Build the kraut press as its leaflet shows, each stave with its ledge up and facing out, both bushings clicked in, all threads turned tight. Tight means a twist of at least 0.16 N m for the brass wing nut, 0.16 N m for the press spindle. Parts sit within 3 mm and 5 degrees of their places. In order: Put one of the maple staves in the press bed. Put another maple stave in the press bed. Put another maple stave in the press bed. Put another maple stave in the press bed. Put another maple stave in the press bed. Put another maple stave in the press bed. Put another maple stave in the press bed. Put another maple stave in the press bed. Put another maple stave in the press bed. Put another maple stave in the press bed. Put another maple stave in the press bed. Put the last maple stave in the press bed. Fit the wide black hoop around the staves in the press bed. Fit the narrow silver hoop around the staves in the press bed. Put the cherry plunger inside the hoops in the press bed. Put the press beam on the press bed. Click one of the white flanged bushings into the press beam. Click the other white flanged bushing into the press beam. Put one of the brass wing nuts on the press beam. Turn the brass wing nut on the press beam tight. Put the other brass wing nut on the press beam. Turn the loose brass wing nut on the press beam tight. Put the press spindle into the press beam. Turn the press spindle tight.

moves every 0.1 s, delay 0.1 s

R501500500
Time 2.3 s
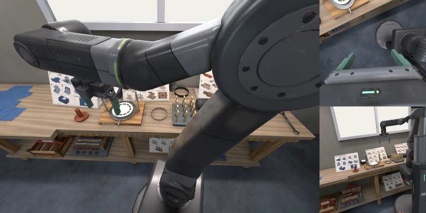C544 R451580329500600500595500470110e529509282

hold
Re499496500
Re499490501
R501501500e498486501
Re497484501
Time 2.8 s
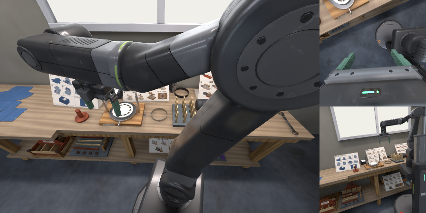C544 R451583329500600500595500470110e529510282

Re496482501
Re496481502
Re496481502
Re495482502
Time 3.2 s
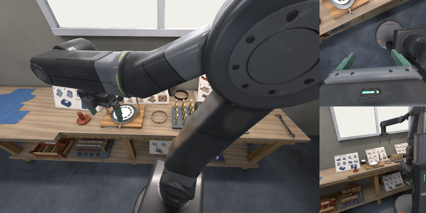C544 R451590328500600500595500470110e528510283

R501499501e496484502
Re497487501
R501499500
hold
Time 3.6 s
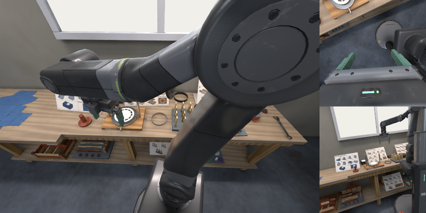C544 R451597329500600500595500470110e526509283

hold
hold
hold
B500501502
B503506513
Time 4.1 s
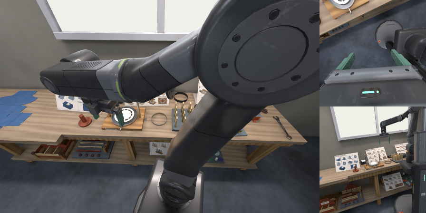C544 R451596329500600500595500470110e526509283

B506514530
B509521546
B510526557
B511528561
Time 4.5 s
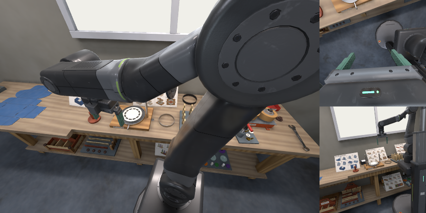C544 R450596329500600500595500470110e527509282

B510527558
B508523549
B506515534
B503507516
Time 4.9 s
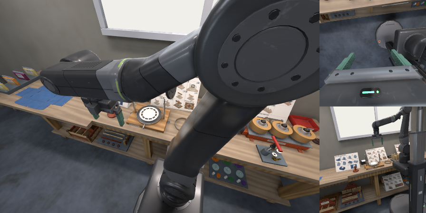C544 R451597328500600500595500470110e526509283

hold
hold
hold
hold
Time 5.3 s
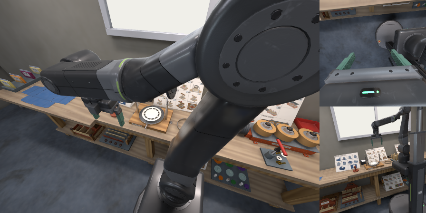C544 R451596329500600500595500470110e526509283

hold
hold
R512504509500500500460
R524508518500500500460
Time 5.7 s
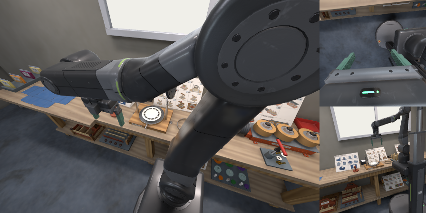C544 R451597329500600500595500470110e526509283

R536513527500500500460
R544517533
R548521535
R549523534501501500460
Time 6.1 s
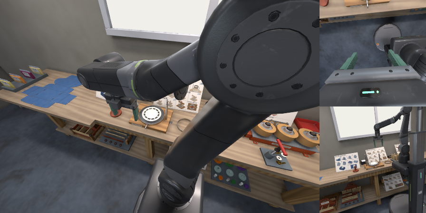C544 R464602339499600499595500470093e527509281

R550524532501501499460
R552524531
R553524530
R553524528
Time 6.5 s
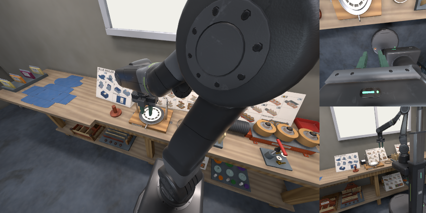C544 R489613355499600500595500469032e523509282

R554524526
R555524525
R556523523500501499500
R556523522
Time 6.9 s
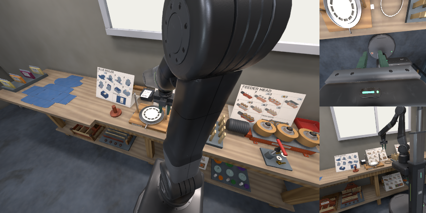C544 R512624366499600500595501469032e518509292

R557523520
R558523518501500499500
R559523516
R559523515
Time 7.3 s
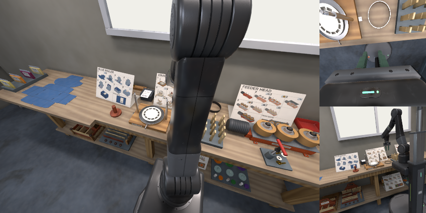C544 R536634375499600500595501468032e520511308

R559523512
R559522510
R560520509
R560519507
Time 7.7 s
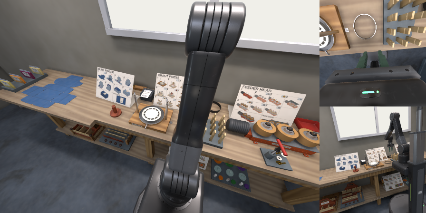C544 R558643379499600500595501468032e529516324

R555525505500501499500
R545531503
R527531502
R511527500
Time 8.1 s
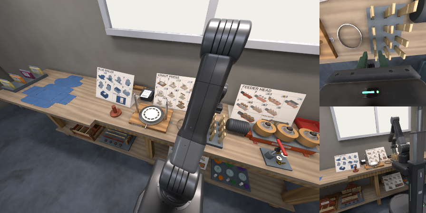C544 R583655382499600500594501467032e543524336

R502515499
R500505499
hold
hold
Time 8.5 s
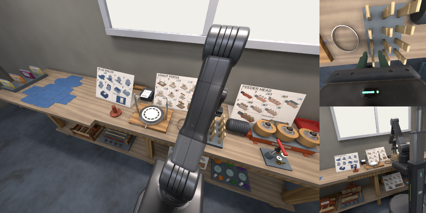C544 R585661382500600500594500467032e547528341

hold
hold
hold
R499498499
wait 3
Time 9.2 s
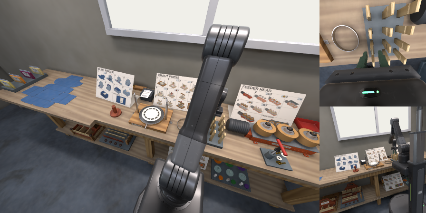C544 R585661382500600500594500467032e547528341

R499509500
R498519500
R498523499
R499519499501499500468
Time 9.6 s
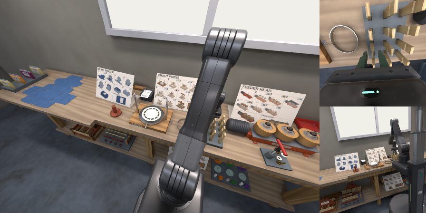C544 R584665382500600500594500467032e548530344

R499511499
hold
R499500499
hold
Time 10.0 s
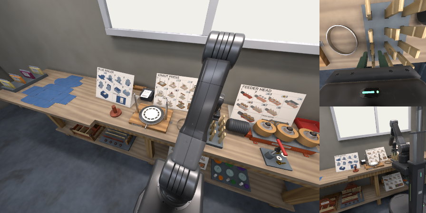C544 R584671382500600500595500468019e550533347

hold
R499497499
R499485499
R499469500500499500500
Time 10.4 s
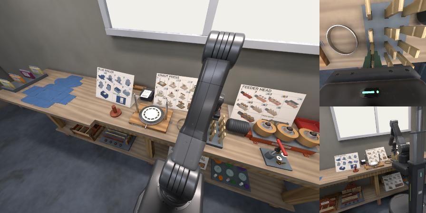C544 R584670382500600500595500468007e549533347

R494453503500494500500
R487445508500487501500
R474449517501474501500
R464458524501463502500
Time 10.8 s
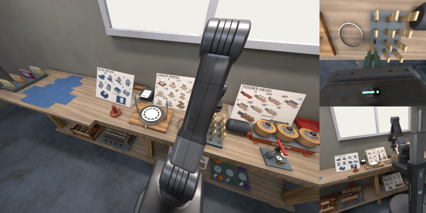C544 R581652384500600501597501477007e543524336

R458464527500457502500
R457467527500455502500
R456466527501455503500
R457464526500455503500
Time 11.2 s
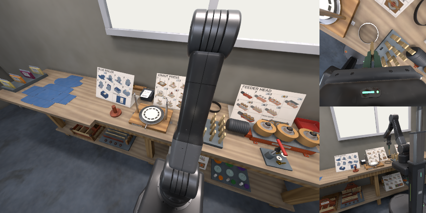C544 R562634396497600500589503546007e532519331

R457461524499455503500
R457458523499455503500
R458456521499456503500
R459456519499457502500
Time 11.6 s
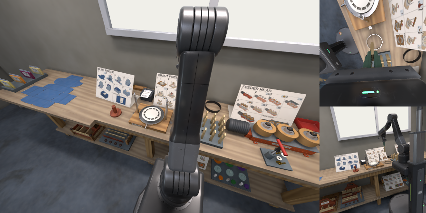C544 R543616407494600495540507591007e525518329

R458462518498456502500
R457472516498455501500
R456488513498455501500
R456502509498455501500
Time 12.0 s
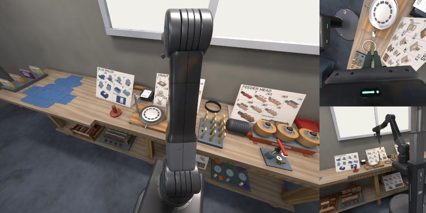C544 R527603414497599490483510598007e518519331

R457520506498456500500
R457534503498457500500
R459545502498459500500
R465550501499464500500
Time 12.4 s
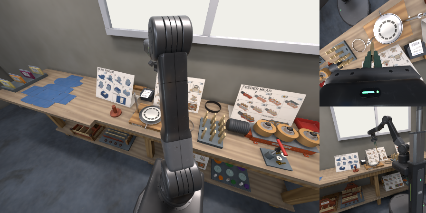C544 R508610417505599487426513566007e508523337

R476556500500475500500
R487559499500485500500
R495558499
R499551499
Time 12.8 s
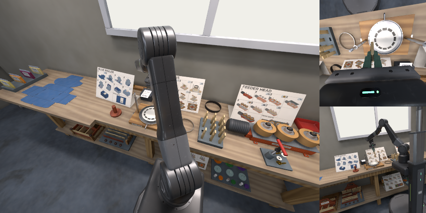C544 R497634418511599488406514531007e500530346

R501540499501500500500
R501528498
R501514498
hold
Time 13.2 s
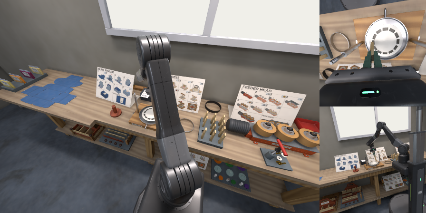C544 R496654418512599489405515529007e497537353

hold
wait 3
R501499499
R502499499
hold
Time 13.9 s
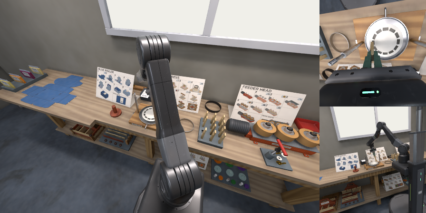C544 R496654418512599489406514529007e497537354

R501499498
hold
hold
R500504498
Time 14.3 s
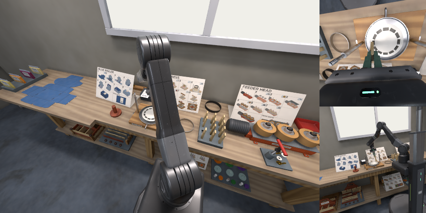C544 R497654418512599489406514529007e497537354

R499509497
R499509497
R500506498
R501504498
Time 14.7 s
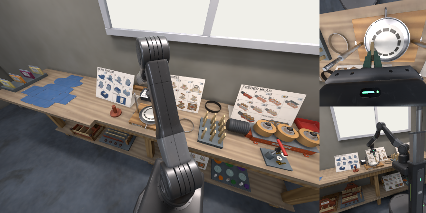C544 R496657417512599489406515529007e496538355

R501504499
R500502501
R499500502501500501500
R502500499503500503500
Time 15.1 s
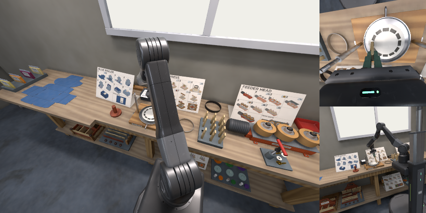C544 R496659418511599489406514529007e496539356

R505499495506500506500
R507499493508500508500
R507500493508500507500
R505503495504500504500
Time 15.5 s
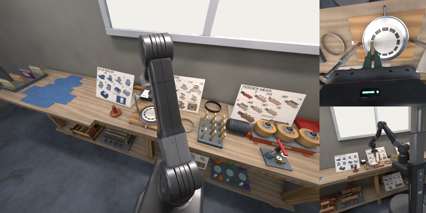C544 R498659416504600496405505530007e499536353

R502504497
R500503498500500500500
hold
hold
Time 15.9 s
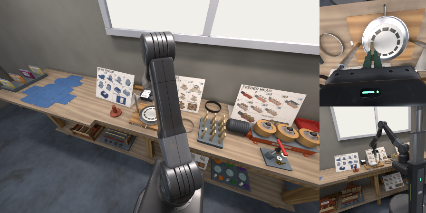C544 R499661415500600500405500530007e500535352

R501499498
hold
R501502498
R501505498
R501506499
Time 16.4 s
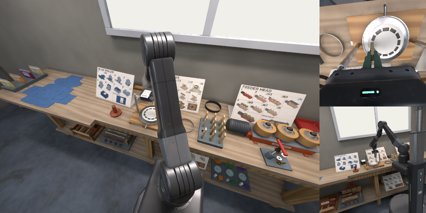C544 R499662415500600500405500530007e500535352

R500504499500500500525
hold
hold
hold
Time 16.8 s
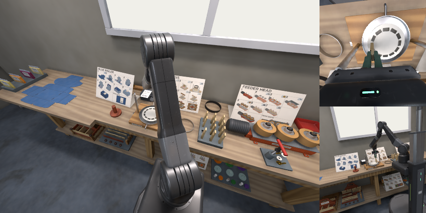C544 R499664415500600500405500530019e500536353

hold
R501499499
R501497498
R501484498
R502469497500502500500
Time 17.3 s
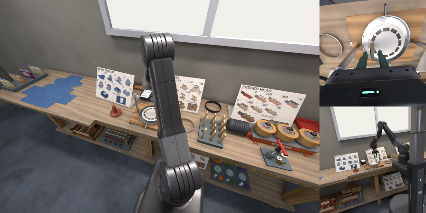C544 R499663415500600500405500530032e500536353

R507460488500514500500
R513461477500528500500
R517476468500538500500
R520494464500544500500
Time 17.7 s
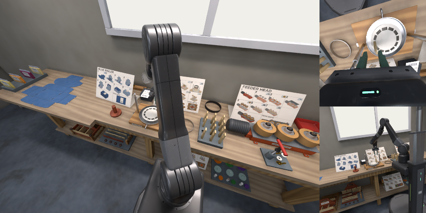C544 R502648410500600500413500550032e504527342

R522503464500546500500
R523504466500546500500
R523504469500546500500
R524503472500547500500
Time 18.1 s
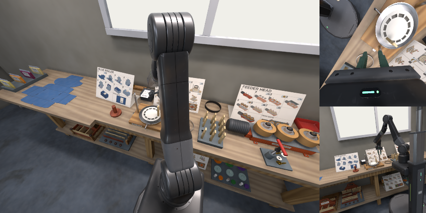C544 R511648396500600500464500593032e509521333

R525502475499547500500
R526502478499546500500
R527502481500546500500
R527501482500547499500
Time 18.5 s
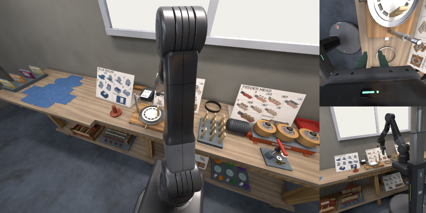C544 R520649386499600500525500597032e514518328

R528501484500547499500
R528502485500546500500
R528501486500546500500
R529501487500546500500
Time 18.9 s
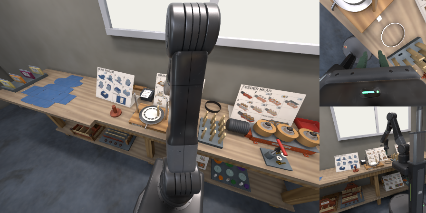C544 R532650379500600500582500558032e519516326

R529501488500546500500
R529502487499546499500
R529501488499546499500
R529501489500547500500
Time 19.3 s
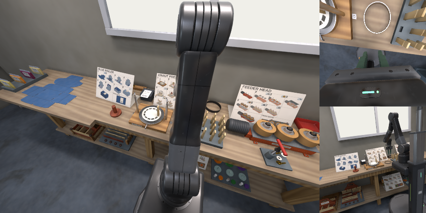C544 R546651373500600500598500483032e524516324

R529501489500547500500
R529501489500546499500
R529501490500546499500
R529500491500546500500
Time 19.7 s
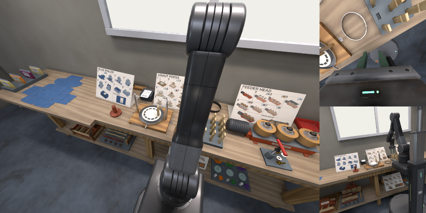C544 R559651368500600500564500423032e530516324

R530500492500546500500
R530500492500546499500
R530500492499546499500
R530500493500547500500
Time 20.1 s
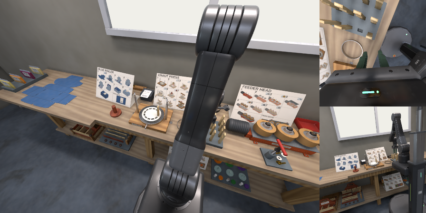C544 R572652365500600500499500400032e537517324

R531499494500547500500
R530499493500546499500
R530499494500546499500
R530499495500546500500
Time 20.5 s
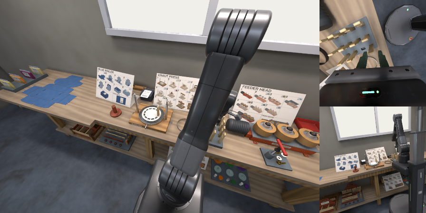C544 R585652362500600500434500425032e544519325

R531499495500546500500
R531501495499546499500
R530508495499546499500
R528517495500544500500
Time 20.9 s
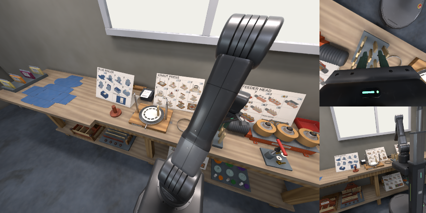C544 R597652360499600500403499476032e552522326

R520524496500531499500
R510525497500516499500
R502516499
hold
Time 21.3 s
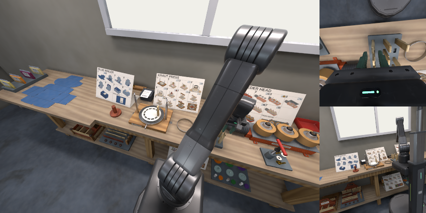C544 R608661359499600500405499532032e561528331

hold
R498499499500500500500
R499501499
R499507499
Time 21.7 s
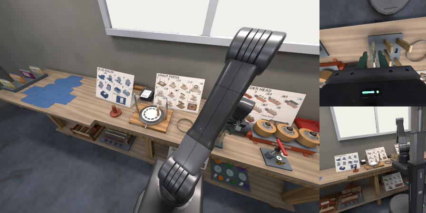C544 R608662359500600500405500533032e562529332

R499514499
R498517499
R498516499500501499468
R499509499
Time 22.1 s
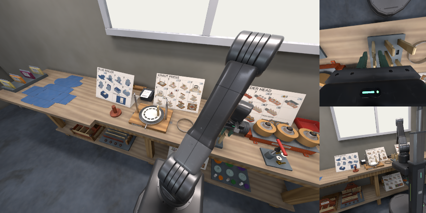C544 R608668359499600500405499533032e564531334

R499502500
hold
hold
hold
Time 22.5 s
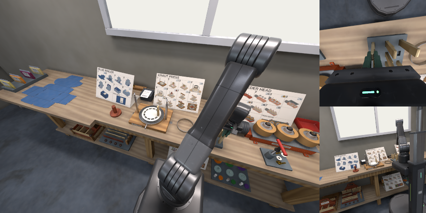C544 R608670359500600500406500533007e565533336

R499497499
R499485499
R499470499
R499453499
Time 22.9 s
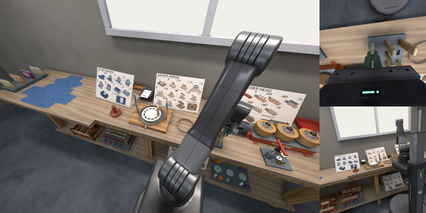C544 R608666359500600500406500533007e564531334

R499442500500499500500
R496437502500497501500
R491438506500493501500
R480446515500481501500
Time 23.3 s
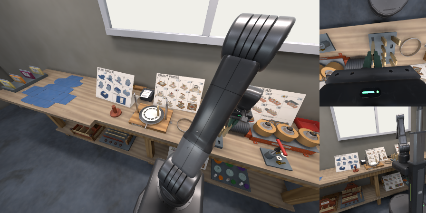C544 R607641359500600500405500530007e553521322

R468454525501469501500
R459463532501461502500
R455469535501457502500
R454474535500456502500
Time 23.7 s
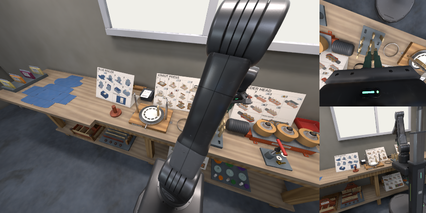C544 R595624369499600501400499491007e540515315

R453477535500455503500
R453482534500455503500
R453486533499455503500
R453491533499455503500
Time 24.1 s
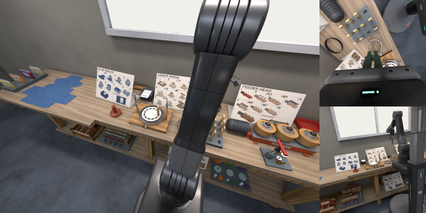C544 R573613385496600498434496425007e532514315

R453495533499455502500
R453500531499455502500
R453504530499455502500
R454507529499455502500
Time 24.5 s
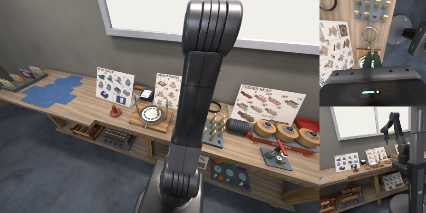C544 R553611399497600493496493400007e527516322

R454507528498456501500
R454506527498456500500
R454505526499456500500
R453503523499456500500
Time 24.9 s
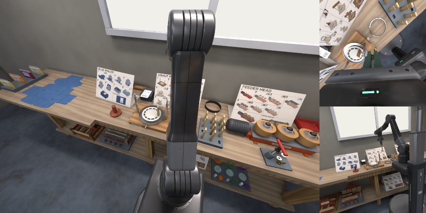C544 R533614412502599489559490420007e519520333

R452502520498455500500
R451504517498455500500
R452509514499456499500
R453521510500459499500
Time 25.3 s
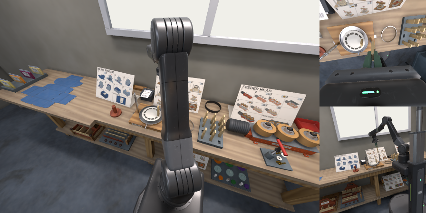C544 R514616420509599490594488467007e509524339

R457533507500463499500
R472547504500475500500
R488557501500488500500
R498557499
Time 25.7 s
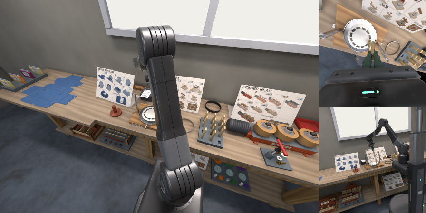C544 R496633424515599496597486521007e500529345

R500550498
R501538498
R501527498
R501514499
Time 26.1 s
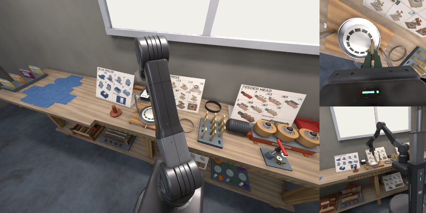C544 R496653423516599496597486522007e496537353

hold
hold
hold
R501503499500500501500
R501507499
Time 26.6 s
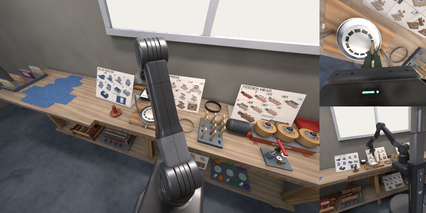C544 R496656424515599496597486522007e495539355

R501507499
R500504499
R499502500
R498500501
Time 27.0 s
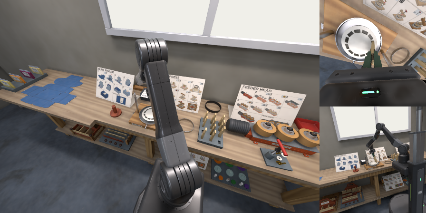C544 R496659424515599496597487522007e495540357

R501500500502500504500
R506500499503500509500
R509499497503500511500
R509501497503500510500
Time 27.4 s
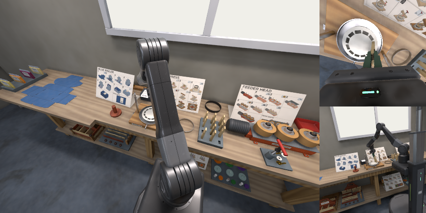C544 R497659424509600498597492522007e497539356

R506503497502500506500
R503504498
R501502498
hold
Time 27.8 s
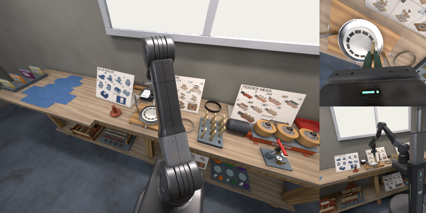C544 R499660423500600500598500522007e501538356

hold
R501502499
R501506499
R501506499
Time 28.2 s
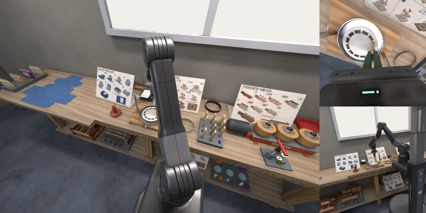C544 R499662423500600500598500522007e501538356

R500503499500500500525
R500501498
hold
hold
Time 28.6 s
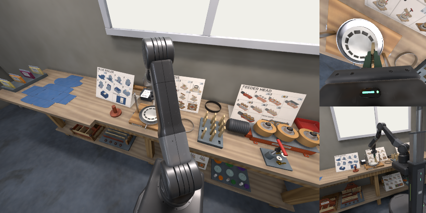C544 R499663423500600500598500522007e500539357

hold
R501499499
R501496499
R502484499
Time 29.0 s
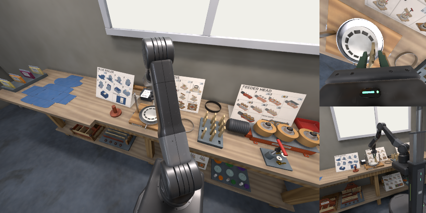C544 R499663423500600500598500522032e500539357

R505471499500501500500
R522464497500504500500
R541467495500507500500
R556482493500509500500
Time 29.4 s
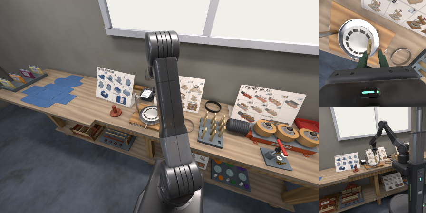C544 R506651423500600500598500518032e504534352

R562498492500510500500
R565505491500511500500
R565505489500511500500
R565504486500511500500
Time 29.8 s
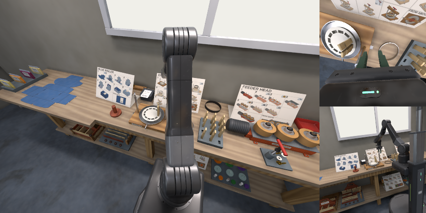C544 R529650420499600500600501504032e517531350

R564504483500511499500
R563503479500511499500
R561501476500511499500
R559499470500511499500
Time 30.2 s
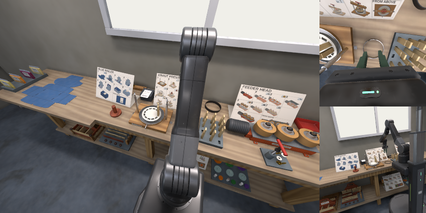C544 R560652412499600500599501485032e530531350

R556500466500510499500
R551507465500509500500
R543516467500508500500
R527523478500505499500
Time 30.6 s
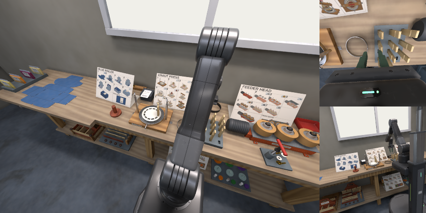C544 R581653400499600500596501472032e543530345

R511525490
R502516497499501499500
R500505499
hold
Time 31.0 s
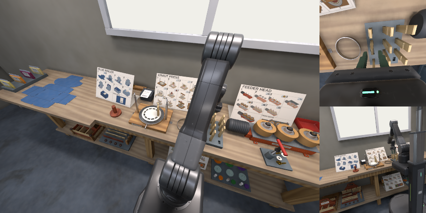C544 R589663394500600500594500467032e549534348

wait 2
R499499500
R498499500
R498499500
hold
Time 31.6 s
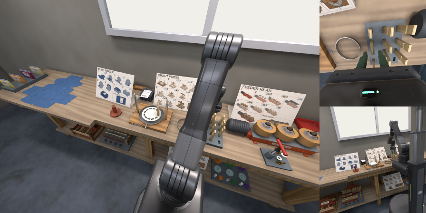C544 R589663394500600500594500467032e549534348

hold
R499508499
R499515500
R500518500
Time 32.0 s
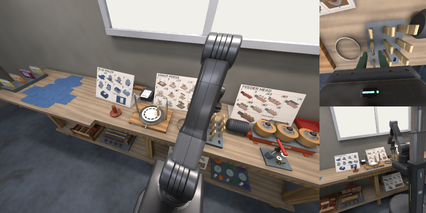C544 R588665394500600500594500467032e549535349

R500516500501499500468
R500510499
R499503499500500500500
hold
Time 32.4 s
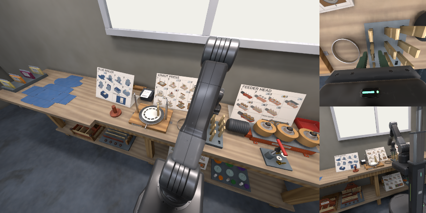C544 R588671394500600500595500468024e551538352

hold
R500499499
R500497499
R500484499
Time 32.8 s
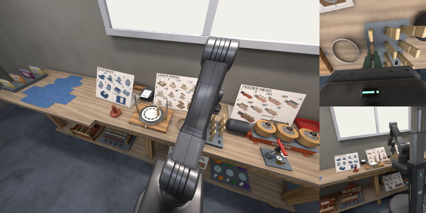C544 R588671394500600500595500468007e551538352

R498469500
R493455501500504500500
R485447504500509501500
R471449509501517501500
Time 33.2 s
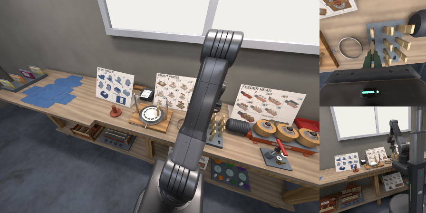C544 R587659395500600500594500466007e547532346

R458457514501525501500
R449465518502530501500
R447468519502532501500
R446469518502533501500
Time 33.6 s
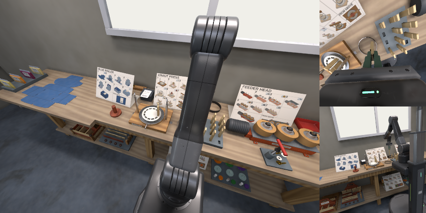C544 R568638402500600503573502431007e535523336

R447470519503533501500
R447470519503533501500
R446471519503533500500
R445473519503534500500
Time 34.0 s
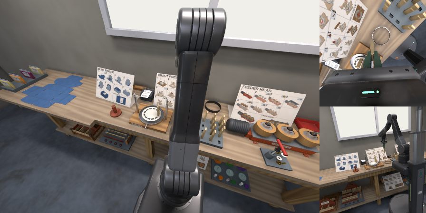C544 R545625410502600506531506405007e524519331

R445476519503535499500
R444482520503535499500
R442488520503536499500
R442497520502537499500
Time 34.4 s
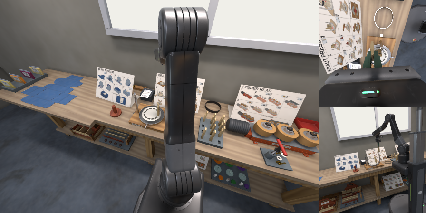C544 R520616419508599508480510403007e514519330

R443507519502536498500
R449522517502532498500
R458535513502527498500
R475549508501517500500
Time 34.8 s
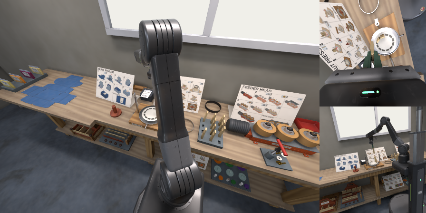C544 R497621427515599505435513425007e502525339

R491558503501507500500
R500557499
R501550498
R501539498
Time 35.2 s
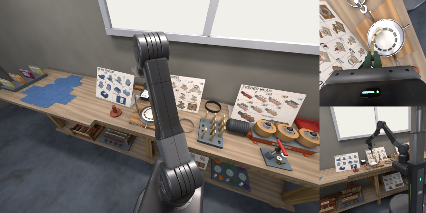C544 R492646429516599504428514432007e495535350

R501528498
R501514498500500501500
hold
R501499499
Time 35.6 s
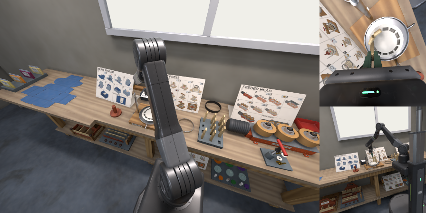C544 R492656429515599504428514433007e493540355

hold
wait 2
R502499498
hold
hold
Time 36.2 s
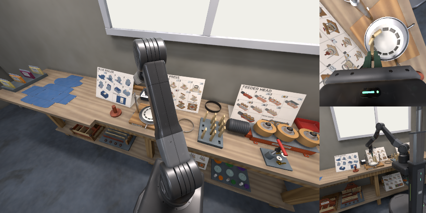C544 R493656429515599504428514432007e494540355

hold
R501503498
R501507498
R501507498
R500504499501500500500
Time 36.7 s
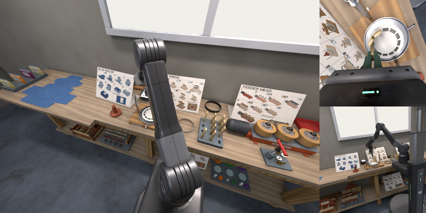C544 R493658428515599504428514432007e493540356

R498501499
R497500499500500501500
R501500500499501504500
R506500501498501508500
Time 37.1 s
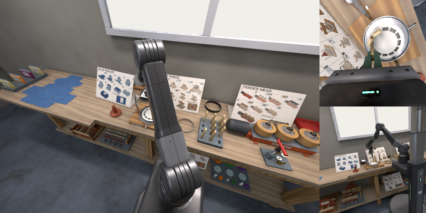C544 R492659429515599504428514433007e493541357

R509500501497500511500
R509500501498500510500
R506502500499500506500
R504503499
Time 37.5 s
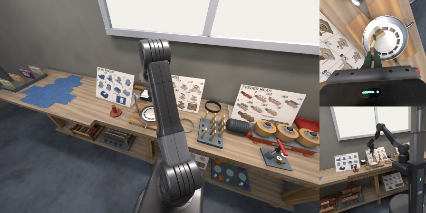C544 R495660429503600501426503433007e498541358

R502503499
hold
hold
hold
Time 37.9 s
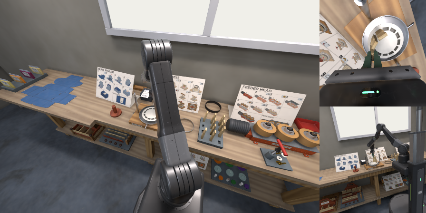C544 R496661430500600500426500433007e499542359

R500502499
R500505499
R501505499
R501504498500500500525
hold
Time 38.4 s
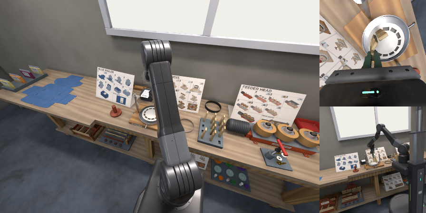C544 R496663430500600500426500433007e499542360

hold
hold
hold
hold
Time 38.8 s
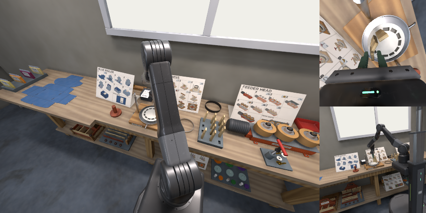C544 R496664429500600500426500433026e499543360

R500497499
R501484499
R502469498500499500500
R508453494500495500500
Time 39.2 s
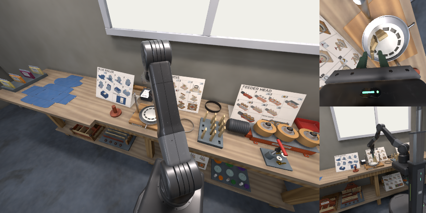C544 R496661429500600500426500433032e499541359

R515445489500490500500
R525445481500483500500
R533453474499477500500
R542467468499471500500
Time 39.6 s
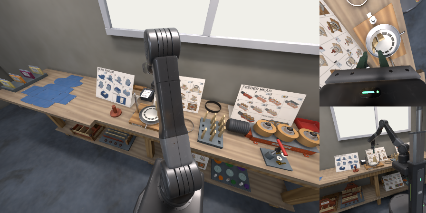C544 R500642426500600501434501425032e505530347

R549481464500466500500
R552494462500464500500
R553503460499463500500
R552510461499463499500
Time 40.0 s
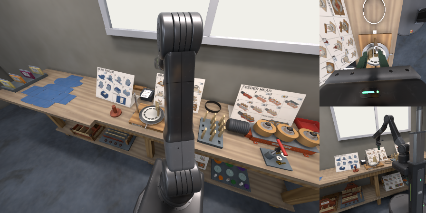C544 R519630413500600501474501403032e515520333

R551513461500464499500
R551515461500464500500
R552516461500463500500
R551516462500463499500
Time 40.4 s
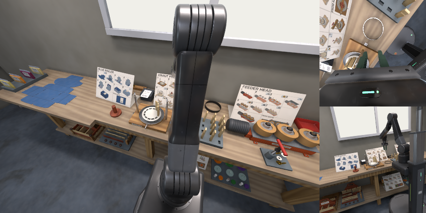C544 R544635394499600501535501406032e523517327

R551516462500464499500
R551517462499464499500
R549520463499465499500
R540531470500471499500
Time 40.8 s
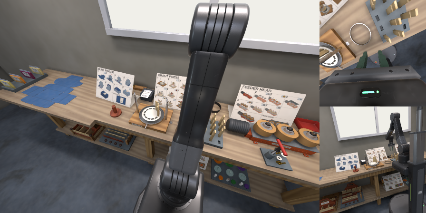C544 R567643378499600500579501438032e533517324

R529542478500479499500
R516540488500489499500
R505531496500496499500
R500517499
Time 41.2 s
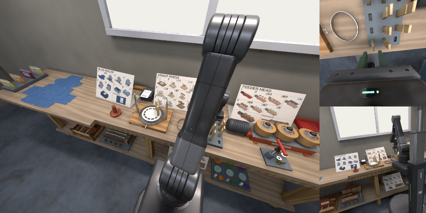C544 R580658369499600500594501467032e543522332

hold
hold
hold
hold
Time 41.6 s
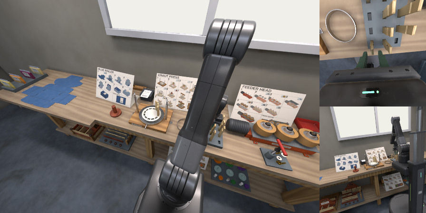C544 R580662368500600500595500468032e545524335

hold
R499500500
hold
R499500500
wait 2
R499507499
R499515499
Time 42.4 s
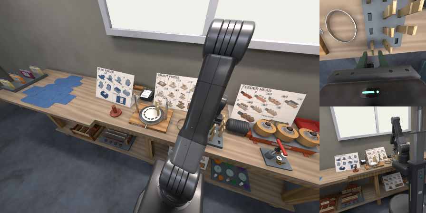C544 R580663369500600500595500467032e545525336

R499518499
R500516500500500500468
R500510499
hold
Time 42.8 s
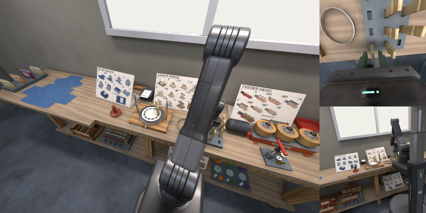C544 R580670369500600500595500467032e548529341

hold
hold
hold
R499497500
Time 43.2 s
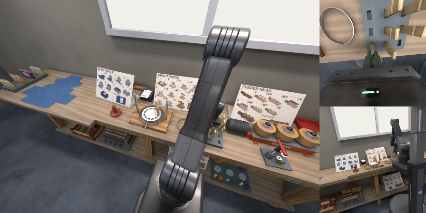C544 R580671369500600500595500467007e548529342

R499484500
R498469500
R494453502500502500500
R488445507500506501500
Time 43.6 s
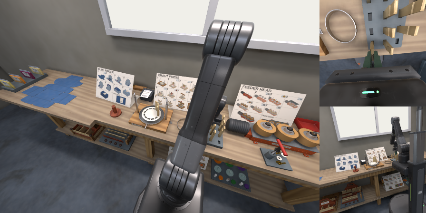C544 R579664369500600500595500467007e545525336

R476447516501512501500
R464453524501517501500
R457458528501519501500
R455462530502521502500
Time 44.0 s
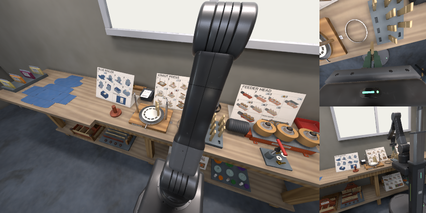C544 R567639377500600502586501449007e534516322

R454463530503522502500
R454463531503522501500
R454463531502521501500
R454464531502521501500
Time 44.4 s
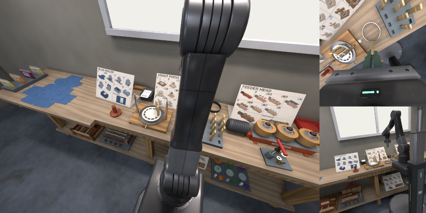C544 R548623390500600505565504424007e524513315

R454466531503522501500
R453468532503523501500
R451471533503523501500
R450478534503524500500
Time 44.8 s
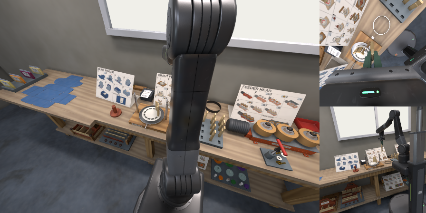C544 R527608404501600509536508407007e518513314

R449492535503525500500
R449507535503525500500
R451521533502524499500
R455531531502522499500
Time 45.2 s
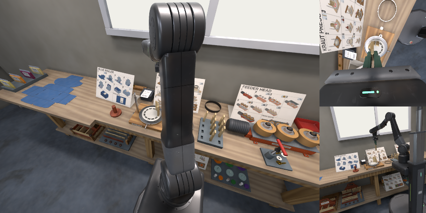C544 R505607419506599511500511401007e510516324

R460541527503520499500
R467548522503517499500
R479556514502511500500
R491561506501505501500
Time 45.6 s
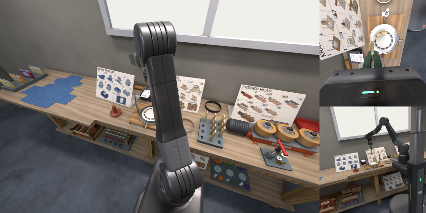C544 R489626430511599511473514405007e499526340

R498559501
R501553499
R502541498500500500500
R502529498
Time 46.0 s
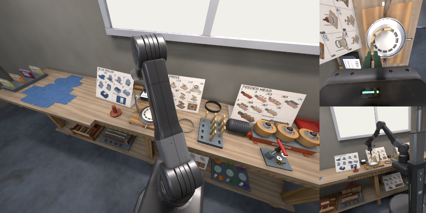C544 R487650431511599511471514405007e494536351

R501515498
hold
hold
hold
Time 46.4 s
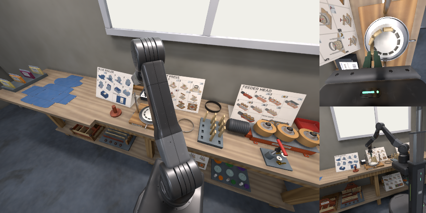C544 R487656431511599511471514405007e492539354

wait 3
R502498499
hold
R501499498
hold
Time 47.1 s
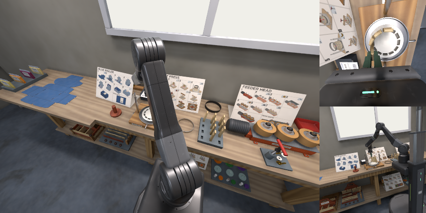C544 R488656431511599511471514405007e492539354

hold
R500503499
R500507499501500500500
R501507499
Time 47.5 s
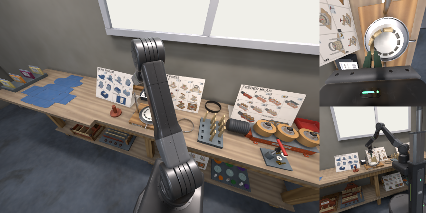C544 R487657431511599511471514405007e492539355

R501504498
R499502497
R497501497500500501500
R499500500497500503500
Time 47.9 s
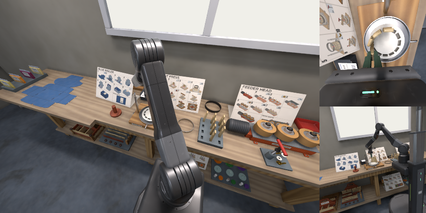C544 R487659431511599512471515406007e492540355

R504500504493500506500
R507500505492500508500
R507501505493501508500
R505502503
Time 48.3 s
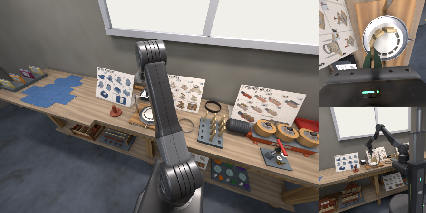C544 R489659433503600503470503405007e494542358

R503504500499500502500
R501502499
R501500499500500500500
hold
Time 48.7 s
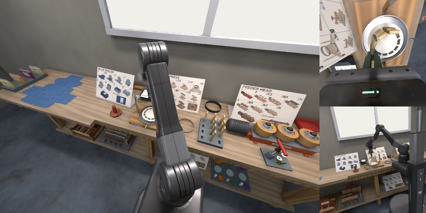C544 R489661434500600500469500405007e496544361

hold
R501502499
R501506499
R501506499
R500503498500500500525
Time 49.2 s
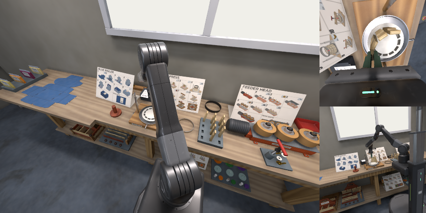C544 R490662434500600500469500405007e496545362

R500501498
hold
R501499499
hold
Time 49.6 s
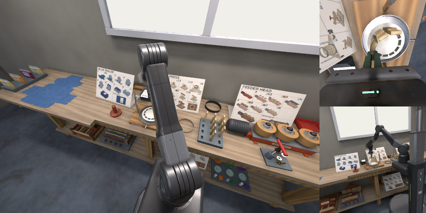C544 R489664433500600500469500405015e495546362

hold
R501496499
R501484498
R505471497500498500500
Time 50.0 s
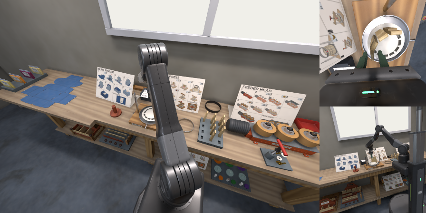C544 R490663434500600500469500405032e496545362

R520465494500492500500
R537467490500484500500
R552481486500478500500
R560496484500475500500
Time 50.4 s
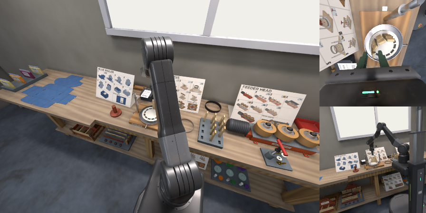C544 R498650431500600500482500402032e502538356

R563503483500474500500
R562504483500473500500
R562502483500473500500
R563501483500473499500
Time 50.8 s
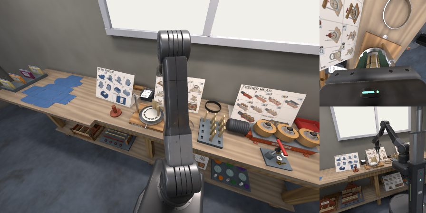C544 R524650425499600500520500402032e514533353

R563501483500473499500
R562501483500473500500
R562500483500473500500
R563500483500473499500
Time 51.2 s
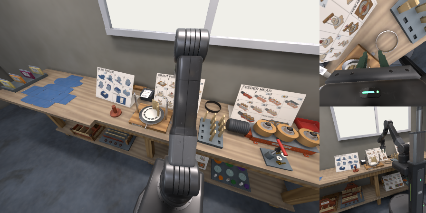C544 R551651418499600500557501418032e528532352

R563500483500473499500
R561501483500474499500
R556510484500476499500
R549520487500479499500
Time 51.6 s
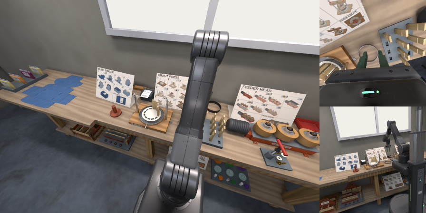C544 R579651411499600500585501447032e542533350

R531525491500486500500
R513524496500493500500
R502515498500498499500
hold
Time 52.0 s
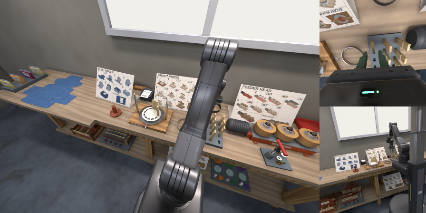C544 R593661407499600500594501467032e551540354

R499499499
hold
hold
hold
R499500500
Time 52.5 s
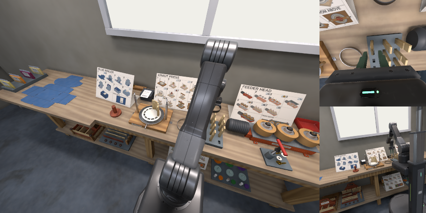C544 R593663407500600500594500467032e551540354

R498500500
hold
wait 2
R500507499
R500515499
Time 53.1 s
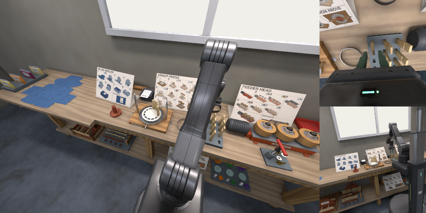C544 R593663408500600500594500467032e551540354

R499518499
R499515499500500500468
R499509499
hold
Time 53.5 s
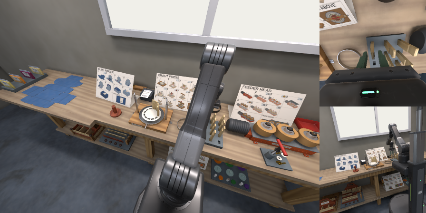C544 R593670407500600500594500467032e553544358

hold
hold
hold
R500497499
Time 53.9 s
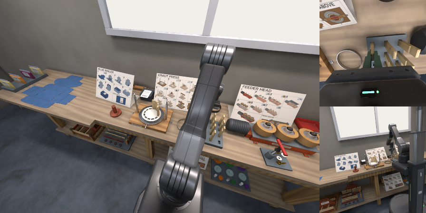C544 R593671407500600500594500467007e553544358

R500485499
R498469500
R491454501500502500500
R482448503501504500500
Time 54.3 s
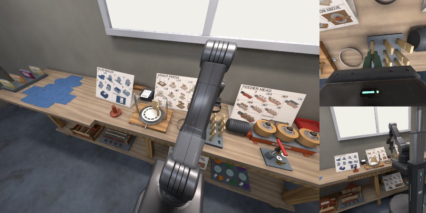C544 R592662407500600500594500467007e551541355

R465455507501509501500
R449467510501513502500
R441477512502515501500
R439481512502516501500
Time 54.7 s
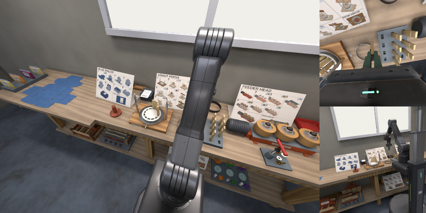C544 R575644411499600502588502453007e541531347

R439481512502516502500
R439481512502516502500
R439482512502516502500
R439482512503516501500
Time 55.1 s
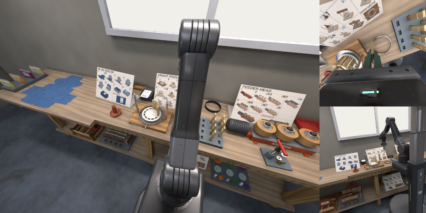C544 R549636417498600505574505433007e528525342

R439482512503516501500
R439482512503516501500
R440484513503516501500
R439484512503516501500
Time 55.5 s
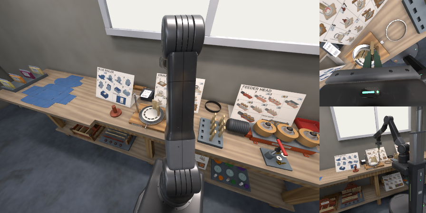C544 R522629422499600510556508417007e516523338

R439486512502516501500
R439488512503516500500
R440497512503515500500
R445509510503514500500
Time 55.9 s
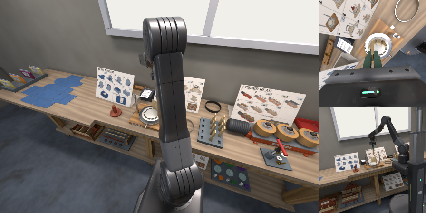C544 R495624428502599513534512407007e505524338

R463532507502510500500
R481551503501506501500
R495556500
R500551499
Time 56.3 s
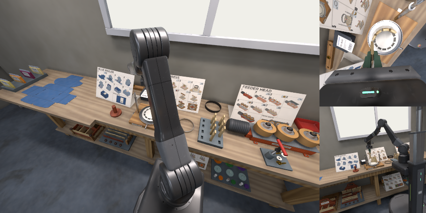C544 R481640431504599515521513403007e495531345

R502539498
R501528498
R501514498
hold
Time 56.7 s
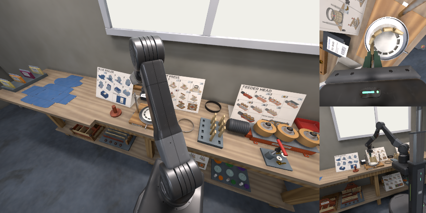C544 R481656431504599515522514403007e492537352

hold
R501499499
hold
R501499499
R502499498
hold
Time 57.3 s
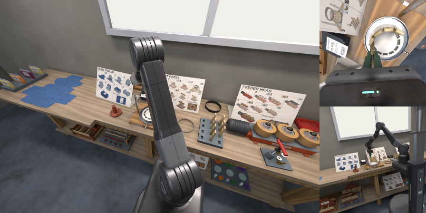C544 R481656431504599515522514403007e491538353

R501499499
hold
hold
R501503499
R501507499
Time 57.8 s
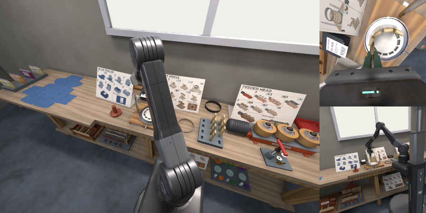C544 R482656431504599515522514403007e492538353

R500507499
R500504499
R499501497
R499500496
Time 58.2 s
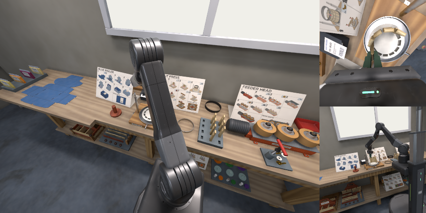C544 R482659431504599515522514403007e491539354

R499500499496500502500
R501500504492500503500
R503501508490500503500
R503501508490500503500
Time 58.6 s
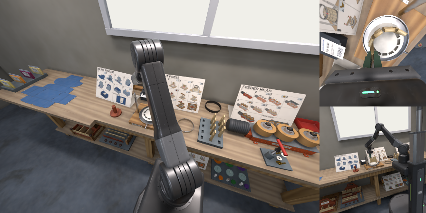C544 R481659432501600507521507403007e491541356

R502502505
R502503501
R502502499
R501500499500500500500
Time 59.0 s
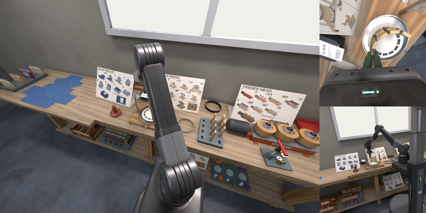C544 R482661434499600500521501402007e492545361

hold
hold
R501502499
R501506499
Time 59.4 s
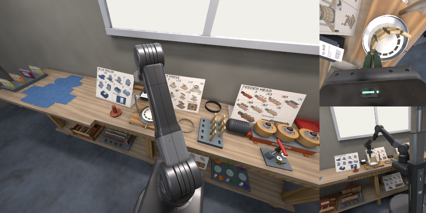C544 R482661434499600500521500402007e492546361

R501506499
R501503499500500500525
hold
R501500499
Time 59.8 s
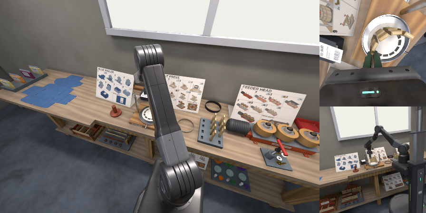C544 R482664434499600500521500402007e492547362

hold
hold
hold
R500496499
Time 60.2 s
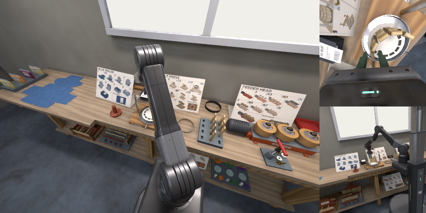C544 R482664434499600500521500402032e492547362

R501485499
R504472498500499500500
R519464494500496500500
R535466490500492500500
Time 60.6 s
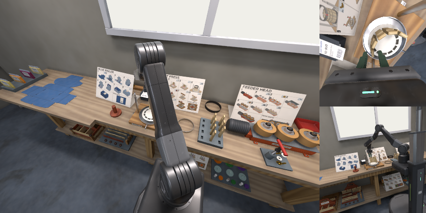C544 R484656434499600500523500403032e493544360

R550480487500488500500
R558496485500486500500
R561504483500486500500
R560503480500485499500
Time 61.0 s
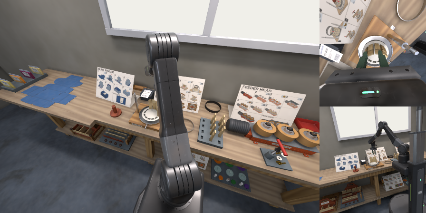C544 R506650429499600500540500408032e504536354

R559502478500485499500
R559502476500486500500
R559502474500486500500
R558501473500485499500
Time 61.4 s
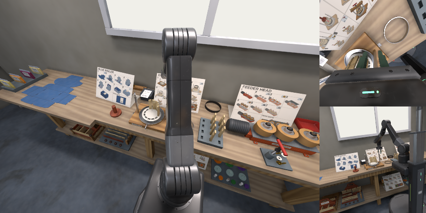C544 R528651421499600500557500418032e517532351

R556502471500486499500
R555502470500486500500
R554502468500486500500
R553502466500486499500
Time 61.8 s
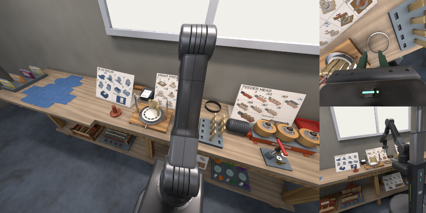C544 R556652407499600500575501434032e529529347

R552500464500486499500
R552499463500487499500
R551498462500487499500
R549499462500487499500
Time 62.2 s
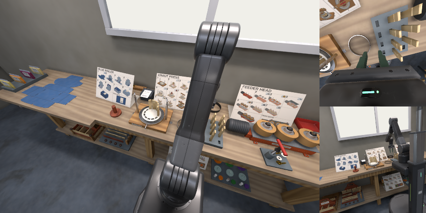C544 R576653394499600501586501449032e540527341

R545507464499488499500
R538517469499490499500
R524523481500493500500
R510524491
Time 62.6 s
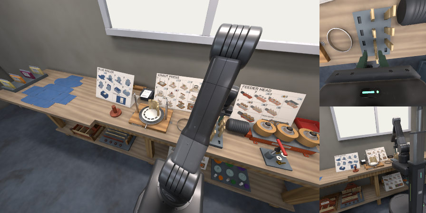C544 R597657378499600500594501466032e551527337

R502515497
hold
R499499499500500499500
hold
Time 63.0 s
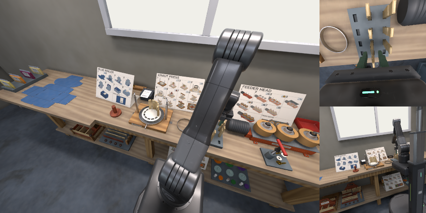C544 R599663376499600500594501467032e556531340

R499501500
R499507500
R499514500
R499517500
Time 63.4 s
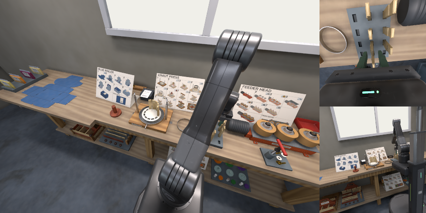C544 R599665377500600500595500467032e556531341

R499516499500500500468
R499510499
hold
hold
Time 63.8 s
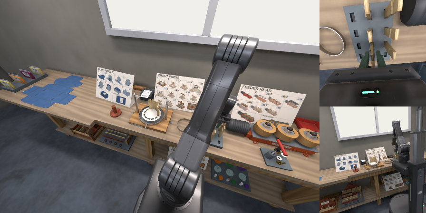C544 R598671377500600500595500467011e558535344

hold
hold
R499497499
R499484499
R497468499
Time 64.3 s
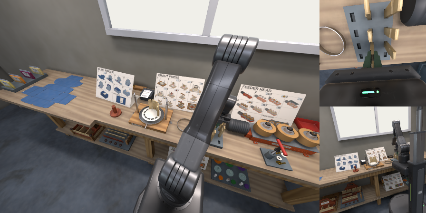C544 R598671377500600500595500467007e558535344

R489453500500501500500
R476447502500503500500
R457458504501505501500
R442474505501506502500
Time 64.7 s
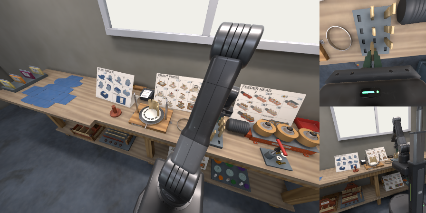C544 R593652377500600501594500465007e549525334

R435484506502507502500
R433487507502507502500
R433487509502507502500
R434487511502508502500
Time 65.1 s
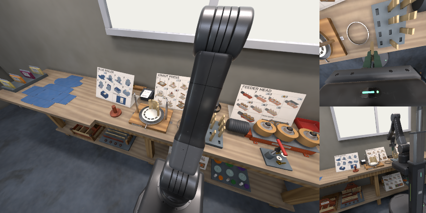C544 R567643380499600503590503456007e533517325

R434486513502508502500
R434485515502507502500
R435485517502507502500
R437484519503507502500
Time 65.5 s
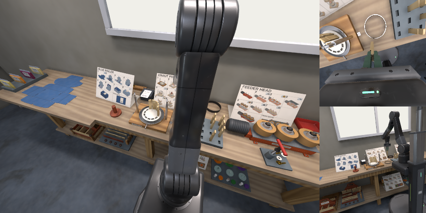C544 R539637386498600506584505447007e522514319

R438484522503507502500
R438484524502507502500
R440484530502507502500
R444484535502507502500
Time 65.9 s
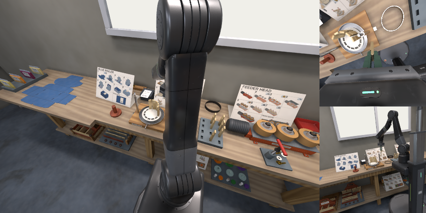C544 R515631393497600509579508439007e513514317

R448485541502507502500
R452488546502506501500
R456495550502505501500
R462505549502505501500
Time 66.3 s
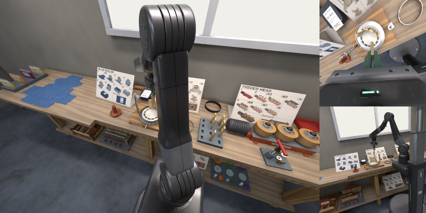C544 R489624412496599512571511431007e504518326

R474528536502504501500
R486550520
R495558507
R500555500
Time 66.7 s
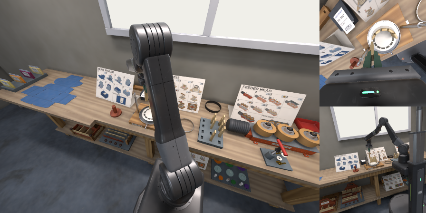C544 R477635427496599514567513427007e495528342

R501544498
R501531498
R501515499
R501505499
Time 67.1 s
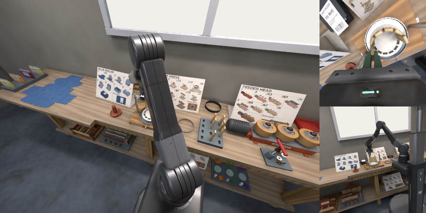C544 R476655428496599514567513427007e491536350

hold
R501499498
hold
R501503499
R501506499
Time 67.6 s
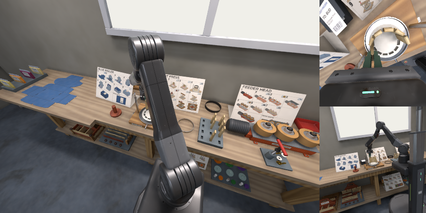C544 R476656428496599515567513427007e491536351

R501506499
R501504498501500501500
R501502496
R500500495499500500500
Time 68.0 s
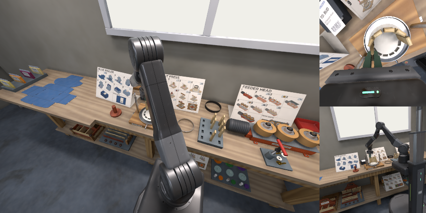C544 R477659427495599515567514427007e491538352

R499500499496500499500
R498500504492500498500
R498501507489501498500
R498502507490500498500
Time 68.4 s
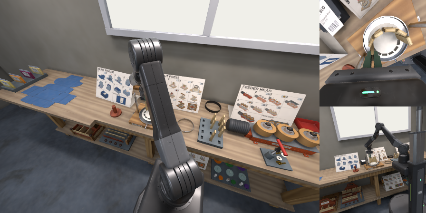C544 R476659429498600507567507426007e490539354

R499503504494500499500
R500503501
R501502500
hold
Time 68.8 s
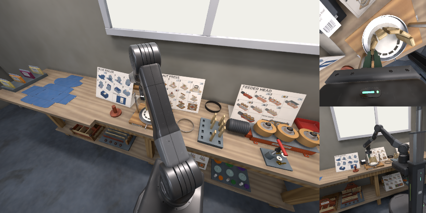C544 R475661430500600500567500426007e489545359

hold
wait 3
R500498499
hold
hold
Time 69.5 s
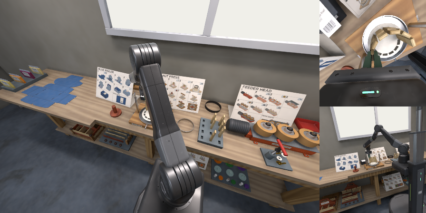C544 R475661431500600500567500426007e489545359

hold
R501502498
R501505498
R500506499
R500504499500500500525
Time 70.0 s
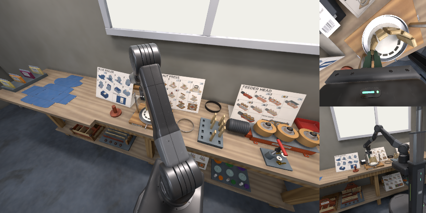C544 R476663431499600500567500426007e489545359

hold
hold
hold
hold
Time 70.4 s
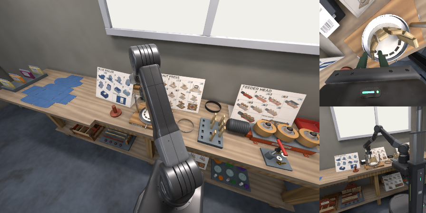C544 R475663431500600500567500426032e488546360

hold
R501496499
R502484499
R505471499
R520465497501498500500
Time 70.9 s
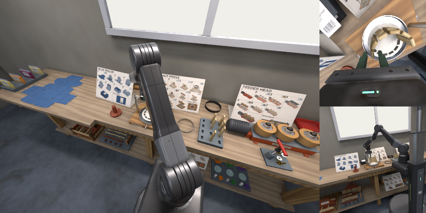C544 R476659431499600500567500426032e489545359

R538467495500495500500
R554481493500494500500
R561496493500494500500
R564504491500493499500
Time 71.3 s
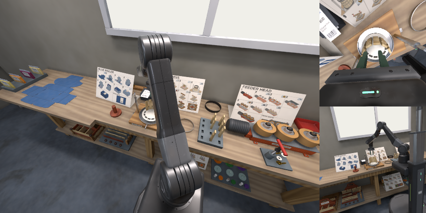C544 R494649429499600500572501431032e498536354

R564504489500493499500
R564503487500493500500
R563502485500493500500
R563502483500493499500
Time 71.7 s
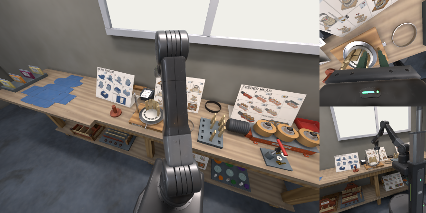C544 R521651425499600500579501439032e511534353

R562502481500493499500
R562502479500493500500
R561501477500494500500
R560501475500494499500
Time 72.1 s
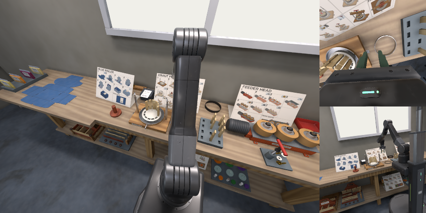C544 R548652417499600500585501448032e525532351

R559501474500493499500
R558501473500493499500
R558500471500494499500
R557498469500494499500
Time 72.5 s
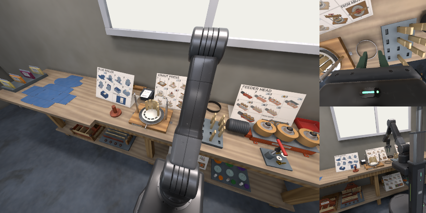C544 R574652406500600500590501457032e538531348

R555498468500493500500
R551506470500494500500
R544516474500495499500
R528523483499497499500
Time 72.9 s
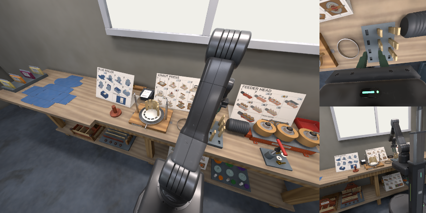C544 R597654393499600501594501465032e551531343

R512524492
R502515497500499499500
R499505499
hold
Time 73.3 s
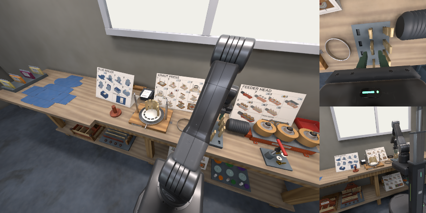C544 R603662389500600500595500468032e557536346

hold
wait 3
R498499500
hold
hold
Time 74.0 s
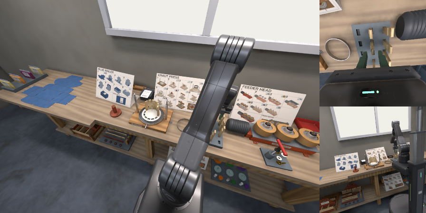C544 R603663390500600500595500468032e557536346

hold
R500507499
R499515499
R499519499
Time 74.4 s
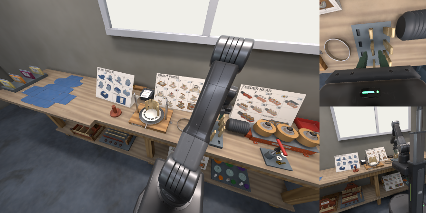C544 R603665390500600500595500468032e557536347

R499516499500500500468
R499509499
hold
R499500499
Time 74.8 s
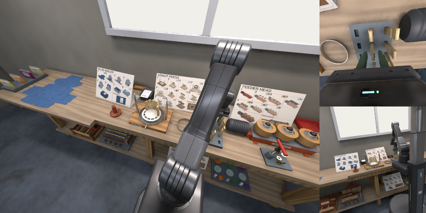C544 R602671390500600500595500468032e559540350

hold
hold
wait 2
R499497500
R499484500
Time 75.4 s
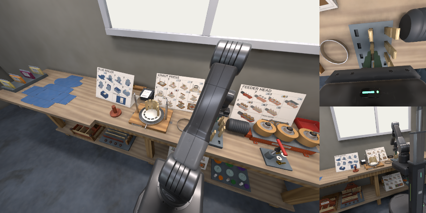C544 R602671390500600500595500468007e559540350

R498468500
R491453502
R480448507500500501500
R463458516501500501500
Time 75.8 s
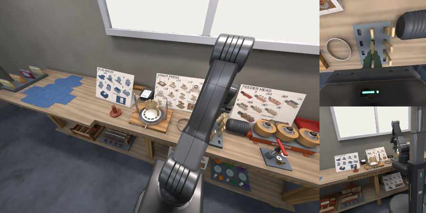C544 R602661390500600500595500468007e555533344

R448472522501500501500
R440481525501500502500
R439484524502499502500
R439485523502499502500
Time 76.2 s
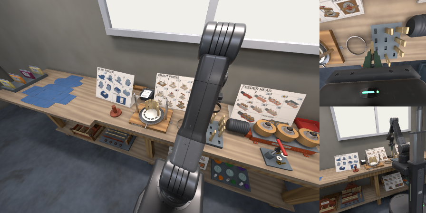C544 R584645398499600501595501468007e541526340

R439485523502500502500
R439484523502500502500
R439483522502500502500
R439482520502500502500
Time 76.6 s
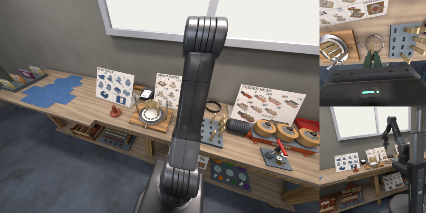C544 R558639408497600504595504468007e529523338

R438481519501499503500
R438481519501499503500
R438482518502500502500
R438484515502500502500
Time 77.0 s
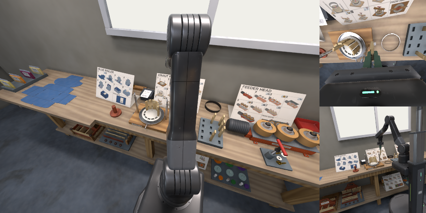C544 R531631417494600506595507469007e518522337

R437486512502499502500
R435489509502499502500
R434492504502500502500
R435498498502500503500
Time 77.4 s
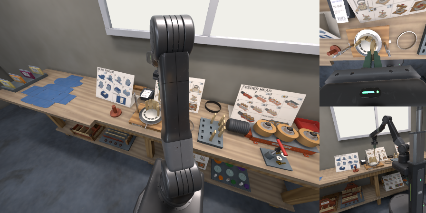C544 R504625424492599508595510470007e508523337

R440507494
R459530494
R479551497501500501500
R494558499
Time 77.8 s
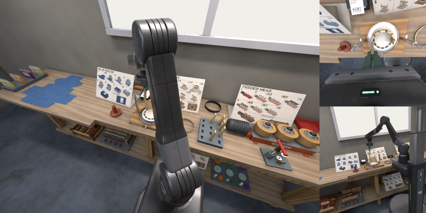C544 R475629423490599510595513470007e498525338

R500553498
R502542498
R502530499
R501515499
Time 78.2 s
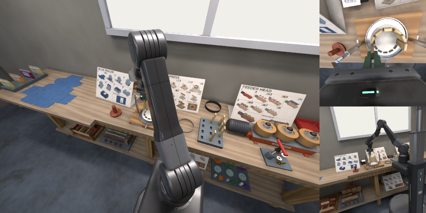C544 R473652422489599511594514470007e493533347

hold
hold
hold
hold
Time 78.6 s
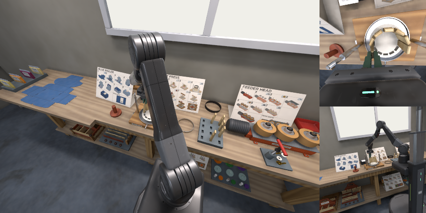C544 R474656422489599511594514470007e492535349

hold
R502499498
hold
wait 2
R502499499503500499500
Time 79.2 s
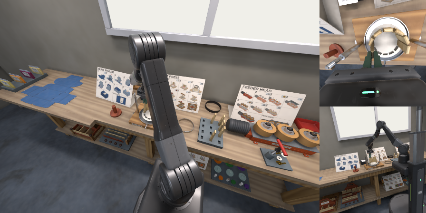C544 R474656422489599511594514470007e492535349

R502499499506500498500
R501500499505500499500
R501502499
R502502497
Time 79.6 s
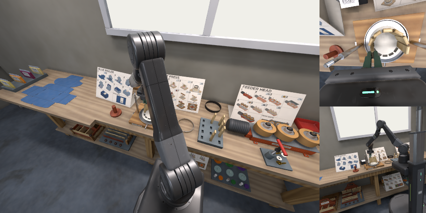C544 R474656422491598516595514471007e492534348

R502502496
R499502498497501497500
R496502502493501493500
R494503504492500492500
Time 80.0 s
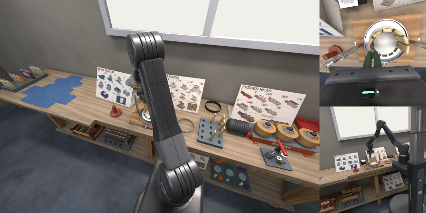C544 R474656423493599515595511470007e491534348

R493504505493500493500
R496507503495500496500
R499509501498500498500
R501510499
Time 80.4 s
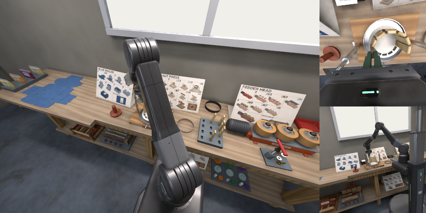C544 R471656425501600506595501470007e487539352

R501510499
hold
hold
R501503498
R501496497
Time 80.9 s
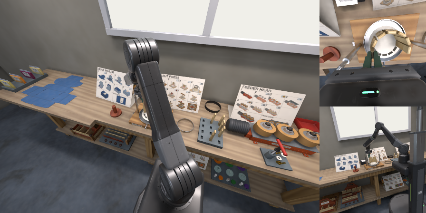C544 R471656425502600507595501470007e487539352

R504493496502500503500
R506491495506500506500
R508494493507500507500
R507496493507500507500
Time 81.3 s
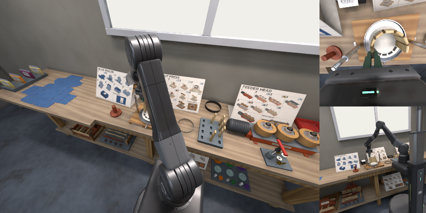C544 R473654423496599512595507470007e489535349

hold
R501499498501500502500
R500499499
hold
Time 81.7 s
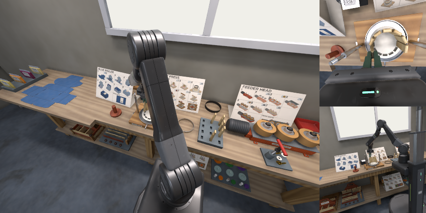C544 R474654422491598516594514470007e492532346

hold
hold
R501504499501500499500
R501508498
R500508498
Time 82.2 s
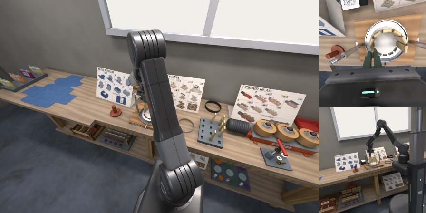C544 R474654422491598517594514470007e492533346

R501505498
R502502497
R502501496
R499501498497500496500
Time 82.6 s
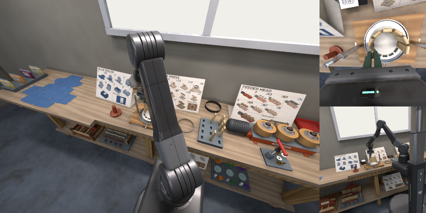C544 R474657422491598518594514470007e492533347

R496502502493500493500
R493501505492500492500
R494501505493500493500
R497502504
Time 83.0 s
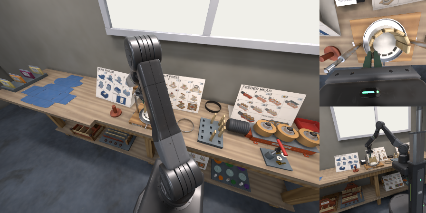C544 R473657423499599510595504470007e488537350

R499504502499500499500
R500502500
hold
hold
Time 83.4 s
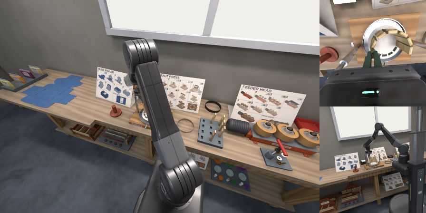C544 R472659424503600506595499470007e486540352

R501503499
R501506499
R501505499
R500503499500500500525
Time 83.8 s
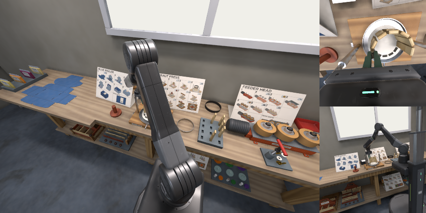C544 R472661424503600506595499470007e486540353

hold
hold
R501500499
hold
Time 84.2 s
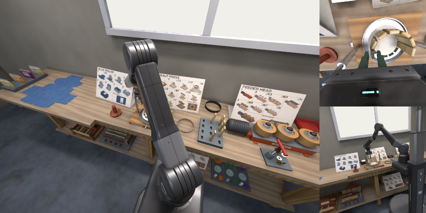C544 R471661424503600506595499470032e486541354

hold
R501497499
R502485498
R506472494
R520468483
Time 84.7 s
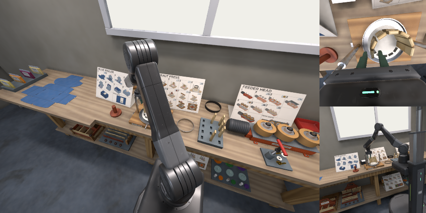C544 R472659424503600506595499470032e487540352

R536474472
R546487465
R550499461499501500500
R552504461498501500500
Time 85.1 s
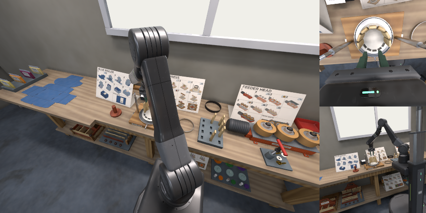C544 R482649416502600507595500470032e496529342

R554504462
R555503463499500500500
R555502464
R556502466499500500500
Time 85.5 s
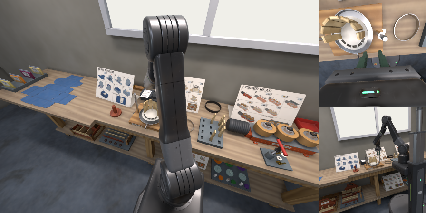C544 R508651398502600505595500469032e507522335

R557502468
R558502469499501500500
R558502470
R559502473499500500500
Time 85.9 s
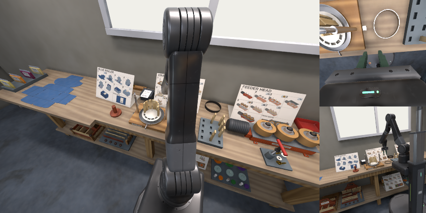C544 R530652386501600504595500469032e518518330

R560501475498500500500
R561501476
R562500478
R562498481499500499500
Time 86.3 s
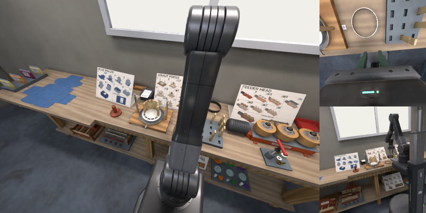C544 R559653373500600502595501468032e531518327

R562498483
R559506485499501500500
R552516487499501500500
R534523492499500499500
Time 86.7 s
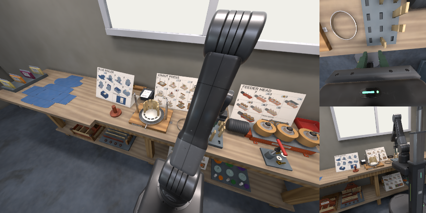C544 R585653366499600502595501468032e545520328

R515524497
R503516499
R500505500
hold
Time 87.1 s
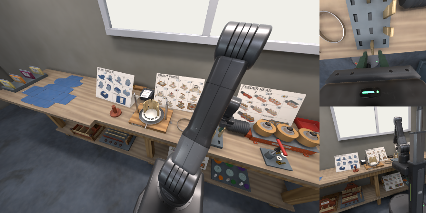C544 R594663363500600501595501468032e553526333

hold
hold
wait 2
R498500500
hold
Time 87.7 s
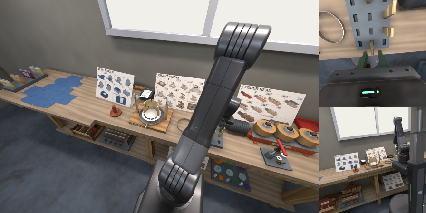C544 R594662364500600501595500468032e553526333

hold
hold
R499507499
R499515499
R500518500
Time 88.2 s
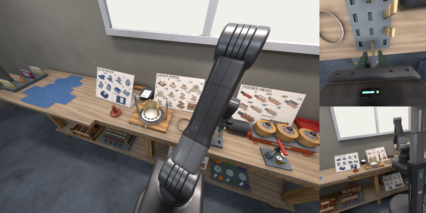C544 R594665364500600501595500468032e554527334

R500516500499500500468
R499509499
R499503499
hold
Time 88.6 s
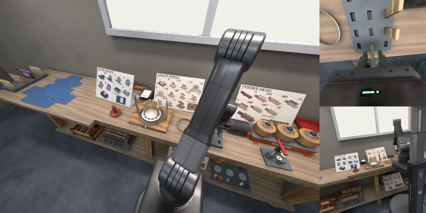C544 R594671364500600500595500468028e557531339

hold
hold
R499496500
R499483499
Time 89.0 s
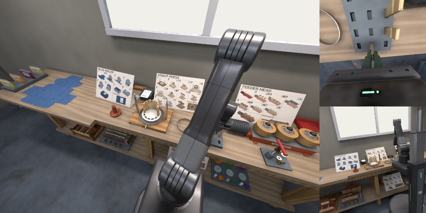C544 R594671364500600500595500468007e557531339

R498468500
R491453502501499500500
R481447507500497499500
R463457514500495499500
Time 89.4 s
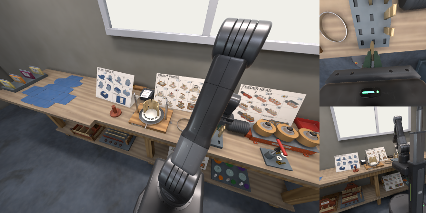C544 R592658364500600500595500468007e550524331

R448472521500494499500
R441481524500493498500
R439485524501492498500
R438487524501492499500
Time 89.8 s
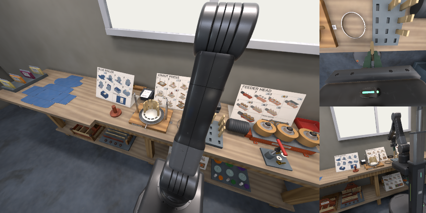C544 R569643374504600500597496478007e534516322

R439487525501493499500
R439487525501493499500
R438487525501492499500
R438487525501492499500
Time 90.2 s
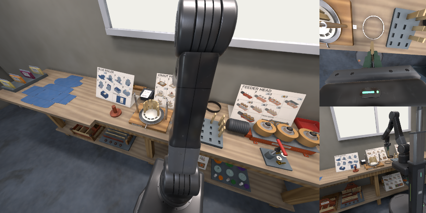C544 R543637384506600502599494489007e523514320

R439487525501492499500
R439487525501492499500
R438487525501493498500
R438487525501493498500
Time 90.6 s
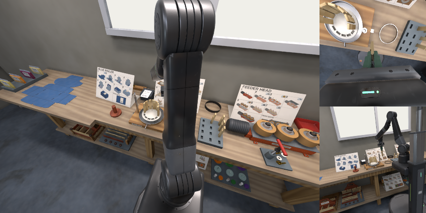C544 R517631395509600504600491500007e513515320

R439487525501492499500
R439487526502492499500
R439488526502493499500
R439492525501493499500
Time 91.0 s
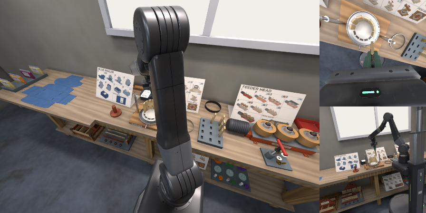C544 R493626405511599507599488510007e503518325

R443501523501493499500
R460526516501495500500
R479550509501497500500
R493558503
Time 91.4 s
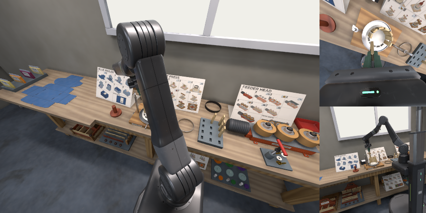C544 R469632415513599509597486519007e491525334

R499555500
R501543499
R502530498
R501515498
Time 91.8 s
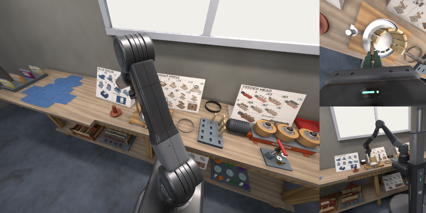C544 R468653415513599509597486520007e484534343

hold
R501500499
hold
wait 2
R502499498
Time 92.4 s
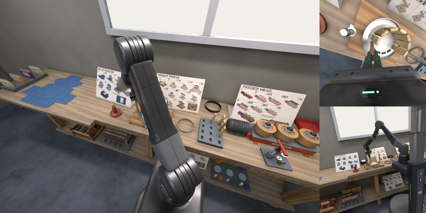C544 R468656415512599509597486520007e483536345

hold
hold
hold
R501502499
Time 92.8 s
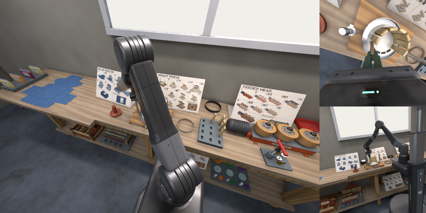C544 R468656415512599509597486520007e483535345

R500506498
R500507498
R500505499
R500502498
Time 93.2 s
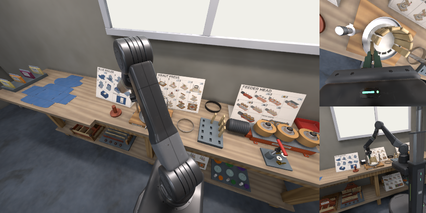C544 R468658415513599509597486520007e482536346

R499500496500500501500
R502499498497500504500
R505499502494500507500
R507500504493500509500
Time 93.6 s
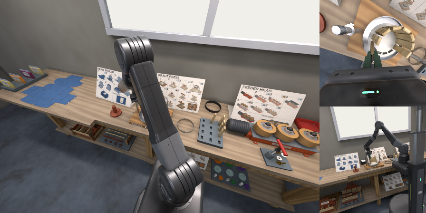C544 R468659415510599508597488520007e483537347

R507502504494500508500
R505504503496500505500
R503504501
hold
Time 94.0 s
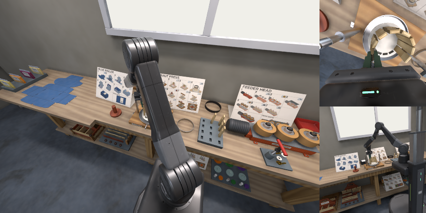C544 R471660417500600499598500521007e486538351

R501500499
hold
hold
R500502499
R500505499
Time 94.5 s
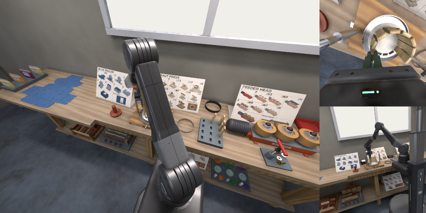C544 R471661417500600499598500521007e487539351

R501505499
R501503499501500500525
hold
R500500499
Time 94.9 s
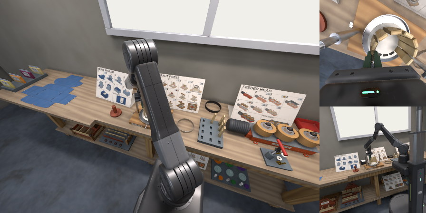C544 R471663417500600499598500521007e486540352

hold
hold
hold
R501497498
R501484499
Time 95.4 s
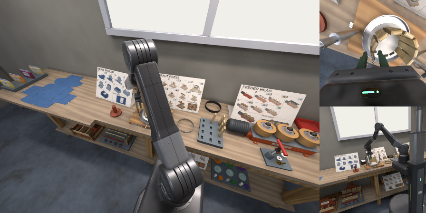C544 R471663417500600500598500521032e486540352

R505470499
R522464501500502500500
R541468503500504500500
R556483505500506500500
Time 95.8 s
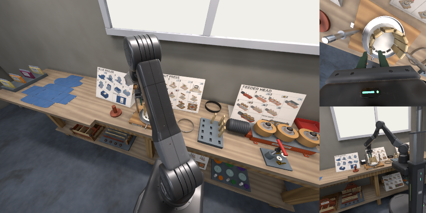C544 R475653417500600500598500520032e490535348

R563497505500507500500
R565503504500508500500
R566503502500507500500
R566502501500507499500
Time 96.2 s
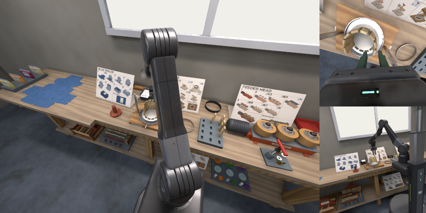C544 R501650420499600500600501510032e503531349

R566501499500507499500
R566501496500508500500
R566501493500508500500
R566501491500507499500
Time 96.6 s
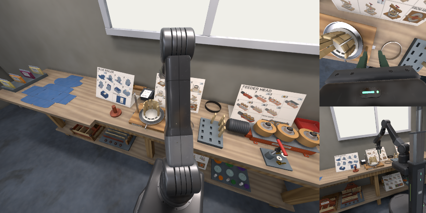C544 R526651420499600500600501500032e517531351

R565502490500507499500
R565502489501508499500
R564502487501508499500
R564501485500507499500
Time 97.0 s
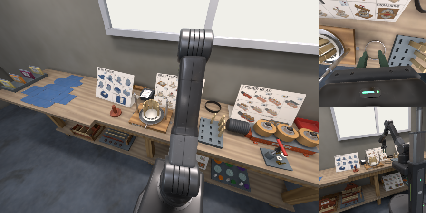C544 R554652417499600500599501489032e531532351

R564500484500507500500
R563499482500507500500
R561499480500507499500
R557507480500507499500
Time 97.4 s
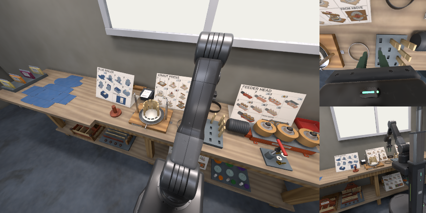C544 R586652410499600500597501476032e545535350

R550516482500506499500
R533523489500504499500
R514524495
R502515498
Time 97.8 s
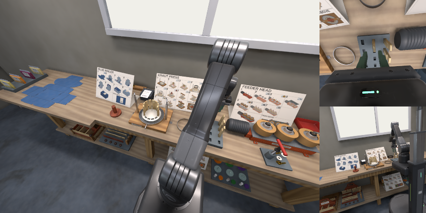C544 R606659403500600500595500468032e558540351

R499504499
hold
hold
hold
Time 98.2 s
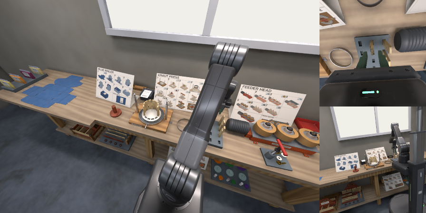C544 R608663402500600500595500468032e559542352

hold
R498500500
R497500500
hold
hold
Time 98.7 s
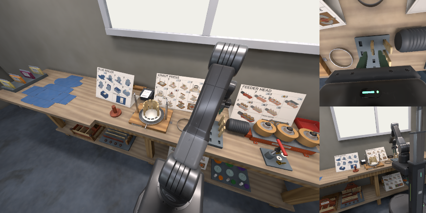C544 R607663403500600500595500468032e559542352

hold
R500507499500501500500
R500515499
R500518500
R499515499500500500468
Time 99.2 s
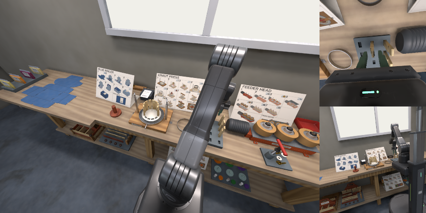C544 R607666403500600500594500467032e560544354

R499509499
hold
hold
R499499499
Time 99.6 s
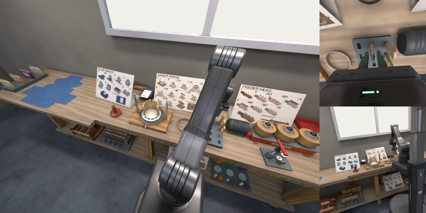C544 R607671403500600500594500467013e561546356

hold
R499497499
R499484499
R498468499
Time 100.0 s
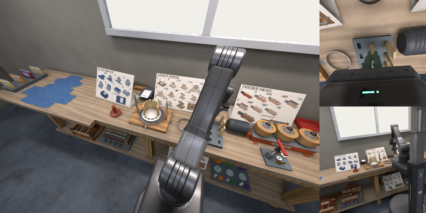C544 R607670402500600500594500467007e561546355

R489454498500498500500
R477449496500495499500
R459461492500491499500
R443478490500488499500
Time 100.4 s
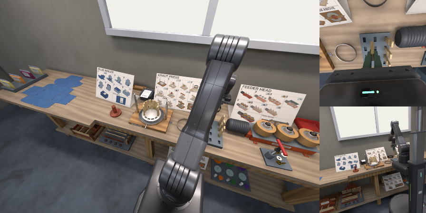C544 R600651401501600501596499472007e554536348

R436488490500486498500
R435490490501485498500
R435489491501486499500
R434488493501486499500
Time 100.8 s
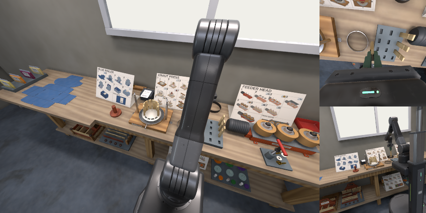C544 R573645397504600502600496493007e538525339

R434488495501485498500
R435487497501485498500
R435487500501486499500
R435486502501485500500
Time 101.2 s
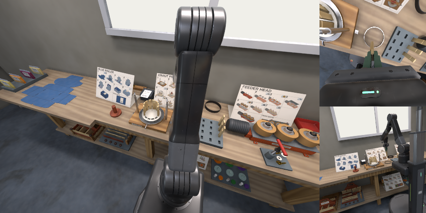C544 R548641396507600504599493512007e524518330

R435486504501485500500
R435486505501485499500
R435485508502486499500
R436484510502486499500
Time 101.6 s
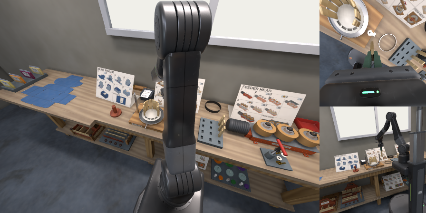C544 R517634397508599508593490536007e513516323

R437483513502485500500
R437483515501485500500
R437486516502485500500
R440494516502486500500
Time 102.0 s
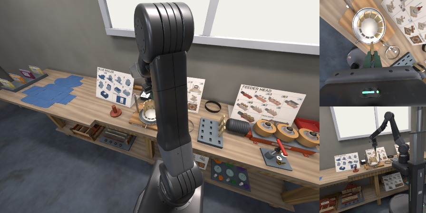C544 R489627403507599512582488555007e504516322

R457519512501490500500
R475546508501494500500
R490557504
R499553501
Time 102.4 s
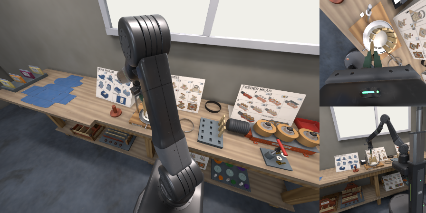C544 R472639407506599514574486566007e493522329

R502542499
R502530499
R501516499
hold
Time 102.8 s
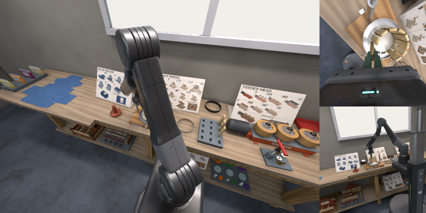C544 R472655407506599514574486566007e487529339

hold
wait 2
R501499499
R502499499
hold
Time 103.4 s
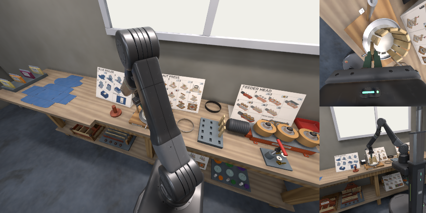C544 R473656407506599514574486565007e487530339

R502499499
hold
hold
R500504499
R500508499
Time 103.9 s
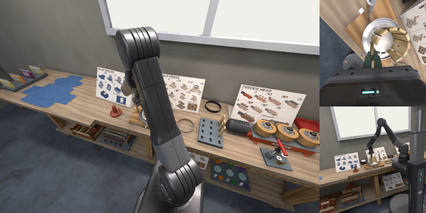C544 R473656407506599514574486565007e487529339

R500507499
R501504498
R501502496
R501501496499500500500
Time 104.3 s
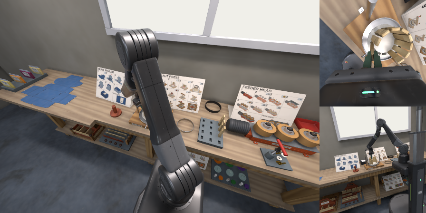C544 R473658407506599514574486565007e486531341

R502500500496500502500
R504500504492500503500
R504501506490499504500
R504502507491499504500
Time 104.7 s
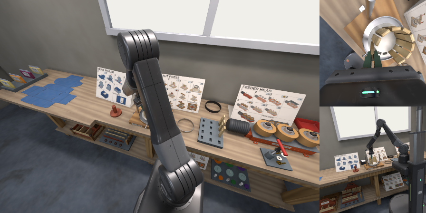C544 R473659408504599511575490566007e487532343

R503503504494500502500
R501504502
R500502500
hold
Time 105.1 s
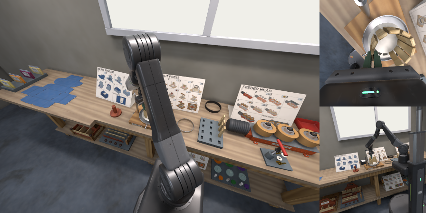C544 R474661410500600499574500567007e488535348

hold
R501503499
R501506499
R501505499
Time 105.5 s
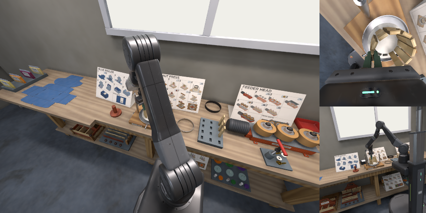C544 R474662410500600500574500567007e488536348

R500503499501500500525
hold
R500499499500500500500
hold
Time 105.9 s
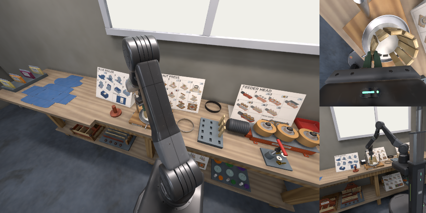C544 R474664410500600500574500567007e487536349

R501499499
hold
R501497499
R501485499
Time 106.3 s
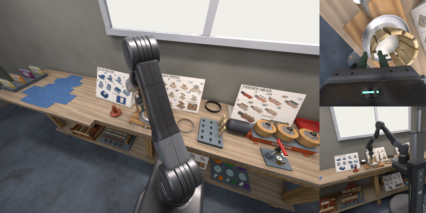C544 R474664410500600500574500567032e487537349

R504472497500501500500
R517465490500504500500
R532466482500507500500
R546480476500510500500
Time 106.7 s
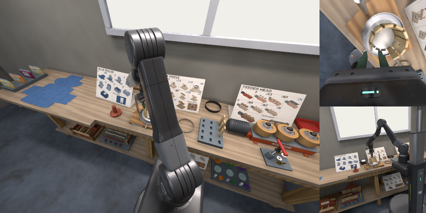C544 R478654409500600500576500565032e492531343

R553496472500512500500
R556504472500513500500
R557504472500513500500
R558503473500513500500
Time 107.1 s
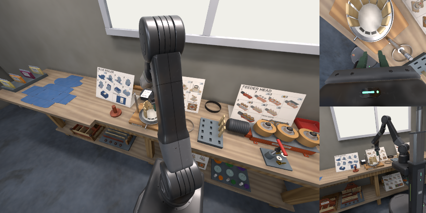C544 R502650397500600500587500549032e503523336

R559503474500514499500
R560502476500514499500
R560502478500513499500
R560502480500513499500
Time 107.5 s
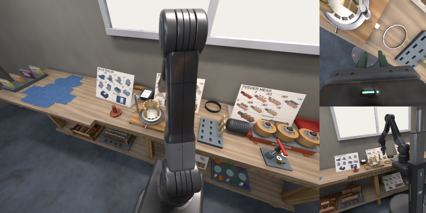C544 R528651386499600500595500530032e515519331

R560502482500513499500
R561502483500513500500
R562502485500514500500
R563502487499514499500
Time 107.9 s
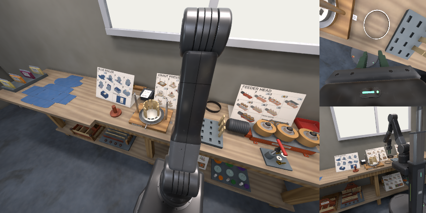C544 R554652379499600501599501510032e527519330

R563501488499513499500
R563500490500513499500
R563499492500513499500
R563497493500513499500
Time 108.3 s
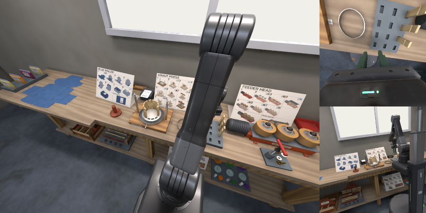C544 R581653374499600500599501490032e541521331

R562499495500513499500
R558507496500512499500
R551517497499511499500
R532523498499507499500
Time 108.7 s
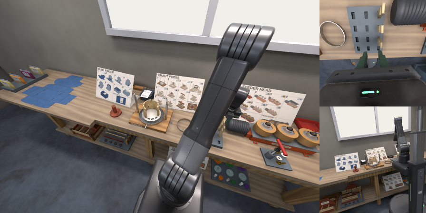C544 R606655372499600501596501471032e555526333

R513524499500503499500
R503514500
hold
hold
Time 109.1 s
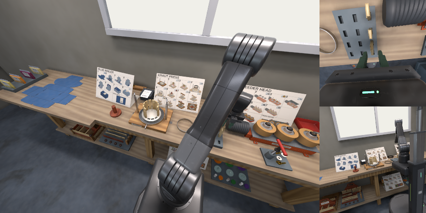C544 R613663372500600500594500467032e563533338

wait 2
R499500499
R499504499
R499512500
R498517500500499500500
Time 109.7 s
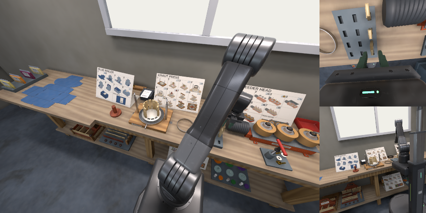C544 R613663372500600500594500467032e564533338

R498517500
R499512499500499500468
R499505499
hold
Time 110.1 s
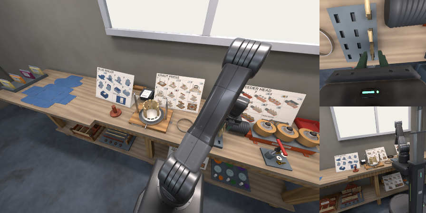C544 R612670372500600500595500468032e566537341

hold
hold
hold
R499491500
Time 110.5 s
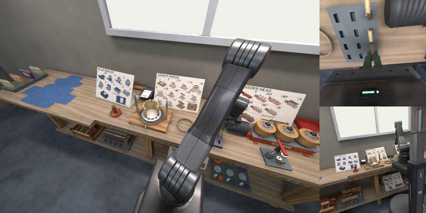C544 R612671372500600500595500468007e566537342

R499477500
R495461501500499499500
R486448502500496499500
R470451506500490499500
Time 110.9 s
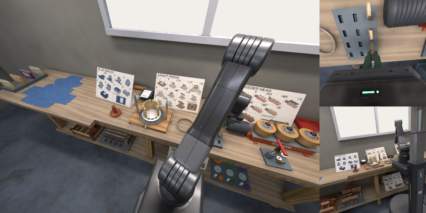C544 R612662372500600500595500469007e562532337

R452465510500484499500
R441478513501480499500
R437484514501478498500
R436486514501478498500
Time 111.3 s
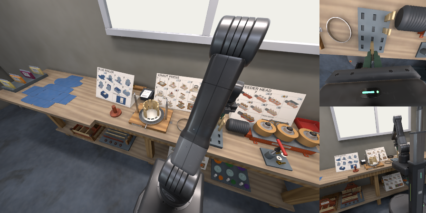C544 R594645376502600501599498490007e546522329

R436486515501478499500
R437486515501478499500
R437487515502478499500
R436487514502478500500
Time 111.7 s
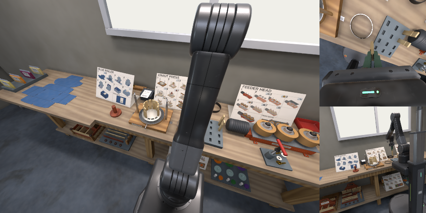C544 R570640382505600503598495519007e531516323

R436487515502478500500
R436487515502478500500
R436486515502478500500
R436486515502478500500
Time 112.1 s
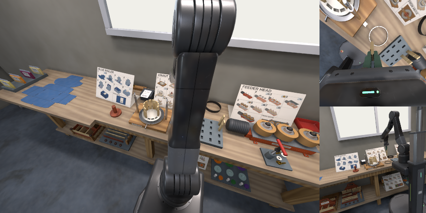C544 R542634389505600507586492550007e520514318

R436487515502478500500
R436487516502479500500
R436487516502478501500
R436489516502478501500
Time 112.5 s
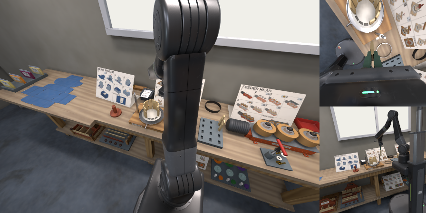C544 R515629395504599511565489575007e512513316

R437494515502478501500
R447512513502482501500
R466539508502489501500
R484555504501494501500
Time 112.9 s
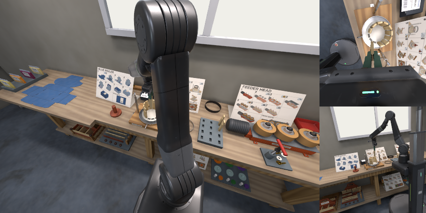C544 R485627402499599515536487592007e504516320

R495557502
R500549500
R502537499
R502522499
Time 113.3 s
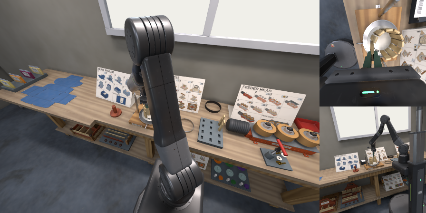C544 R480650403498599515531486594007e495523333

R501509499
hold
hold
R501499499
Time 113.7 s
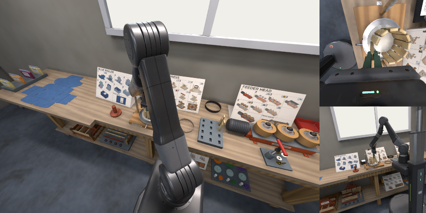C544 R481656403497599515531486594007e493526337

R501501499
R501505499
R500507499
R500506499500500499500
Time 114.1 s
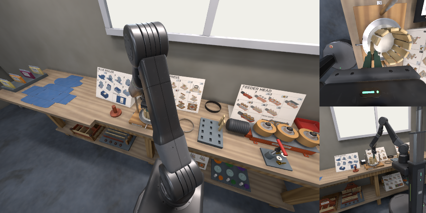C544 R481658403497599515531486594007e493527338

R501503498
R503502496
R503503497497500500500
R502503502493500499500
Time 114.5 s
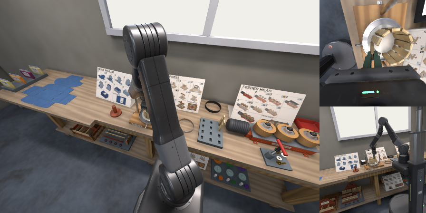C544 R481658403498599516531486594007e493527338

R501503506489500498500
R500504508488500498500
R500506506491500498500
R500509503
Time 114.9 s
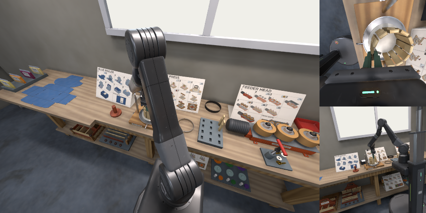C544 R480658406500600504531497595007e492530343

R500511500
hold
hold
hold
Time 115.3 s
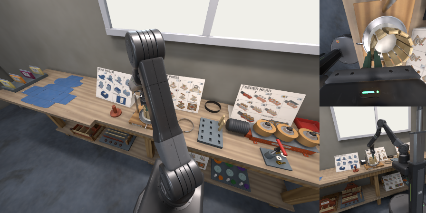C544 R480659407501600500531499595007e491532346

R500501499
R500495498
R501492495504500501500
R501492492509500502500
R502494491510501502500
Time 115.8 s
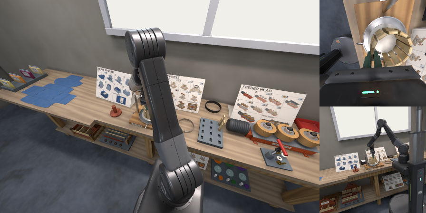C544 R480657406500600502531498595007e492530343

R501496492509501502500
R500498495506500501500
hold
hold
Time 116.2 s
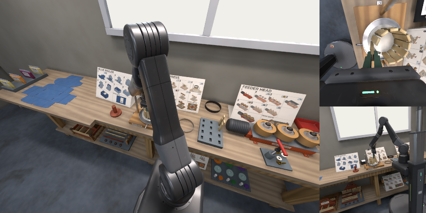C544 R480656403498599515532487594007e493526337

hold
R502504500500500499500
R502508500500500498500
R502508499
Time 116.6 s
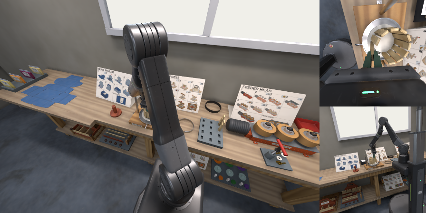C544 R481657403499599515531486594007e493527338

R502505498500500499500
R502502497
R503502496
R502502499495500499500
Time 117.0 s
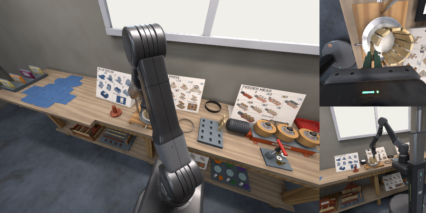C544 R481659403500599515531485594007e492528339

R501502504490500498500
R500502508489500498500
R500502507491500499500
R500502504495500499500
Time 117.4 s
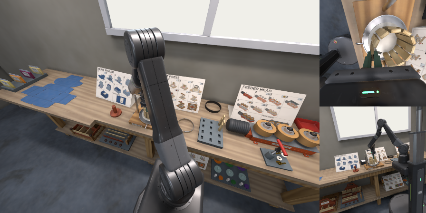C544 R481660405502600504531495595007e491531343

R500504502498500500500
hold
hold
hold
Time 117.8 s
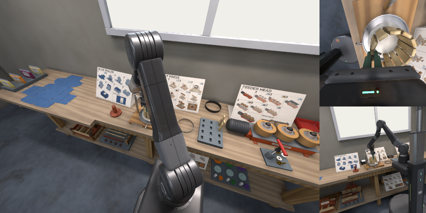C544 R481661406502600499531500595007e490533347

R501502499
R501506499
R500506499
R500503499500500500525
hold
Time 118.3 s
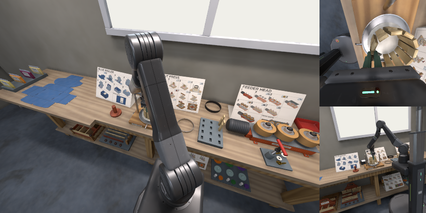C544 R481664406502600499531500595007e490534348

R501500499
hold
hold
hold
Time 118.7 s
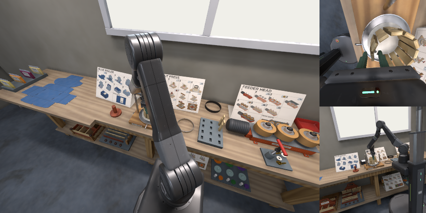C544 R481664406502600499531500595032e490535348

R500497499
R501484499
R505470497500502500500
R520463491501507500500
R537467484500513500500
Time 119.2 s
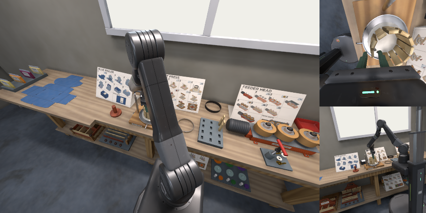C544 R481658406502600499532500595032e492531344

R552481479500518500500
R559497477500520500500
R562504477500521500500
R563505478500522500500
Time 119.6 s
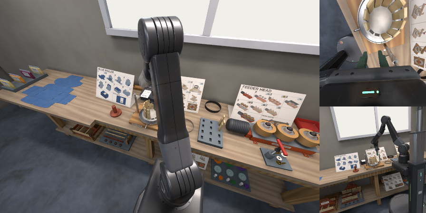C544 R501649399502600499554500584032e504523336

R565504480500522500500
R565503481500522500500
R565502484500522499500
R565502486500522499500
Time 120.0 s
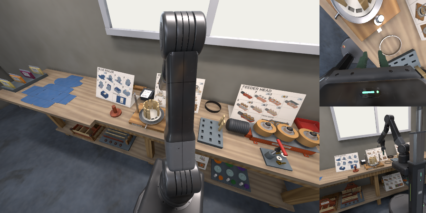C544 R529651390500600499578500562032e517520334

R566503488500522499500
R567503490500522500500
R567503492500522500500
R567502494501522499500
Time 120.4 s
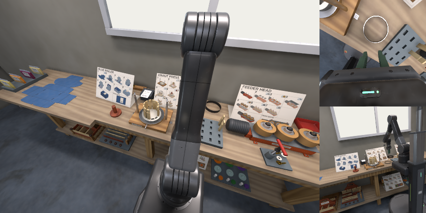C544 R558652385500600499594501533032e531521335

R566501496500521499500
R566500499500521499500
R567499501500521499500
R567499501500521499500
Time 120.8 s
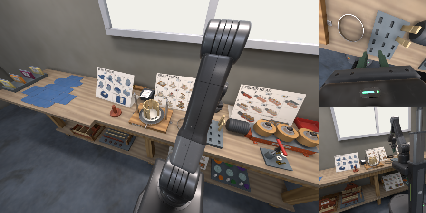C544 R586653384499600499600501501032e545525337

R563506502501520499500
R554515502501517499500
R534523501500511499500
R515525501500505499500
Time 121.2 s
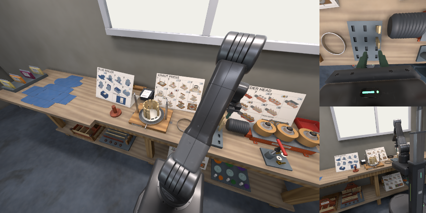C544 R613656385499600500596501472032e561534341

R503516500
hold
hold
R499499500
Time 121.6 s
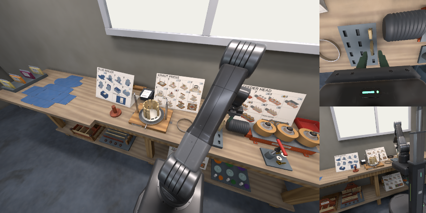C544 R617663385500600500595500468032e565539344

R499501500
R499507500
R498514500
R498518499
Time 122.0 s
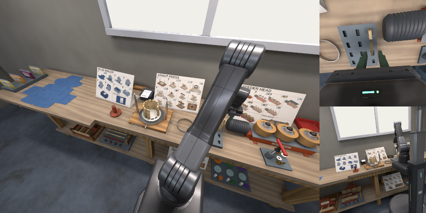C544 R617664385500600500595500468032e566539345

R499516499500500500468
R499509499
hold
hold
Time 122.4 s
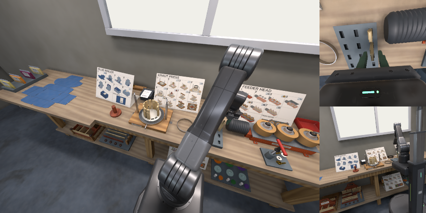C544 R617670385500600500595500468032e568543347

hold
hold
R499497500
R499485500
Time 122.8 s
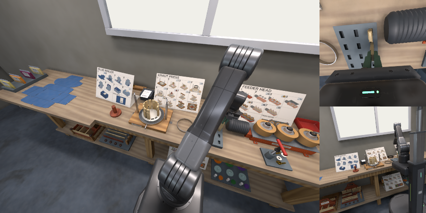C544 R617671385500600500595500468007e568543347

R498470500
R491455500500496499500
R481448502500491499500
R464457504500484499500
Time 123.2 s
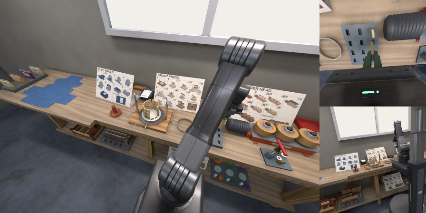C544 R614656385501600500596499472007e563536343

R449471507500476499500
R441480508501472498500
R438484509501471498500
R438486509501470499500
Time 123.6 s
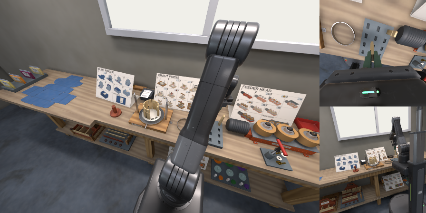C544 R596645388503600501600497502007e547525335

R438486509502470499500
R438486509502471499500
R437486508502471500500
R438486509502470500500
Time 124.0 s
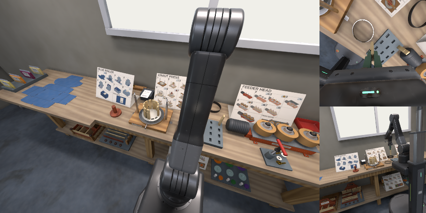C544 R566638393505600505586493550007e533519329

R438486509502471500500
R437486509502471500500
R437486509502470501500
R437486509502470501500
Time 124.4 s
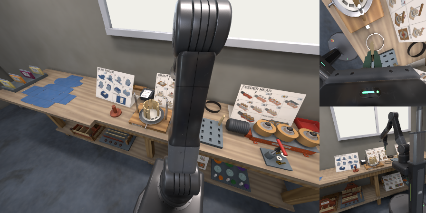C544 R542633396503600509561491579007e522515322

R438486509502471501500
R437486509503471501500
R437487509503471502500
R438493509502471502500
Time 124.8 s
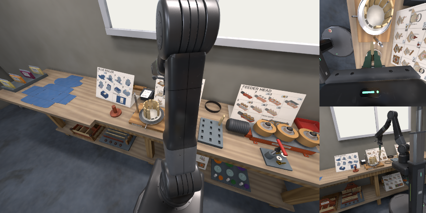C544 R511626400497599513515488598007e514514318

R442505508501473502500
R460528506501481502500
R480549504501490501500
R494556502
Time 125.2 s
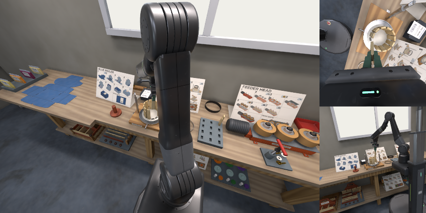C544 R491633403491599512482486597007e507516323

R499551500
R501539499
R502528498
R502514499
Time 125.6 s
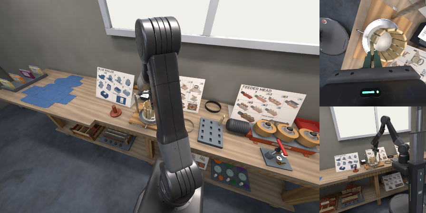C544 R490652403491599512480486597007e501524336

R501504499
hold
hold
R501503499
R501507499
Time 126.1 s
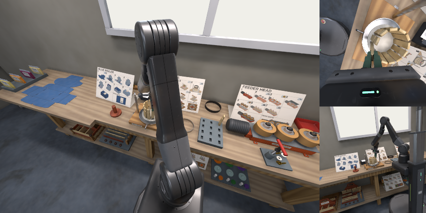C544 R490656403491599512481486597007e500525339

R501507499
R501504499
R502502497
R504501497
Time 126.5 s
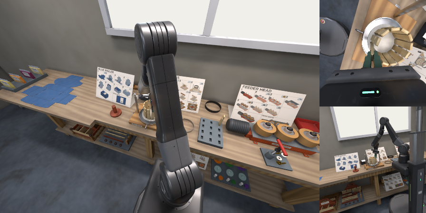C544 R490659403491599512481486597007e499527341

R502500500497500497500
R497500504493499495500
R495501506492499493500
R495502506493500494500
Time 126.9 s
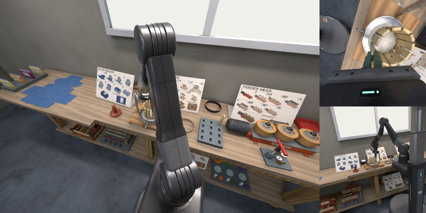C544 R490659404494600507480492598007e498528342

R497503503496500496500
R498504501
hold
hold
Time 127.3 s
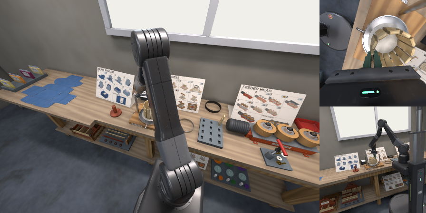C544 R488661406500600500479500598007e495531346

hold
R501502499
R501505499
R501506499
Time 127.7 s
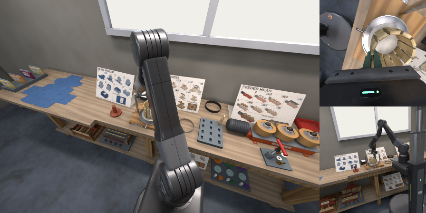C544 R488662406500600500479500598007e495532347

R501504499500500500525
hold
hold
hold
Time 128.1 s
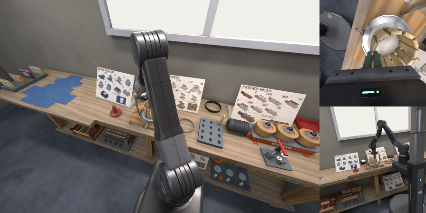C544 R488664406500600500479500598007e494533348

hold
hold
R500497499
R501484499
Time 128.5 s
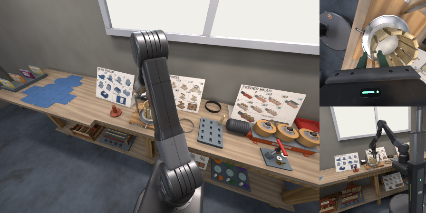C544 R488664406500600500479500598032e494533348

R504471497500502500500
R518463490500509500500
R533464484500517500500
R548477480500523500500
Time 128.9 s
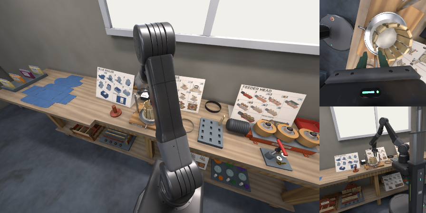C544 R493651404500600500488500599032e499527341

R558493478500528500500
R562501481500530500500
R564502486500530500500
R565502491500530500500
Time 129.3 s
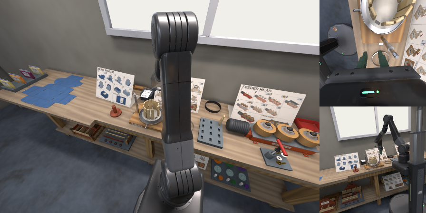C544 R514648396500600500524500597032e510521334

R565503494500530500500
R565504497500529499500
R566505498499529499500
R566504499499529499500
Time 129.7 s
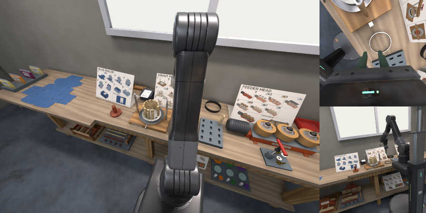C544 R546649394500600500568500573032e523521335

R566504500500529499500
R565503501501529499500
R565502502500528499500
R566501503500528499500
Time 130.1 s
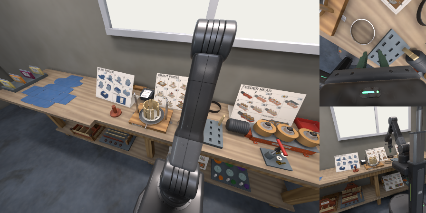C544 R571651394500600500591500542032e537525340

R566501504500529499500
R565501505500528500500
R563502505500527500500
R559509504500526499500
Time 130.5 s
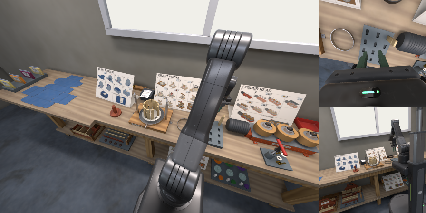C544 R603652396499600500600501496032e552532344

R551518504500523499500
R533524503500514499500
R514525501501506499500
R502515500
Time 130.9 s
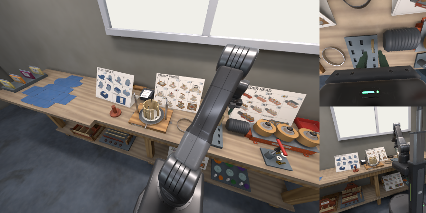C544 R621660398500600500595500468032e565543349

hold
hold
hold
R499500499
R499504499
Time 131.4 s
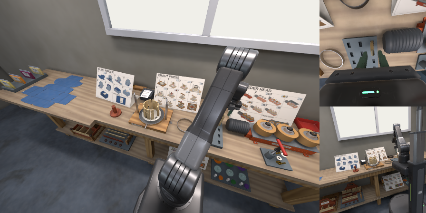C544 R622663398500600500595500468032e567545350

R499511499
R499516499
R499517500
R499513499500500500468
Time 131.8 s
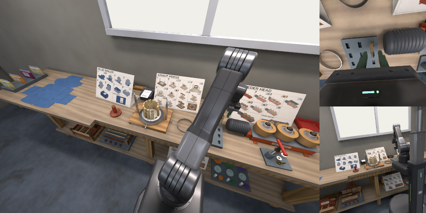C544 R622667398500600500595500468032e568547352

R499506499
hold
hold
hold
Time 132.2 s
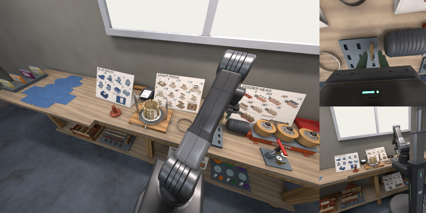C544 R622671398500600500595500468028e569549353

hold
hold
hold
R499491500
R499477500
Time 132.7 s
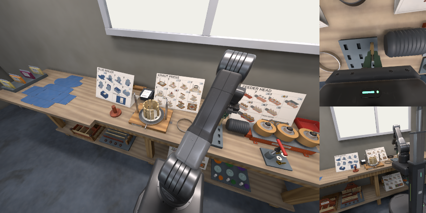C544 R622671398500600500595500468007e569549353

R494462498500498499500
R486450495499493499500
R472453491500485499500
R455469486500476499500
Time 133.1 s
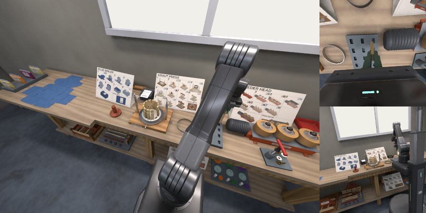C544 R618653397501600500597499475007e564541348

R442483483500470499500
R438488484501467499500
R438490485501466499500
R438490487501466499500
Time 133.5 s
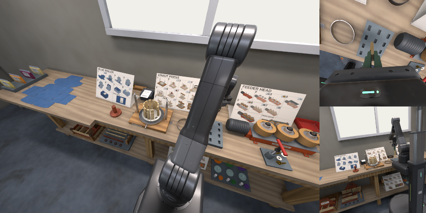C544 R593646390503600502598497521007e548527338

R437488490501465499500
R436487493502464499500
R436486497502463500500
R437485501502463500500
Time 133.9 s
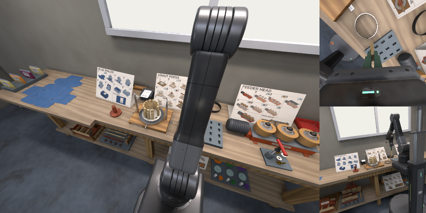C544 R566641386503600506573493568007e533518327

R437484506502462501500
R437484510502461501500
R438484514502461501500
R439482518502461502500
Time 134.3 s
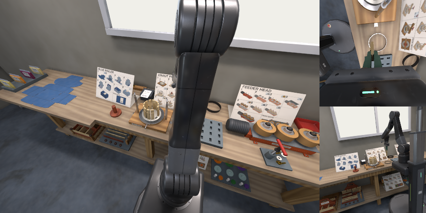C544 R539634389499600510524491597007e522514318

R440482522502461503500
R442481526502462503500
R444485529502462503500
R445492531502462503500
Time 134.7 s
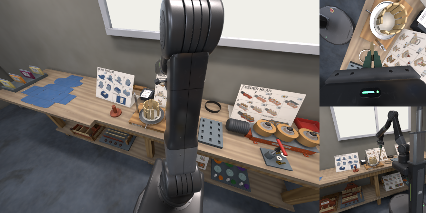C544 R513627399491599509467488594007e516514318

R456512526501470502500
R475538516501482502500
R490554507501492502500
R498555502
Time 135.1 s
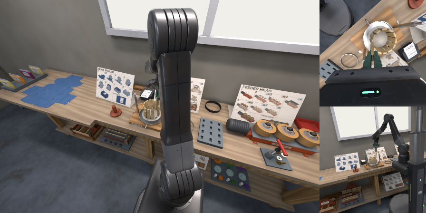C544 R498636408486599506435486574007e509519330

R500546500
R501534499
R501521499
R501508499
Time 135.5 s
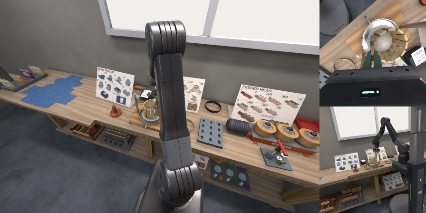C544 R497654408485599506434486574007e506526342

hold
hold
hold
R501504499499500500500
R501508499
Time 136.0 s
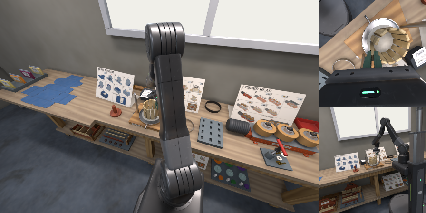C544 R497656408485599506434485574007e505527344

R501507499
R501504499
R503502498
R504501499500500499500
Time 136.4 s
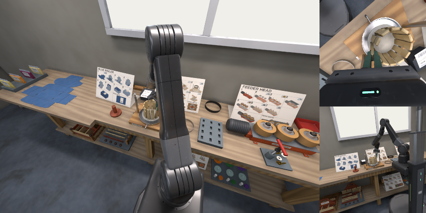C544 R498659408485599505434486574007e505529346

R501500500499500496500
R495500502497500492500
R492500502497500490500
R492501502497500490500
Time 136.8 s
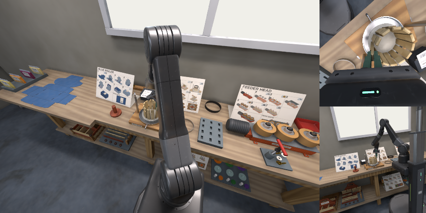C544 R497659409491600503434492574007e503530347

R495503501
R498505500
hold
hold
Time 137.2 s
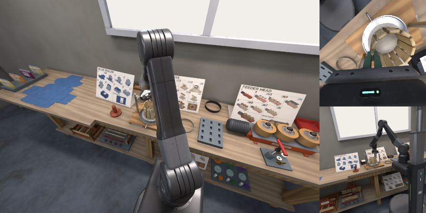C544 R495661409500600500433500575007e499532349

R500499499500499500500
hold
hold
R500502499
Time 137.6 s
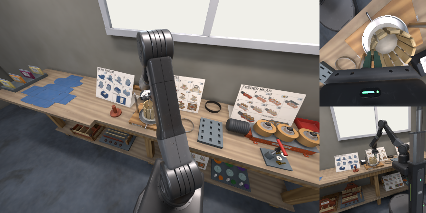C544 R495661409500600500433500574007e498533349

R500506498
R501506499
R501504499500500500525
hold
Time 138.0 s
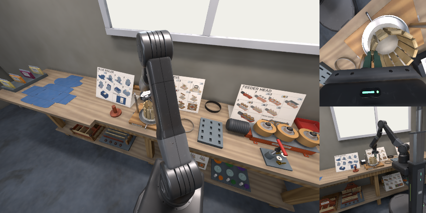C544 R495663409500600500433500574007e498534350

hold
hold
hold
hold
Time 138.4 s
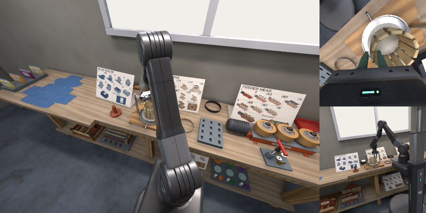C544 R495664409500600500433500574032e498534350

R500496499
R500484499
R502468498
R508452497500502500500
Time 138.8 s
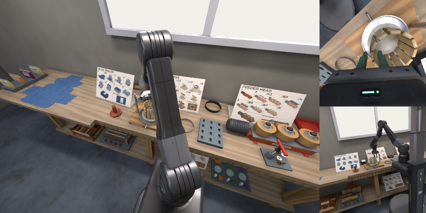C544 R495661409500600500433500574032e498532349

R515442496500504500503
R527442494500507500500
R538449493500510500500
R551466495500513500500
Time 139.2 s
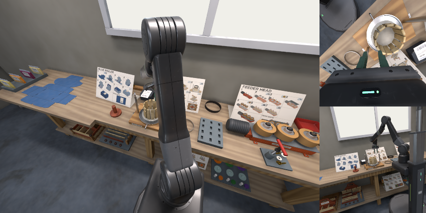C544 R499641409500600500436500577032e506522335

R560484498500515500500
R563504503499516500500
R562519508499515500500
R561527512500514499500
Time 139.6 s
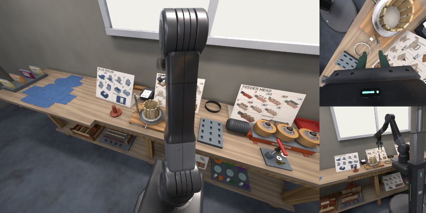C544 R525630408499600500455500590035e516519332

R560529513500514499500
R559529513500514499500
R559529514501514499500
R559529516501513499500
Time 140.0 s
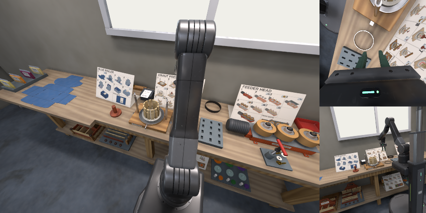C544 R551642413499600499475500597035e527527344

R559528517500513499500
R559527517500514499500
R559526518501514499500
R559526519501513499500
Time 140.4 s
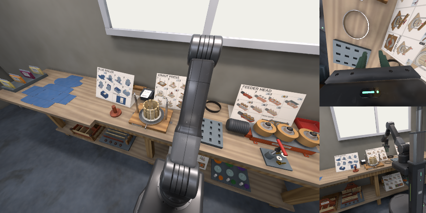C544 R576654421499600499496501600035e541539357

R559525519500513500500
R559525520500514500500
R558525520501513499500
R552531519501512499500
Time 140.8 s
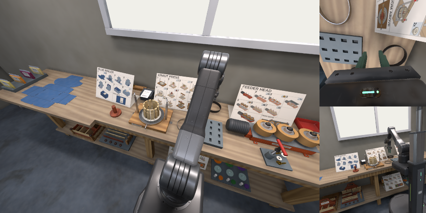C544 R602665430499600499516501599035e556556366

R543537515501510499500
R526537509500506499500
R511530504
R502516502501501499500
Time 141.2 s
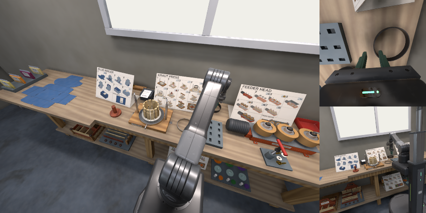C544 R621679436500600499530501595035e568577373

R499505500
hold
hold
hold
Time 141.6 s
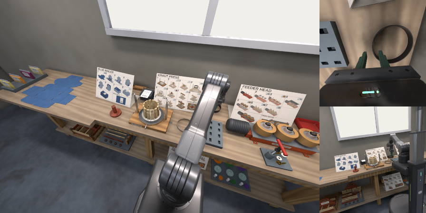C544 R621684436500600500531500595035e569580374

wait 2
R498499500
hold
R498499499
hold
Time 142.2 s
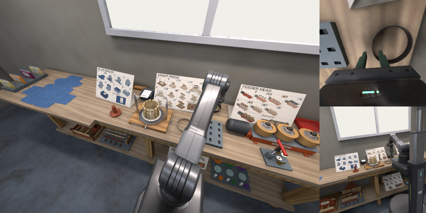C544 R621684437500600500531500595035e568580374

hold
R499507499
R499514499
R499517499
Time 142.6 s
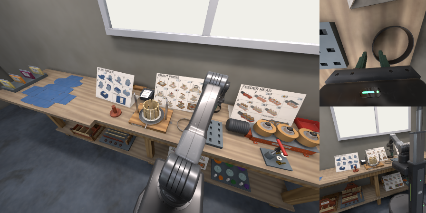C544 R621686437500600500531500595035e568581374

R500516499
R500516499
R499514499500500500465
R499508499
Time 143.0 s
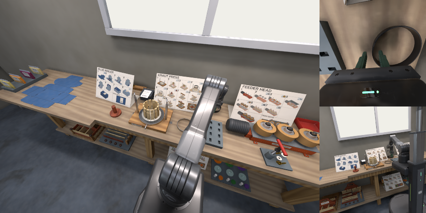C544 R621693436500600500531500595035e569586376

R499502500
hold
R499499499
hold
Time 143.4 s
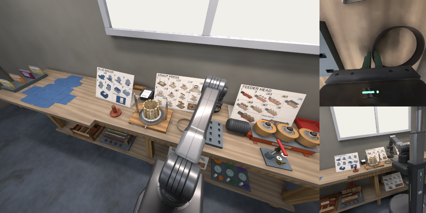C544 R621695436500600500531500595009e569588376

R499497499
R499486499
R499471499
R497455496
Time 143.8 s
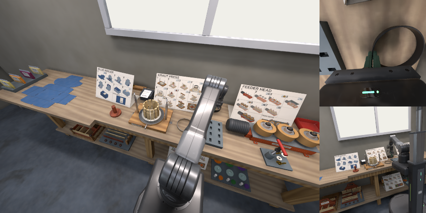C544 R621691436500600500531500595002e569586375

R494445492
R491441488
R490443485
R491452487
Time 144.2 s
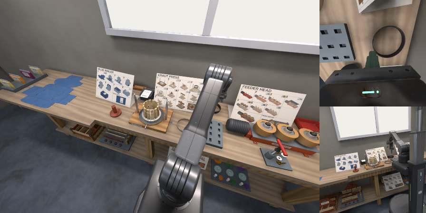C544 R618668433500600500531499595000e566569370

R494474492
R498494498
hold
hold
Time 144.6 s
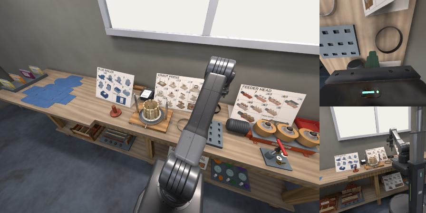C544 R617659430500600500531500595000e563560366

hold
R500512501500500500534
R502528503
R503542505
R504547505
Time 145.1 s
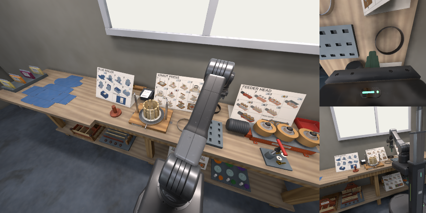C544 R617665431500600500531500595000e565564368

R503541504
R502528502
R501513501
hold
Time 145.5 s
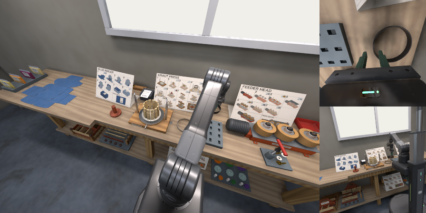C544 R619682433500600500531500595034e567575372

hold
hold
R499507500
R499515500
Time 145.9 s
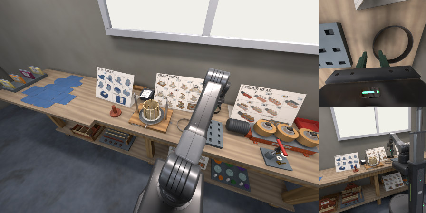C544 R619684433500600500531500595034e568576373

R499518500
R499516500
R499516499
R500515499501499500466
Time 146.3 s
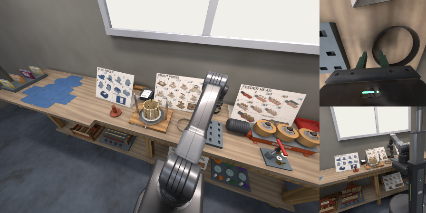C544 R619692433500600500531500595034e568581374

R500509500
R499502499500500500500
hold
hold
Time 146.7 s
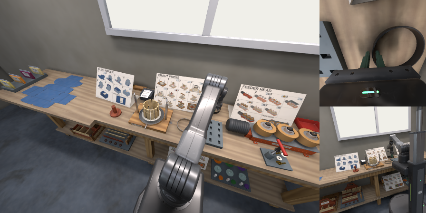C544 R619695433500600500530500595017e569584375

hold
R499496500
R499483499
R499466499
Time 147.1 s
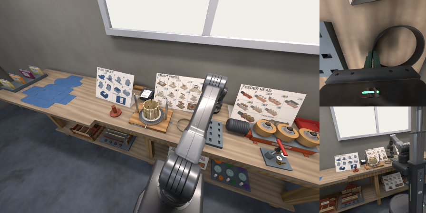C544 R619695433500600500530500595003e569584375

R498447497
R495435494
R494430491
R493430491
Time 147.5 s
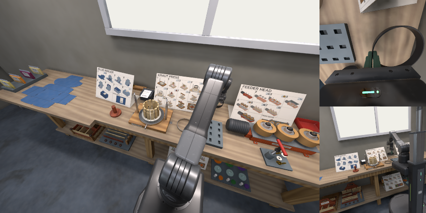C544 R618675432500600500530500595003e566570370

R494431491
R493431491
R493431491
R494435492
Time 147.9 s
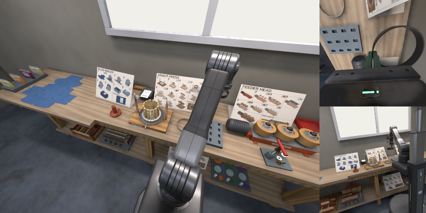C544 R615642428500600500530500595003e561552361

R495448493
R496463495
R498480497
hold
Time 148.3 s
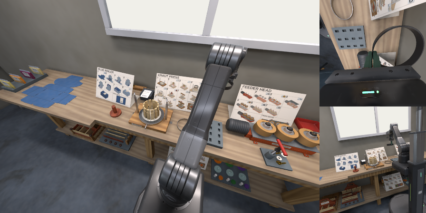C544 R614622425500600500530500595003e557543355

hold
R499498500
hold
B500503500
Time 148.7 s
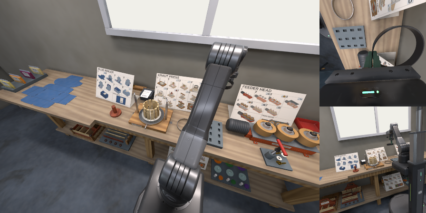C544 R614621425500600500530500595003e557543354

B501509500
B502517500
R498498500501500499500 B503523500
B503529500
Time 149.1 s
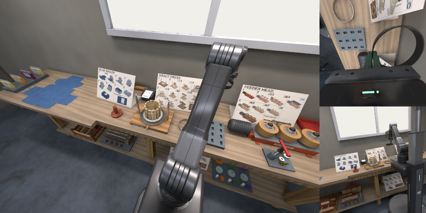C544 R613621425500600500530500595003e556543354

R499498499 B503535500
B504541500
B505547500
B505552499
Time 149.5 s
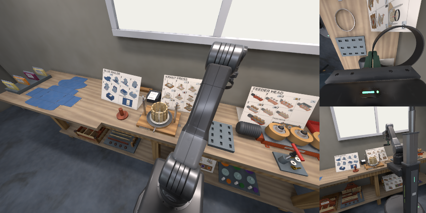C544 R613621425500600500530500595003e559543353

B506556499
B506560500
B507564500
B507567500
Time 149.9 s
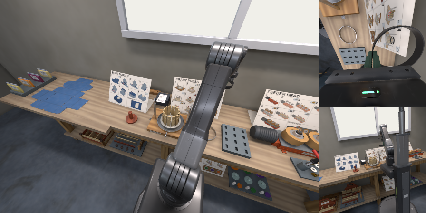C544 R613621425500600500530500595003e560543353

B507569500
B507570500
B507571499
B507572499
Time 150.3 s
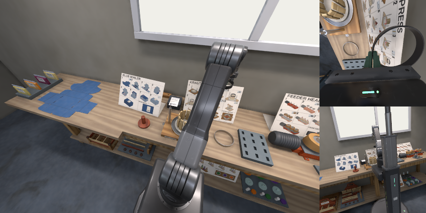C544 R614621425500600500530500595003e557543354

B507573500
B508572500
B508570500
B507568499
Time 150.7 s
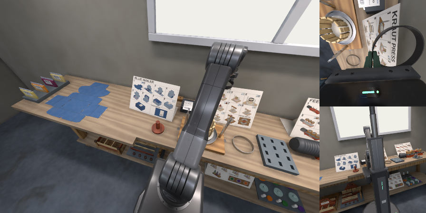C544 R614621425500600500530500595003e561543352

B506565499
B506562500
B506559500
B506554500
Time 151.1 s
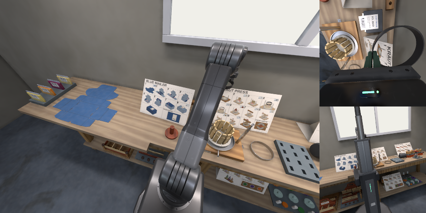C544 R614621425500600500530500595003e560542353

B505549500
B504544500
B504539500
B504533500
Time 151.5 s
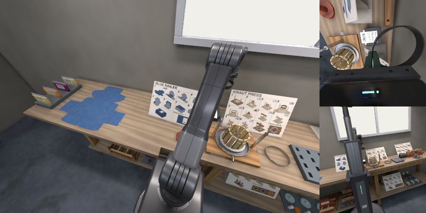C544 R614621425500600500530500595003e559543353

B503527500
B502520500
B501513500
B501507499
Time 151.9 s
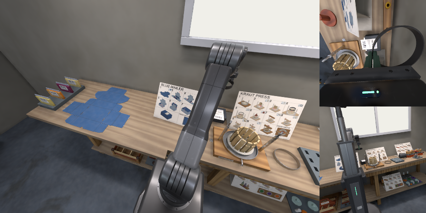C544 R614621425500600500530500595003e558543353

hold
hold
hold
hold
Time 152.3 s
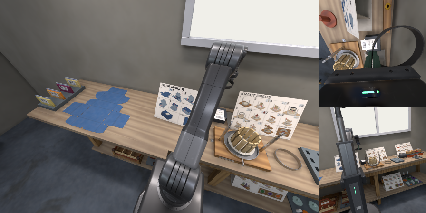C544 R614621425500600500530500595003e557543354

R500498497
R505497487
R511496474
R518495460
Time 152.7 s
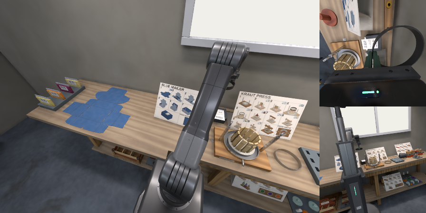C544 R615621421500600500530500595003e557541352

R522496450
R523499445
R523502444
R521507443
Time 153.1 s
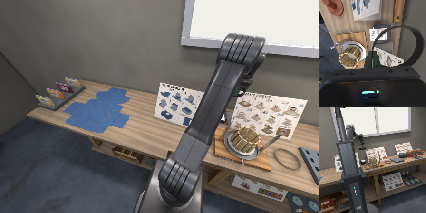C544 R625621400500600501530499595003e560534341

R519512443
R515516443501500499500
R512518444
R508517443
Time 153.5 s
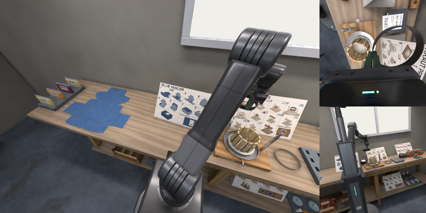C544 R633628375500600501530499595003e563529330

R505517442
R501516441
R498517442
R497524449
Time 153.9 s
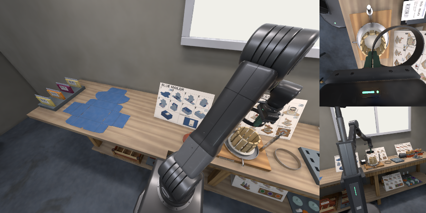C544 R636636350501600501530498595003e565525320

R497531459
R498531475
R498525490
R499513498
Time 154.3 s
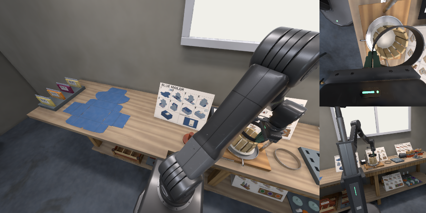C544 R635649336500600501530499595003e570526315

hold
hold
R498498499
R498498499501500500500
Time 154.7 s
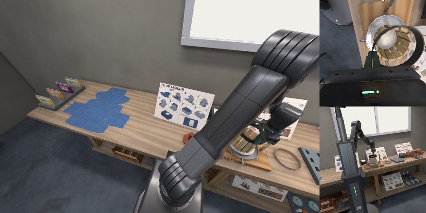C544 R635651335501600501530499595003e572527316

R497502500
R495507502
R495511501
R496511499
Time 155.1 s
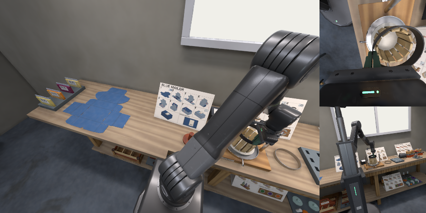C544 R634654336500600501530499595003e572528317

R497510498
R498510499
R499510499
R499510500
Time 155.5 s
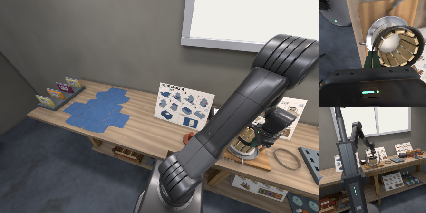C544 R633658335500600501530499595003e575530318

R499508499500500500510
hold
R499499498
hold
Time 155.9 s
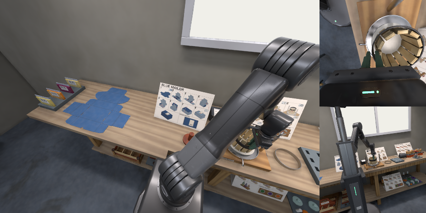C544 R633662335500600501530499595013e577532320

R498494498
R498484499
R498477499
R499476499
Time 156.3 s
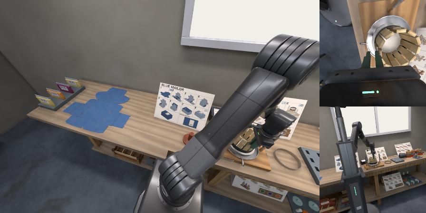C544 R633658335500600501530499595013e575530318

R499483499
R499492500
R499498500
hold
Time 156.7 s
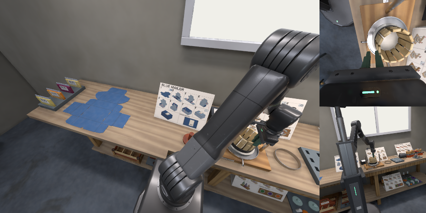C544 R633652335500600501530499595013e571527316

hold
R504488498
R513478496500500500521
R531482491
R548495486
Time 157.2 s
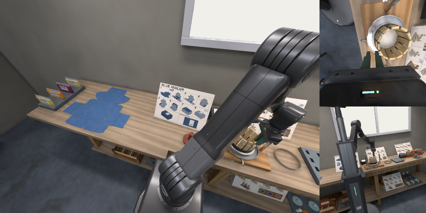C544 R636647334500600501530499595013e571526314

R557506484
R558511484
R557514484
R556518484
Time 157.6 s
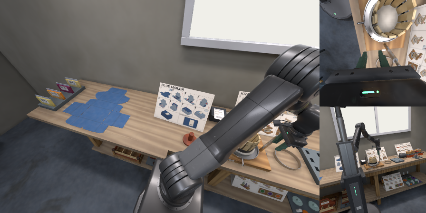C544 R659648328499600501530499595034e585536313

R554522485
R553526485
R550531486
R547536487
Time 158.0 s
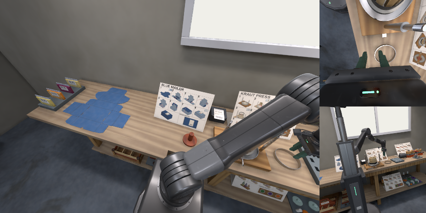C544 R684658321499600501530499595034e603554312

R539542489
R529545492
R517539495
R506528498
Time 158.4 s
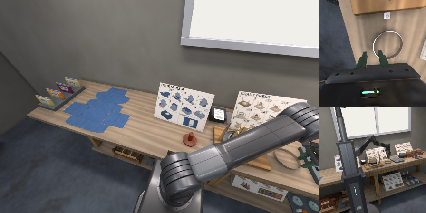C544 R701676317499600501530499595034e617578311

R501514500
hold
hold
R498499500
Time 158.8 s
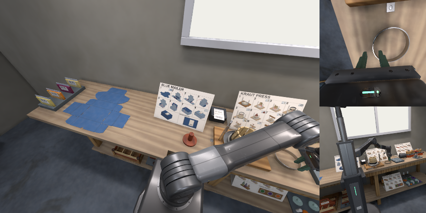C544 R703684316500600501530499595034e619585311

R498500500
R499506500
R499513500
R499517500
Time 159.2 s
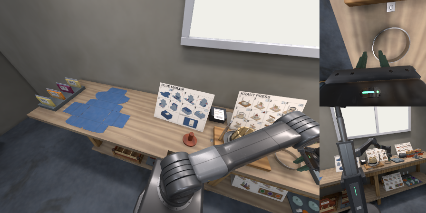C544 R703686316500600501530499595034e620586311

R499517500
R499515500
R498514500499500500466
R498508500
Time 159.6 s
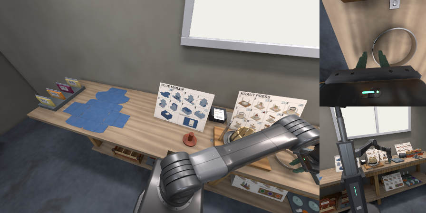C544 R703694316500600501530499595034e621591312

R499502500
hold
hold
hold
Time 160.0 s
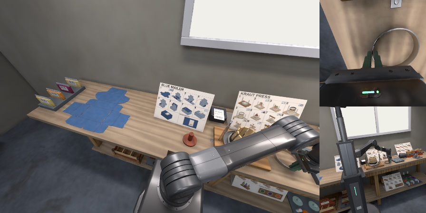C544 R703695317500600500530500595003e621593312

R499497499
R498484500
R497467500
R495449501
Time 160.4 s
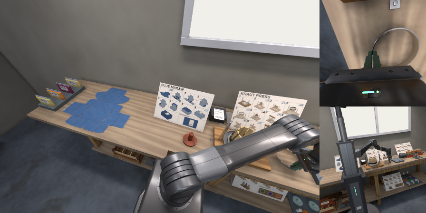C544 R703693316500600500530500595003e621591312

R492439502
R488434503
R485434504
R483434504501500500500
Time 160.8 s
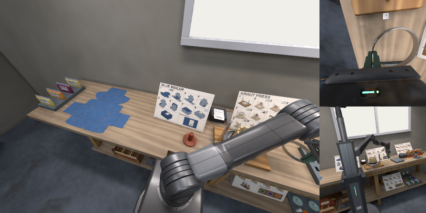C544 R699665318500600500530500595003e615573311

R483434504
R482435505
R480436506
R472440508
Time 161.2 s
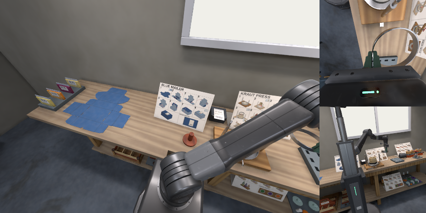C544 R692638320500600500530500595003e604555310

R463447510
R452461514
R443476517
R438493519501500500500
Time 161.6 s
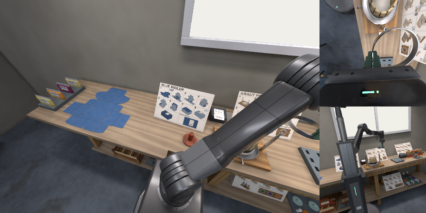C544 R678619324500600500530500595003e588537310

R438506519
R438514518
R440518518
R448529515
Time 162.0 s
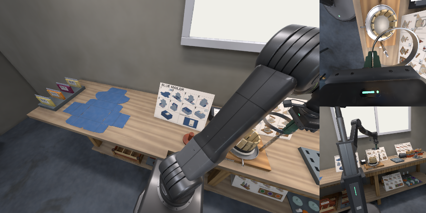C544 R648622333501600501530499595003e569524310

R460542511
R477550506
R491549503
R498540500
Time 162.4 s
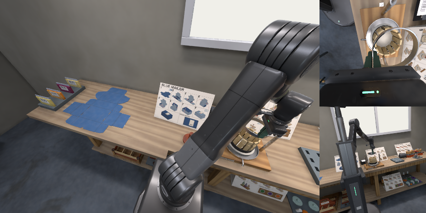C544 R634641337500600501530499595003e565523313

R499528499
R498513499
R498503500
hold
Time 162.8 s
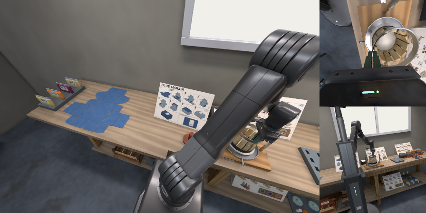C544 R634651337500600501530499595003e571527317

hold
R500504499501500499500
R500508499502500499500
R500509499
R499507499
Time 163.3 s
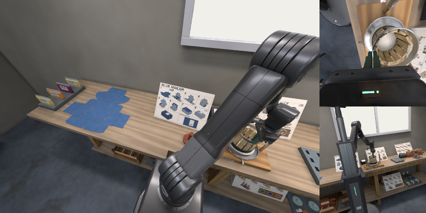C544 R634653337501600501530498595003e572528318

R499506500
R499506500500500500510
R499504500500500500509
hold
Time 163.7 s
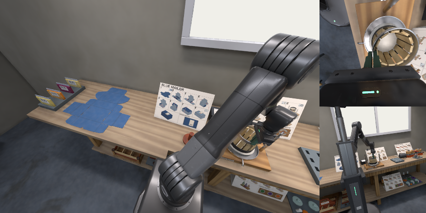C544 R634657337501600502530498595003e574530319

hold
R498497499
R499487499
R499478499
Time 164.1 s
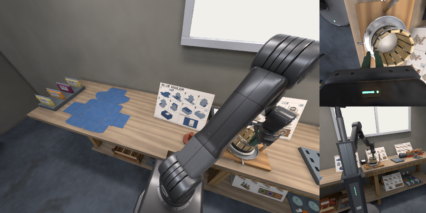C544 R634657338501600502530498595012e574530319

R498483499
hold
R499499500
hold
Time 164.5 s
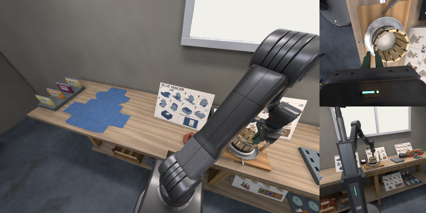C544 R634651337501600502530498595012e571527317

R498497500
R492488500
R483480501500501500540
R464486502500503500540
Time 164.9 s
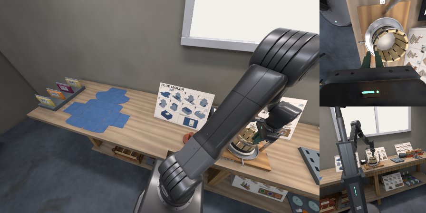C544 R633649338501600502530498595012e569526316

R446500504500504500540
R438510506499504500533
R438514509499505501500
R439514514500505501500
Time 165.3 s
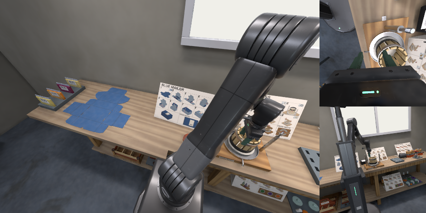C544 R613648340501600501535498594060e557519315

R439513518500506500500
R441512523500506500500
R443511528500506501500
R444509531500506501500
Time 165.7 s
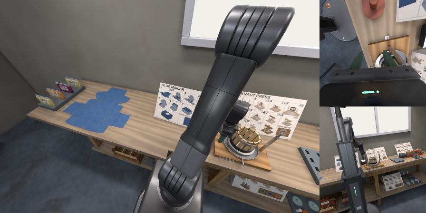C544 R587654347501600501543499590060e546517319

R446509533500506501500
R451516532500506501500
R459524529501505501500
R474528518501503501500
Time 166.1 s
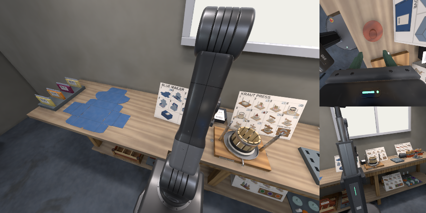C544 R567658359501600500550500587060e535519329

R489526508
R497516502
hold
R500500499500500500500
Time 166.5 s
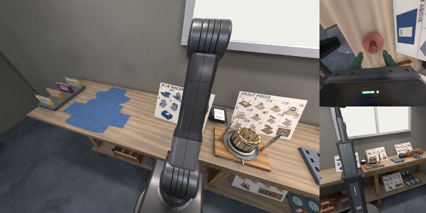C544 R557670365500600500553499585060e534525340

hold
hold
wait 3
R501500500
hold
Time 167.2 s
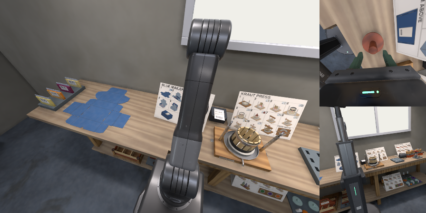C544 R557670365500600500553500585060e534525340

hold
hold
R499514499
R500528499
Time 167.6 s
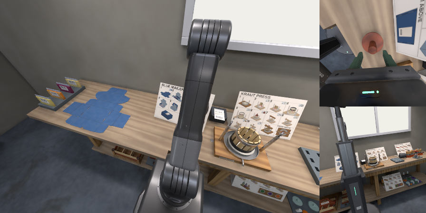C544 R558670366500600500553499585060e534525341

R500530500
R500524500500500500460
R500513499500500500460
R500504499501500500460
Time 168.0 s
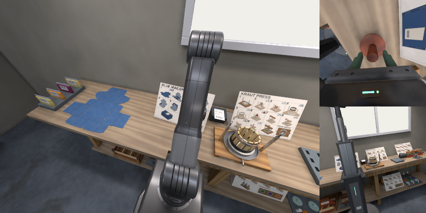C544 R558683366500600500553500585060e537534352

hold
R499499499500500500500
hold
hold
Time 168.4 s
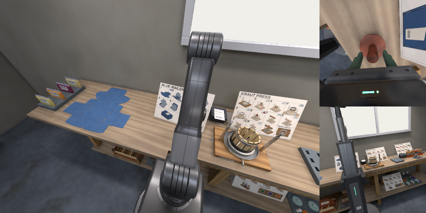C544 R558683366500600500553500585060e538535353

R500500499500500500460
R500500499500500500468
hold
R500497499
R501484498
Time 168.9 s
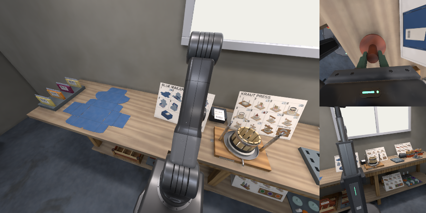C544 R558683366500600500553500585031e538535353

R503468497
R509452492
R516443488
R524441483
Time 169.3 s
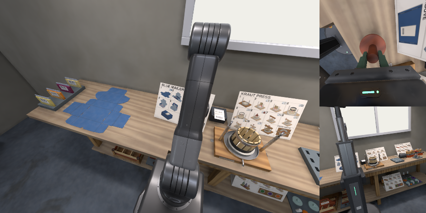C544 R560670364500600500553500585031e536525340

R530443481
R532444481
R533444483
R534444486
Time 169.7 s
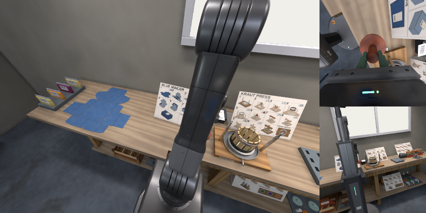C544 R571645357500600501553499585031e534513314

R536444489
R540447491
R545452492
R553462495
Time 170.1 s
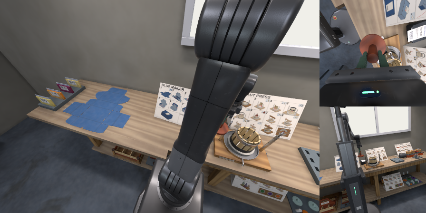C544 R587621352500600501553499585031e531510300

R559473497
R563492500
R563509502
R560524504
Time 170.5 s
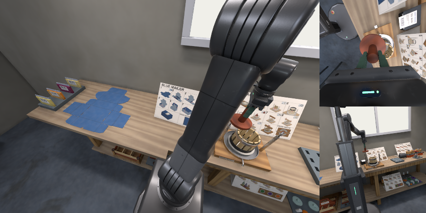C544 R608609350500600500553500585031e541513305

R555535505
R543546505
R529552504
R514545502
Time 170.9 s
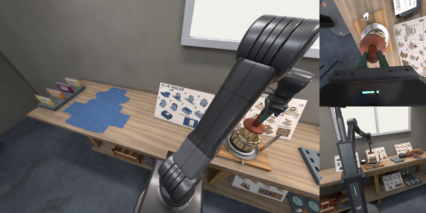C544 R634621352500600500553500585031e561522317

R504533500
R499517500
R498506500
hold
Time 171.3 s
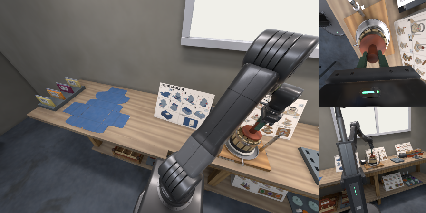C544 R640639353500600500553500585031e569528322

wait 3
R498498499
hold
hold
R498499500
hold
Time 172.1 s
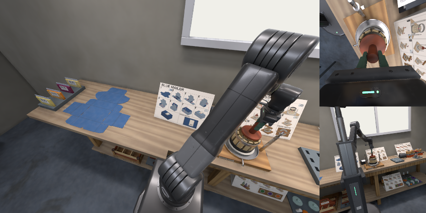C544 R639639353500600500553500585031e569528322

hold
R498505499
R498512500500501499500
R498515500
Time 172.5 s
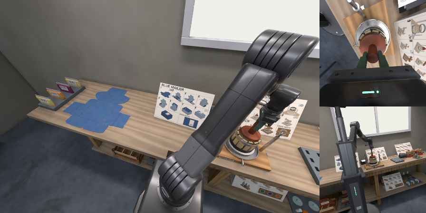C544 R639641353500600500554500584031e570528322

R498516500
R499522499
R499528499
R498534499
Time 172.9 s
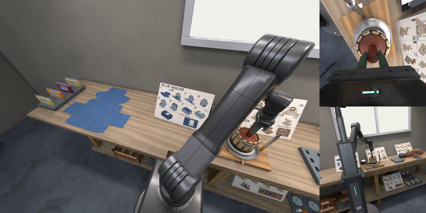C544 R639649353501600500554499584031e573531325

R498535500
R499529500
R499521499
R499515498
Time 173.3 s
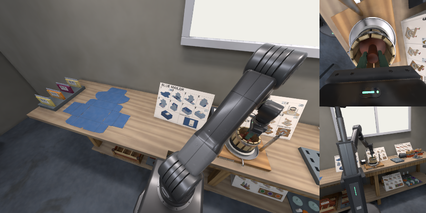C544 R639663353501600500554500584031e579538329

R499511499
hold
R498501500
hold
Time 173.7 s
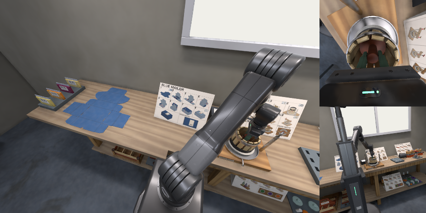C544 R639669353501600500554500584031e581540331

hold
R499499499500500500519
hold
hold
hold
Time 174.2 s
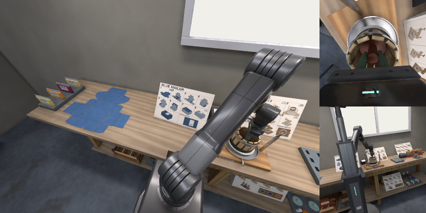C544 R639669353501600500554500584031e581540331

hold
hold
R499497500
R499484500
R499468501
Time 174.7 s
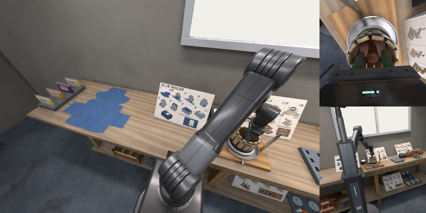C544 R639668353501600500554500584050e581540331

R497455510500502500500
R494451523500504500500
R491466542500506500500
R489485557500509500500
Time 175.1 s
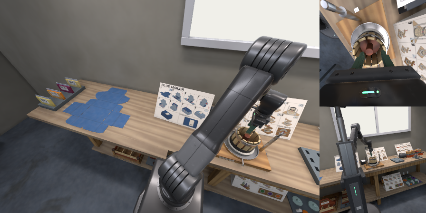C544 R638651358501600500557499582050e573533328

R487497565500511500500
R485499565500511500500
R482499564500511500500
R480497563501511500500
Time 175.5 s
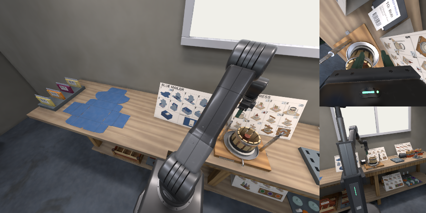C544 R632647388501600499570500572050e569538340

R478496562501512500500
R475495561501512500500
R471495560501512500500
R468496558501513500500
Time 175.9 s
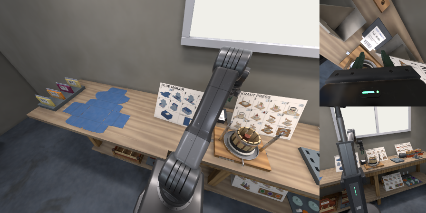C544 R622646415501600500582500558050e564546353

R462501553500514500500
R457506549500514500500
R453510545501514500500
R450513541501514500500
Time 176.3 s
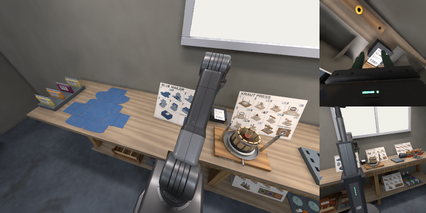C544 R607647436501600499591500542050e557555365

R450515538501513500500
R453515536501512501500
R462512528501510501500
R473508519501508500500
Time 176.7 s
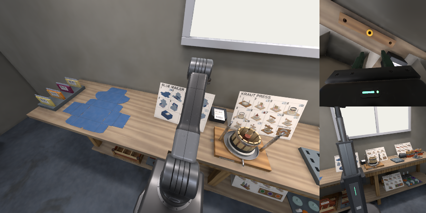C544 R586653453500600500597500523050e546564375

R486503509
hold
hold
hold
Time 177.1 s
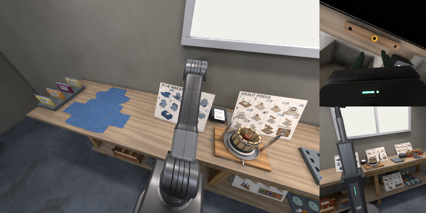C544 R579656459501600500599499516050e543568378

hold
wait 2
R501499498
hold
hold
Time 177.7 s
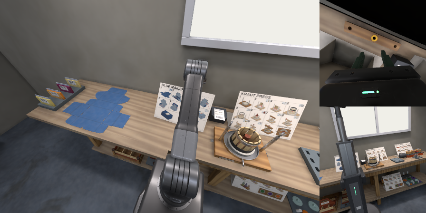C544 R579656458500600500599499516050e543567378

hold
R501514504502502500500
R502529509505503501500
R503540512507504501500
R504542513507505501500
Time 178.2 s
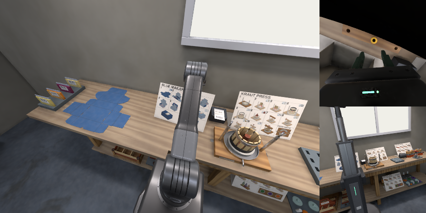C544 R580662461500600503599500514050e544571379

R502537509505503501500
R500527504
R500514500
R500504499
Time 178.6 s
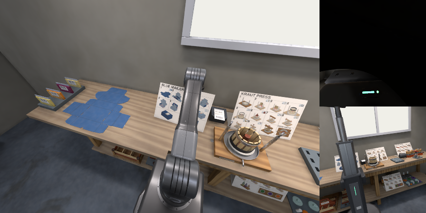C544 R581677464499599510600500509050e545580383

hold
hold
R499506499
R499514499
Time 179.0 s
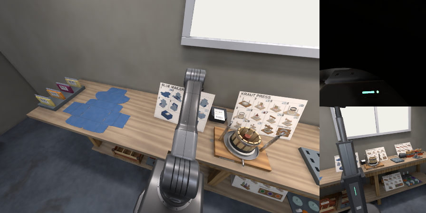C544 R581679465499599510600500509050e545580383

R500517499
R500516499
R500516498
R500515499500500499460
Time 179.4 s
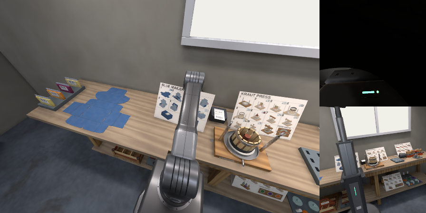C544 R581686465499599510600500509050e546584384

R500509499500500499460
R499502499500500500460
hold
R500499499500500500460
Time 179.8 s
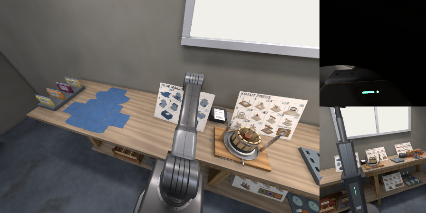C544 R581690465499599510600500509031e546587385

hold
R500497499
R501486499
R503472498500501500500
R507462494500502501500
R511458489499503501500
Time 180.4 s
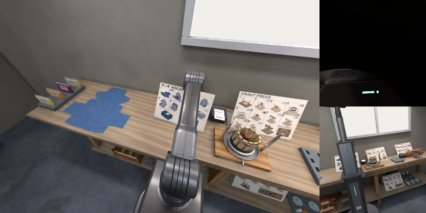C544 R581685464499599510600500509031e546584384

R517454485499505501500
R520452482499506502500
R522452478499506502500
R523452476499507502500
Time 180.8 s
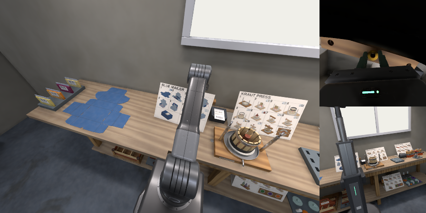C544 R588666459498600509600502502031e549571378

R524451472500508502500
R526451469500509501500
R527452466501508501500
R527455464501507501500
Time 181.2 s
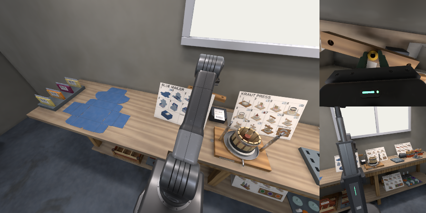C544 R599646447496600509599505490031e554557368

R528458461501507501500
R528461458501506501500
R528466454501503500500
R527471451
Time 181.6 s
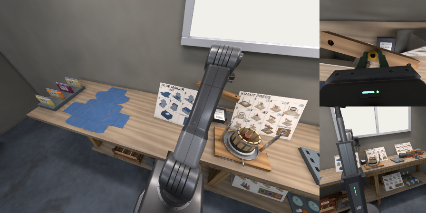C544 R611628431496599511598507480031e558543354

R526478447501499499500
R524485444500497499500
R522491441500494499500
R520496440499493498500
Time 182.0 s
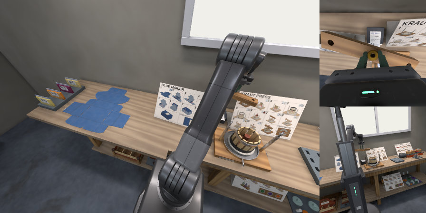C544 R623619408496599513598506482031e560533340

R518500439499492498500
R516503439499492498500
R515505439499491498500
R514506441499491498500
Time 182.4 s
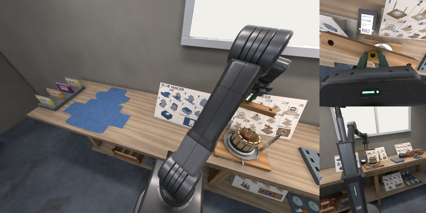C544 R631619386497599512600504492031e562526327

R512507448499492498500
R510507456499494498500
R506509469499496499500
R503510480500497499500
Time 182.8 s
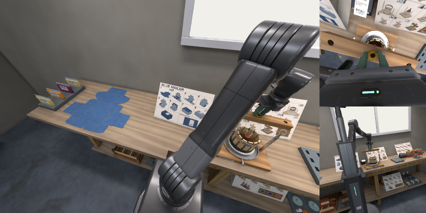C544 R638623360499599511600500506031e563523318

R501507490
hold
hold
hold
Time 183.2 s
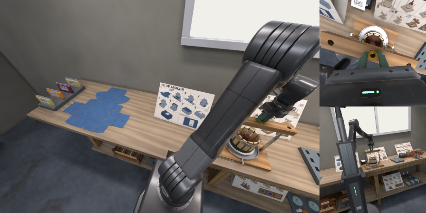C544 R639626354499599511600500508031e564523316

hold
hold
R498498500
hold
hold
R498498499
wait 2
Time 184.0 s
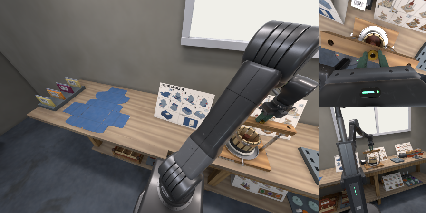C544 R639626355499599511600500508031e564523316

R499502499499500500500
R499506499498499500500
R499507499
R499506499
R499507498
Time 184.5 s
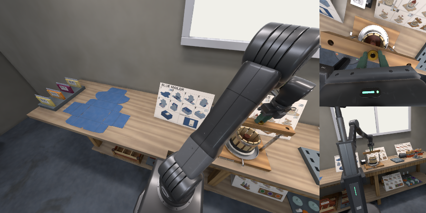C544 R639629355499600509600500509031e565524317

R499508499
R498509499
R498508499
R499504500
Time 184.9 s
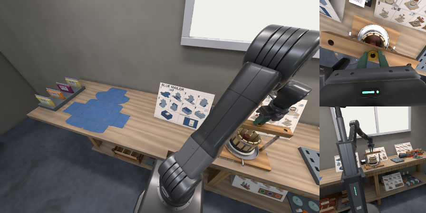C544 R639633354499600509600500509031e567525318

hold
hold
hold
R499504499
R499511499
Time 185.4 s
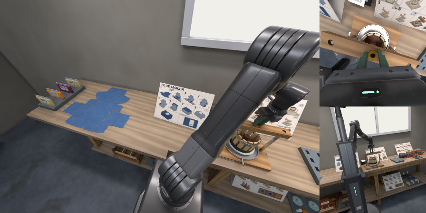C544 R639635354499600509600500509031e568526319

R498512499
R498509499500500500519
hold
hold
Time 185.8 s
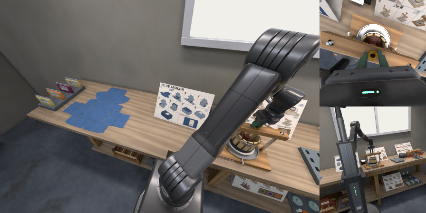C544 R639640354499600509600500509031e570528320

hold
hold
hold
R499498499
R499489499497500499500
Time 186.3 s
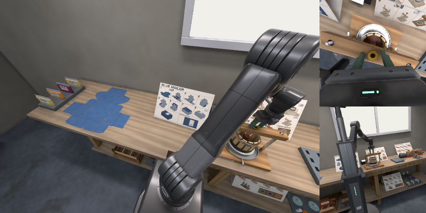C544 R639640354499600509600500509050e570528320

R499479498495500499500
R498476498494500499500
R499479498495500500500
R499487499497500500500
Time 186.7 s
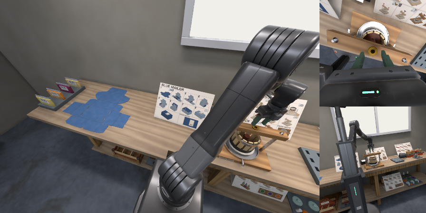C544 R639632354500600502600500509050e567526320

hold
hold
hold
B500497500
B499491500
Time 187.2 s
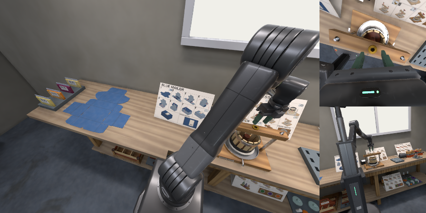C544 R639630354500600500600500509050e566525320

B498484500
B498478500
B497472499
B496466499
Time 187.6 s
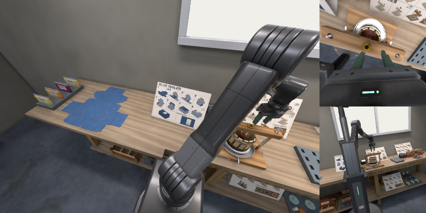C544 R639630354500600500600500509050e565525320

B496461499
B495456499
B495450499
B494445500
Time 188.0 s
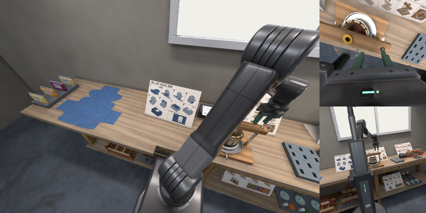C544 R639630354500600500600500509050e566525319

B494442499
B493439499
B493435499
B493432499
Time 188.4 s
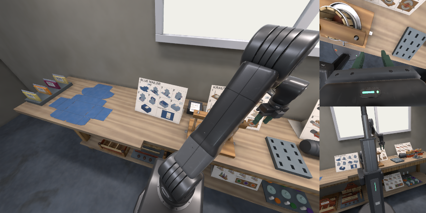C544 R639630354500600500600500509050e563525321

B493430499
B492429499
B492428499
B492428499
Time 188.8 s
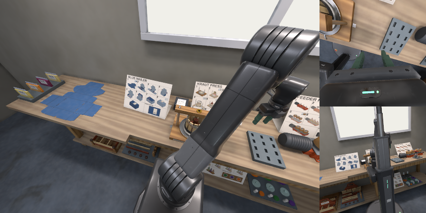C544 R639630354500600500600500509050e563525321

B492428499
B492428499
B493429499
B493432498
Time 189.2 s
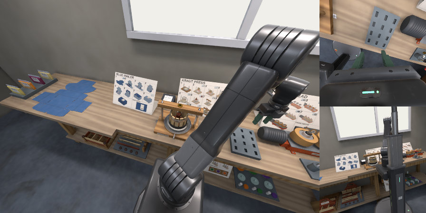C544 R639630354500600500600500509050e563525321

B493435498
B493437499
B494440500
B494445499
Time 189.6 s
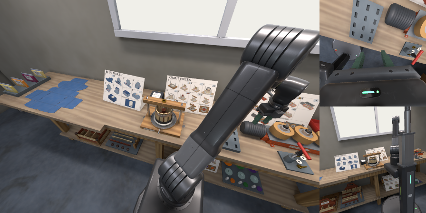C544 R639630354500600500600500509050e566525320

B494449499
B495454499
B496459499
B496465499
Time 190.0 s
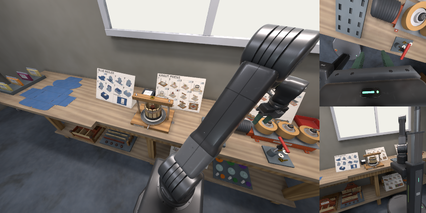C544 R639630354500600500600500509050e566525320

B497470500
B498476500
B498483500
B498489500
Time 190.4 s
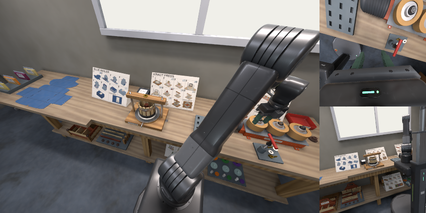C544 R639630354500600500600500509050e565525320

hold
hold
hold
hold
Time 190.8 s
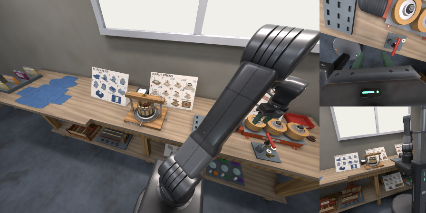C544 R639630354500600500600500509050e566525320

hold
R512505499500497500487
R525511498500494500500
R539517498500490500500
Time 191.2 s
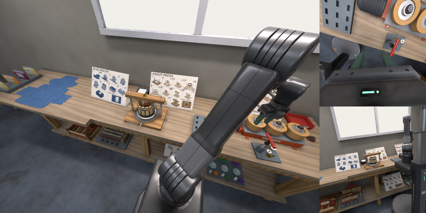C544 R643632354500600500599500512050e568527320

R549521497500488500500
R554524496500487500500
R554526495500486499500
R553527495501486499500
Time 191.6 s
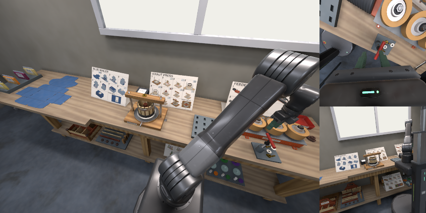C544 R665642352499600500595501530037e584540324

R551530494501486499500
R548535490500485499500
R542540488500485499500
R532545489500487499500
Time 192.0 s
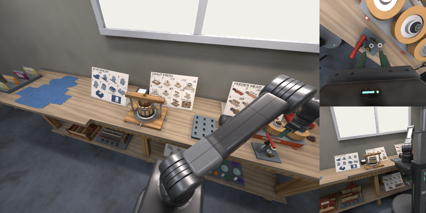C544 R686656349499600500586501550037e602560327

R522547491500491499500
R511540495501495499500
R503529497501498499500
R499514498
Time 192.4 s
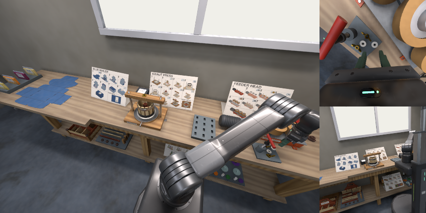C544 R695674346499600500580501560037e611579327

R499504499
hold
hold
R501494502500507500500
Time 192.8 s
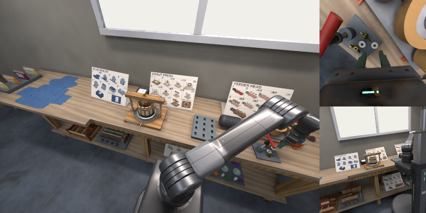C544 R695678346500600500580500560037e612581327

R502491504499514500500
R502497503499512500500
R501504502500507500500
R499505500500504500500
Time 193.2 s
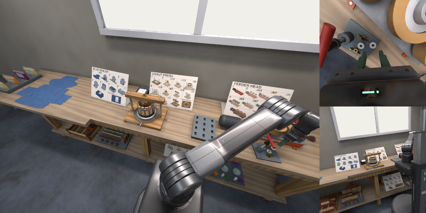C544 R696676347500600500587500549037e613582327

hold
hold
hold
R499512499
R499524499501500499500
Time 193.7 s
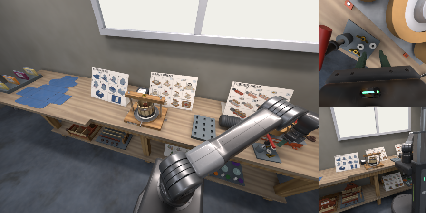C544 R696678348500600499589501546037e613583328

R499528500
R499524500
R499520499
R499514499500500500463
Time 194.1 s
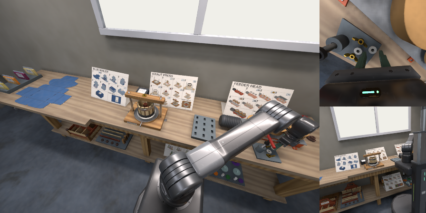C544 R696689348500600500589500546037e615589328

R499507499
hold
hold
hold
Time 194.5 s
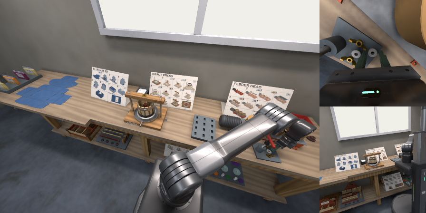C544 R696693347500600500589500546037e615592329

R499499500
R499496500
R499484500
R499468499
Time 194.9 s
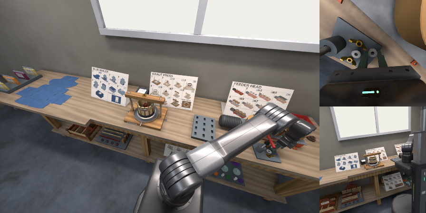C544 R696693348500600500589500546027e615592329

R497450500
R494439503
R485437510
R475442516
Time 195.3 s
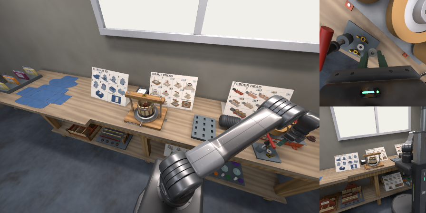C544 R695673348501600500589499546028e611579328

R464450522
R457459526
R449469529
R444478530
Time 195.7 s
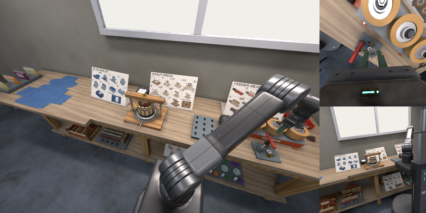C544 R682652357501600500589499545027e599559330

R441486529
R440492528
R439493526
R438492524
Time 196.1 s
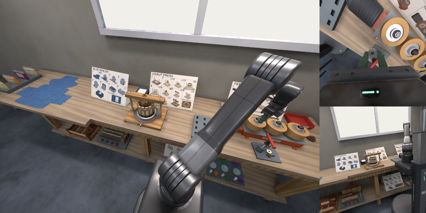C544 R660646369501600500589499545027e583544334

R437491523
R437490523
R437489522
R437489520
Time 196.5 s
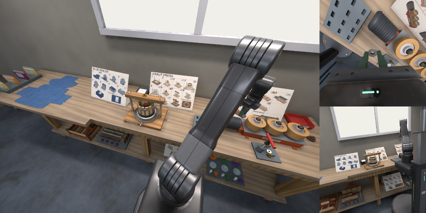C544 R630642381501600500589499545027e566533335

R437489520
R437488520
R437488519
R437488519
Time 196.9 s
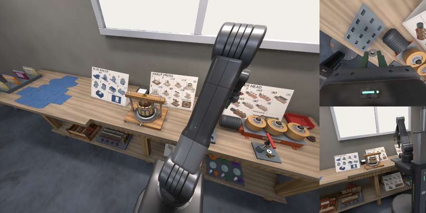C544 R603637390501600500589499545027e550526335

R437488519
R437488518
R437487518
R437487517
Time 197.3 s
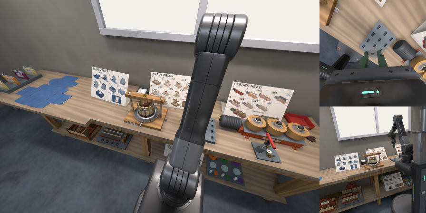C544 R576632398501600500589499545027e536521332

R437487517
R437486516
R437486516
R438486516
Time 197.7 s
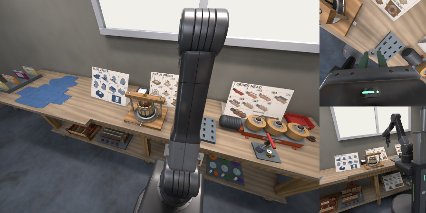C544 R548627405501600500589499545027e524519330

R438486517
R437487516
R439494515
R445502514
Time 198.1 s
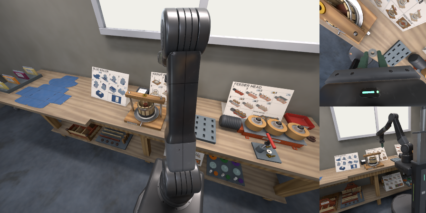C544 R521621412501600500589499545027e514519331

R463513510
R482521505
R496515501
R500505499
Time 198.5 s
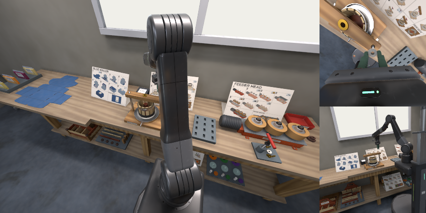C544 R504626417500600500589500546027e508522336

R501499498
hold
hold
hold
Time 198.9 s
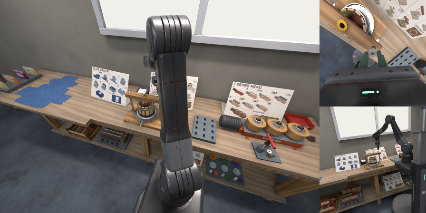C544 R504628417500600500589500546027e507523336

R502499499
hold
R502499498
hold
hold
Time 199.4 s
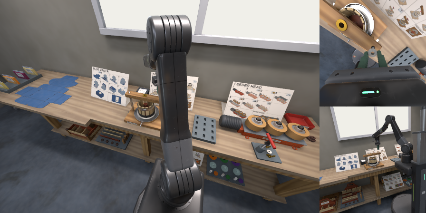C544 R504628417500600500589500546027e507523336

hold
R502509497
R504519496
R504519496
R502514497
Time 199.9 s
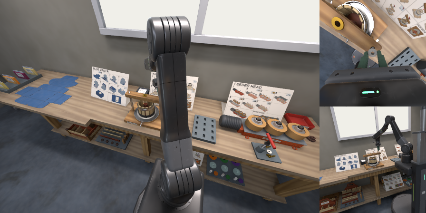C544 R505632416500600500589500546027e507523338

R500511499
R500510499
R500507499
R500504499
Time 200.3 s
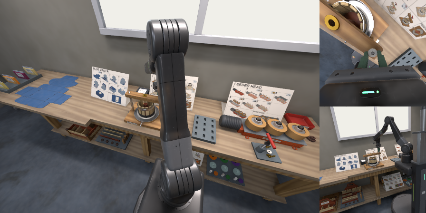C544 R505638416500600500589500546027e507525340

R501502498
R502501498
R502501498
R501501499
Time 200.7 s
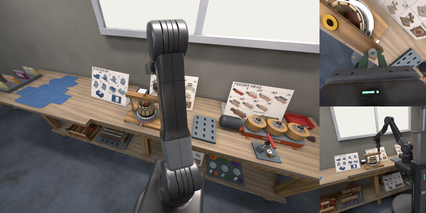C544 R505639416500600500589500546027e507525341

hold
hold
hold
R501500499
R500501499500500500510
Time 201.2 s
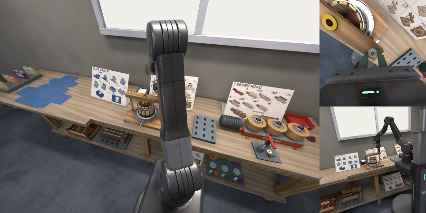C544 R505640416500600500589500546027e507526341

R500500499500500500507
hold
R501499499
hold
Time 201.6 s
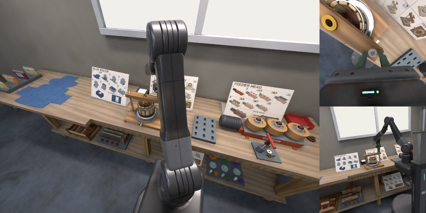C544 R505640416500600500589500546034e507526342

R500497500
R499495501500500500481
R499495501
hold
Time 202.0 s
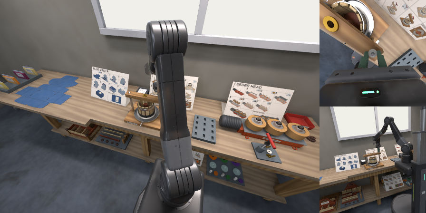C544 R505639416500600500589500546025e507526342

R500499499
hold
R500502499
R500505499
R500508499
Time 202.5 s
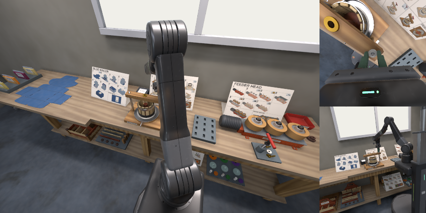C544 R505639417500600500589500546025e506526342

R501509499
R501510499
R501509499
R500501499
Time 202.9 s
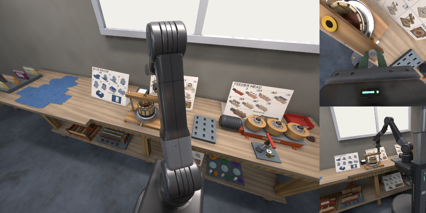C544 R505640417500600500589500546025e506526343

R500496499500500500510
R500494499500500500509
hold
hold
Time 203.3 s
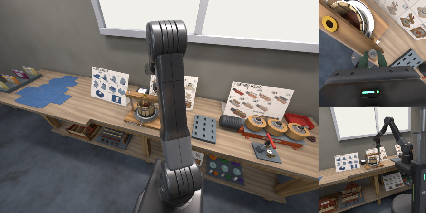C544 R505639417500600500589500546035e506526342

hold
R501502499
R501504499500500500466
R501503498
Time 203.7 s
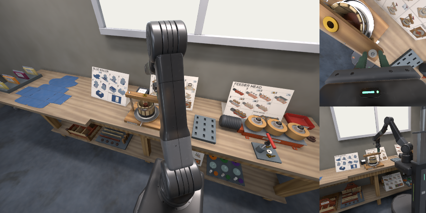C544 R505640417500600500589500546024e506526342

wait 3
R501500498
R501498498
R501497498
hold
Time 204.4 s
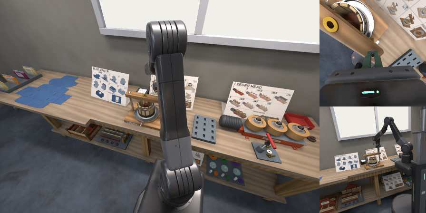C544 R505640417500600500589500546009e506526342

hold
R501497498500500500525
hold
hold
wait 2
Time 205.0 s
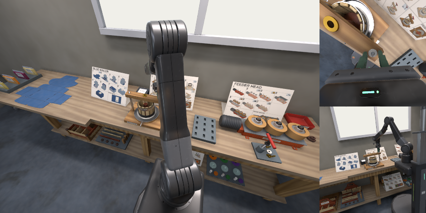C544 R505639416500600500589500546034e506526342

hold
R501501499
R501503499
R500503499
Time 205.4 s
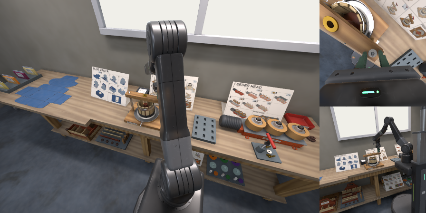C544 R505639417500600500589500546034e506526342

hold
hold
R501499498500500500466
hold
hold
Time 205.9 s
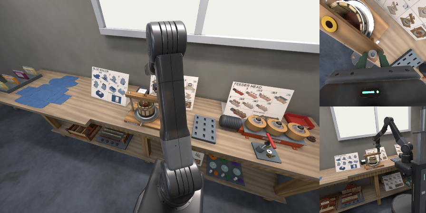C544 R505640417500600500589500546034e506526342

hold
hold
R500497499
R500495499
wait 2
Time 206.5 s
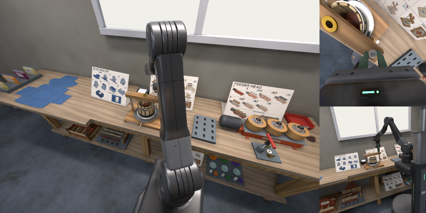C544 R505640417500600500589500546025e506526342

hold
R501500499
R501502499501500500511
R501502499
hold
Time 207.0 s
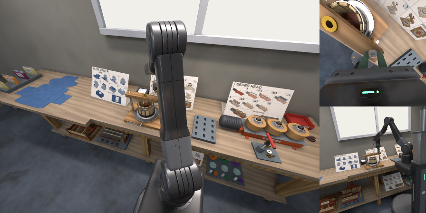C544 R505640417501600500589500546025e506526342

hold
R500500499500500500500
hold
R501497498
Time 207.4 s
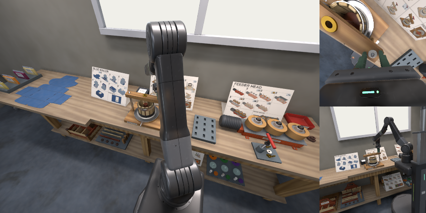C544 R505641417500600500589500546036e506526342

R502484498
R505471497500501500500
R520467490500504500500
R538471484499507500500
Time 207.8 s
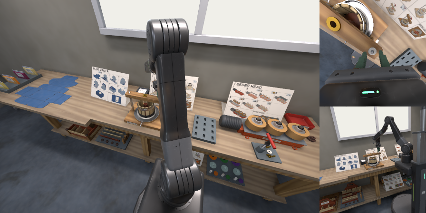C544 R505636416500600500589500546036e507524339

R551485479499510500500
R557499476498512499500
R559506475498512499500
R559507475499512499500
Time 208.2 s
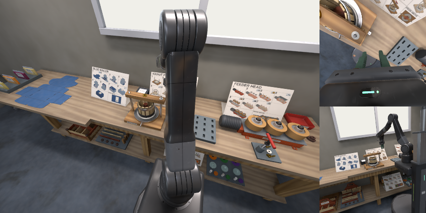C544 R526628408501600498595500532036e516519332

R559508475499512499500
R559508475498512499500
R560507475498512499500
R560507475498512499500
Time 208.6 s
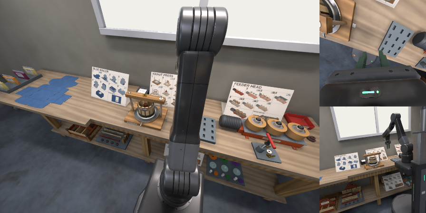C544 R548631399501600497599500517036e526518330

R559508475499512499500
R559508476499512499500
R559507475498512500500
R559507476498512500500
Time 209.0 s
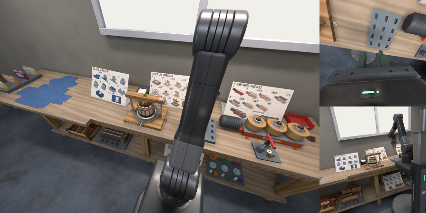C544 R574634389500600495600500498036e537520330

R559508476498512499500
R559508476498512499500
R559508475498512500500
R558507475499512500500
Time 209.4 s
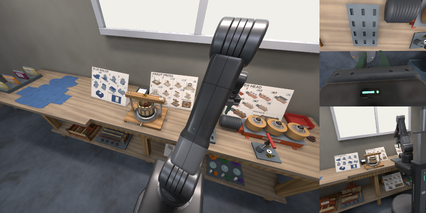C544 R603638378498600492598500478036e550524331

R558507476499512499500
R558507476498512499500
R558508476498512500500
R558507475499512500500
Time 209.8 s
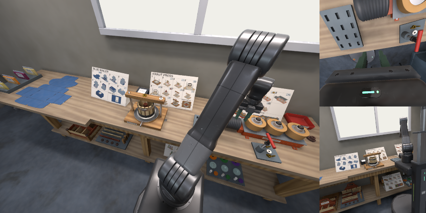C544 R628641367496599490592500460036e566531332

R557507475499512500500
R557507476499512500500
R557507477499512500500
R557507476498512500500
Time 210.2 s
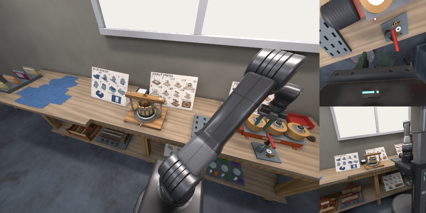C544 R654645357493599490583500444036e584542330

R556509476498512500500
R554514477499511500500
R543529482500509500500
R530544487500506500500
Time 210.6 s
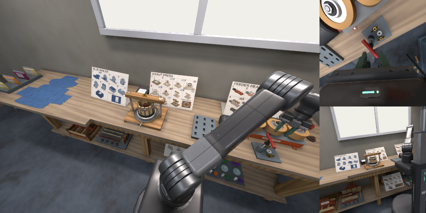C544 R676648348490599489573500432036e601561328

R514550494500503500500
R503548498
R498539500500500499500
R498528500
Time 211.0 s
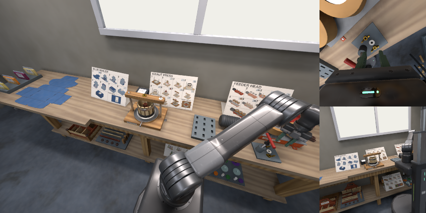C544 R687670344488599489567501426036e610578328

R498514500
hold
hold
R499499500
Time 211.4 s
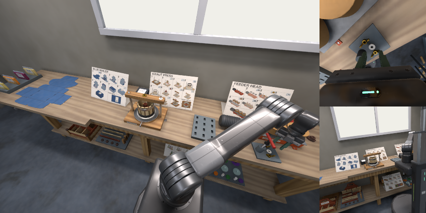C544 R687678344488599489567500426036e612582329

R499501500
R498512498
R496523497
R495527496
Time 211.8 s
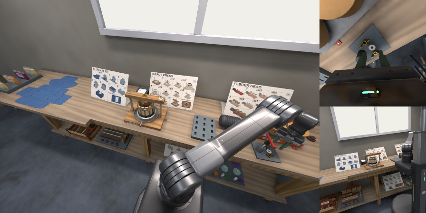C544 R687678344488599489567500426036e612583329

R496524497
R496520497
R497515498
R498507499
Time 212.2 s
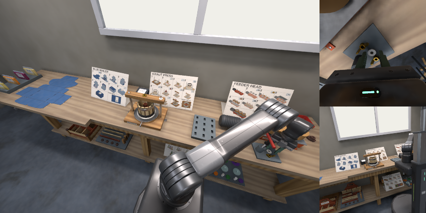C544 R686690343488599489567500426036e614588330

hold
hold
R499499499500500499464
hold
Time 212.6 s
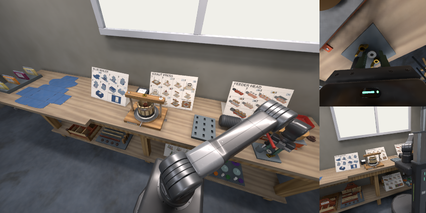C544 R685693342488599489567500426036e614589330

R499498500500500500500
R499498500
hold
hold
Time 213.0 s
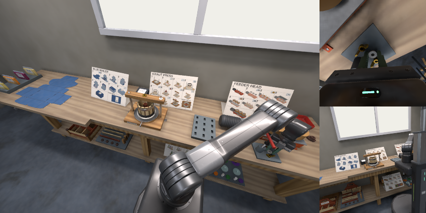C544 R685693342489599489567500426025e614589330

R499496499
R501483501
R502469503
R503463504
R502467502
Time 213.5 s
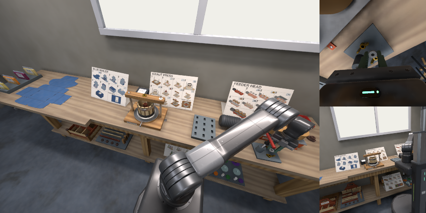C544 R686686343489599489567500426025e613585329

R501480501
hold
hold
hold
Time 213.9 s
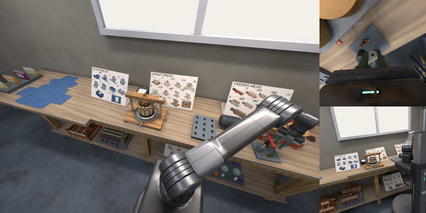C544 R687678344489599489567500426025e612582329

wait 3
R497498500
hold
hold
R499499499
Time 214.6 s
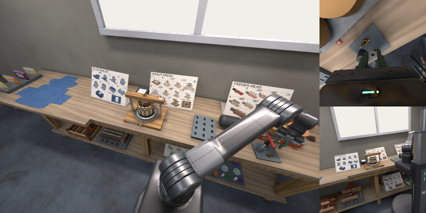C544 R687678344489599489567500426025e611581329

hold
R499491499
R499476499
R498458500
R497444500
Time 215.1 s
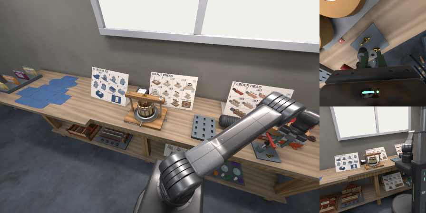C544 R687671344489599489567500426025e610579329

R486441505
R468450511
R452465518500501500500
R442480521
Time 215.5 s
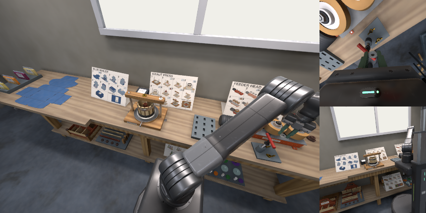C544 R678649348489599489567499426025e602562328

R438490523
R437492523500501501500
R436491523
R436491523
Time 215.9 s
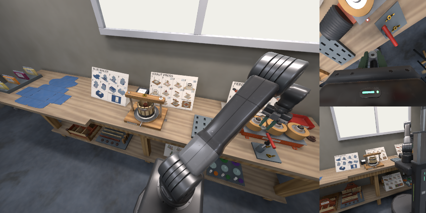C544 R651644358489599489566499425025e585544330

R437492524
R437492524500501500500
R437492523
R437491523500501501500
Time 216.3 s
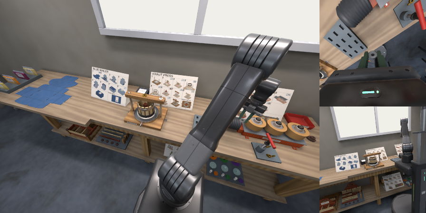C544 R624641368489599489566499425025e568532332

R437491523
R437492524
R437492524
R437492524500501500500
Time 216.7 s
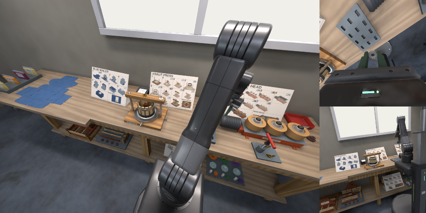C544 R601638377489599489565499424025e552525332

R437491523
R438492523501501501500
R438492524
R438492524
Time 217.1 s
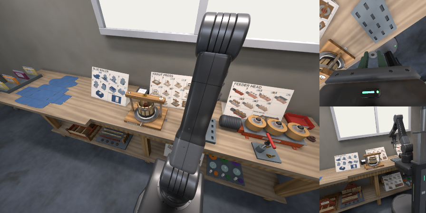C544 R573635387489599490564499423025e538521332

R437491524500501500500
R437492524
R437492524
R438492524
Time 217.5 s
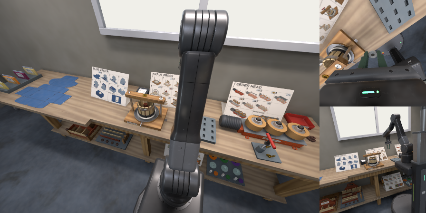C544 R546631398489599490563499423025e527520332

R438492524500501501500
R438491525
R438491524
R438491524501501501500
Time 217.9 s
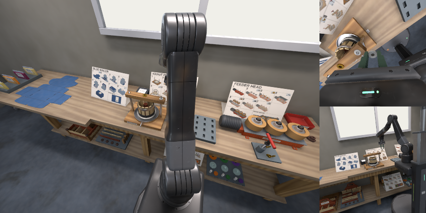C544 R516627409489599489563499422025e516521336

R438491524
R438491524
R439491524
R439491523500501501500
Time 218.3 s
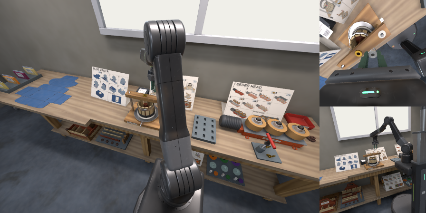C544 R489624420489599490562499422025e505526341

R439491523
R439490523
R440494523
R442501522501501500500
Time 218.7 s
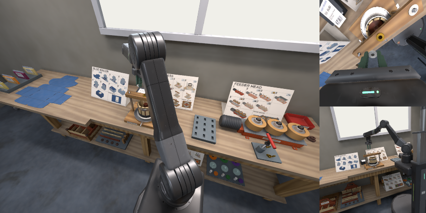C544 R462620430488599490561499421025e492534349

R455511516
R475521508
R492519503
R499509500500500501500
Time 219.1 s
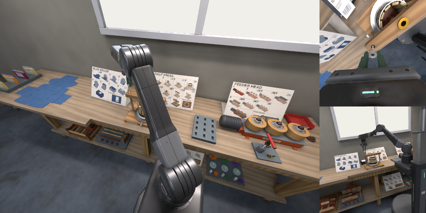C544 R445626436489599490561499420025e482545356

hold
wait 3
R502499498
R503499498
hold
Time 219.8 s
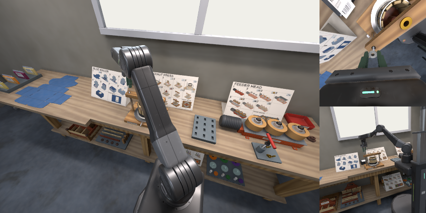C544 R445628436488599490561499420025e481546357

hold
hold
R497509495
R494518492
R495518493
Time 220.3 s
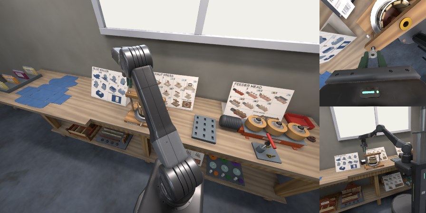C544 R445629436488599490561499420025e481546356

R499513497
R502512499
R502511499
R501508499
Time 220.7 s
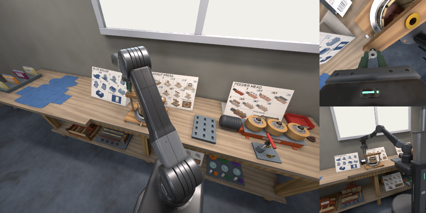C544 R444636435488599490561499420025e480548357

R500503498
R500501498
R500501499
hold
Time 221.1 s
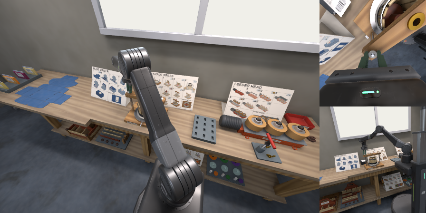C544 R444639434488599490561499420025e479549358

R501500499
hold
hold
hold
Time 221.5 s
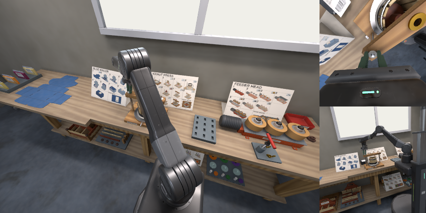C544 R444640435488599490561499420025e479549358

R501500499
R501500498501500500510
R501500498501500500509
hold
hold
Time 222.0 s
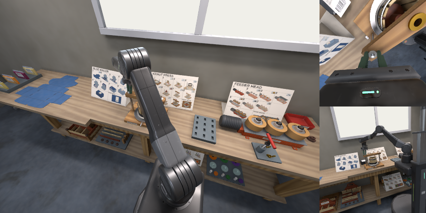C544 R444640434488599491561500420025e479548357

hold
hold
hold
R500497499502500497500
R500496499505500493500
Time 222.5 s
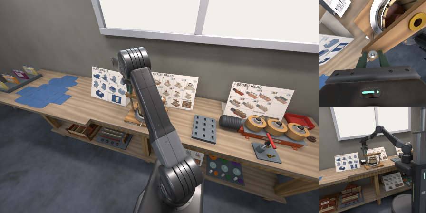C544 R444640434488599491561500420034e479548357

R500496498507500492500
R500496498506500492500
R501497499504500495500
hold
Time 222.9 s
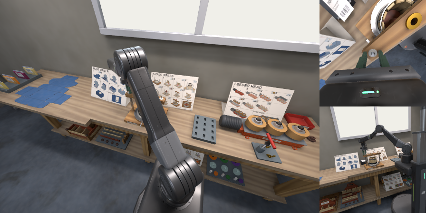C544 R444639434499600499560500420034e477547354

hold
R500499498500500500481
hold
hold
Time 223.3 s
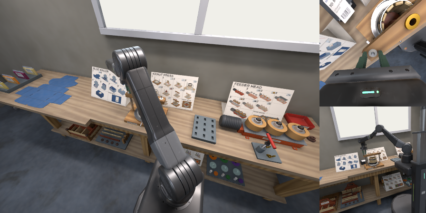C544 R444639434500600500561500420034e476547354

R501499499
hold
hold
hold
R501502499
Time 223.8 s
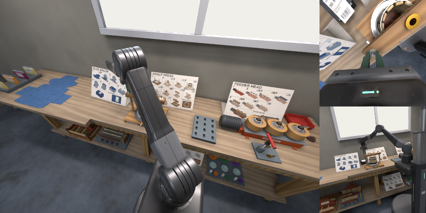C544 R444639434500600500561500420015e476547354

R501505499
R501508498
R500511498
R500512498
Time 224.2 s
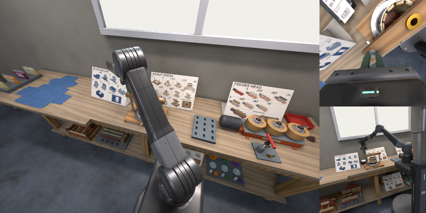C544 R444640435500600501561501420015e476547355

R500510498
R501504498
R501498498499500500519
R501497498
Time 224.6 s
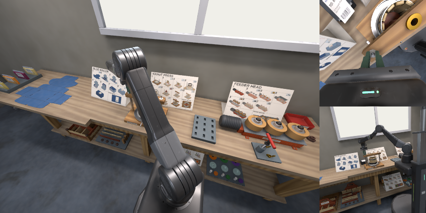C544 R444640435500600500561500420015e476547354

hold
R501497498
R500498499
R500501499
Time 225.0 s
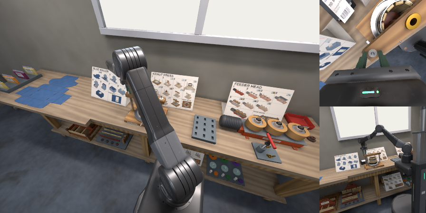C544 R444639434500600500561500420034e476547354

R501504499
R501503498
hold
hold
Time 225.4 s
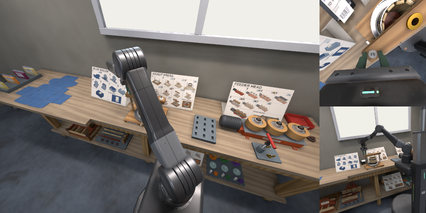C544 R444641434500600500561500420034e476547354

R500499499500500500466
hold
R501499499
hold
hold
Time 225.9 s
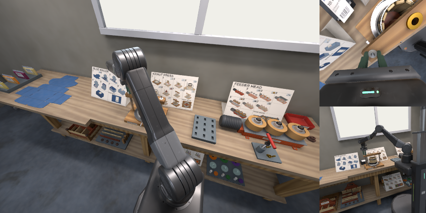C544 R444641434500600500561500420025e476547354

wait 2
R501497499
R501495499
R501495499
R501496499
hold
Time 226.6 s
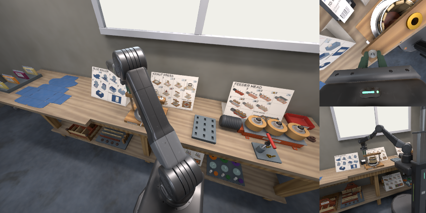C544 R444640434500600500561500420025e476547354

hold
R500500499
R500502499500500500511
R501502499
R501500499
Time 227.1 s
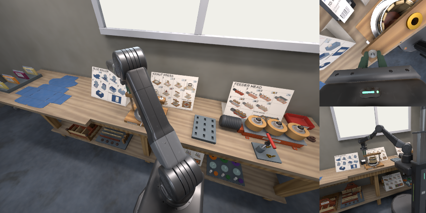C544 R444640434500600500561500420025e476547355

hold
hold
hold
R501497498
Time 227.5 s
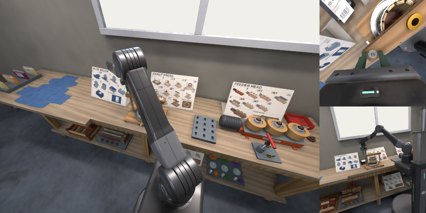C544 R444641435500600499561499420036e476548355

R502485498
R506472496501499500493
R523467491501494500500
R541470485500489500500
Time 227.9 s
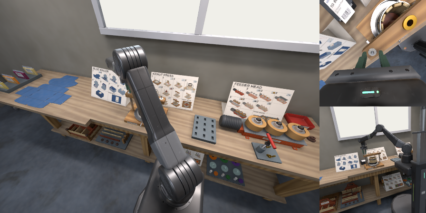C544 R445635434500600500561500421036e477545352

R554482481500486499500
R559495478500484499500
R561502478500484499500
R562502478500484499500
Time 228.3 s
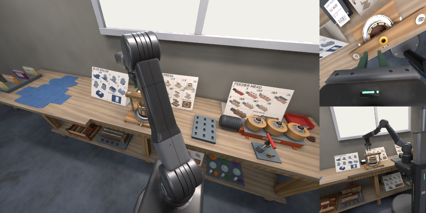C544 R466627427500600501576500435029e490532345

R562502477501484499500
R561502477501484500500
R561502478500484499500
R561502478500484499500
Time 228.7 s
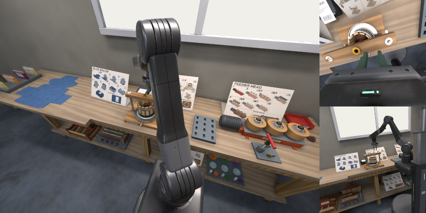C544 R492629418500600502589501455029e503524337

R561503478501484499500
R561504478501484499500
R561505478500484499500
R561505478500484500500
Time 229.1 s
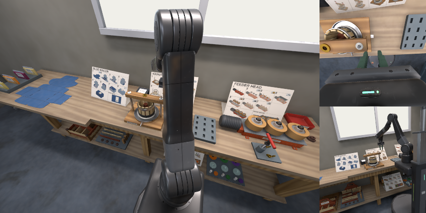C544 R516630410500600503597500475029e514519331

R561506478500484500500
R561506478501484499500
R561506479501483499500
R560506478500483499500
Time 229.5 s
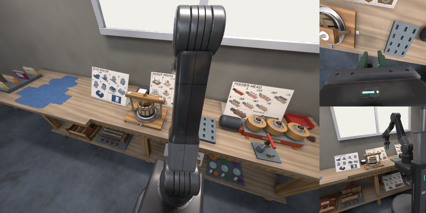C544 R545633400499600504600501502029e524518328

R560507479500484499500
R560507479501484500500
R561507479501484500500
R561507479501484499500
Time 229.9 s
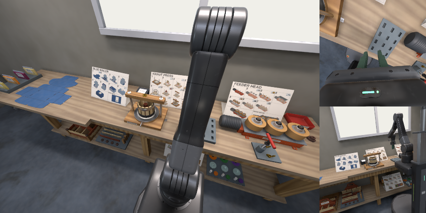C544 R572636391498600505596501527029e535518327

R560507479500484499500
R560506479500484499500
R560507479500484500500
R560507478501484500500
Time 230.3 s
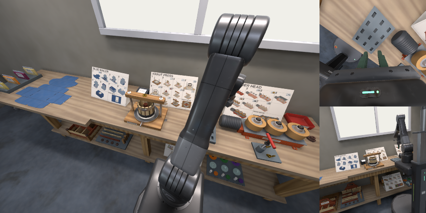C544 R595639383497600505588500547029e548522329

R560507479501484500500
R560507479500484499500
R559507479500484499500
R559506478501484500500
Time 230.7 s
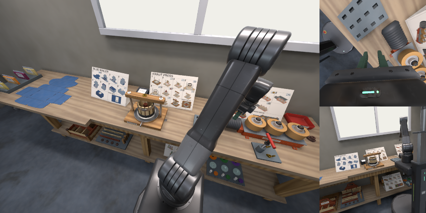C544 R624643373495600505572500569029e564529330

R559506478501484500500
R559507478500484500500
R559507479500484500500
R559507479500484500500
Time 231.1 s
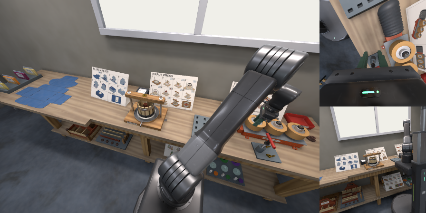C544 R651646364493600504553500585029e582540329

R558507478500484499500
R556511479501484499500
R547526482501487500500
R535541487500490500500
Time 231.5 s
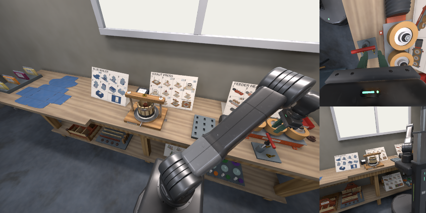C544 R673649356492600503534500594029e599557327

R518549493
R505548498
R499539500
R498528500
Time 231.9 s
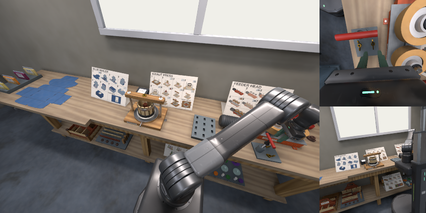C544 R686670351491600502522500597029e609574328

R499514499
hold
R499498500
hold
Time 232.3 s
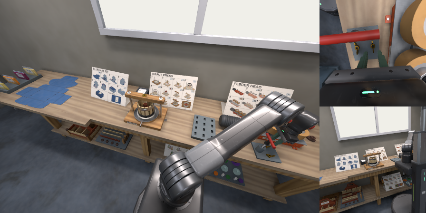C544 R686678351491600502523500597029e610578329

R498499500500499500500
hold
R498506499
R497520500
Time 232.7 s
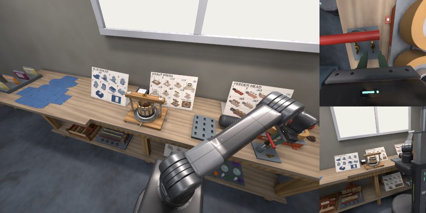C544 R686678351491600502522500598029e610578329

R496529500
R496530500
R496524500
R497519500
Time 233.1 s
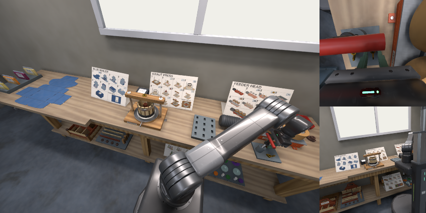C544 R685690351491600502522500598029e612584330

R498512500501500499471
R498505499
R499500499500500500500
R499498499
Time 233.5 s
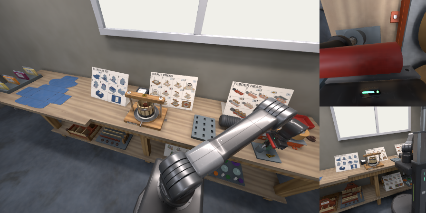C544 R685695351492600502522499598029e613587331

hold
hold
R499493500
R500484499
R501474499
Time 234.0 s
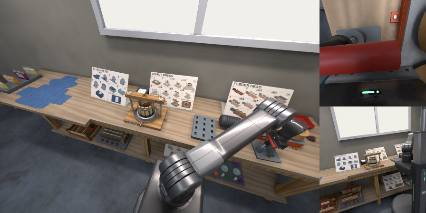C544 R685694351491600502522500598018e613587331

R502468499
R502468499
R501474499
R500475499
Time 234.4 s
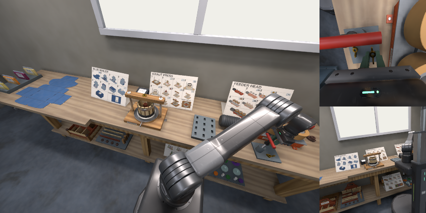C544 R686682351491600502522500598018e611580329

R499470499
R498459500
R496447500
R485444504
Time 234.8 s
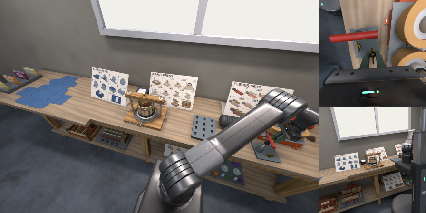C544 R686669351491600502522500598018e608573328

R468452511
R453465517
R444478520
R440487521
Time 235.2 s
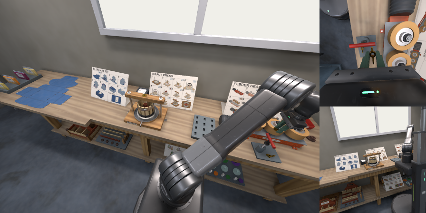C544 R674648356492600502522500598018e597555328

R439489521
R439488521
R439488521
R439489521
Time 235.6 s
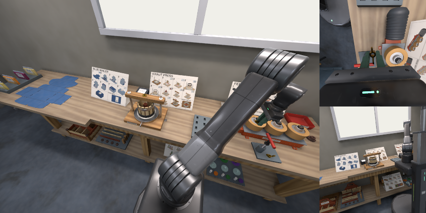C544 R652644364492600502522500598018e580539330

R439489521
R439488521
R439488521
R439489522
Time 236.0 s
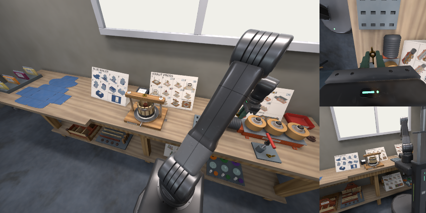C544 R622639374492600502522500598018e563528330

R439489522
R439489521
R439489521
R439489521
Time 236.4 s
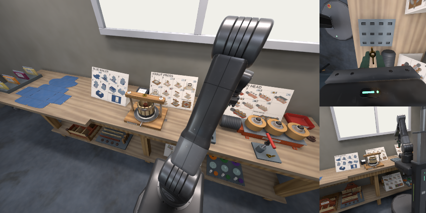C544 R596634384492600502522500598018e548522329

R440489521
R440488521
R439488522
R439489522
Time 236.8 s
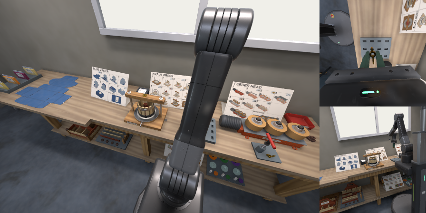C544 R570630393492600502522500598018e535518327

R440489522
R440489522
R440489522
R440489521
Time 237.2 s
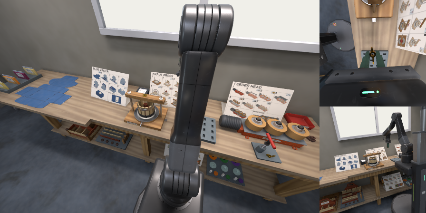C544 R543625403492600502522500598018e524517327

R440489522
R442493521
R444501520
R456511516
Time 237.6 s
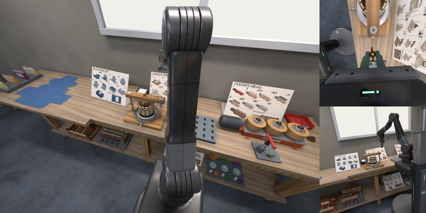C544 R518621412492600502522500598018e515518330

R476520509
R492518503
R499509500
hold
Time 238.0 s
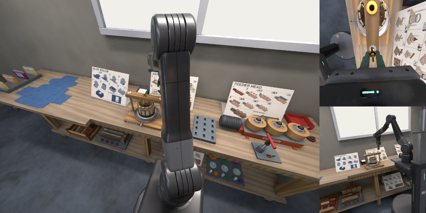C544 R505628417491600502522500598018e510522336

hold
hold
R501509499500500499500
R501518498499500499500
R500518498
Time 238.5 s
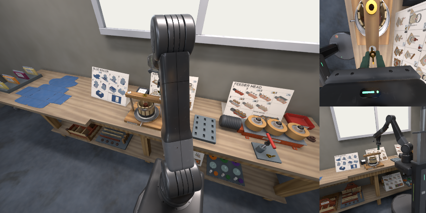C544 R505630417492600502522500598018e509523337

R500512499
R500509499
R501507499
R501506498
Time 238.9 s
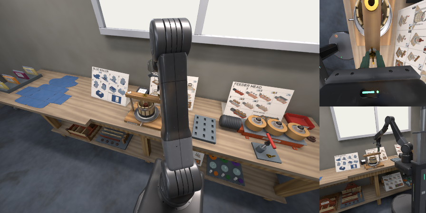C544 R505636417492600501522501598018e509525340

hold
hold
hold
R500500499500524499500
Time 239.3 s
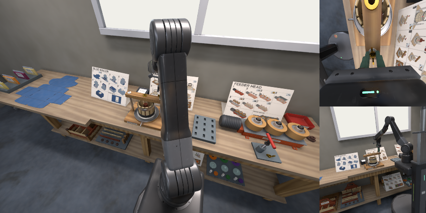C544 R505638417492600501522500598018e509525341

R500500499500549499500
R500500499500558500500
R500500499500558500500
R500500499500557500500
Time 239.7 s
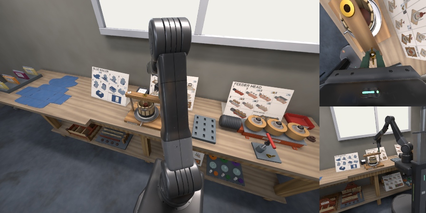C544 R505638417495600505572500570018e508524339

R499500499500558500500
R499499499500558500500
R499499499501558500500
R499499499501558500500
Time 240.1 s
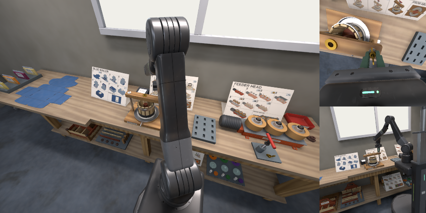C544 R505638417501600507600500491018e506524338

R499499499500558500500
R499499499500558501500
R499499499501558501500
R499499499501558500500
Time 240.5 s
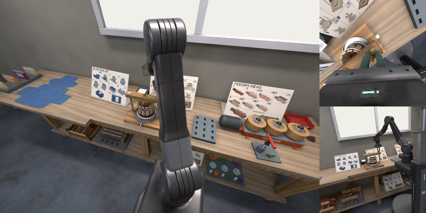C544 R505638416506600504557500418018e505525339

R499499500500554500511
R499499500500534500500
hold
hold
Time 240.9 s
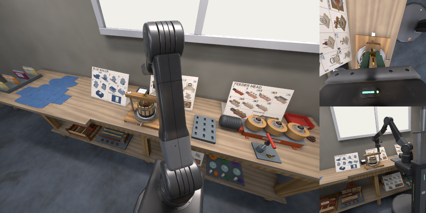C544 R505638417508600499488500401018e504526342

R499499500501500501500
hold
R501497498
R501485498500499502500
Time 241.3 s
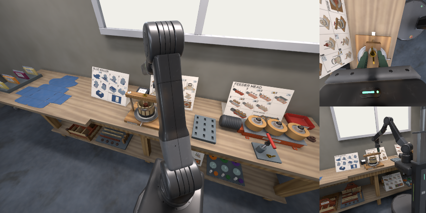C544 R504638417508600499486500401029e504526342

R502474496500500504471
R499480487500500505500
R496493478501500505500
R496499483
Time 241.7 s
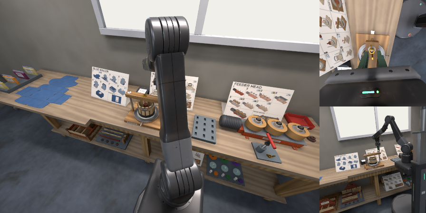C544 R504631415503600499486500401014e507523337

R499499493500500501500
hold
hold
hold
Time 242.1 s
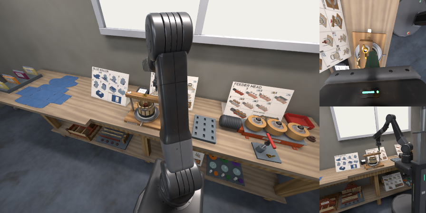C544 R503631411500600500487500401000e507521333

hold
R498505500
R495510502
R491509506
R489504512500499500500
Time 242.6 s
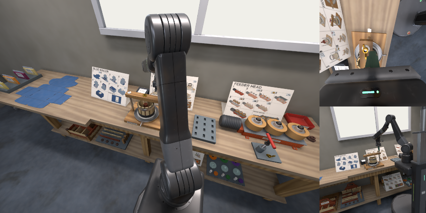C544 R502633411500600500486500401000e506522335

R494501519500496500500
R502500524500494500500
R513500521501492501500
R523500513501492501500
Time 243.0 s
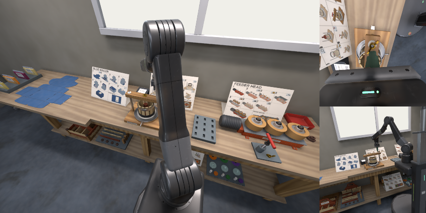C544 R499634418501600499490499400000e504526342

R526499498501492500500
R524499486500492500500
R513499476500492500500
R502499473500492499500
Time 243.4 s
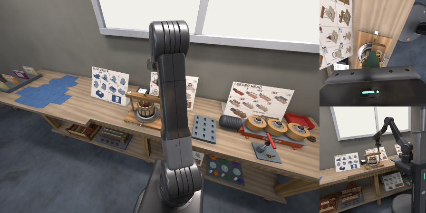C544 R508635421500600500502500400000e509526342

R489499476500491499500
R479499484500492500500
R474500498499492500500
R476499511500492500500
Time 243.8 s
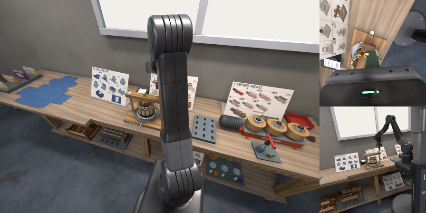C544 R505635411500600500516500401000e507522336

R486500521500492501500
R498500525500492501500
R512500522500492500500
R522499513500491500500
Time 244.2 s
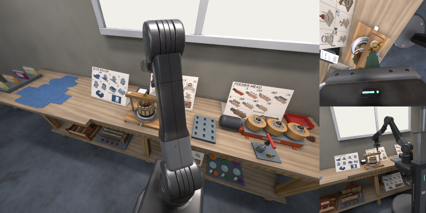C544 R499635419500600500528499404000e505526342

R526499499500492501500
R525499487500492500500
R515499477501492500500
R503499473501492500500
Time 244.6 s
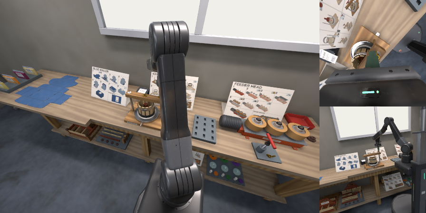C544 R509635420500600499540499408000e508526342

R489499475500492500500
R479499483499492499500
R475500496499492500500
R476500510500492500500
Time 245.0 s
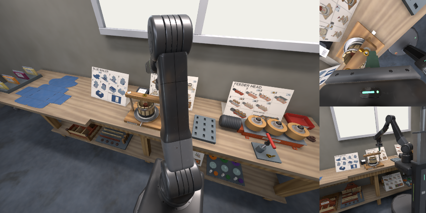C544 R505635411500600500550500414000e507522336

R486500520500492500500
R496500525500491500500
R511500522500492501500
R522500514500492501500
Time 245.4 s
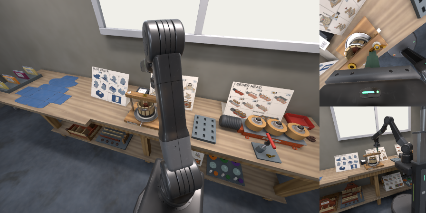C544 R499635419501600500561499421000e504526341

R527499502501492500500
R524499488501492500500
R515499477500492500500
R505499472500492500500
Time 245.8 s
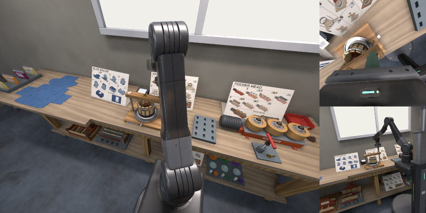C544 R507635421500600500569500428000e508526342

R491499476500492500500
R480499483500492499500
R474500496500492499500
R476499508500492500500
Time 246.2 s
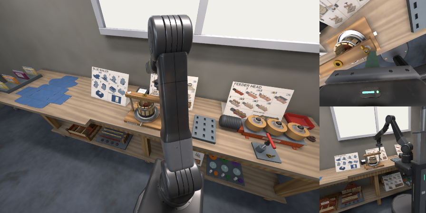C544 R507635412500600500577500436000e507522336

R484500519499492501500
R496500525500492501500
R510500523500492501500
R519499516500492500500
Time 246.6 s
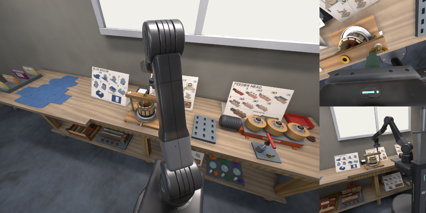C544 R499635418500600499585499448000e504526341

R516499508501495500500
hold
hold
hold
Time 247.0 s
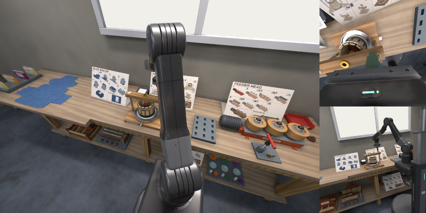C544 R504636423500600499589500454000e506528344

R500492499
R499486498500500500530
R500488487
R502496477
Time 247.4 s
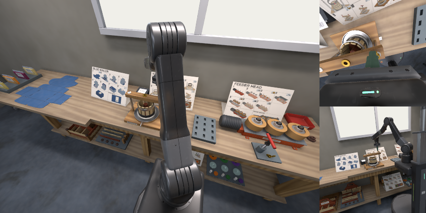C544 R504633423500600500589500454000e506527343

R503500482
R502503493
R500509499
R500514499
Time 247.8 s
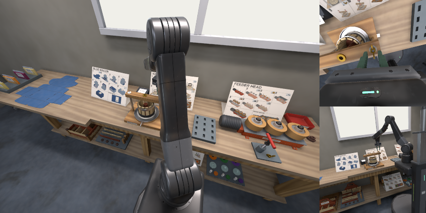C544 R504632417500600500589500454030e507524339

R500514498
R501511499500500500470
R501506499
hold
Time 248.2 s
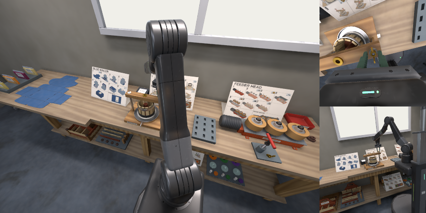C544 R504638417500600499589500454030e506526341

hold
R499499499
hold
R499499499501504500500
R499499499501524500500
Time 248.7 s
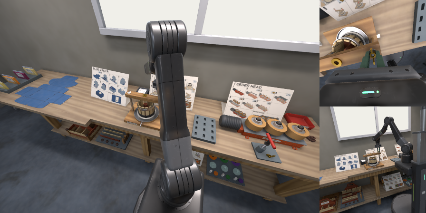C544 R505639417501600499589499454018e506526342

R499499499500546500500
R499499499500556500500
R499499499501558500500
R499499499501559500500
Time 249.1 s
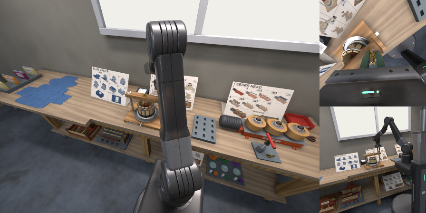C544 R505639417501600499551499414018e506526342

R499499499501559501500
R499499500500558501500
R500499499500556500500
R500499499500544500500
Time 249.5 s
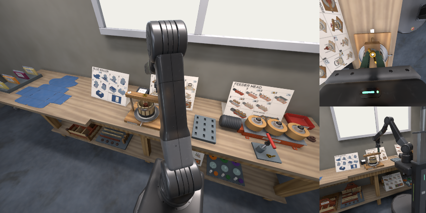C544 R504639417500600499466499406017e506526342

R500499499500529500500
R500499498500515500500
R500499498500507500500
hold
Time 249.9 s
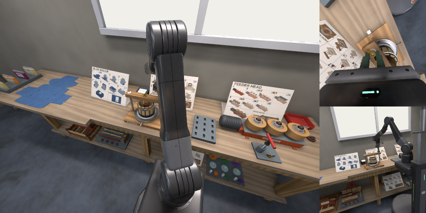C544 R504639417500600500429500430018e506526342

hold
R500499499500501500516
hold
hold
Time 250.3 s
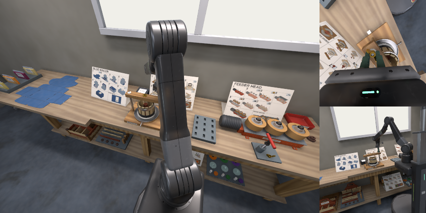C544 R504639417500600500428500431018e506526342

hold
R501497498
R501485498
R503471497500499500500
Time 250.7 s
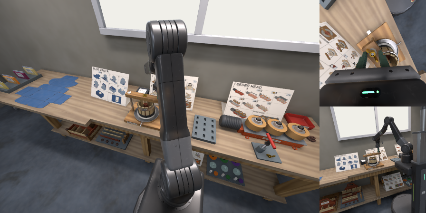C544 R504638416500600500427500432034e506526341

R516462492500491500500
R531463485499482500495
R546479478499474500500
R555498474499468500500
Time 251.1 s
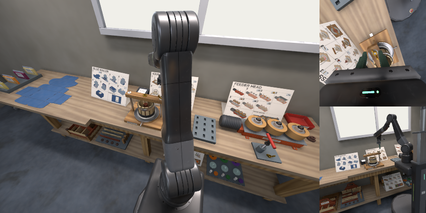C544 R514623413500600500441500419034e511520333

R559507472500465499500
R559509472500465499500
R558509472500465499500
R558509473500465498500
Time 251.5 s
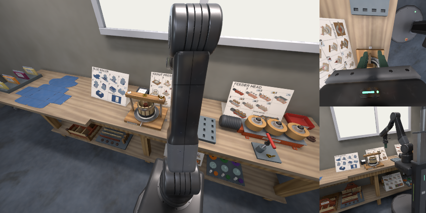C544 R539626401501600500488500401029e520517326

R558509473500465498500
R558509472500465498500
R559509472500465499500
R559509473500465499500
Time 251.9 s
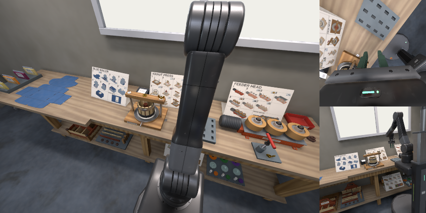C544 R564630390502600501540500408029e528516323

R558509473500465498500
R558509473501465498500
R558509473501465499500
R558509473501465499500
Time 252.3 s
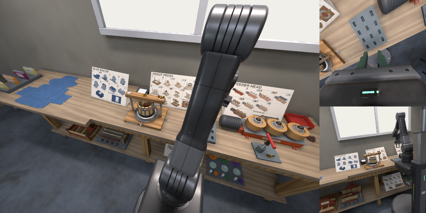C544 R589634378502600503581501441029e539517322

R558509473501465499500
R558509473501465498500
R557509474500465499500
R557509474500465499500
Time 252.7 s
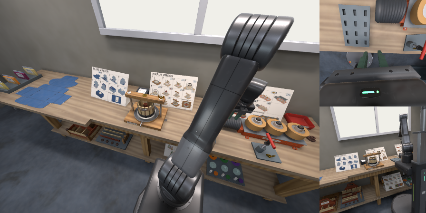C544 R614639367500600506599500490029e553521323

R558509473501465499500
R557509472501465499500
R556509473501465500500
R556509473501465500500
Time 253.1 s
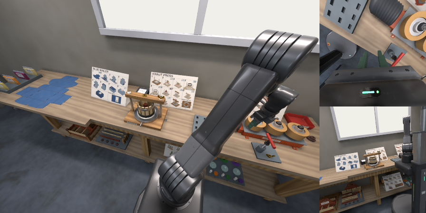C544 R639643355497600506591500541029e570528322

R557509473501465499500
R556509473501465499500
R555510473500465500500
R554513473500466500500
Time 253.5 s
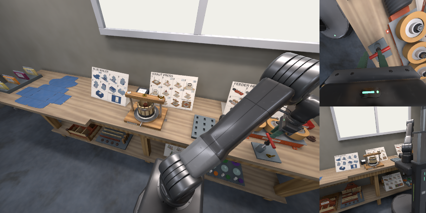C544 R665647344493600505558500582029e588541320

R545527477500472500500
R532542483501479500500
R516550492501489499500
R504548498500496499500
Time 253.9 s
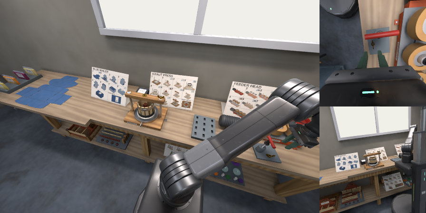C544 R682661335491600503523500597029e604559319

R498539500
R498528500
R499514499
R499504500
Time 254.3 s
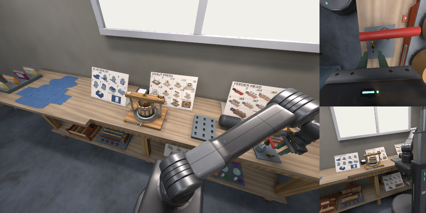C544 R683677335491600502522500598029e610569321

hold
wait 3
R498499499
R497499500
R497498500
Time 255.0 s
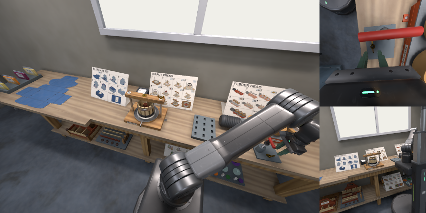C544 R683677335491600502522500598029e610569321

hold
hold
hold
R498513500
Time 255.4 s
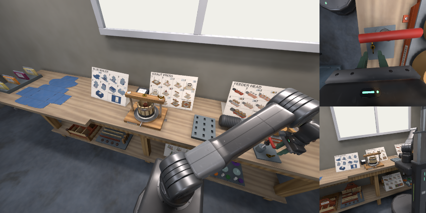C544 R682677335491600502522500598029e610569321

R497527500
R497532500
R497528500
R496522500
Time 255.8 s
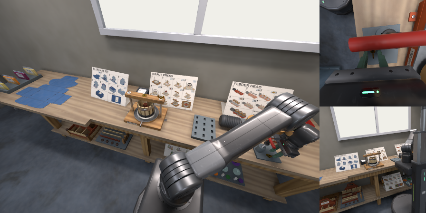C544 R682687335491600502522500598029e612574322

R497516500
R498508500500501499500
R499502499
hold
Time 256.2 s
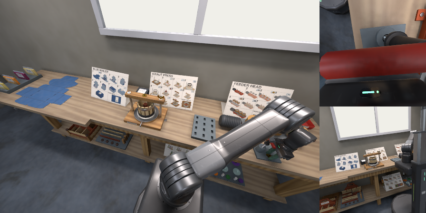C544 R681694336491600502522500597029e613579323

R499499499500500500471
R499499500
hold
hold
hold
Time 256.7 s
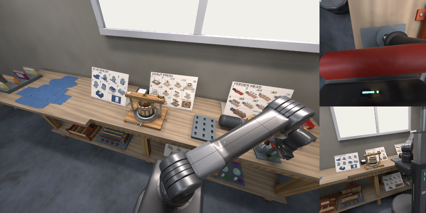C544 R681695336492600502523500597021e613579323

hold
R499497499
R500488499
R501478499
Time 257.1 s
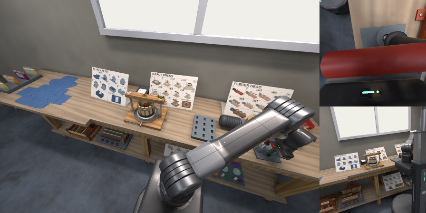C544 R681694335492600502523500597018e613578323

R501470499
R501468499
R502471499
R501478499
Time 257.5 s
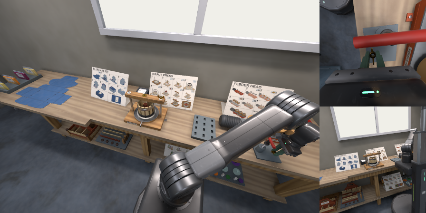C544 R682682335492600502523500597018e611572322

R500488499
hold
hold
hold
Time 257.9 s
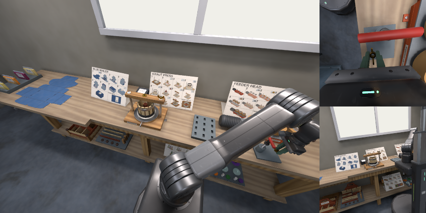C544 R682678335492600502523500597018e610569321

R498483500
R498465500
R496448500
R491442502
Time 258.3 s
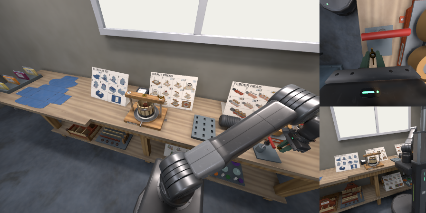C544 R682670335492600502523500597018e607565320

R475448510500499500500
R457462518500498500500
R444476522500497500500
R439486524500497501500
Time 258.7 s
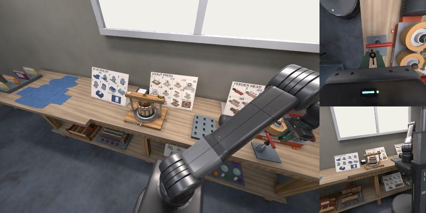C544 R672650340492600502521500598018e596548320

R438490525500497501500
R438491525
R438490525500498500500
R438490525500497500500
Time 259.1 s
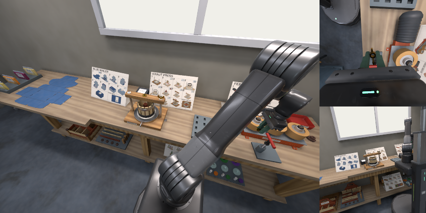C544 R642644352492600501517500599018e578534323

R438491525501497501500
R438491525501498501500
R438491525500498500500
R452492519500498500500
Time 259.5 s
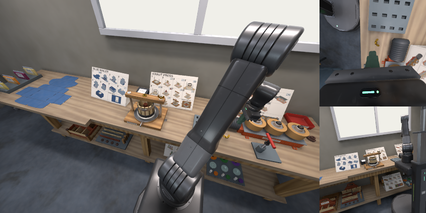C544 R616640363492600502513500599000e561525324

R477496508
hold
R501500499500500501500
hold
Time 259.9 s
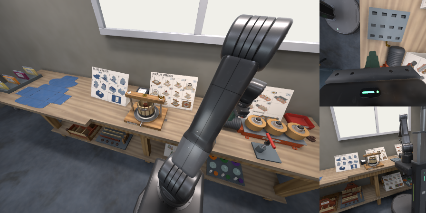C544 R607639366492600501512500599000e553522324

hold
R500503503500511500527
R502508507500523500500
R503512510500533500500
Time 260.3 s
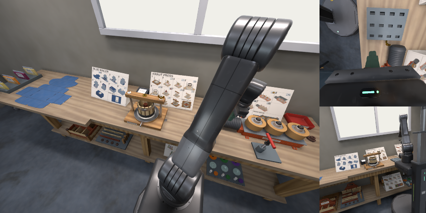C544 R607640368492600502523500597000e554522324

R504514512501539501500
R504516513501542501500
R505516513501543500500
R505515513501543500500
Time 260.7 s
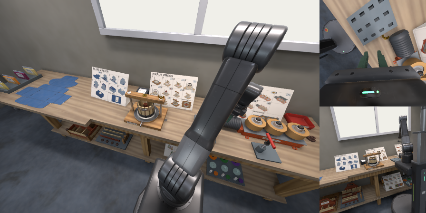C544 R610647373493600507573500568027e557525328

R505515512501543500500
R505516512501542500500
R505516512501542500500
R505515512501543500500
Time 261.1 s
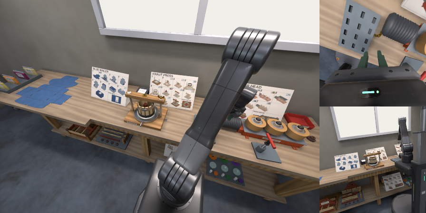C544 R612653378498599511598500518027e560529333

R505515512501543500500
R505515512501543499500
R505517512501543499500
R505523511501543499500
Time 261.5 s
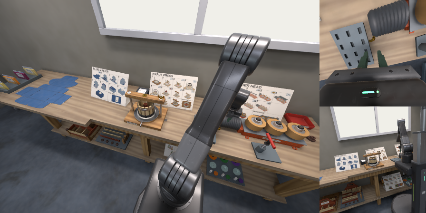C544 R615661384506599510586500448027e562533340

R506530511501540499500
R505535508501528499500
R503537504501515499500
R502533501501507500500
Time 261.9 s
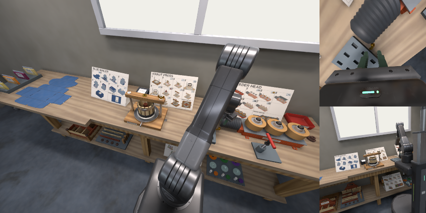C544 R617675388512599506551500414027e565543349

R501525500
R500513500
R499503500500499499500
hold
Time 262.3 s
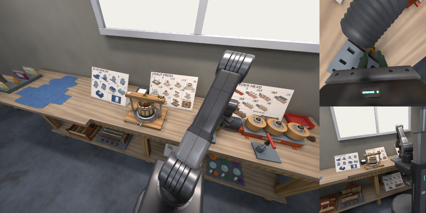C544 R618685389512599506547500412027e569550354

hold
R501510500
R502520501
R501523501
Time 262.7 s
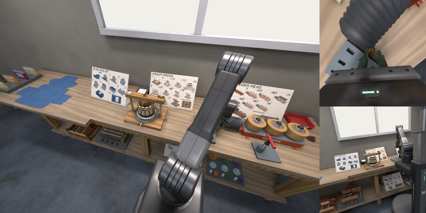C544 R618688389512599506548500412027e570551355

R500519500
R500515499
R500512500
R500507500
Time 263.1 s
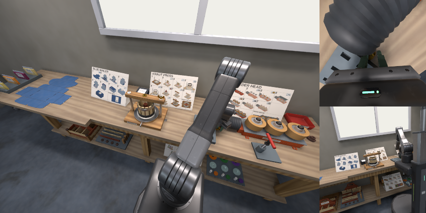C544 R619696389512599506548500412027e572558359

R499502500501500500473
hold
hold
R500499499
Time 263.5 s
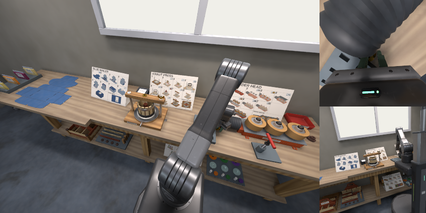C544 R619697390512599507548500412027e573559359

hold
hold
R499498499
R498495494
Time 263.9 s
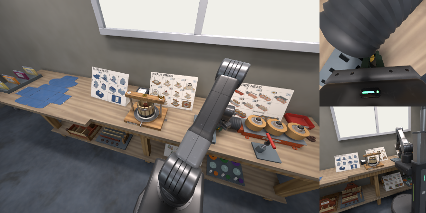C544 R619697389512599507548500412015e573559359

R498489488
R497481485
R494475485
R486473486499495500500
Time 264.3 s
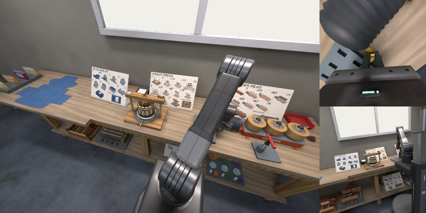C544 R618692385512599507548501412014e572555356

R476476489499488500500
R464485493500480500500
R455493497500475500500
R452497499500473500500
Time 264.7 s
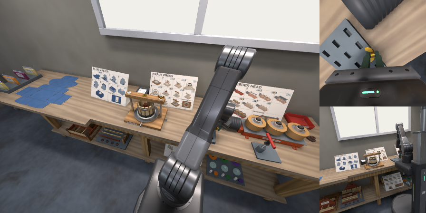C544 R606684381511599510566500425014e566544351

R452497499500473500500
R453498498500473501500
R456500499500475501500
R469509499500482500500
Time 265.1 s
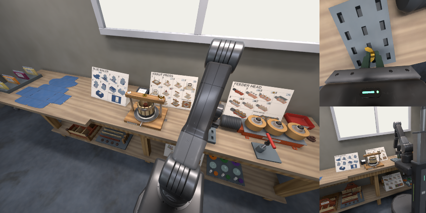C544 R586683381506599513591500457014e555539352

R483516499500490500500
R493513499
hold
hold
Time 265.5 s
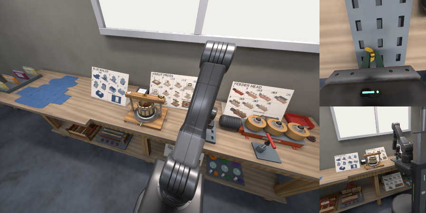C544 R579688380504599513595500470014e552542356

hold
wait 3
R501500499
hold
hold
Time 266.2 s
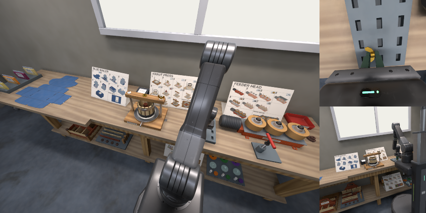C544 R580688380504599513595500470014e552542356

hold
R499503500
R499507500
R500507499
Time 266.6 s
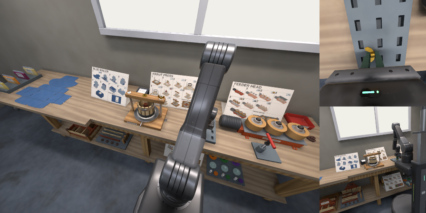C544 R580689381504599513595500470014e552543357

R500505499
R500503499
R499501500500500500516
hold
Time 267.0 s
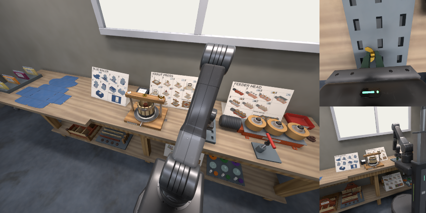C544 R580691380504599514595500469014e553545358

hold
hold
R500497499
R500487499
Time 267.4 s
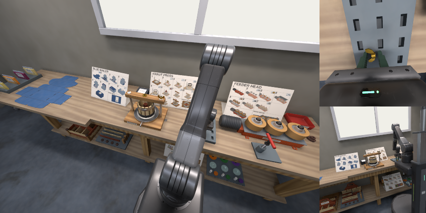C544 R580691380504599513595500470030e553545358

R499478499499498500534
R497476498494489501500
R496481497489479502500
R496489497485474502500
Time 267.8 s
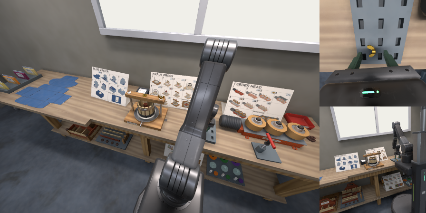C544 R579683380502600508598500481064e551539354

R496496497484471501500
R496499497483470499500
R497499497483471497500
R498498497484471494500
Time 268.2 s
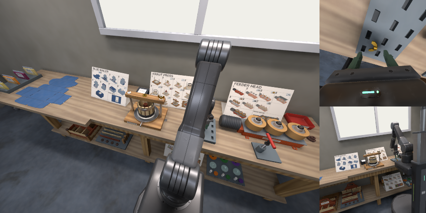C544 R578681379504599484597500524064e547541357

R499498497485470493500
R500498498486470491500
R501498499487471490500
R501498500489471489500
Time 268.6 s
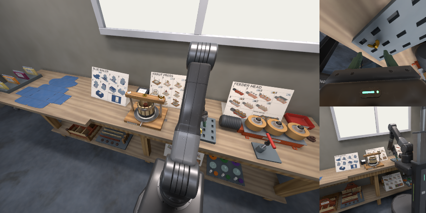C544 R578680378526591469577500564064e540544362

R501497501490471487500
R501496502491470485500
R501497503493471485500
R501502503495476488500
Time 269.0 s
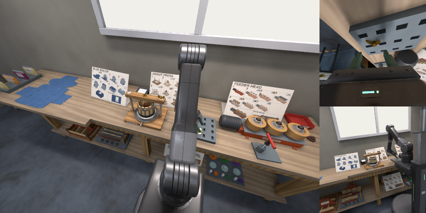C544 R578679379557578474542500591064e533547367

R501505503497483492500
R500504502499491496500
R500501500
hold
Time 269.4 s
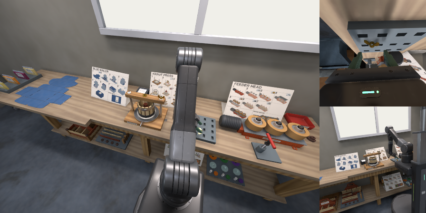C544 R578681381569571485521500598064e531551370

hold
R500507499500503500500
R501514499500506499500
R501516499501505499500
R500513499501503500500
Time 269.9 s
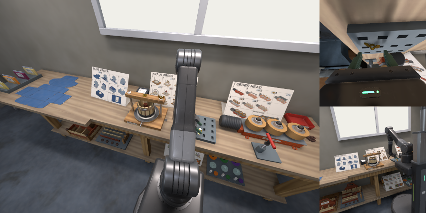C544 R579684381568570482526500597064e531555373

R500510498
R500508499
R500505499
R499502499500500500460
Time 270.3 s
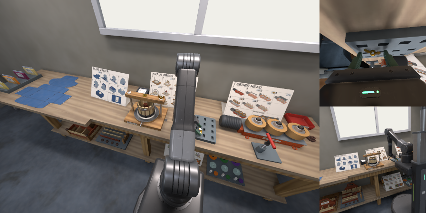C544 R579689380568571480528499596064e532559375

R499500499500500500460
R500499500500500500460
R500499500500500500460
R500499500501500501490
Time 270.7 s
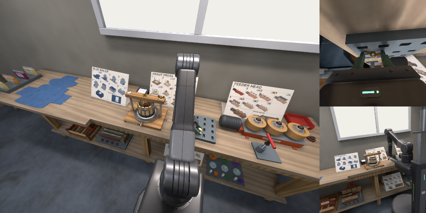C544 R579690380568570480528500596047e532559376

R501490499502500506476
R501481498504500512500
R501486498506500521500
R500495498508501529500
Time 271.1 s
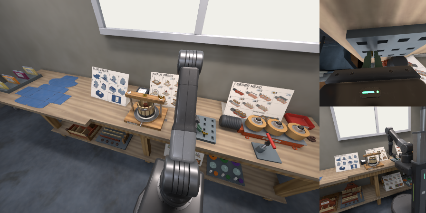C544 R579687380564575481529500596009e534553370

R501499500508501528500
R500499501508500524500
R499499500507500522500
R499498499506501521500
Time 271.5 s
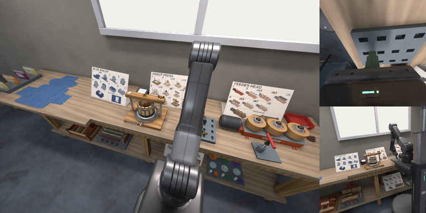C544 R579684380530595490529500596000e543543361

R499499499506500522500
R498500499507500523500
R498500499508500527500
R497500500509500532500
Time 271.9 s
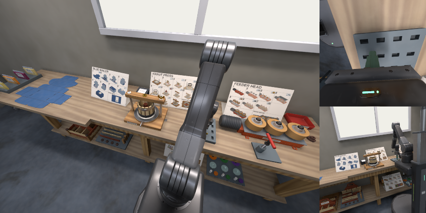C544 R579684380494600502530500595000e553541355

R498500501511501534500
R499499500511501534500
R500501499510500529500
R499505499507500522500
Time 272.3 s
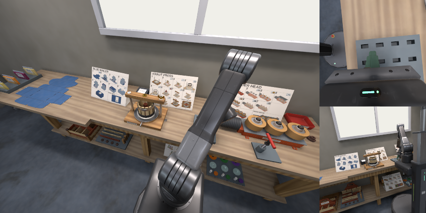C544 R579684381450585516531500595000e574550350

R498505498504500513500
R498502498
hold
R498500499500500501500
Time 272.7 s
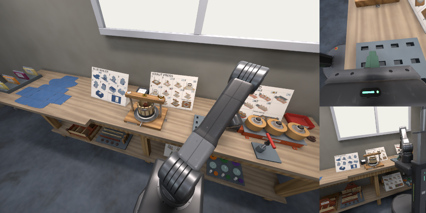C544 R579686381433571522531499595000e583558350

hold
hold
hold
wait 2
R498500499
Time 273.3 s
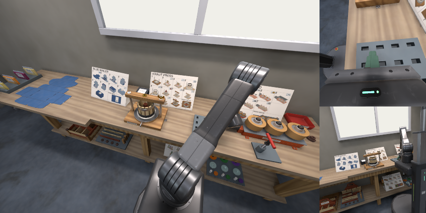C544 R579686381433570522531500595000e584559350

hold
hold
hold
R499490499
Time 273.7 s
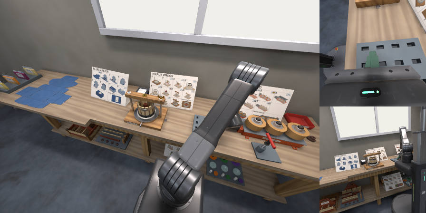C544 R578686381433570522531500595000e584559350

R499482499499500498529
R502482498497502491500
R505486497494505483500
R508490494490507476500
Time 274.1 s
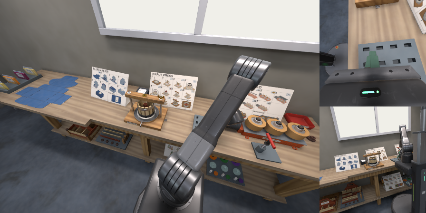C544 R579680380440577521533500594006e580553348

R510494492487508472500
R511495492486508470500
R511495492486508470500
R509497493488507475500
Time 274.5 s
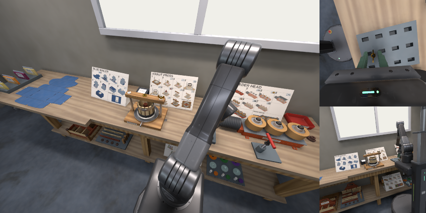C544 R584677377478597510545501590029e564539346

R507500495492505482500
R504501497495503490500
hold
hold
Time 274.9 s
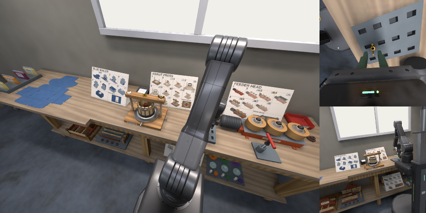C544 R587677376500600500550500586029e554536349

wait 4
R500500499
hold
R500499500
hold
hold
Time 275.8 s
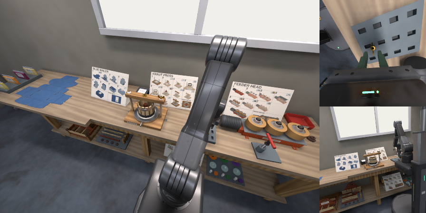C544 R587677376500600500551500586029e554537349

R500510499
R500521499
R500526499
R499524499501499500500
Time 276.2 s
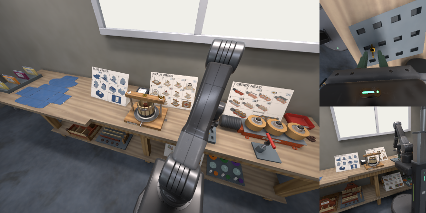C544 R587682376500600499551500586029e556540352

R499519499
R499513499
R499506499
R499501499500501500471
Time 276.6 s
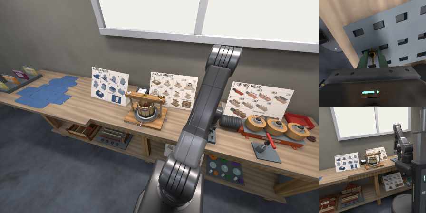C544 R587691376500600500550500587029e559546357

hold
R500499499500500500500
hold
R499497499
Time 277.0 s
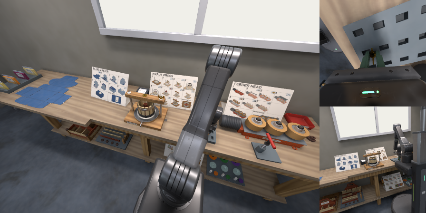C544 R587691375500600500550500586018e559546357

R499485500
R498471500
R492457502
R483449506500499500500
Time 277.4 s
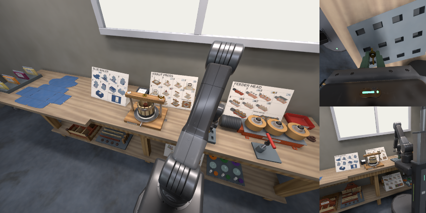C544 R586683376500600500550500586018e556542353

R469451512
R458458517500499500500
R452464520
R450467520500499501500
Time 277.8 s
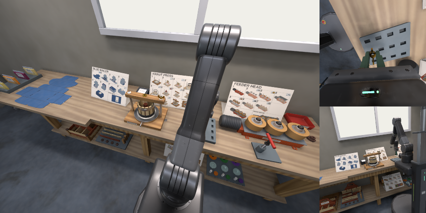C544 R572663382501600500549499587018e542528342

R449468520500498501500
R449467520
R449467520500499500500
R450468520500499501500
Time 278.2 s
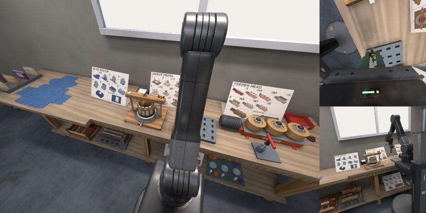C544 R553650390501600500548500588018e528521335

R449469521500498501500
R449469521
R448472521
R446474522500499501500
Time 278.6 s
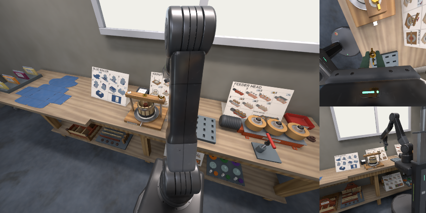C544 R528635400501600500546500589018e518518329

R445478523500498501500
R444481523
R444485523500499500500
R443488523500498500500
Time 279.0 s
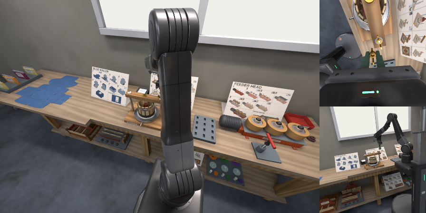C544 R504626410500600500544500590018e509519330

R443491523501498501500
R443493523
R443494523500499501500
R442494523500498500500
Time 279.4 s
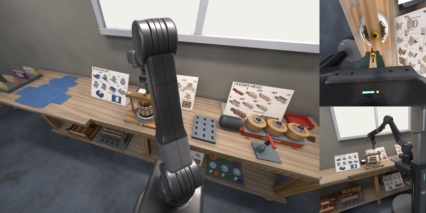C544 R479622420501600500542500591018e499524336

R442494523
R443496522501498501500
R447503521
R453511519500499501500
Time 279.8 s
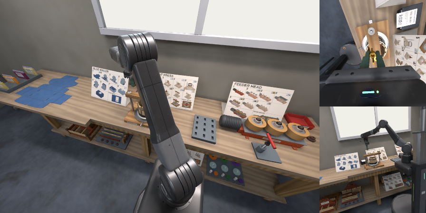C544 R454621430501600500540500592018e486534345

R469518512
R487521505
R498513500
hold
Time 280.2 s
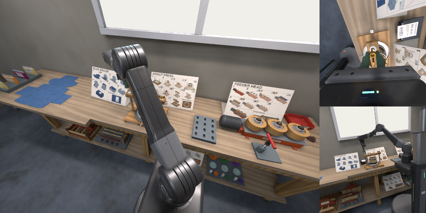C544 R442628435500600500539500592018e477545352

hold
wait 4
R502499498
hold
hold
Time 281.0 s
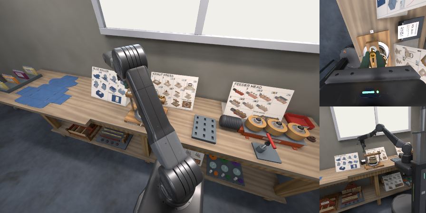C544 R442629435500600500539500592018e477545352

hold
R503508498
R504517498501500501500
R503518498
R502512498500500501500
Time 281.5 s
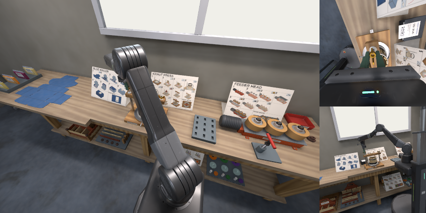C544 R443633434499600500539500592018e477545353

R501509499
R501507499
hold
R500502499
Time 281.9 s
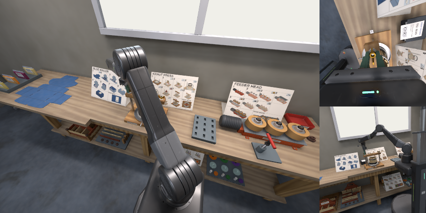C544 R444638434499600500539501592018e477546354

hold
hold
R500501499501524500500
R500500499501548500500
R500500499500557500500
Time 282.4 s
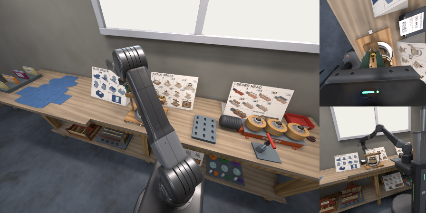C544 R443638435499600501551500586018e476546354

R501500499500558500500
R501500499500559500500
R501500499500559500500
R500499499501558500500
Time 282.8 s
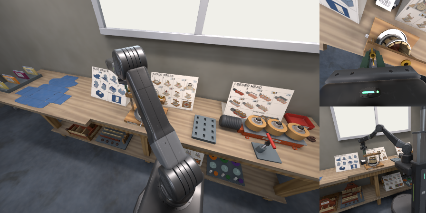C544 R444638435500600501600500506018e476546353

R500499499501558500500
R500499499500559500500
R500499499500558500500
R500499499501558500500
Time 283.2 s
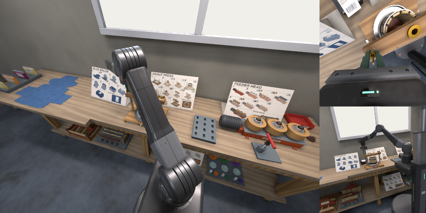C544 R444638434501600501568500427018e476546354

R500499499501558500500
R500499499500558500500
R500499499500554500511
R500499499501534500500
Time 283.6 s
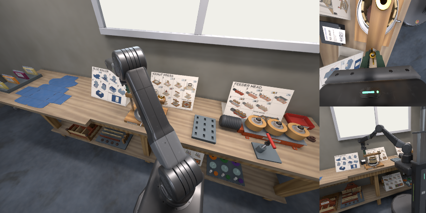C544 R444638434502600499489500401018e476547354

hold
hold
R500499499500500500500
hold
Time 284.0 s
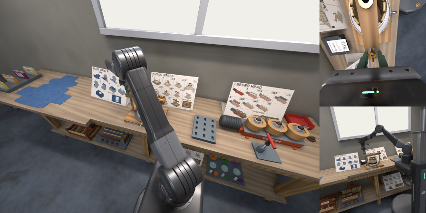C544 R443638434502600500469500405029e476547354

R501497498
R501485498500500501500
R502475501500500501471
R506480510500500501500
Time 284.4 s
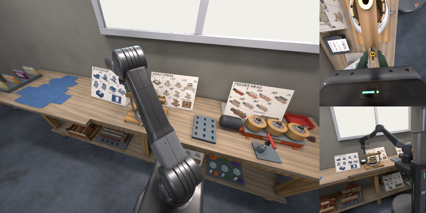C544 R444634434501600500469500405029e476546353

R509493518
R507500514
hold
hold
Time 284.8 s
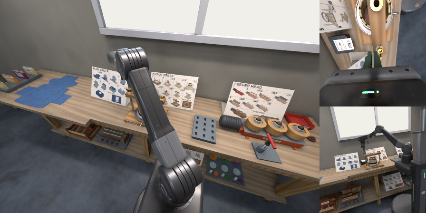C544 R446631440500600499469499405000e477548356

hold
hold
hold
R503505498
R505509495
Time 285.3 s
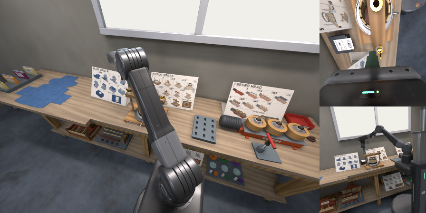C544 R446631440500600499469499405000e478548356

R509508489
R510503483500498501500
R503501477500487501500
R494499475500477500500
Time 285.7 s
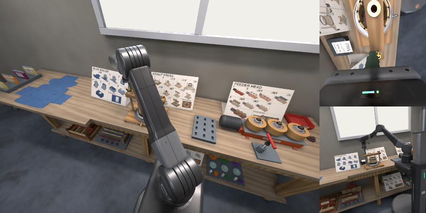C544 R449634436500600499470499405000e479545354

R484499479500472499500
R476499489500471500500
R475500504500471501500
R480500516500471500500
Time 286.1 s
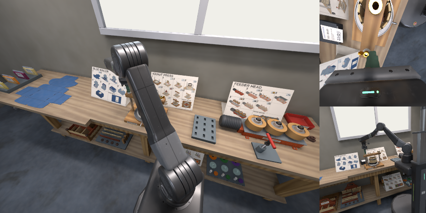C544 R443634429500600500508500400000e477542350

R493500522500471500500
R504499524500471501500
R518499519500471501500
R526499509500472500500
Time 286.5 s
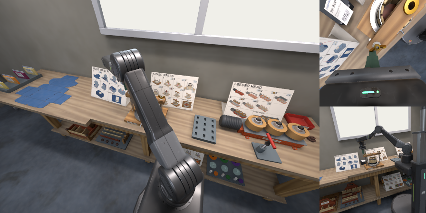C544 R439635436501600500545499411000e474550356

R527499495500472500500
R521499483500471500500
R511499475501471500500
R498499472500471500500
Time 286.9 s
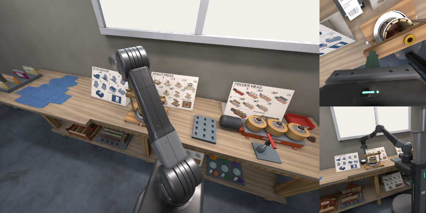C544 R448635437500600499582500442000e479546354

R484499478500471499500
R476499488500471500500
R475499502499472500500
R479499514499472500500
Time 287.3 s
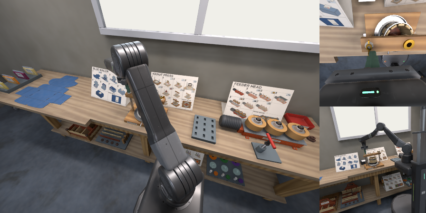C544 R443635429500600501599500483000e477542349

R490500522500471500500
R504500524500471501500
R517499519500471501500
R525499510500472500500
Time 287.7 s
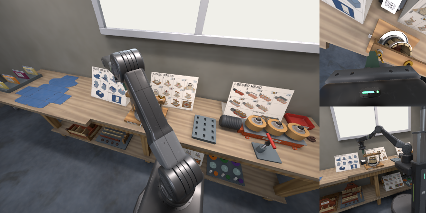C544 R439635437500600500597500526000e474550355

R527499496501472500500
R522499484501471500500
R511498475500471499500
R499499472500471499500
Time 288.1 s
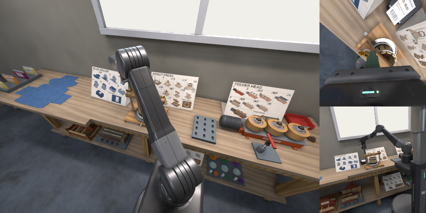C544 R448635437500600500577500564000e479545354

R485499478500471500500
R477499487499471500500
R475499500499471500500
R479500512500472500500
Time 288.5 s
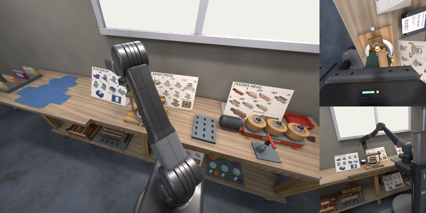C544 R443635429500600500542500591000e477542350

R489500521500472500500
R502500525500471500500
R515499521501471501500
R524499511501471501500
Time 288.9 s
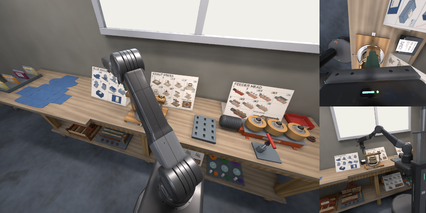C544 R439635437501600500500500600000e474550355

R527498497501472501500
R524499485500472500500
R513498476500471499500
R501499473500471499500
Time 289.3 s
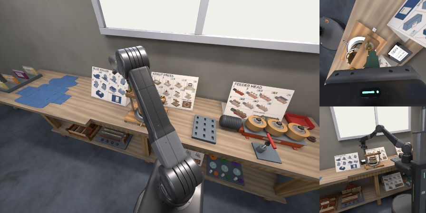C544 R448635437499600500458499591000e479546354

R487499477500471500500
R480499484500473500500
R484499491500483500500
R494499497
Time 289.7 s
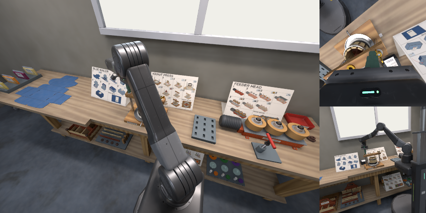C544 R445635429500600500427500569000e477541349

hold
hold
R501492498
R502486500500500500530
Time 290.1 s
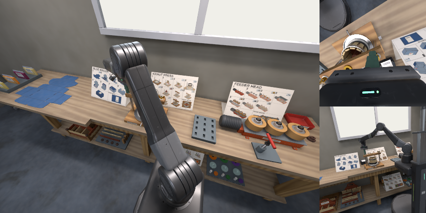C544 R443635428500600500421500561000e477542349

R503488510
R503495520
R503501516
R502504506
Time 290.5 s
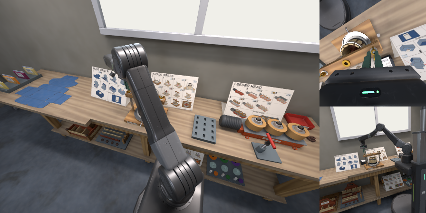C544 R443632434500600500421500561021e477543351

R501508499
R500514498
R500514498
R501511499500500500470
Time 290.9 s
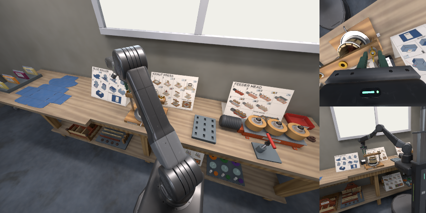C544 R444636434500600500421500561030e477546353

R501505498
hold
hold
R500499499501504500500
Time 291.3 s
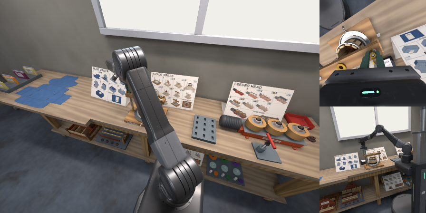C544 R444639434500600500421500561018e476547354

R500499499501524500500
R500499499500546500500
R500499499500556501500
R501499499501558500500
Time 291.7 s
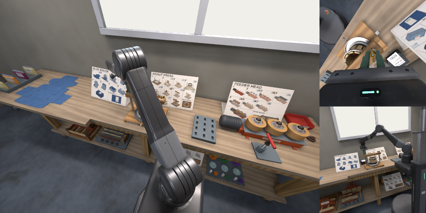C544 R444639434500600500447500585018e476547354

R501499499500558500500
R501499499500558500500
R501499499500558500500
R500499499501556500500
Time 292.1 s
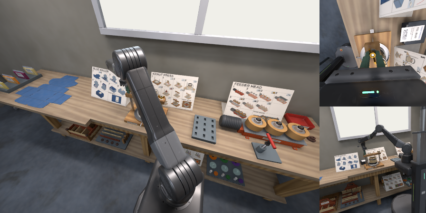C544 R444639434500600500531500595018e476547354

R501499499501544500500
R501499498500529500500
R501499498500515500500
R500499499500506500500
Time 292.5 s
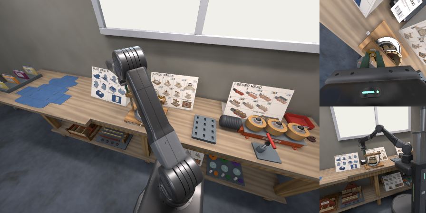C544 R444639434500600500583500556018e476547354

hold
hold
R500499499500501500516
hold
hold
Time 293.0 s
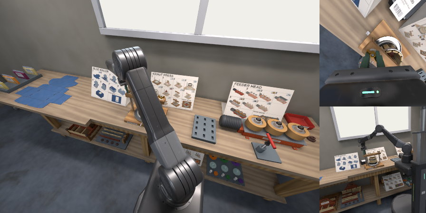C544 R444639434501600500584500554018e476547354

hold
R501496498
R502484498
R505471497500501500511
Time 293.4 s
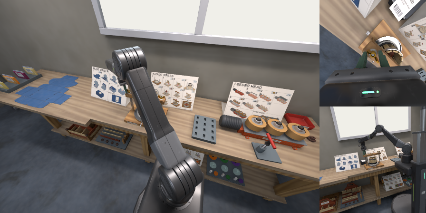C544 R444639434501600500584500553034e476547354

R518463492501502500500
R534464486500503500500
R549477480500504500500
R557493477500506500500
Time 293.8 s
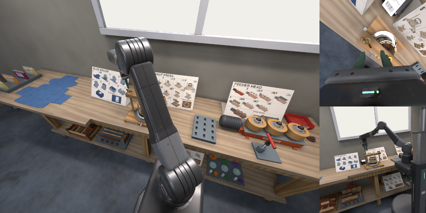C544 R454624431500600500586499550045e482538348

R560501475500506500500
R560502475500506500500
R560502475500506500500
R560502475500506500500
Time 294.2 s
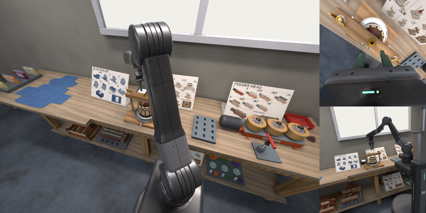C544 R479624420500600501591500542045e496527339

R560503475500506499500
R560503475499505499500
R560504475499505500500
R560504476500506500500
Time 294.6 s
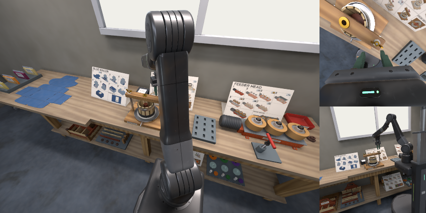C544 R506626410500600500594500535045e508520332

R560504476500506499500
R559505476500506499500
R559505476500506499500
R560505475500506499500
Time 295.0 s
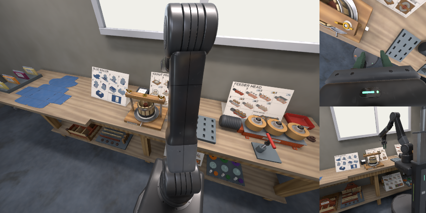C544 R531628400500600500597500526045e517517326

R560505476500506499500
R559506476500506500500
R559506476500505500500
R560506476500505499500
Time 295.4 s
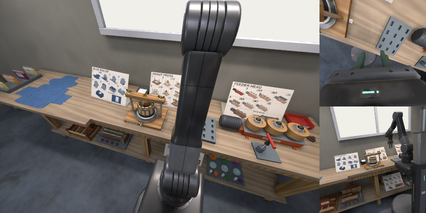C544 R557631390499600501599501517045e526516323

R560506477499506499500
R560506477499506499500
R560506477500506499500
R559506476500506499500
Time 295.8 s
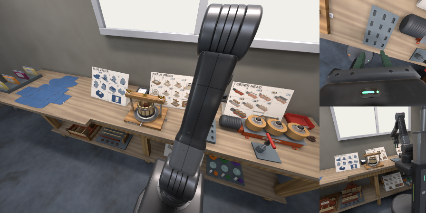C544 R583634380500600500600500509045e537517323

R560506477500506499500
R560506477500505499500
R560506477500505499500
R560505477500506499500
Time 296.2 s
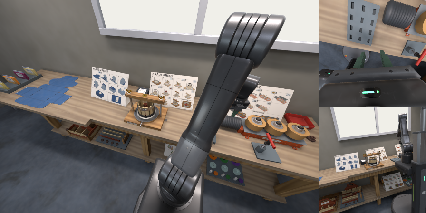C544 R609637370500600500600500500045e550521324

R560505477499506499500
R559506476499506499500
R559506476500506499500
R559506477500506499500
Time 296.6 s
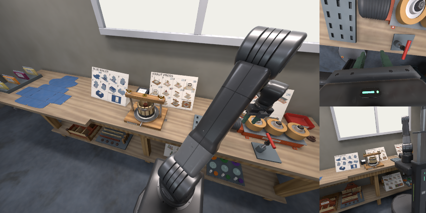C544 R635640360500600500600500491045e565527325

R559506477500506500500
R557507477500505500500
R552515478500505499500
R544524481500505499500
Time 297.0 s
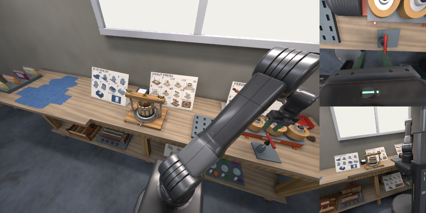C544 R658642351499600500599501484045e582538324

R527528489500503499500
R511525496
R502514499
R499504499
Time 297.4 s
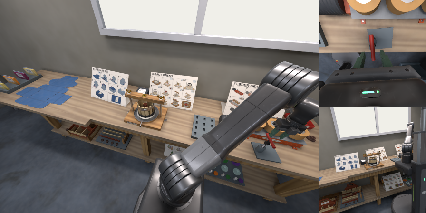C544 R671654346500600500598500479045e593548324

hold
hold
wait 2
R498499500
R497499500
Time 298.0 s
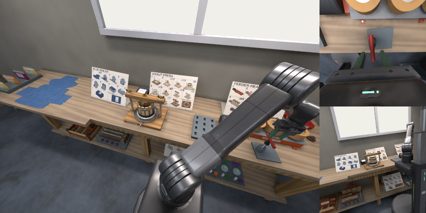C544 R671655346500600500598500479045e594549324

R497499500
hold
hold
R499506500
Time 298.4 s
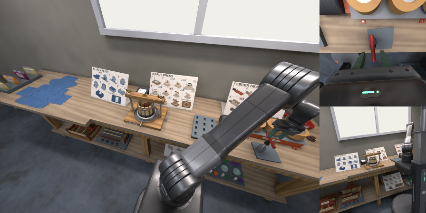C544 R671655346500600500598500479045e594549324

R499514500
R499517500
R499517499
R499516499
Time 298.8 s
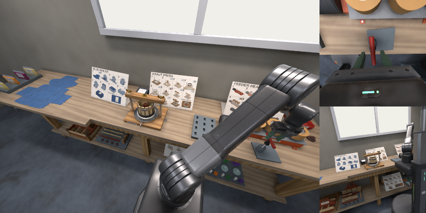C544 R671660346500600500598500479045e595551325

R499514500500500500460
R499508500500500500460
R499502499500500500460
R499499499500500499461
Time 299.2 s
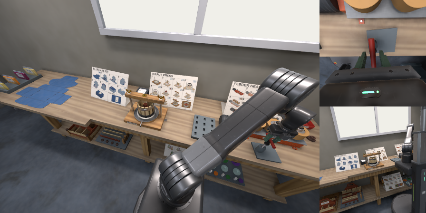C544 R671666346500600500598500479028e597554326

hold
hold
R499496500
R499484499
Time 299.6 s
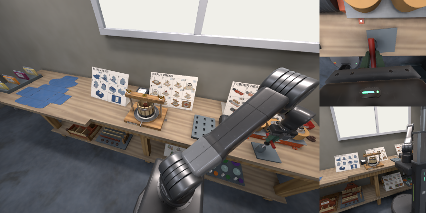C544 R671666346500600500598500479017e597554326

R498468500
R493452502
R484443506500498500500
R467451512500495500500
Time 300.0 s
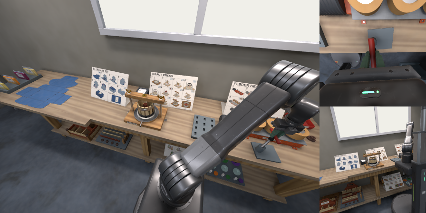C544 R669651347501600500598499480017e592548324

R451465519500493500500
R443475522500492501500
R441479523500491501500
R440481523500491500500
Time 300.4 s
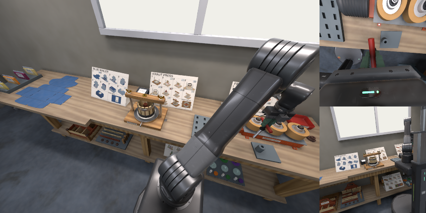C544 R648636355501600500600499490017e576533323

R439482524500491500500
R439482523500491501500
R440481523500491501500
R440481524501491501500
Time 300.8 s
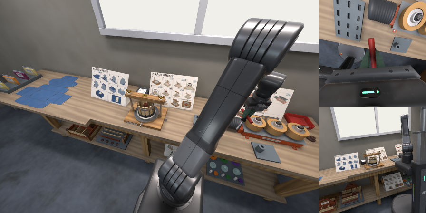C544 R626630364501600500600499502017e558523322

R440482524501491500500
R440482523500491500500
R440481523500491501500
R440481524500491501500
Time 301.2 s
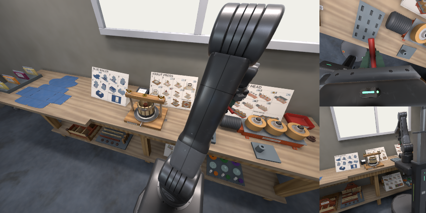C544 R600622375501600500599499516017e543517319

R440482524500491500500
R440482524500491500500
R440482524500491501500
R440482524500491501500
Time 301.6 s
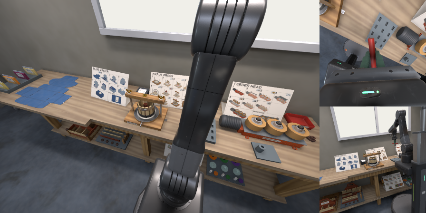C544 R571614386501600500595499531017e531513315

R441481525501491501500
R441481524501491501500
R440482524500492501500
R440482525500492500500
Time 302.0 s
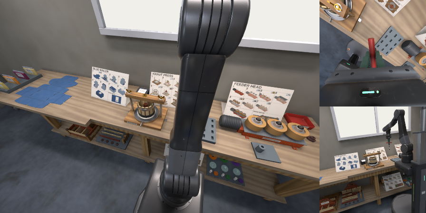C544 R546606397501600500590499543017e523512314

R440483525500491500500
R440484524500491501500
R440485525500491501500
R439489525500491501500
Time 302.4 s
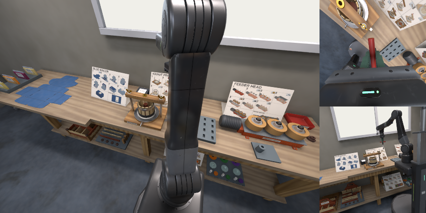C544 R520599407501600500584500555017e516514317

R439493525501490501500
R439497525501491501500
R439500525500491500500
R441507524500491500500
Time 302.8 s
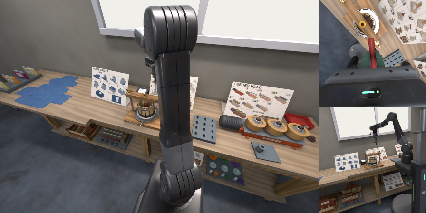C544 R493597418500600500575500566017e507518326

R447514521500492501500
R466520513501495501500
R485522506
R496514501501499501500
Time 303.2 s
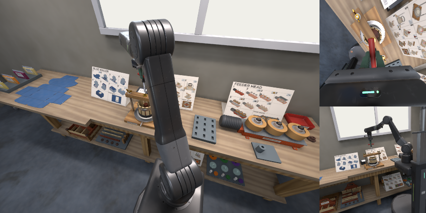C544 R474604425501600500568499573017e497525336

hold
R501499499500500500500
hold
R501499499
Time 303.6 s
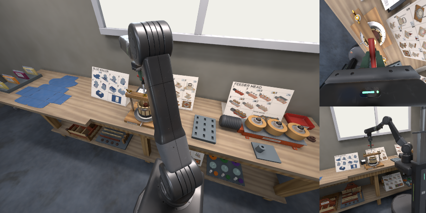C544 R474606426500600500568500573017e496526338

R501504499
R500509499
R500510499
R500507499
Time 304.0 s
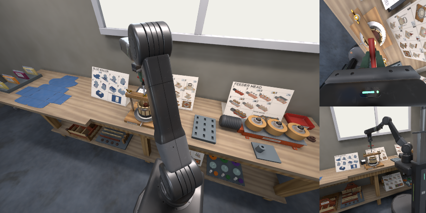C544 R473609426500600500568500573017e496526339

R501503499
hold
hold
R501499499
R501496499
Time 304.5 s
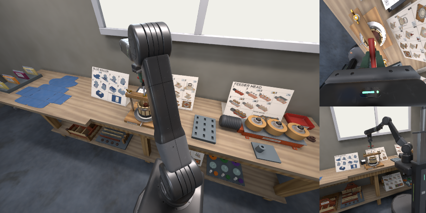C544 R473610426500600500568500573017e495527339

R500496499
R499497499
R499499499
R500501499
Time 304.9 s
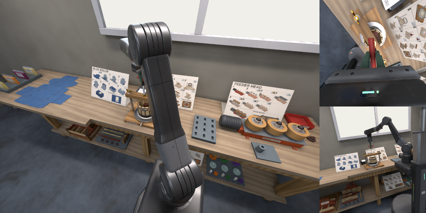C544 R473610426500600500568500573017e495527339

R501502499
R501502499
R501503499
hold
hold
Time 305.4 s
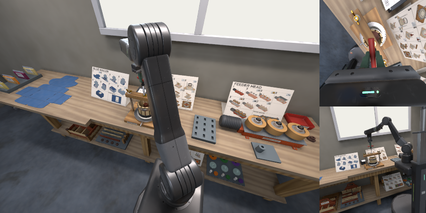C544 R473610427500600500568500573017e495527340

R502499498
R503496497
R502496496
R500497496
R499499497
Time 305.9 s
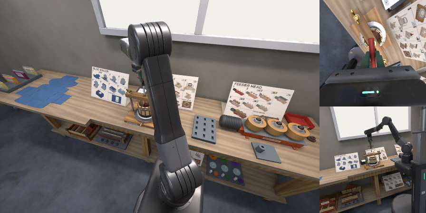C544 R473610426500600500568500573017e496526339

R500501498
R501502499
R501502499
hold
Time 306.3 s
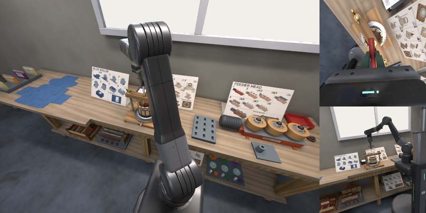C544 R473610425500600500568500573017e495526339

hold
R501499500
R502496500
R503496499
R504496497
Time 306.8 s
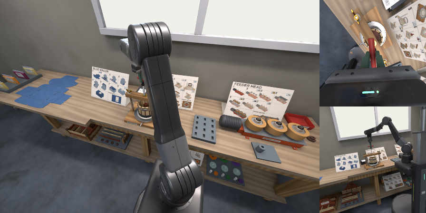C544 R473610426500600500568500573017e495527339

R502499497
R501501498
R501503499
R501503499
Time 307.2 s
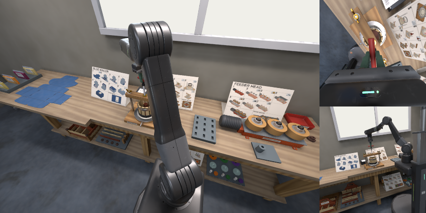C544 R474610425500600500568500573017e496526339

hold
hold
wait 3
R502498498
R503498498
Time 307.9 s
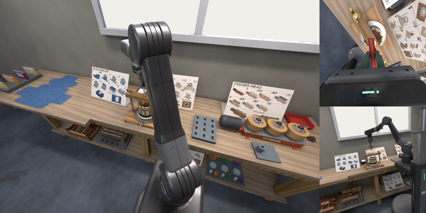C544 R474611425500600500568500573017e496526339

R502499498
hold
hold
R501508498
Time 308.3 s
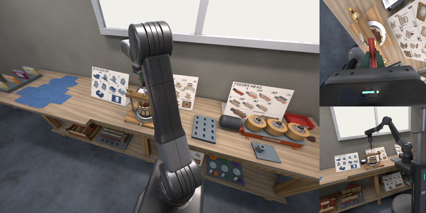C544 R474611425500600500568500573017e496526339

R501518499
R500523499
R500523499
R500521499
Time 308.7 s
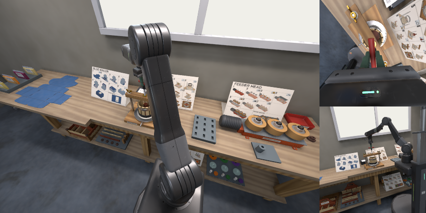C544 R474618425500600500568500573017e495528340

R500519499500500500500
R500514499
R500509499
R501505498
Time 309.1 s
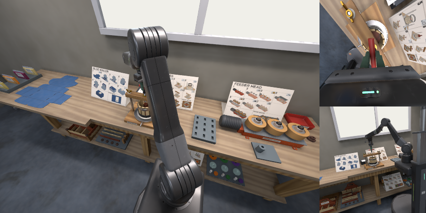C544 R474626426500600500568500573017e494530343

R501505498
hold
hold
R501500499500524500500
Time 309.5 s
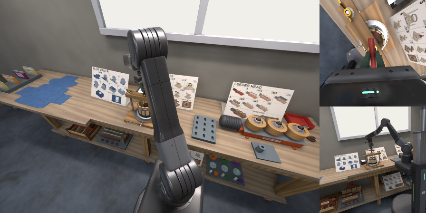C544 R474629426500600500568500573017e493530344

R501500499500548500500
R501499499500557500500
R501499499500558500500
R501499499500558500500
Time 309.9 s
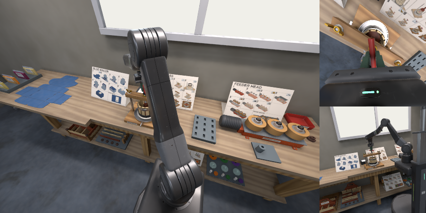C544 R474629426500600500597500525017e493531344

R501499498500558499500
R501499498500558499500
R501499498500557500500
R501499498500557500500
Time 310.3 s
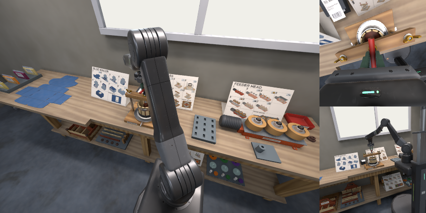C544 R474629426500600500581500441017e493531344

R501499498500558500500
R501499498500558500500
R501499498500558499500
R500499498500558499500
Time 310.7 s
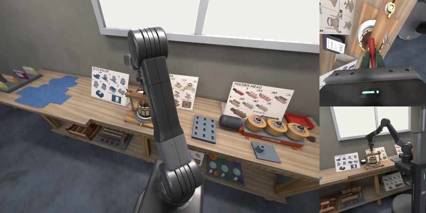C544 R474629425500600500518500402017e494531344

R500499498500554500512
R500499498500534500500
hold
hold
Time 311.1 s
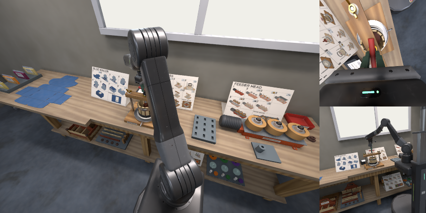C544 R474629425500600500442499419017e494530344

R501497499
R501487499
R502477502501500500471
R513482513
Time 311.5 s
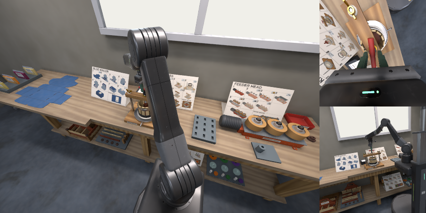C544 R474627425500600499439499421029e494530343

R523493522
R518500517
R507500505500500500500
hold
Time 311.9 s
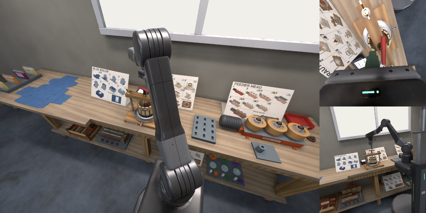C544 R480623432500600500439500421000e496532347

hold
hold
hold
R503507496
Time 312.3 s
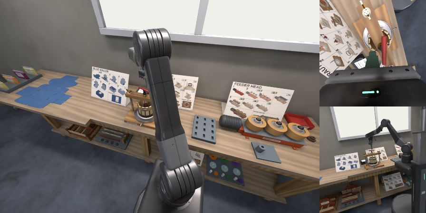C544 R481623432500600500439500421000e496532347

R506514491
R507512482
R505505472500498500500
R493501466500488500500
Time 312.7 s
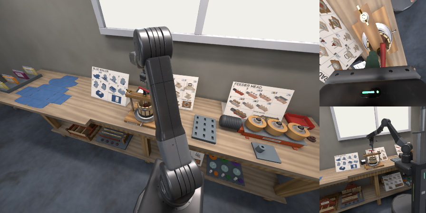C544 R483628427500600500439500421000e497530345

R478500468500477500500
R466500481500472500500
R462500499500471500500
R469500520499471501500
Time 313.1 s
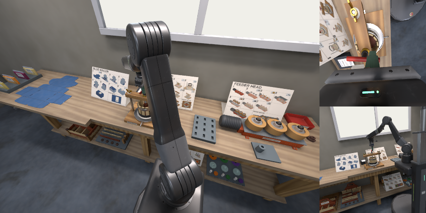C544 R472628418500600500468500405000e495526338

R482500533499471501500
R503500537500472500500
R521500532501472500500
R535500516500471501500
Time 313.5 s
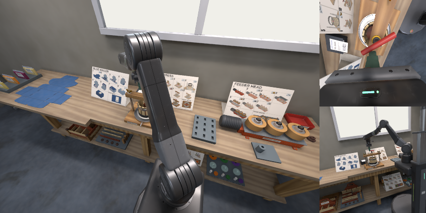C544 R467628429501600499506499400000e490534347

R540499499500471501500
R533499480501471500500
R520499465501471500500
R500499460500472499500
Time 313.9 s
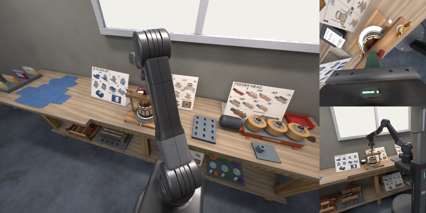C544 R481629430500600500548500412000e496532347

R482499465500472499500
R467500480499471500500
R462500498499471500500
R468500518500472500500
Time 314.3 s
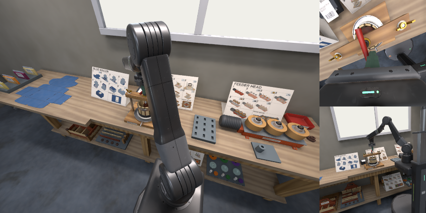C544 R475629417500600500580500441000e495526338

R480500532500472500500
R500500537500471501500
R519500533500471501500
R534500518500472501500
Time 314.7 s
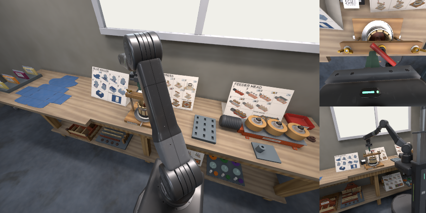C544 R468629430500600500599499486000e490534347

R540500501500472500500
R534499481501471500500
R521499466501471500500
R502499460500471500500
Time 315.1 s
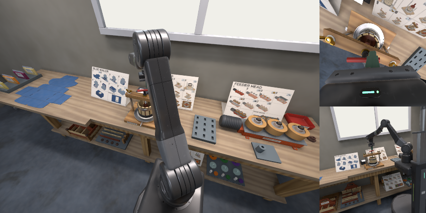C544 R482630428500600500596500528000e496532347

R484499464500471499500
R468500479500471499500
R461500496500472500500
R467500516499472500500
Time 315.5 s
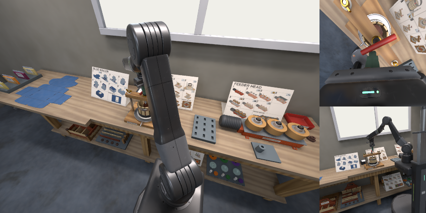C544 R473630418501600500575499566000e495526339

R479500530500471500500
R499500537500471501500
R518500534500472501500
R533500521500472501500
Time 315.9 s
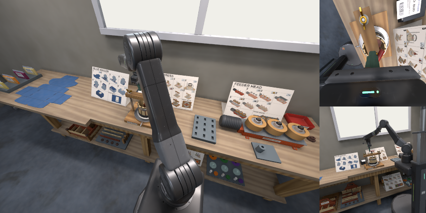C544 R467630428501600500545500590000e490534347

R539500503501471500500
R534499482501471500500
R523499467500472500500
R504499461500472500500
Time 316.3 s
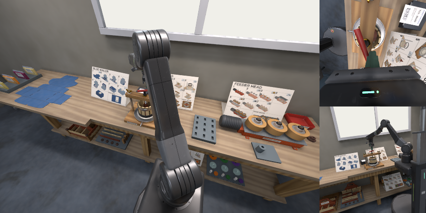C544 R481630429500600500498500600000e496533348

R486499463500471500500
R469499477500471500500
R463500491500473500500
R475500498500483500500
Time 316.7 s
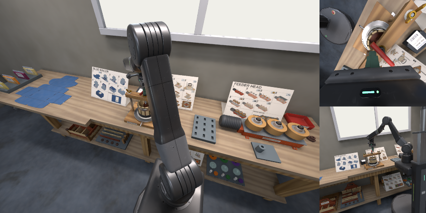C544 R476630418500600500461500592000e495526339

hold
R501499499
hold
R501498499
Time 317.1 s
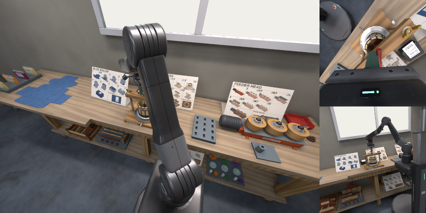C544 R469631417500600500447500585000e492527339

R501489498
R503481500500500500530
R510485514
R516494528
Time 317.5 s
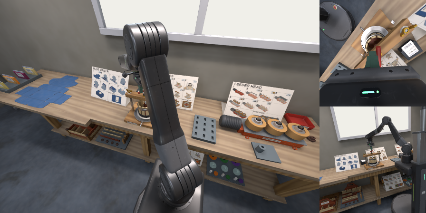C544 R470626418500600500447500585000e493526338

R513501522
R505503508
R501507499
R500511497
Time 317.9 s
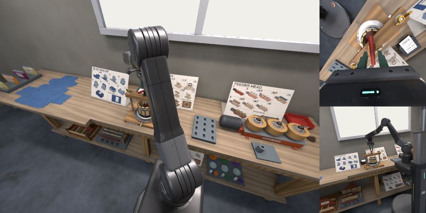C544 R474626426500600500447500585030e494530343

R501513498
R501511499500500500470
R501506499
hold
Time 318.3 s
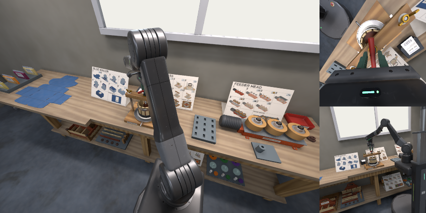C544 R474632425500600500447500585030e493531345

hold
hold
hold
R500499499500504500500
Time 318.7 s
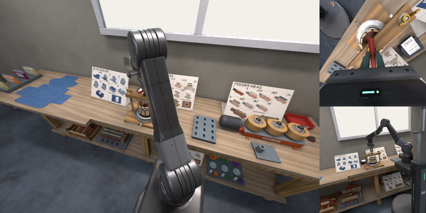C544 R474632425500600500447500585017e493531345

R500499499500524500500
R500499499501545500500
R501499499501554500500
R501499499500555500500
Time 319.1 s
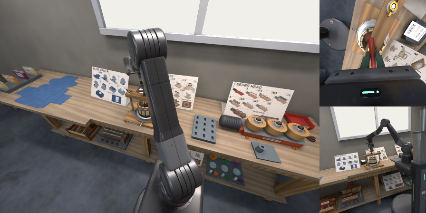C544 R474632425500600500480500598017e493531345

R501499499500556500500
R501499499501554500500
R501499499501542500500
R501499499500529500500
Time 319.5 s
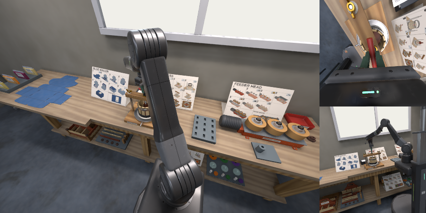C544 R474632426500600500564500577017e493531345

R501499499500516500500
hold
hold
R501499499500502500516
hold
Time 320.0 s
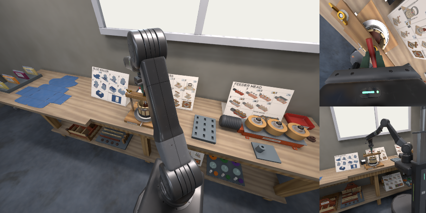C544 R474632426500600500577500564018e493531345

hold
hold
R500497498
R500486498
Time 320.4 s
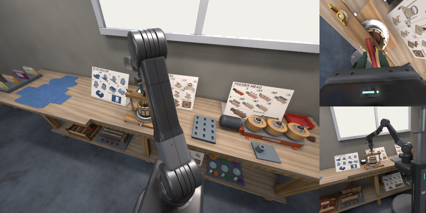C544 R474632426500600500578500563034e493531345

R501475496500500500526
R506468483500501500500
R510468469
R515475455500502500500
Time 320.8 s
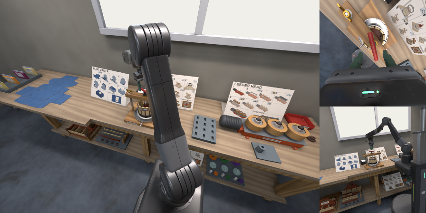C544 R476621421500600500578500562060e495527340

R517485447500503500500
R518490444500504500500
R518491445500504500500
R518491447500503500500
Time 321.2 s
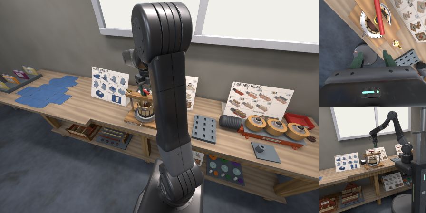C544 R482616402500600501581500559060e503516321

R517492450499502500500
R514494461499502500500
R509496473
R504498487
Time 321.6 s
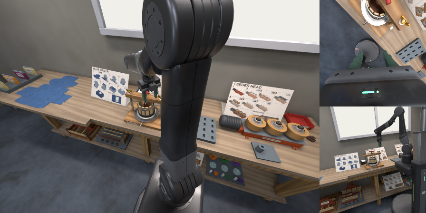C544 R489612380500600501583500556060e511510303

R502499496
hold
hold
R500499500500501500500
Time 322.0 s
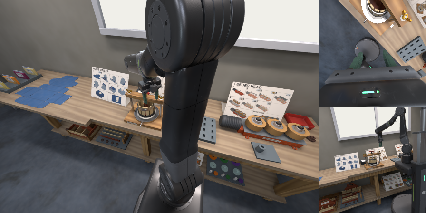C544 R490612378500600500583500556060e513510300

hold
hold
R501500499
hold
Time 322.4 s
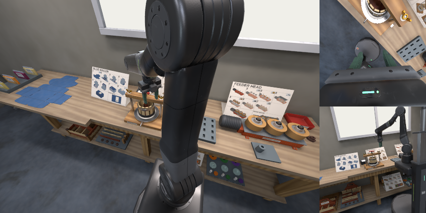C544 R490612378500600500584500555060e513510300

hold
hold
hold
hold
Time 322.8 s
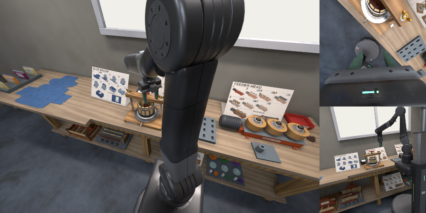C544 R490612378500600500584500555060e513510300

hold
hold
hold
hold
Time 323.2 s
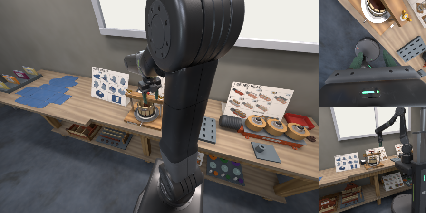C544 R490612378500600500584500555060e513510300

done
